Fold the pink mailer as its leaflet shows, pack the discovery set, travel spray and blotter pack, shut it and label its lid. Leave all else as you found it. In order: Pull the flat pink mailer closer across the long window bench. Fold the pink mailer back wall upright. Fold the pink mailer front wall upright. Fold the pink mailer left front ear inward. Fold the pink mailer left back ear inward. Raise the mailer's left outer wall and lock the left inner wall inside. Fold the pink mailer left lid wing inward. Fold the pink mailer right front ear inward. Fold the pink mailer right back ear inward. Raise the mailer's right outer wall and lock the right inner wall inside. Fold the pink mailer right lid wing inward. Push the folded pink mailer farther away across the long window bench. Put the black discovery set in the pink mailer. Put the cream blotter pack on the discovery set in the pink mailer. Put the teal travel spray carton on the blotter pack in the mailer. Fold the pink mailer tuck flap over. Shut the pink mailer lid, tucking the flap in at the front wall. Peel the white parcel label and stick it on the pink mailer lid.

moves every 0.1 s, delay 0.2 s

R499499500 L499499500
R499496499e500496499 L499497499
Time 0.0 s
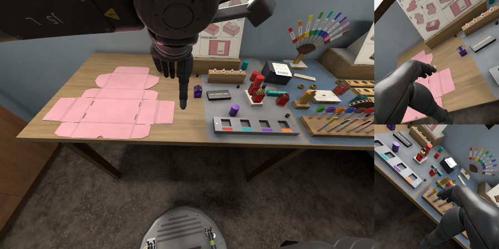C554 R634558284500600500484500599096t515488623i521606624m504606625r487607622l472604602e627548196 L497551318500600500516500401096t515512623i521394624m504394625r487393622l472396602e422512284

R499491499e499487495 L499491498e502493498
R499484498501500500500e500477493 L499483498501500500500e502486495
R499478498e501471493 L499477498e503480493
R499473498e503470495 L499473498e503477492
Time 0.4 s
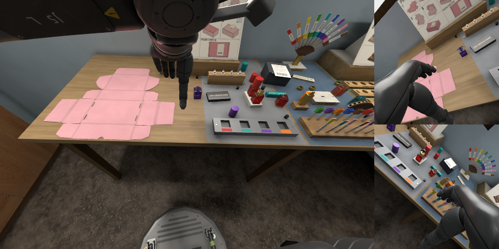C553 R633558286500600500484500599096t515488623i521606624m504606625r487607622l472604602e626546196 L496551319500600500516500401096t515512623i521394624m504394625r487393622l472396602e421512285

R499474499e504471497 L499475500e503478493
R499475501e504471497 L499475501e503477493
R499478501e503473497 L499479501e503478494
R499479501e503475497 L499480501e502479494
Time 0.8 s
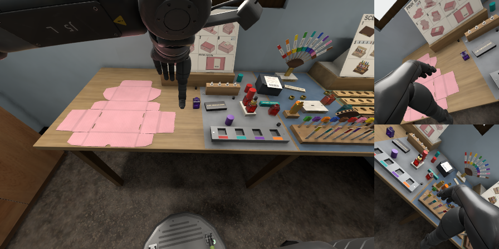C550 R632559292500600501484499599096t515488623i521606624m504606625r487607622l472604602e627545201 L495551325500600501516501401096t515512623i521394624m504394625r487393622l472396602e421513288

R499479501e503475497 L499480501e502479494
R498479501e503475497 L499480500e502480495
R498478501e503475498 L498480501e502479495
R498478501e502474498 L498480501e502479495
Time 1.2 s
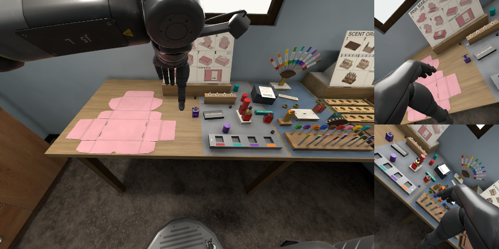C547 R631560297500600501484499599096t515488623i521606624m504606625r487607622l472604602e627545205 L494553330500600501517501401096t515512623i521394624m504394625r487393622l472396602e420515290

R499480501e502475498 L498481502e502481496
R499480501e502475498 L499481502e502481497
R499481502e502474498 L499482501e502480497
R499485502e501475497 L499487501499500500500e502483498
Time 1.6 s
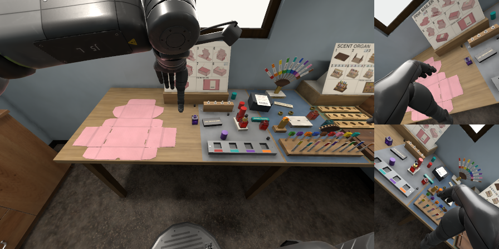C546 R631562302500600501483499599096t515488623i521606624m504606625r487607622l472604602e627544208 L493555335500600501517501401096t515512623i521394624m504394625r487393622l472396602e420516292

R498492501499500500500e500483498 L498493501e501490500
Re500493500 L498499501
hold
L499499501
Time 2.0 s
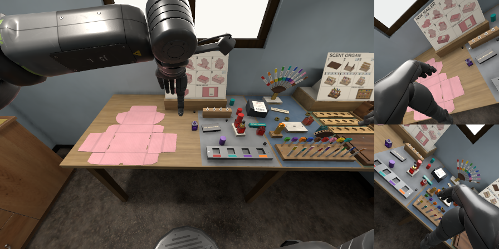C545 R630565304500600500483500599096t515488623i521606624m504606625r487607622l472604602e627543209 L493558337500600500517500401096t515512623i521394624m504394625r487393622l472396602e420518294

hold
hold
Lt507496501i500497499m500499500
Lt537474501i501491496m500491499r500496499
R499499501 Lt558443487i503475486m500478495r499487495l497496497
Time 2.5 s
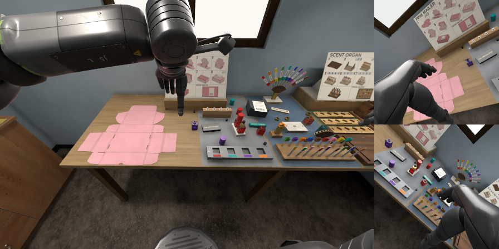C545 R630564304500600500483500599096t515488623i521606624m504606625r487607622l472604602e627542209 L493558337500600500517500401096t515512623i521394624m504394625r487393622l472396602e420518294

Lt550418467i505470479m500461483r497472485l494491493
Lt510412453i505472478m500465479r496470480l490484486
Lt485439464i503484485r496479484l491484485
Lm501491491r498489490l494489489
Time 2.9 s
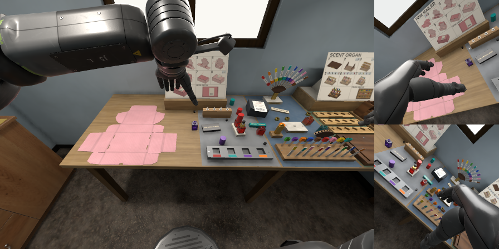C545 R630564304500600500483500599096t515488623i521606624m504606625r487607622l472604602e627542209 L493558337500600500517500401064t580444603i525369609m504361615r486372612l468392600e420518294

Lt487490495i500497496r499495495l497495494
Lt492496499l498497496
Rt507504501i500503499m500501500 Ll499497496
Rt537527501i501509496m500509499r500504499 Li500500499l499498497
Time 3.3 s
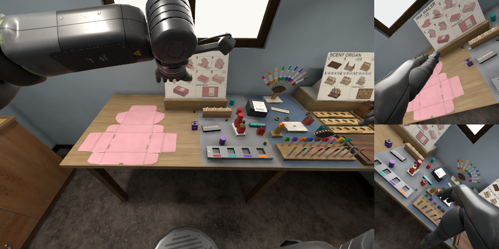C545 R630564304500600500483500599096t515488623i521606624m504606625r487607622l472604602e627542209 L493558337500600500517500401031t559399576i527358599m505347602r483356598l461379588e420518294

Rt558557487i503525486m500522495r499513495l497504497 Lt499499499l500498497
Rt550582467i505530479m500539482r497528485l494509493 Li500499499
Rt510587453i505528478m500535479r496531480l490516486 Lt500499499i501496495
Rt485561464i503516485r496521484l491516485 Ll499498497
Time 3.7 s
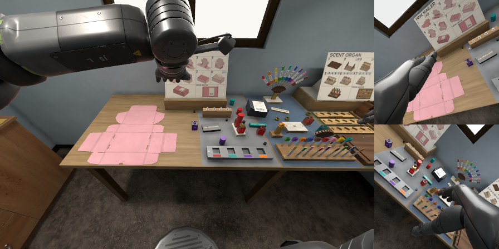C545 R630564304500600500483500599082t565525619i523621617m504623623r487616619l471605602e627542209 L493558337500600500517500401028t555397575i526361602m505347602r483355597l461379587e420518294

Rm501509492r498511489l494511489
Rt490510494i500503496l497505494
Rt492505499l498503496 Li500497496
Rl499503496 B501503499
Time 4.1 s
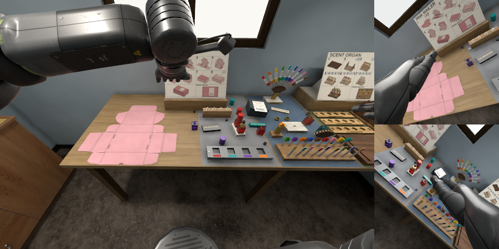C545 R630564304500600500483500599033t562600576i527643598m504653603r483643599l461621588e627542209 L493558337500600500517500401028t555396575i527359601m505347602r483355597l460379588e420518294

Ri500500499l499503497 B502511496
Rt499501499 B505522493
R494497500500500499500i500501499l500502498 B507533489
Ri501504495l500500499 B509543486
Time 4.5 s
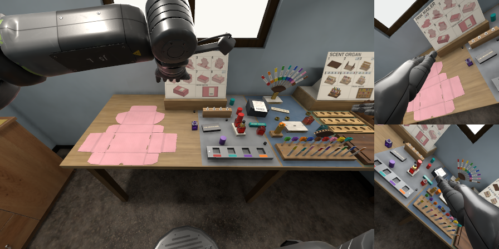C545 R630565304499600500483500599028t555603576i526640602m505653602r483645597l460623585e623542209 L492558337499600500517500401028t555396575i526359600m505347602r483355597l460379588e416518294

Rl500499501 B511551483
B513556481
B514562479
Ri500503496l500499500 B515564479
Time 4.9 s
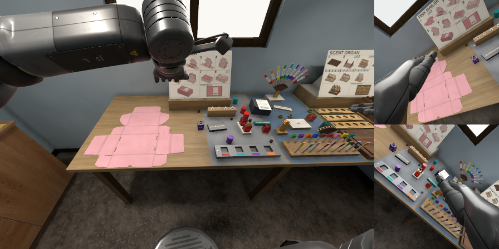C545 R629564304500600500483500599028t556604575i527641601m505653602r483645597l460622587e623542208 L492557337500600500517500401028t555396575i526359600m505347602r483355597l460379588e416518295

B515565478
Rl500502497 B515564478
B514562479
Rl499504495 B512557481
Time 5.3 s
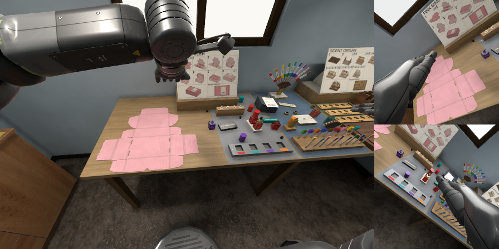C545 R630564304500600500484500599028t556604575i526641601m505653602r483645597l461619590e623542208 L493558337500600500517500401028t555396575i526359600m505347602r483355597l460379588e417518295

B511550483
B509541486
B507532489
B505522493
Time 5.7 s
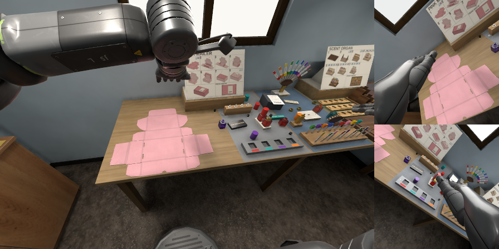C545 R631564304500600500484500599028t556604575i526641600m505653602r483645597l461620589e626542209 L494557337500600500517500401028t555396575i526359600m505347602r483355597l460379588e420518295

B502511496
hold
hold
hold
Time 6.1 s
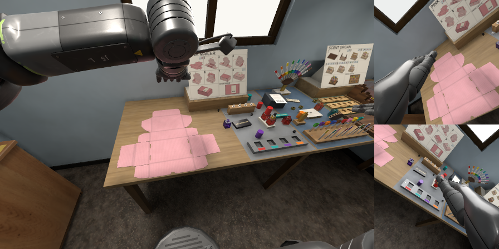C545 R631564304500600500484500599028t556604575i526641600m505653602r483645597l461620589e628542209 L494558337500600500517500401028t555396575i526359600m505347602r483355597l460379588e422518294

hold
hold
hold
hold
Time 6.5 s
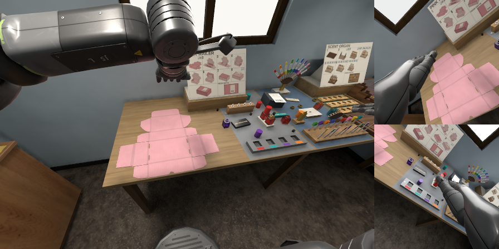C545 R630564304500600500483500599028t556604575i526641600m505653602r483645597l460620589e626542209 L493557337499600500517500401028t555396575i526359600m505347602r483355597l460379588e419518294

hold
hold
hold
L500502499499500497500
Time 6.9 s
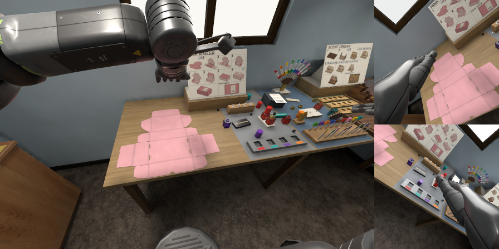C545 R630564304500600500484500599028t556604575i526641600m505653602r483645597l460620589e627542209 L493557337500600500517500401028t555396575i526359600m505347602r483355597l460379588e420518294

L504504497497500494500
L509507495494500490500e498506502
L514509492492499486500e498508503
L518511489490499482500e494513504
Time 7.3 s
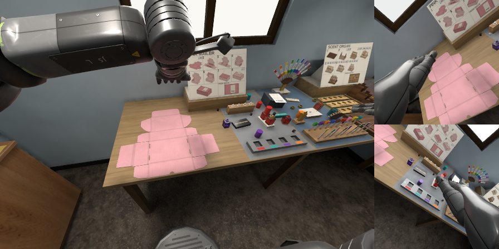C545 R630564304500600500483500599028t556604575i526641600m505653602r483645597l460620589e627542209 L495559336505600497516496401028t555396575i526359600m505347602r483355597l460379588e419520295

L521510485487498479500e492516504
L524508482484497475500e491519504
L527504479481495472500e490522504
L529497477477494469500e488523503
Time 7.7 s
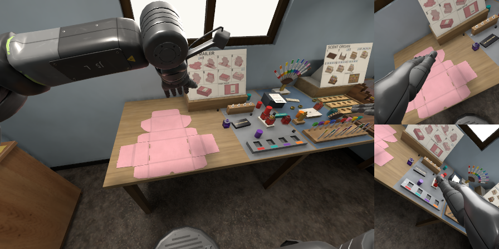C545 R630564304500600500483500599028t556604575i526641600m505653602r483645597l460620589e627542209 L505563329532593481515475404028t555396575i526359600m505347602r483355597l460379588e415526296

L529490476474492467500e489526503
L527482477471491465500l500498497e487527501
L523473480467490464500e487528500
L518463485464489464500e486525498
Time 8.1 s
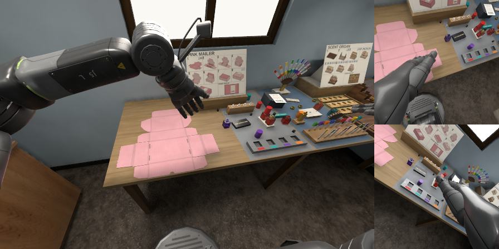C545 R630564304500600500483500599028t556604575i526641600m505653602r483645597l460620589e627543209 L519560318571557459504439421028t555396575i526359600m505347602r483355597l460379588e410537297

L512455491460488464500e487524497
L503451500458487464500e487525496
L494448511455486464500e488524495
L485450524452485464500e488524494
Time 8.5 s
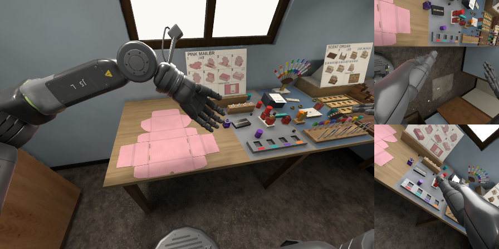C545 R630564304500600500483500599028t556604575i526641600m505653602r483645597l460620589e627542209 L527541312591489461473411463028t555396575i526359600m505347602r483355597l461379588e404547296

L475455537450485464500e488525493
L465466548448484465500e488525492
L456479556447483466500e487524490
L448494561446483467500
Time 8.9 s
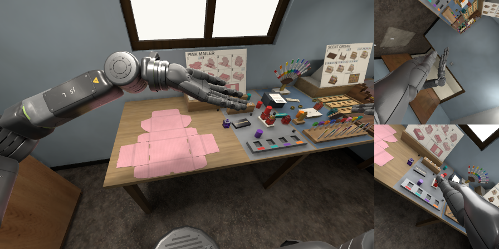C545 R630564304500600500483500599028t556604575i526641600m505653602r483645597l460620589e627542209 L520518326573433511432428513028t555396575i526359600m505347602r483355597l461379588e399557293

L443510563445482468500
L440526561446482469500
L439542554446481470500e490520488
L441555543447481472500e491520488
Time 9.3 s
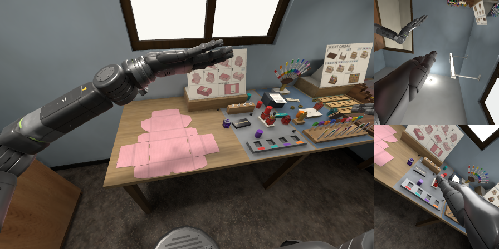C545 R630564304500600500483500599028t556604575i526641600m505653602r483645597l460620589e627542209 L497519354530446579405487527028t555396575i526359600m505347602r483355597l461379588e393566288

L444567531448481474500e491518487
L449574517449481476500e491517487
L454576502451482479500e492515487
L459575490452482481500e491514486
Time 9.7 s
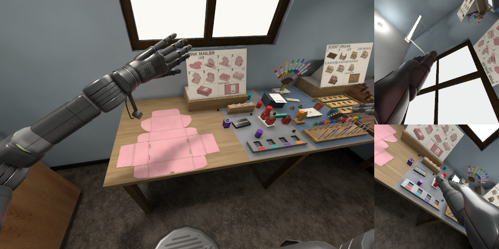C545 R631564304500600500483500599028t556604575i526641600m505653602r483645597l460620589e627542209 L471546372495515599407535490028t555396575i526359600m505347602r483355597l461379588e389574282

L463568480456482483500e493511487
L464562474459481484500e493511487
L465551472463480486500e494510488
L465542471466478489500e495508490
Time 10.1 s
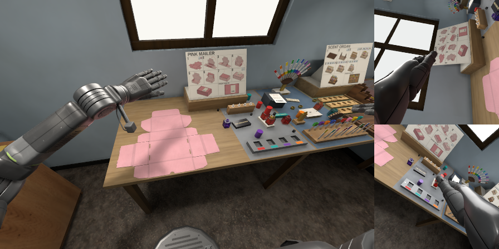C545 R631564304500600500483500599028t556604575i526641600m505653602r483645597l460620589e627542209 L454580365485576563426534442028t555396575i526359600m505347602r483355597l461379588e385579276

L465533472471477491500e495506490
L466526475475478492500e495506490
L467520477478478494500e496506491
L471516478481479495500e496505492
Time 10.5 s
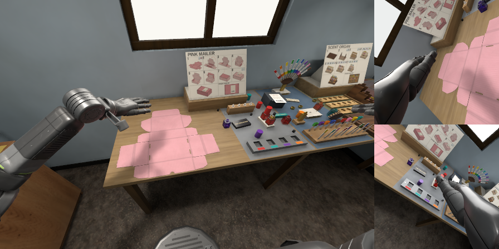C545 R631564304500600500483500599028t556604575i526641600m505653602r483645597l460620589e627542209 L440598351487598517455510411028t555396575i526359600m505347602r483355597l461379588e382583271

L475512480484482496500e496504493
L478510482486484497500e497503494
L482507485489487498500e498503495
L486505488491490499500e499502496
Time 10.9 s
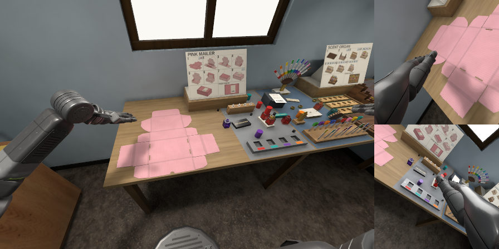C545 R631564304500600500483500599028t556604575i526641600m505653602r483645597l460620589e627542209 L428604341494599487482487403028t555396575i526359600m505347602r483355597l461379588e381584267

L489504491493493499500e499501498
L493502495496495500500
L496501498498498500500
hold
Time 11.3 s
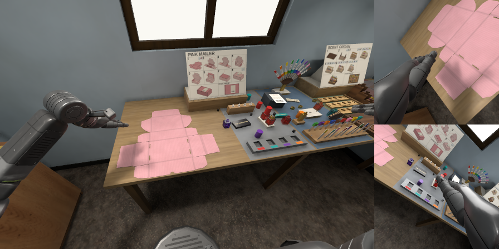C545 R631564304500600500483500599028t556604575i526641600m505653602r483645597l460620589e627542209 L423606335499597475495475403028t555396575i526359600m505347602r483355597l461379588e380585266

L499500500
hold
hold
hold
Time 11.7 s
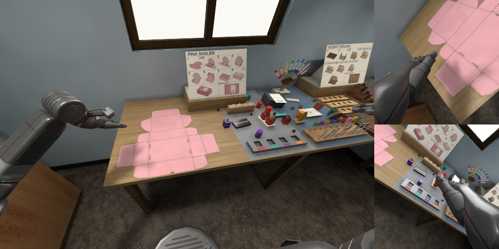C545 R631564304500600500483500599028t556604575i526641600m505653602r483645597l460620589e627542209 L423606335499597474496474403028t555396575i526359600m505347602r483355597l461379588e380585266

hold
L498500501
hold
L498500501
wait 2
R482508509499499499500 L499505501
R466517518497498499500 L499509502
R458521523496497499500 L498512503
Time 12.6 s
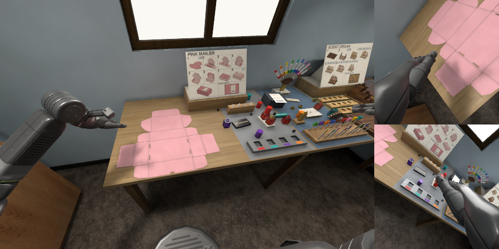C545 R628565305500600500483501599028t556604575i526641600m505653602r483645597l460620589e627542210 L423607335499597474496474403028t555396575i526359600m505347602r483355597l461379588e380585266

R458520524497497499500 L498512503
R459520523498497499500 L498512503500499500500
R459521522498498499500 L498511502
R459521522497498500500 L499511502
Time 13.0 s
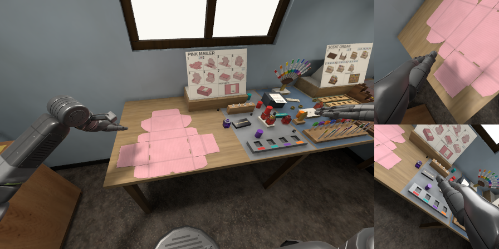C545 R612575314502600495479506598028t556604575i526641600m505653602r483645597l460620589e631540219 L423612336499597474497474403028t555396575i526359600m505347602r483355597l461379588e381587264

R459521522497497500500 L499512502
R460521522497497499500 L499512503
R460521522497497499500 L499511503
R459520523497497499500 L499511502
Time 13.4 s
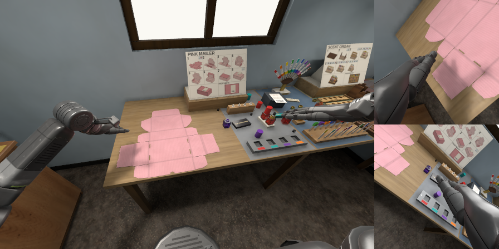C545 R595584324503599490475511596028t556604575i526641600m505653602r483645597l460620589e634542236 L422617337499597474497474403028t555396575i526359600m505347602r483355597l461379588e381589263

R460520522498498499500 L499511502
R460520522498498499500 L498511503
R459521521497497499500 L498511503
R459521522497497499500 L499511502
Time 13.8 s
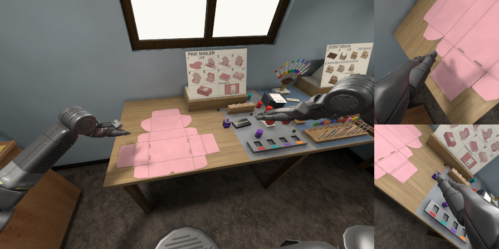C545 R578593333505599486472515595028t556604575i526641600m505653602r483645597l460620589e633551258 L422622338499597474497474403028t555396575i526359600m505347602r483355597l461379588e382591263

R460520522497497499500e480524549 L499510502
R460520522498497499500 L499510502
R460520522498497499500 L499510502
R460521521497498499500 L499511502
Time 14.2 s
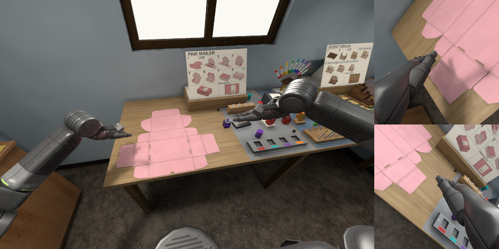C545 R561602343507598481468520593028t556604575i526641600m505653602r483645597l460620589e625562279 L422627339499597474497474403028t555396575i526359600m505347602r483355597l461379588e382592262

R461521521498498499500 L499511502
R462524521498497500500 L500511501
R467529520498498500500 L499510501
R476536518499499500500 L499509502
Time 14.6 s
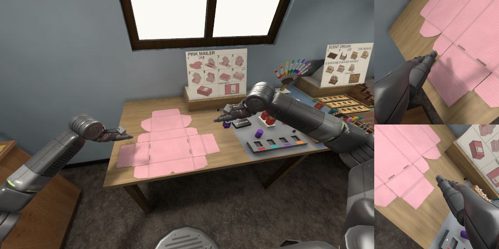C545 R545613352509597477465525590028t556604575i526641600m505653602r483645597l460620589e612571296 L422632340499597474497474404028t555396575i526359600m505347602r483355597l461379588e384594262

R485543515500499500500 L500510502
R493549512 L500510501
R497546511 L500509501
R499529506 L500505501
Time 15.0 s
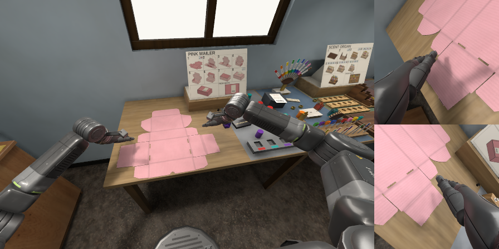C545 R537631359510596475464527589028t556604575i526641600m505653602r483645597l460620589e604580301 L422637341499597474497474403028t555396575i526359600m505347602r483355597l461379588e385596261

R500510501
R501499499501500500500 L500499499
R501498499
hold
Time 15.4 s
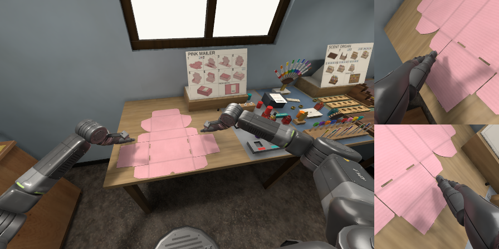C545 R537638361509597476464526590028t556604575i526641600m505653602r483645597l460620589e602583300 L422638341499597474497474403028t555396575i526359600m505347602r483355597l461379588e385596261

hold
R500498499 L500498499
L501498498
L501498498
R500498499
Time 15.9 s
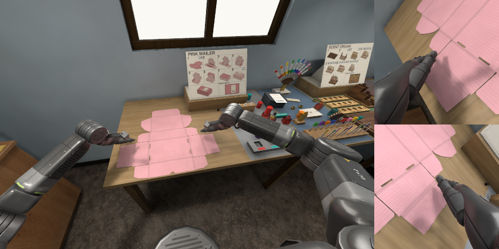C545 R537638361510597476464526590028t556604575i526641600m505653602r483645597l460620589e602583300 L422638341499597474497474403028t555396575i526359600m505347602r483355597l461379588e385596261

hold
hold
Le503504500
Le509512499
Le514519498
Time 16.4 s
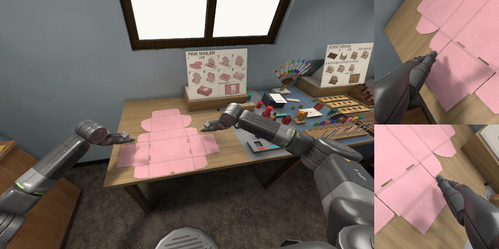C545 R537638361510597476464526590028t556604575i526641600m505653602r483645597l460620589e602583300 L422638341499597474497474403028t555396575i526359600m505347602r483355597l461379588e385597261

Le517521499
Re500496501 Le519520499
Le517517500
hold
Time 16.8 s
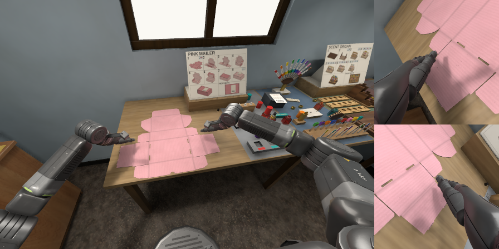C545 R537638361510597476464526590028t556604575i526641600m505653602r483645597l460620589e602582301 L422638341499597474497474403028t555396575i526359600m505347602r483355597l461379588e392605260

hold
hold
hold
R499510501 L499509501
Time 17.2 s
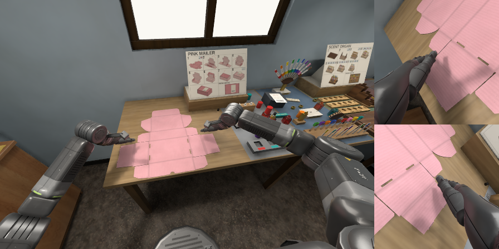C545 R537638361509597476464526590028t556604575i526641600m505653602r483645597l460620589e602582301 L422638341499597474497474403028t555396575i526359600m505347602r483355597l461379588e394607260

R499520503 L498520503
R499522502 L499522502
R499515501 L500516501
R499508499 L500508499
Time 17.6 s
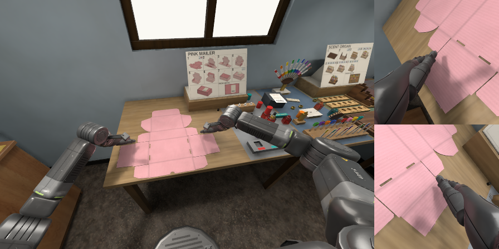C545 R537644362510596476464526589028t556604575i526641600m505653602r483645597l460620589e600585301 L421644342499597474497474404028t555396575i526359600m505347602r483355597l461379588e395609259

Rm500501499
Rm500501499 Lm500501501
Rm500501499
Rm500499500
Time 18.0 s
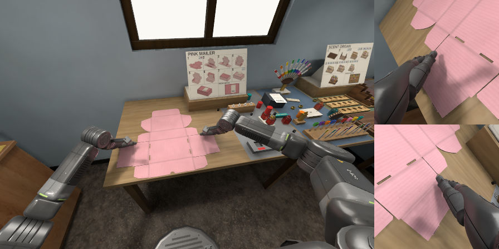C545 R536647362509597476464525590029t556604575i526641600m505655601r483645597l460620589e600586301 L421647342499597475497475403028t555396575i526359600m505346601r483355597l461379588e396610259

R500501499m500499501 L500502499m499502502
R500503499m500500499 L500504499
R500503499m500498502
Lm499502503
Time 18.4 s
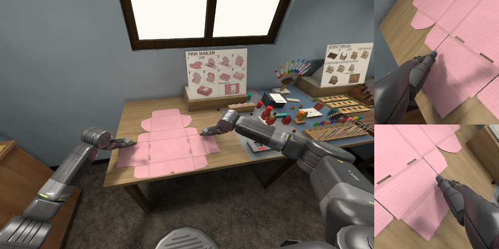C545 R536647363509597477464525590029t556604575i526641600m505655600r483645597l460620588e600586301 L422647343499597475497475403028t555396575i526359600m504346600r483355597l461379588e396610259

hold
Rm500497503 Lm500503504
hold
R501498495m500497503 L500499494
R502495488m500498503 L501496488
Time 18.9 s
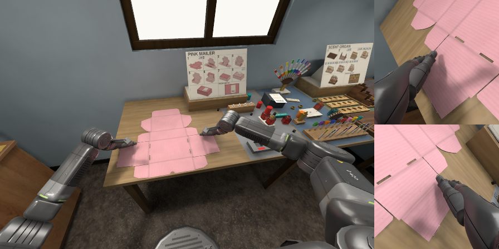C545 R536647363509597477464524590029t556604575i526641600m504655600r483645597l460620588e600586301 L422647343499597476497476403028t555396575i526359600m504346601r483355597l461379588e396610258

R504495478 L503496478m500503504
R506497469m500498503 L506497469m500503504
R507498463 L507498463m500502503
R507498461m500498502 L507499460m500504504
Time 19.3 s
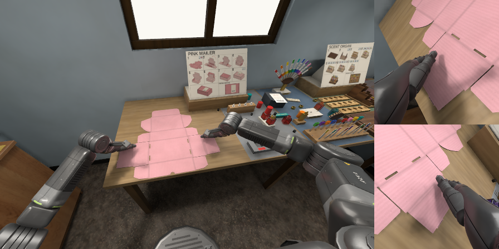C545 R538646354509597476464525590028t556604575i526641600m504653602r483645597l460620588e605585296 L423646334499597475497475403028t555396575i526359600m504347603r483355597l461379588e393611252

R507499460 L507500460m500505505
R507500462m500500499e517492484 L507500462m500501500
R505500468m500501499 L506501467m500499498
R504499476 L504501474m500498496
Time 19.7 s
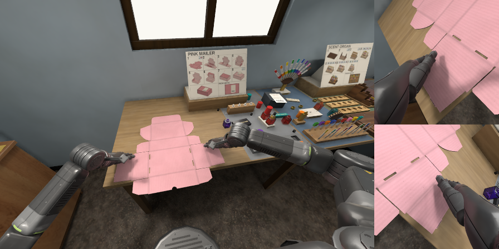C545 R541646338510597477464525590028t556604575i526641600m504652603r483645597l460621588e614583289 L426646318499597476497476403026t555396575i526359600m504351607r483355597l461379588e388612240

R502499486m500501500 L502501486m501498496
L501500495m501498496
Lm501499496
Rm500501499 Lm501499496
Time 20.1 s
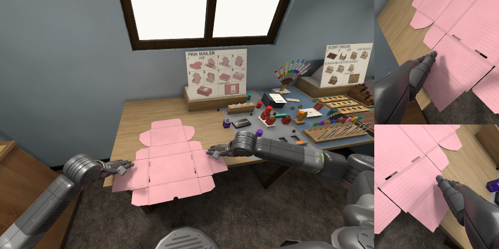C545 R542646331509597476464526590029t556604575i526641600m504654601r483645597l460621588e616582286 L427646311499597475497475403027t555396575i526359600m504349605r483355597l461379588e387612235

Lm501499496
Rm500499500 Lm500499498
R497493500m500500499 L496494504501502499500m500499500
R492482501501500500500m500499500 L491483510503505498500
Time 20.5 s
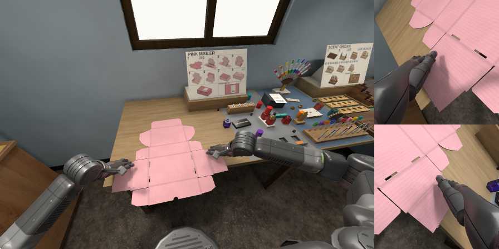C545 R542646332510597476464526590029t556604575i526641600m504654601r483645597l460621588e616582286 L427646311499597474497474403028t555396575i526359600m505347601r483355597l461379588e387612235

R484480496504499502500m500500501 L486483514506508498500m500500501
R475490487507499503500 L484494514508512497500m500500501
R470500480510499504500m500499501 L483504513509514496500
R468504478511499505500 L482507513509515495500
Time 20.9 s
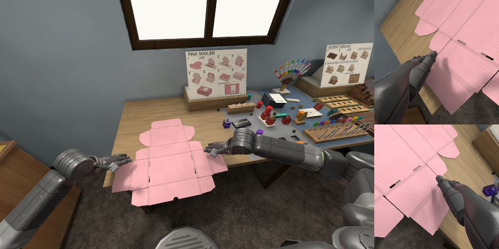C545 R535640330507598482463520591029t556604575i526641600m504654601r483645597l460621588e615583287 L422642316500598482485482403028t555396575i526359600m505347601r483355597l461379587e383608234

R467505478510499505500 L483507514510515495500
R467505479510499504500m500499500 L483508515510514495500
R467505480511499504500m500499500e480526502 L484508516510514496500
R466506481511499505500m500504495e478527500 L484508518510515496500
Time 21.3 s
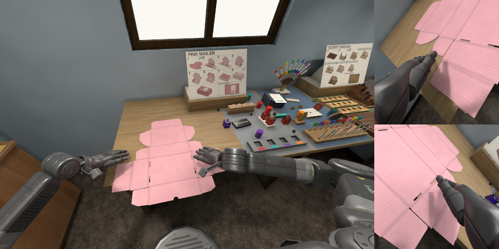C545 R521643321501600497461503592027t556604575i526641600m504650607r483645597l460621588e609593288 L415645323504600495463497407028t555396575i526359600m505347602r483355597l461379587e380605230

R465509483512499506500l500499501e476530496 L484508519510515496500
R465512485512499506500l500502497 L485508520510515496500
R466514488512500506500 L487508520510515496500
R466515491513500506500m500499500 L488508522510515495500
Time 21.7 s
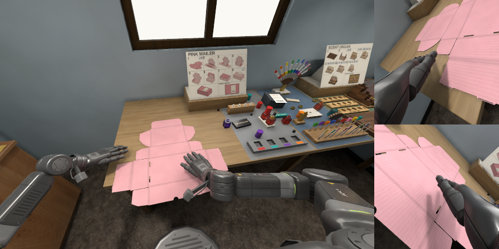C545 R506646315493599515460484590027t556604575i526641600m504651606r483645597l461619590e599605286 L409649332511599507444512418028t555396575i526359600m505347602r483355597l461379587e381605233

R466517492513500506500e472526489 L491510524509515495500
R466518494513500506500m500503495e472523489 L495513526509515496500
R468518496513500506500e472521488 L501516527508515496500
R470516496512500505500e474518489 L507518527506514495500
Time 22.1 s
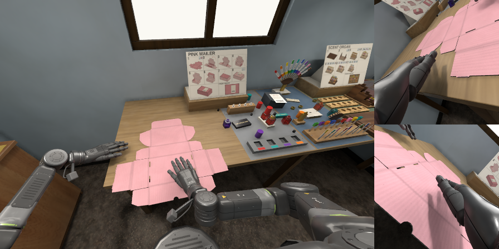C545 R491653312485593533462464585026t556604575i526641600m504648609r483645597l461621588e587617282 L405653342521596517429527435028t555396575i526359600m505347602r483355597l461379587e387608245

R475513497510500504500 L510517525504512496500
R485508498506499503500 L508510515502508498500
hold
Rm500499500 L500500499
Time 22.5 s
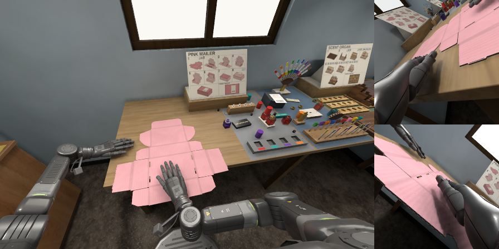C545 R480659311480587545465450579027t556604575i526641600m504650606r483645597l461621588e578623277 L409660352531593519421536450028t555396575i526359600m505347602r483355597l461379587e396607263

Rm500503496
hold
hold
hold
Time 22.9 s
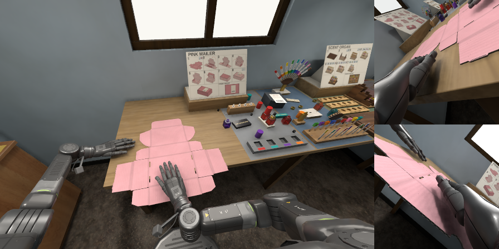C545 R480659311479587546464450579026t556604575i526641600m504649607r483645597l461621588e578623278 L409660352531593519421536450028t555396575i526359600m505347602r483355597l461379587e396607264

hold
R502499500
hold
hold
R501500500501500500500
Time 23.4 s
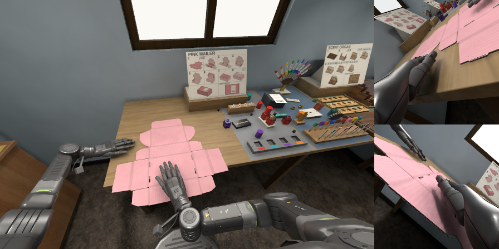C545 R480659311480587545464450579027t556604575i526641600m504650606r483645597l461621588e578623278 L409660352531593519421536450028t555396575i526359600m505347602r483355597l461379587e396607263

R499504502505500502500 L502499500
R498508504509500505500 L503499501
R498510506512500506500 L504499501500499500500
R498509507513500506500 L504499501
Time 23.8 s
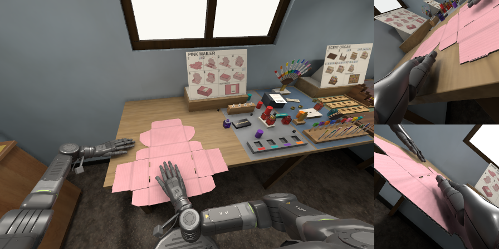C545 R479661313477583551466444576027t556604575i526641600m504650606r483645597l461621588e578624276 L409660352531593519421536450028t555396575i526359600m505347602r483355597l461379587e396607264

R497509507512499506500 L503499501
R497509506511499505500 L503499501
R498505504507500503500t500500499
R500501502 L504500501
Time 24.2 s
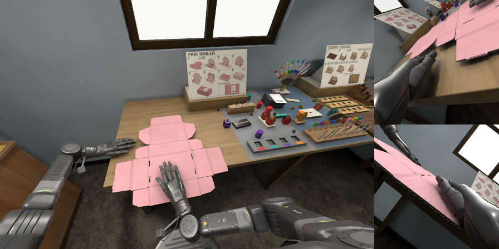C545 R478664316470570565471429564027t556604575i526641600m504650606r483645597l461621588e575626274 L410660353530593519421536450028t555396575i526359600m505347602r483355597l461379587e397607263

L515500508501500500500
Rt499501500 L528500517
L535499521500501499500
L537499521500501499500
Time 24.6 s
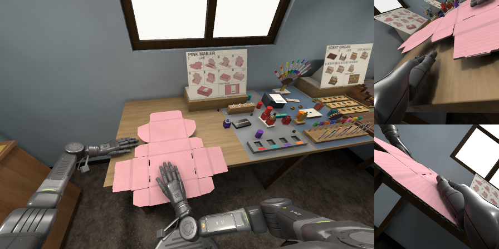C545 R478665317470568566471427562027t556604574i526641600m504650606r483645597l461621588e575626274 L416661356531593520421536450028t555396575i526359600m505347602r483355597l461379587e400608266

Rt501500500 L535500521
L533500519501501500500
R502500497495500498500t502499500e502498504 L521499512
R503501494490500496500
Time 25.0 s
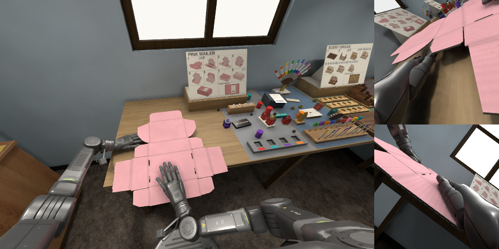C545 R477665317470569566471427562026t556604574i526641600m504650606r483645597l461621588e575626274 L431661365532593519421537451028t555396575i526359600m505347602r483355597l461379587e408607274

R504500492488500494500t500500501
R504499491487500494500t499500500
R504498491485500493500m500503496l499502497
R504498492485500493500t501500500
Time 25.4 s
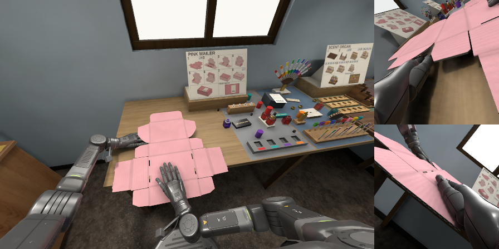C545 R479665314476580554467441573028t557603574i526642600m504652604r483645597l461622587e577625275 L433661366532593519421537451028t555396575i526359600m505347602r483355597l461379587e409607275

R504499492485500493500t498501500m500501497
R504500493485500493500i501501498m501501498l499502497e499495510
R503502495490499495500i501500498m501500499l499502496e499496508
Ri501497502m501497502r500499502l499501496e500499503
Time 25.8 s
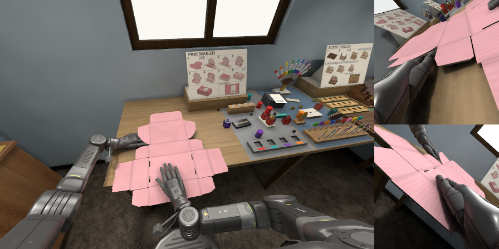C545 R480663310483591537462459583030t556604574i526644596m504655600r483646596l460622587e577623278 L433661366532593519421537451028t555396575i526359601m505347602r483355597l461379587e409607275

R502505497497500499500i501499499 Li500497495
Ri501497501m501497501r500497503l500500498 Li500496494
Ri501499500m501497501r500496504l501500501 L501497500501500499500
Ri501498502m501498501l501499502 L501490500507501498500i501496493
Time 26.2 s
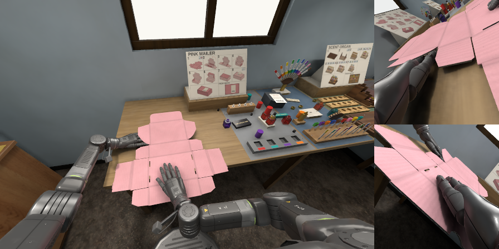C545 R481663310484592535462462584031t555604574i527645594m504656597r483647594l460623583e577623278 L433661366532593520421538452028t555396575i526359600m505347602r483355597l461379587e409607275

Ri500498503m501496503r499496505l501499503 L502481499513502498500i501496493
Ri500497504m500496505r499496505l500501500 L502473495514505497500i501497493
Rl500499501 L502469492512509496500i501497493
Ri500496505m500495507r499495507l500501499 L502468489507511495500t501500499i501499496
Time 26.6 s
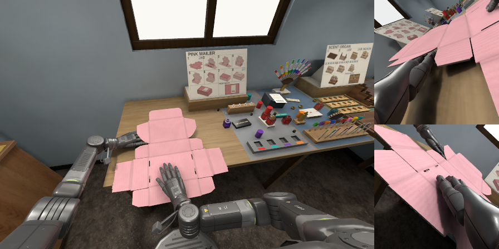C545 R480663310484592535462461584032t555604574i527646593m505657595r482649593l460624585e577623278 L433654366536588532421547461029t555396575i527356597m505347602r483355597l461379587e407610270

R502507500496500498500m501494508 L503470485503512494500i501496492
Ri500496506m501493509r500493509l500499501 L505473483497513493500i501498497
Rm500493510 L505477482493514493500
Ri501495506m500493510r499493509l500499501 L506481481490514494500i501499501
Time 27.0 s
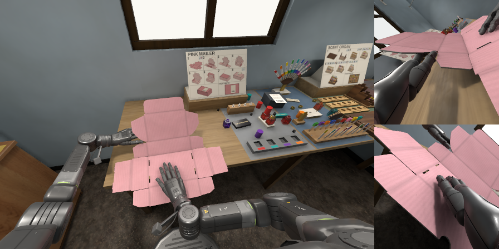C545 R480662310484592537462460583032t555604574i527645594m504657595r482649593l460624584e577623278 L435642360548583529420555477031t556397575i527355591m505347602r483355597l461378587e404609269

Rm500493510 L506486479489514495500i501500501
Ri501495505r499493507 L504492478489514499500
Ri500496505m500492509r500493507 L502496478489514504500i502500500
Ri500496505 L501500479489514506500i502499500
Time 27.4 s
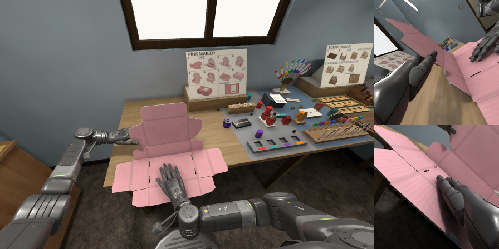C545 R481663310484592535461461584029t555604574i527643597m504654601r482645598l460623585e577623278 L437636350557582505419557485030t556396574i526356594m505347602r483355597l461378587e404605273

Rr500494506 L500503481489513506500i502500502
Ri500497503r500494505 L500507483489512507500i502502503
Rr500495505 L500510485491512509500i503504505
L499517485496510512500e498497501
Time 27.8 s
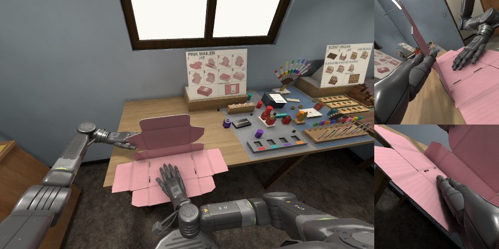C545 R480663310484592535461461584029t555604574i527643598m504653602r482644599l460623585e577623278 L437637341548586482412547492031t556396574i526353592m505347602r483355597l461378587e404601278

Rr500494505 L498524484502507514500i503503503e492505490
Rr500495505 L500527481504505513500t498499500i503503504l499498497
Ri500498502 L503524480504504511500i502505506
Rr500496504 L503518483503502507500i501506507
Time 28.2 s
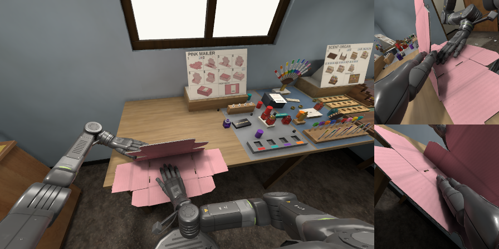C545 R480663310484592535461461584028t555604574i527643598m504653602r482643599l460623585e577623278 L435647334530592476405531502031t556396574i528353592m505347602r483355597l460378587e402602275

Rr500496504 L502513488503501504500t500500501i500505506l500498498
L502510493t501500500i501507509
Li502509512l500498497
Rr500497504 Li503511513m502502503
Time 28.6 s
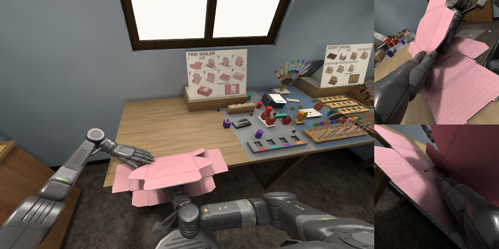C545 R481663310484592535461461584029t555604574i527643597m504653602r482644598l460623585e578623278 L436651330526594479404527503033t556396575i526351589m503345599r483355597l460377586e400606269

Rm501494506 L503505497t501501500i503512514m502503504
Lt500501500l500499499
Ri500498502 Lt499500500i503513514m503503503l499498498
Li503514515m503502502
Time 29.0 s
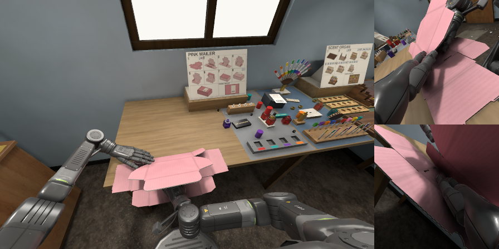C545 R481663310484592535461461584029t555604574i527643597m505653602r482644598l460623585e577623278 L436651330527594479404528503032t556396574i526352590m503345601r483355597l461378587e400606269

Rm500494506r501497504 Li504514516m503503503l499498498
Ri500498503 Li504515516
Rr500497503 Lt501500500m503502503l500499498
Ri500498503r500497503 Ll501500500
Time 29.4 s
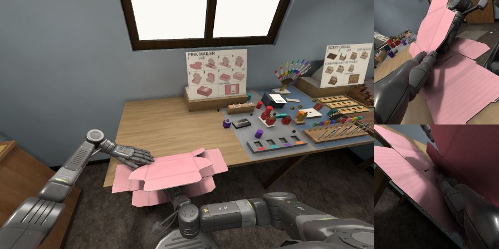C545 R481663310484592535461461584029t555604574i527643597m505653602r483645598l460623585e577623278 L436651330527594479404529503031t555396574i526353592m503347602r483355597l460376584e400606269

Li504515516m503502502l501501501
Ri499499501r500497502 L501507497i503516516m503501501
L501510495501503506500i503517517l500501501
Rr500497503 L502512494502503507500i503518518m503502502
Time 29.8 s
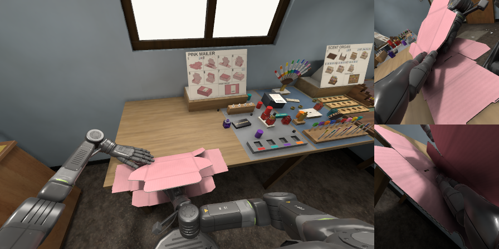C545 R481663310484592535461461584029t555604574i527644597m505653602r482645598l460623585e577623278 L436651330528594479404529502031t556396574i527353593m504347602r483355597l460377585e400606269

Ri500498502r500496504 Lm503502502
Rm500494507 L501510496i503519518
L501510496i503520519
Rr501496505 Li502521519
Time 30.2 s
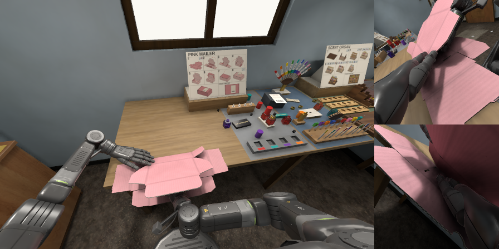C545 R481663310484592535461462584029t555604574i527644597m504654601r482644597l460623585e577623278 L436652329527594480404528503031t556396574i527353593m504346602r483355597l460377585e400606268

Rr501495505
Rr501496505 Li502521519
Rm500493507r500497504 Li502522520m503502502
hold
Li502523520
Rr500497503 Li502524521
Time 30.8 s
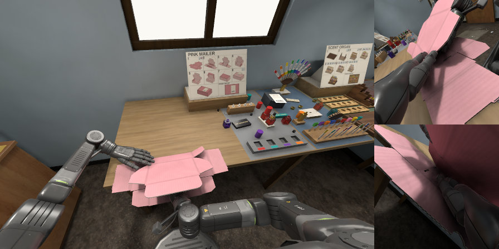C545 R481663310484592535461462584029t555604574i527643597m504653602r482645598l460623585e577623278 L436652330528594480404529503030t556396574i527354594m504347602r483355597l460377585e400606268

Rr500498502
Li502525521
Rr500497503 Li502525522
Rr500497503 Li502526522
Li501527522
hold
Li501528522m503501501
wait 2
Rm500493508r500498502 Lm502500501
Lm501500501
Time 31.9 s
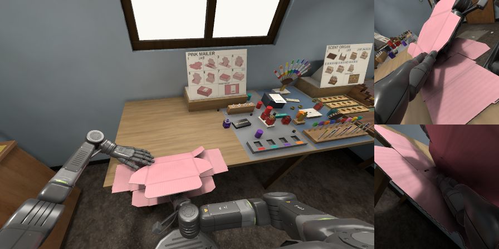C545 R480663310484592535461462584029t555604574i527643597m504653602r482645598l460623585e577623278 L436652330528594480404529503029t556396574i527356595m506348603r483355597l460377585e400606268

Lm501500500
Rm500493507 Lm500499499
Rm500494507r500498503 Li502526521
hold
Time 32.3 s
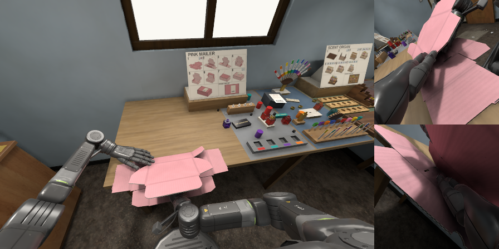C545 R480663310484592535461462584029t555604574i527643597m505654602r482645597l460623585e577623278 L436652330528594480404529503030t556396574i526356595m506346602r483355597l460377585e400606269

Lm499499499
R501505500r500498502
Ri499498503 Lm499499499
Rm499493507
hold
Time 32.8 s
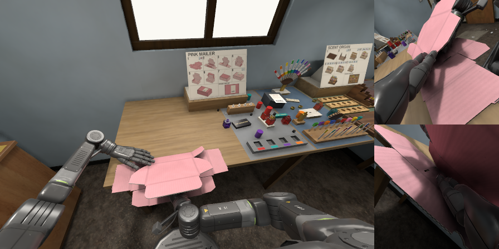C545 R480663310484592535461462584030t555604574i527644597m504654602r482645597l460623585e577623278 L436652330528594480404529503031t556396574i526355595m505345600r483355597l460377585e400606269

Ri500499501m499494506 Li503526521
Ri500498502m500494506r500498502
Rm500493506
Ri500499501
Ri500498502m500493507
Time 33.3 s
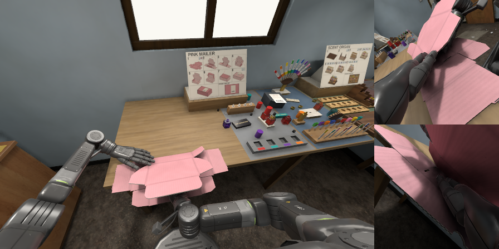C545 R480663310484592535461462584029t555604574i526644597m504654601r482645597l460623585e577623278 L436652330528594480404529503031t556396574i526355595m505345600r483355597l460377585e400606269

hold
Rm500494507
Rm500493507 L499509498500502507500
Rm500492509 L496498507498502505500
L493485516497502501500i503526521
Ri500497503m500491509 L495477520497499495500
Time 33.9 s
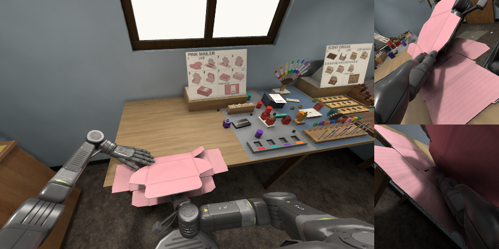C545 R480663310484592535461462584029t555604574i527644596m504654601r482645597l460623585e577623278 L436651330528594479404529503030t556396574i528356596m505345600r483355597l460377585e401605271

Rm500492508r500498503 L499473519497496490500i500517510
Rm500492508 L501475517500494489500i501509504
L502479516504492490500i501500500
Rr500499501 L501485515507490492500i501485491
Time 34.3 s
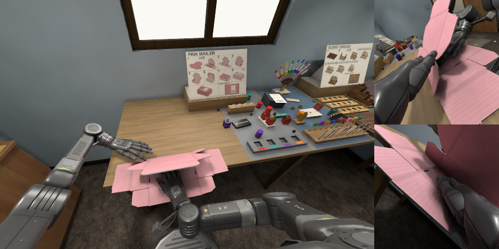C545 R480663310484592535461462584029t555604574i527643597m504653602r482645598l460623585e577623278 L435642337539588475408540498017t556396574i529383617m505345600r483355597l460377585e404600278

L498490514509489494500i497479487
L488492510508490498500i496482487
L479493506506493501500i497490492
Ri500498503 L474492505505494502500i499493493
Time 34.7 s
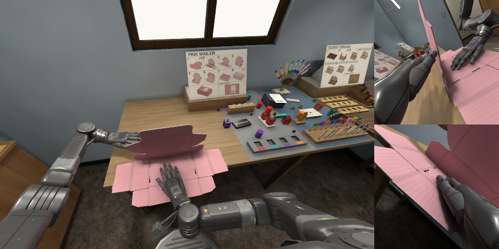C545 R480663310484592535461461584029t555604574i527643597m504653602r482645598l460623585e577623278 L435636344551585491414550489025t556396574i528367607m505345600r483355597l460377585e401602275

Rr501498501 L473492505505494503500i500495494
L469490503504495505500
Ri500498502 L462487500502497508500
Ri500499501r500497503 L457484498500498511500i500499499
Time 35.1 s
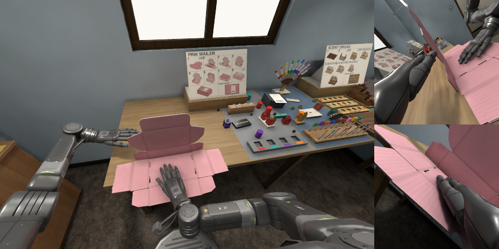C545 R480663310484592535462461584029t555604574i527643597m504653602r482644598l460623585e577623278 L424633346548587502414548485029t556396574i526358598m505345600r483355597l460377585e396599272

Rm500493508 L458484497498499512500
Ri500498502 L473489497498500508500
L491496499
hold
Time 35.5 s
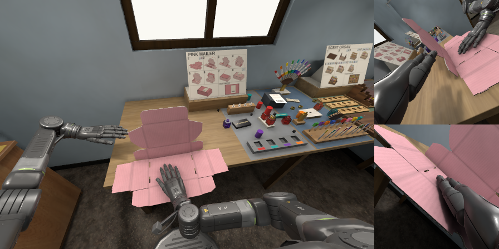C545 R481663310484592535461462584029t555604574i527643597m504653602r482644597l460623585e577623278 L406627346535594503408535483030t556396574i527357597m505345600r483355597l460377585e390591273

hold
Rm500493507
hold
Le497498499
L503500501
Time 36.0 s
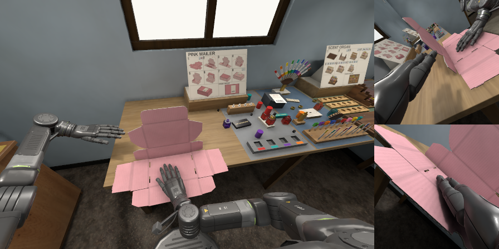C545 R481663310484592535461461584029t555604574i527643597m504653602r482644598l460623585e577623278 L405627346534594502408534483030t556396574i527357597m505345600r483355597l460377585e390591273

Ri501499502r501498504
hold
Rr500499502
Ri500499501
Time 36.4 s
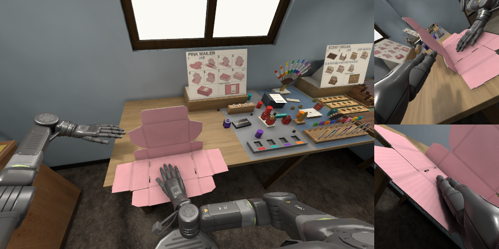C545 R481663310484592535461461584029t555604574i527644597m504654602r483645598l460623585e577623278 L405627346534594502408534483030t556396574i527357597m505345600r483355597l460377585e390591273

L500500504502498503500
Rm500493508r500495506 L500501511506494509500
Ri500498502r500499501 L509506516508491509500
Ri500499500r500495505 L524513517509492502500
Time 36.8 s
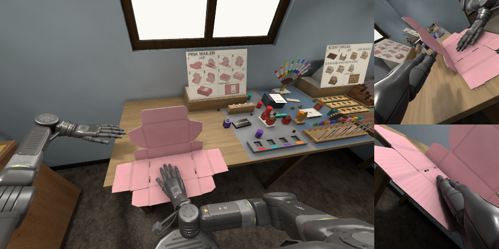C545 R481663310484592535461461584029t555604574i527643597m504653602r483645598l460623585e577623278 L405627347531595505407532482030t556396574i527357597m505345600r483355597l460377585e389592271

Rm500494506r500499500 L538518516508495493500
Ri500500499r500498502 L546520514507497486500
Ri500500499r500500499 L550521511506499483500
Ri500500498m501493507 L551521510505500482500
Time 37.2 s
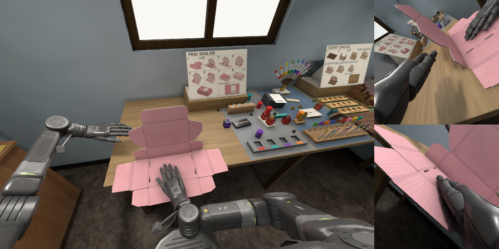C545 R481663310484592535462461584029t555604574i527643598m504653602r482644598l460623585e577623278 L416633355531593519409535476030t556396574i526357597m505345600r483355597l460377585e394601269

Ri500500498m501493507 L539514508504500486500
Ri501501497r500499502 L520507504
Ri501502496r500500501
Ri500502495m500493507r500499502
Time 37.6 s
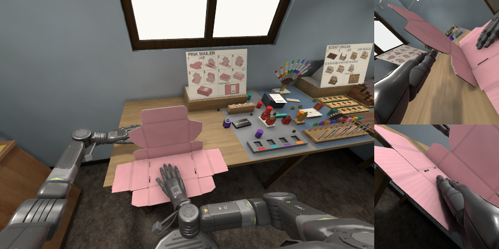C545 R480663310484592535461461584029t555604574i527643597m505653602r483645597l460623585e577623278 L435640358551582525420556478030t556396574i526357597m505345600r483355597l460377585e404608270

Rr500499501
Ri500503495r500499501 L501500500
Ri500499501 L501498498499501499500
Ri500499503r500498502 L504492490496506497500
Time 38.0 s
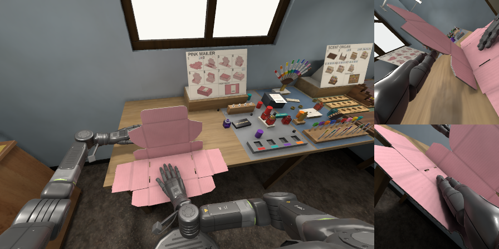C545 R481663310484592535461462584030t555604574i527645593m505654601r483646597l460623585e577623278 L435640358551582525420556479030t556396574i526357597m505345600r483355597l460377585e404608270

Ri500497505m500491509 L505486481492512495500
L504489477489515498500
Rr499498502 L502495477488515503500
Ri500499500m500491509r499498502 L501499478488514506500
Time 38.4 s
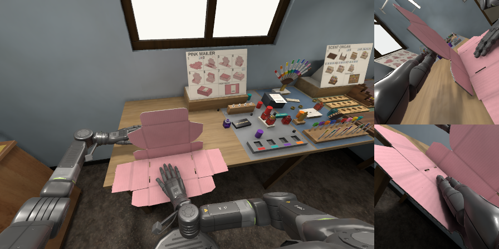C545 R481663310484592535461462584030t555604574i527645595m505654601r483645597l460623585e577623278 L437637352557581512420558483030t556396574i526357597m505345600r483355597l460377585e403605272

Ri500499501m500491510 L500501479487514507500
Rr500498503 L500504482488514507500
Ri499499502 L501508484489513508500
Ri499498502 L500518484495510511500
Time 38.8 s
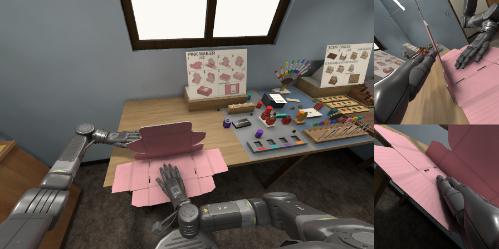C545 R481663310484592535461462584030t555604574i527644596m504654601r482645597l460623585e577623278 L436637342549586486413549491030t555396574i526357597m505345600r483355597l460377585e403601277

Rr500498502 L498526483501507514500e493506489
Ri500499501 L499527480504505514500e488511480
Ri500499501 L502523480504504511500e489513477
L504519483503502507500
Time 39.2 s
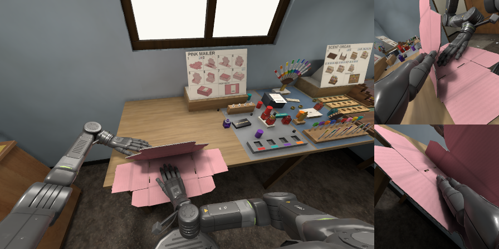C545 R480663310484592535461461584029t555604574i527644596m505653602r482645598l460623585e577623278 L435646335531592476405532501030t555396574i526356596m505345600r483355597l460377585e402602274

Rm500491509 L503514489502500504500
Ri500498502 L503510493i502503504m500501502
L503507496501501502500i503504505m500502502
Rm500491509 Lm501502502
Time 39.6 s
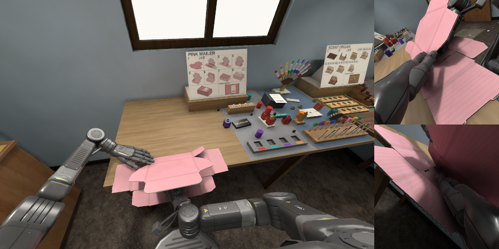C545 R481663310484592535462461584029t555604574i526644596m504653602r482645598l460623585e577623278 L435652329524595479403526504033t556396574i524352590m504343598r483355597l460377585e399606268

Ri500498502 Li504506507
Ri500498503 Li505507509m501504505
Li505508510m501505506
Li506508511m501506506
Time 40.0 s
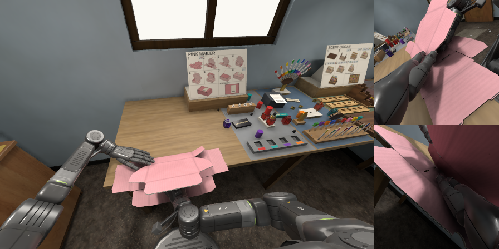C545 R481663310484592535462461584029t555604574i526643597m504653602r482645598l460623585e577623278 L436652329526594479404527503033t556396574i524352590m504343598r483355597l460377585e399606268

Ri500499502 Li506509511m502506507
Rm500491508 Li507510512m502506506
Li507511512
Ri500496504 Li507511513m501506506
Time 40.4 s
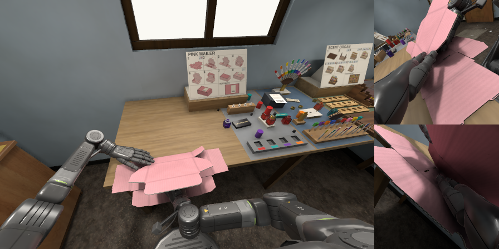C545 R481663310484592535462461584029t555604574i526644597m504653602r482645598l460623585e577623278 L436652329526594480404528503032t556396574i525353592m504346600r483355597l460377585e399606268

Ri500495505m500490509r500499501 Li507512513m501504505
Ri500496503m500490510
Ri501500500m500490510 L501507496m501504505
Li506512512m501505505
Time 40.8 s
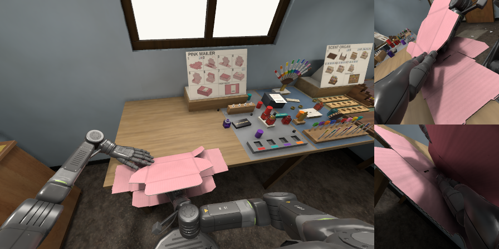C545 R480663310484592535461461584028t555604574i526642598m504652603r482644598l460623585e577623278 L436652329527594479404528503030t556396574i526354594m505347602r483355597l460377585e399606268

Ri501500500m500491510
Rm500491510 Li506513513m500504505
Rm500492509 L501507497i506515514m500505505
Li506516515m500504505
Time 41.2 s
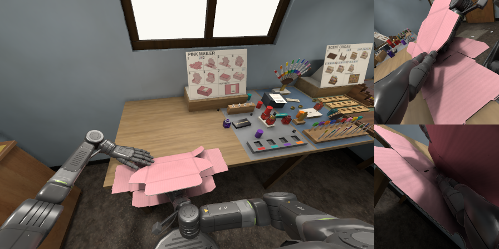C545 R480663310484592535461461584029t555604574i527644597m504653602r482645597l460623585e577623278 L436652329527594480404528502030t556396574i527354594m505347602r483355597l460377585e399606268

Ri500499501m500492508 Li506516515
Rm500493507 Li506516515m500503504
Lm500503503
Rm500492508 Li505517515
Rm500491509 Li505517516
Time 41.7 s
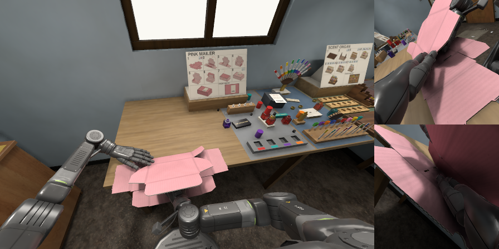C545 R480663310484592535461461584029t555604574i527644596m505654602r482645597l460623585e577623278 L436651329527594480404528502029t556396574i527355595m505348604r483355597l460377585e399606268

Lm500502502
L500508496i505518516
hold
Lm500501501
Ri500498502 Li505518516
Lm499500500
Li505519517
Ri499498502
Ri499498503
hold
Li505520518m500499500
Ri500498502
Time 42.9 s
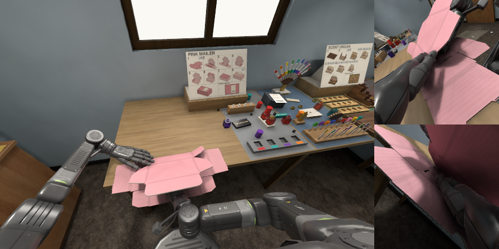C545 R480663310484592535461461584029t555604574i527643597m504653602r482645597l460623585e577623278 L436651329527594479404528502029t556396574i527355595m504348603r483355597l460377585e399606268

Li505521518m500500499
Rr501499502 Lm500500499
hold
Rm499492508 Li505521518
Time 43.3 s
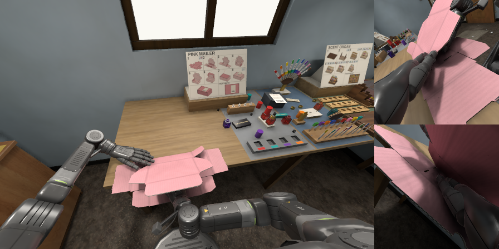C545 R480663310484592535461461584029t555604574i527643597m504653602r482645597l460623585e577623278 L436651329527594479404528502029t556396574i527356596m504347602r483355597l460377585e399606268

Ri500499502r500500501
Li505521518
hold
Li505522518
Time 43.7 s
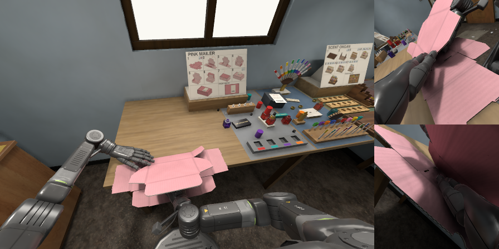C545 R480663310484592535461461584029t555604574i527644597m504653602r483645598l460623585e577623278 L436651329527594479404529502029t556396574i527356596m504347602r483355597l460377585e399606268

Ri500498501r500499501
Ri499495505r500499500
Ri500497502
Ri500499500r500500499
Rm500493507
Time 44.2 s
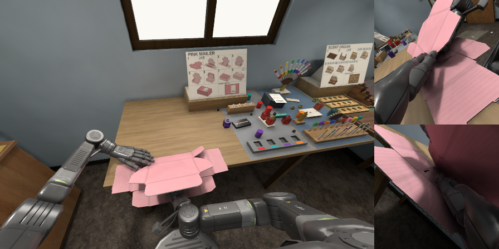C545 R480663310484592535461461584028t555604574i527643598m504653602r483644599l460623585e577623278 L436651329528594479404529502029t556396574i527356597m504347602r483355597l460377585e399606268

Ri500498502r499500498
Ri500498502r499500498
Ri500499502r499500497
Rr499501496
Ri500498502m499493507r499502496
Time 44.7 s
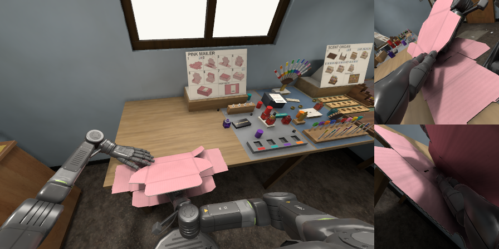C545 R480663310484592535461461584028t555604574i527642597m504653602r483644599l460623585e577623278 L436651329528594479404529502029t556396574i527356597m504347602r483355597l460377585e399606268

Ri500499501r500500498 Li505522518
Ri500499502r500500501
Ri500499502r501499502 L499507498
L497497507499502503500
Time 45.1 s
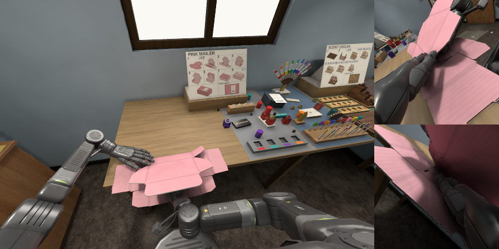C545 R480663310484592535461462584029t555604574i527644596m504654601r482645595l460623585e577623278 L436651329528594479404529502029t556396574i527356597m504347602r483355597l460377585e399606268

Rm500493509r500499502 L495485517497501499500
L496477520496499494500i502519514
Rr500500501 L500473519497496490500i501513508
Rm500493508r500499501 L502475517501494489500i501504502
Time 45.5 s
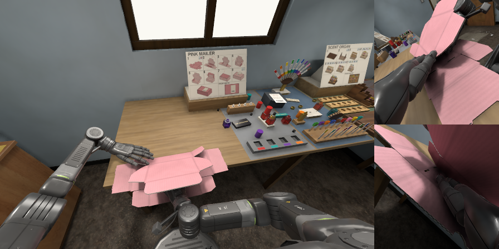C545 R480663310484592535461462584030t555604574i527644596m504654601r482645596l460623585e577623278 L435647334531592476405532501021t556396574i531372611m504347602r483355597l460377585e402602275

L502480516505492490500i498493496
Rm500492508 L501487514508490492500i498489493
Rm500493507 L497491513509489494500i496481486
Rr500499502 L487493510508491498500i497486488
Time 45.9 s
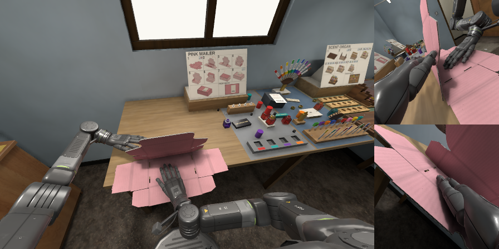C545 R481663310484592535461461584030t555604574i527644597m504654602r482645597l460623585e577623278 L436637341547586482412547493020t556396574i531375613m504347602r483355597l460377585e403601276

Rm500494506 L479493507506493501500i498489489
Rm500493507 L475492505505494502500
Rm500492508r501499501 L473492503504494503500
L468490502503495505500
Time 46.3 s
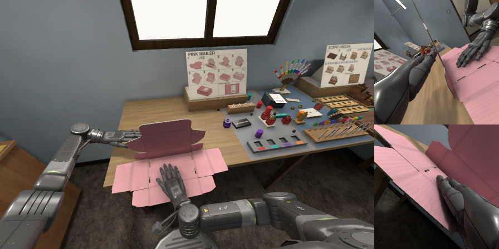C545 R481663310484592535461462584030t555604574i527644596m504654601r482645597l460623585e577623278 L430634345551586498414550487028t556396574i527358598m504347602r483355597l460377585e399601273

Ri500498502 L466489501502497507500
L477491500501498505500
hold
Ri500498502
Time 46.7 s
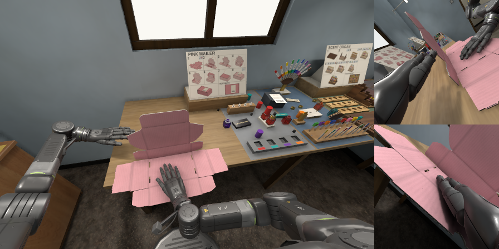C545 R481663310484592535461462584029t555604574i527644597m504654601r482645597l460623585e577623278 L416630347544590505412544483029t556396574i527357597m504347602r483355597l460377585e393597271

Rm499492508
Rr500499502 L498499500500500502500
L481493498499500506500
Rr500499501 L466486497498500510500e486478503
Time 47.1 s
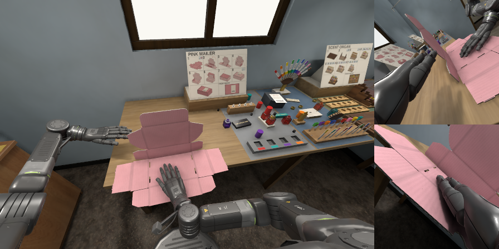C545 R481663310484592535461462584029t555604574i527644596m504654601r483645597l460623585e577623278 L415630346543590505411543483029t556396574i527357597m504347602r483355597l460377585e393597271

Rr500496504 L474488498498500507500e489481503
Rm500492509r500498501 L491495499499500503500
Ri500498502r500499500
Rm500492508r500500499
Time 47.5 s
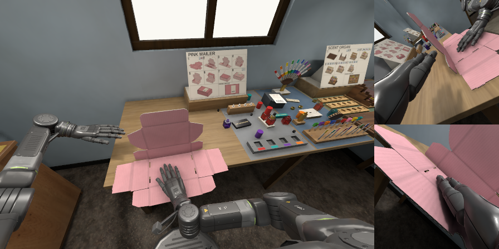C545 R481663310484592535461461584029t555604574i527643597m504653602r482644599l460623585e577623278 L405627345534594503408534482029t556396574i527357597m504347602r483355597l460377585e389591272

R502503499496500498500i500498502r500500499 L500501497500500499500
R505490498490497495500i500498503r500500499 L495508479502497496500
R508475496484494492500i500499502m500493507r500500498 L491516458504494492500
R508465496483492491500i500501500r500501497e503481529 L489520447505493490500
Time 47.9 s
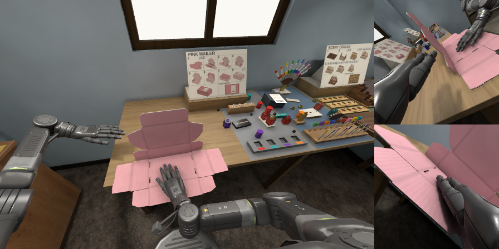C545 R481661309486594531459466585028t555604574i527642598m504652604r483643600l460623585e578622279 L404628342536593504409536481029t556396574i527357597m504347602r483355597l460377585e387594267

R507463496485490491500i500502498r500500499 L491520445505493489500
R508471500489487490500m500505495 L495523447504494489500
R508480503494484490500i500502497m500507493r500503496 L500527449504495489500
R507485506497483491500i500502498 L505530452504497488500
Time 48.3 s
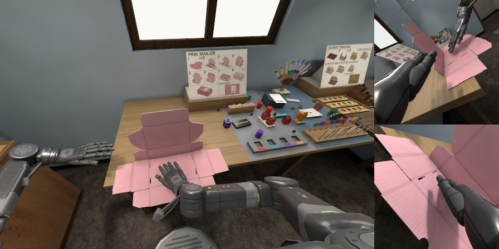C545 R485648308497599510443490582026t555604574i527643598m504647608r483640603l460623585e579614291 L401637320549586515418551475029t556396574i527357597m504347602r483355597l460377585e382604239

R506487507498483491500m500503497 L507530456503498488500
R504488509498483492500 L505519473502499492500
R503488510498482493500i500501498 L502507490
R502489511499481494500i500500499
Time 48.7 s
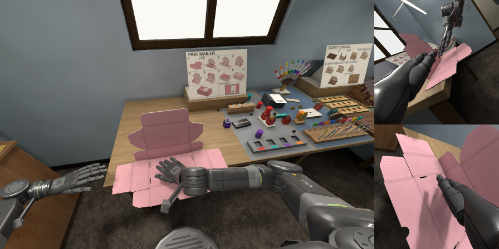C545 R487642310508599507424502565030t555604574i527644596m504653602r483642602l460623585e581605300 L403648303561577521428564475029t556396574i527357597m504347602r483355597l460377585e385610223

R501492512500481496500i500499501
R498494513500481499500i500499501
R496495514500481501500e506482510
R495497515500481503500 Le497497499
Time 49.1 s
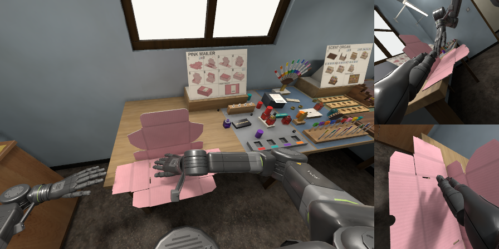C545 R487639315512599509409507541029t555604574i527644597m504653602r483642602l460623585e582597305 L403648303561576521428565475029t556396574i527357597m504347602r483355597l460377585e385610223

R494498515501481504500
R492499515501481504500
R491499515501481504500
R490499515501481504500
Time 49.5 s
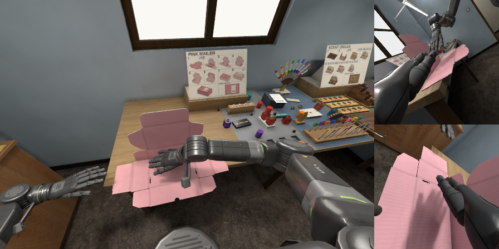C545 R484638322505599512401503514029t555604574i527643597m504653602r483642602l460623585e584591308 L403648303561576521428565475029t556396574i527357597m504347602r483355597l460377585e384610223

R490499515501482504500r499503496
R493499509500489503500
R498499503
hold
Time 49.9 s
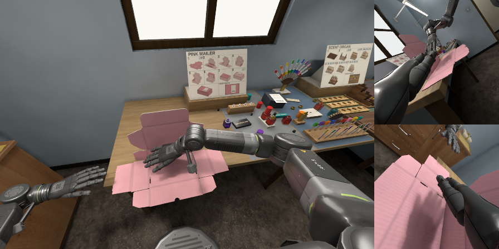C545 R480638327497599513401498490029t555604574i527643597m504653602r483642602l460623585e581588311 L403648303561576521428565475029t556396574i527357597m504347602r483355597l460377585e384610223

R502499500501500500500
hold
hold
hold
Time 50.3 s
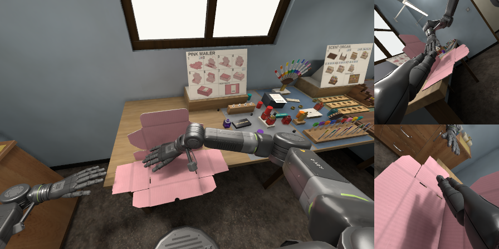C545 R480637328496599514401498489029t555604574i527643597m504653602r482642602l460623585e581588311 L403648303561576521428565475029t556396574i527357597m504347602r483355597l460377585e384610223

hold
R501500499
R501500498
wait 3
Lt503502501i499502502m500500501
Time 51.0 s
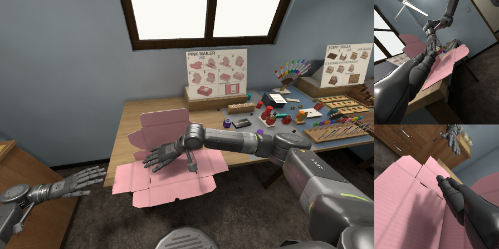C545 R480638327496599514401498489029t555604574i527643597m504653602r482642602l460623585e581588311 L403648303561576521428565475029t556396574i527357597m504347602r483355597l460377585e384610223

Lt518519512i499509510m501506507r500509508l500502502
Lt521547530i498518517m502520516r502545523l501517513
Lt500575544i497532524m502537521r505589506l510559515
Lt457590540i498525517m501537516r507591462l517579486
Lt446571522r506556451l515560462
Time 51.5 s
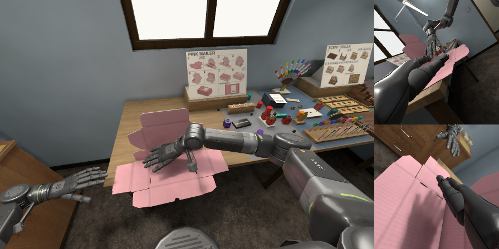C545 R480638327496599514401498489029t555604574i527643597m504653602r482642602l460623585e581588311 L403648303561576521428565475052t576438603i525375614m506367618r484404620l464401601e384610223

R501499500 Lt455541505i500508504m500512502l512524464
Lt478519497
Lt490508498r500500494l502500494
Rt504498501i500499502 Ll501500495
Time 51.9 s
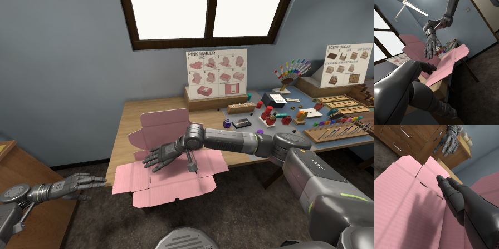C545 R480638327496599514401498489029t555604574i527643597m504653602r482642602l460623585e581588311 L403648303561576521428565475096t520509624i524394624m506393626r490460571l478461564e384610223

Rt519481511i499491510m501493506r500495504l500498502
Rt521452530i498479519m501481515r502453519l502478516
Rt500425544i498470522m502466520r506411500l511437514
Rt457410539i498472517m501465516r507411461l517422484
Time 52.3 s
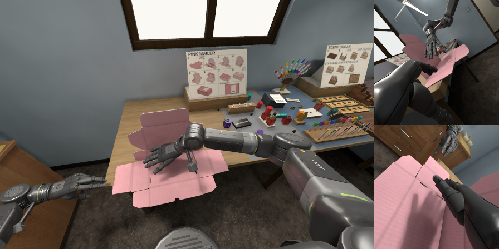C545 R480638327496599514401498489039t572586586i526634607m505645609r483629613l461617591e581588311 L403648303561576521428565475096t516512623i524396625m506393625r490460567l479461559e384610223

Rt446429522m501476509r505449449l514444460
Rt456462506m500486503l510479464
Rt481481497l505498485
Rt489492498r500500494l502500494
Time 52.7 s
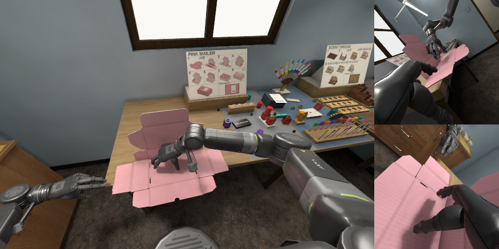C545 R480638327496599514401498489096t526496625i524607624m506610626r490540573l478539566e581588311 L403648303561576521428565475096t516512623i524396625m506393625r490460567l479461559e384610223

Rl501500496
hold
hold
Rr500500499
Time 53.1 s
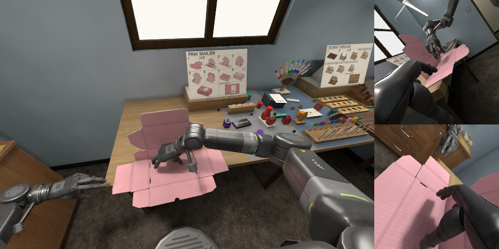C545 R480638327496599514401498489096t515488623i524606624m506607626r490540567l479539560e581588311 L403648303561576521428565475096t516512623i524396625m506393625r490460567l479461559e384610223

Re499504498
Re497517492
Re495527486
Re492531484
Re490530483
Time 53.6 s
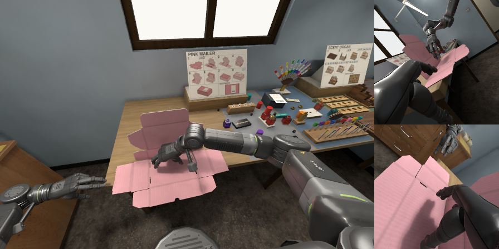C545 R480638327496599514401498489096t515488623i524606624m506607626r490540566l479539560e580594308 L403648303561576521428565475096t516512623i524396625m506393625r490460567l479461559e384610223

Re488530482 L500499499
Re486528481
Re484527480
Re482525480
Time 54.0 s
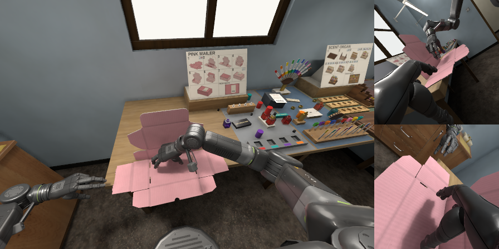C545 R480637327496599514401498489096t515488623i524606624m506607626r490540566l479539560e576607300 L403648303561576521428564475096t516512623i524396625m506393625r490460567l479461559e384609223

Re487517486
hold
hold
hold
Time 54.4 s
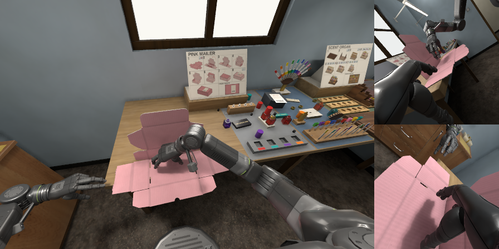C545 R480638327496599514401498490096t515488623i524606624m506607626r490540566l479539560e571614294 L403648303561576521428565475096t516512623i524396625m506393625r490460567l479461559e384610223

hold
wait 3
Le506506501
Le511511503
L502499500e511511503
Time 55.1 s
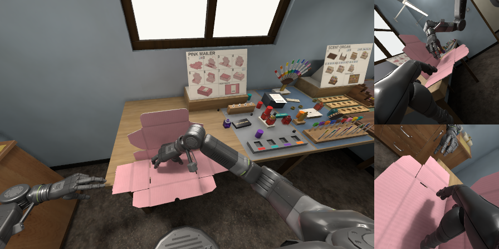C545 R480638327496599514401498489096t515488623i524606624m506607626r490540566l479539560e571614294 L403648303561576521428565475096t516512623i524396625m506393625r490460567l479461559e385610223

Le506505502
hold
hold
hold
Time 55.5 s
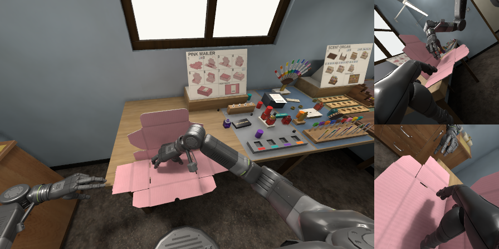C545 R480638327496599514401498489096t515488623i524606624m506607626r490540566l479539560e571614294 L403648303561576521428565475096t516512623i524396625m506393625r490460567l479461559e388613224

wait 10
R500502502t500509501i500491501m500495499 L511501487503496494500t499491502i500504501m500505500
R499504505t500510501m500490499 L521503474507492488500t499490502i500510501m500510500
R498505505i500492501m500496500 L526504467509490485500t500492501i500509500m500512500
R498504505500500500500t500510501i500495501m500497501 L525502468509490485500t500496500m500505500
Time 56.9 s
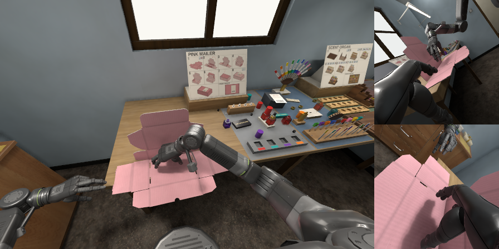C545 R479639328497599514401498489090t515495624i524599625m506601625r490540566l479539560e571614294 L407649298566570528435572474091t515506624i524401627m506398625r490460567l479461559e392616216

R499505505t500500501i500499500m500497500 L526503470509490485500t500497500m501504500
R499505506t500499500 L527505472509490486500r500500499
R498505506 L531509475509490486500t500489501i500504501m500507500r500499498l500499498
R498505506 L534514479509490486500t500499500i500501500m500501500r500499500l500499500
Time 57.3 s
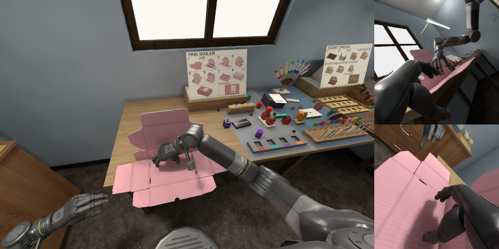C545 R478641331497599514401498489082t515499625i524596625m506597625r490540566l479539560e569614295 L418650286573550547456587477079t515501625i524406625m507406625r490460566l479461559e407623200

R498505506t500499500 L540522485510489487500t500493500i500504500m500503499r500500499l500500499e545512489
R499505506 L543527491510489488500t500504499i500498499m500497500r500500501l500500501
R499508505 L547531494509489488500m500498500
R500510502 L548529498509489490500i500497500l500500501
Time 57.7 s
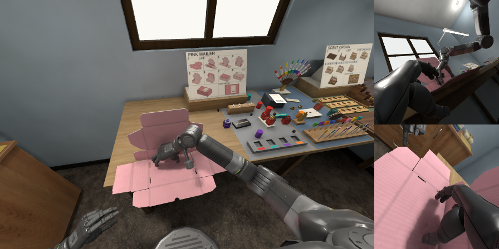C545 R477644333497599514401498489083t515498624i524596625m506596625r490540566l479539560e568614296 L434658279572527564477596484070t515495625i524410625m506409625r490460565l479461558e426628194

R501511501 L549522507506492493500
R501511501 L551515517504495496500
R501508500 L549508523
R502508501 L546504527500500499500e516504512
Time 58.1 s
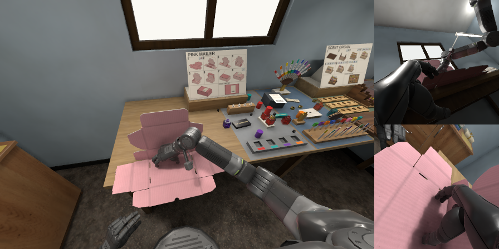C545 R476647334497599514401498489085t515496624i524596625m506596625r490540566l479539560e567615295 L454667282565512575490599492077t515499624i524407625m506407625r490460566l479461559e443632201

R502508501t501502500 L541500527e505503508
L534498522e501501505
Rt501503500 L520498513e500500502
Ri501499501
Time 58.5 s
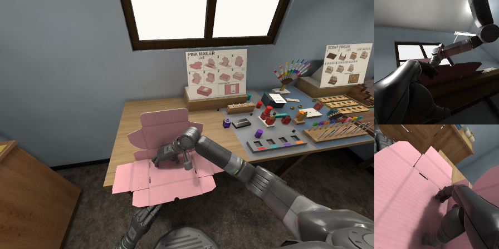C545 R476647334497599514401498489085t515496624i523596625m506596625r490540566l479539560e567615295 L472668292565511575491599493077t515499624i524407625m507407625r490460566l479461559e448633206

Rt501503501 L500499502
Rt501503501
hold
Rt501504501 L499497501
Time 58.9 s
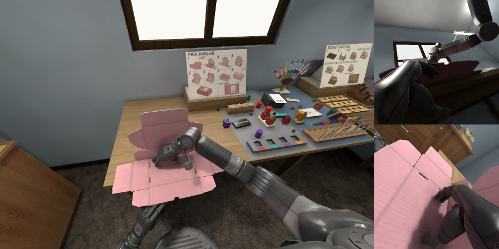C545 R476647334497599514401498490085t515496624i524596626m506596625r490540566l479539560e567615295 L474667293565511575491599493077t515499624i524407625m507407625r490460566l479461559e448633206

Ri500498500 L496485500500500500500
L493472499501501499500m499499500
L489467502m499498500
Rt501505501 L487470507499500499500m499496500
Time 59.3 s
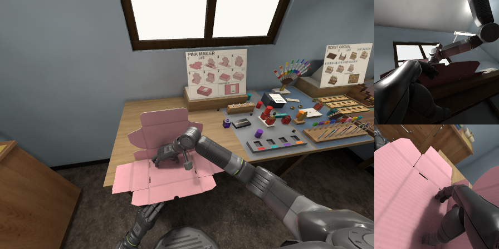C545 R476647334497599514401498490085t515497624i524596625m506596625r490540566l479539560e567615295 L473662293566511575492599493076t515499624i524407625m507409626r490460566l479461559e448632202

Ri501498500 L488476508495498504500m499494499
Rt502505501 L491483506491497510500m499492499e491491475
L493486504488496513500m499491499e484488471
Ri502497501 L494486504488496513500m499491499e484488473
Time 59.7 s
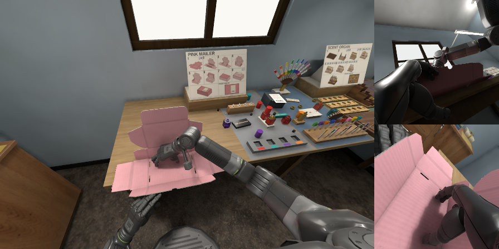C545 R476646334497599514401499490084t514497624i523597625m506596625r490540566l479539560e566615295 L468652295563520575485598486075t515499624i524407625m507411625r490460566l479461559e446630194

L495486505488495512500m499492500e485489477
Rt503505501 L495487506487495512500m499493500e483489481
Ri502497500 L495488507486496512500
L495488509487496512500
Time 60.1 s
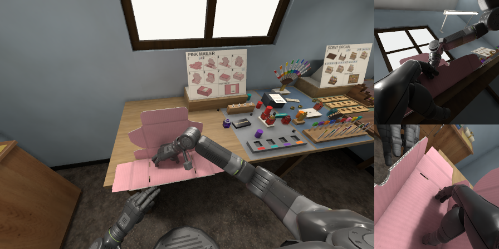C545 R476647334497599515401498490084t514497624i524597625m506596625r490540566l479539560e567615295 L465648296552545572468589467077t515499624i524407625m507407625r490460566l479461559e438625184

L496490509487495512500
Ri501496501 L497491509487494512500m498494500
L498494508488494510500e445487509
Ri500496501 L500492508492495507500e467493510
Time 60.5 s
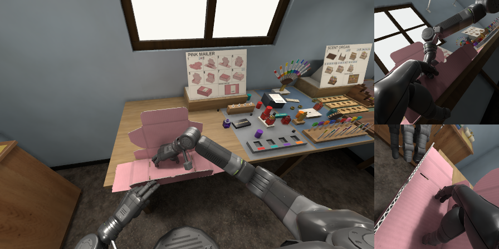C545 R476647334497599515401499490084t514497624i524596625m506596625r490540566l479539560e567615296 L463645299538567564455574449078t515499624i524407625m507406625r490460566l479461559e421620183

Rt504505501 L500491508494495507500e507505503
L499493509491494509500m498496500e545517500
Rt504506501 L498495510487493511500
L498496511485493511500m499497500e554521516
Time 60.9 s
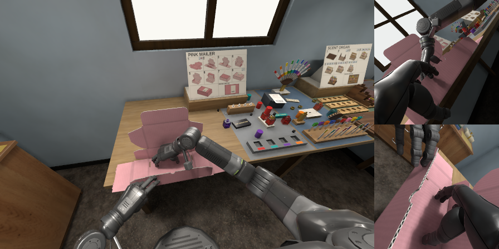C545 R477647334497599514401498489084t514497624i524596625m506596625r490540566l479539560e567615295 L463641301525577558451562439078t515499624i524407625m506405625r490460566l479461559e421621185

L498498512485493511500e537518525
L498499512485493511500m499498501e524517532
L499499512484493511500e515515537
L500500512484493511500m498499501e509514541
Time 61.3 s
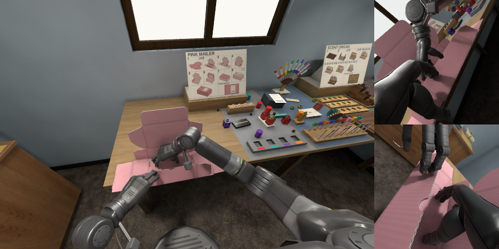C545 R476647334497599515401498489084t514497624i524596625m506596625r490540566l479539560e566615296 L462640304506590543449540424079t515499624i524407625m506404625r490460566l479461559e436629194

Rt505506500 L500502511485494510500m498500500e503511541
L500507508490496506500e497507527
L499511504495498502500m499500500e492502509
L498515501497499501500e489499500
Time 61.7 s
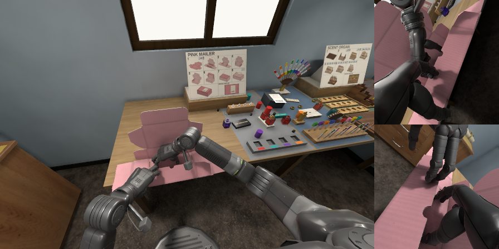C545 R476647334497599514401498489084t515498624i524596625m506596625r490540566l479539560e566615295 L461639307491596528452520415078t515499624i524407625m506406625r490460566l479461559e437634209

L498517501e489498499
Rt505505502i500496501 L497516501m499500502
Ri500495501 Lm500501502
Lm500502503
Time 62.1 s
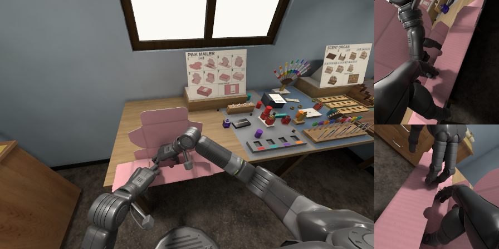C545 R476647335497599515401498489083t514498624i524596625m506596625r490540566l479539560e566615296 L461641308491595530452522415079t515499624i524407625m505404624r490460566l479461559e433633208

hold
Lm500503503
Ri500496500 L498514501
Rt506505500 Lm501503503
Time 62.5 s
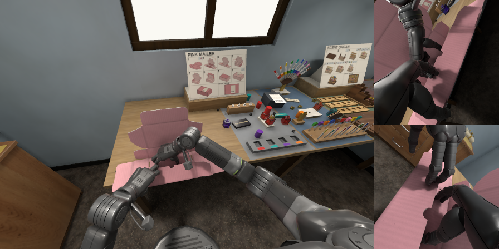C545 R476647335497599515401498489083t514498625i524596626m506596625r490540566l479539560e566615296 L461641308491595530452523415079t515499624i524407625m506405624r490460566l479461559e433633208

Lm501503503
Lm501503503
Lm501503503
Rt507506501 Lm500503503
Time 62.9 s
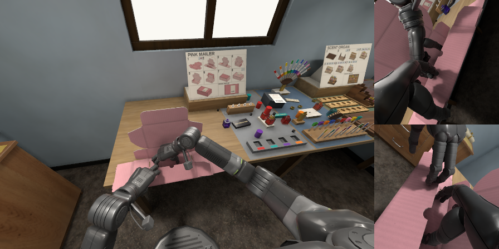C545 R476647334497599515401498489083t514498624i524596625m506596625r490540566l479539560e566615296 L461640309491595531452523415078t515499624i524407625m506406625r490460566l479461559e433633208

Ri500496501 Lm500504503
hold
hold
Lm501504502
Rt507506502
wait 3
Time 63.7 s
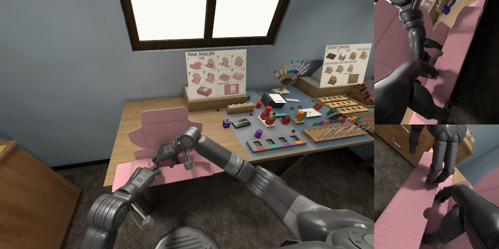C545 R476647335497599515401498489083t514498624i524595625m506596625r490540566l479539560e566615296 L461640309491595531452523415078t515499624i524407625m506406626r490460566l479461559e433633208

Rt507505501i500497501
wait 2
Rt503503500i500499500m500498500
Rt501506501i500497500m500496500r500501498l500501498
Rt501511501i500495500m500494500r500500497l501500497
Rt501509501m500496500r500500497l501500497 Lm500505502
Rt501507501i500497501m500500501r500500497l501500497
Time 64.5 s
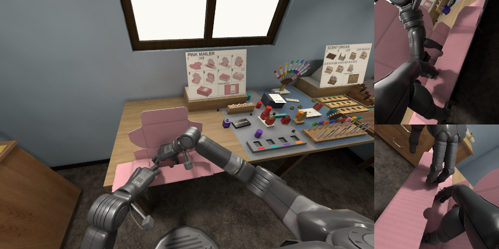C545 R476647334497599514401498489081t514498625i523595626m506593625r490540565l479539558e566615296 L461640309491595531452523415078t515499624i524407625m506406626r490460566l479461559e433633208

Rt501505500i500498500m500502500r500500497 Lm500505501
Rt502504500m500503500
Rt502503500i500499500r499501499l500501499
Rt502502500m500502500l500501500 Lm501505502
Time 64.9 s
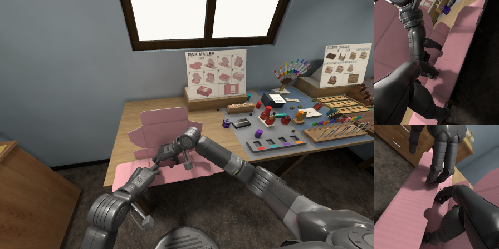C545 R476647334497599514401498490081t513498624i523595625m506593625r491540561l479539555e566615296 L461640309491595531452523415078t515499624i524407625m506406625r490460566l479461559e433633208

Rr500501501l500500501
Rt502501501r500500502l500499502
Ri501500500r500500502l500499502
Rm500501500r500500502l500500502
hold
Rr500500501
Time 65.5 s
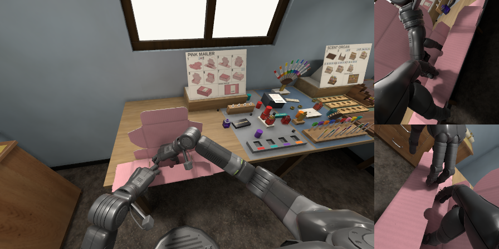C545 R476647334497599514401498490082t513498624i523595625m506595625r490541564l478540557e566615296 L461640309491595531452523415078t515499624i524407625m506406625r490460566l479461559e433633208

Rr500500501l500500501 Lm500506502
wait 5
Rr500500501
hold
hold
Lm501507503
hold
hold
hold
L497514499493500501500
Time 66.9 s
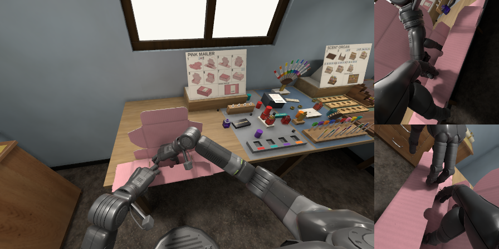C545 R476647334497599514401498490082t513498625i523595625m506595625r490541565l478540558e566615296 L461640309491595531452523415078t515499624i524407625m507407626r490460566l479461559e433633208

L495506495494505499500
L492498489495512498500m500507501
L491493488496515497500
L492494487497516496500m499500499
R502504500 L493497487498517496500m499497499
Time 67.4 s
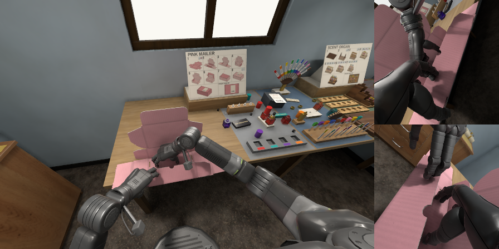C545 R476647334497599514401498489082t514497625i524595625m506595625r490541565l478540558e567615295 L459638304498596530442523422074t515499624i524407625m507413627r490460566l479461559e423631207

R502499500 L493500487499517496500m499496499
R501494500 L493503489499516497500m499496499
R501489500 L493505489499516497500m499496499
R501491500t500499499i500501500r500500501l501500501 L496508484499514498500m500497500e478485488
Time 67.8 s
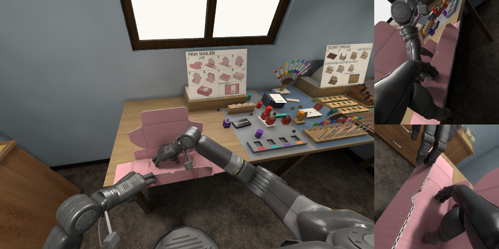C545 R477646333497599514401498489082t515499625i524595625m506595625r490541565l478540558e567614295 L457637298510595528426526438076t515499624i524407625m506410626r490460566l479461559e407624205

L499511478500510498500m500498500
Rt500499500 L501509484500506499500
L501504494
hold
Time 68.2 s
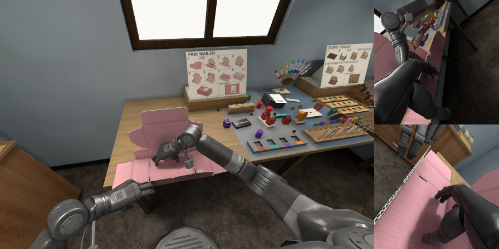C545 R477643333497599514401498489083t515498624i524596625m506595625r490541566l479539559e567614296 L456641291517595526418528450078t515499624i524407625m506407626r490460566l479461559e400619199

hold
hold
hold
R500500501 L500500500
hold
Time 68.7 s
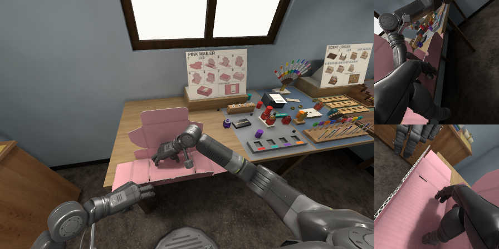C545 R477644333497599514401498489083t515498625i524596625m506595625r490541566l479539559e567614296 L456641291517595526418528450078t515499624i524407625m506407625r490460566l479461559e400619199

R500499501
hold
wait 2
R503500500499507500500t500504500i500495500m500495500 L486498496500501502500
R505500500498515501500t500509500i500489500m500489500 L471497491501501504500
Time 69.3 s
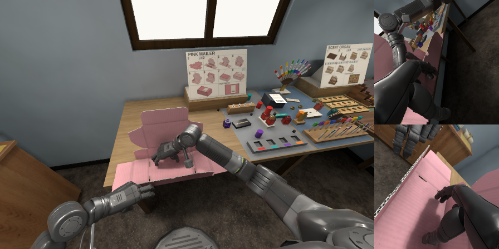C545 R477643334497599514401498489083t515498625i524596625m506595625r490541566l479539559e567614296 L456641291517595526418528450078t515499624i524407625m506407625r490460566l479461559e400618199

R506500499497518501500t500510500i500488500m500489500 L465498489502501505500e480476481
R506500499497518501500t500509500i500495500m500495500 L467502490502501505500e486478481
R507500500498518501500t500503500i500497500m500497500 L473514495504500506500e495486484
R507500500498518501500t500502500 L481523500505500507500e503495487
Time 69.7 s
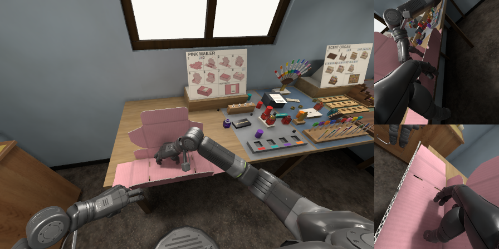C545 R479643333498599511401497513062t515508625i524585625m506585625r490541566l479539559e569617292 L443641287511595528415524452078t515499624i524407625m506406625r490460566l479461559e393609192

R507501500497518501500i499498500m500498500 L491518502503499505500
R506499501497518501500t500510499i499494500m500494499r500500498l500500499 L498506502
R507500500497518501500t500499500i500499500m501500500r500499500l500499500
R506500499498517501500t500499500m500501500
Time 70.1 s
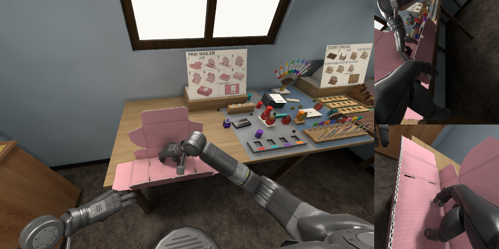C545 R482644333499600507408496540055t515511625i523582625m506582625r490541566l479539559e569620287 L437648288505594532414520453078t515499624i524407625m506406625r490460566l479461559e394608189

R506500500498517501500r500500501l500500501
R506500500498518501500m500501500
R507501500498518501500
R507502500497516501500
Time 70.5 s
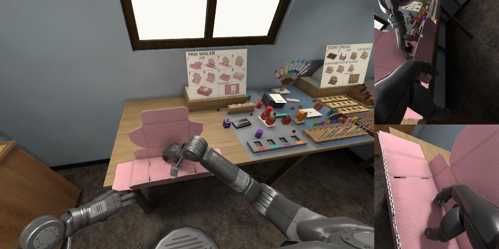C545 R484644333499600504422497562057t515511625i524582625m506583625r490540566l479539560e568624282 L437648288504595532414520452078t515499624i524407625m506406625r490460566l479461559e394608189

R504505501498510501500
R502509500499504500500
R501511500
R501510501
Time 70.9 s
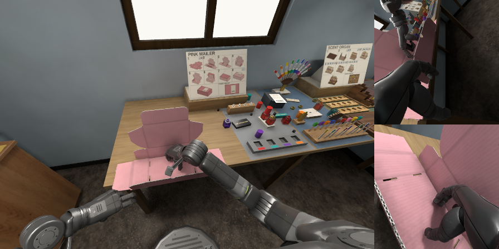C545 R486646332498600502433498574057t515511625i524582625m506583625r490540566l479539560e567626278 L437648288504594532414520452078t515499624i524407625m506406625r490460566l479461559e394608189

R501510501500500500500
hold
Rt500502500
hold
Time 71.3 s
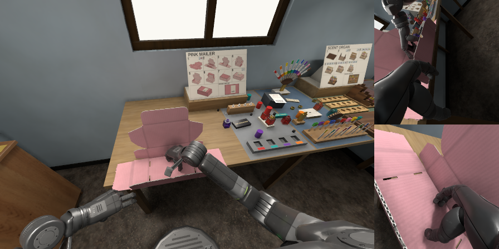C545 R485646333498600501433498574058t515509624i524582625m506583625r490540566l479539560e566626279 L437648288504594533414520452078t515499624i524407625m506406625r490460566l479461559e394608190

R502509500501500500500t501503500
hold
Rt501504500 L501499502
hold
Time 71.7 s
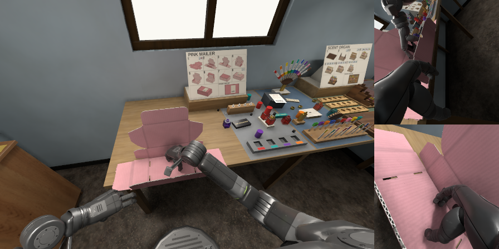C545 R485647333499600501433499574058t515509624i524582625m506583625r490540566l479539560e566626279 L437648288504594532414520452078t515499624i524407625m506406625r490460566l479461559e394608190

Rt501504501 L501499502
hold
Rt501505501
hold
L499500507
Rt501505500 L498502516
Rt501506500 L497502523499501501500
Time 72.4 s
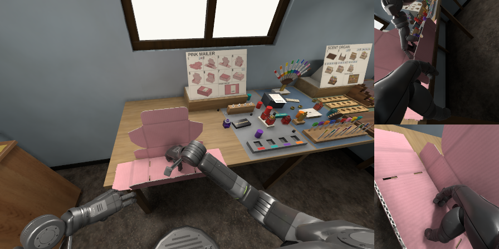C545 R485646333499600501433499574058t515510624i524582625m506583625r490540566l479539560e566626279 L437648289504594532414520452078t515499624i524407625m506406625r490460566l479461559e393609191

L497500525498503502500
Rt502506501 L499495529497505503500
L503490534495508505500
L507489535492509503500m500499500e495509559
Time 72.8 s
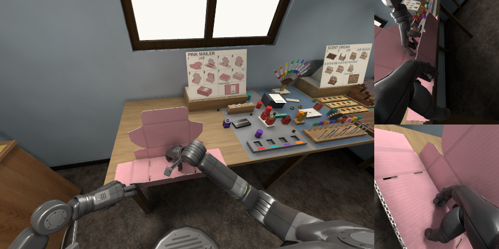C545 R485646333499600501433499574058t515510624i524582625m506583625r490540566l479539560e566626279 L436648299503595530412517456077t515499624i524407625m506407625r490460566l479461559e390612204

L509491532488508498500
Rt502507500 L512494527486507494500
L514495522485507492500
L519496517486507492500
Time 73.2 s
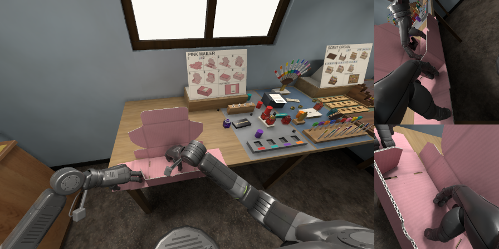C545 R485646333499600501433499574058t515509625i524582625m506583625r490540566l479539560e566626279 L439644311507599514407512465077t515499624i524407625m506407626r490460566l479461559e390615228

L526496513488507493500m500499499
L532497505491507494500
Rt502508499 L536500493494506495500
L529501488496504497500
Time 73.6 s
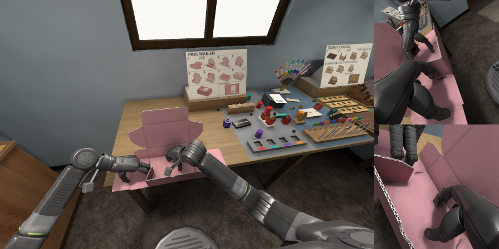C545 R486646332499600501433499574058t515510625i524582625m506583625r490540566l479539560e566626278 L450643315518598495405516473077t515499624i524408626m506406625r490460566l479461559e396617243

L515500493498502499500
Li501498499
Rt501508500 L500500501
Lm500500501
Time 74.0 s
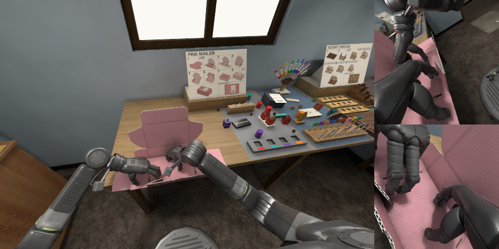C545 R485647332499600501433499574058t515510624i524582625m506583625r490540566l479539560e566626278 L458643311520597490405517476078t515499624i524407625m506406625r490460566l479461559e398619244

hold
Rt501509501
Li500499501
L491500505501499501500
L475499512503496502500
L465499512506494504500
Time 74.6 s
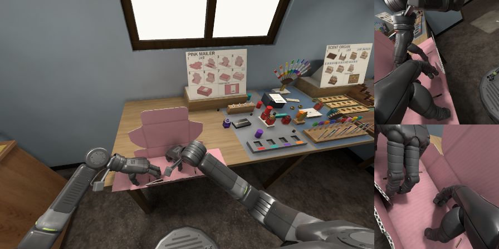C545 R485646332499600501433499574057t515510625i524582625m506583625r490540566l479539560e566626278 L456643312520598491405517475078t515499624i524405625m506406626r490460566l479461559e398618244

L465502502510493507500i500501500
L465499497507492503500
L459490500499491495500i500501500
L459486507493490494500
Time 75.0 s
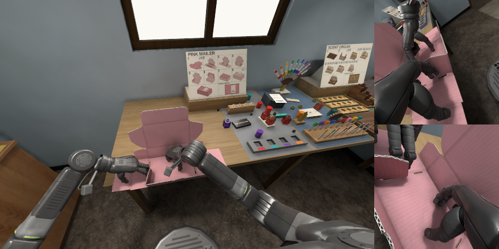C545 R486646332499600501433499574057t515510625i524582625m506583625r490540566l479539560e566626278 L441643314514599503407515467078t515499624i524406626m506406626r490460566l479461559e391615236

L466489513492487499500
Rt502509499 L476494517493485505500e496494508
L481497518494484509500
L484498518494484510500
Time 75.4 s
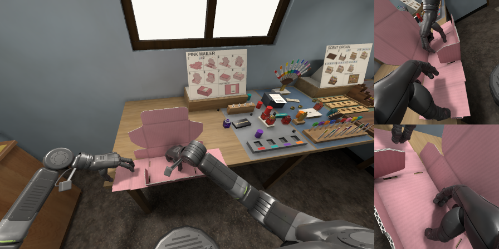C545 R486646332499600501433499574057t515510625i524582625m506583625r490540566l479539560e566626278 L427639318517599497415513449078t515499624i524406626m506406626r490460566l479461559e387611237

L485499518494484510500
L488499514495488508500
L494499508498494504500
Rt502510500
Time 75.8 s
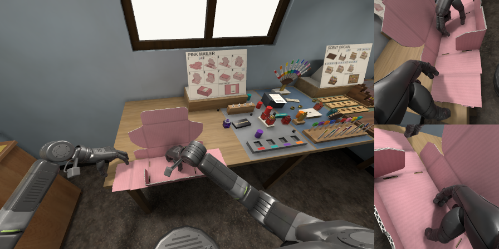C545 R486647332499600501433499574057t515510624i524582625m506583625r490540566l479539560e566626278 L420638325505599491427497431078t515499624i524406626m506406626r490460566l479461559e386609242

hold
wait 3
L501501500
hold
L500500501
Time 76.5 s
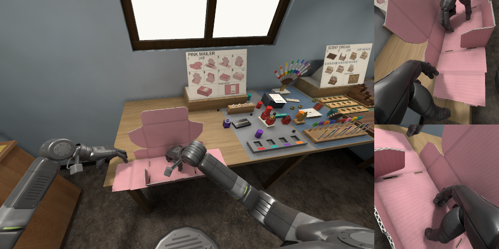C545 R486647332499600501433499574057t515510624i524582625m506583625r490540566l479539560e566626278 L419638325504600491428497430078t515499624i524406626m506406626r490460566l479461559e386609242

Rt502511501
hold
L501500503498499501500
L501502514494495504500
L501503526490491508500
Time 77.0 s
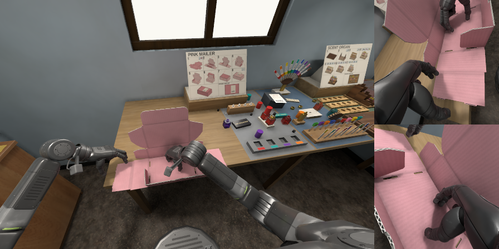C545 R486646332499600501433499574057t515511625i524582625m506583625r490540566l479539560e566626279 L419638325504599490429496430078t515499624i524406626m506406626r490460566l479461559e386609242

L501503532488489510500
Rt503510499 L503503532488489510500
L514505527490491508500
L526506520493494506500
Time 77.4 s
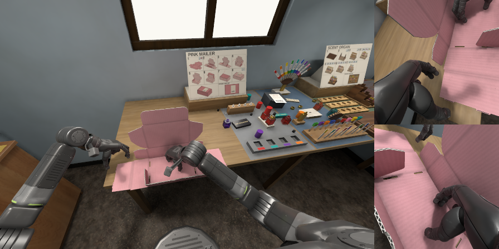C545 R486646332499600501433499574057t515511625i524582625m506583625r490540566l479539560e566626278 L419640336494596474441476423078t515499624i524406626m506406626r490460566l479461559e391606259

L527505503497497503500
L520504489
Rt501511499 L511504479501501495500
L504503477503502490500
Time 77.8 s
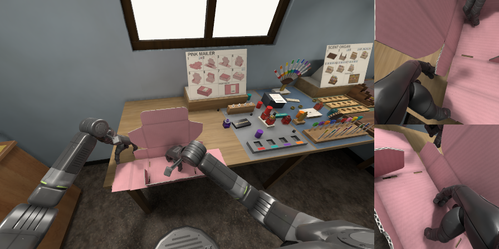C545 R485647332499600500433499574057t516510624i524582625m506583625r490540566l479539560e566626278 L429642338490594468447467421078t515499624i524406626m506406626r490460566l479461559e397607264

L502502477504503485500
L504502479504504483500
Rt501511500 L508502482506505485500
L512502485509507489500i500502500
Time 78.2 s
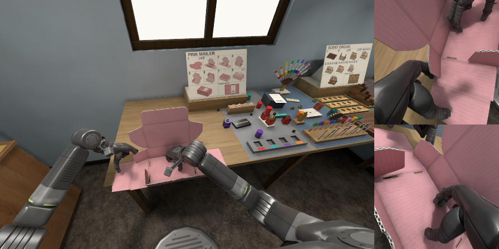C545 R486647332499600501433499574057t515510624i524582625m506583625r490540566l479539560e566626278 L431643328507596473439483422078t515499624i523405625m506406626r490460566l479461559e393612252

L515501488512509494500
L517501491515510498500i501502500
L519500496517509500500
L521500501517509501500
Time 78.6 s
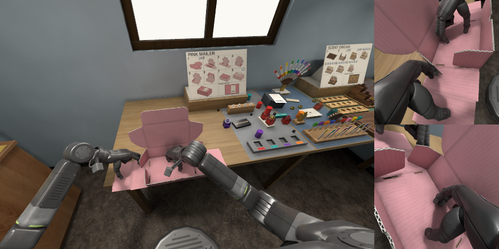C545 R486647332499600501433499574057t515510624i524582625m506583625r490540566l479539560e566626278 L437644323515598488429502429077t515499624i523407625m506406626r490460566l479461559e393615242

L527499506517507502500
L533498512518505503500e518514497
L533500522517502504500i500499500
Rt502511500 L529501529515500505500
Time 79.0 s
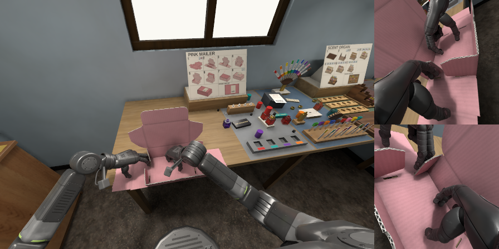C545 R486647332499600501433499574057t515511624i524582625m506583625r490540566l479539560e566626278 L448643326512598513422517439076t515499624i524408626m506408626r490460566l479461559e397620238

L517501521510500504500m500499499
L506501509504500501500
Lm500498499
Lm500498500
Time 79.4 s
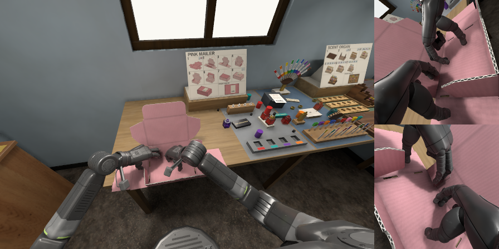C545 R485647332499600501433499574057t515511624i524582625m506583625r490540566l479539560e566626278 L456643334508596527421523443077t515499624i524407626m506408625r490460566l479461559e403623241

hold
hold
hold
L498500499499500500500
L490499489494500498500
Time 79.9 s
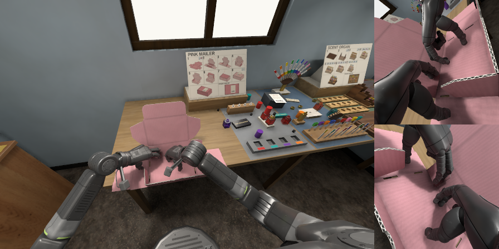C545 R485647332499600501433499574057t515511624i524582625m506583625r490540566l479539560e566626278 L456643334508596527421523443077t515499624i524407626m507407625r490460566l479461559e403623241

L480498479488500496500m499499501
Rt501510500 L474499479485499496500
L472501485485498496500
L474501491486498497500m500501500
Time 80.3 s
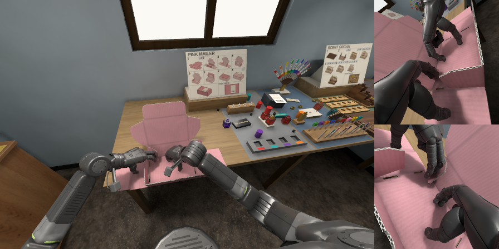C545 R485646332499600501433499574057t515511624i524582625m506583625r490540566l479539560e566626278 L449643326512598514422518439078t515499624i524407626m506405626r490460566l479461559e397620238

L476499495490499497500
L479497496498503495500
L480495495506508494500
L482494494510510493500
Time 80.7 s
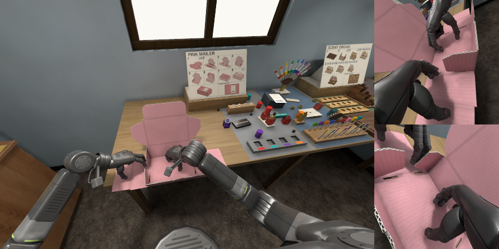C545 R485646332499600501433499574057t515511624i524582625m506583625r490540566l479539560e566626278 L438642322518598501423515437077t515499624i524407626m506406626r490460566l479461559e392616236

L482494495510510493500e497499486
L482494496511510492500
Rt502510500 L483494497510509493500
L489496499506506496500
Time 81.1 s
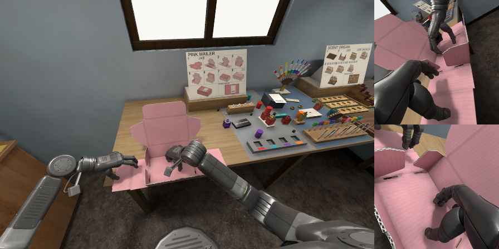C545 R486647332499600501433499574057t515511624i524582625m506583625r490540566l479539560e566626278 L431640320529595513418532453077t515499624i524407626m506406626r490460566l479461559e390615231

hold
L501500502
hold
hold
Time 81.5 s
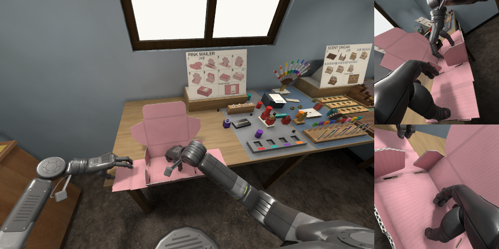C545 R486647332499600501433499574057t515511625i524582625m506583625r490540566l479539560e566626278 L428639320534593517417538459077t515499624i524407626m506406626r490460566l479461559e390615230

Rt502510500
L497490504498496501500
L491473509495490504500
L487462517493485506500
L487461524492483506500
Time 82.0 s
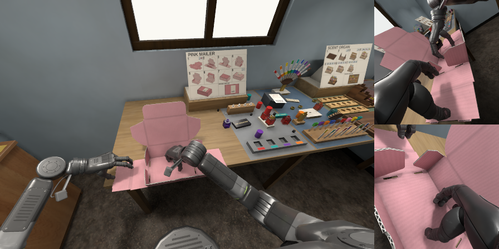C545 R486647332499600501433499574057t515511625i524582625m506583625r490540566l479539560e566626278 L427636320532593516418536455077t515499624i524407626m506406626r490460566l479461559e387613231

Rt503510499 L489468533492484505500
L492479543493485503500
L495487550494486501500
L497490552495487501500
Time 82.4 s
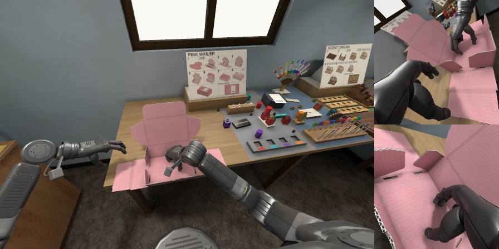C545 R486647333499600501433499574057t515511624i524582625m506583625r490540566l479539560e566626279 L422621332521597511429523434077t515499624i524407626m506406626r490460566l479461559e384606244

L505493548496489501500
L518495541497492501500
Rt502511500 L529496527498496500500
L533495511
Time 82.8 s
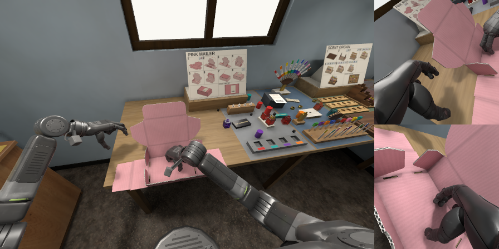C545 R486647332499600501433499574057t515510624i524582625m506583625r490540566l479539560e566626278 L422617351518598507442517421077t515499624i524407626m506406626r490460566l479461559e390603262

L528493494
L516489479
L508487471
L506486469
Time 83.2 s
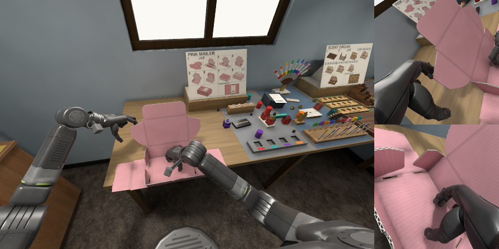C545 R485647332499600501433499574057t516510624i524582625m506583625r490540566l479539560e566626278 L434614353518598507443516419077t515499624i524407626m506406626r490460566l479461559e392604263

L506488469
L506493468e492505480
Rt502512500 L506497468499500500500
L507499468
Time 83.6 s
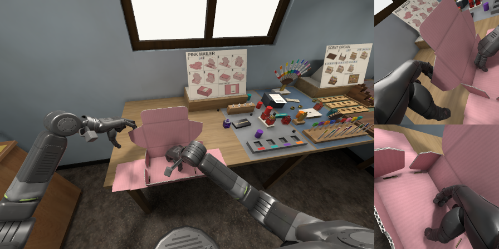C545 R486647332499600501433499574057t515510624i524582625m506583625r490540566l479539560e566626278 L436609340518598507443516419077t515499624i524407626m506406626r490460566l479461559e388605255

L507501467
Rt501511500 L506506468
L505507475
L503504488
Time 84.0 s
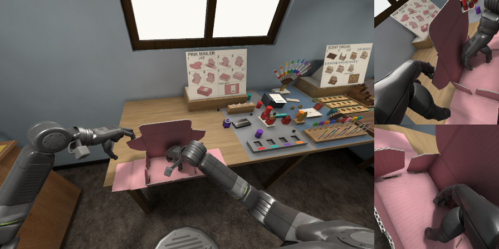C545 R486646332499600501433499574057t515511624i524582625m506583625r490540566l479539560e566626278 L439609325518598507444516419078t515499624i523405625m506406626r490460566l479461559e384607244

hold
Rt502511500 Li502504500
Rm500501501 Li502505500
Li502505501
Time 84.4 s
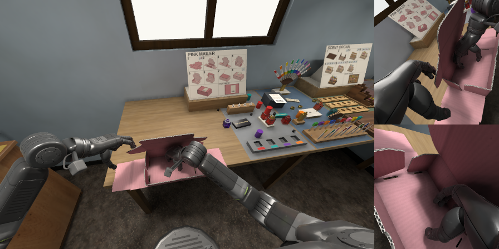C545 R486646332499600502433498574056t515511625i524582625m506583625r490540566l479539560e566626278 L440610320518598507444516419079t515499624i523404625m506406626r490460566l479461559e384607241

L497498511i502506501
Rt502510500 L490496527
L480496534
Rt503510500 L470498528
Rt502510500 L466504509501501500500
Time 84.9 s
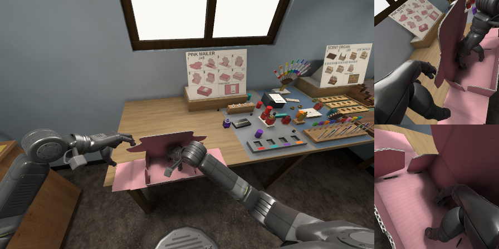C545 R485646332499600501433498574057t515511625i524582625m506583626r490540566l479539560e566626278 L437609327518598507444516419077t515499624i524408625m506406626r490460566l479461559e384605247

Rm500499500 L469512486503503500500i499498500e490500468
L480519467504506499500i499497500e492504452
Rm500500499 L494521458505508499500e495505445
Rt502510500 L503523455506509499500e500505443
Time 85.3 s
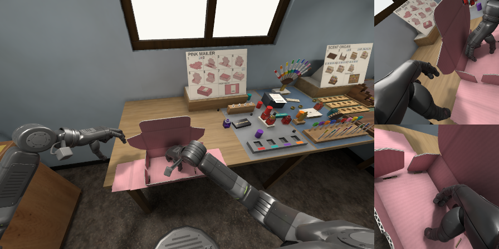C545 R486646332499600501433499574057t515510625i524582625m506583626r490540566l479539560e566626278 L424612327519598508441518421077t515499624i524409626m506406626r490460566l479461559e381605236

L507524455506509499500e505505444
L511524457506509500500e510505447
L516525460506510502500e515505452
L522526464506510503500
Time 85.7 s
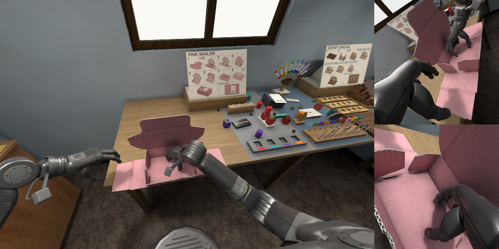C545 R486646333499600501433499574057t515511625i524582625m506583625r490540566l479539560e566626279 L425622308522596515432526432077t515499624i524407626m506406626r490460566l479461559e382607212

Rt502509499 L527527468507510504500
L532526474507509504500
L536524482506508504500
Rt502508500 L539521494504506503500
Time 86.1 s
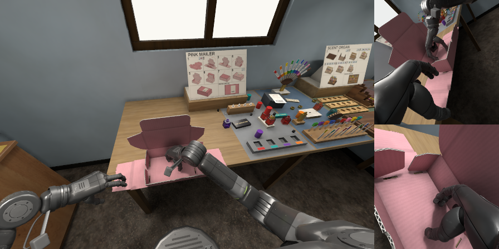C545 R486647333499600501433499574057t515511625i524582625m506583625r490540566l479539560e566626279 L434633292520595523422529445077t515499624i524407626m506406626r490460566l479461559e391609196

L540517505e521522509
L533510514
L521502519
L508495521
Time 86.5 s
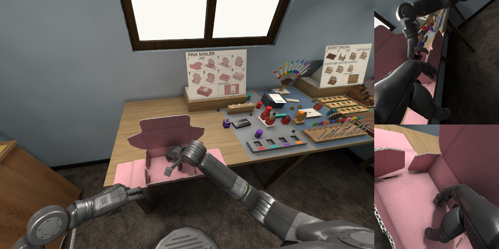C545 R485646333499600501433499574057t515511624i524582625m506583625r490540566l479539560e566626279 L450641290518595526417529452077t515499624i524407626m506406626r490460566l479461559e399617198

L500491520
L497492516
L498496509
Lm500500499
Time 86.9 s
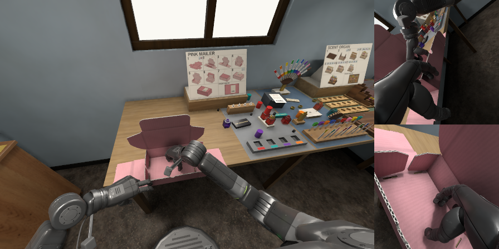C545 R485646333499600501433499574057t515510624i524582625m506583625r490540566l479539560e566626279 L453639298518595526417529452077t515499624i524407626m506407626r490460566l479461559e399620208

hold
L495503494
L486509480m499498500
L479512472500498496500e496480456
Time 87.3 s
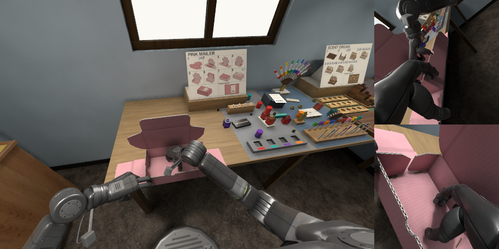C545 R485646333499600501433499574057t515511624i524582625m506583625r490540566l479539560e566626279 L453639299518595526417529452077t515499624i524407626m507408625r490460566l479461559e398620207

L474510476501496489500e501480455
L473507484501495485500m500501500e506485464
L474504491501494483500m500501500
L481502496501495487500
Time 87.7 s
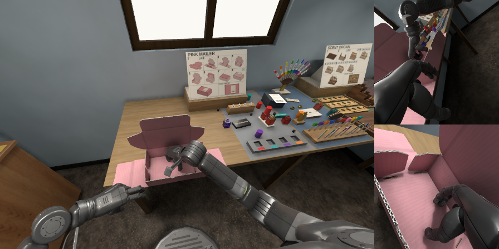C545 R485647333499600501433499574057t515511624i524582625m506583625r490540566l479539560e566626279 L444643289527592528423538450078t515499624i524407626m506406625r490460566l479461559e398612190

L491501500501497494500
hold
hold
L501500501499500500500
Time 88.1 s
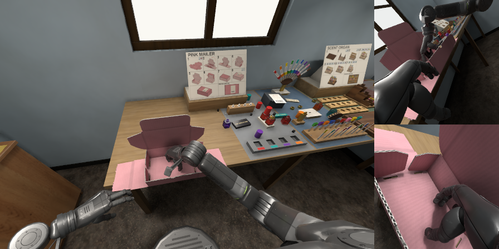C545 R486647333499600501433499574057t515511624i524582625m506583625r490540566l479539560e566626279 L438644287539586532432550446077t515499624i524407626m506407625r490460566l479461559e401612186

hold
hold
L491500498501498493500
L483501496501495487500
L486501497501496489500
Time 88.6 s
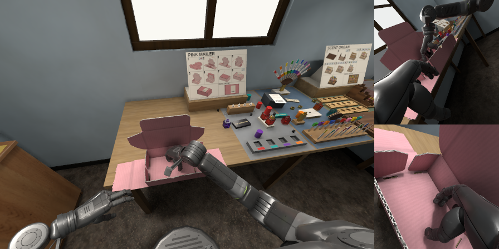C545 R485647333499600501433499574057t515511624i524582625m506583625r490540566l479539560e566626279 L437644287540586531433551446077t515499624i524407626m506407625r490460566l479461559e402612185

hold
L500500502
hold
R501507500t502506500i500503500m500502500
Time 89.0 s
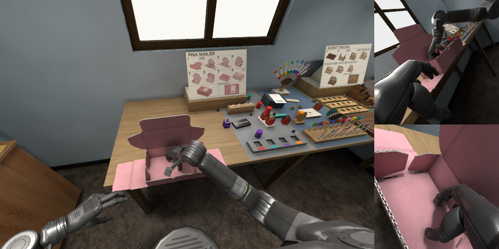C545 R486647333499600501433499574057t515511624i524582625m506583625r490540566l479539560e566626279 L433644286549580535442559444077t515499624i524407626m506407625r490460566l479461559e405613183

R502499500t502499501i500509500m500508501
R502489499t502491501i500514500m500513501
R502480498t501482500i500516500m500516500
R502476498t499480498i500515498m500516499
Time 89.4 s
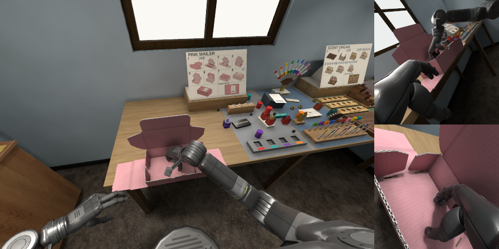C545 R486645332499600501433499574067t517509625i524591626m506591626r490540566l479539560e567626278 L433644285549580534442559444077t515499624i524407626m506407625r490460566l479461559e405613183

R503475498t498485498i500509499
R503475497m500505500
R503477496500499500500
R504478494500498500500
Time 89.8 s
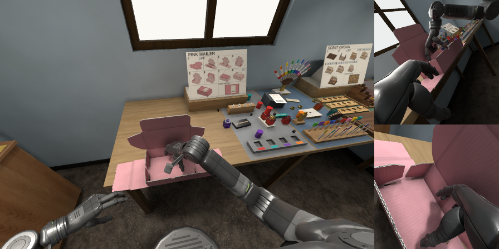C545 R487635331498600502433497574096t515489623i524606624m506606625r490540566l479539560e566624282 L433644285549580534442559444077t515499624i524407626m506407625r490460566l479461559e405613183

R505478492
R506480491500498500500
R506484489
R507488487499500500500
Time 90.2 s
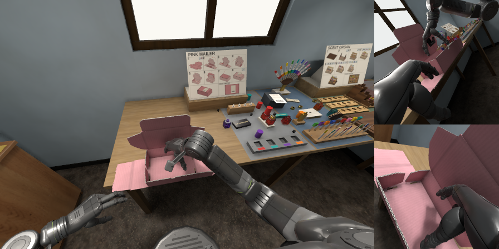C545 R488625327498600502431497573096t515488623i524606624m506606625r490540566l479539560e565623284 L433644285549580534442559444077t515499624i524407626m506407625r490460566l479461559e405613183

R507493486
R507497487498501499500
R506499487498502498500
R506502487
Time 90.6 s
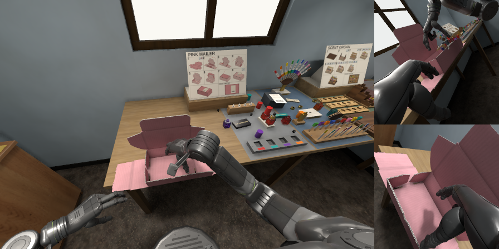C545 R491622321499600501432498573096t515488623i524606624m506606625r490540566l479539560e566623284 L433644285549580534442559444077t515499624i524407626m506407625r490460566l479461559e405613183

R504514492
R502527498
R501532502
R501532502
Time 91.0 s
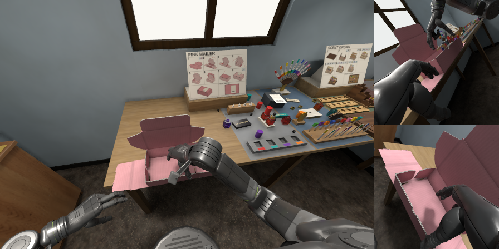C545 R492628317500600500433500574096t515488623i524606624m506606625r490540566l479539560e569625279 L433644285549580534442559444077t515499624i524407626m506407625r490460566l479461559e405613183

R501530502
R500526502
R500521503
R500516504
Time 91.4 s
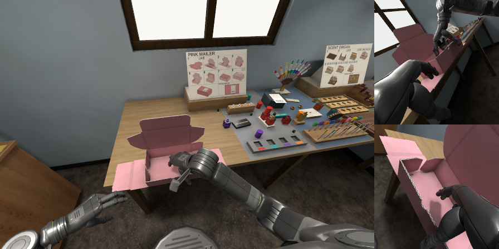C545 R492640317500600500433500574096t515488623i524606624m506606625r490540566l479539560e573627272 L433644285549580534442559444077t515499624i524407626m506407625r490460566l479461559e405613183

R501514503
R501513503
R500513502
R500511501
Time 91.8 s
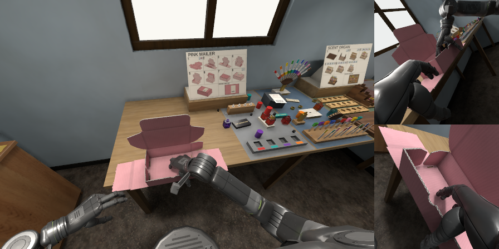C545 R492647318500600500433500574096t515488623i524606624m506606625r490540566l479539560e575628270 L433644285549580534442559444077t515499624i524407626m506407625r490460566l479461559e405613183

hold
R502509501
Rm500502501
hold
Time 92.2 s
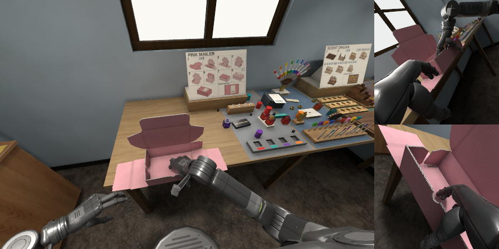C544 R492648319498600503433496574096t515488623i524606624m506605624r490540566l479539560e575628269 L433644286548580535442559444077t515499624i524407626m506407625r490460566l479461559e404613184

hold
Rm500503502
hold
hold
Rm500504501
hold
R501509500m500505501
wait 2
Rm500506501
hold
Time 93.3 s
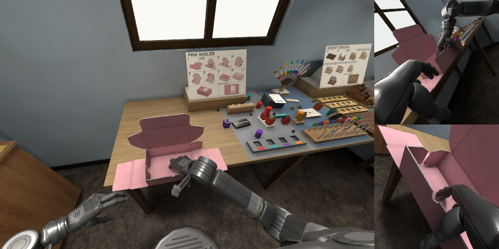C544 R492647319497600504433495574096t515488623i524606624m506605626r490540566l479539560e575628269 L433644286548580534442559444077t515499624i524407626m506407625r490460566l479461559e404613184

Rm500506500
Rm500507500
hold
hold
Rm500507499
hold
R501509501m500508499
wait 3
Rm500503501
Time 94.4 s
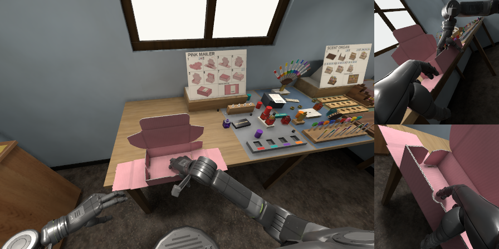C545 R492648319498600503433496574096t515488623i524606624m506609625r490540566l479539560e576628269 L433644286548580534442559444077t515499624i524407626m506407625r490460566l479461559e404613184

Rm500501501
Rm500499501
Rt501500500m500498501
Rm500497502
Rm500496502
Rm500495502
Rm500494502
Rm500493502
Rm500492502
Rt499500499m500491502
hold
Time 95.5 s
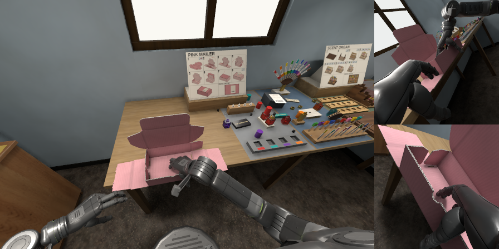C545 R492648319498600503433496574096t516488623i524606624m506611624r490540566l479539560e576628269 L433644286549580534442559444077t515499624i524407626m506407625r490460566l479461559e405613183

Rm500490503
Rt500501500m501490503
Rt501502501m501489503
Rt500502501m500488503
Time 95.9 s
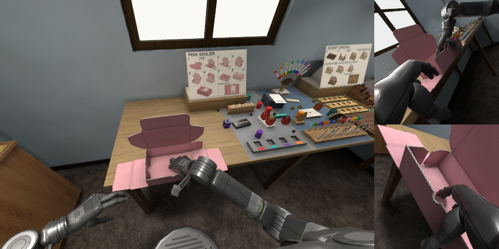C545 R492648319498600503433496574096t515489622i524606624m506610625r490540566l479539560e576628268 L433644286549580534442559444077t515499624i524407626m506407625r490460566l479461559e405613183

Rt500500501
Rm500487503
Rt500499500m500486503
hold
Rm500485502
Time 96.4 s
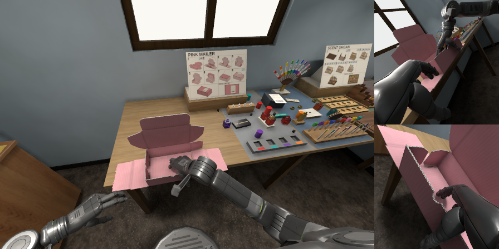C545 R492648319497600504433496574096t515488623i524606624m506610625r490540566l479539560e576628268 L433644286549580534442559444077t515499624i524407626m506407625r490460566l479461559e405613183

Rt500499499
Rm500484502
hold
Rm500484503
Rt500500501
Rm500483503
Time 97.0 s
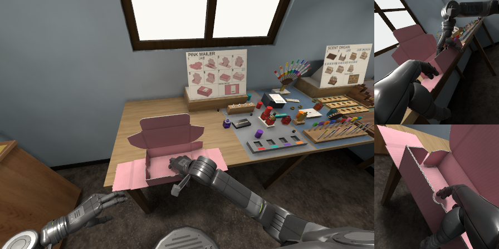C545 R492648319497600504433496574096t515487622i524606624m506609625r490540566l479539560e576628268 L433644286549580534442559444077t515499624i524407626m506407625r490460566l479461559e405613183

hold
Rm500482502
Rm500481502
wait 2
Rt499501500
hold
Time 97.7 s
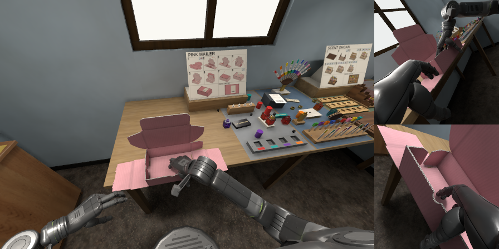C545 R492648319497600504433495574096t515488623i524606624m506605625r490540566l479539560e576628268 L433644286549580534442559444077t515499624i524407626m506407625r490460566l479461559e405613183

Rm500485503
Lt500502500i500497500m500499500r500501501
Rt500499500 Lt500506500i499493500m500495501r499501515l501503506
Rm500486502 Lt500510499i498491499m499491500r498486542l501499528
Rm500487502 Lt500510499i498491499m498489500r495452553l497473546
Rt501501500 Lt500507499i498495499m498492500r498435537l492443538
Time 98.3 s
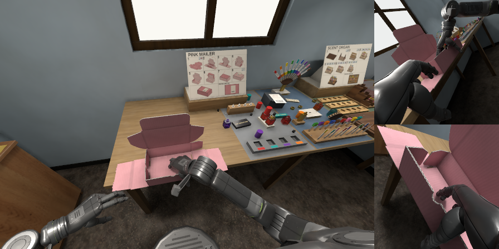C545 R492647320497600504433495574096t514487623i524606624m506604626r490540566l479539560e576628268 L433644286549580534442559444089t515505624i523400625m506402626r490461585l480464569e405613183

Li499497499r499448512l492444516
Rm500488502 Lr501480499l497463497
Lr501492499l499482494
Ll500491496
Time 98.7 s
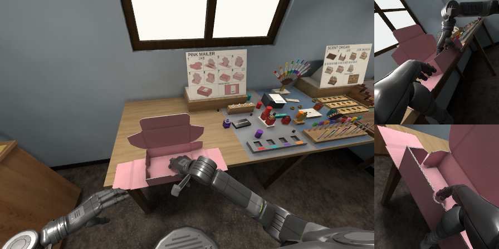C545 R492647320497600504433495574096t515487623i524606624m506605626r490540566l479539560e576628268 L433644286549580534442559444096t515512623i521395624m504394626r487397622l472405606e405613183

Rm500489502
hold
Rm500490502
L499501500501499498500t500496501i500509501m500504499r500504500l501503502
Rt500501500 L495504498505497494500t500490502i500515502m500510500r500510500l501507504
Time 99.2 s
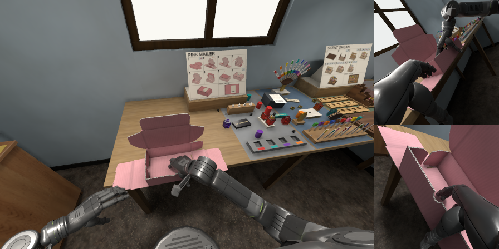C545 R492647319497600504433495574096t515488623i524606624m506605626r490540566l479539560e576628268 L433644286549580534442559444096t515512623i521394624m504394626r488393622l472396602e405613183

Rm500491502 L492508496509495491500t500487501i500515501m500512500r500511499l501508504
L491509497510494489500t500487500i500506500m500512500r500510499l500508504
Rt500499499 L492512498510493489500i500504500m500505500r500504500l500508503
Rt500497498m499491502 L494516500510493490500m500505500r500506500l500503501
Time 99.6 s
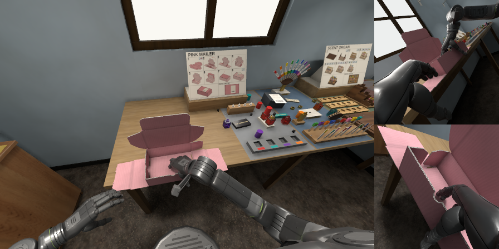C545 R492647320497600504433495574096t515488623i524606624m506605626r490540566l479539560e576628269 L430646284555570546454571448075t515499625i521410625m504407625r488405621l472404607e414617182

Rt499496498 L496522502510493491500t500496500i500504500m500502500l500503501
Rt499497499m499492502 L499529505510492492500t500499500i500501500m500503500
Rt500499500 L502534507510491493500m500501500
Rt500501502m500492502 L503535508511491493500t500501500i500499500
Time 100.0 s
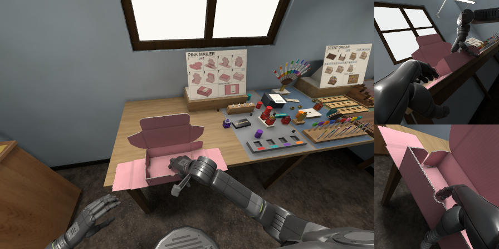C545 R492647319497600504433495574096t515485621i524606624m506605626r490540566l479539560e576628269 L428655285558553562470584456066t515493624i521413625m504411625r488411621l472409608e426624186

Rt501502502 L502529511509492495500e513514525
Rt500503502 L499515518
Rm500493502 L496503523501499500500
L495499525
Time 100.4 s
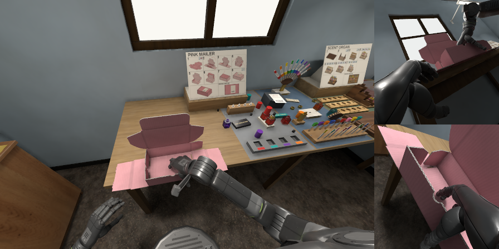C545 R491647319497600504433495574096t515487623i524606624m506605626r490540566l479539560e575628269 L429666290554540574482592464067t515494624i521412625m504412625r488411621l472410609e432630196

L496499521499500500500
Rm500493501 L498499512
hold
Rm500494501
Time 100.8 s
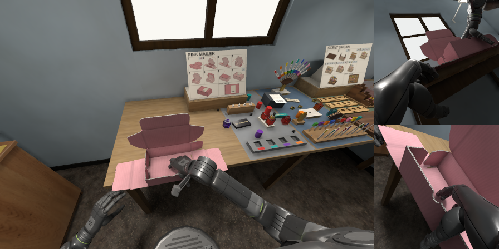C545 R492647319497600504433495574096t515488623i524606624m506605625r490540566l479539560e576628268 L427666298554540574482592464067t515494624i521412625m504412625r488411621l472410609e430631202

hold
L501493502499500501500t500495500i500504500m500504500r500505500l500506500
Rm499494502 L501475504496502503500t500489500i500510500m500510500r500510500
L501460506494504505500t500494500i500502500m500501500r500505500
Rm499494503 L501455508494506506500t501484498i500508499m500504499r500505500l500504500e478489482
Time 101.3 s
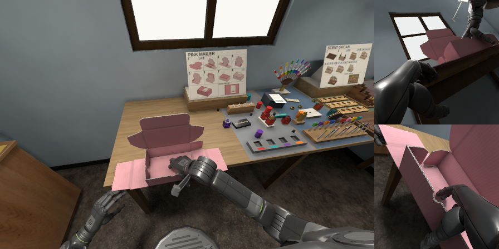C545 R492648319497600504433496574096t515488623i524606624m506606625r490540566l479539560e576628268 L427664299554541573481591463062t515492624i521415625m504414625r488414621l472414609e430630200

L503456511494508506500t502473495i500514498m500506499r500503500l500504500e469489490
L505458514495512505500t502470492i500517497m500510498
L509462517495515505500t499509502i500498501m500502501
Rm500493502 L514466519496516506500t498520504
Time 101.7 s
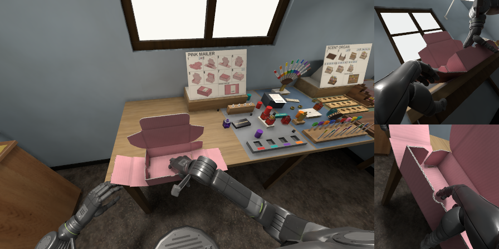C545 R492647319497600504433496574096t515488623i524606624m506606625r490540566l479539560e575628269 L428645302557553563469585458028t516469622i521428624m504423625r488421621l472419609e418626196

L519469520497516506500m500496502
Rm500494502 L523471521498516505500
L527474522498516505500
Rm500495502 L530481522499516505500i500497500m500500499
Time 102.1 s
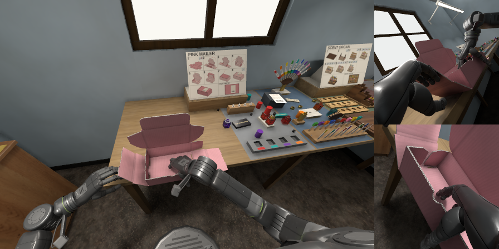C545 R492647319497600504433495574096t515488623i524606624m506606625r490540566l479539560e576628268 L435631308565561545452579463043t515482624i521425625m504423626r488422621l472420609e404623208

L531487522499515504500
L528493522499515503500i500497500
Rt501500500 L525498521498516504500
Rm500495502 L521504519498515507500i500498500
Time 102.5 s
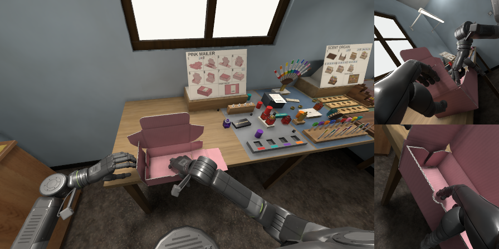C545 R492647319497600504433495574096t515488623i524606624m506606625r490540566l479539560e576628268 L448624316570566528439575474045t515483624i521423625m504423625r488422621l472420609e399622227

L518509517498512510500
L514512513497507514500
L510511509497502514500
L505507505499500508500
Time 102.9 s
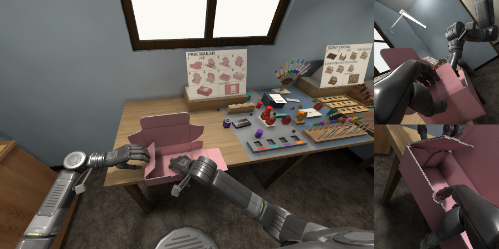C545 R492647319497600504433495574096t516488623i524606624m506606625r490540566l479539560e576628268 L456627323566574512427567486046t515483624i521422625m504423625r488422621l472420609e399619243

Li500501500
Rm500495501 Lm499500501
Lm499501501
L502502502499500502500i500501500
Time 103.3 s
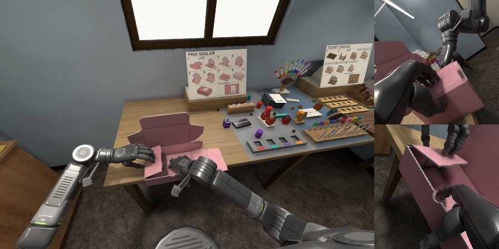C545 R492647319497600504433495574096t516488623i524606624m506606626r490540566l479539560e576628268 L457629324558581511421559486046t515483624i521422625m504422625r488422621l472420609e398619245

Rt499500500 L506505503498500507500e495495505
L509507504498500512500
L508509503497500515500
L506511502497500514500
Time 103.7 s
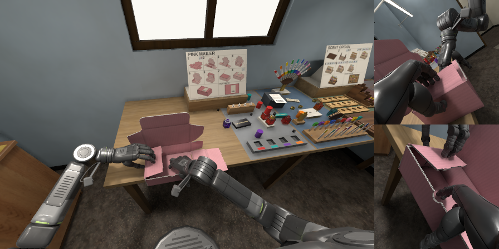C545 R492647319497600504433496574096t515488623i524606624m506606625r490540566l479539560e576628268 L458631324553584509417554485045t515484624i521423625m504423625r488422621l472420609e397617247

L504512501498500509500
Rm500496502 L503512501499500505500
Rm500496503 L503513501499500504500t501498500m501499500
L503513502499500503500
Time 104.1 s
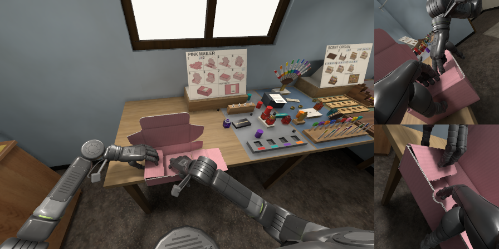C545 R492647319497600504433496574096t515488623i524606624m506606625r490540566l479539560e576628268 L459635324538592507409539483047t515485624i521423625m503423625r488422621l472420609e396615249

L503514502499500503500t501497500
L502512501499500503500t500498500l500501500
L502508501t500494500i500503500m500501500r499506500l500506500
Lt500491500i500504500m500502500
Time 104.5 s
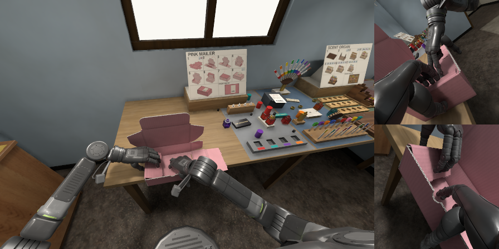C545 R492647319497600504433495574096t515488623i524606624m506606626r490540566l479539560e576628268 L460640325533594506407534483048t515486624i521422625m504422625r488422621l472420609e397616250

Rm500496501 Lr500505500
Lt500492499r500501500
hold
Lt500495500i500501500
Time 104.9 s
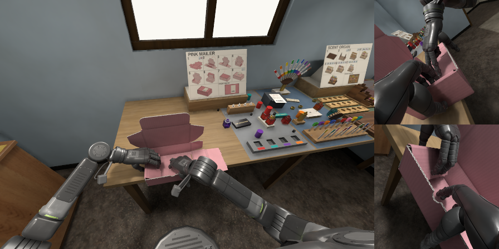C545 R492647319497600504433495574096t515488623i524606624m506606626r490540566l479539560e576628268 L460641324532595506407532483046t515485625i521424626m504423625r487426622l472426609e397616250

L501501501499500500500t501490499i500504499m500502499r500501500
L500502501499500503500t501488498i500505499
L499503501499500506500t501485498i500507499m500504499r500502500l500502500
L499503501499500506500t501486498i500507499m500504500r501503499
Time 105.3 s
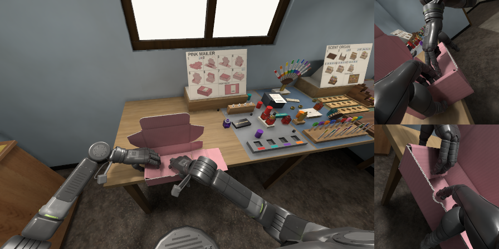C545 R492647319497600504433496574096t515488623i524606624m506606625r490540566l479539560e576628268 L459641324530595505406530482043t515482624i521425625m504424625r487426622l472426609e397615250

L499502501498500506500t501487498i500508499m500505500l500502500
L499502501498500505500t501486498i500509499m500505500r500502500l500502500
L499502501499500504500t501486497i499509498m500505499l500503500
L499501500499500503500t501485497i499509498m500505499l500504500
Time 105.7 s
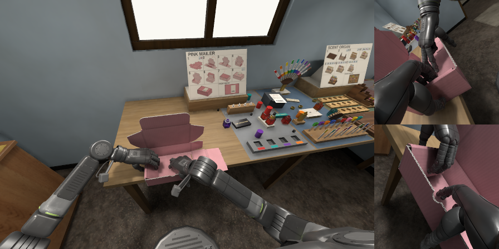C545 R492647319497600504433496574096t515488623i524606624m506606625r490540566l479539560e576628268 L458642324520598504404521482031t515475623i521430625m504429625r488429621l472428609e396614252

L499501500t501485496i499509498m500504499r500502500l500504500
L499500501t501485496i500509498m500504499
Rt501500500 L499499501t502485496i500509498m500504499r500503499l500502500
L499499501501500496500t502484495i500510497m500504499l501502500
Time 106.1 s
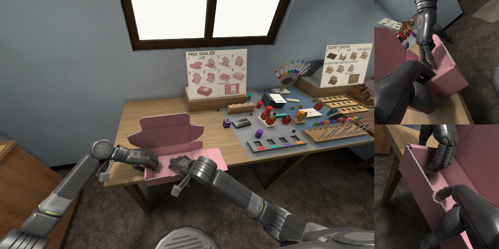C545 R492647319497600504433496574096t515488623i524606624m506606625r490540566l479539560e576628268 L457643324517598503403517482021t515470623i520434624m504433624r488430621l472432609e395613252

L499498501502500494500t502483495i500511497m500505499r500502500l501502500
L498498501502500493500t502482494i500512497m500505499l500502500
L498497501501500492500t502481494i500513496m500506498r500502500
Rt499500500m500497502 L498497501501500492500t502480493i499515496m500508498r500502500l500501500
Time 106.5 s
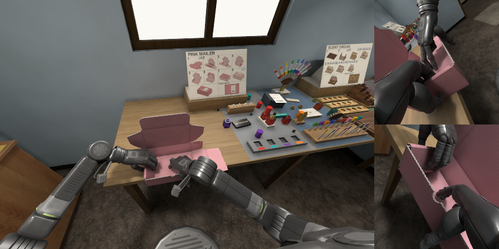C545 R492647319497600504433495574096t516487623i524606624m506606625r490540566l479539560e576628268 L456643324524597505405524482019t515468623i521435625m504434625r488433621l473435609e395614250

L498496501501500493500t502479492i499516495m500509497r500503500l501502500
L498496500501500494500t502477492i499516495m500509497
Rt499500500 L499496500501500495500t503475491i499516495m500508497r500503499
Rm499496502 L500496500501500495500t503475490m500507497r500503499l500502500
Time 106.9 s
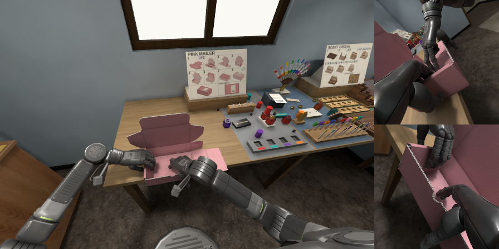C545 R492647319497600504433495574096t515487623i524606624m507607625r490540566l479539560e576628268 L456642323533594506408534483014t515467623i521438625m504437624r488435621l473435609e395615247

L500495501501500495500t503475490i500514495m500507498l500502500
L501496501501500496500t503475490i500513495l500503499
L501496501501500497500t503475490r500501500
Rm500497502 L501496501500500497500t503474489m500505498l501503499
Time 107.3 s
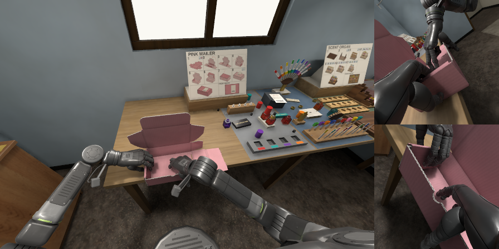C545 R492647319497600504433495574096t515487623i524606624m506606625r490540566l479539560e576628268 L456642323539592507410539483008t515465623i521443624m504442624r488438620l472436609e396616246

L501495501500500497500
L500494501501500497500t504473489i500510497m501504499r500501500l500502500
L500494501501500497500
L500494501
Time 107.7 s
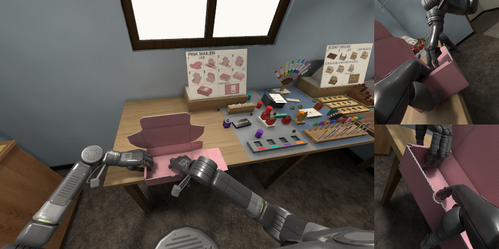C545 R492647319497600504433495574096t515487623i524606624m506606625r490540566l479539560e576628268 L455642323541591507411542484006t515465623i521444624m504443623r488439620l473436609e396616246

L500494501r500501500
L499494500501499498500t503472488i499509496
Rm500498502 L499494500
hold
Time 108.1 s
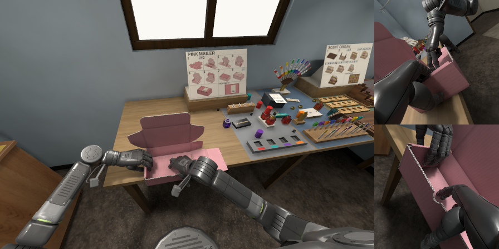C545 R492647319497600504433495574096t515487623i524606624m507606625r490540566l479539560e576628268 L455641323541591507411542484006t515466624i521445624m505444624r488440620l473437609e396616246

Rm499497502
hold
hold
L500498501500499502500
R502510499495501496500 L501500501499499507500
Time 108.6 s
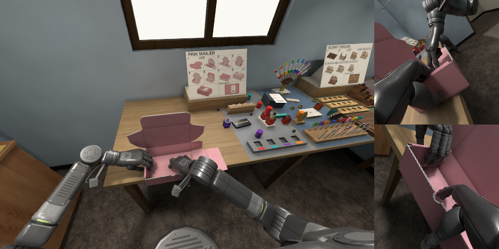C545 R492647319497600504433495574096t515487623i524606624m507607625r490540566l479539560e576628268 L455641323541591507411542484006t515466624i521444624m505444624r488440620l473436609e396616246

L501501501498500509500m500504498r500501500l501503500
R503510499 L502503501498500510500t503472488i499511496m500507497
L503504501498500511500
Rm499496501 L503504500498499511500
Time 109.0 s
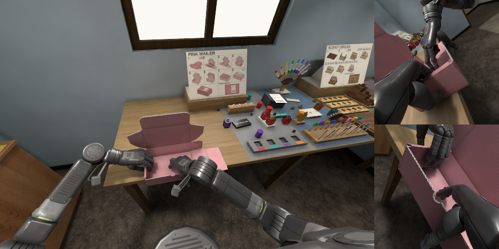C545 R492647319497600504433496574096t515487623i524606624m506607625r490540566l479539560e576628268 L455642324529596505406530483005t515463623i521444624m505443624r488441620l473438609e395614249

L502504500498499507500
hold
Li499512495m500508496r500501500l499500500
Rm499494502
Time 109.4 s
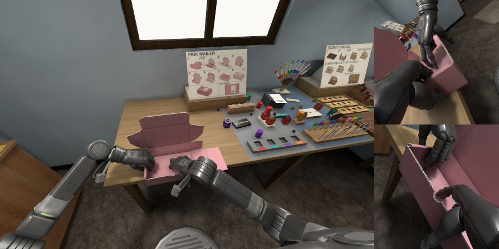C545 R492647319497600503433496574096t515487623i524606624m506608625r490540566l479539560e576628268 L455642324519598504404520482004t515463623i521444624m505443624r488441620l474439609e394613251

hold
hold
L501502501t503480492i500509497m500506497r500501500l500501500
Rm499493503 L501500501t501493498i500503499m500502499l500501500
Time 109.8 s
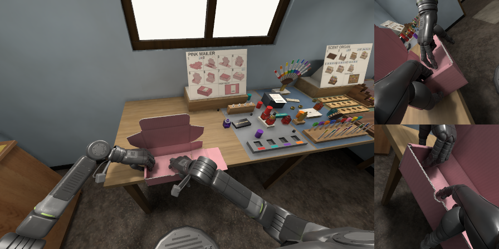C545 R492647319498600503433496574096t515487623i524606624m506608625r490540566l479539560e576628268 L455642324520598504404520482004t515463623i520444624m504444624r488441620l473439609e394613251

L501500500t500501500i500499500m500499500r500499500l500499500
L501498500499501501500i500498500r500498500l500498500
Rm499492502 L500490501499500503500t500501499i500498500m500498500r500497500l500497500
L499481502499500504500t500501499i500498500m500497500r500497500l500497500
L498476502499500505500t500505500i500494500m500494500r500494500l500494500
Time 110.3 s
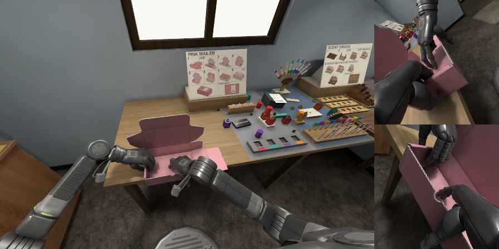C545 R492647319497600503433496574096t515487623i524606624m506608625r490540566l479539560e576628268 L455641323519598503403519482008t515466624i520442624m504442624r488440620l473438609e394612252

L498476502499500506500t500511501i500488501m500488501r500490501l500490500
L498476502498500506500t500516501i500483501m500486501r500486501l500488500
Rm499492502 L497477502498500506500t500516501i501484501m500485501r500488501l500486500
L491483500499500506500m500490500r500490500l500490500
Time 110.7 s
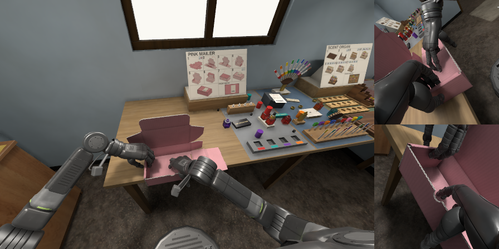C545 R492647319497600503433496574096t515487623i524606624m506607625r490540566l479539560e576628268 L454631324511599502402511482025t515473624i520433625m504433624r488432621l473430609e392608257

Rm499491502 L485492497499500506500m500494500
Rm499491503 L485500496499500505500l500498500
L490505498499500503500
L496510499
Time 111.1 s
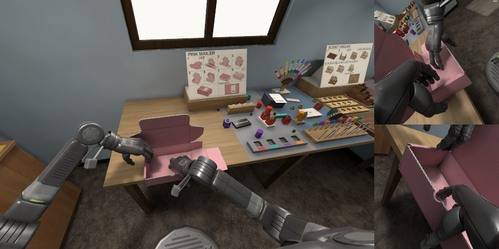C545 R492647319497600503433496574096t515487623i524606624m506607625r490540566l479539560e575628268 L449626323502600501402502482051t514486625i521420626m504420625r487420621l473418609e389604258

L499512501
Rm499491502 L500512501
Rm499490502 L500515501499500501500m500499501
L499515501
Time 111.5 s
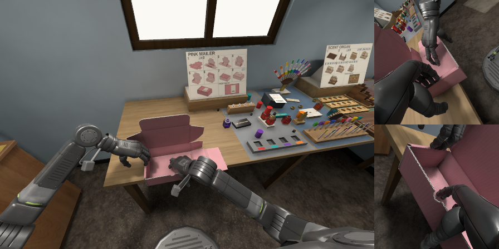C545 R492647319497600504433496574096t515487623i524606624m506608625r490540566l479539560e575628268 L447628323502600501402502482051t514487625i521421625m504421624r487419621l473417609e389605257

Li500498500
Rm499488502 Lm499497503
hold
Li499497501m499497504
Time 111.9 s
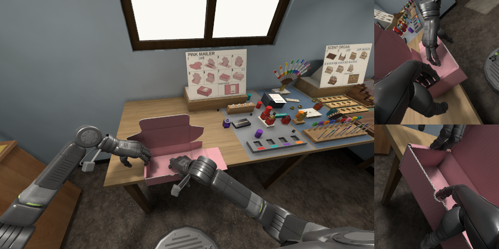C545 R491647319497600504433496574096t515487623i524606624m506608625r490540566l479539560e575628269 L448629323503600502402503482051t514487625i521421625m504421623r487419621l473417609e389605257

Rm499488502 L498511500m499496504
L498500501
Rm499487502 L497488500498499502500m499496504
L490481498500499496500m499497503
L481480495502498489500i500501500m500501500
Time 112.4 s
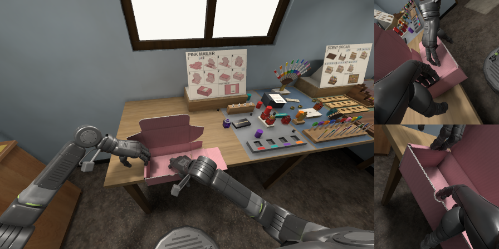C545 R491647319497600503433496574096t515487623i524606624m506607625r490540566l479539560e575628268 L447628323502600500402502482053t514487625i520419626m504419626r487419621l473417609e388604258

L476486493503498485500m501503498
Rm499489503 L474490493504498483500
L474492494504498483500
L474492494504497483500
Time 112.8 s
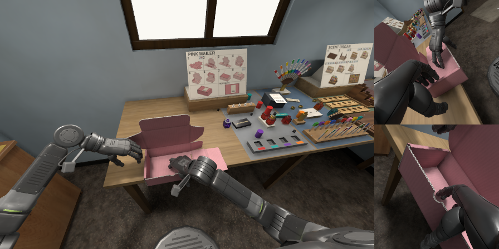C545 R492647319497600503433496574096t515487623i524606624m506606625r490540566l479539560e576628268 L440621320519598504404520480053t514487625i520419626m504419626r487419621l473417609e383603247

L475492494504497483500
L477493495503498484500
L487496497502499490500
L496498500
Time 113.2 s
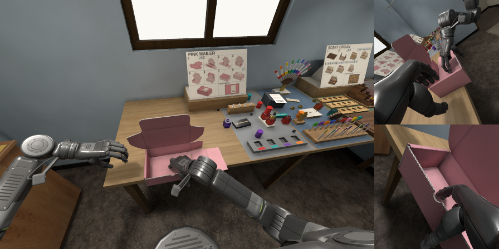C545 R492647319497600503433496574096t515487623i524606624m506607625r490540566l479539560e576628268 L429617318543589511413545478052t514487625i520419626m504420626r487419621l473417609e381605237

hold
hold
hold
Lt500502500i501497500m500498500r500501500
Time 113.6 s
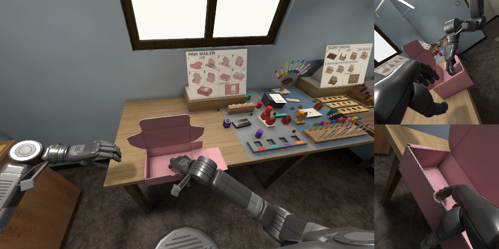C545 R492647319497600503433496574096t515487623i524606624m506607625r490540566l479539560e576628268 L427616317548587513416550478052t514487625i520419626m504420626r487419621l473417609e381605236

Lt500510501i502489501m500492501r500513496l501506500
Rm499488502 L501500501t500519500i502480500m501483501r501531480l504527493
Lt501521498i502481498m502478499r502538456l506542473
Lt501515498m502482499r502525453l504535456
Li501495498r501508468l502516461
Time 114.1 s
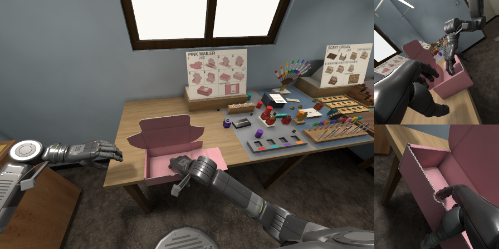C545 R492647319497600504433496574096t515487623i524606624m506607625r490540566l479539560e576628268 L427616317548587513416550478081t514501625i522403627m505407627r488444609l475436606e381605236

Lt500503499l500501478
Ll501500495
L501500502t500494501i501499499m500503499r500500498l501499497
L498500509500500499500t500488502i500505500m500509500
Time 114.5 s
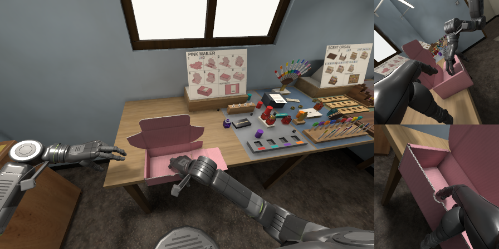C545 R492647319497600504433496574096t515487623i524606624m506606625r490540566l479539560e576628268 L427616317548587513416550478096t515512623i523399626m506394626r490460568l478461562e381605236

L494499517500499498500t500484501i500508500m500511500
L492499521500499497500t500487500m500512500
L492499522500498498500t500490500m500512500
L493499521501498498500i501505499m500512500
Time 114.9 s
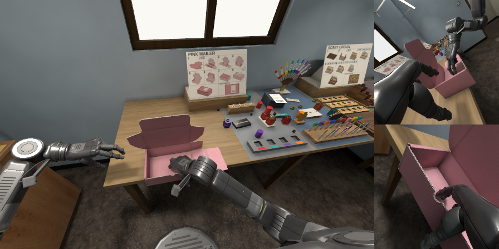C545 R492647319497600504433496574096t515487623i524606624m506607625r490540566l479539560e576628268 L425616321550586513417552478077t515498625i523407627m506403625r490460566l479461560e383606241

L493499521t500496500i500508499m500505500
L494499521501499498500t499500500i500504500
L496498522t500491499i500499500m500503499r500500499l500500499
Rm499488503 L500499522500499499500t500499500i500502500m500502500r501500500l500500499
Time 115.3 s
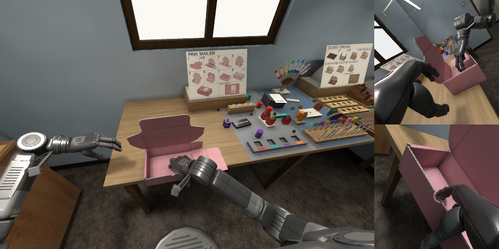C545 R492647319497600504433496574096t515487623i524606624m506606625r490540566l479539560e576628268 L422616330552584515419554477061t515490625i524414626m506415625r490460566l479461560e385605248

L504499522t500495500i500504500m500503500
L507499522t501487498i499511499m500508499r500500498l500500498
L512499520t500502500i500502500m501500500r499500500l500500501
L525500516t500506500m500498500
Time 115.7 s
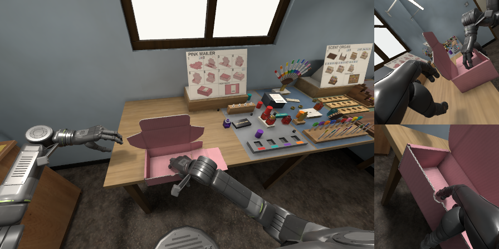C545 R492647319497600504433496574096t515487623i524606624m506606625r490540566l479539560e576628268 L422615339554583515421556476054t515486624i524416626m506418625r491460566l479461559e388604257

L534501507500498500500
L527501485500495501500r500500501
Rm499489502 L515503464500491502500e486513450
L513504458499486503500
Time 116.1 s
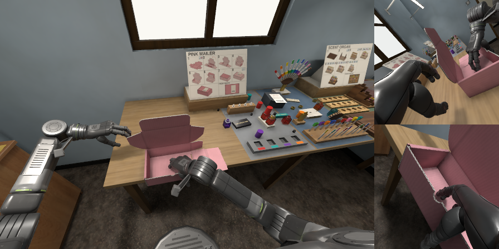C545 R492647319497600504433495574096t515487623i524606624m507606626r490540566l479539560e576628268 L433616343553583516421556475055t515488624i523418626m506417625r490460566l478461560e391607256

R503509498 L519505462499483503500
L526503472499482502500
L530501481499482502500
L532498492499483502500i502496499
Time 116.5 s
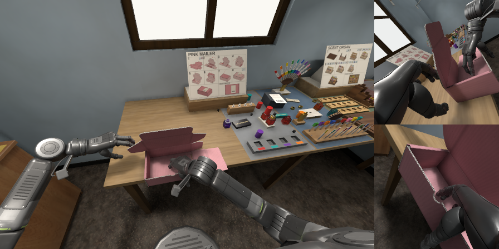C545 R492647319497600504433496574096t515487623i524606624m506605625r490540566l479539560e576628268 L439618328545585526426552457055t515489624i522420626m506417625r490460566l478461560e386610234

Rm499491502 L532495502500483502500e511511497
L532493516500483502500i503495500e523520514
L531492527500482503500i502495500
L526494535500482504500i500499501m501495501
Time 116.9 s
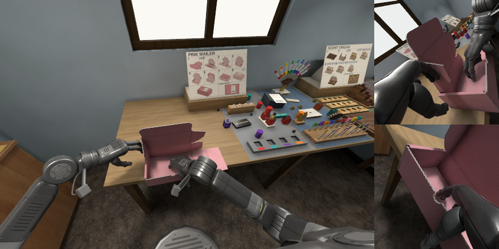C545 R492647319497600504433496574096t515487623i524606624m505604625r490540566l479539560e576628268 L450617326534587536438550439055t515489624i524418625m505420625r490460566l478461560e390615231

Rm501492502 L519497536500483504500i499501500m501495501
Rm501493502 L511499525500489503500m501494501
hold
Lm501495501
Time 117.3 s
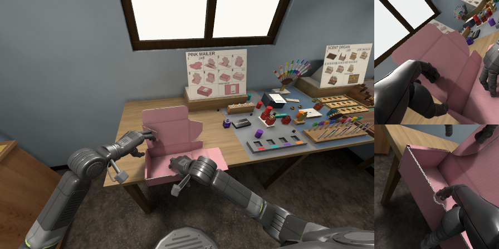C545 R492647319497600504433496574096t515487623i524606624m506605625r490540566l479539560e575628268 L459615338521588543453548426056t515489624i524416625m506419625r490460566l478461560e404623243

Rm500494502
hold
Lm500496500
hold
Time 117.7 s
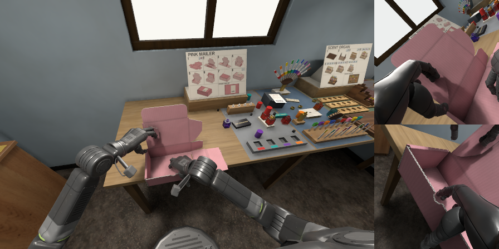C545 R492647319497600504433496574096t515487623i524606624m506605625r490540566l479539560e575628268 L459615340519588544453547425057t515489624i524417625m507417626r490460566l478461560e404623243

Rm501495502 Lm499497500
Lm499497500
hold
hold
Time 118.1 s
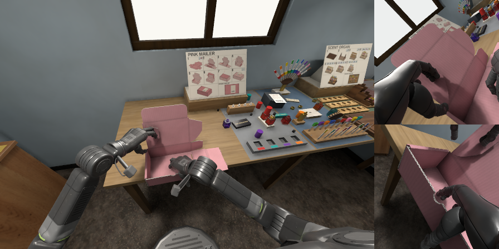C545 R492647319497600504433496574096t515487623i524606624m506605625r490540566l479539560e575628268 L459615340519588544453547425057t515489624i524417625m507416625r490460566l478461560e404623243

Rm500495502
Rm500496502 Lm499498500
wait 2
L499500500
Rm501496501 L494500490500506498500
L489501479499512497500m500499500
L484504473499515497500
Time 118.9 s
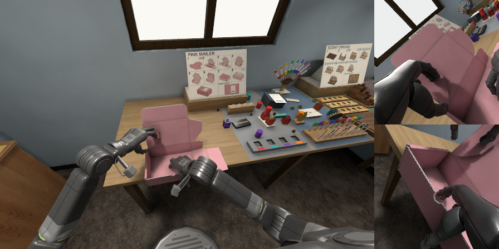C545 R492647319497600504433496574096t515487623i524606624m506606626r490540566l479539560e575628268 L459615339520588544453547426058t515489624i524417625m506416625r490460566l478461560e402622242

Rm500497502 L481506473500515497500
L477507479500515497500m500501501e468476475
L473506485499516498500e474477482
Rm501497502 L470499486498515498500m500502500
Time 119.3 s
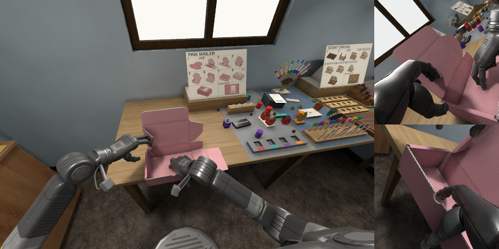C545 R492647319498600504433496574096t515487623i524606624m506606625r490540566l479539560e575628268 L452616327532587538440549437058t515489624i524417625m506415625r490460566l478461560e387612230

L469493486498514498500
L480493491499509499500
Rm501498502
hold
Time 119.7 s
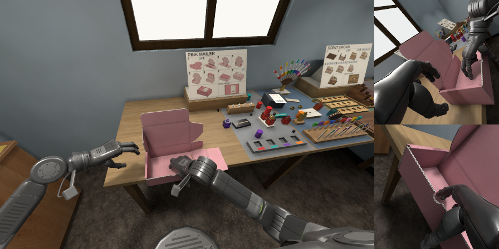C545 R492647319498600504433496574096t515487623i524606624m506605625r490540566l479539560e575628268 L440616321541586529430550450057t515489624i524417625m506417625r490460566l478461560e380605226

hold
hold
hold
R502491497t500505501i500491501m500494500 L500500501
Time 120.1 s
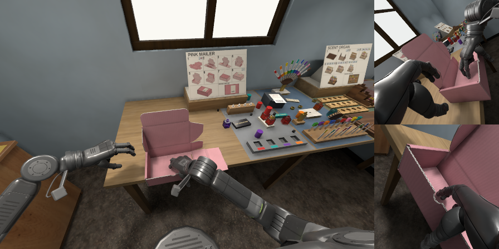C545 R492647319498600504433496574096t515487623i524606624m506606625r490540566l479539560e575628268 L440615320541586529429550451057t515489624i524417625m506417625r490460566l478461560e380605226

R503472496t500511502m500489500
R502457498t500511501i500492501
R503455497498499499500t500505500i500495500m500496499
R508459498499495500500t500503500m500497500
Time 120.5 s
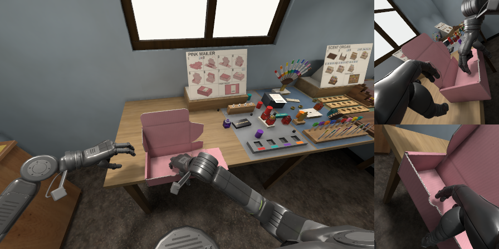C545 R493637317500600501433499574084t515497625i524597625m506596626r490540566l479539560e573627272 L440615320541586528429550450057t515489624i524417625m506417625r490460566l478461560e380605225

R513465501500491501500t500503500i500497500m500497500r500500499 L504499499499500501500
R518477505501486502500t501510501i500495501m500494500r500500497l500500498 L515498493496497505500
R521488507501483503500t500501500i499500500m500499500r499500500l501500500 L527496485492493510500
R522493508501482503500t500498500i500501500m500502500r500500501l500500501 L533495482490491512500
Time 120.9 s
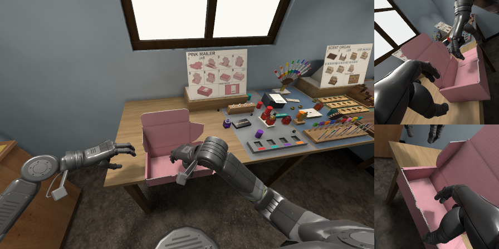C545 R498623317498600501424498565075t515502625i524592626m506592625r490540565l479539559e575623280 L442615319538588527428547448057t515489624i524417625m506417625r490460566l478461560e379604226

R522495508501482503500m500503500l500500501 L533495483490491512500
R521495509501482504500 L532498490490489510500
R521495509501481504500 L533502498490487509500
R522497508501481503500 L534506507491486508500
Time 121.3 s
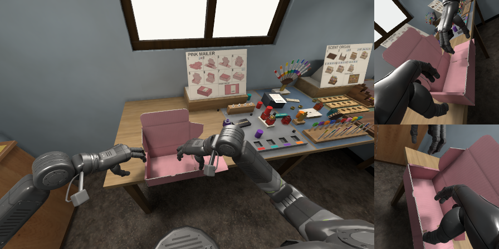C545 R506620321493600502410493543077t515501625i524593626m506593625r490540566l479539560e587618280 L455614312519597517430526433057t515489624i524417625m506417625r490460566l478461560e380603235

R524497507501482503500e520490496 L534510515493485506500e543525546
R529498503501482504500e522492490 L533513520493484505500
R534501497502483505500 L532516522494484505500
R540507486501487506500 L527522523495486504500
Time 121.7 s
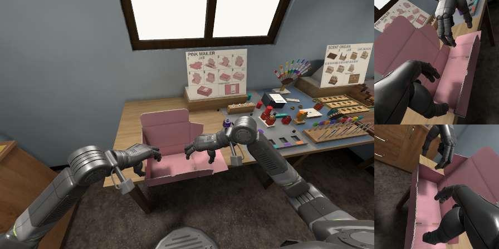C545 R516619323488599501402488517077t515501625i524593626m506593625r490540566l479539560e596613278 L468619316507599508445511417057t515489624i524417625m506417625r490460566l478461560e396613254

R542512477501493506500 L520529522496489503500
R540518472501497505500 L512535519498492502500
R533525473503501504500e522497441 L505537517500495500500
R518537478506506502500e507505440 L501538516500497500500
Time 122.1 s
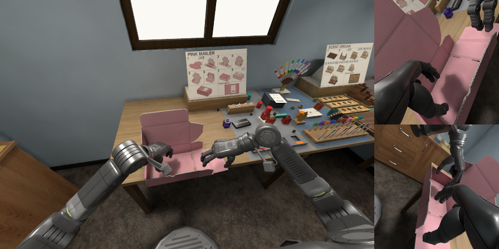C545 R533624315479598502402479504077t515501625i524593626m506593625r490540566l479539560e610609260 L477631325501600502460503408057t515489624i524417625m506417625r490460566l478461560e409618261

R505544485507510499500e495510446 L500535515500497500500
R499530492505508498500 L500526509
R499511498 L499517504
L499511501
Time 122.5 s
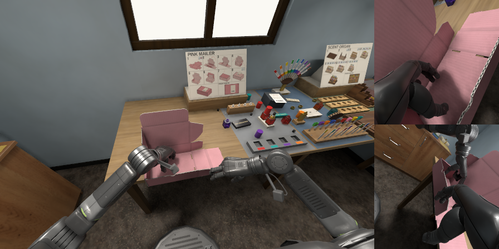C545 R538639309478597512403477512077t515501625i524593626m506593625r490540566l479539560e611612239 L478645331501600502464502407057t515489624i524417625m506417625r490460566l478461560e412621258

L499510500
hold
L498510499
hold
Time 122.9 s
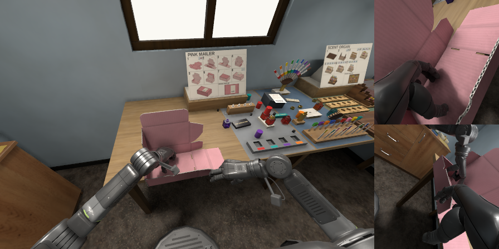C545 R538640309479597513403477512077t515501625i524593626m506593625r490540566l479539560e611612239 L478647332501600502464502407058t514490624i524417625m506417625r490460566l478461560e413621259

Lt501498501
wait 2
R498499502
R497499502
Lt502497501
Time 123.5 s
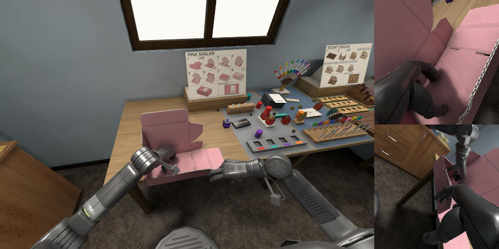C545 R538639309479597512403477512077t515501625i524593626m506593625r490540566l479539560e610612240 L478647332501600501464502407058t514490624i524417625m506417625r490460566l478461560e413621259

hold
hold
R501512499507502498500
R502524498513504496500
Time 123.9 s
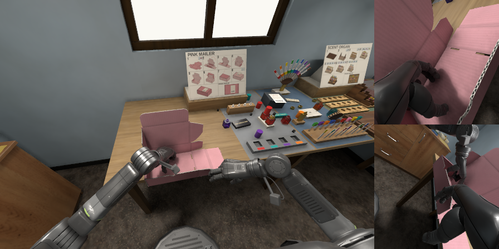C545 R537639309479597512403477512077t515501625i524593626m506593625r490540566l479539560e610612240 L478647332501600501464501407058t515490625i524417625m506417625r490460566l478461560e413621259

R500523504512504496500 Lt502496500
R497514515507502497500
R495506523503499497500
R493499526500497497500 L498510500
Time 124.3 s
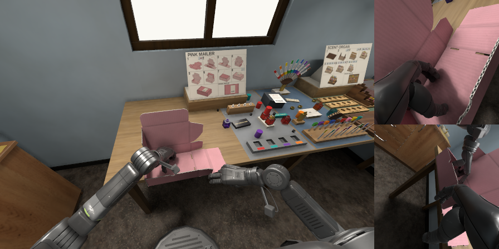C545 R538648312484595528403480514077t515501625i524593626m506593625r490540566l479539560e607614233 L478647333501600501464502407057t515489624i524417625m506417625r490460566l478461560e413621259

R488493529498494495500e493507544
R483489530496491493500e488507555
R480490529491491496500 Lt502496501
R479493524486492499500
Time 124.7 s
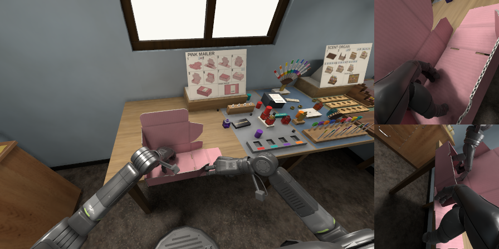C545 R534646323489596525401487505077t515501625i524593626m507592625r490540566l479539560e604617251 L478647332501600501464501407058t515490624i524417625m506417625r490460566l478461560e413621259

R479496518484493501500 Lt502495501
R479497514484493501500
R474498508485493502500m499501500
R469499502487493502500
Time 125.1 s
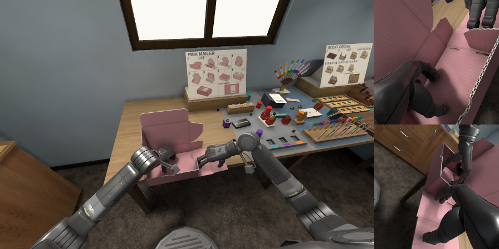C545 R526644330487599502401487497077t515500625i524593626m507593625r490540566l479539560e595617271 L478646332501600501464501407058t515490625i524417625m506417625r490460566l478461560e413621259

R467500489490493502500m499502500 Lt502495500
R470500479493494502500m500501500
R482500483i500502500m501500500 Lt502494500
R493500493499499500500i500503500 Lt502494500
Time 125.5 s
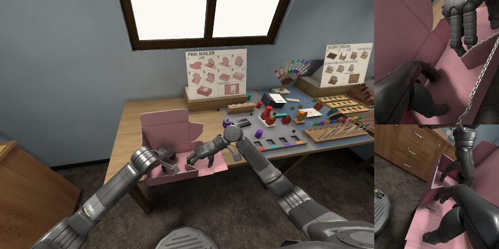C545 R513644326485598485402483489077t515500625i524592626m506594625r490540566l479539560e586619278 L479646332501600501464501407058t515490625i524417625m506417625r490460566l478461560e413621259

R499500500
Ri500502499
hold
Ri501501499
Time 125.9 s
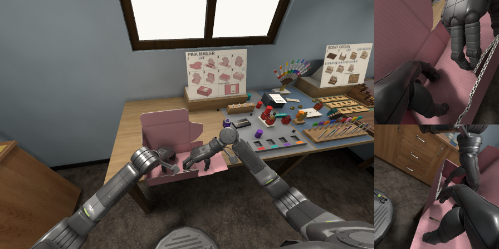C545 R511644324485598484402483488078t515500625i523594626m507594625r490540566l479539560e585620278 L478646332501600501464501407058t515490624i524417625m506417625r490460566l478461560e413621259

hold
R502500502
R513499513502503499500 Lt502494500
R525499522506506499500
R532499517510507498500i500499501 Lt501494500
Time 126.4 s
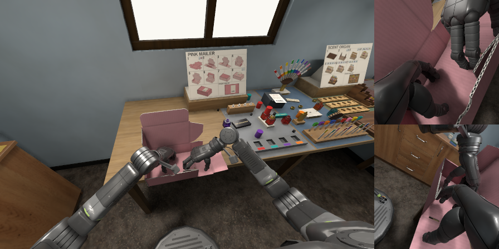C545 R512644325485598485402483488079t515500625i524595625m507594625r490540566l479539560e586619278 L479646332501600501464501407058t515490624i524417625m506417625r490460566l478461560e413621259

R534499508511508498500
R537492510503508502500
R538485518493509505500 Lt501493500
R531486524491512501500
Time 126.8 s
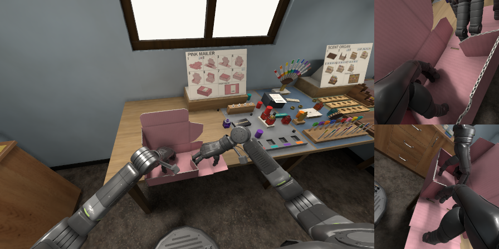C545 R526643331486599499401486498078t515500625i524594625m507594625r490540566l479539560e596616273 L478646332501600501464501407058t515490624i524417625m506417625r490460566l478461560e413621259

R521492525494514495500e502493510
R513496523496515490500
R509497522497516489500
R508498522498516489500
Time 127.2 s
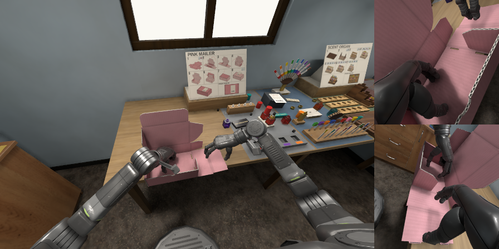C545 R538639340486599491402487517078t515500625i524594626m507594625r490540566l479539560e598613276 L478647332501600501464501407057t515490624i524417625m506417625r490460566l478461560e413621259

R507499521499515489500
R504499514499509493500
hold
Lt502493501m501499500
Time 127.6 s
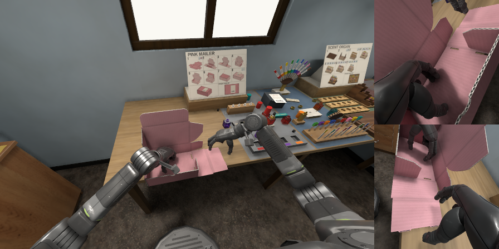C545 R542638349499600490408503538078t515500625i524594626m507594625r490540566l479539560e598610281 L478647332501600501464501407057t515490624i524417625m506417625r490460566l478461560e413621259

hold
hold
hold
R495501511497505494500 Lm499500500
R490503521494509488500
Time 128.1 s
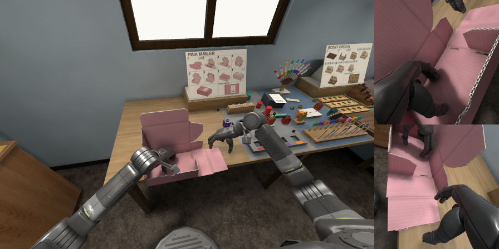C545 R542638349500599490408504539078t515500625i524594626m507594625r490540566l479539560e598610281 L478646332501600501464501407058t515490625i524417625m507417625r490460566l478461560e413621259

R487503527492511486500 Lt503493500
R486504526492511487500
R478505519494509489500
R471506508496507492500
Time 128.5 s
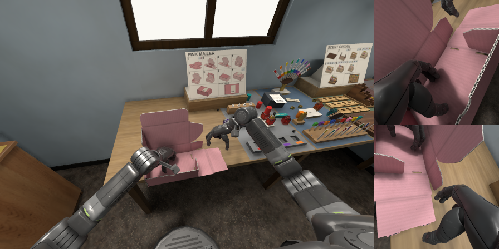C545 R539639357513597479416522549078t515500625i524594626m507594625r490540566l479539560e588607294 L478646332501600501464501407058t515490625i524417625m506417625r490460566l478461560e413621259

R475505494
R484504484
R495504479499499506500
R503502478498498512500 Lt501492500
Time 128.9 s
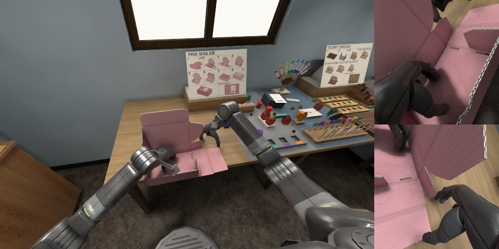C545 R530641358520594473423532554078t515500625i524594626m507594625r490540566l479539560e581608297 L479646332501600501464501407058t516490625i524417625m506417625r490460566l478461560e413621259

R506502479498497516500
R504502480498495517500
R499502481501494515500i500499500
R494501483505493512500i500498500
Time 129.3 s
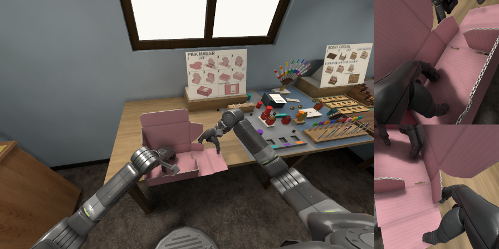C545 R530643349504596472416519551079t515500625i523595625m507594625r490540566l479539560e588613287 L478646332501600501464501407058t515490625i524417625m506417625r490460566l478461560e413621259

R490501483510491509500
R487500485514491507500i501498500
R484500489515491506500
R481501493515491506500 Lt502492499
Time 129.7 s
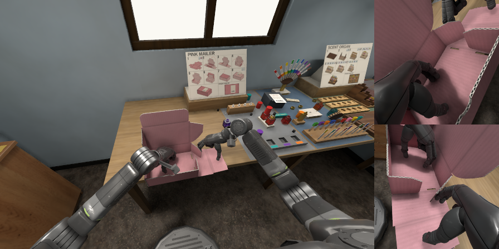C545 R527643341491598482409500542078t515500625i523593625m507594625r490540566l479539560e592617278 L478646332501600501464501407058t515490625i524417625m506417625r490460566l478461560e413621259

R473501495516493505500i501501500
R466501497517496503500e486514486
R462502504518498502500m500501500e479515492 Lt502492500
R464502512516500501500i500501500e477512498
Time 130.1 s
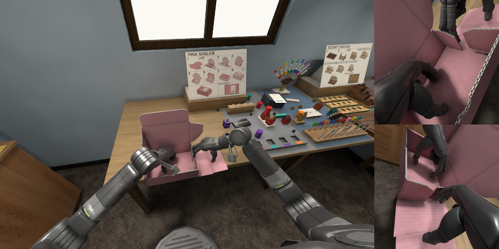C545 R517644339485599504406484530077t515500625i524592625m506592625r490540566l479539560e589621272 L478647332501600501464501407058t515490624i524417625m506417625r490460566l478461560e413621259

R476501511510500501500
Rm500502500 Lm501501500
Lt502493501
hold
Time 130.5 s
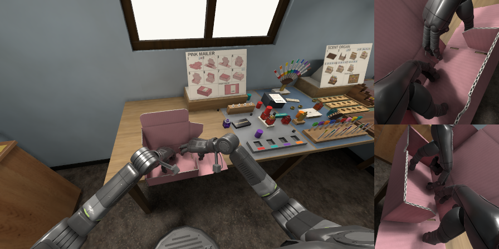C545 R505644343483596522406478525077t515500625i524593626m507591626r490540566l479539560e583624271 L479647332501600501464502407057t515488624i524417625m506417625r490460566l478461560e413621259

Rm499504500
Lm499500500
Rt500500499m499504499
R502500501499500500500 Lt502494500
R514500495494500499500
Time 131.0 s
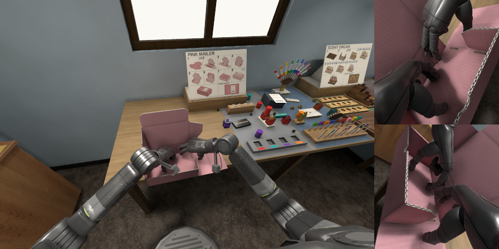C545 R505644343483596522406478525077t515501625i524593626m507593626r490540566l479539560e583624271 L478646332501600501464501407056t515488624i524417625m506417625r490460566l478461560e413621259

R527499490488500499500t500499500 Lt502495500
R532499493484501499500
R531499499484503498500m499500501 Lt502495501
R527498504486503498500m500499501
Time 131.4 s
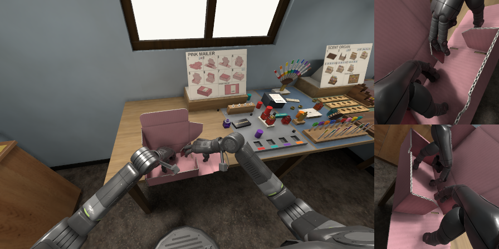C545 R515644339484598509406482528079t515500624i524593626m506596625r490540566l479539560e589621271 L478646332501600501464501407056t515488624i524417625m506417625r490460566l478461560e413621259

R524498505489501499500m500498500
R521496504497496504500m501498500 Lt502495500
R520494502503492508500
R519494502506491510500 Lt502495500
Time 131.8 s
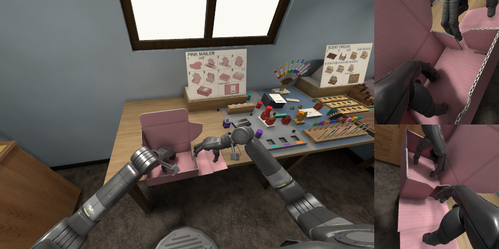C545 R526642339483598495406486531079t515500624i524593626m506594625r490540566l479539560e594618273 L478646332501600501464501407057t515489625i524417625m506417625r490460566l478461560e413621259

R519493503507490511500
R518493503508490511500
R517494503507491510500
R510497502504494506500
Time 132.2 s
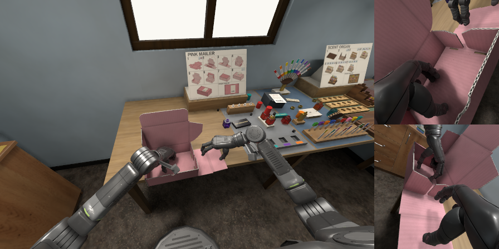C545 R533639340468595502406468515079t515500624i524593626m506594625r490540566l479539560e598616270 L478646332501600501464501407057t515489625i524417625m506417625r490460566l478461560e413621259

Lt503496500
hold
hold
R499499501
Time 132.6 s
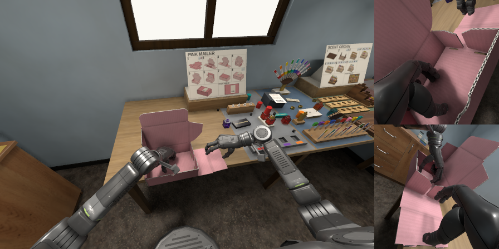C545 R536638341463593504408463508079t515500624i524593626m506594625r490540566l479539560e598616269 L478646332501600501464501407057t515489624i524417625m506417625r490460566l478461560e413621259

Rt500499500i499502500r500500501
Rt500495500i498506500m499504500r500498512l501498505
Rt500491500i498507500m498508500r498512540l501500525
Rt500490499i498507500m498511500r496546553l497524545
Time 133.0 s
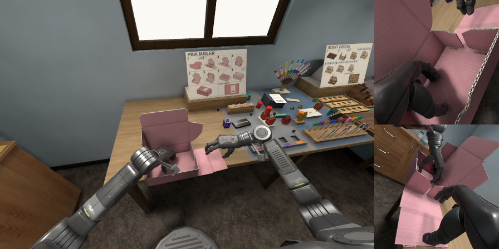C545 R536638341463593503408463508082t515498624i523596626m506595625r490539569l479539561e598616269 L478646332501600501464501407057t515489624i524417625m506417625r490460566l478461560e413621259

Ri499505499m498509500r496564540l492558539
Ri499505499m499505500r499553514l492562516
Rr501523500l497538498 Lt503496501
Rr501510498l500516494
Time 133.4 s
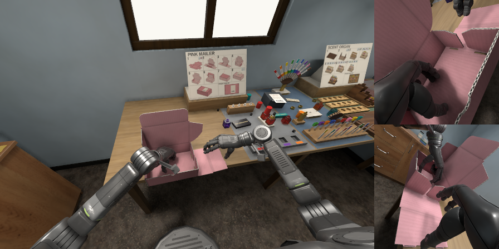C545 R536638341463593503408463508096t515489623i521604625m504606626r486597623l472588609e598616269 L478646332501600501464501407057t515489624i524417625m506417625r490460566l478461560e413621259

Rl500506497
hold
Rr500501500
R500501500500500501500t500506501i500495501m500498499r500498500l500499501
R505504490500503505500t500511501i500489501m500493499r500492500l500494503
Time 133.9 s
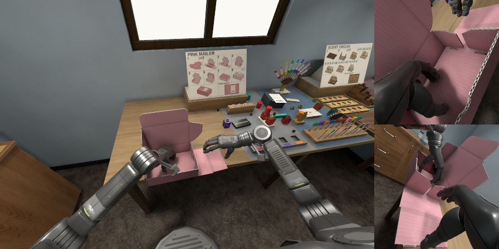C545 R536638341463593503408463508096t515488623i521606624m504606626r487607621l472604603e598616269 L478646332501600501464501407057t515489625i524417625m506417625r490460566l478461560e413621259

R511508476501507511500t500515501i500485501m500488500r500488500l500492504
R515510468501509514500t500511500i500488500m500487500r500488500l500493503e502514443
R515510467501510515500t500505500i500495500m500489500r500489500l501495503e496513443
R514511468501510515500t500502500i500497500m500495500r500495500l501494502 Lt503496500
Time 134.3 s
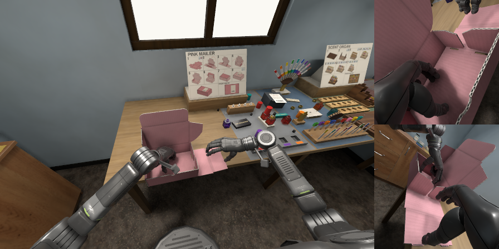C545 R539640334454588507413453514078t515501624i521592625m504597625r487597621l472597606e600620254 L478646332501600501464501407057t515490625i524417625m506417625r490460566l478461560e413621259

R514513467501509515500i500499500m500497500r500497500
R514511468501509515500
R513510469501510515500
R510514473502510515500
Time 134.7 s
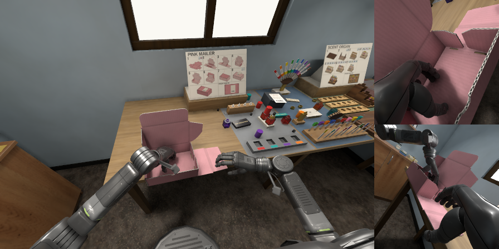C545 R545644320437576517428434524068t515505624i521588625m504589625r487590622l473588610e595623231 L478646332501600501464501407057t515489624i524417625m506417625r490460566l478461560e413621259

R508518478503510514500
R504525487504509513500 Lt504497500
R499532497506509513500l499504499
R495537503508510513500e476511508
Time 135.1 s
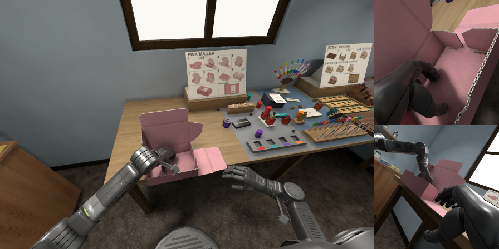C545 R549650310426560531448420530068t515505624i521588625m504588625r487589622l474587610e583626218 L478646333501600501464501407056t515489624i524417625m506417625r490460566l478461560e413621259

R494537505508510511500e483509513
R495525511505507507500
R494509520
R494500525 Lt503497501
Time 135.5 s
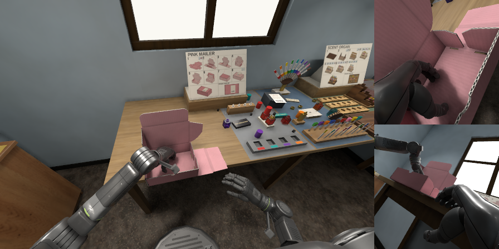C545 R547664311422541547468409527068t515505624i521588625m504588625r487589622l473590609e574630224 L478647333501600501464501407057t515489624i524417625m506417625r490460566l478461560e413621259

R495499525
R497499517
hold
hold
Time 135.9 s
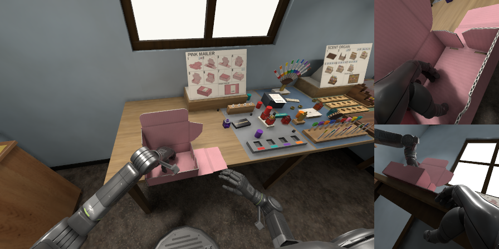C545 R545665320422540548469409526068t515505624i521588625m504588625r487589622l474590609e574632231 L478646333501600501464501407057t515489624i524417625m506417625r490460566l478461560e413621259

Rl497500500
R498498503t500501500i500498500m500498500r500498500l497499500
R497484505498499497500t500507500i500492500m500493500r500493500l497494500
R496467507496497494500i500494500
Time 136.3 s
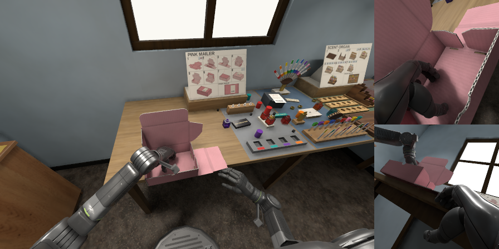C545 R545665321422540549469408526068t515505624i521588625m504588625r487589622l475590609e573632231 L478646333501600501464502407057t515489624i524417625m506417625r490460566l478461560e413621259

R495456510496494492500t500507500m500499500r500495500l497498500e523491490
R494453512496493492500t501518498i500491499m500496499r500496500l496501500e529490499
R490457512496489492500t502528495i500485498m500493499
R487460512497486492500t502530493i500483498m500490499
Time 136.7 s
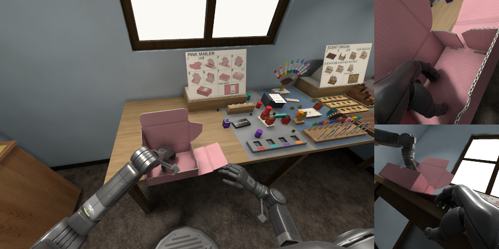C545 R544652323424548543460413528054t515513624i521582625m504582625r488580621l473583609e581629228 L478646333501600501464502407057t515489624i524417625m506417625r490460566l478461560e413621259

R482464512499484493500t499490501i500503501m500499501
R478467512499484494500 Lt503498500
R473470511499484494500m500505502
R469472510500484495500i500505500m500502501
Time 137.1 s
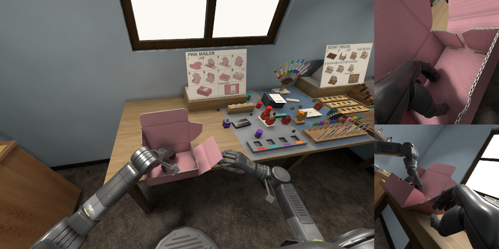C545 R538636327423558525446419521027t516530622i521571625m504574625r488578621l473580609e592625240 L478646333501600501464501407057t515489624i524417625m506417625r490460566l478461560e413621259

R465477509501484495500 Lt503497501
R462484508501485495500
R463491508501484496500i500503500
R468496509500484496500i500503501
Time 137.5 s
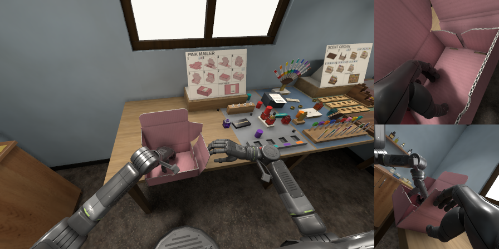C545 R525625330424564507436424507046t515516624i521576625m504578626r488578621l473580609e593623258 L478646332501600501464501407057t515489624i524417625m506417625r490460566l478461560e413621259

R472501510500485494500
R475507510501487492500
R479511508503491489500
R484512505503495485500
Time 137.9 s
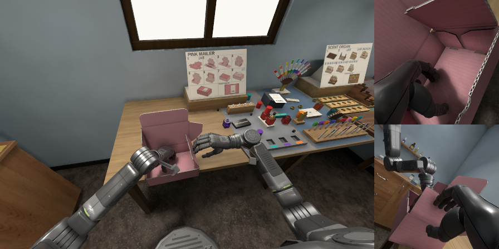C545 R512625333430570490430429491047t515516624i521578626m504578626r488578621l473580609e586621275 L478646332501600501464501407057t515489625i524417625m506417625r490460566l478461560e413621259

R491509502502499488500
Ri500498500m499500500
R499501501
Rm499499499
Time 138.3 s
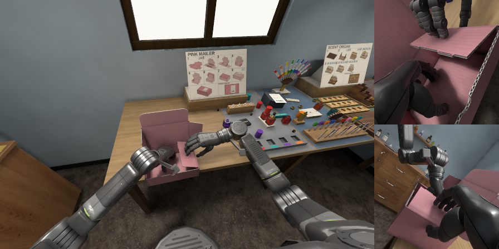C545 R508629334443581488421441484047t515516624i521579626m504578626r488578621l473580609e585619280 L478646332501600501464501407057t515489625i524417625m506417625r490460566l478461560e413621259

R499500501500500500500
hold
R499501501i500500499m500499500
R496503500501500495500
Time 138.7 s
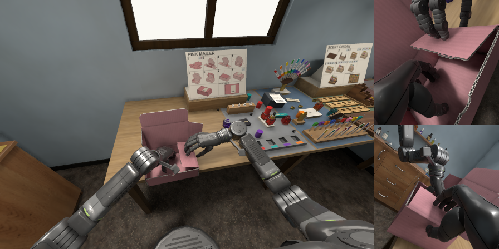C545 R507629335442581488421441484046t515516624i521577626m503577625r488578621l473580609e585619280 L478646332501600501464501407057t515489625i524417625m506417625r490460566l478461560e413621259

R491506500502499490500 Lt503498500
R491509500503499487500m501500501
R493510499503500486500
R495511499503500488500
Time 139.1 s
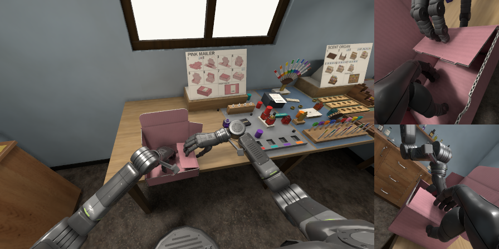C545 R506631335450586489416449482046t515516624i521577625m504576624r488578621l473580609e585617283 L478646332501600501464501407057t515489624i524417625m506417625r490460566l478461560e413621259

R496512500502500493500t500502501m500501501
R497512500501500496500
R497512500500500496500
R497513500500500496500t501504500
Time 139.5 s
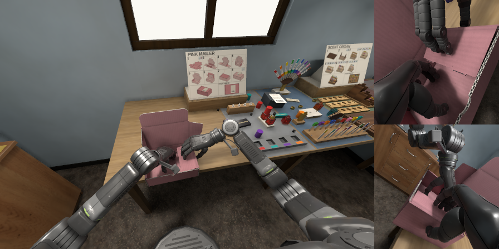C545 R505636334463593493409462481048t515514624i521577625m504578626r488578621l473580609e585616284 L478646332501600501464501407057t515490624i524417625m506417625r490460566l478461560e413621259

R497513500500500497500m500498499r500497500l500496500
R498510500500500498500t501508499i500497500m500497499r500495500l500494500
R498505500500500499500t500509499
Ri500497500
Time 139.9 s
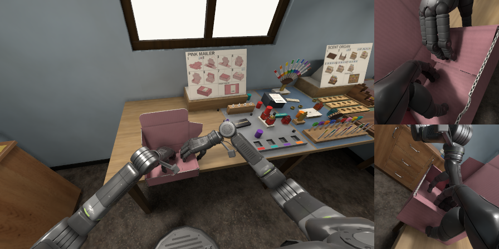C545 R505640334468594493408467481048t515514625i521578625m504577625r488576621l473578609e584617284 L478646332501600501464501407057t515490624i524417625m506417625r490460566l478461560e413621259

Rr500499500 Lt502497500
Rt500506499i500499500
Lt503497501
R499503500500500498500t501507499i500498500
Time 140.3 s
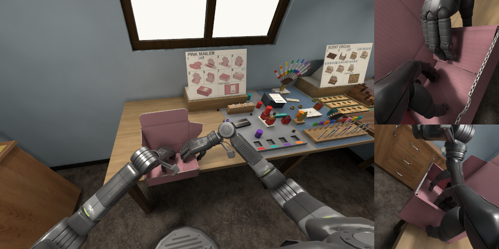C545 R505641334469595494407468481045t515516624i521576625m504576625r488574622l473575609e584617284 L478646332501600501464501407057t515490624i524417625m506417625r490460566l478461560e413621259

R501503501501500496500
R501503501501500494500
R501503501501500493500t500507500i500496500m500497500r500498500l500498500
R501503501501500494500t500507500i500495500m500496500
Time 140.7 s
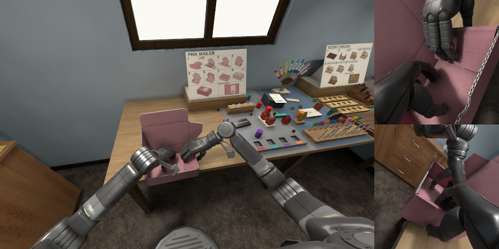C545 R506641334474596495406474480042t515519624i521575625m504576625r488574622l473575609e585616285 L478646332501600501464501407057t515489624i524417625m506417625r490460566l478461560e413621259

R502503501501500495500t500507499i500494499m500496500r500498500l500497500
R502503501501500496500t501509499i500493499m500496500l500497500
R502502501500500497500t501509499i500493499m500495500r500499500l500497500
R502501501t501509499i500493499m500495499r500498500l500497500
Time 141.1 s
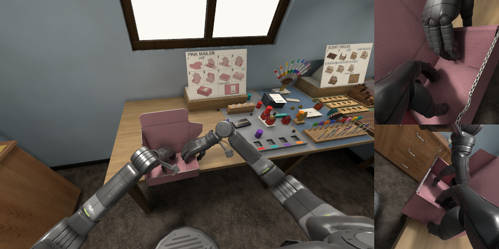C545 R507642335482598497404481480032t515524623i521571625m504572625r488572622l473571609e585615287 L478646332501600501464501407057t515489625i524417625m506417625r490460566l478461560e413621259

R502501501t501510498i500492499m500495499l500497500
R502500501500500502500t501510498i500491499m500494499r500498500l500497500
R502499501499500505500t501511497i499491498r500498500l500497500 Lt502497500
R502498501498500507500t501512497i499491497m500495499l500497500
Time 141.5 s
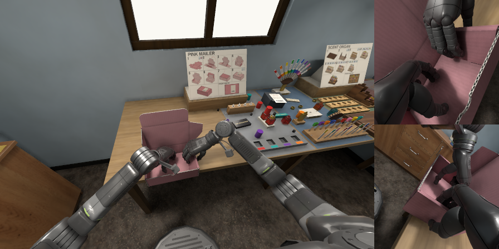C545 R508643335482598496404482480022t515530623i521567625m504567625r488570621l473568609e586614286 L478646332501600501464501407057t515489625i524417625m506417625r490460566l478461560e413621259

R502498501498500507500t501513497i499490497m500494499r500498500l500497500
R502497501499500507500t501514496i500489497m500494498r500498499
R502497501499500507500t502515496i500488497m500493498r500498499l500498500
R501497501499500507500t502517495i500487497m500492498r500498500
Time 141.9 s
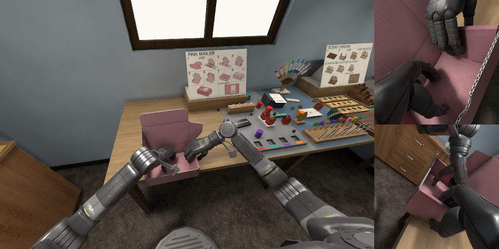C545 R508642335473596494406472480019t514531623i521565625m504566625r488567621l473565609e586616284 L478646332501600501464501407057t515490624i524417625m506417625r490460566l478461560e413621259

R501497501499500506500t502518494i500486496m500492497
R502496501499500505500t502520493i499486495m501492497
R502496501499500505500t502522493i499485495m501491497r500498499l500497499
R501496502499500504500t502523492i499484494r500497499 Lt501497501
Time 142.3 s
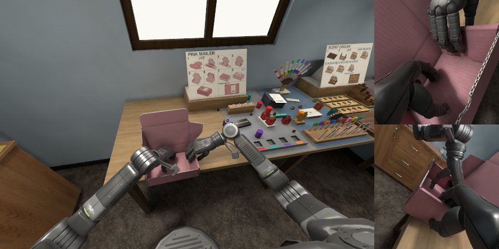C545 R509642335465593493409464481018t515531623i521564625m504565626r488566621l473565610e586617282 L479646332501600501464501407057t515489624i524417625m506417625r490460566l478461560e413621259

R501496502499500503500t503524491
R501496502499501503500
R501495501500501503500t503526490i500483494m500491496
R501495501500501503500t503527490i500483494m500491496
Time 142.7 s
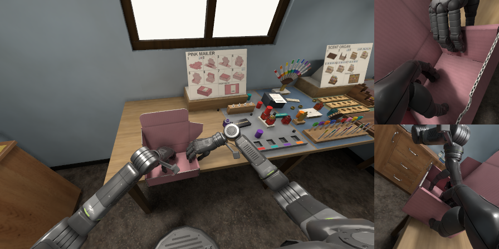C545 R509642335461592491410460481016t515532623i521563625m504563626r488565621l472565609e586617282 L479646332501600501464501407057t515490625i524417625m506417625r490460566l478461560e413621259

R501495501500500503500
R501495501499500503500
R500495501t502527489i498485494m500493497r500499500l501497500 Lt501496500
R500494501 Lm501499500
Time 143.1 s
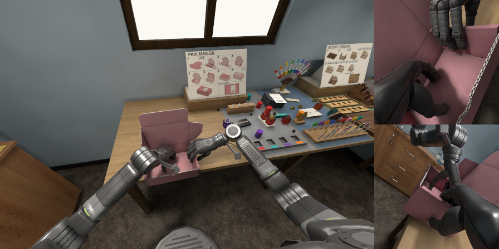C545 R509641335458590491412457481011t515534623i522559624m504560625r488563620l473564609e586618281 L478646332501600501464501407058t515490625i524417625m506417625r490460566l478461560e413621259

hold
R501495501
hold
Li500501501m500500501
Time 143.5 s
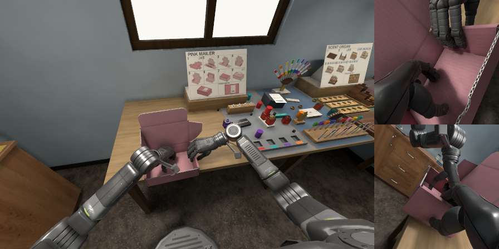C545 R509641335458590491412457481010t515534624i520558624m504559624r488562620l473565609e586617281 L479646332501600501464501407058t515490624i524417625m507417625r490460566l478461560e413621259

hold
Lt501495501
hold
hold
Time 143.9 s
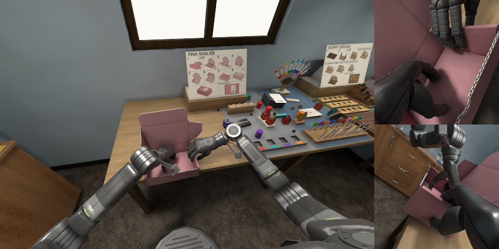C545 R509641335458590491412457481009t515534624i520558624m504559624r488562620l473565609e586617281 L479646332501600502464502407057t515490625i524417626m507417626r490460566l478461560e413621259

R501495501
R501494501500501502500 Lt501495500i499501499
R501493502500501503500 Lm499499500
R501493502499501504500
R501493502t503528489i500487495m500496499r500499500l501496499 Li500499500
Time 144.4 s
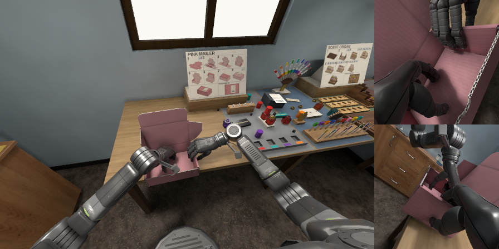C545 R509640335457590491412456481008t515534624i520557624m504558624r488562620l473565609e586617281 L479646332501600502464502407057t515490625i523418625m507417625r490460566l478461560e413621259

R501493502e505498500
hold
Li501499501
hold
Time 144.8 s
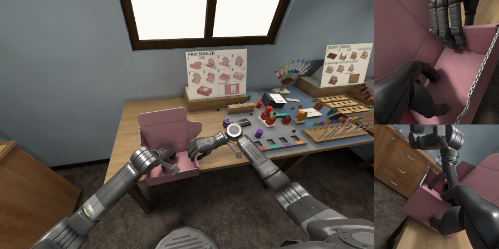C545 R509639335456589490413455481008t515534624i521557624m504557625r488562620l473565609e587617282 L479645332501600502464502407057t515489624i523418625m506417625r490460566l478461560e413621259

hold
R500496501502501497500
R499498501503501492500
R498500500503501490500t502530487i499487495m501496499r500499500 Lm501500500
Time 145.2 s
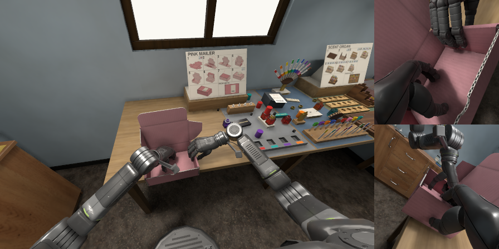C545 R510639335459591491411458481007t515534624i521556624m504557625r488561620l473564609e587616282 L479645332502600502464503407057t515489624i524418626m506416626r490460566l478461560e413621258

R498502500502501489500t502528488i499487495m501492497 Lt501496500
R497503500502500488500i499486495l500498500
R497503499503500488500m500491496r500499500l500498500 Li500500499
R498501499502500492500t503528488i500486494l499500500 Lm500501500
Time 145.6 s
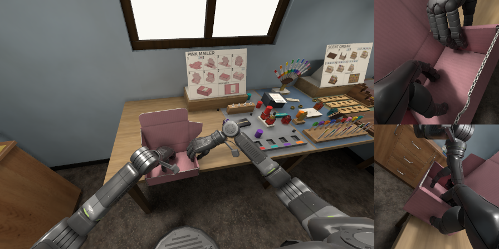C545 R509641335475597494405474480004t514536624i520556624m504556625r488561620l473561609e587614285 L478646332501600501464502407056t515488624i524417626m507416626r490460566l478461560e413621258

hold
Lt501498500
hold
Rt502522491i498490496m501494497r500499500
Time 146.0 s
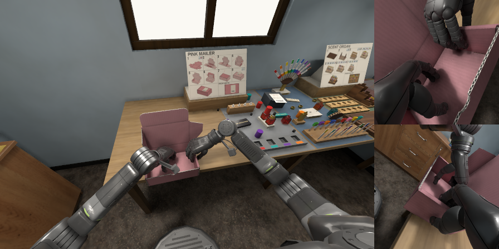C545 R509641335481598496404481480004t514536624i522555624m504556625r488560620l472561609e587613287 L479646332501600501464502407056t515488624i524417625m507417625r490460566l478461560e413621258

R499499499t500507498i499496499m500498499 Lt501498501
R499497499t500499500i500501500m500501500r500501500
R499496500t500499500i501501500m500501500r500502500l500502500
R499495500t500499500i501502500m500502500r500503500l500503500 Lt501499501
R500485502501500496500t500499500i500502500m500502500r500504500l500503500
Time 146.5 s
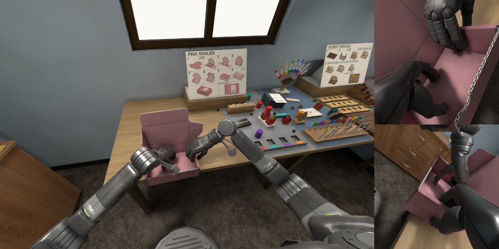C545 R509641335481598496404481480009t514533625i522557625m504557625r488560620l472562609e587613287 L479646332501600501464502407056t515488624i524417625m507417625r490460566l478461560e413621258

R501472503501500493500t501496499i500506500m500506500r500506500l500506500
R501466504502500492500t501490499i500512500m500511500r500511501l500511500
R502468503502500492500t501486500i500516501m500512500r500512501l500515501 Lt501500501
R509478503501500493500t500484500i499517500m500514500r500517501l500514501
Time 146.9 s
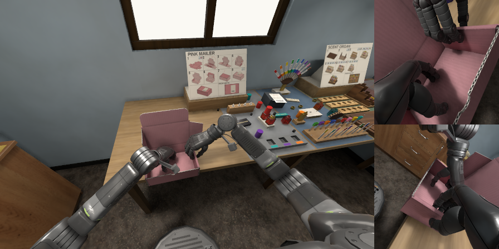C545 R510631336489599498403489480019t515529624i522563625m504563625r488567621l472569609e587609292 L479646332501600501464502407056t515488625i524417625m507417625r490460566l478461560e413621259

R516490503501500493500i499511500m500512500l500507500
R515500503501500495500t500494500r500506500l500503499 Lt501501500
R510506502500500497500m500504500r500499500
R505510501500500498500l500501500 Lt501501500
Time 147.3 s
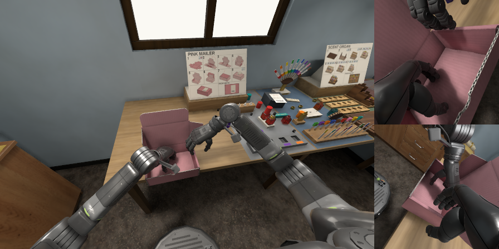C545 R516626337499600500402499480050t515514624i521579625m504579625r488583622l472582609e590604295 L479646332501600501464501407056t515488625i524417625m507417625r490460566l478461560e413621259

R501511500 Lt501501500
R499512500
R500514500
R500514501i500501501m500502502
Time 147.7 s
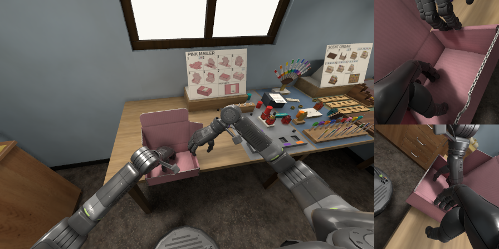C545 R517629337499600501402499480050t515513624i521579625m504579624r488581622l472583609e590605294 L479646332501600501464502407056t515488624i524417625m507417625r490460566l478461560e413621259

R501513501i500502501 Lt501503501
Ri500503501m501504503
Rm501504504 Lt501504501
hold
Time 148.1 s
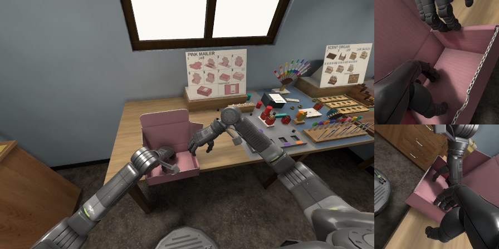C545 R517629338497600501402498479050t515513624i521579625m504578623r488581622l472583609e591605294 L479646333501600502464502407055t515487624i524417625m507417625r490460566l478461560e413621259

R501510500i499503501m500504504
R501499500m500505504 Lt502505500
R503487500499500498500i499503500
R510481502498501504500i500500499
R519480503497502511500i500499499m500499499
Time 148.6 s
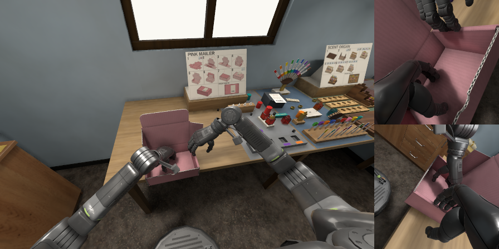C545 R517628337499600500402499480053t515513624i521582626m504582627r488581622l472583609e591605294 L479646332501600502464502407056t515489624i524417625m507417625r490460566l478461560e413621259

R526486503497502516500i501498500m500497498
R527489503497502517500
R526491504497502517500
R526492504497502517500
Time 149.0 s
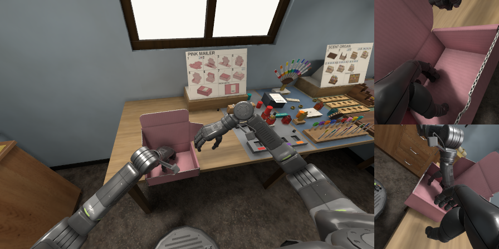C545 R525621338481598497404480482052t515513624i521581625m504581626r488581622l472583609e599604287 L479646332501600501464502407057t515489624i524417625m507417625r490460566l478461560e413621258

R526493504496502517500
R523493504497502516500
R513495502498502510500 Lt501504501
R504498501
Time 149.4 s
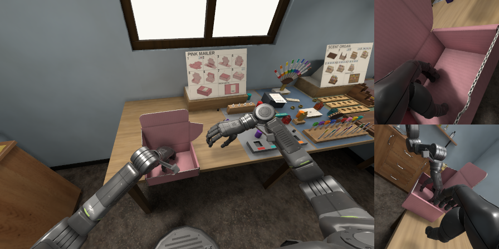C545 R536617339456590494411456487052t515513624i521580626m504580626r488581622l472583609e603606280 L478646332501600502464502407057t515489624i524417625m507417625r490460566l478461560e413621258

hold
hold
hold
hold
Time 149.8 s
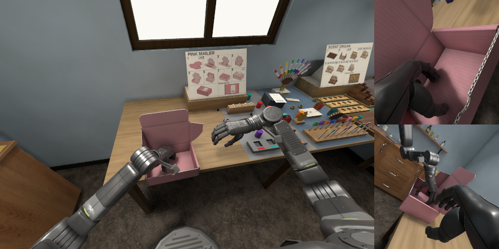C545 R538616340451587493414450488052t515513624i521580626m504580626r488581622l472583609e603606279 L478646332501600501464502407057t515489625i524417625m507417625r490460566l478461560e413621259

R499500499
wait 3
Rt500499500i500502500
Rt500494501i500508501m500504500r500493498l500498500
Rt500485501i501515501m500513501r500473487l502483498
Rt500479499i502521499m501521500r501462468l506462484
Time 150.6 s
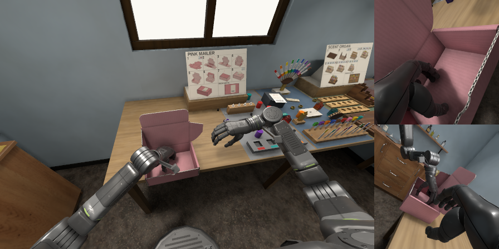C545 R538616339451587493414450488053t515513624i521581626m504580626r488581622l472583609e603606279 L478646332501600501464502407057t515489625i524417625m507417625r490460566l478461560e413621259

Rt500481498i502514499m502521500r502469453l506459461
Ri501510498m502513499r502485463l503476457
Rm501506499r501497481l500494470
Rl500500490 Lt501504500
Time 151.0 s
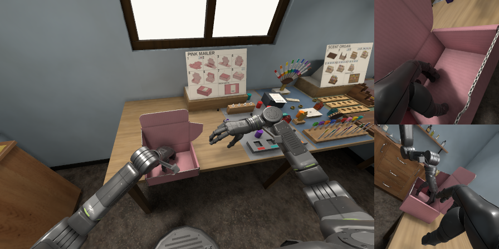C545 R538616339451587493414450488096t515490624i523603625m506603626r489540580l479539582e603606279 L478646332501600501464502407057t515489625i524417625m507417625r490460566l478461560e413621259

Rr500501495l501501495
R499499505500500501500t500509501i500495500m500495500
R498499515500500502500t500511501i500489500m500489500
R497500523500501502500t500512501i501490500m500488500
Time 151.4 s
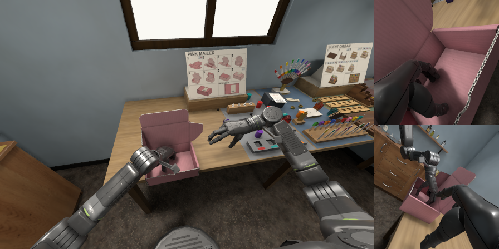C545 R538616340451587493414450488096t515488623i523604625m506606625r490540568l479539561e603606280 L478646332501600501464502407057t515489624i524417625m507417625r490460566l478461560e413621258

R497500526500501502500t500512500i501494499m500488500
R498500525500501502500t500512500i500493499m500488500
R498500525500501502500t500502500i500499500m500499500
R497499525500502501500t501509500i500494500m500496500r500500498l500500499
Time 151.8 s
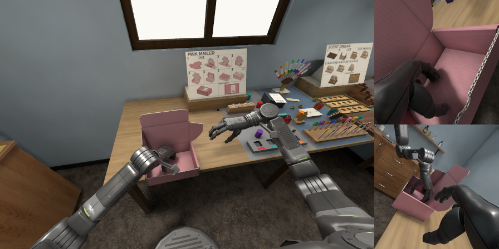C545 R537616349448585494416447489072t515504624i524592626m506591625r490540566l479539560e597605287 L478646332501600501464502407057t515489624i524417625m507417625r490460566l478461560e413621258

R497499524500502501500t500502500i500498500r500500499l500499500
R494499523500501502500t500503500i500496500m500495500l500499500
R490500522t500502500i500499500m500498500r500500501l500500501
R486500521t501514499i499493500m500494499r500500499l500501498
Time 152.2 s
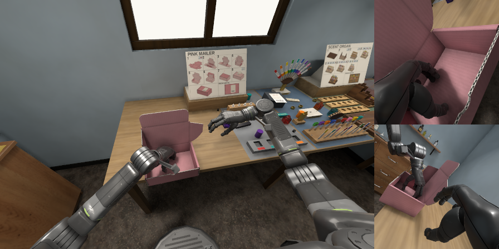C545 R537616359445584494417445491060t515511624i524586626m506586625r490540565l479539559e591603295 L478646332501600501464502407057t515490624i524417625m507417625r490460566l478461560e413621258

R483499519t500499500i500498500m500498500r500500501l500501500
R475499510t500496500i500499500
R465499498500501500500r500500501
R471500482500503499500
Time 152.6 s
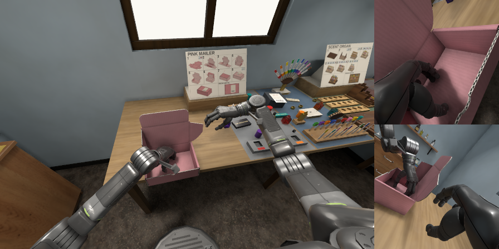C545 R530616368445583494417444491051t515516624i523582626m506582625r490540566l478539559e584600302 L478646332501600501464502407057t515490624i524417625m507417625r490460566l478461560e413621258

R493500465500506499500
R508500455500510498500 Lt500503501
R507503451500514497500e540519445
R498503455500516497500e534513447 Lt500502501m499499500
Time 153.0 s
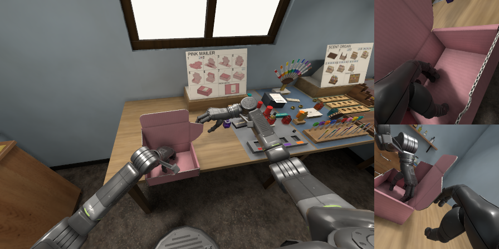C545 R523616358446584498416446497057t515511624i523583626m506583625r490540566l478540560e591609289 L479646332501600501464502407057t516490624i524417625m507417625r490460566l478461560e413621258

R487502462500517498500i501500500
R477499472501518498500
R471497481501518498500i502502500
R466494492501518498500i502503500
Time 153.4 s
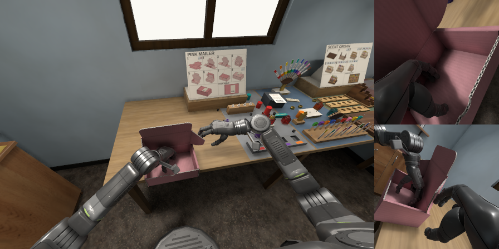C545 R521618342451586511416449518056t515511624i522581625m506583625r490540566l478540560e600613271 L478646332501600502464502407057t514490625i524417625m506417625r490460566l478461560e412621259

R462492505501518498500i502503500 Lt501502500
R460492517501519497500 Lm501500500
R462495525502519497500m501504500e451520518
R472497523502515497500i499500500
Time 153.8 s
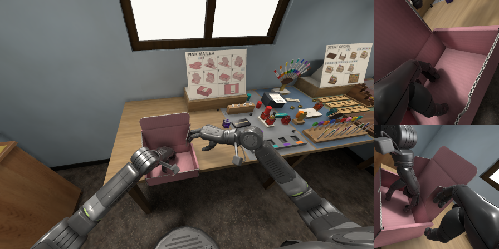C545 R508616341458587525422452540056t515511624i524583625m506580625r490540566l478540560e593619272 L478646332501600501464502407057t515489625i524417625m506417625r490460566l478461560e413621259

R486498513m501505500 Lt501502500
hold
R500500502m500505501
hold
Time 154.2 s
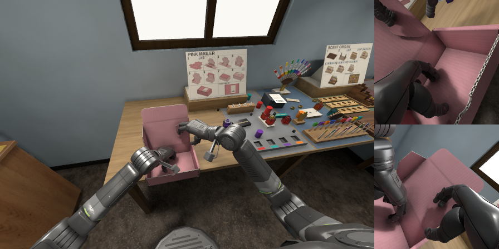C545 R500614348466588533428453552057t515511624i524583625m507581625r490540566l478540560e583622275 L479646332501600501464502407057t516489624i524417625m507417625r490460566l478461560e413621259

R499500502500501500500m499504501
Rm499504501 Lt500502501
hold
hold
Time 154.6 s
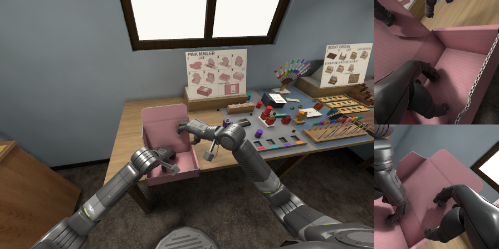C545 R500615348466588533429453552058t515511624i524583625m507583625r490540566l478540560e582623275 L479646332501600501464502407057t515490624i524417625m507417625r490460566l478461560e413621259

Rm499503500
Lt500502500
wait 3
R505500496499497500500
R514501488499491501500
R522503482499486502500m499501500
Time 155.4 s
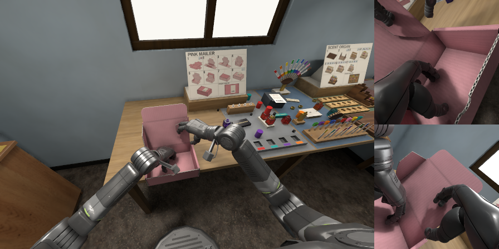C545 R500614348466588533428453552058t515510624i524583625m506584625r490540566l478540560e584622275 L479646332501600501464502407057t515489624i524417625m507417625r490460566l478461560e413621259

R527505481498484503500
R529506485498484503500m500499500 Lt499501501
R529507493498485502500e527484491
R531503498499485501500m501498500e520486496
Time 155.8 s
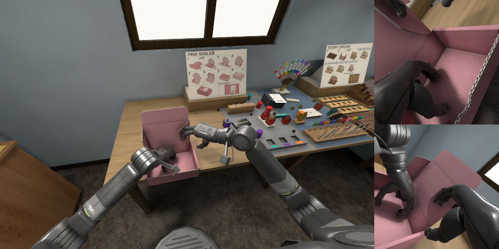C545 R509616340457587524421451537059t515510624i524583625m505585625r490540566l478540560e600615270 L479646332501600501464502407057t515490624i524417625m507417625r490460566l478461560e413621259

R536496499498485501500e518484500 Lt500501500
R529492499498488501500
R514494500499494500500
hold
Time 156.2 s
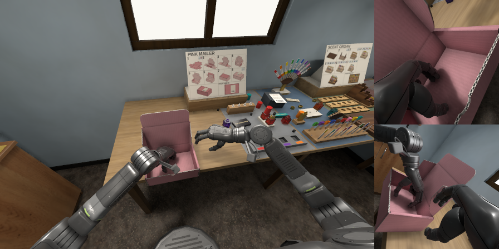C545 R523616338452587513416450521058t515510624i524583625m506584625r490540566l478540560e607609269 L479646332501600501464502407057t515489624i524417625m507417625r490460566l478461560e413621259

hold
hold
R504495499497506496500 L498502499502497500500t500500501
R510490498495512493500 L498495500503494500500
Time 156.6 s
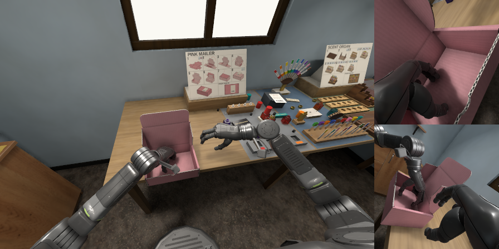C545 R525615338451587511415450518058t515510624i524583625m506583625r490540566l478540560e607609269 L479646332501600501464502407057t515490624i524417625m507417625r490460566l478461560e413621259

R512487496495514492500 L500494502505489499500
R511487496495514492500 L501495504506484498500
R512487496494514491500 L502497505506482499500
R512487496494514491500 L502498506506483499500
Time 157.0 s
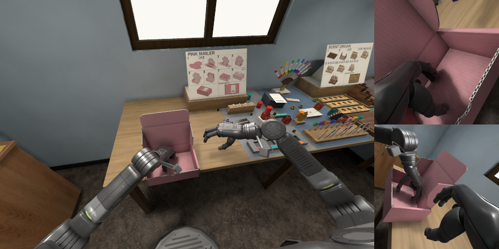C545 R530611336462592512415460535058t515510624i524583625m506583625r490540566l478540560e615601267 L479645333501600505475505403057t515490625i524417625m507417625r490460566l478461560e417624256

R511488497494514491500 L501499507505486499500t500500499
R511487497494514491500 L500500510503489500500
R511488497494514491500 L497500516502494500500
R512488497494514491500 L495499522m499500500
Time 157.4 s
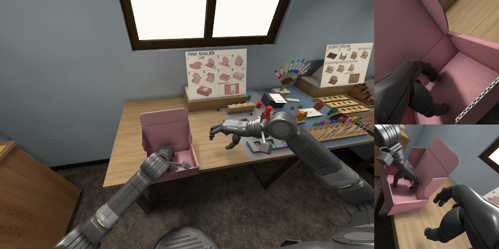C545 R536606335476597510421475555058t515510624i524583625m506583625r490540566l478540560e619593269 L479645336501599513498513401057t515489625i524417625m507417625r490460566l478461560e424626255

R511488497494514492500 L493499529
R511487498494514492500 L493499534e502489522
R512488498495515491500 L492500536e502487524
R511489497495514491500 L492500535
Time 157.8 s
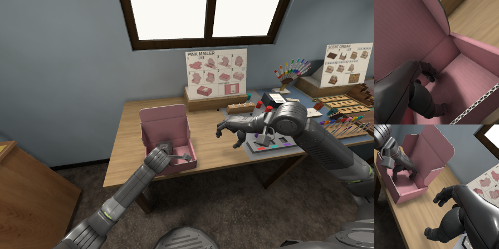C545 R542601333490599505432489572058t515510624i524583625m506583625r490540566l478540560e621588273 L478645346500599514502514401057t515490624i524417625m506417625r490460566l478461560e426624262

R507492498497508495500 L493499529
R502496499499502498500 L495499521
L497499511
hold
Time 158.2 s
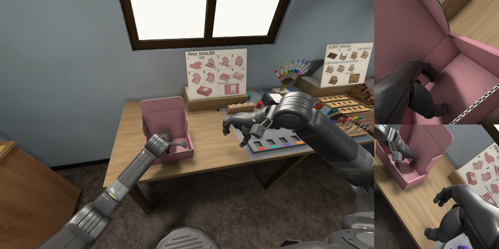C545 R546598332500600500444500583058t515510624i524583625m506583625r490540566l478540560e620585277 L475645360500599514502514401057t515490624i524417625m506417625r490460566l478461560e427619269

R498499499500500500500
hold
hold
hold
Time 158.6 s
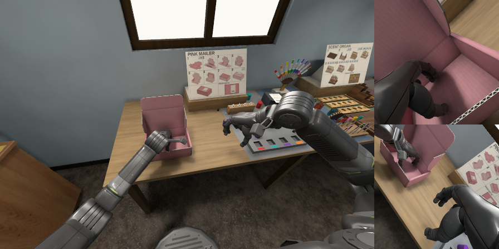C545 R546598332500600500443500583058t515510624i524583625m506583625r490540566l478540560e620585277 L475645362500599514502514401057t515490624i524417625m506417625r490460566l478461560e427619270

L499499498
L498499497
R499499498 L498499498
hold
R499499499
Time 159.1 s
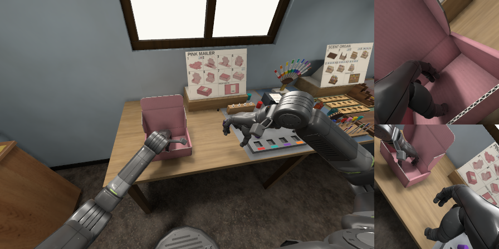C545 R546598332500600500443500582058t515510624i524583625m506583625r490540566l478540560e620585277 L475645361500599514502514401057t515490624i524417625m506417625r490460566l478461560e427619270

hold
Le496497503
Le487490509
Le480484513
Le479481515
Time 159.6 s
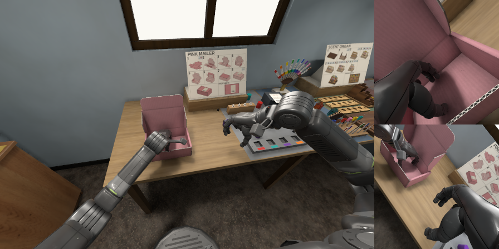C545 R546598332500600500443500582058t515510624i524583625m506583625r490540566l478540560e620585277 L475645361500599514502514401057t515490624i524417625m506417625r490460566l478461560e424617271

Le480479515
Le482478515
Le487482511
L499499499
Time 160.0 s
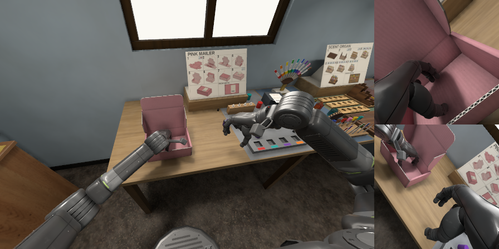C545 R546598332500600500443500582058t515510624i524583625m506583625r490540566l478540560e620585277 L475645361500599514502514401057t515490624i524417625m506417625r490460566l478461560e416609277

hold
hold
L504482491494500500500
L508465482489500500500
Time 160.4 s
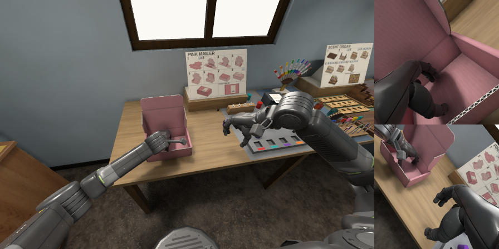C545 R546598332500600500443500582058t515510624i524583625m506583625r490540566l478540560e620585277 L475645361500599514502514401057t515490624i524417625m506417625r490460566l478461560e414607278

L507452481492501500500
L500450482e494483512
L491450479498502500500
L484455474498503500500
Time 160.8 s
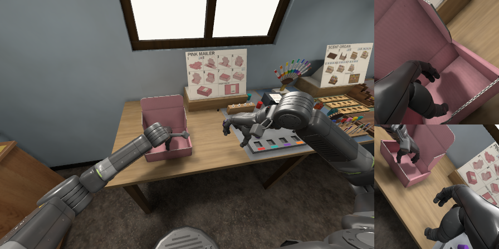C545 R546598332500600500443500582058t515510624i524583625m506583625r490540566l478540560e620585277 L477630355500600504501504400057t515490624i524417625m506417625r490460566l478461560e414601283

L477461468498505500500
L472467464498507500500
L467472463498508500500
L464477465498507500500
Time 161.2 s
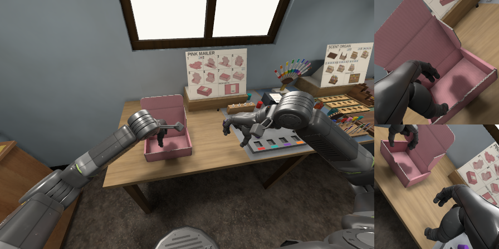C545 R546598332500600500443500582058t515510624i524583625m506583625r490540566l478540560e620585277 L470612343500600502495502400057t515490624i524417625m506417625r490460566l478461560e403596281

L459482467498506500500
L456485470499506500500e458486465
L453489472499506500500
L451491473499505500500
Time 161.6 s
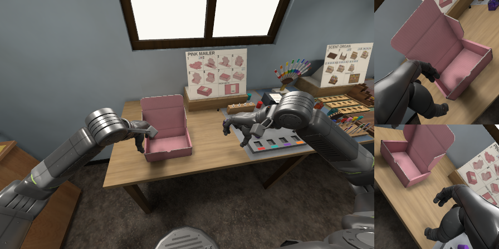C545 R546598332500600500443500582058t515510624i524583625m506583625r490540566l478540560e620585277 L454604329500600500486501401057t515490624i524417625m506417625r490460566l478461560e387592269

L451493473499504500500
L452492474500504500500
L452492474500505500500
L456493476500505500500
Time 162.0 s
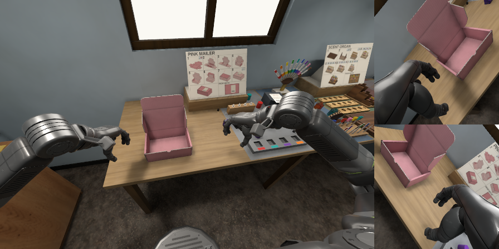C545 R546598332500600500443500582058t515510624i524583625m506583625r490540566l478540560e621585277 L434600318500600500479500402057t515490624i524417625m506417625r490460566l478461560e371583246

L472495485
hold
L499500501
hold
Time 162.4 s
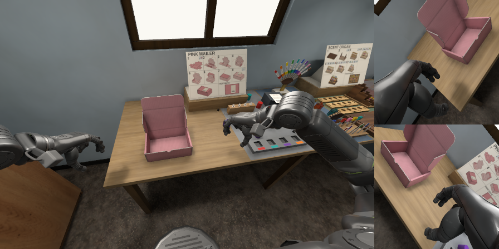C545 R546598332500600500443500582058t515510624i524583625m506583625r490540566l478540560e621585278 L419598311501600501473501404057t515490624i524417625m506417625r490460566l478461560e364572230

B501500500
B508498501
B520496503
B527494504
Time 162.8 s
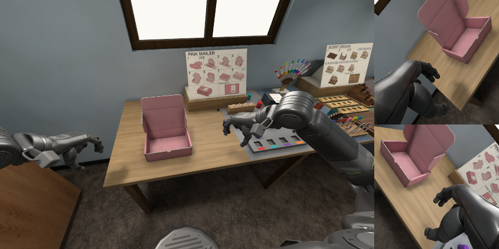C545 R546598332500600500443500582058t515510624i524583625m506583625r490540566l478540560e621585278 L419598311500600500474500404057t515490624i524417625m506417625r490460566l478461560e364572231

B523495503
hold
R501497495500500500500
hold
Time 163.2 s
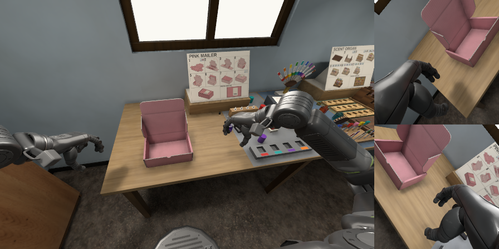C545 R546598332500600499443501582058t515510624i524583625m506583625r490540566l478540560e620585275 L419598310501600499474500404057t515490624i524417625m506417625r490460566l478461560e364572227

hold
hold
hold
hold
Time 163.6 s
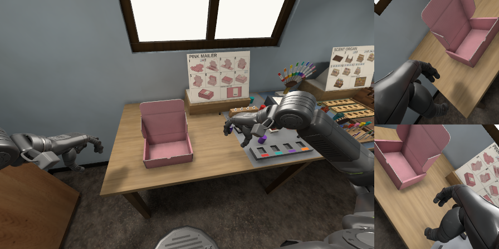C544 R546597333500600500443500582058t515510624i524583625m506583625r490540566l478540560e621585279 L419597311500600501474501404057t515490624i524417625m506417625r490460566l478461560e364572231

hold
hold
R513499516503503501500t500499500i500501500m500501500
R526500535506505502500t500493500i500507500m500507500
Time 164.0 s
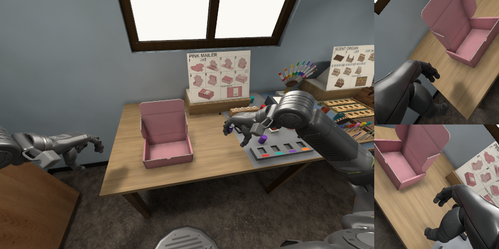C545 R546598332500600500443500582058t515510624i524583625m506583625r490540566l478540560e620585277 L419598310500600500474500404057t515490624i524417625m506417625r490460566l478461560e364572229

R533501544507506503500t500490500i500510500m500510500
R533501544508506503500
R532501543508506502500
R531500543508506502500
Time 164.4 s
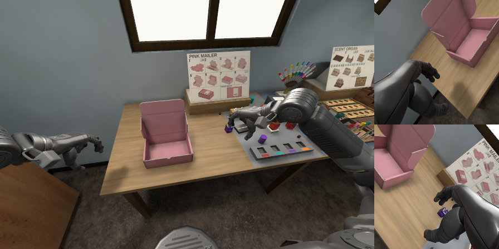C545 R557598347497600508449492586073t515503625i524591626m506591626r490540566l478540560e623584273 L419598311500600500474500404057t515490624i524417625m506417625r490460566l478461560e364572230

R531500543508507502500
R531500543508507502500
R531500543508506502500
R530501542508506503500
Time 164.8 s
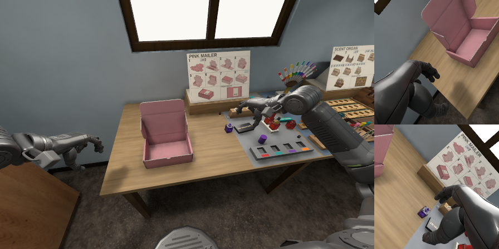C545 R571598365495598519458481589078t515500624i524593625m506593625r490540566l478540560e621586275 L419598311500600500474500404057t515490624i524417625m506417625r490460566l478461560e364572230

R531504542507506502500
R529508541505506501500
R525519537501506500500
R520532530495505499500
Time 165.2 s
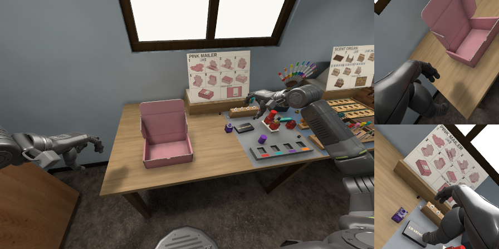C545 R584600384494596529466471590078t515500624i524593625m506593625r490540566l478540560e617588280 L419598311500600500474500404057t515490624i524417625m506417625r490460566l478461560e364572230

R511543520489503498500
R504549511485501497500
R500553505483500497500
R499549503484500497500
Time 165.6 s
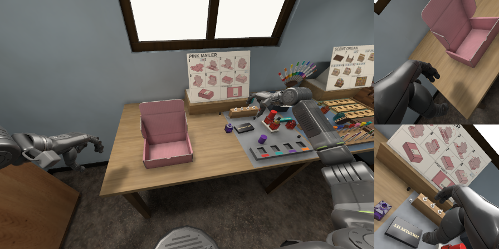C545 R592615394497598519471481594078t515500624i524593625m506593625r490540566l478540560e609591289 L419598310500600500474500404057t515490624i524417625m506417625r490460566l478461560e364572229

R498529501490500498500
R499509499
hold
hold
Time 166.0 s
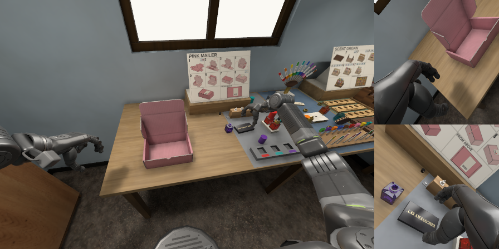C545 R592632395499600500471500596078t515500624i524593625m506593625r490540566l478540560e603591295 L419598310500600500474500404057t515490624i524417625m506417625r490460566l478461560e364572229

hold
R500499500
R499507500500501500500
R497521500500502500500
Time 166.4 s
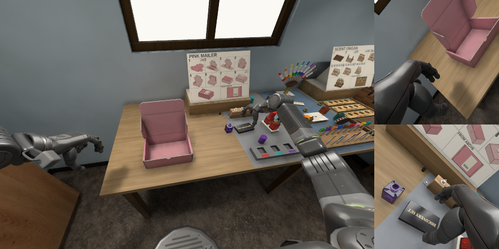C545 R592631395500600500471500596078t515500624i524593625m506593625r490540566l478540560e603591295 L419598311500600500474500404057t515490624i524417625m506417625r490460566l478461560e364572229

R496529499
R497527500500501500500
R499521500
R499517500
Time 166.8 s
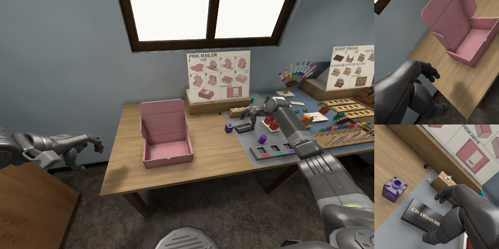C545 R591640395500600500473500596078t515500624i524593625m506593625r490540566l478540560e600595295 L419598310500600500474500404057t515490624i524417625m506417625r490460566l478461560e364572229

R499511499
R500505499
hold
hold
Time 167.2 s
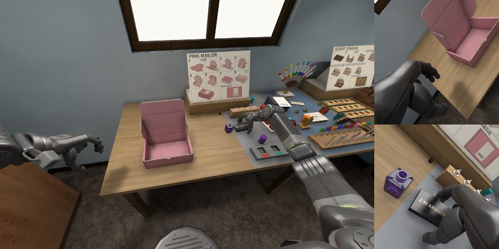C545 R590647395500600500473500596078t515500624i524594625m506594625r490540566l478540560e599596295 L419598310500600500474500404057t515490624i524417625m506417625r490460566l478461560e364572229

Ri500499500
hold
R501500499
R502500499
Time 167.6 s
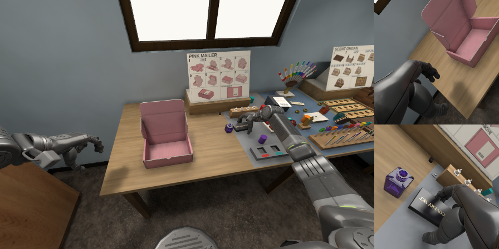C545 R590647395500600500473500596078t515500624i524594625m506594625r490540566l478540560e599597295 L419598310500600500474500404057t515490624i524417625m506417625r490460566l478461560e364572229

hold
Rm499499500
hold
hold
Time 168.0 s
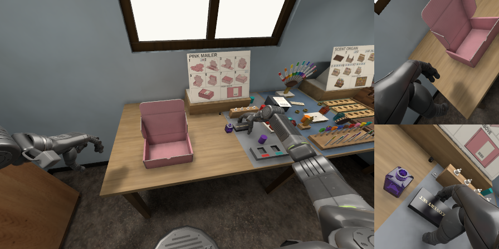C545 R591647395500600500473500596078t515500624i524594625m507594625r490540566l478540560e599596295 L419598311500600500474500404057t515490624i524417625m506417625r490460566l478461560e364572229

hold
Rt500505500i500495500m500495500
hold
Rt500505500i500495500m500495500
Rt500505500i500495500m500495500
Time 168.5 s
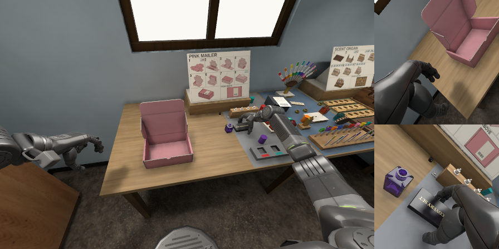C545 R591647395500600500473500596074t515503624i524591625m506592625r490540566l478540560e599597295 L419598310500600500474500404057t515490624i524417625m506417625r490460566l478461560e364572229

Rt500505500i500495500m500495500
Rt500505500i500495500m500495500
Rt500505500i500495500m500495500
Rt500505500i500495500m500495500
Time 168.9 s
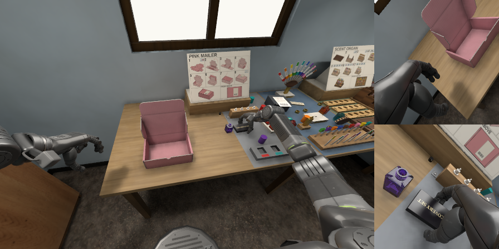C545 R591647395500600500473500596064t515508624i524585625m506588625r490540566l478540560e599596295 L419598311500600500474500404057t515490624i524417625m506417625r490460566l478461560e364572229

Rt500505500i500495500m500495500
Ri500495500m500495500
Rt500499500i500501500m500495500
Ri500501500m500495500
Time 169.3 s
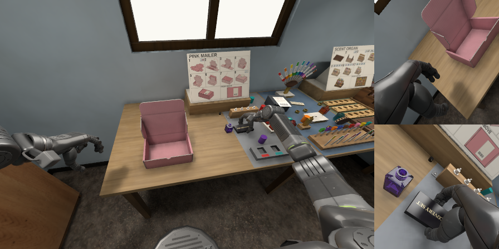C545 R591647395500600500473500596055t515511624i524580625m506582625r490540566l478540560e599596295 L419598311500600500474500404057t515490624i524417625m506417625r490460566l478461560e364572229

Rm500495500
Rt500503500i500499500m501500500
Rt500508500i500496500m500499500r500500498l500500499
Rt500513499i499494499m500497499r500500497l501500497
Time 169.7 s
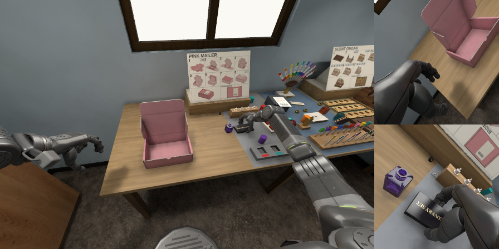C545 R591647395500600500473500596055t515509624i524581625m506578625r490540566l478540560e599596295 L419598310500600500474500404057t515490624i524417625m506417625r490460566l478461560e364572229

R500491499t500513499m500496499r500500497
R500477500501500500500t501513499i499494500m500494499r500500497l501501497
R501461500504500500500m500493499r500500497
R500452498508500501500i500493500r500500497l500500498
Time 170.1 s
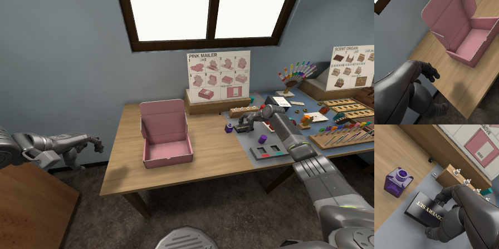C545 R591643395500600501473499596051t515513624i523579625m506579625r490540563l479540557e600595294 L419598310500600500474500404057t515490624i524417625m506417625r490460566l478461560e364572229

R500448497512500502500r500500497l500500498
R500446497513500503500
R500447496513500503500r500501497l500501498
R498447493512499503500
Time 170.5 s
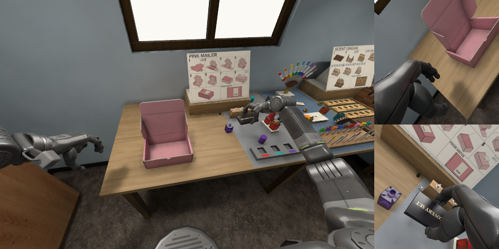C545 R591622395498599516473484595051t515512624i524579626m506578625r490540559l479540554e608593289 L419598311500600500474500404057t515490624i524417625m506417625r490460566l478461560e364572229

R492451486510498502500
R485457477507497501500r500501499l500501498
R479470468502495500500
R474482462498494499500
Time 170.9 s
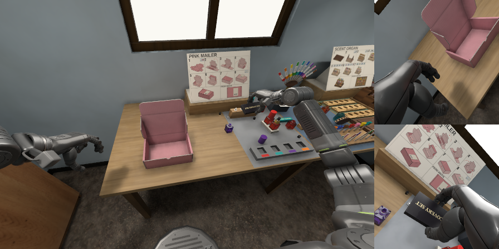C545 R587602389495595530472469591051t515512624i524579626m506578625r490541557l478541552e615590282 L419598310500600500474500404057t515490624i524417625m506417625r490460566l478461560e364572229

R471492458495494498500r499501499
R471498457493493498500
R471500457492493498500
R470500457492493498500
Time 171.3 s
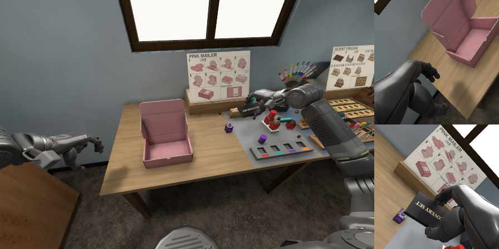C545 R576597372495597525463475589051t515512624i524579626m506578625r490542556l478542551e620587275 L419598311500600500474500404057t515490624i524417625m506417625r490460566l478461560e364572230

R470500457492493498500
R470501457492493497500
R470501457492493497500
R470501457492493498500
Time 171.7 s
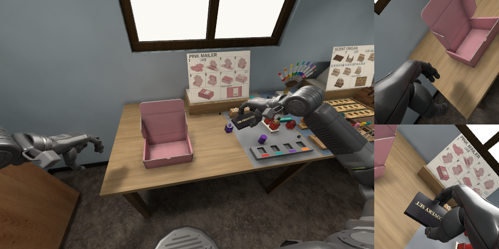C545 R563597354496599514453486587051t515512624i524579626m506578625r490542556l478542551e623584272 L419598311500600500474500404057t515490624i524417625m506417625r490460566l478461560e364572230

R470500457492494498500
R471500458492494498500
R477500467493495498500
R489500484
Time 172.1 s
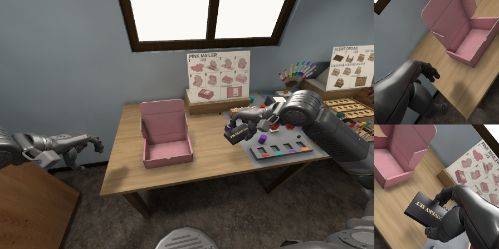C545 R550598335499600503445497584051t515512624i524579626m506578625r490542556l478542551e623583274 L419598311500600500474500404057t515490624i524417625m506417625r490460566l478461560e364572230

R497499497499499500500
hold
hold
hold
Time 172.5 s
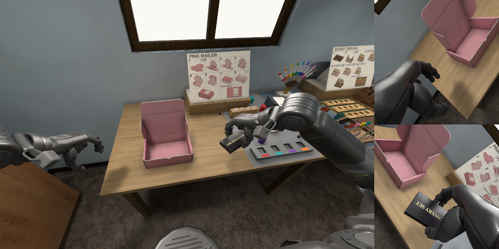C545 R547598331500600500443500582051t515512624i524579626m506578625r490542556l478542551e622583275 L419598311500600500474500404057t515490624i524417625m506417625r490460566l478461560e364572230

hold
R499500501
hold
hold
hold
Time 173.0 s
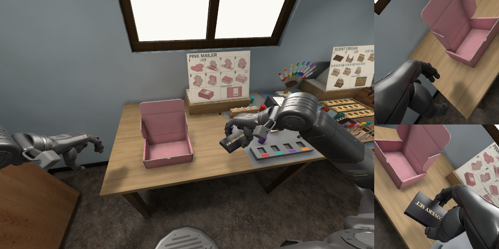C545 R547598331500600500443500582051t515512624i524579626m506578625r490542556l478542551e622584275 L419598311500600500474500404057t515490624i524417625m506417625r490460566l478461560e364572230

R478503504500502500500
R456506507500504501500
R444507508501505501500
R444507508501506500500
R445507507502506500500
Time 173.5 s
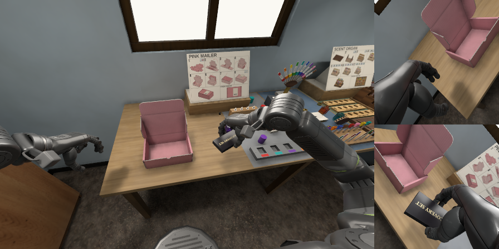C545 R535600333499600500446499584051t515512624i524579626m506578625r490542556l478542551e609592288 L419598311500600500474500404057t515490624i524417625m506417625r490460566l478461560e364572230

R446507507502506501500
R447509507501506501500
R448510509501507501500
R451514513501508500500
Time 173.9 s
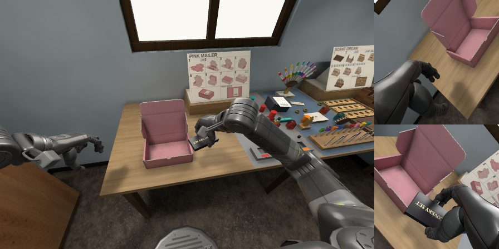C545 R512603336499600502454498589051t515512624i524579626m506578625r490542556l478542551e586599302 L419598311500600500474500404057t515490624i524417625m506417625r490460566l478461560e364572230

R452518516500509500500
R455523519500510500500
R459526520500511501500
R467531518500510501500
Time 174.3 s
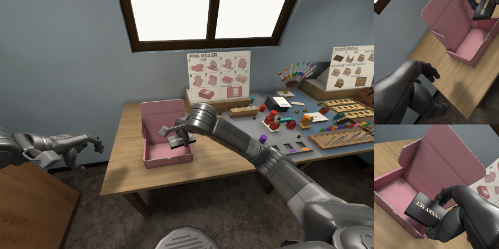C545 R491610342500600502465498594051t515512624i524579626m506578625r490542556l478542551e565602307 L419598311500600500474500404057t515490624i524417625m506417625r490460566l478461560e364572230

R476537515499509500500
R488542509499507500500
R497545504499504501500
R502543502500503501500e505513488
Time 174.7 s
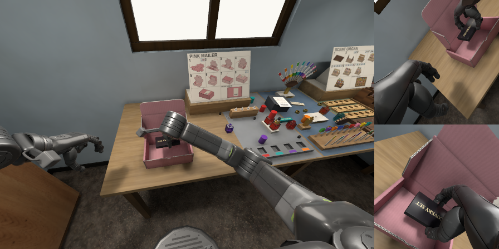C545 R477624350501600501479499598051t515512624i524579626m506578625r490542556l478542551e554606305 L419598311500600500474500404057t515490624i524417625m506417625r490460566l478461560e365572230

R502539501500503500500
R501529500
R501520499
R502509500
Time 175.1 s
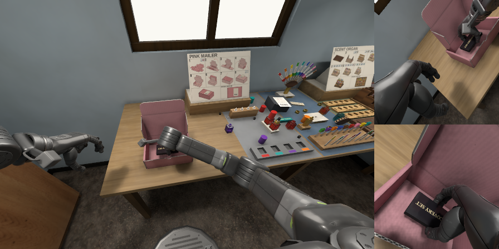C545 R477642351501600500484500599051t515512624i524579626m506578625r490542556l478542551e555611300 L419598311500600500474500404057t515490624i524417625m506417625r490460566l478461560e364573230

R502502500
hold
hold
hold
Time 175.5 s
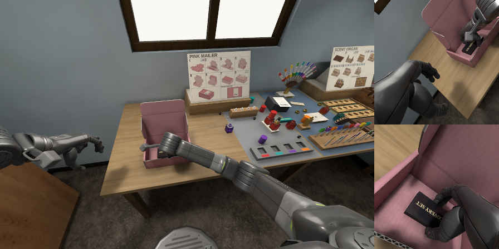C545 R477646351500600500483500599051t515512624i524579626m506578625r490542556l478542551e555612300 L419598311501600500474500404057t515490624i524417625m506417625r490460566l478461560e364572230

hold
R501498499
R502498499
hold
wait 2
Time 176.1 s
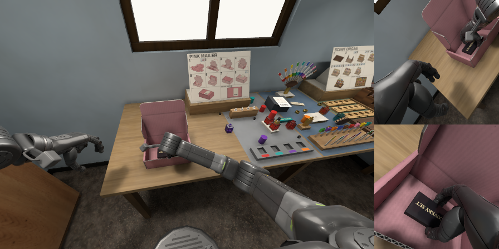C545 R477646351500600500483500599051t515512624i524579626m506578625r490542556l478542551e556612300 L419598311501600500474500404057t515490624i524417625m506417625r490460566l478461560e364572230

Rt501506500i500497500m499497500
Rt500499500i500499500m500499500
Ri500501500m500501500
Rt500499500i500502500m500502500
Rt500499500i500503500m500503500
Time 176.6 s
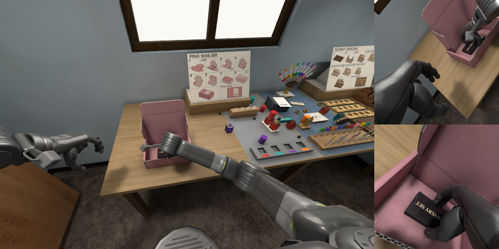C545 R477646351500600500483500599054t515510625i524579626m506579626r490542556l478542551e556612300 L419598311501600500474500404057t515490624i524417625m506417625r490460566l478461560e364572230

Rt500498500i500503500m500503500
Rt500494500i500507500m500508500r500500503l501498502
Rt500496500r500499504l500499503
Rr501497505l501498506
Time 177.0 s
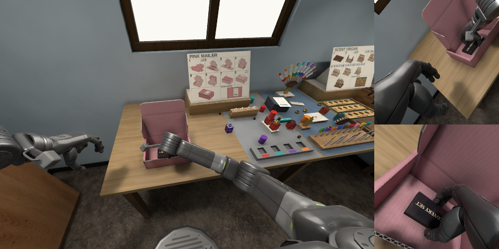C545 R477646351500600500483500599061t515508625i524584626m506583626r490542557l478542551e555612300 L419598311501600500474500404057t515490624i524417625m506417625r490460566l478461560e364572230

Rr500499506l500499504
R501487499
R501467499r500501503l500500502
R502451498500499500500r500500502
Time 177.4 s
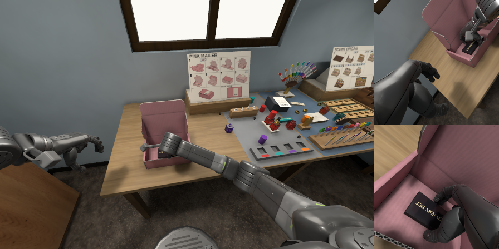C545 R477644350500600500484500599068t515505625i524588626m506588626r490540564l478540557e555611300 L419598311501600500474500404057t515490624i524417625m506417625r490460566l478461560e364572230

R506448495500498500500l500500502e500483516
R514451492500496500500t500501500e509484514
R525457487499493500500e520488509
R534463483499490500500e530491504
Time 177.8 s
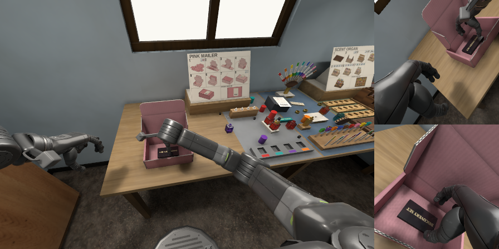C545 R480624348500600501480499598068t515505625i524588626m506588626r490540566l478540559e557605306 L419598310501600500474500404057t515490624i524417625m506417625r490460566l478461560e365572230

R539468481500488500500l501499501e537492501
R542473481500488500500
R545477482499489500500
R548480485499490500500
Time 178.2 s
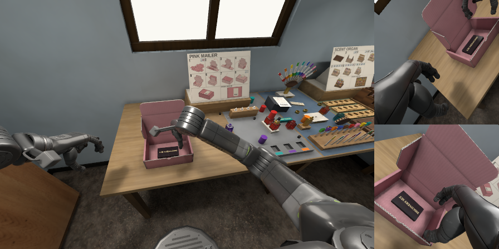C545 R495610341500600501465499594067t515506625i524588626m506588626r490540566l479539560e571601306 L419598311501600500474500404057t515490624i524417625m506417625r490460566l478461560e364572230

R549485489499492500500
R552488491499493500500
R553491492499494499500
R553491492500494500500
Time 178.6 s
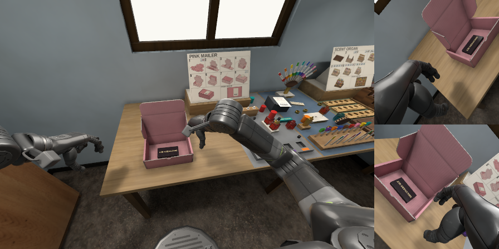C545 R515603335500600500454500589067t515506625i524588626m506588626r490540566l479539560e591598299 L419598311501600500474500404057t515490624i524417625m506417625r490460566l478461560e364572229

R552491493500495500500
R552492493500495500500
R552492493499495500500
R541493495499496500500
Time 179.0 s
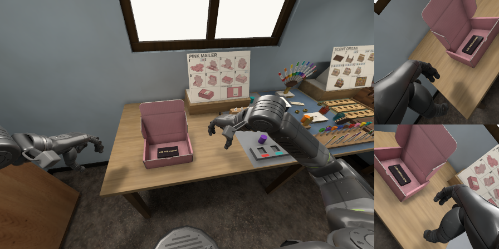C545 R537599332500600501447499585067t515506625i524588626m506588626r490540566l479539560e613591285 L419598311501600500474500404057t515490624i524417625m506417625r490460566l478461560e364572229

R519496498500498500500
hold
hold
hold
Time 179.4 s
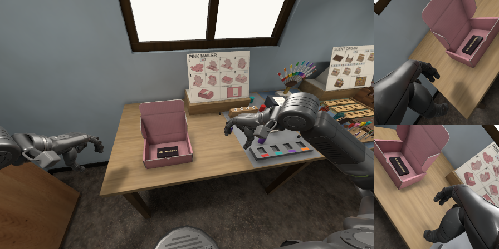C545 R548597331499600500443499582067t515506625i524588626m506588626r490540566l479539560e622584275 L419598311500600500474500404057t515490624i524417625m506417625r490460566l478461560e364572230

hold
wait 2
R500500501
hold
hold
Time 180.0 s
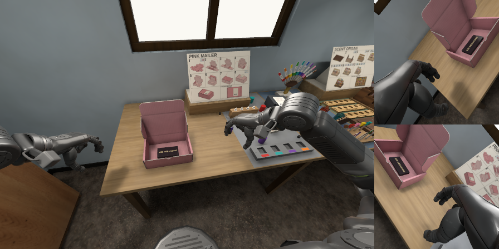C545 R548598331500600500443500582067t515506625i524588626m506588626r490540566l479539560e622584275 L419598311500600500474500404057t515490624i524417625m506417625r490460566l478461560e364572230

hold
B500499500
B501495500
B501489500
B502482500
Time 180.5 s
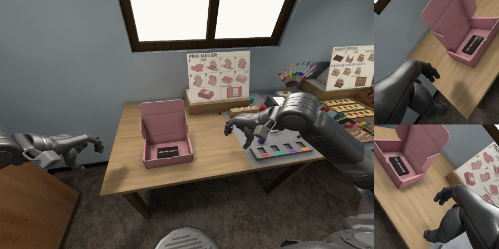C545 R548598331500600500443500582067t515506625i524588626m506588626r490540566l479539560e623584275 L419598311501600500474500404057t515490624i524417625m506417625r490460566l478461560e364572230

B503477500
B503471500
B503466500
R501500500 B504461500
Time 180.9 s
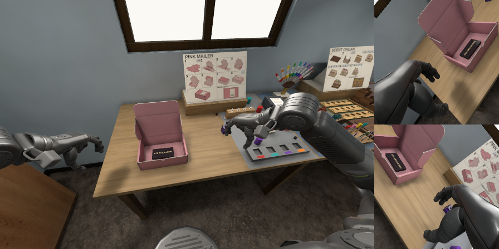C545 R548598331500600500443500582067t515506625i524588626m506588626r490540566l479539560e623584275 L419598311501600500474500404057t515490624i524417625m506417625r490460566l478461560e365573230

B505456499
B505452499
B506448500
B507444500
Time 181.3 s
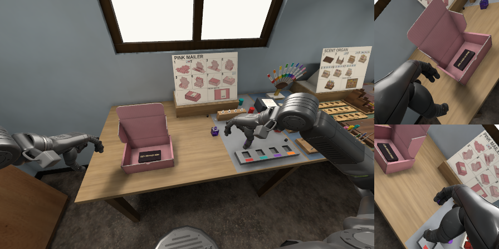C545 R548598331500600500443500582067t515506625i524588626m506588626r490540566l479539560e623584275 L419598311501600500474500404057t515490624i524417625m506417625r490460566l478461560e364572230

B507440500
B506437499
B507435500
B507433500
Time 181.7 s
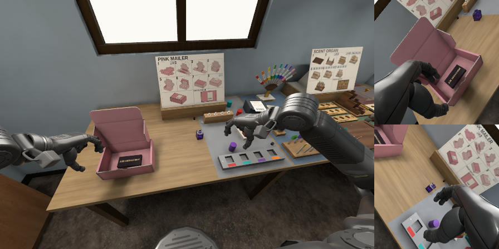C545 R548598331500600500443500582067t515506625i524588626m506588626r490540566l479539560e622584275 L419598311501600500474500404057t515490624i524417625m506417625r490460566l478461560e364572229

B508431500
B508429499
B508430499
B507430500
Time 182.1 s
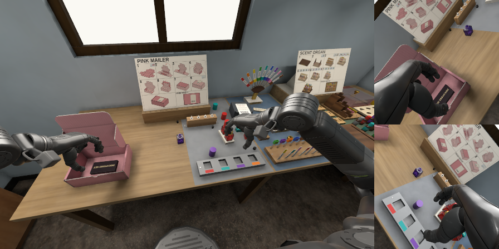C545 R548598331500600500443500582067t515506625i524588626m506588626r490540566l479539560e622584275 L419598311500600500474500404057t515490624i524417625m506417625r490460566l478461560e364572230

B507430500
B508431500
B508433499
B507436499
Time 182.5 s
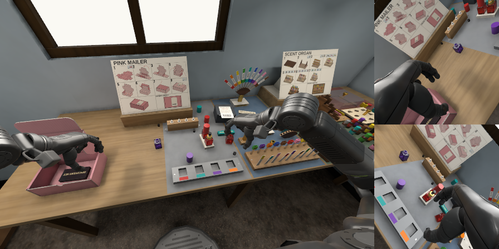C545 R548598331500600500443500582067t515506625i524588626m506588626r490540566l479539560e622584275 L419598311500600500474500404057t515490624i524417625m506417625r490460566l478461560e364572230

B506438499
B506440500
B506444500
B506447500
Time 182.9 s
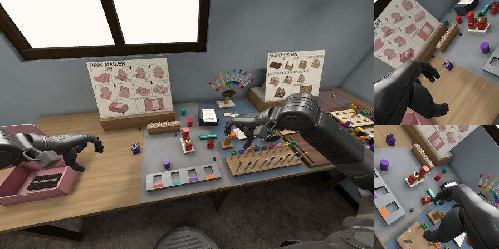C545 R548598331500600500443500582067t515506625i524588626m506588626r490540566l479539560e622584275 L419598311500600500474500404057t515490624i524417625m506417625r490460566l478461560e363572230

B506452500
B505456500
B504460500
B504466500
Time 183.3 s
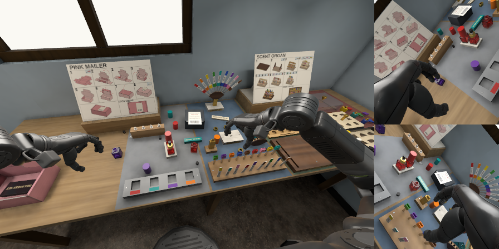C545 R548598331499600500443500582067t515506625i524588626m506588626r490540566l479539560e621584275 L419598311500600500474500404057t515490624i524417625m506417625r490460566l478461560e363572229

B503471500
B502477499
B502483499
B502489500
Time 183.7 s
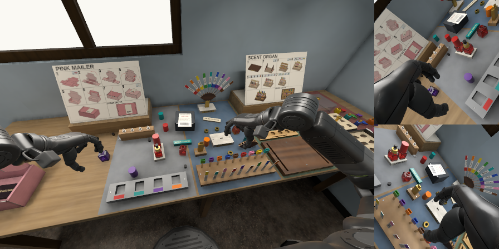C545 R547598331499600500443500582067t515506625i524588626m506588626r490540566l479539560e621584275 L419598310500600500474500404057t515490624i524417625m506417625r490460566l478461560e363572229

B501495501
hold
hold
hold
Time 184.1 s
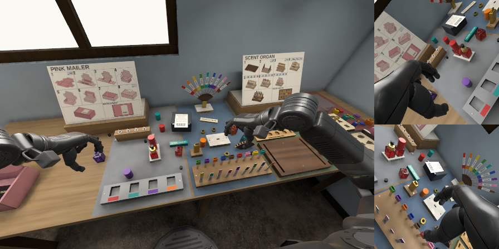C545 R547598331500600500443500582067t515506625i524588626m506588626r490540566l479539560e621584275 L419598310500600500474500404057t515490624i524417625m506417625r490460566l478461560e363572229

hold
hold
R499500519502505502500t500503500i500498500m500496500 L518500513502498500500t500495500i500505500m501504500
R496500538504511503500t500504500i500497500m500495500 L535500525505495500500t500494500i500506500m501505500
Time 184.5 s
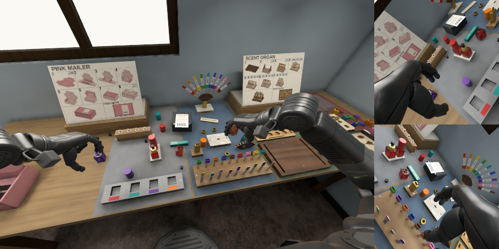C545 R548598331500600500443500582067t515506625i524588626m506588626r490540566l479539560e622584275 L419598311500600500474500404057t515490624i524417625m506417625r490460566l478461560e364572230

R494501548505513503500t500504500m500495500 L544500531506494500500m500505500
R495501548505513503500t500504500i500497500m500495500 L543500531506494500500t500496500i500505500m500505500
R495501546506513504500t500504500i500497500 L543500530506494500500t500496500m500505500
R495500544506513504500i500496500 L543500528506494500500t500501500i500499500m500501499
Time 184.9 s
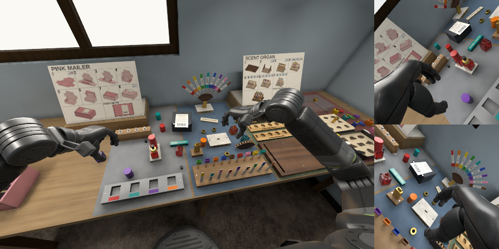C545 R546598349496600507458492591058t515510625i524585626m506582626r490540566l479539560e614590283 L435598322500600508481508402045t515484624i524423625m506423625r490460566l478461560e374586251

R495499544506513503500t500501500i500500499 L543500528507494500500t500493499i500503500m500504499r500500499l501500499
R495499544506513503500t500505499i500498499m500497499r500500499l500501499 L542500528507494500500t500499500i500501500m500501500r501500500l501500500
R494500545507514504500t500501500i500499500m500499500r500500501l500501500 L542500528506494500500t500495500i500502500m500502500r500500499l500500499
R494500545507514504500m500501500 L542500528506494500500t501488498i499506499m500506499r500500497l500500498
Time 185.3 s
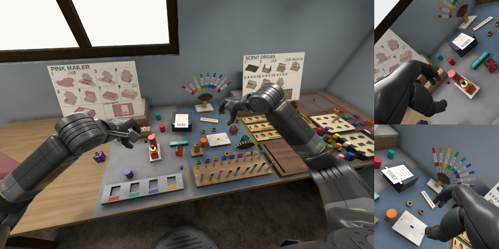C545 R544598368493599515477484596052t515514624i524582625m506580625r490540566l479539560e604594292 L454598335499599517490517402037t515479624i524426625m506427625r490460566l479461559e390593271

R494500545506513503500r500500501 L542500528507494500500t500501500i500500501m500499500r499500500l500500501
R495499544506513503500l500499500 L542500527507494500500i500499501r500500501l500500501
R494500544506513503500 L542500527507494500500m500496501e541498525
R494502544506513503500 L541500528506494500500t500503501i500499500e541495522
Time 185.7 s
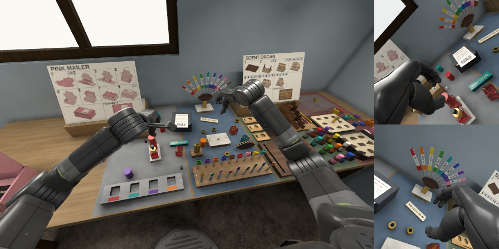C545 R542599388492597525497475597052t515514624i524581626m506580625r490540567l479539560e592596300 L472599347497597525499525403035t515477624i524427626m506427625r490460565l479461560e408595284

R494507543504513503500 L541503528505494499500e543496519
R494514540501512502500 L539508526503495499500e542497515
R495525532496510500500 L534521523499495499500e538501509
R496534523492507499500 L526533519494496498500e532504504
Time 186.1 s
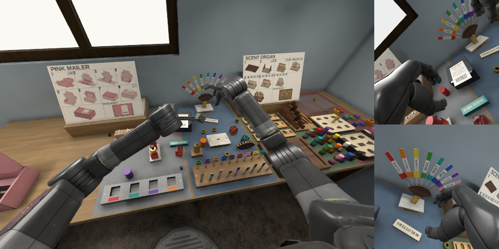C545 R540603407493595530515472595052t515514624i524581626m506580625r490540567l478539560e579594307 L490601359495595531507531405039t515480625i524426626m506426625r490460566l478461560e427593292

R497541513488504498500 L514544512488498497500e522508499
R497544506486501497500 L505549506484499496500e514510496
R498544502485500497500 L500551503483500496500e507504497
R499541501486500497500 L498547501484500497500e503499500
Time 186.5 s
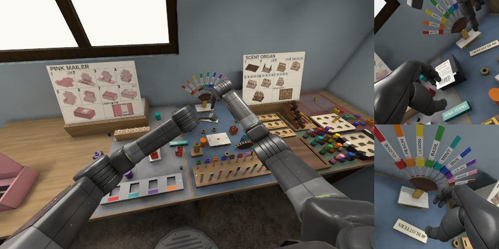C545 R539620413497599513521488597052t515514624i524581626m506580625r490540567l478539560e568591312 L498618365497599515512515402039t515480625i524426626m506426625r490460566l478461560e437596292

R499526500492500498500 L498529500490500498500e501498501
hold
hold
L499498498
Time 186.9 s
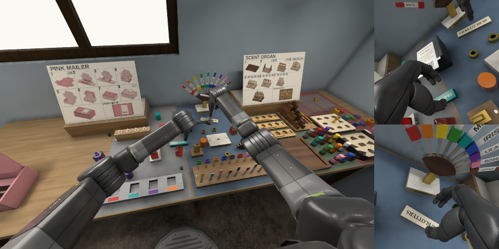C545 R539632413500600500521500598052t515514624i524581626m506580625r490540567l478539560e562588314 L498632365500600500512500401039t515480625i524426626m506426625r490460566l478461560e439595292

hold
R499499499
R498499499 L498499500
R498498498
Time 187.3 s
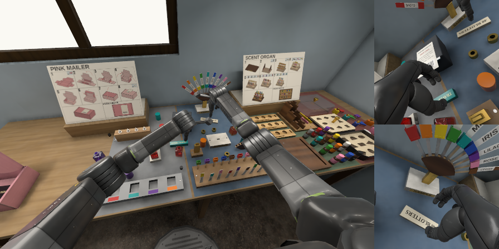C545 R539632413500600500521500598052t515514624i524581626m506580625r490540567l478539560e561589315 L498632365500600500512500401039t515480625i524426626m506426625r490460566l478461560e438596293

hold
hold
hold
R498513499 L498513500
R498527499 L497527500
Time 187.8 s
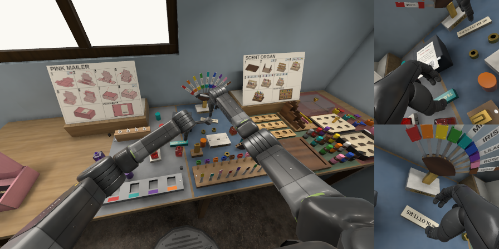C545 R539632413500600500521500598052t515514624i524581626m506580625r490540567l478539560e562589315 L498632365500600500512500401039t515480625i524426626m506426625r490460566l478461560e438596293

R498530498499499500500 L497530499
R498523499 L497524499
R499519500 L497525500
R499515500 L500516500499501499500
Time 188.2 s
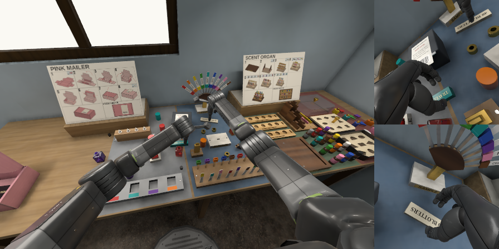C545 R538642413500600500520500598052t515514624i524581626m506580625r490540567l478539560e558591315 L497641366500600501513501401038t515480625i524426626m506427625r490460566l478461560e438600290

R500507499 L500507499
hold
hold
Ri500499500
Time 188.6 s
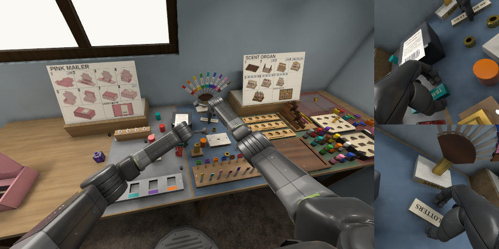C545 R538647414500600500520500598052t515514624i524581626m506580625r490540567l478539560e557591314 L497647366500600500512500401039t515480625i524426626m506426625r490460566l478461560e439601289

Rt500503500i500497500m500497500 Lt500496500i500504500m500503500
Rt500505500i500495500m500495500 Lt500494500i500506500m500505500
Lm500505500
Rt500505500i500495500m500495500 Lt500494500i500507500m500505500
Rt500505500i500494500m500495500 Lt500494500i500507500m500505500
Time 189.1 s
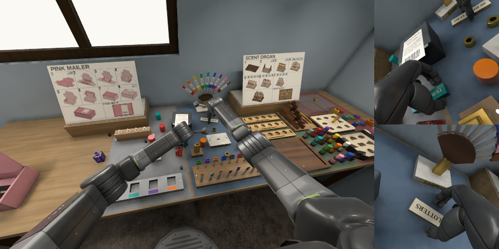C545 R538647414500600500520500598048t515515625i524579626m506578625r490540567l478539560e557591314 L497647366500600500512500401033t515477625i524428626m506430625r490460566l478461560e439601289

Ri500494500m500495500 Li500507500m500505500
Rt500505500i500494500m500495500 Lt500494500i500509499m500505500
Rt500505500i500493500m500495500 Lt500499500i500510499m500501500
Rt500505499i500493499m500495500 Lt500498499i499505499m500501500
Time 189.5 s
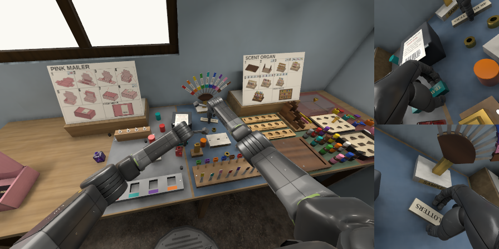C545 R538647414500600500520500598039t515519625i524574626m506571625r490540567l478539560e557591314 L497647366500600500512500401022t515472625i524433627m506435626r490460566l478461560e439601289

Rt500506499i499492499m500495500 Lt500493498i499505499m500503499r500500499l501500499
Rt500506500i499493500m500495500 Lt501487497i498507498m500505498r500500497l501500497
Rt500505500m500495500 Lt501486496i499508497m500506497
Rt500502500i500500499m500499500 Lr500500497l501500497
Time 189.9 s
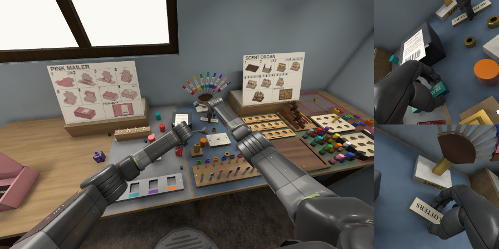C545 R538647414500600500520500598028t515523624i524566625m506566625r490540567l478539560e557591314 L497647366500600500512500401020t515471625i524435627m506436626r490460565l479461559e439601289

Rt500507498i500498498m500498498r500500498l501501499 Lt501487496i499509497r500500497l501500498
Rt501511497i500496498m500496498r500500497l501500497 Lm499506498l501500498
Rt501512497r500500497l501500497 Lr500500497l500500498
R500498498t501512497i499495499m500495498r500500497l501500497 L500498497
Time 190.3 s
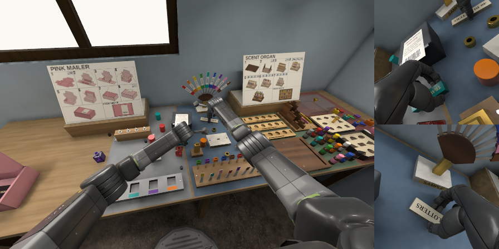C545 R538647414500600500520500598027t515523625i524565625m506565625r490540566l479539559e557591314 L497647366500600500512500401019t515470624i525436626m507436625r490460561l479461556e439601289

R500486499501500500500r500500497l501500497 L500485497500500501500t502487497i498509498r500499497l500500498
R500471499502500500500t500511498m500494498r500500497 L500468498502500501500
R499456498506500501500i499494499r500500497l500500498 L499453498507500501500e491487508
R499450496510500502500 L499446497511500502500r500499498l500499499e488486508
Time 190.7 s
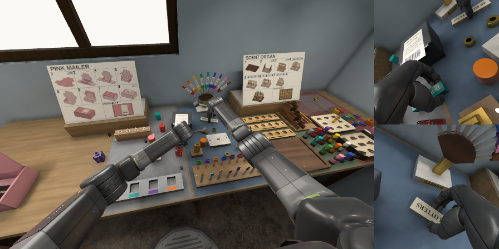C545 R538644413500600500520500598025t516525624i524565625m506565625r490540562l479539555e559591313 L497643365500600500512500401019t515471624i524436626m506437625r490460558l479461553e438600290

R500448496512500502500r500501497l500501498 L499444496513500502500e490486508
R500448496512500502500 L500444496513500502500e493486507
R500449495512500502500 L495446495513500503500i499508498r499499499l500499499e491485507
R500449492512498502500i500495499r499501499l500501499 L490447491512501503500e486486505
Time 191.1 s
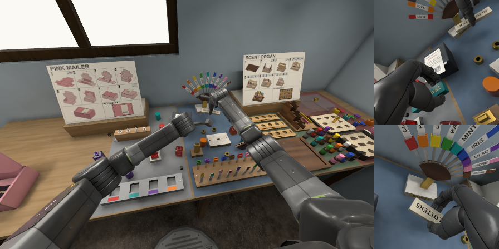C545 R538623413497599515520486597025t515524624i523565625m507564625r490540558l479540553e569593311 L497621365497599517512517402019t515471625i524436626m506437625r490459557l479460552e434594293

R501454482509495501500 L479456483508503502500e475490500
R503459471507493500500 L469465475504505501500e464493495
R504472461503490499500r500501499l500501499 L460480470499506501500
R504483454498487498500e535502483 L457491468496506500500
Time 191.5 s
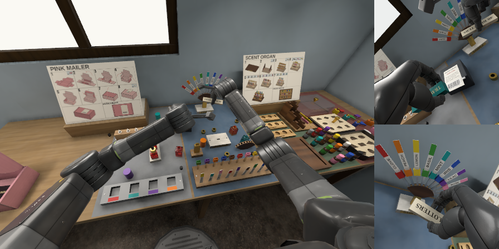C545 R539603408494595530516471594025t515524624i524565625m507564625r490541557l479541552e578594307 L490601361495595531508531405019t515471625i524436626m506437625r490458556l478459551e423590293

R506492451495486497500 L455498467494506500500
R506498450494486497500t501512497r500502499 L455500467493507500500
R506501449493486496500 L454501467492507500500
R506500450493486496500 L455500467492507500500e455495467
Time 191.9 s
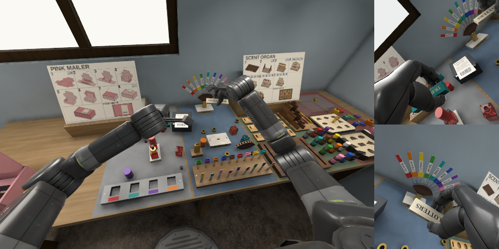C545 R541597389492596527498473596025t515524624i524565625m507564625r490542556l478542551e593596299 L473597348497596527499527404019t515471625i524436626m506437625r490458556l478459551e404591284

R506501449493485496500 L454500466493506501500e455491463
R505501449493485496500 L455500467493506501500
R505500450493486496500 L456500467493507500500
R506500450493486496500 L455500467493507500500
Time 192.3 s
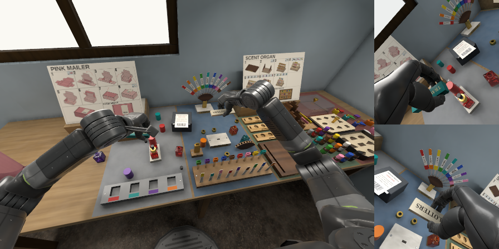C545 R544597368493598517477482596025t515524624i524565625m507565625r490543556l478542551e605594290 L454597334499598517490517402019t515471625i524436626m506437625r490458556l478459551e385588269

R506501450493486497500t502511498 L455500468493506500500
R506501449493485497500 L455500468493506500500
R506500449493485496500 L456500467493506500500
R506500453494487496500 L459500469493506500500
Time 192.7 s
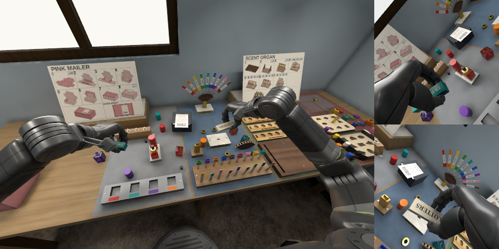C545 R546598347496600507457492590025t516524624i524565625m507564625r490543556l478542551e616590281 L435598320500600507480507402019t515471625i524436626m506437625r490458556l478459551e369580246

R504500471496492498500 L474499481
R501500490 L490499494
R500501501498499500500
hold
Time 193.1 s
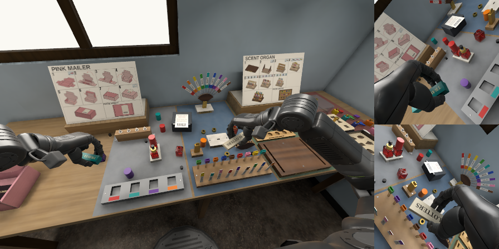C545 R548598331500600501444499583025t516524624i524565625m507564625r490543556l478542551e622585275 L421598310500600501474501404019t515471625i524436626m506437625r490458556l478459551e363569230

hold
R500499500
hold
R501499500 L501499499
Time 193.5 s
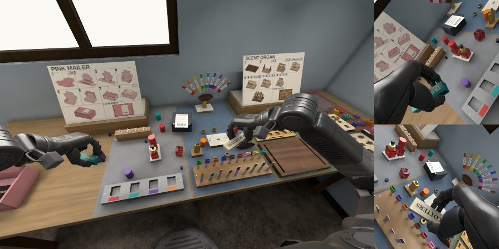C545 R548598331500600500443500582025t516524624i524565625m507564625r490543556l478542551e621585275 L421598310500600500474500404019t515471625i524436626m506437625r490458556l478459551e363569230

L502499500
L501499500500501500500
L500500500
hold
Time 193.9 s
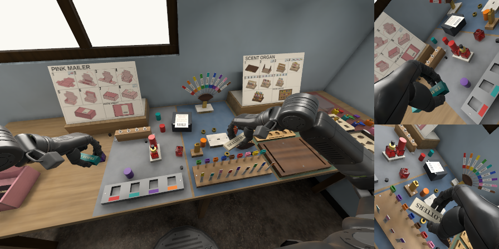C545 R548598331500600500443500582025t516524624i524565625m507564625r490543556l478542551e622585275 L421598310500600500474500404019t515471625i524436626m506437625r490458556l478459551e363570230

Lt503486496r500499500l500499500
B500501500
B500505500
R500499500 B499511500
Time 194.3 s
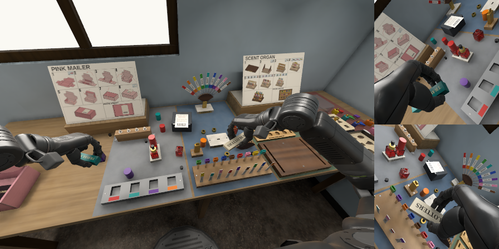C545 R548598331500600500443500582025t516524624i524565625m507564625r490543556l478542551e622585275 L421598310500600500473500404019t515471625i524436626m506437625r490458556l478458551e363569230

B498517500
B497523500
B497529500
B496534500
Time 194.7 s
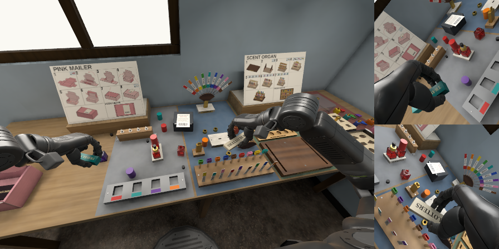C545 R548598331500600500443500582025t516524624i524565625m507564625r490543556l478542551e619585274 L421598310500600500473500404019t516471625i524436626m506437625r490457556l478458551e361569229

B496538500
B495543500
B495547500
B495552501
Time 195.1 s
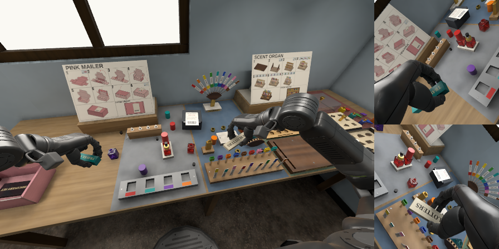C545 R548598331500600500443500582025t516524624i524565625m507564625r490543556l478542551e619585274 L421598310500600500473500404019t516471625i524436626m506437625r490457556l478458551e360569229

B494556501
B494559500
B493562500
B493565500
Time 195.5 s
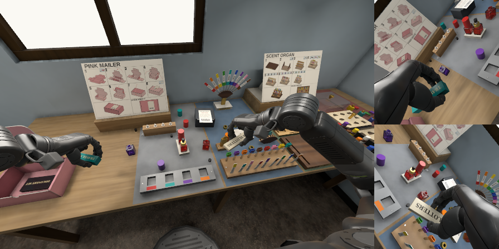C545 R548598331500600500443500582025t516524624i524565625m507564625r490543556l478542551e618585274 L421598310500600500473500404019t516471625i524436626m506437625r490457556l478458551e360569229

B493567500
B493568500
B492569501
B492569501
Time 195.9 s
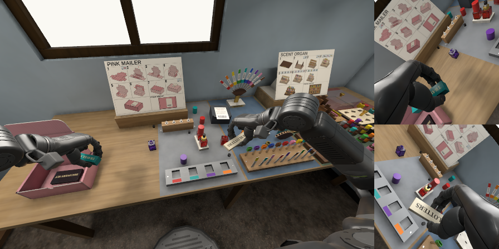C545 R548598331500600500443500582025t516524624i524565625m507564625r490543556l478542551e618585274 L421598310500600500473500404019t516471625i524436626m506437625r490457556l478458551e359569229

Rt500511497m499495498 B493569500
B493569500
B493568500
B493567500
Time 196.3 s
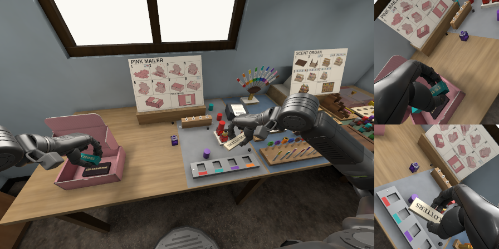C545 R548598331500600500443500582025t516524624i524565625m506564625r490543556l478542551e618585274 L421598310500600500473500404019t516471625i524436626m506437625r490457556l478458551e360569229

B493566500
B493564501
B493561501
B494557500
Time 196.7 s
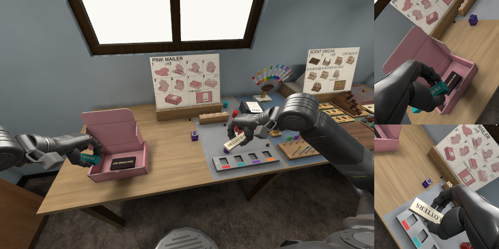C545 R548598331500600500443500582025t515524624i524565625m506564625r490543556l478542551e618585274 L421598310500600500473500404019t516471625i524436626m506437625r490457556l478458551e360569229

B494554500
L502499501 B495549500
B495545500
B496541500
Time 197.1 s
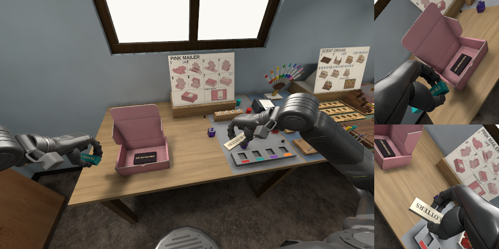C545 R548598331500600500443500582025t515524624i524565625m506564625r490543556l478542551e620585274 L421598310500600500473500404019t516471625i524436626m506437625r490457556l478458551e361569229

B496536500
B497531500
B497525500
B498520500
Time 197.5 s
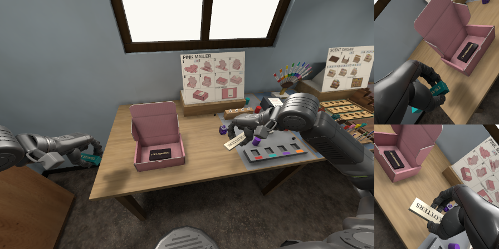C545 R548598331500600500443500582025t515524624i524565625m506564625r490543556l478542551e621585274 L421598310500600500473500404019t516471625i524436626m506437625r490457556l478458551e363570230

B498514500
B499508500
hold
Lt501486496i498509497m500505499
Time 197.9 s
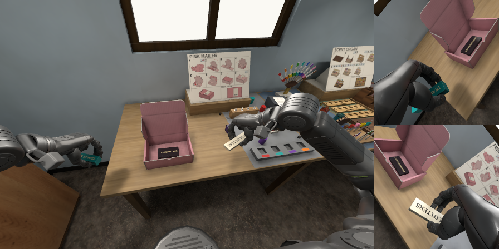C545 R548598331500600500443500582025t515524624i524565625m506564625r490543556l478542551e622585275 L422598310500600500473500404019t516471625i524436626m506437625r490457556l478458551e364570230

hold
Rt501511498i499494498m500496499
hold
hold
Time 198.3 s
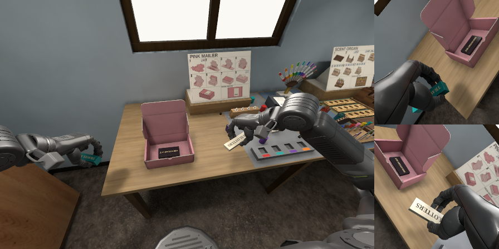C545 R548598331500600500443500582025t515524624i524565625m506564625r490543556l478542551e621585275 L421598310500600500473500404019t515470625i524436626m506437626r490457556l478458551e363570230

hold
hold
R479503503500502500500
R458506506501504501500
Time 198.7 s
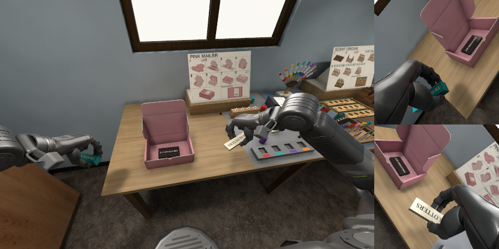C545 R548598331500600500443500582025t515524624i524565625m506565625r490543556l478542551e622585275 L421598310500600500473500404019t515470625i524436626m506436626r490457556l478458551e363570230

R446507508501505501500
R447507508501506500500
R448507507501506500500
R449507507502505501500
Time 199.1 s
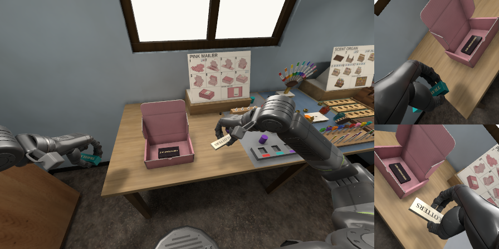C545 R531601333499600500448499586025t515524624i524565625m506565625r490543556l478542551e604595291 L421598310500600500473500404019t515470625i524436626m506436626r490457556l478458551e363570230

R449508508501505501500
R451510509501506500500
R452513511501507500500
R453517514501508501500
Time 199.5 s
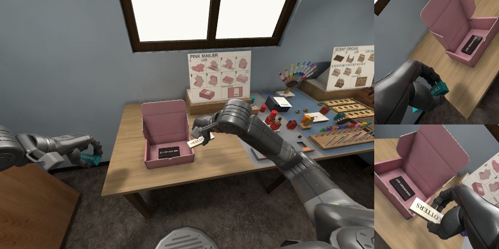C545 R509604337499600502456498590025t515524624i524565625m506565625r490543556l478542551e583600303 L421598310500600500473500404019t515470625i524436626m506436626r490457556l478458551e363570230

R456520517500510501500
R460524519500511500500
R466528519500510500500
R472532517499509500500 Lt503486496i499508498m500506497
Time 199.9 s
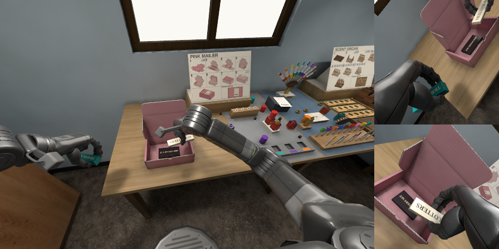C545 R489612344499600502468498595025t515524624i524565625m506565625r490543556l478542551e563603306 L421598310500600500473500404019t515470625i524436626m506436626r490457556l478458551e364570230

R483538512499508500500
R493542506499506501500
R500541502500504501500
R502536500500502500500
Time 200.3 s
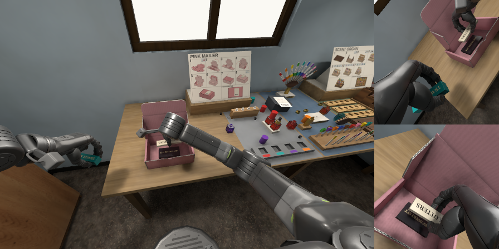C545 R479627350501600501480500598025t515524624i524565625m506565625r490543556l478542551e555607303 L422598310500600500473500404019t515470625i524436626m507437625r490457556l478458551e364570230

R502527500
R501519500e503504496
R501509500
hold
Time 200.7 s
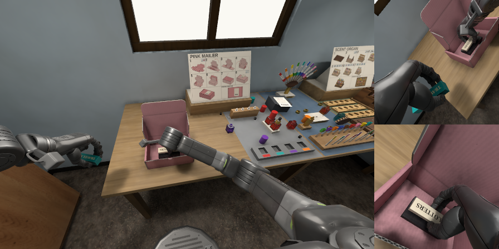C545 R478641350500600500483500599025t515524624i524565625m506565625r490543556l478542551e556611300 L421598310500600500473500404019t516470625i524436626m507437625r490457556l478458551e364570230

hold
Rt500506499i499497499m500497499
Rt500499500i500499500m500499500
Ri500501500m500501500
Rt500498500i500502500m500502500
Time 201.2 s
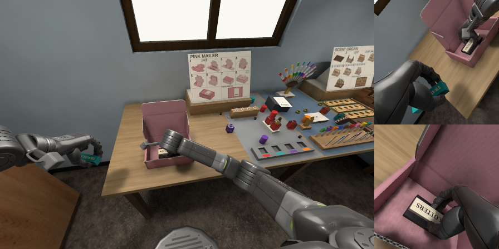C545 R478643351500600500483500598026t515523624i524565625m506565625r490543556l478542551e556611300 L421598310500600500473500404019t516470625i524436626m507437625r490457556l478458551e364570230

Rt500498500i500503500m500503500
Rt500497500i500503500m500504500
Rt500493500i500507500m500510500r500498503l500499503
Rt500492500i500508500m500511500r500499503
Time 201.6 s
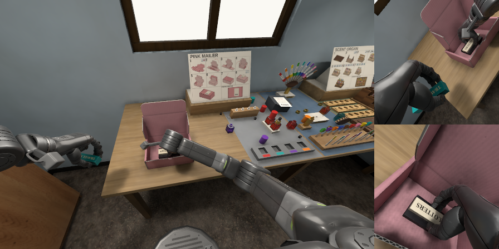C545 R478643351500600500483500598031t515522624i524568625m506567625r490543556l478542551e556611300 L421598310500600500473500404019t516470625i524436626m507437625r490457556l478458551e364570230

Ri500507500m500509500r500498506l501498506
Rt500499500i500506500m500506500r500499503l500499504
R501487499t500503500i500502500m500499500l500500503
R501464498t500504500i500499500m500497500r500500502l500500502
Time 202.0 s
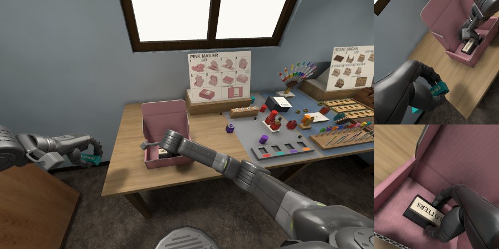C545 R478643351500600500483500598048t515515624i524576625m506579625r490541561l478540556e556611300 L421598310500600500473500404019t516470625i524436626m507437625r490457556l478458551e364570230

R506448496500499501500m500496500
R514447492500496500500r500500502
R524453487500493500500r500500502l501500501e519485511
R534460483499490500500r500500502
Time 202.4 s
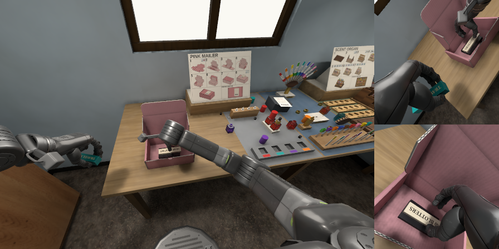C545 R481625349500600500480499598042t515518624i524575625m506575625r490541563l478540558e557607304 L421598310500600500473500404019t516470625i524436626m507437625r490457556l478458551e364570230

R542467480499488500500
R545471480500487500500r500499501l500499501
R548475482500488500500r500499501 L511501504500499500500
R551479484499490499500 L530504514501497500500
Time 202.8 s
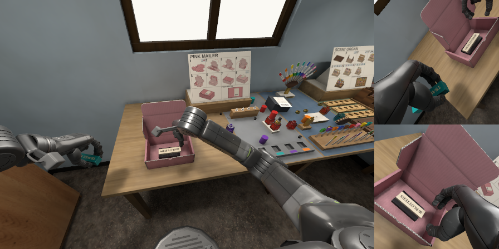C545 R496610341499600501465499594041t515518624i524575625m506575625r490541565l479539559e572603305 L421598310500600500473500404019t516470625i524436626m507437625r490457556l478458551e364570230

R553485488499492499500 L545505521501495500500
R556488492499493500500 L549506524501495501500
R557490493499493500500 L549506524501495501500
R556491492499494500500 L548506522501495500500
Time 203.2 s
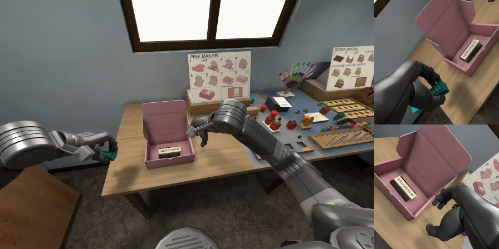C545 R519603335500600500453500588041t515518624i524575625m506575625r490540566l479539560e593599297 L437601317500600501479501402019t516470625i524436626m507437625r490457556l478458551e372583251

R555491491500494500500 L548506522501495500500
R555490491500494500500 L547507522501495500500
R542492494500495500500 L546509524502494500500
R520495497 L543512526501493500500
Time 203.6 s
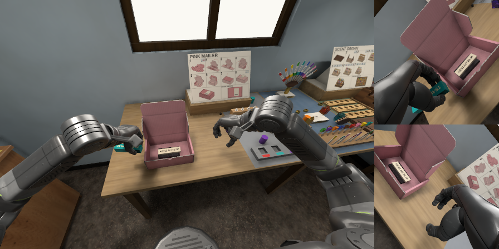C545 R542599332500600500445500584041t515519624i524575625m506575625r490540566l479539560e616590280 L457604327500600502486502401019t516470625i524436626m507437625r490457556l478458551e389591272

L539516529500491500500
L534520531500490500500
L532524532500490500500e538505519
L529527531500489500500e536504515
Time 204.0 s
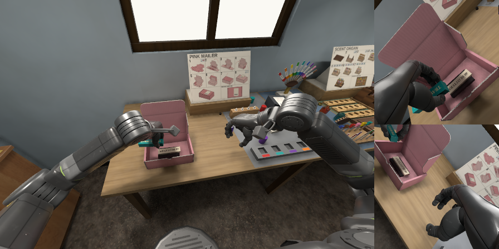C545 R547598331500600500443500582041t515519624i524575625m506575625r490540566l479539560e620587275 L475611340500600502499502400019t516470625i524436626m507437625r490457556l478458551e408595284

L522531526500490499500e530508508
L513537517500492499500e521513500
L504540509500494499500e511515494
L500539503500496499500
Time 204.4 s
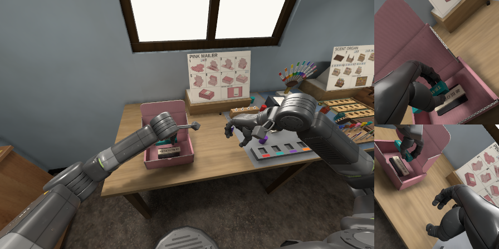C545 R547598331500600500443500582041t515519624i524575625m506575625r490540566l479539560e619587275 L485625350499600501513501401019t516470625i524436626m507437625r490457556l478458551e421598288

L498533500499498500500
L498523499500499500500
L499512500t501486496m499505498
L499505499
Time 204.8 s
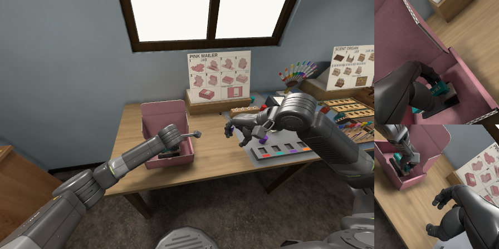C545 R547598331500600500443500582041t515519624i524575625m506575625r490540566l479539560e620587276 L485639352500600500516500401019t516470625i524436626m507437625r490457556l478458551e423603285

hold
hold
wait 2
R494505501502494504500t500502500i500498500m500497500 Lt501490498i499506499m500504499
R489511503505488509500t500504500i500496500m500495500 L498497499t500497499i500502499m500501499
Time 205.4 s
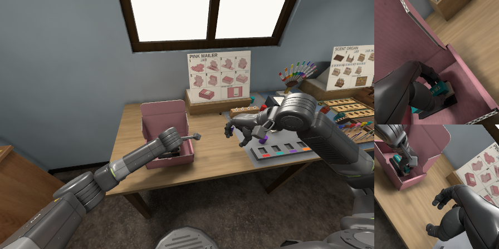C545 R547598331500600500443500582041t515519624i524575625m506575625r490540566l479539560e620587276 L485640352500600500517500401019t515470625i524436626m506437625r490457556l478458551e423604285

R487513504506486512500i500496500 L491480497t500501500i500499500m500499500
R486513504506485513500t500504500i500496500m500495500 L483461495t500501500m500499500
R485513504506485512500t500503500i500496500 L480450494501500500500t500501500i500498500m500498500e482482507
R485513504506486512500t500503500 L482450493502500500500t500502500i500497500m500498500e484480508
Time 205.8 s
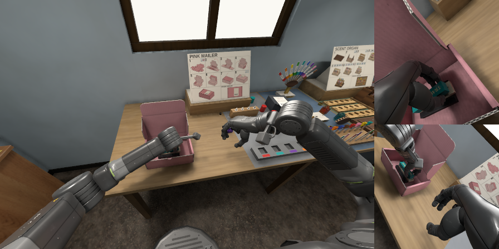C545 R542603333486599505431487572034t515522624i524571625m506570625r490540566l479539560e620592268 L483634351500600500517500401022t515472625i524435626m506436625r490457556l478458551e419601285

R486513505506486512500t500501500i499500500 L485449492504500501500t500505500i500494500m500495500r500501501l500501501
R486514505506486512500t500505499i500498500m500497499r500500499l500501499 L487449492506500502500t500506500i500494500m500494500r500503503
R486514505506485512500t499500500i500501500m500499500r500500501l501500500 L488448494508500502500r500502506l501501503
R485514505506485511500t500503500i500498500m500498500r500500499l500500499 L489448496508500501500t500502500i500499499r500500505l501502506
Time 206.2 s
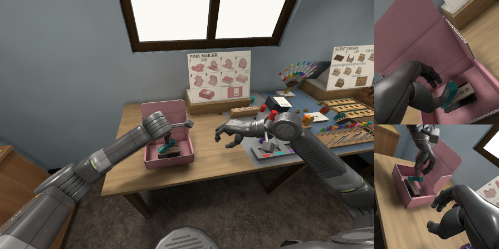C545 R536609335467594509422468554028t516525624i523568625m506567625r490540566l479539560e617600264 L476613348499600505517505402029t515476625i524430626m506432625r490458557l478458552e414594288

R485514505506486511500t500499501i500500501m500502501r500500501l500500501 L491450501509500501500r500500504l501501504e495476510
R484514506506486512500t500502500i500498500m500499500r500501500l500501500 L492450506510500502500l500500503
R484514506506485512500t500499500i501500500m500502500r500500501l501500500 L492450511511500503500r500500502l500500502
R484514506506485511500i500500499m500501500 L494453513511500502500r500500502
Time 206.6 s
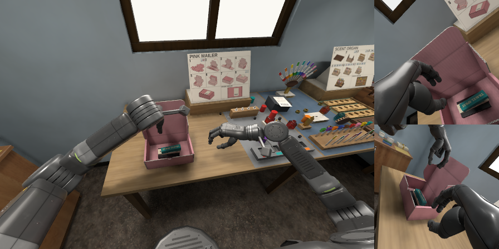C545 R529615338450586507420450533025t515527624i524568626m506566625r490540566l478539560e608610265 L472592349497598518516519403035t515479625i524428625m506428625r490460563l478460557e411584292

R484514507506486511500i500501500 L496470508507500501500r500500502
R483514506506486511500 Lr500500502l501500501
R482514506506485512500
R483512506505486511500 L499499499l501501501
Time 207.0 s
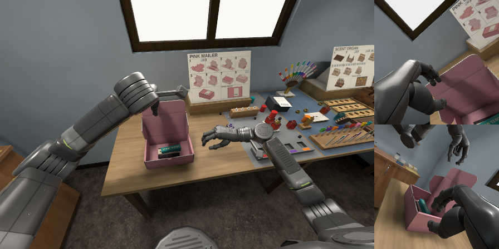C545 R522621341435576502425435512026t515526624i524567625m506567625r490540566l479539559e596617271 L470576353495595530516530406035t515479625i524428625m506428625r490460565l478460559e411578294

R489507504503492506500
R496502501502497502500
R500499498
hold
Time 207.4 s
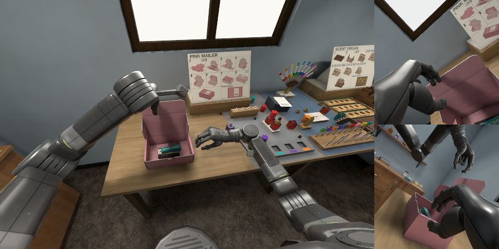C545 R516625343426567495433426496026t515526624i524568625m506567625r490540566l479539559e588619276 L470576353495595530516530406035t515479625i524428625m506428625r490460566l479461560e411578294

hold
hold
R493508499 L495498518t500502500i500498500m500498500
R488516499 L492498535
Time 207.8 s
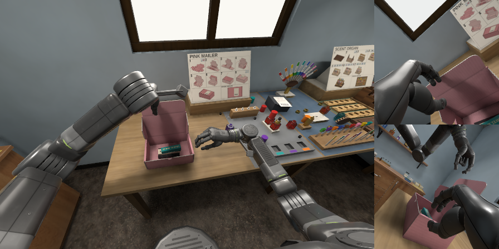C545 R516625342426567495434425496026t515526624i524568625m506567625r490540566l479539559e588619276 L470576353495595530516531406035t515479625i524428625m506428625r490460566l479461560e411578295

R490517499 L492504535e501496502
R495512499 L494513524e499502499
R498509498 L496519511e498509496
R499507498 L499521501e497512494
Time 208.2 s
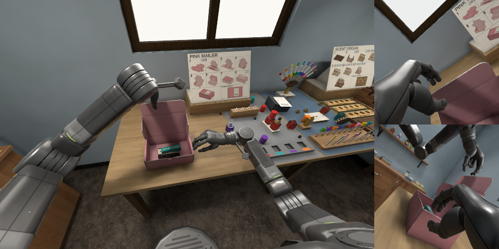C545 R513631342426567495433425496026t515526624i524568625m506567625r490540566l479539559e585621276 L468578365495595530516530406039t515480625i524426625m506426625r490460566l479461560e412577295

R499504499 L500514498
hold
Ri500499500
Rm500497500
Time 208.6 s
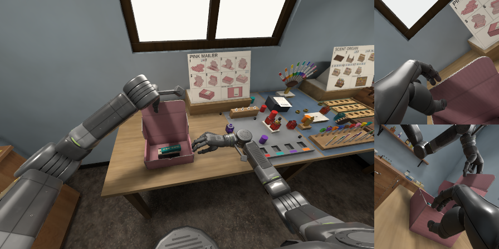C545 R513634343425566495434425495028t515526624i524568625m506569625r490540566l479539559e584621276 L467585367495595530516531406039t515481625i524426625m506426625r490460566l479461560e411580294

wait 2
Rm500496499 L499498499
Ri500498499 L498498499
Rm500495499
hold
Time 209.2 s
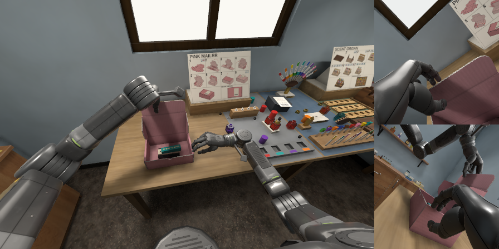C545 R513634343425566495434425495028t515526624i524568626m507569626r490540566l479539559e584621276 L467585367495595530516531406039t515481625i524426625m506426625r490460566l479461560e411580294

Ri499499500
Rm499495499
Lt500493500i500505500m500505500
Rm499494499
Lt500493500i500505500m500505500
R499502499i500500501 Lt500494500i500505500m500505500
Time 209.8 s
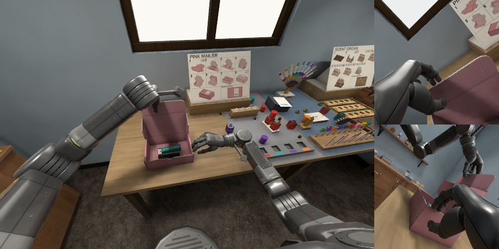C545 R513633343425566495434425495027t515526624i523567625m506569626r490540566l479539559e584621276 L467585367495595530516531406031t515476625i524430625m506430625r490460566l479461560e411580294

Rm500494499 Lt500494500i500505500m500505500
Lt500495500i500505500m500505500
Ri501501500 Lt500494500i500505500m500505500
Rm500493498 Lt500494500i500505500m500505500
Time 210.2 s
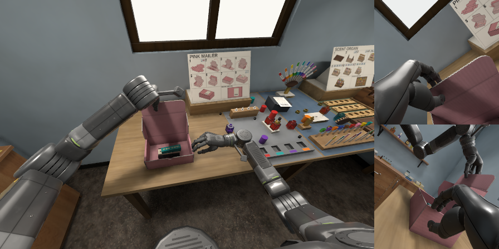C545 R513633343425566495434425495026t515526624i523566626m506568626r490540566l479539559e584621276 L467585367495595530516531406018t515469625i524436625m506436625r490460566l479461560e411580294

Lt500494500i500505500m500505500
Lt500494500i500505500m500505500
Lt500493499i500505500m500505500
Li500505500m500506500
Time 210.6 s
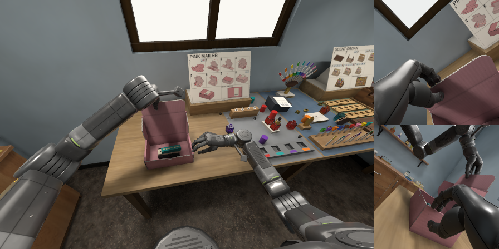C545 R513633343425566495434425495027t515526624i524567626m507568626r490540566l479539559e584621276 L467585367495595530516531406006t515463625i524442625m506442626r490460566l479461560e411580294

L500499497505500501500t500498500i500506500m500506500
Rm499492497 L500501494512500502500t500495498i499502499m500502498
L501503491518500503500t501488496i498503498m500503497r500500498l500499498
Ri500501499 L501505490519500503500t502482493i498505497m500504496r500500497l500500497
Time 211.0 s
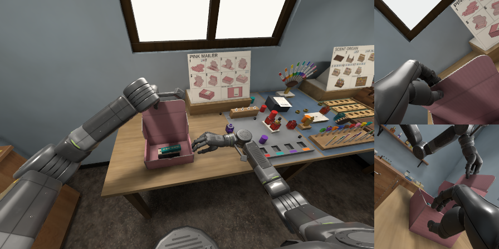C545 R513633343425566495434425495027t515526624i524567626m506568626r490540566l479539559e584621276 L467585367493592538515538409001t515462625i525446626m506446626r490460566l479461560e410582292

L501507491520500503500i498507497m499507497
Rm500493498 L500509493520500503500r500500497l501500497
L500512494519500504500t502486495i498509497m499508496r500500497e492516486
Ri500499500 L500515495519499504500l501499498e493516487
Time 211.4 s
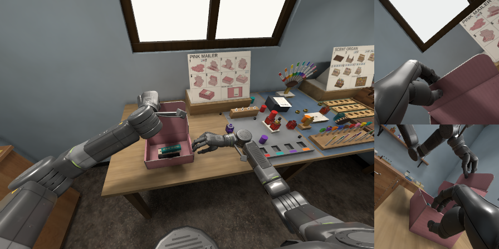C545 R513633343425566495434425495027t515526624i524568625m506567625r490540566l479539559e584621276 L468586364490577563513564424000t515458624i524443626m506444626r490460563l479461557e406590287

Ri500499501 L500519496519500504500t502488496i498509497r500500497l500500498
L499522498519500504500
Rm501493498 L499523500519500504500i498511496m500510495r500499497l500500498
L499524502518500504500
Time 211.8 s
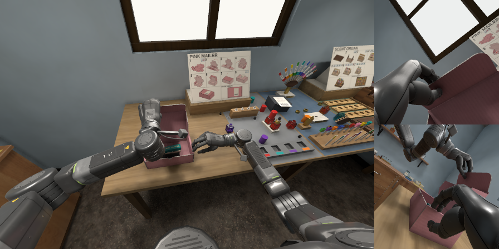C545 R513633343425566496434425495026t515526624i524567626m506567625r490540566l479539559e584621277 L468589363486555582510583446000t515455623i524442626m506442626r490460559l479461554e404596282

L498524503518500504500e503513491
L499523504519500503500t501491497m499511495r500499498l500499499e506511494
L499523505519500503500e510511496
L498523506519500504500e513511499
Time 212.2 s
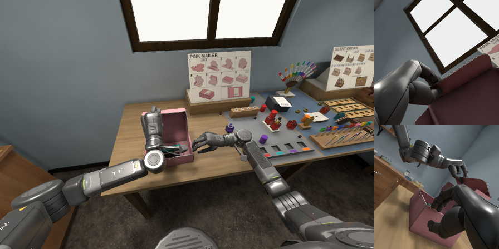C545 R513633343425566496434425495026t515526624i524567626m507567625r490540566l479539559e584621276 L468595364484529594505596471000t515456624i524443626m507443625r490459557l479460552e405602277

Ri499500499 L499518505514500503500t502489496r499499499l500499499e512508501
L499511503507500502500
hold
L499502501499500500500t502488495i499508497m499508496r500499500
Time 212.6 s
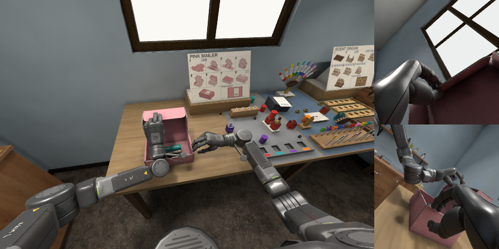C545 R513633343425566496434425495026t515526624i523567625m507567625r490540566l479539559e584621276 L467601365483508598501600492000t515458624i524444625m507444625r490458556l478459551e409605277

Ri501500501m499493499
hold
Lt501493498i499504499m499504499
Lt500499500i499500500m500500501r500501500
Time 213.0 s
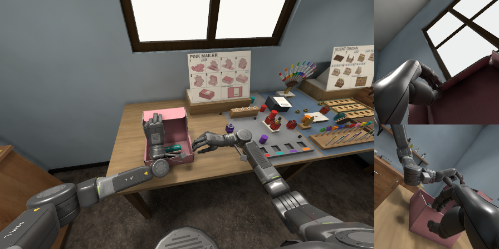C545 R513633343425566496434425495026t515526624i524567626m506567626r490540566l479539559e584621276 L467601365483508598501600492000t515458624i524444625m507444625r490457556l478458551e409605277

Lt500501500i499499500m500499500
Lt500501500i500498500m500498500
Lt500502500i500498500m500498499
Lt500503500i500498499m500498499
Lt500511500i500493499m500493499r500500503l500500502
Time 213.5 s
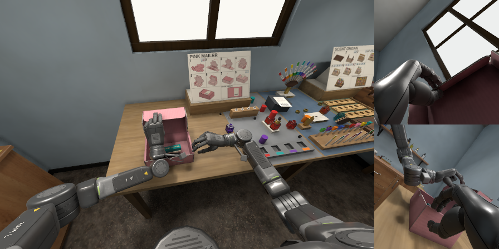C545 R513633343425566496434425495026t515526624i524567626m506567626r490540566l479539559e584621276 L467601365483508598501600492003t515459624i524441626m507441626r490458556l478458551e409605277

Lt500513500i500489499m500489499r500501504l500501503
Rm500494498 Li499489499m499489500r500501507l501502506
Lm499493500
Li499497500r500501504l500500503
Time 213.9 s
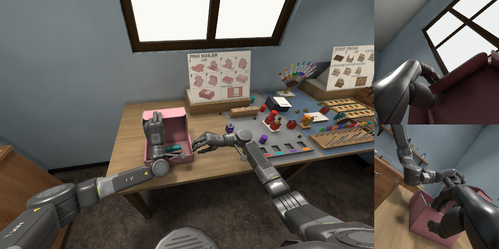C545 R513633343425566496434425495026t515526624i524567626m506567626r490540566l479539559e584621276 L467601365483509598501600492024t515470624i524430625m507430625r490459559l478459553e409605277

Li499500500m499500500r500500502l500500502
Li500502500m499502500r500500503l500500502
Li500504500m500503500r500500503
Lm500505500
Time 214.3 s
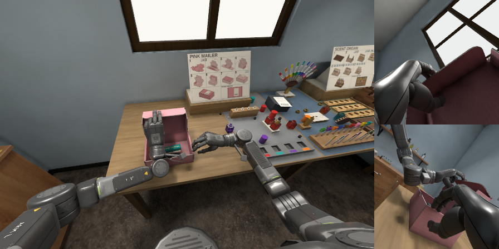C545 R513633343425566495434425495026t515526624i524567626m506567625r490540566l479539559e584621276 L467601365483509598501600491033t515473624i523425625m506425625r490459565l478460558e409605277

Ri499500499 Li500506501m500505500
Li500506500m500506499
Rm500494498 Li500506500m500506499
Li500506499m500506499r500500499
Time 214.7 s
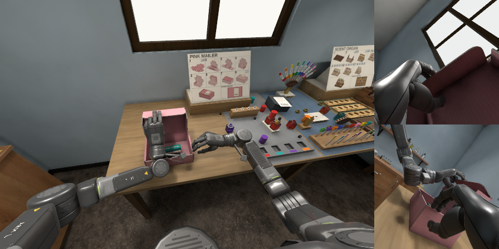C545 R513633343425566496434425495026t515526624i524567625m506567625r490540566l479539559e584621276 L467601365483509598501600492031t515474624i523427626m506427626r490460567l478460559e409605277

Ri501500501
L501500492498500499500
L504497477495500499500
L505495465493500499500
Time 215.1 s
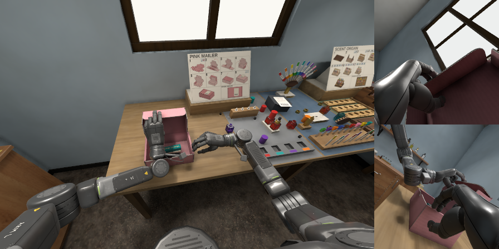C545 R513633343425566496434425495027t515526624i524567625m506568625r490540566l479539559e584621276 L467601365483509598501600491028t515474624i524431625m506431625r490460566l478460559e408605277

Rm499493498 L506494461492500499500m501503500e489504487
L506490465490501498500m501502500e490501490
Ri499500499 L504486472487502498500e489498493
L503482479485504498500i500499500m500500499e489495496
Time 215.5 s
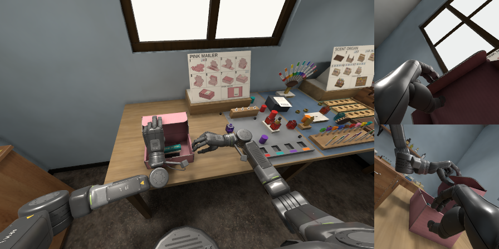C545 R513633343425566495434425495026t515526624i524567626m506567625r490540566l479539559e584621276 L470600351484519597503598481026t515474624i524433625m506433625r490460566l478460559e404607271

L503481483484505498500i500498500m500499500e490492500
L503481485485505498500m500498500e493491503
L502482486485504498500i500500501e495491505
L501485489488503498500i500501500m499500500
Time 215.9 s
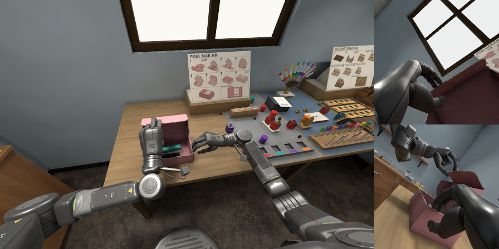C545 R513633343425566495434425495026t515526624i523567625m506567625r490540566l479539559e584621276 L472593342490541591504591459026t515473624i523432625m507433625r490460566l478460559e400604271

L501492494494502499500
Lm500501500
Rm500493498
hold
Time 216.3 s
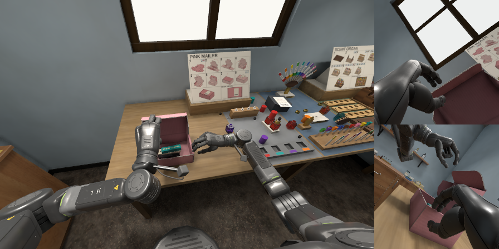C545 R513633343425566495434425495026t515526624i523567625m506567625r490540566l479539559e584621276 L473589338494553584503585447026t515473624i523433625m506432625r490460566l478460559e399602272

hold
Ri501500501
Rm500493499 L500501501
hold
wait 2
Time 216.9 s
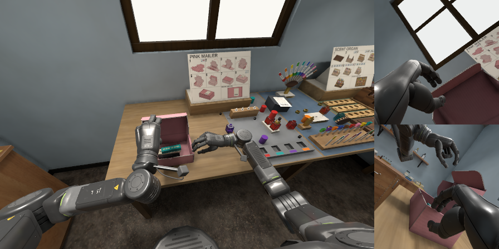C545 R513633343425566495434425495026t515526624i524567626m506567626r490540566l479539559e584621276 L473590338494553585504585447026t515473624i523433625m507432625r490460566l478460559e399602272

L501494506493502500500t500506500i500494500m500494500
Rm500494498 L503488512486505501500t500512500i500489500m500489500
L504484514483506501500t500516500i500484500m500484500
L504486514482506500500t500514500i500487500m500487500
L504487513482506500500e502476519
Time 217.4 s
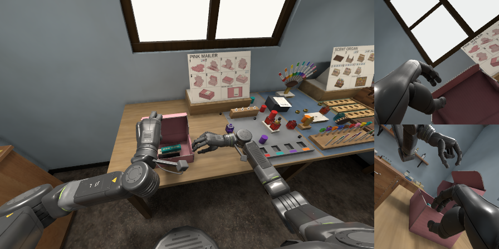C545 R513633343425566496434425495026t515526624i524567626m506567625r490540566l479539559e584621276 L474587341498564577500577436041t515481625i523425625m507425625r490460566l478460559e400597277

L504487513483506501500e502474519
L505488513483506501500
Ri499500499 L505489514483507501500
L506490516483507501500
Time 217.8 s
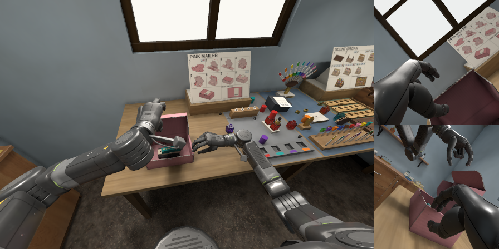C545 R513633343425566495434425495026t515526624i524567626m507567625r490540566l479539559e584621276 L476582346502581558493558419063t515492625i524414625m507414625r490460566l478460559e401587285

L506493518483507501500
L508496520483507502500
L509498523483507503500
L509500525484507503500
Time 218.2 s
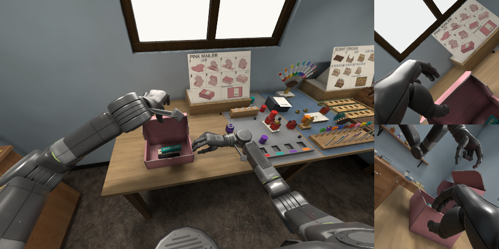C545 R513633343425566495434425495026t515526624i523567625m507567625r490540566l479539559e584621276 L479580353505593536483536408063t515493625i524414625m507414625r490460566l478460559e406579292

L509502525485507503500
L508509520486507503500
L506517513488505503500
L503522506491503502500
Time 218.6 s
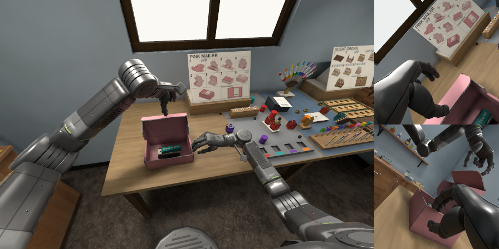C545 R513633343425566495434425495026t515526624i523567625m507568625r490540566l479539559e584621276 L483581362503599512472512405063t515493625i524414625m507414625r490460566l478460559e415572298

Rm499493498 L501521500495501501500
Ri501500501 L499514497
hold
L499500499
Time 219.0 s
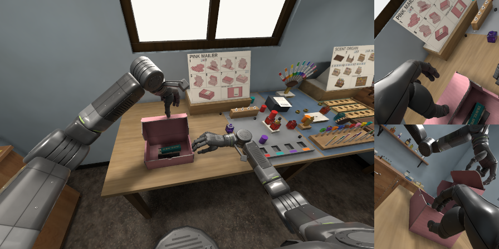C545 R513633343425566495434425495027t515526624i523567625m506568625r490540566l479539559e584621276 L485590364500600499468500405063t515493625i524414625m507414625r490460566l478460559e418574299

hold
L500500498
L501504491
L502509482e492506496
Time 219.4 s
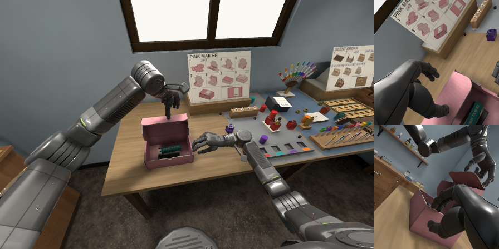C545 R513633343425566495434425495027t515526624i524567626m506568625r490540566l479539559e584621276 L485590364500600500468500405063t515493625i524414625m507414625r490460566l478460559e418574299

Ri499500499 L502511478
L503512478
L503513479t501500499
Rm500493498 L502514480
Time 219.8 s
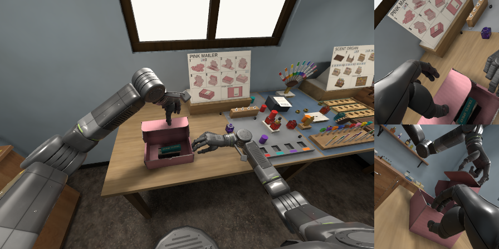C545 R513633343425566495434425495026t515526624i523567625m506568625r490540566l479539559e584621276 L486594356500600500468500405063t514492625i524414625m507414625r490460566l478460559e415577296

L502515481501500500500
L503516481502500499500t501500500
L502516482507500498500
L501514483513500496500
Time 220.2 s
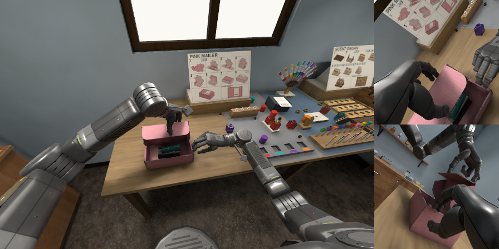C545 R513633343425566495434425495026t515526624i523567625m506568625r490540566l479539559e584621276 L487601348501600502469502405064t515493624i523413625m507414625r490460566l478460559e412583293

L500513484517500494500t500499501i501502501
L500513485518500494500
Rm499492498 L499512487518500494500t500499501
L498511491518500494500i500502500
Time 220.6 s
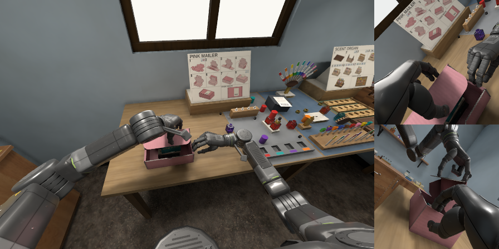C545 R513633343425566495434425495026t515526624i523567625m506568625r490540566l479539559e584621276 L488606342508597524470525408064t515493624i524413626m507414625r490460566l478460559e406593285

Ri501500501 L498513498516500495500t500499500i499499500m500501500
L497514505511500497500t500495500i499501500m500503500r500500499
L497514512499500500500t500491500i499502500m500504500r500500497l501500497
Rm500493499 L498513516490500504500
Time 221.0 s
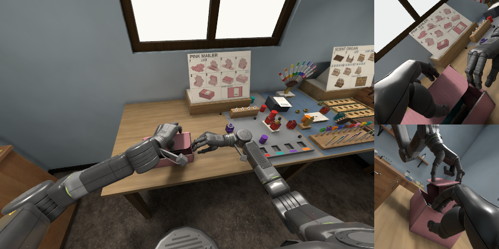C545 R513633343425566495434425495026t515526624i524568626m506567625r490540566l479539559e584621277 L488611341514589544472546416062t515492625i524414626m507415625r490460566l478460559e401601275

Rm501493499 L500508513491500503500t500494500i500503500m500503500r500500497e504488514
L500504505496500501500t500497500i500502500m500501500r500500497l500500498e501493506
Lt500498500r500499498l500499498e500498501
Rm500493498
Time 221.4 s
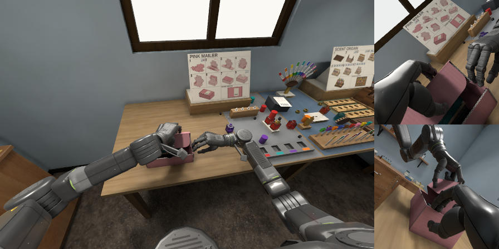C545 R513633343425566496434425495026t515526624i524567626m506567626r490540566l479539559e584621276 L487614345511593534471536411057t515489625i523415626m507419625r490460562l479460556e403598279

L500502501499501500500t500499500i500501500m500499500r500499501l500500501
L500508501497502501500r500500502
Rm500493497 L500514501495502502500t500499500i501500500r500500503l500501502
L500517499l500501502
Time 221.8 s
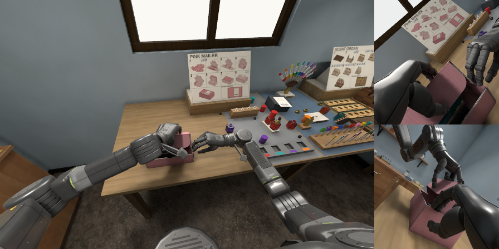C545 R513633343425566496434425495026t515526624i524567626m507567626r490540566l479539559e584621276 L487616345511594532470534411059t516491625i523415626m507418625r490459561l479460555e403598279

Rm500494497 L500517497t498498500m500499500
L500517495r500501502l501500501
L500515494t498496499m500501500
L500510496t498491499i499502500m500503500r499500500
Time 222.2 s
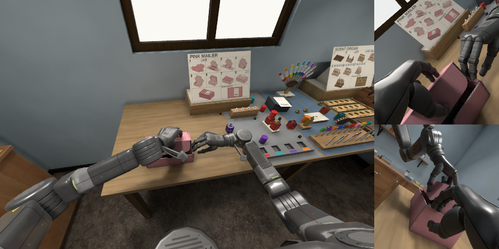C545 R513633343425566496434425495026t515526624i524567626m507568625r490540566l479539559e584621276 L488622344511595530469532410064t516494625i524413625m507416625r490459564l478461557e403600277

Lt499488499i499503500m500505500r500500497l500499498
Ri499500499 Lt498489500
L499502501t498492500m500504500r500500497l500500498
Lt499495500i500502500m500503500r500499498l500500498
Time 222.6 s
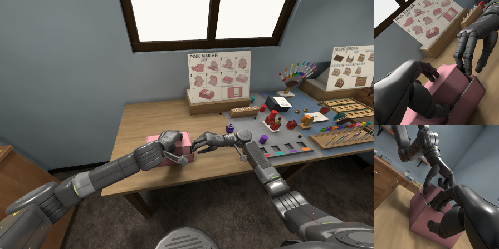C545 R513633343425566496434425495026t515526624i524567626m507568625r490540566l479539559e584621276 L488624342511595530469532410062t516492624i524414625m506416625r490460562l479460556e403601276

Rm499493498 Lt499496500i500501500l500500499
Ri501500501m499493499 L499502499t499497500m500502500r500499500
L497502493500502500500t500499500m500501500r500500501l500500501
R501501499 L494503486500504500500t499500500i499500500m500499500r500501501
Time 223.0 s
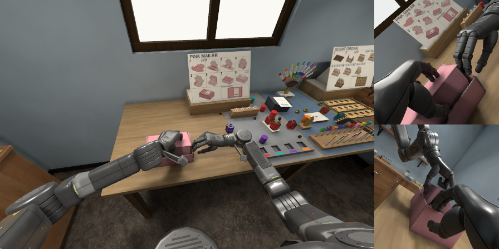C545 R513633343425566495434425495027t515526624i523568625m506568625r490540566l479539559e584621276 L488624342511595530469532411062t516492624i524413625m506416625r490459560l478460555e403601276

R503497499 L492505483499504501500t499501500i500499500
R507491500 L492507483497504501500t500503500i500499500m500499500
R510486500m500497499 L492508485496504501500t500503500i500499500m500499500
R511484499500501499500m501504501 L493509488496503502500i500499500
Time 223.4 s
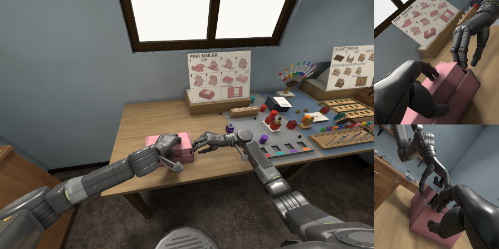C545 R514632342426567495434425496024t515526624i524567626m506562624r490540566l479539559e585621276 L485626336512595528464531412066t515493625i524411625m506412625r490460561l478460555e398601272

R512484496498506495500m501506501 L494511491496503502500m500502500
R514483494495511490500 L495512494497503501500
R514482493494514488500 L497510496498502501500i500501500
R513482492495515489500 L498507497m500504500
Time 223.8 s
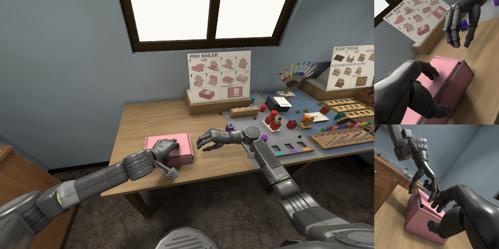C545 R520625341431572499428431504026t515526624i524567626m507567625r490540566l479539559e593618272 L483631332511597523459525412069t515495625i524410625m506410625r490460561l478460555e395601269

R514482492495515489500 L499504499
R514483493494514489500 L499501499i500501500
R513483494494514488500 L497492499m500505500
R513483494494514488500 L495481498m500506500e494488506
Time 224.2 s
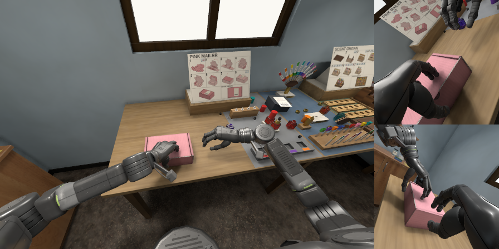C545 R526619339444583506421445526026t515526624i524567626m507567625r490540566l479539559e605612266 L482632332510597523458525413069t515495625i523411625m506410625r490460561l478460555e394601269

R513483493494515488500 L493473498m500501500r500500501l500500501
R513483493494515488500 L491472497499500500500m500497500r500500502l501501502
R513483494495514489500 L477476492497499500500l501501503
R513483494495514489500 L461479487496497501500r500500502
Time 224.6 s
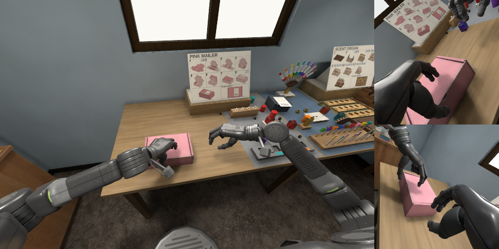C545 R533612336462592509420463547026t515526624i524567626m507567625r490540566l479539559e616601265 L480623331510597522458524412067t515495625i523411625m506414625r490460562l478460556e391596271

R512483494494515488500 L453481484495496502500r500500502l500500502
R512483493494515488500 L452481483495496502500
R513483494494515488500 L453481483495496502500r500500502e469469471
R513484494494514488500 L453481484495496502500
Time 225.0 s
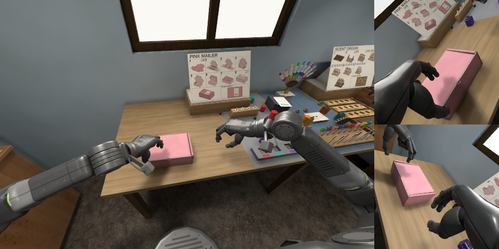C545 R540605334480598507427480566026t515526624i524567626m507567625r490540566l479539559e621591267 L462615325507598516462517409068t515495625i523411625m506412625r490460565l479461559e379586262

R513484495494514488500 L454481484494496502500
R513485495494514489500 L453481484494496502500
R508490497497509493500 L453481484494496502500
L453481484495496502500
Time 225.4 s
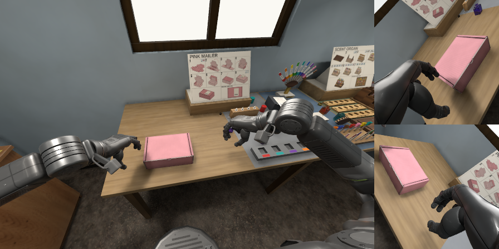C545 R546599331498600501441498581026t515526624i524567626m507567625r490540566l479539559e622585274 L442607318503600508467509406068t515495625i523411625m506412625r490460566l479461559e367573247

R500499500 L454482484495496502500
L457483485495497502500
L473489491496498501500
hold
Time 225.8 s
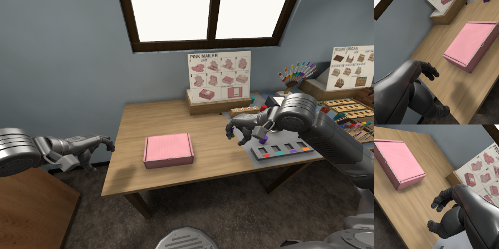C545 R547598331500600501443500582026t515526624i524567626m507567625r490540566l479539559e622584275 L422599311500600501472501404068t515495625i523411625m506412625r490460566l479461559e362561230

hold
L501500501
hold
hold
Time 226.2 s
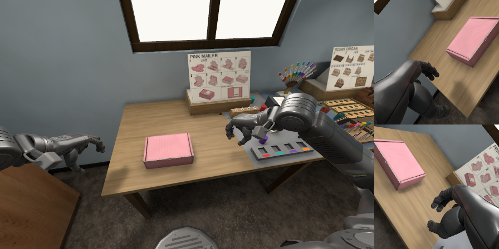C545 R547598331500600501443500582026t515526624i524567626m507567625r490540566l479539559e622584275 L420598310500600500473500404068t515495625i523411625m506412625r490460566l479461559e362560228

B500498500
B501492500
B503484500
B505475500
B506466500
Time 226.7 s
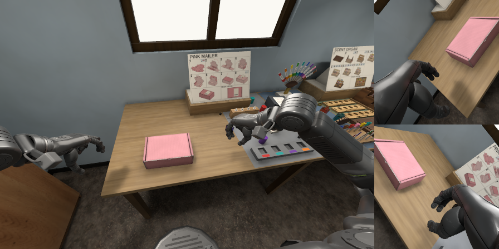C545 R547598331500600501443500582026t515526624i524567626m507567625r490540566l479539559e624584276 L420598310500600500473500404068t515495625i523411625m506412625r490460566l479461559e364560229

B508458500
B509452500
B510447500
B510442500
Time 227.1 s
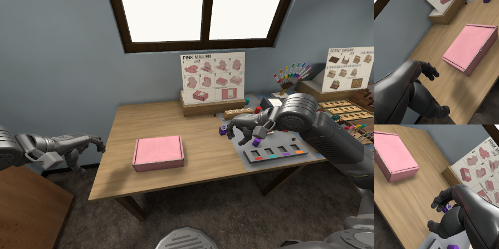C545 R548598331500600501443500582026t515526624i524567626m507567625r490540566l479539559e625584276 L420598310500600500473500404068t515495625i523411625m506412625r490460566l479461559e365561230

B511438500
B512435499
B512434499
B512433500
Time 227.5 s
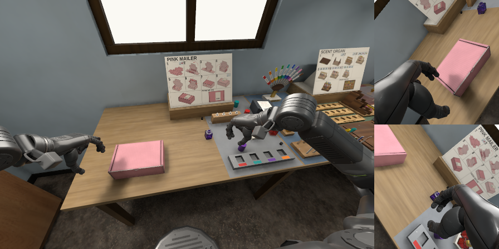C545 R547598331500600501443500582026t515526624i524567626m507567625r490540566l479539559e626584277 L420598310500600500473500404068t515495625i523411625m506412625r490460566l479461559e366560230

B512434500
B511437500
B511440500
B510444500
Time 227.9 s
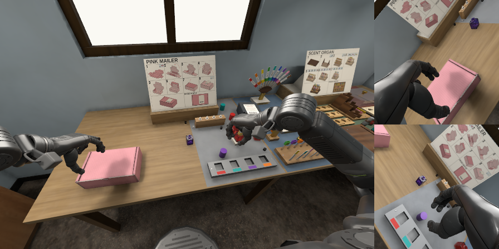C545 R547598331500600501443499582026t515526624i524567626m507567625r490540566l479539559e624584276 L420598310500600500473500404068t515495625i523411625m506412625r490460566l479461559e364560229

B509450500
B508455500
B507462500
B506470499
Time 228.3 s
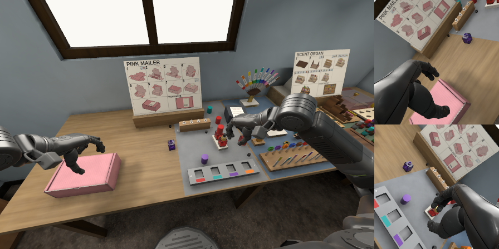C545 R547598331500600500443499582026t515526624i524567626m507567625r490540566l479539559e623584276 L420598310500600500473500404068t515495625i523411625m506412625r490460566l479461559e363560228

B504478500
B502487500
hold
hold
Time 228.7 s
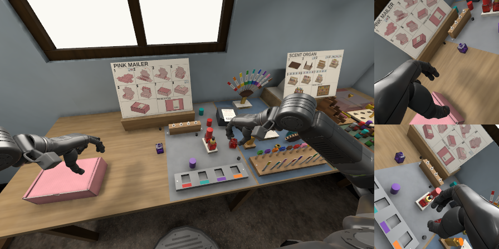C545 R546598331500600500443500582026t515526624i524567626m507567625r490540566l479539559e621584275 L419598310500600499473499404068t515495625i523411625m506412625r490460566l479461559e361560227

hold
hold
hold
hold
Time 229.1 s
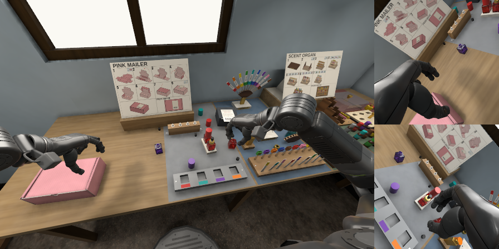C545 R547598331500600501443499582026t515526624i524567626m507567625r490540566l479539559e622584276 L420598310500600500473500404068t515495625i523411625m506412625r490460566l479461559e362560228

hold
hold
hold
hold
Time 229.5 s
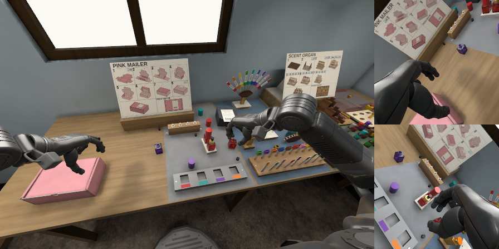C545 R547598331500600501443499582026t515526624i524567626m507567625r490540566l479539559e622584275 L420598310500600500473500404068t515495625i523411625m506412625r490460566l479461559e362560228

Re507485498
Re512473497
Re513469496
Re509474497
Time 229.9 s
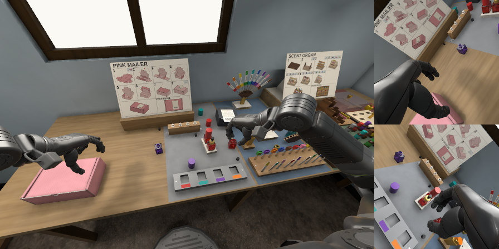C545 R547598331500600501443500582026t515526624i524567626m507567625r490540566l479539559e624578275 L420598310500600500473500404068t515495625i523411625m506412625r490460566l479461559e362560228

Re507476497
Re505478498
Re506481497
hold
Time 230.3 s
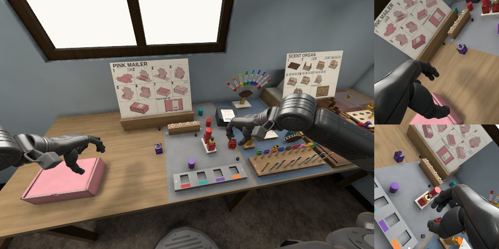C545 R547598331500600501443500582026t515526624i524567626m507567625r490540566l479539559e628568274 L420598310500600500473500404068t515495625i523411625m506412625r490460566l479461559e362560228

hold
hold
hold
R507499521503507501500t500497500i500503499m500504500e500498502
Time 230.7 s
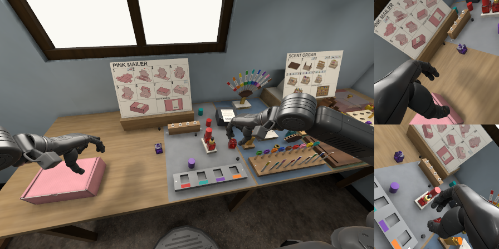C545 R547598331500600501443499582026t515526624i524567626m507567625r490540566l479539559e628565273 L420598310500600500473500404068t515495625i523411625m506412625r490460566l479461559e362560228

R514499542507514502500t500496500i500505499m500505500e497503506
R517499551508517503500i500504500
R517500550508517503500
R517500551509517502500
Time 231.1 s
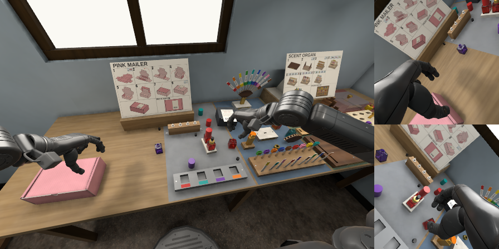C545 R552598345498600508457492590034t515523624i524571625m507572625r490540566l479539559e627567276 L420598310500600500473500404068t515495625i523411625m506412625r490460566l479461559e362560228

R517500551509517502500
R517500551509517503500
R517502549510517503500
R515510544511515502500
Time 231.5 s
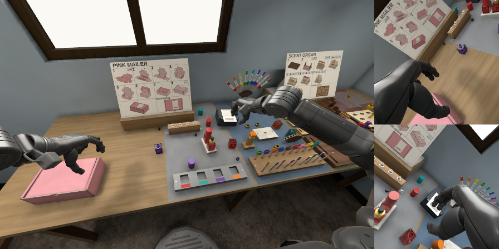C545 R559598367498598520481480596035t515522624i524572626m507572625r490540566l479539559e622573282 L420598310500600500473500404068t515495625i523411625m506412625r490460566l479461559e362560228

R513522538513513502500
R509536526516509502500
R505548514518506501500
R502553505518503500500
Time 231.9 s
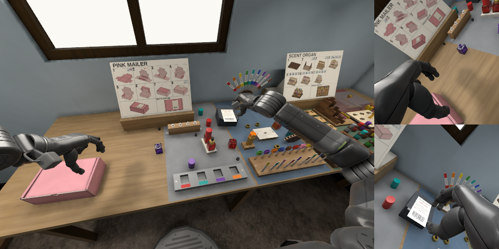C545 R565607383500592538500462592035t515522624i524572626m507572625r490540566l479539559e618582284 L420598310500600500473500404068t515495625i523411625m506412625r490460566l479461559e362560228

R499551500516500500500
R499533498510499500500
hold
hold
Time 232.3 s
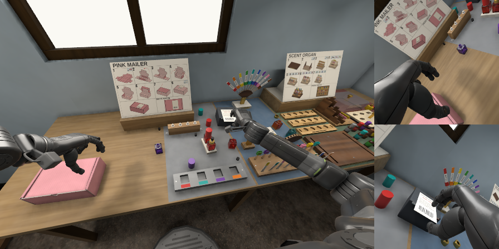C545 R565626385500582557501443582035t515522624i524572626m507572625r490540566l479539559e615595276 L420598310500600500473500404068t515495625i523411625m506412625r490460566l479461559e362560228

R500499500
R500500501
R499504508e495501506
R498507516e490504511
R498509519e487507512
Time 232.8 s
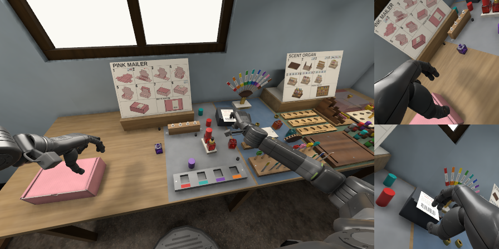C545 R565626386501582557501443582035t515522624i524572626m507572625r490540566l479539559e614596277 L420598310500600500473500404068t515495625i523411625m506412625r490460566l479461559e362560228

R498509518e487507511
R499505511e492504507
hold
hold
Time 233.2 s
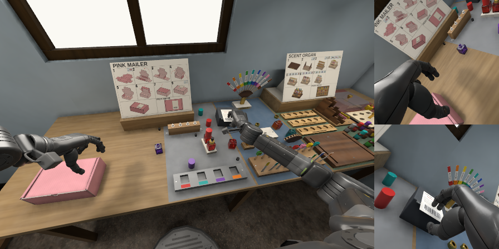C545 R565630394500582557501443582035t515522624i524572626m507572625r490540566l479539559e609599281 L420598310500600500473500404068t515495625i523411625m506412625r490460566l479461559e362560228

R500499499
Rt500502500i500497500m500498500
Rt500504500i500494500m500495500
Rt500504500
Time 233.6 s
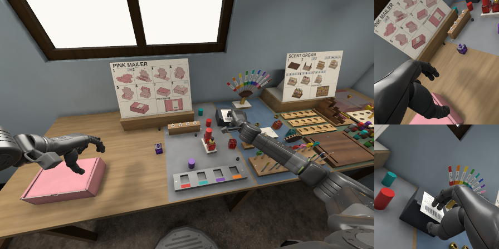C545 R564630394501582557501443582035t515522624i524572626m507572625r490540566l479539559e609599281 L420598310500600500473500404068t515495625i523411625m506412625r490460566l479461559e362560228

Rt500504500i500494500m500495500
Rt500503500i500494500m500495500
Rt500503500i500494500m500495500
Rt500503500i500494500m500495500
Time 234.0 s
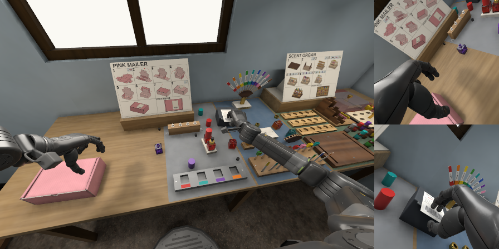C545 R564630394501582557501443582024t515527624i524565626m507566625r490540566l479539559e609599281 L420598310500600500473500404068t515495625i523411625m506412625r490460566l479461559e362560228

Rt500504500i500494500m500495500
Ri499494500m500495500
Rt500504500i499494500m500495500
Rt500504500i500496499m500495500
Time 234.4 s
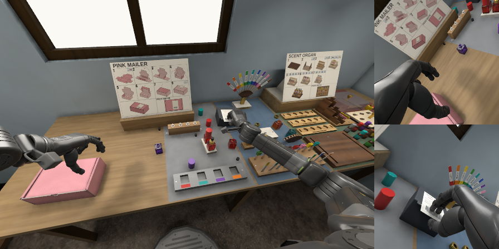C545 R564631394501582557501443582013t515531624i524557626m507560625r490540566l479539559e609599281 L420598310500600500473500404068t515495625i523411625m506412625r490460566l479461559e362560228

Rt500505500i500499499m499500500
Rt500503499i500497499m500499499
Rt500507498i499495499m500497498r500500499
R501498501t500508497i499494498m500496498r500500497l500500498
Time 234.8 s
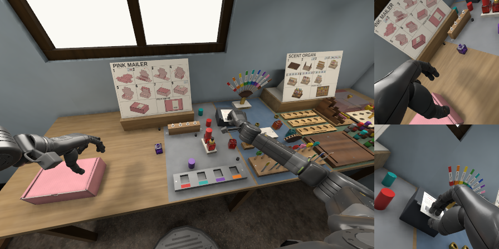C545 R564630394501582557501443582009t515531625i524554625m506557625r490540566l479539559e609599281 L420598310500600500473500404068t515495625i523411625m506412625r490460566l479461559e362560228

R501491499t500508498i499495498
R501481498r500500497l500500497
R500469498498500500500i499495499r500500497
R500459497496500500500t500505499i498493498m500498500r500500497l500500498
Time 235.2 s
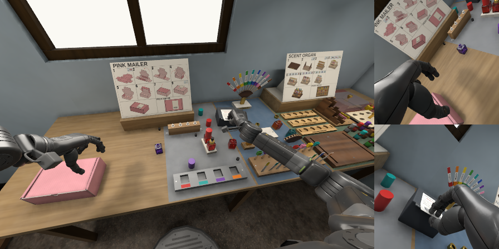C545 R565627393501582557501443582002t516536623i524552625m506553623r490540563l479539557e611597281 L420598310500600500473500404068t515495625i523411625m506412625r490460566l479461559e362560228

R500450496494500500500t500505499r500500497l500501498
R499447495491500500500t500507498m500496499r500500497l501501498
R498447491490498500500i499496499l501501498
R496450485490496499500t501507498i499495499m499496499r500501498l500501498e509469508
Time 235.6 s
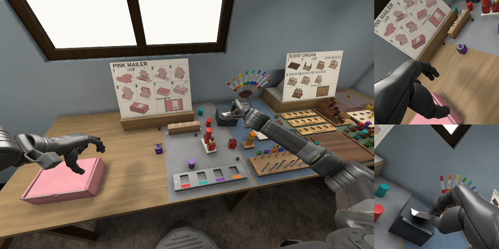C545 R564607392501587550502450587000t515538623i523549625m506553624r491540560l479540554e614586286 L420598310500600500473500404068t515495625i523411625m506412625r490460566l479461559e362560228

R493458473491492499500
R489470462492488499500t501508498m500496499r499501498l500501498
R487482454493485498500t501509497i499495498
R485489451494484498500t501510497m500496498r499501499l500501499
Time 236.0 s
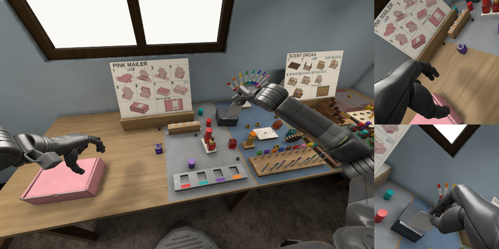C545 R561590380497592538491462592000t515537624i523548625m506551624r490541558l479541552e620574285 L420598310500600500473500404068t515495625i523411625m506412625r490460566l479461559e362560228

R484493449494484499500m499495498
R484495449494484499500
R484495450494483499500r500502499
R484495450494483499500
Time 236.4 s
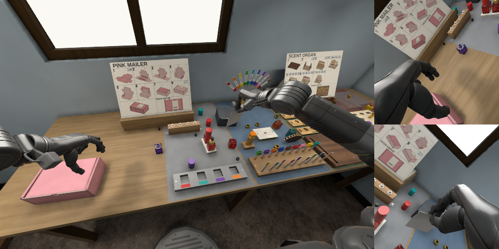C545 R554587359492595529469470590000t515538624i524548625m506551624r490541557l478542551e627566276 L420598310500600500473500404068t515495625i523411625m506412625r490460566l479461559e362560228

R484495450494483499500
R485495454494485499500
R490497471496490500500
hold
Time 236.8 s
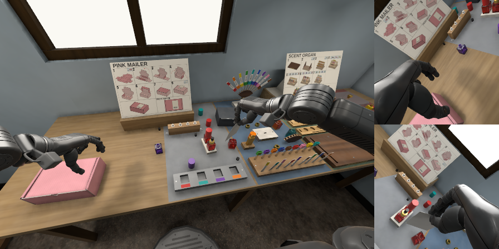C545 R548585338489598519447478582000t515538624i524548625m506550624r490543556l478542551e631558267 L420598310500600500473500404068t515495625i523411625m506412625r490460566l479461559e362560228

R499500500
hold
hold
R500499501m500495497 B499504500
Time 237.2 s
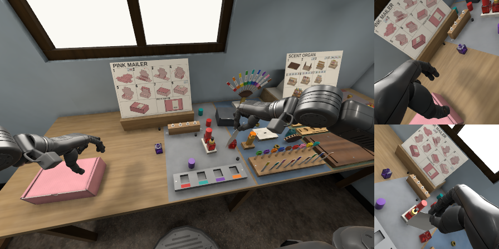C545 R547585335488598517445479581000t515538624i524548625m506550624r490543556l478542551e632557266 L420598310500600500473500404068t515495625i523411625m506412625r490460566l479461559e362560228

B498512499
B496520499
R495498499500500499500 B495528499
B493536499
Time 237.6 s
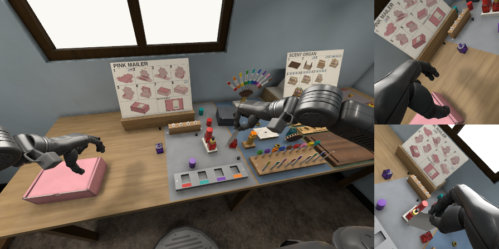C545 R546585335487598517445479581000t515538624i524548625m506550624r490543556l478542551e630557266 L419598310500600500473500404068t515495625i523411625m506412625r490460566l479461559e360560227

B492543498
B490549498
B489554497
B489559497
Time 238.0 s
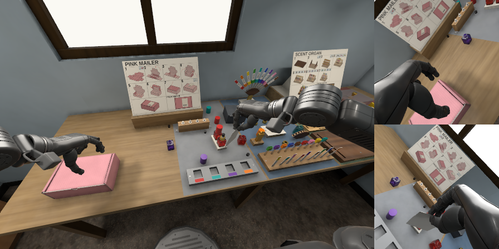C545 R546584335488598517445479581000t515538624i524548625m506550624r490543556l478542551e631558267 L419598310500600500473500404068t515495625i523411625m506412625r490460566l479461559e361560227

B489562497
Rm499494496 B488565497
B487567497
B487566497
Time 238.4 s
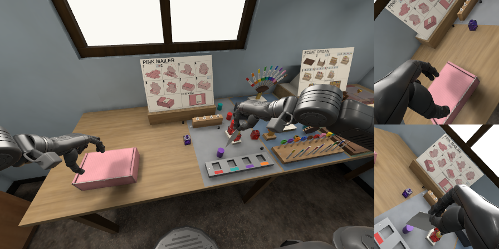C545 R547585335488598517445479581000t515538624i524548625m506550624r490543556l478542551e631558266 L420598310500600500473500404068t515495625i523411625m506412625r490460566l479461559e361560228

B487566497
B488564497
B488562497
B489557498
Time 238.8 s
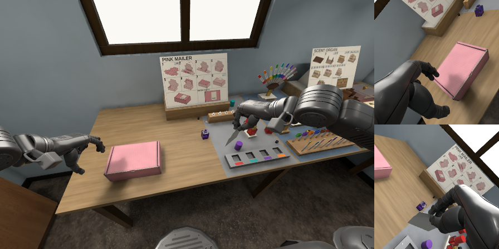C545 R547584335488598517445479581000t515538624i524548625m506549623r490543556l478542551e632558267 L420598310500600500473500404068t515495625i523411625m506412625r490460566l479461559e362560228

B490553498
B491547498
B492541498
B494533498
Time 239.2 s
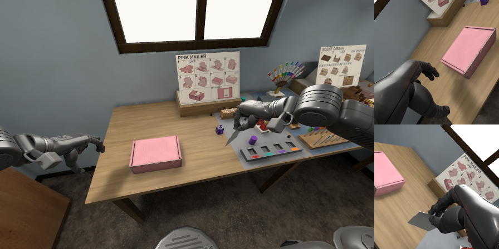C545 R547584335488598517445479581000t515538624i524548625m506549623r490543556l478542551e632558267 L420598310500600500473500404068t515495625i523411625m506412625r490460566l479461559e362560228

B495525499
B497517499
B498509500
hold
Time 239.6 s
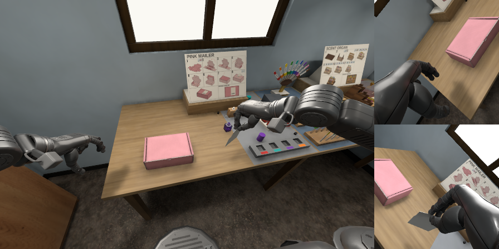C545 R547584335489598517445479581000t515538624i524548625m506549623r490543556l478542551e633557267 L420598310500600500473500404068t515495625i523411625m506412625r490460566l479461559e363560229

hold
hold
hold
hold
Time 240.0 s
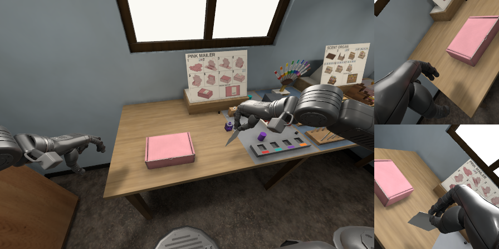C545 R547585335488598517445479581000t515538624i524548625m506549623r490543556l478542551e631558266 L420598310500600500473500404068t515495625i523411625m506412625r490460566l479461559e361560228

R478501505501504500500 Lt500498500i500503500m500503500
R457504510502508501500 Lt500492500i500509500m500508500
R447504514503510502500 Lt500489500i500513500m500512500
R447503514503511501500 Lt500489500i500512500m500512500
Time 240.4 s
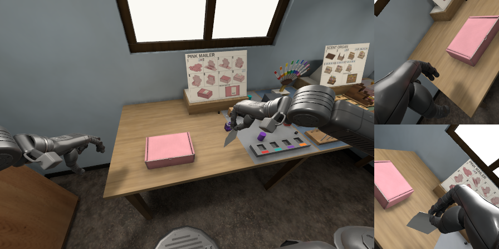C545 R538585337489598519449478583000t515538624i524548625m506549623r490543556l478542551e626567279 L420598310500600500473500404062t515492625i523415625m506415625r490460566l479461559e362560228

R447503512503511501500 Lt500490500i500511500m500512500
R447503510504510501500 L502500502500501500500t500490500i500505500m500505500
R449504510505510502500e441516539 L514505513501508499500t500497500i500504500m500504500
R450507509507510502500e443513530 L527510526502515498500t500497500m500502500
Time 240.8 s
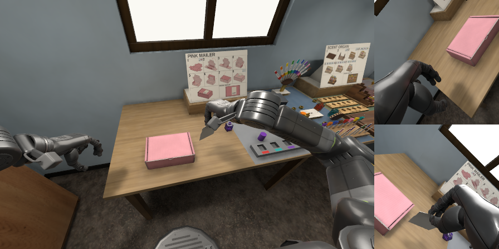C545 R516587343490596525463473589000t515538624i524548625m506549623r490543556l478542551e602580302 L420598310500600500473500404035t515479625i523429625m506429625r490460566l479461559e362561228

R456512507511509503500e452517518 L534514534502519498500i500502500r500500499
R464516503515507504500e463521507 L534513535503519499500t500492498i500504499m500504499r500500498l500500498
R473519499517506505500e475523499 L535513534503519499500t500498500i500501500m500501500r499500500l501500500
R479517497518505505500 L534512533503519498500i500499500m500499500l500500501
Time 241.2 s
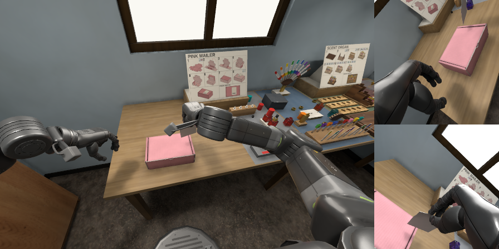C545 R497592346491591540476459588000t515538624i524548625m506549623r490543556l478542551e582587311 L433604323503600502450503414028t515475624i523432625m506432625r490460565l479461559e367570245

R482518495518504505500 L535512533503519498500r500500501
R483519495518503504500 L534512533503519498500
R486519496518503504500 L534513533503519498500
R489518496519503504500 L531512531503518498500
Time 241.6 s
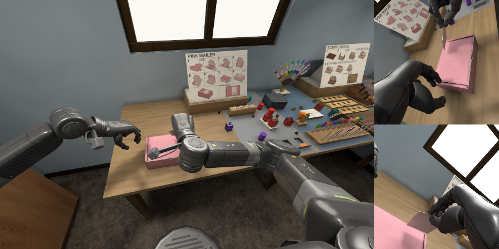C545 R488600346488577563485436576000t515538624i524548625m506549623r490543556l478542551e574597308 L447610338506600504428507431029t515475625i523431625m506431625r490460566l478461560e376578263

R494517495519502504500e496514491 L520507519503511499500
R497518495519500504500
R500519494518500503500
R501522493516500503500
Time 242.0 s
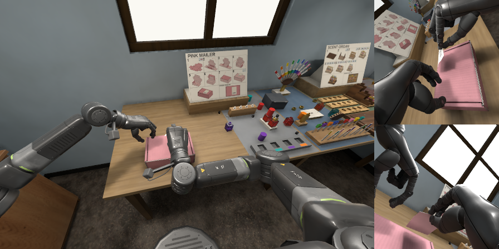C545 R484607345486556582491417556000t515538624i524548625m506549623r490543556l478542551e572604303 L456613346509599505417510445029t515475625i523431625m506431625r490460566l478461560e384581272

R501523491511500502500
R502524490e499509492
R503522490
R503519491
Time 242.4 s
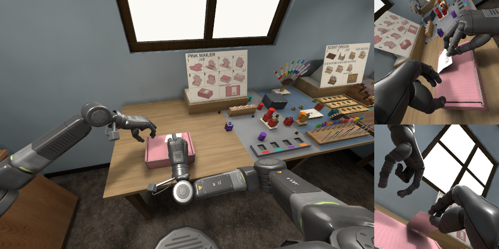C545 R484617342485542589493409542000t515538624i524548625m506549623r490543556l478542551e572609299 L456613346509599506417511445029t515475625i523431625m506431625r490460566l478461560e384581272

R503517491500500500500
R502515492
R501509495
hold
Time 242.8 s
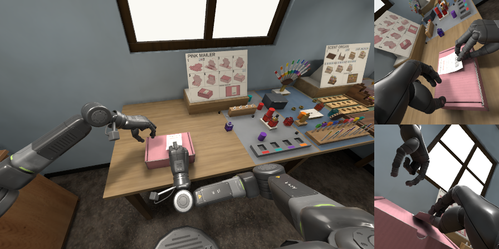C545 R485625338485542589493409542000t515538624i524548625m506549623r490543556l478542551e571612296 L456613346509599506417511445029t515475625i523431625m506431625r490460566l478461560e384582272

R501499500
hold
hold
hold
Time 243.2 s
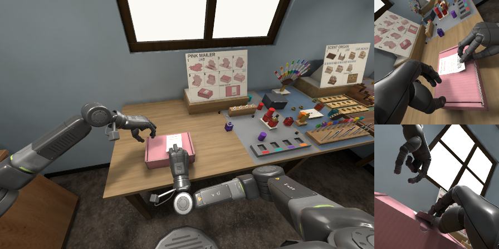C545 R485626338485542589493409542000t515538624i524548625m506549623r490543556l478542551e571613295 L456613346509599506417511445029t515475625i523431625m506431625r490460566l478461560e384582272

L502498499
R502499499 L502498498
hold
hold
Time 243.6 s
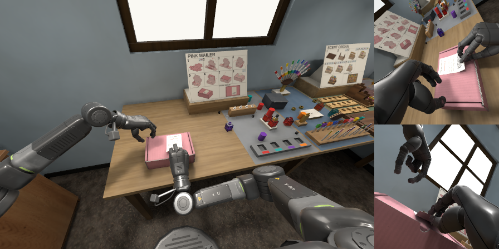C545 R485626338485542589493409542000t515538624i524548625m506549623r490543556l478542551e572613295 L456613346509599506417511445029t515475625i523431625m506431625r490460566l478461560e384581272

hold
R500499498500499500500
R499499498500498500500
R499498498500498500500
R499498497500498500500
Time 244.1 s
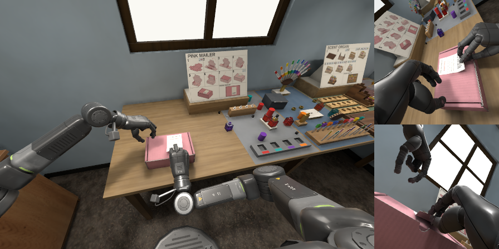C545 R485626338484542589492409542000t515538624i524548625m506549623r490543556l478542551e572612295 L456613346509599506417511445029t515475625i523431625m506431625r490460566l478461560e384581272

R500499498
hold
Rt500509497i498495498m500496498
hold
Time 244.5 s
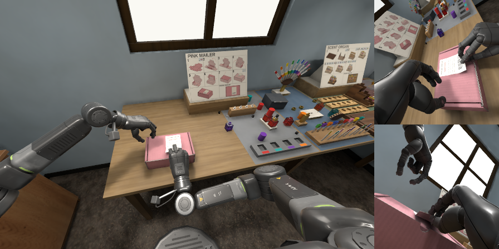C545 R485626337483543589491410542000t515538624i524548625m506549623r490543556l478542551e572612296 L456613346509599506417511445029t515475625i523431625m506431625r490460566l478461560e384581272

L503499501500501500500
L517503511499503502500
L532508521497505504500
L541510527497506506500
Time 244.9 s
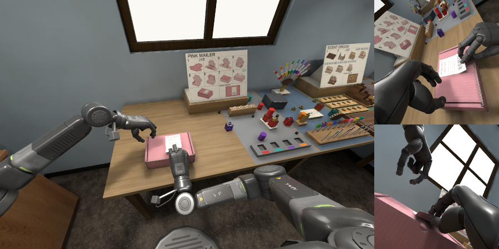C545 R485626337483542589491409542000t515538624i524548625m506550624r490543556l478542551e573612296 L457613347509599505417510446029t515475625i523431625m506431625r490460566l478461560e387582275

L540510527498505506500
L535514521498504504500e537497527
L530519514499503502500
L522520508
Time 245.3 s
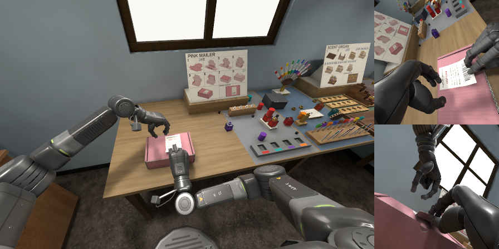C545 R485626337483543589491410542000t515538624i524548625m506550624r490543556l478542551e572612295 L473618357501600500412501452029t515475625i523431625m506431625r490460566l478461560e404581289

L515520503
L507517501
L503513500
hold
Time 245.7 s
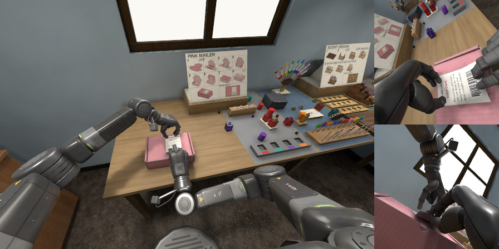C545 R485626337483543589491409542000t515538624i524548625m506550624r490543556l478542551e572612295 L481627361500600500411500454029t515475625i523431625m506431625r490460566l478461560e411584292

L499506498m500499501
L500506493
L501506488
L502506485m500499501
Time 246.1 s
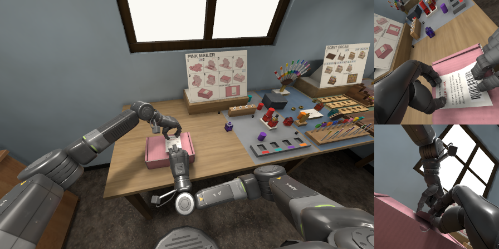C545 R485626338483542589492409542000t515537624i524548625m506549623r490543556l478542551e572612296 L482629361500600500411501454029t515475625i523431625m506432625r490460566l478461560e411585292

L502505483t503501500
L501505483t504502500
L501505484
L502505484t505503501
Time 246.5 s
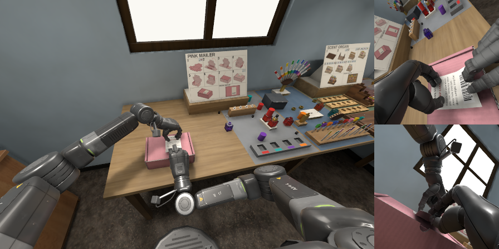C545 R485626337482543589492410542000t515537624i524548625m506549623r490543556l478542551e572612296 L483629356500600501411501454027t512473624i523431625m506431625r490460566l478461560e408586289

L502505484t504503501m501499501
L501504488
Lt503503501m501498502
Lt502503501
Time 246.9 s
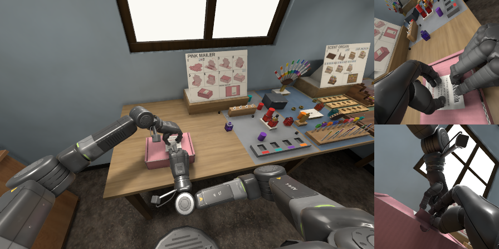C545 R485626337483543589492410542000t515537624i524548625m506549623r490543556l478542551e572612295 L484629351501600501411501454028t515474624i523431625m506432625r490460566l478461560e406587288

L499504497
R500498499499500500500t500507498i498496498m500497498
R500498499493500499500t500502499i499499499m500499499 Lm500497501
R500497500487501497500t500499500i500501500m500501500e501495505 Lt500502500m500496501
R500497501484501497500m500502500
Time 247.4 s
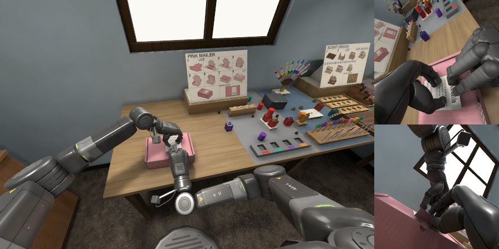C545 R485626338483544588491410543000t515537624i524549625m506549623r490543556l478542551e573612296 L484629351501600501411501454029t516476625i523431625m507432625r490460566l478461560e406587288

R499497501483501497500t500498500i501502500m500502500
R500498501482502496500t500497500i500503500m500503500 Lt500502501
R500498501482502496500t500494500i500508500m500508501r500499501l500499501 Lt499502501
R500498499483501497500t500492500i500512500m500510501r500499502l500500503e497495506 Lm501496502
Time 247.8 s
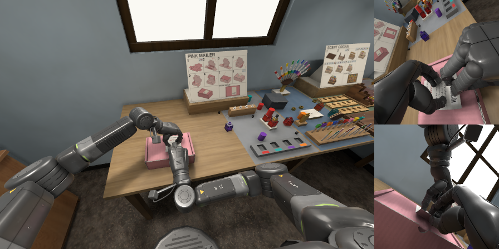C545 R485626338486565575489424564000t515535624i524550625m506551623r490543556l478542551e572610298 L484629351501600501411501454029t516475624i523431625m506432625r490460566l478461560e406587288

R501498496483500497500t499492500m500508502r500498506l500499504
R501498493483500497500t499493500m500505501r500499504l501497504
R502498491483499497500r500499507l501498505 Lt497502500
R506495491486496497500t499497500 Lt497501500
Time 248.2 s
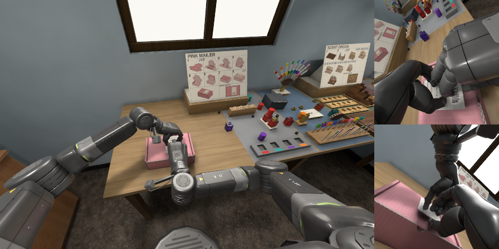C545 R485626337491582556486443581017t516529624i524562625m506561625r490541560l478541554e571609299 L484629350501600500411501454030t517476625i523431625m507431625r490460566l478461560e406587288

R511493493489494497500t500503500r500499503 Lt496501500m499497502
R514491493491492498500t500505500r500500502l500500501e522486505
R514491493492491499500t500506500r500500501
R509494496495494499500 Lt497500499
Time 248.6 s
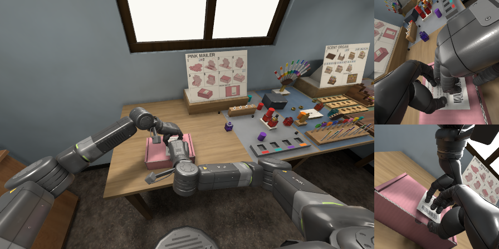C545 R488625333491592538479461589021t515526624i524563625m506562625r490540565l479539559e576605301 L484629350501600501411501454030t516476625i523431625m506431625r490460566l478461560e406587288

R503497499
hold
Lt500499500m500496502
Lt502499500
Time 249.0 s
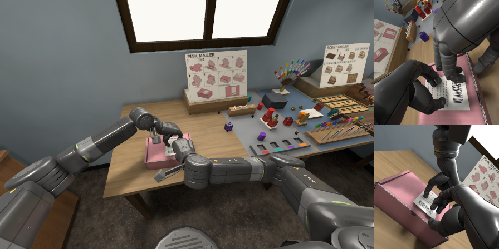C545 R491623331490594532472466590016t515531624i524563625m506562625r490540566l478539559e580603302 L484629350501600501411501454030t513476624i523431625m506432625r490460566l478461560e405587288

hold
hold
R499501501
hold
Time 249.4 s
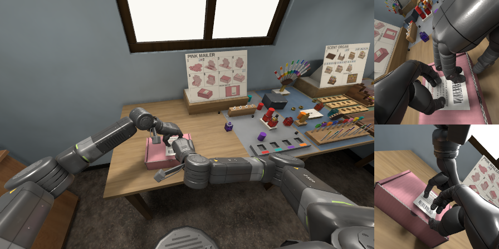C545 R491623331490594532472466590016t515531624i524563625m506562625r490540566l478539559e580603302 L484629350501600501411502454029t515475624i523431625m506431625r490460566l478461560e405587288

R499500500
Lm500495501
hold
R510495500499499500500t500493500i499507500m500507500 L498504496m500495502
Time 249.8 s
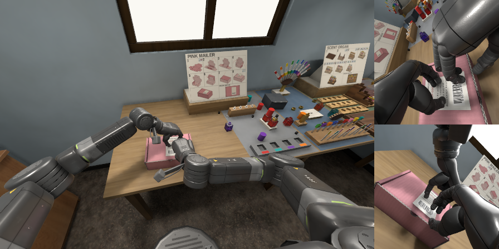C545 R490623331490594532472466590016t515531624i524563625m506562625r490540566l478539559e580603302 L484629350501600501411502454029t515475624i523431625m506431625r490460566l478461560e405587288

R528489500497497499500t500487500i499512500m500513500 L499504491499500501500t500498500m500500501
R542484501496496498500t500483500i500517500m500517500 L501504486t501494499i500503499m500504499r500500498l501500498
R545482500495496498500t500483500i500517500m500517500e550470491 L502504484499501501500t501489498i500505499m500507498r500500497l501500497
R545482500495496498500 L501504483m500506499r500500497
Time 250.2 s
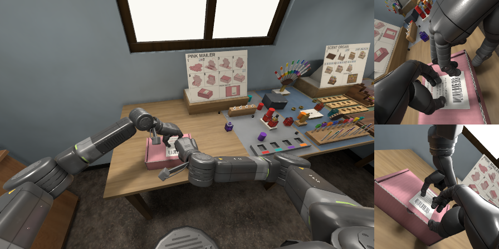C545 R498621331490595529469469590034t515522624i523571625m506572625r490540566l478539559e591598299 L484629348501600501411501454028t515474624i523431625m506430625r490460566l478461560e404588286

R544482500495495498500 L501503484499501500500t501496499m500502500r500500497l501500497e494500496
R543482500494495497500 L501502484t501501501i500500501r500500497
R543480500493494497500 L502502483499501500500t502504501i500498501m500499501r500500497l500500498
R543479500492492496500 L502503483t501505502m500499501r500499498l500499498
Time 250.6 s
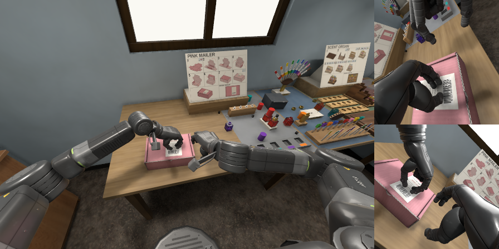C545 R517613331491597522462477590061t515509624i524585625m506585625r490540566l478539559e611583291 L485629343501600501411501455014t514465622i523436624m506436624r490460562l479461556e401588285

R542477500491491495500 L501503484499501501500t502505501i500497501m500498501
R540476500490491494500 L500502487t501505501m500497501r499499501l500500501
R540476500490490494500 L499502492t501504501i501497501r499499502
R530481500492492496500 Lt500505501i501497501m501496501r500500503l500501502
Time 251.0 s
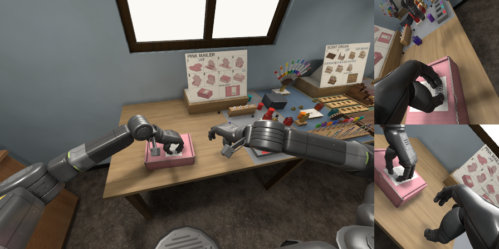C545 R536604331496599509451490587062t515508624i524586625m506585625r490540566l478539559e625566279 L485629337500600501410500456020t515470623i523434625m506435624r491459560l479460554e400589283

R514490499 Li501497501m501496501l500500502
Li501496500m501496501r500500502l500500502
Lm500496501r500500502
Li501496500r500500502l500500502
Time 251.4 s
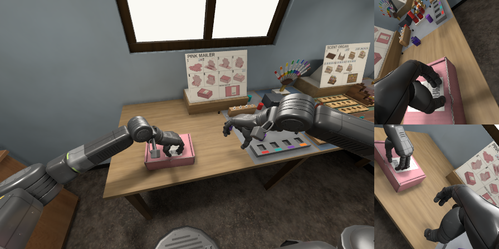C545 R546598331500600500443500582062t515508624i524586625m506585625r490540566l478539559e629560273 L485629336500600500410500456026t515475624i523433625m506433625r490459563l479460557e399589283

Lr500500502
hold
R498499499 Li500498501m500496502l501500501
hold
hold
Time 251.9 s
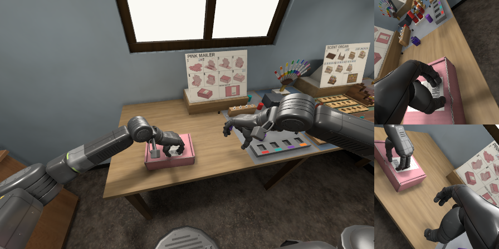C545 R546598331500600500444500583062t515508624i524586625m506585625r490540566l478539559e629560273 L485629336500600500410500456028t515475624i524431625m506432625r490459565l478460559e399589283

Lm501495502
Li500499501
L499501499t500503500i500496501m501492502
L496490499t500508500i500489500m501486501
L492477498500499500500t500513500i500481499m500479500
L481470493500495500500t500514500
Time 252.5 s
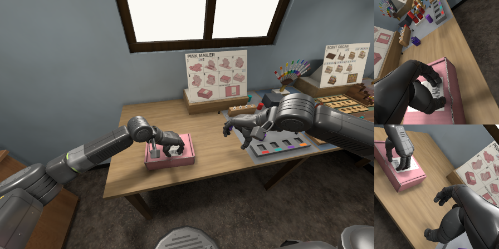C545 R546598330500600500444500583062t515508624i524586625m506585625r490540566l478539559e629560273 L485629336500600500410500456033t515477625i524429626m507429626r490459566l479461559e399588283

L468473487500490500500i500494500m499495499
R498499498 L460478483500486500500m500502500
L456482481499484500500m500503500
L455484480499483500500i500501500m500502500
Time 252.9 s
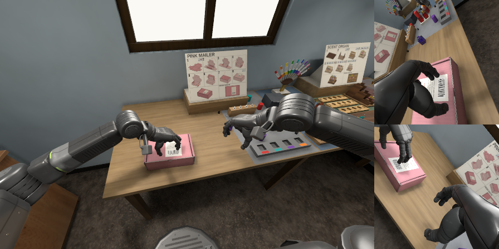C545 R546598330500600500444500583062t515508624i524586625m506585625r490540566l478539559e628561273 L476618333500600501415500447063t515491625i524413625m506412625r490459566l479461559e389583277

L455484480500483500500
L456484480500483500500e469483462
L456484481500483500500
L455484481499484500500
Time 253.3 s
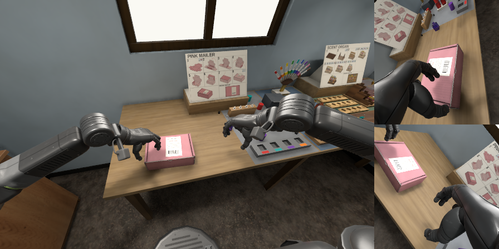C545 R546598330500600500444500583062t515508624i524586625m506585625r490540566l478539559e629560273 L457611325500600500431501428063t515492625i524415626m506414625r490459566l479461559e375578262

L455485480499484500500
L456484481500483500500
L456484481500483500500
L455484481499483501500
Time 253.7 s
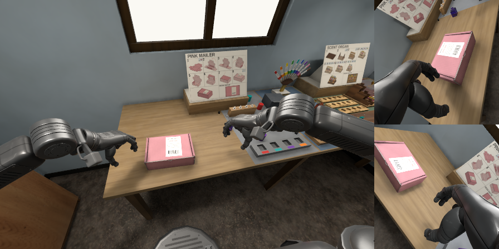C545 R546598330500600500444500583062t515508624i524586625m506585625r490540566l478539559e629560273 L438605317501600500451501413063t515492625i524415626m506414625r490459566l479461559e365569243

L459485482499485501500
L475491489500491500500
L492497496500497500500
hold
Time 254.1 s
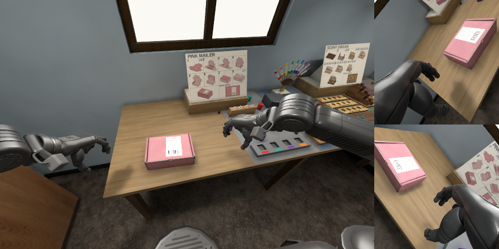C545 R546598330500600500444500583062t515508624i524586625m506585625r490540566l478539559e629560274 L420598309500600500472500404063t515492625i524415626m506414625r490459566l479461559e362560226

hold
hold
hold
L499500501
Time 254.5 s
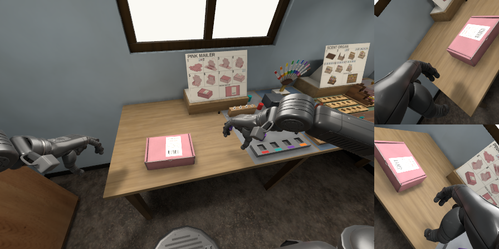C545 R546598330500600500444500583062t515508624i524586625m506585625r490540566l478539559e629560273 L420598309500600500473500404063t515492625i524415626m506414625r490459566l479461559e362560226

L499500502
hold
hold
hold
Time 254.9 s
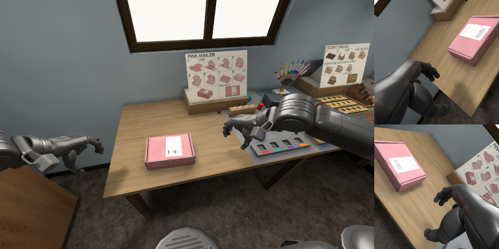C545 R546598330500600500444500583062t515508624i524586625m506585625r490540566l478539559e629560274 L419598309500600500473500404063t515492625i524415626m506414625r490459566l479461559e362560227

hold
hold
hold
hold
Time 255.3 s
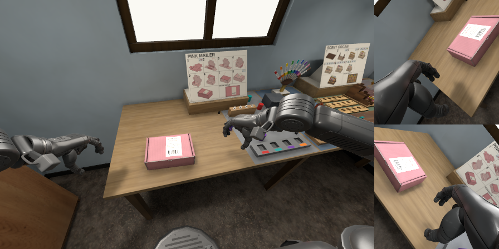C545 R546598330500600500444500583062t515508624i524586625m506585625r490540566l478539559e629560274 L419598309500600500473500404063t515492625i524415626m506414625r490459566l479461559e362560227

hold
hold
hold
hold
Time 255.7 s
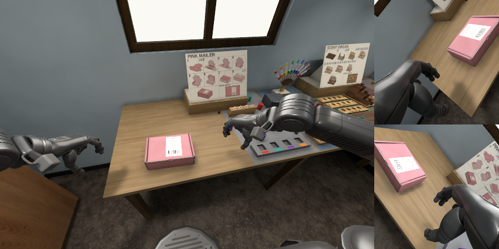C545 R546598330500600500444500583062t515508624i524586625m506585625r490540566l478539559e629560274 L419598309500600500473500404063t515492625i524415626m506414625r490459566l479461559e362560227

done
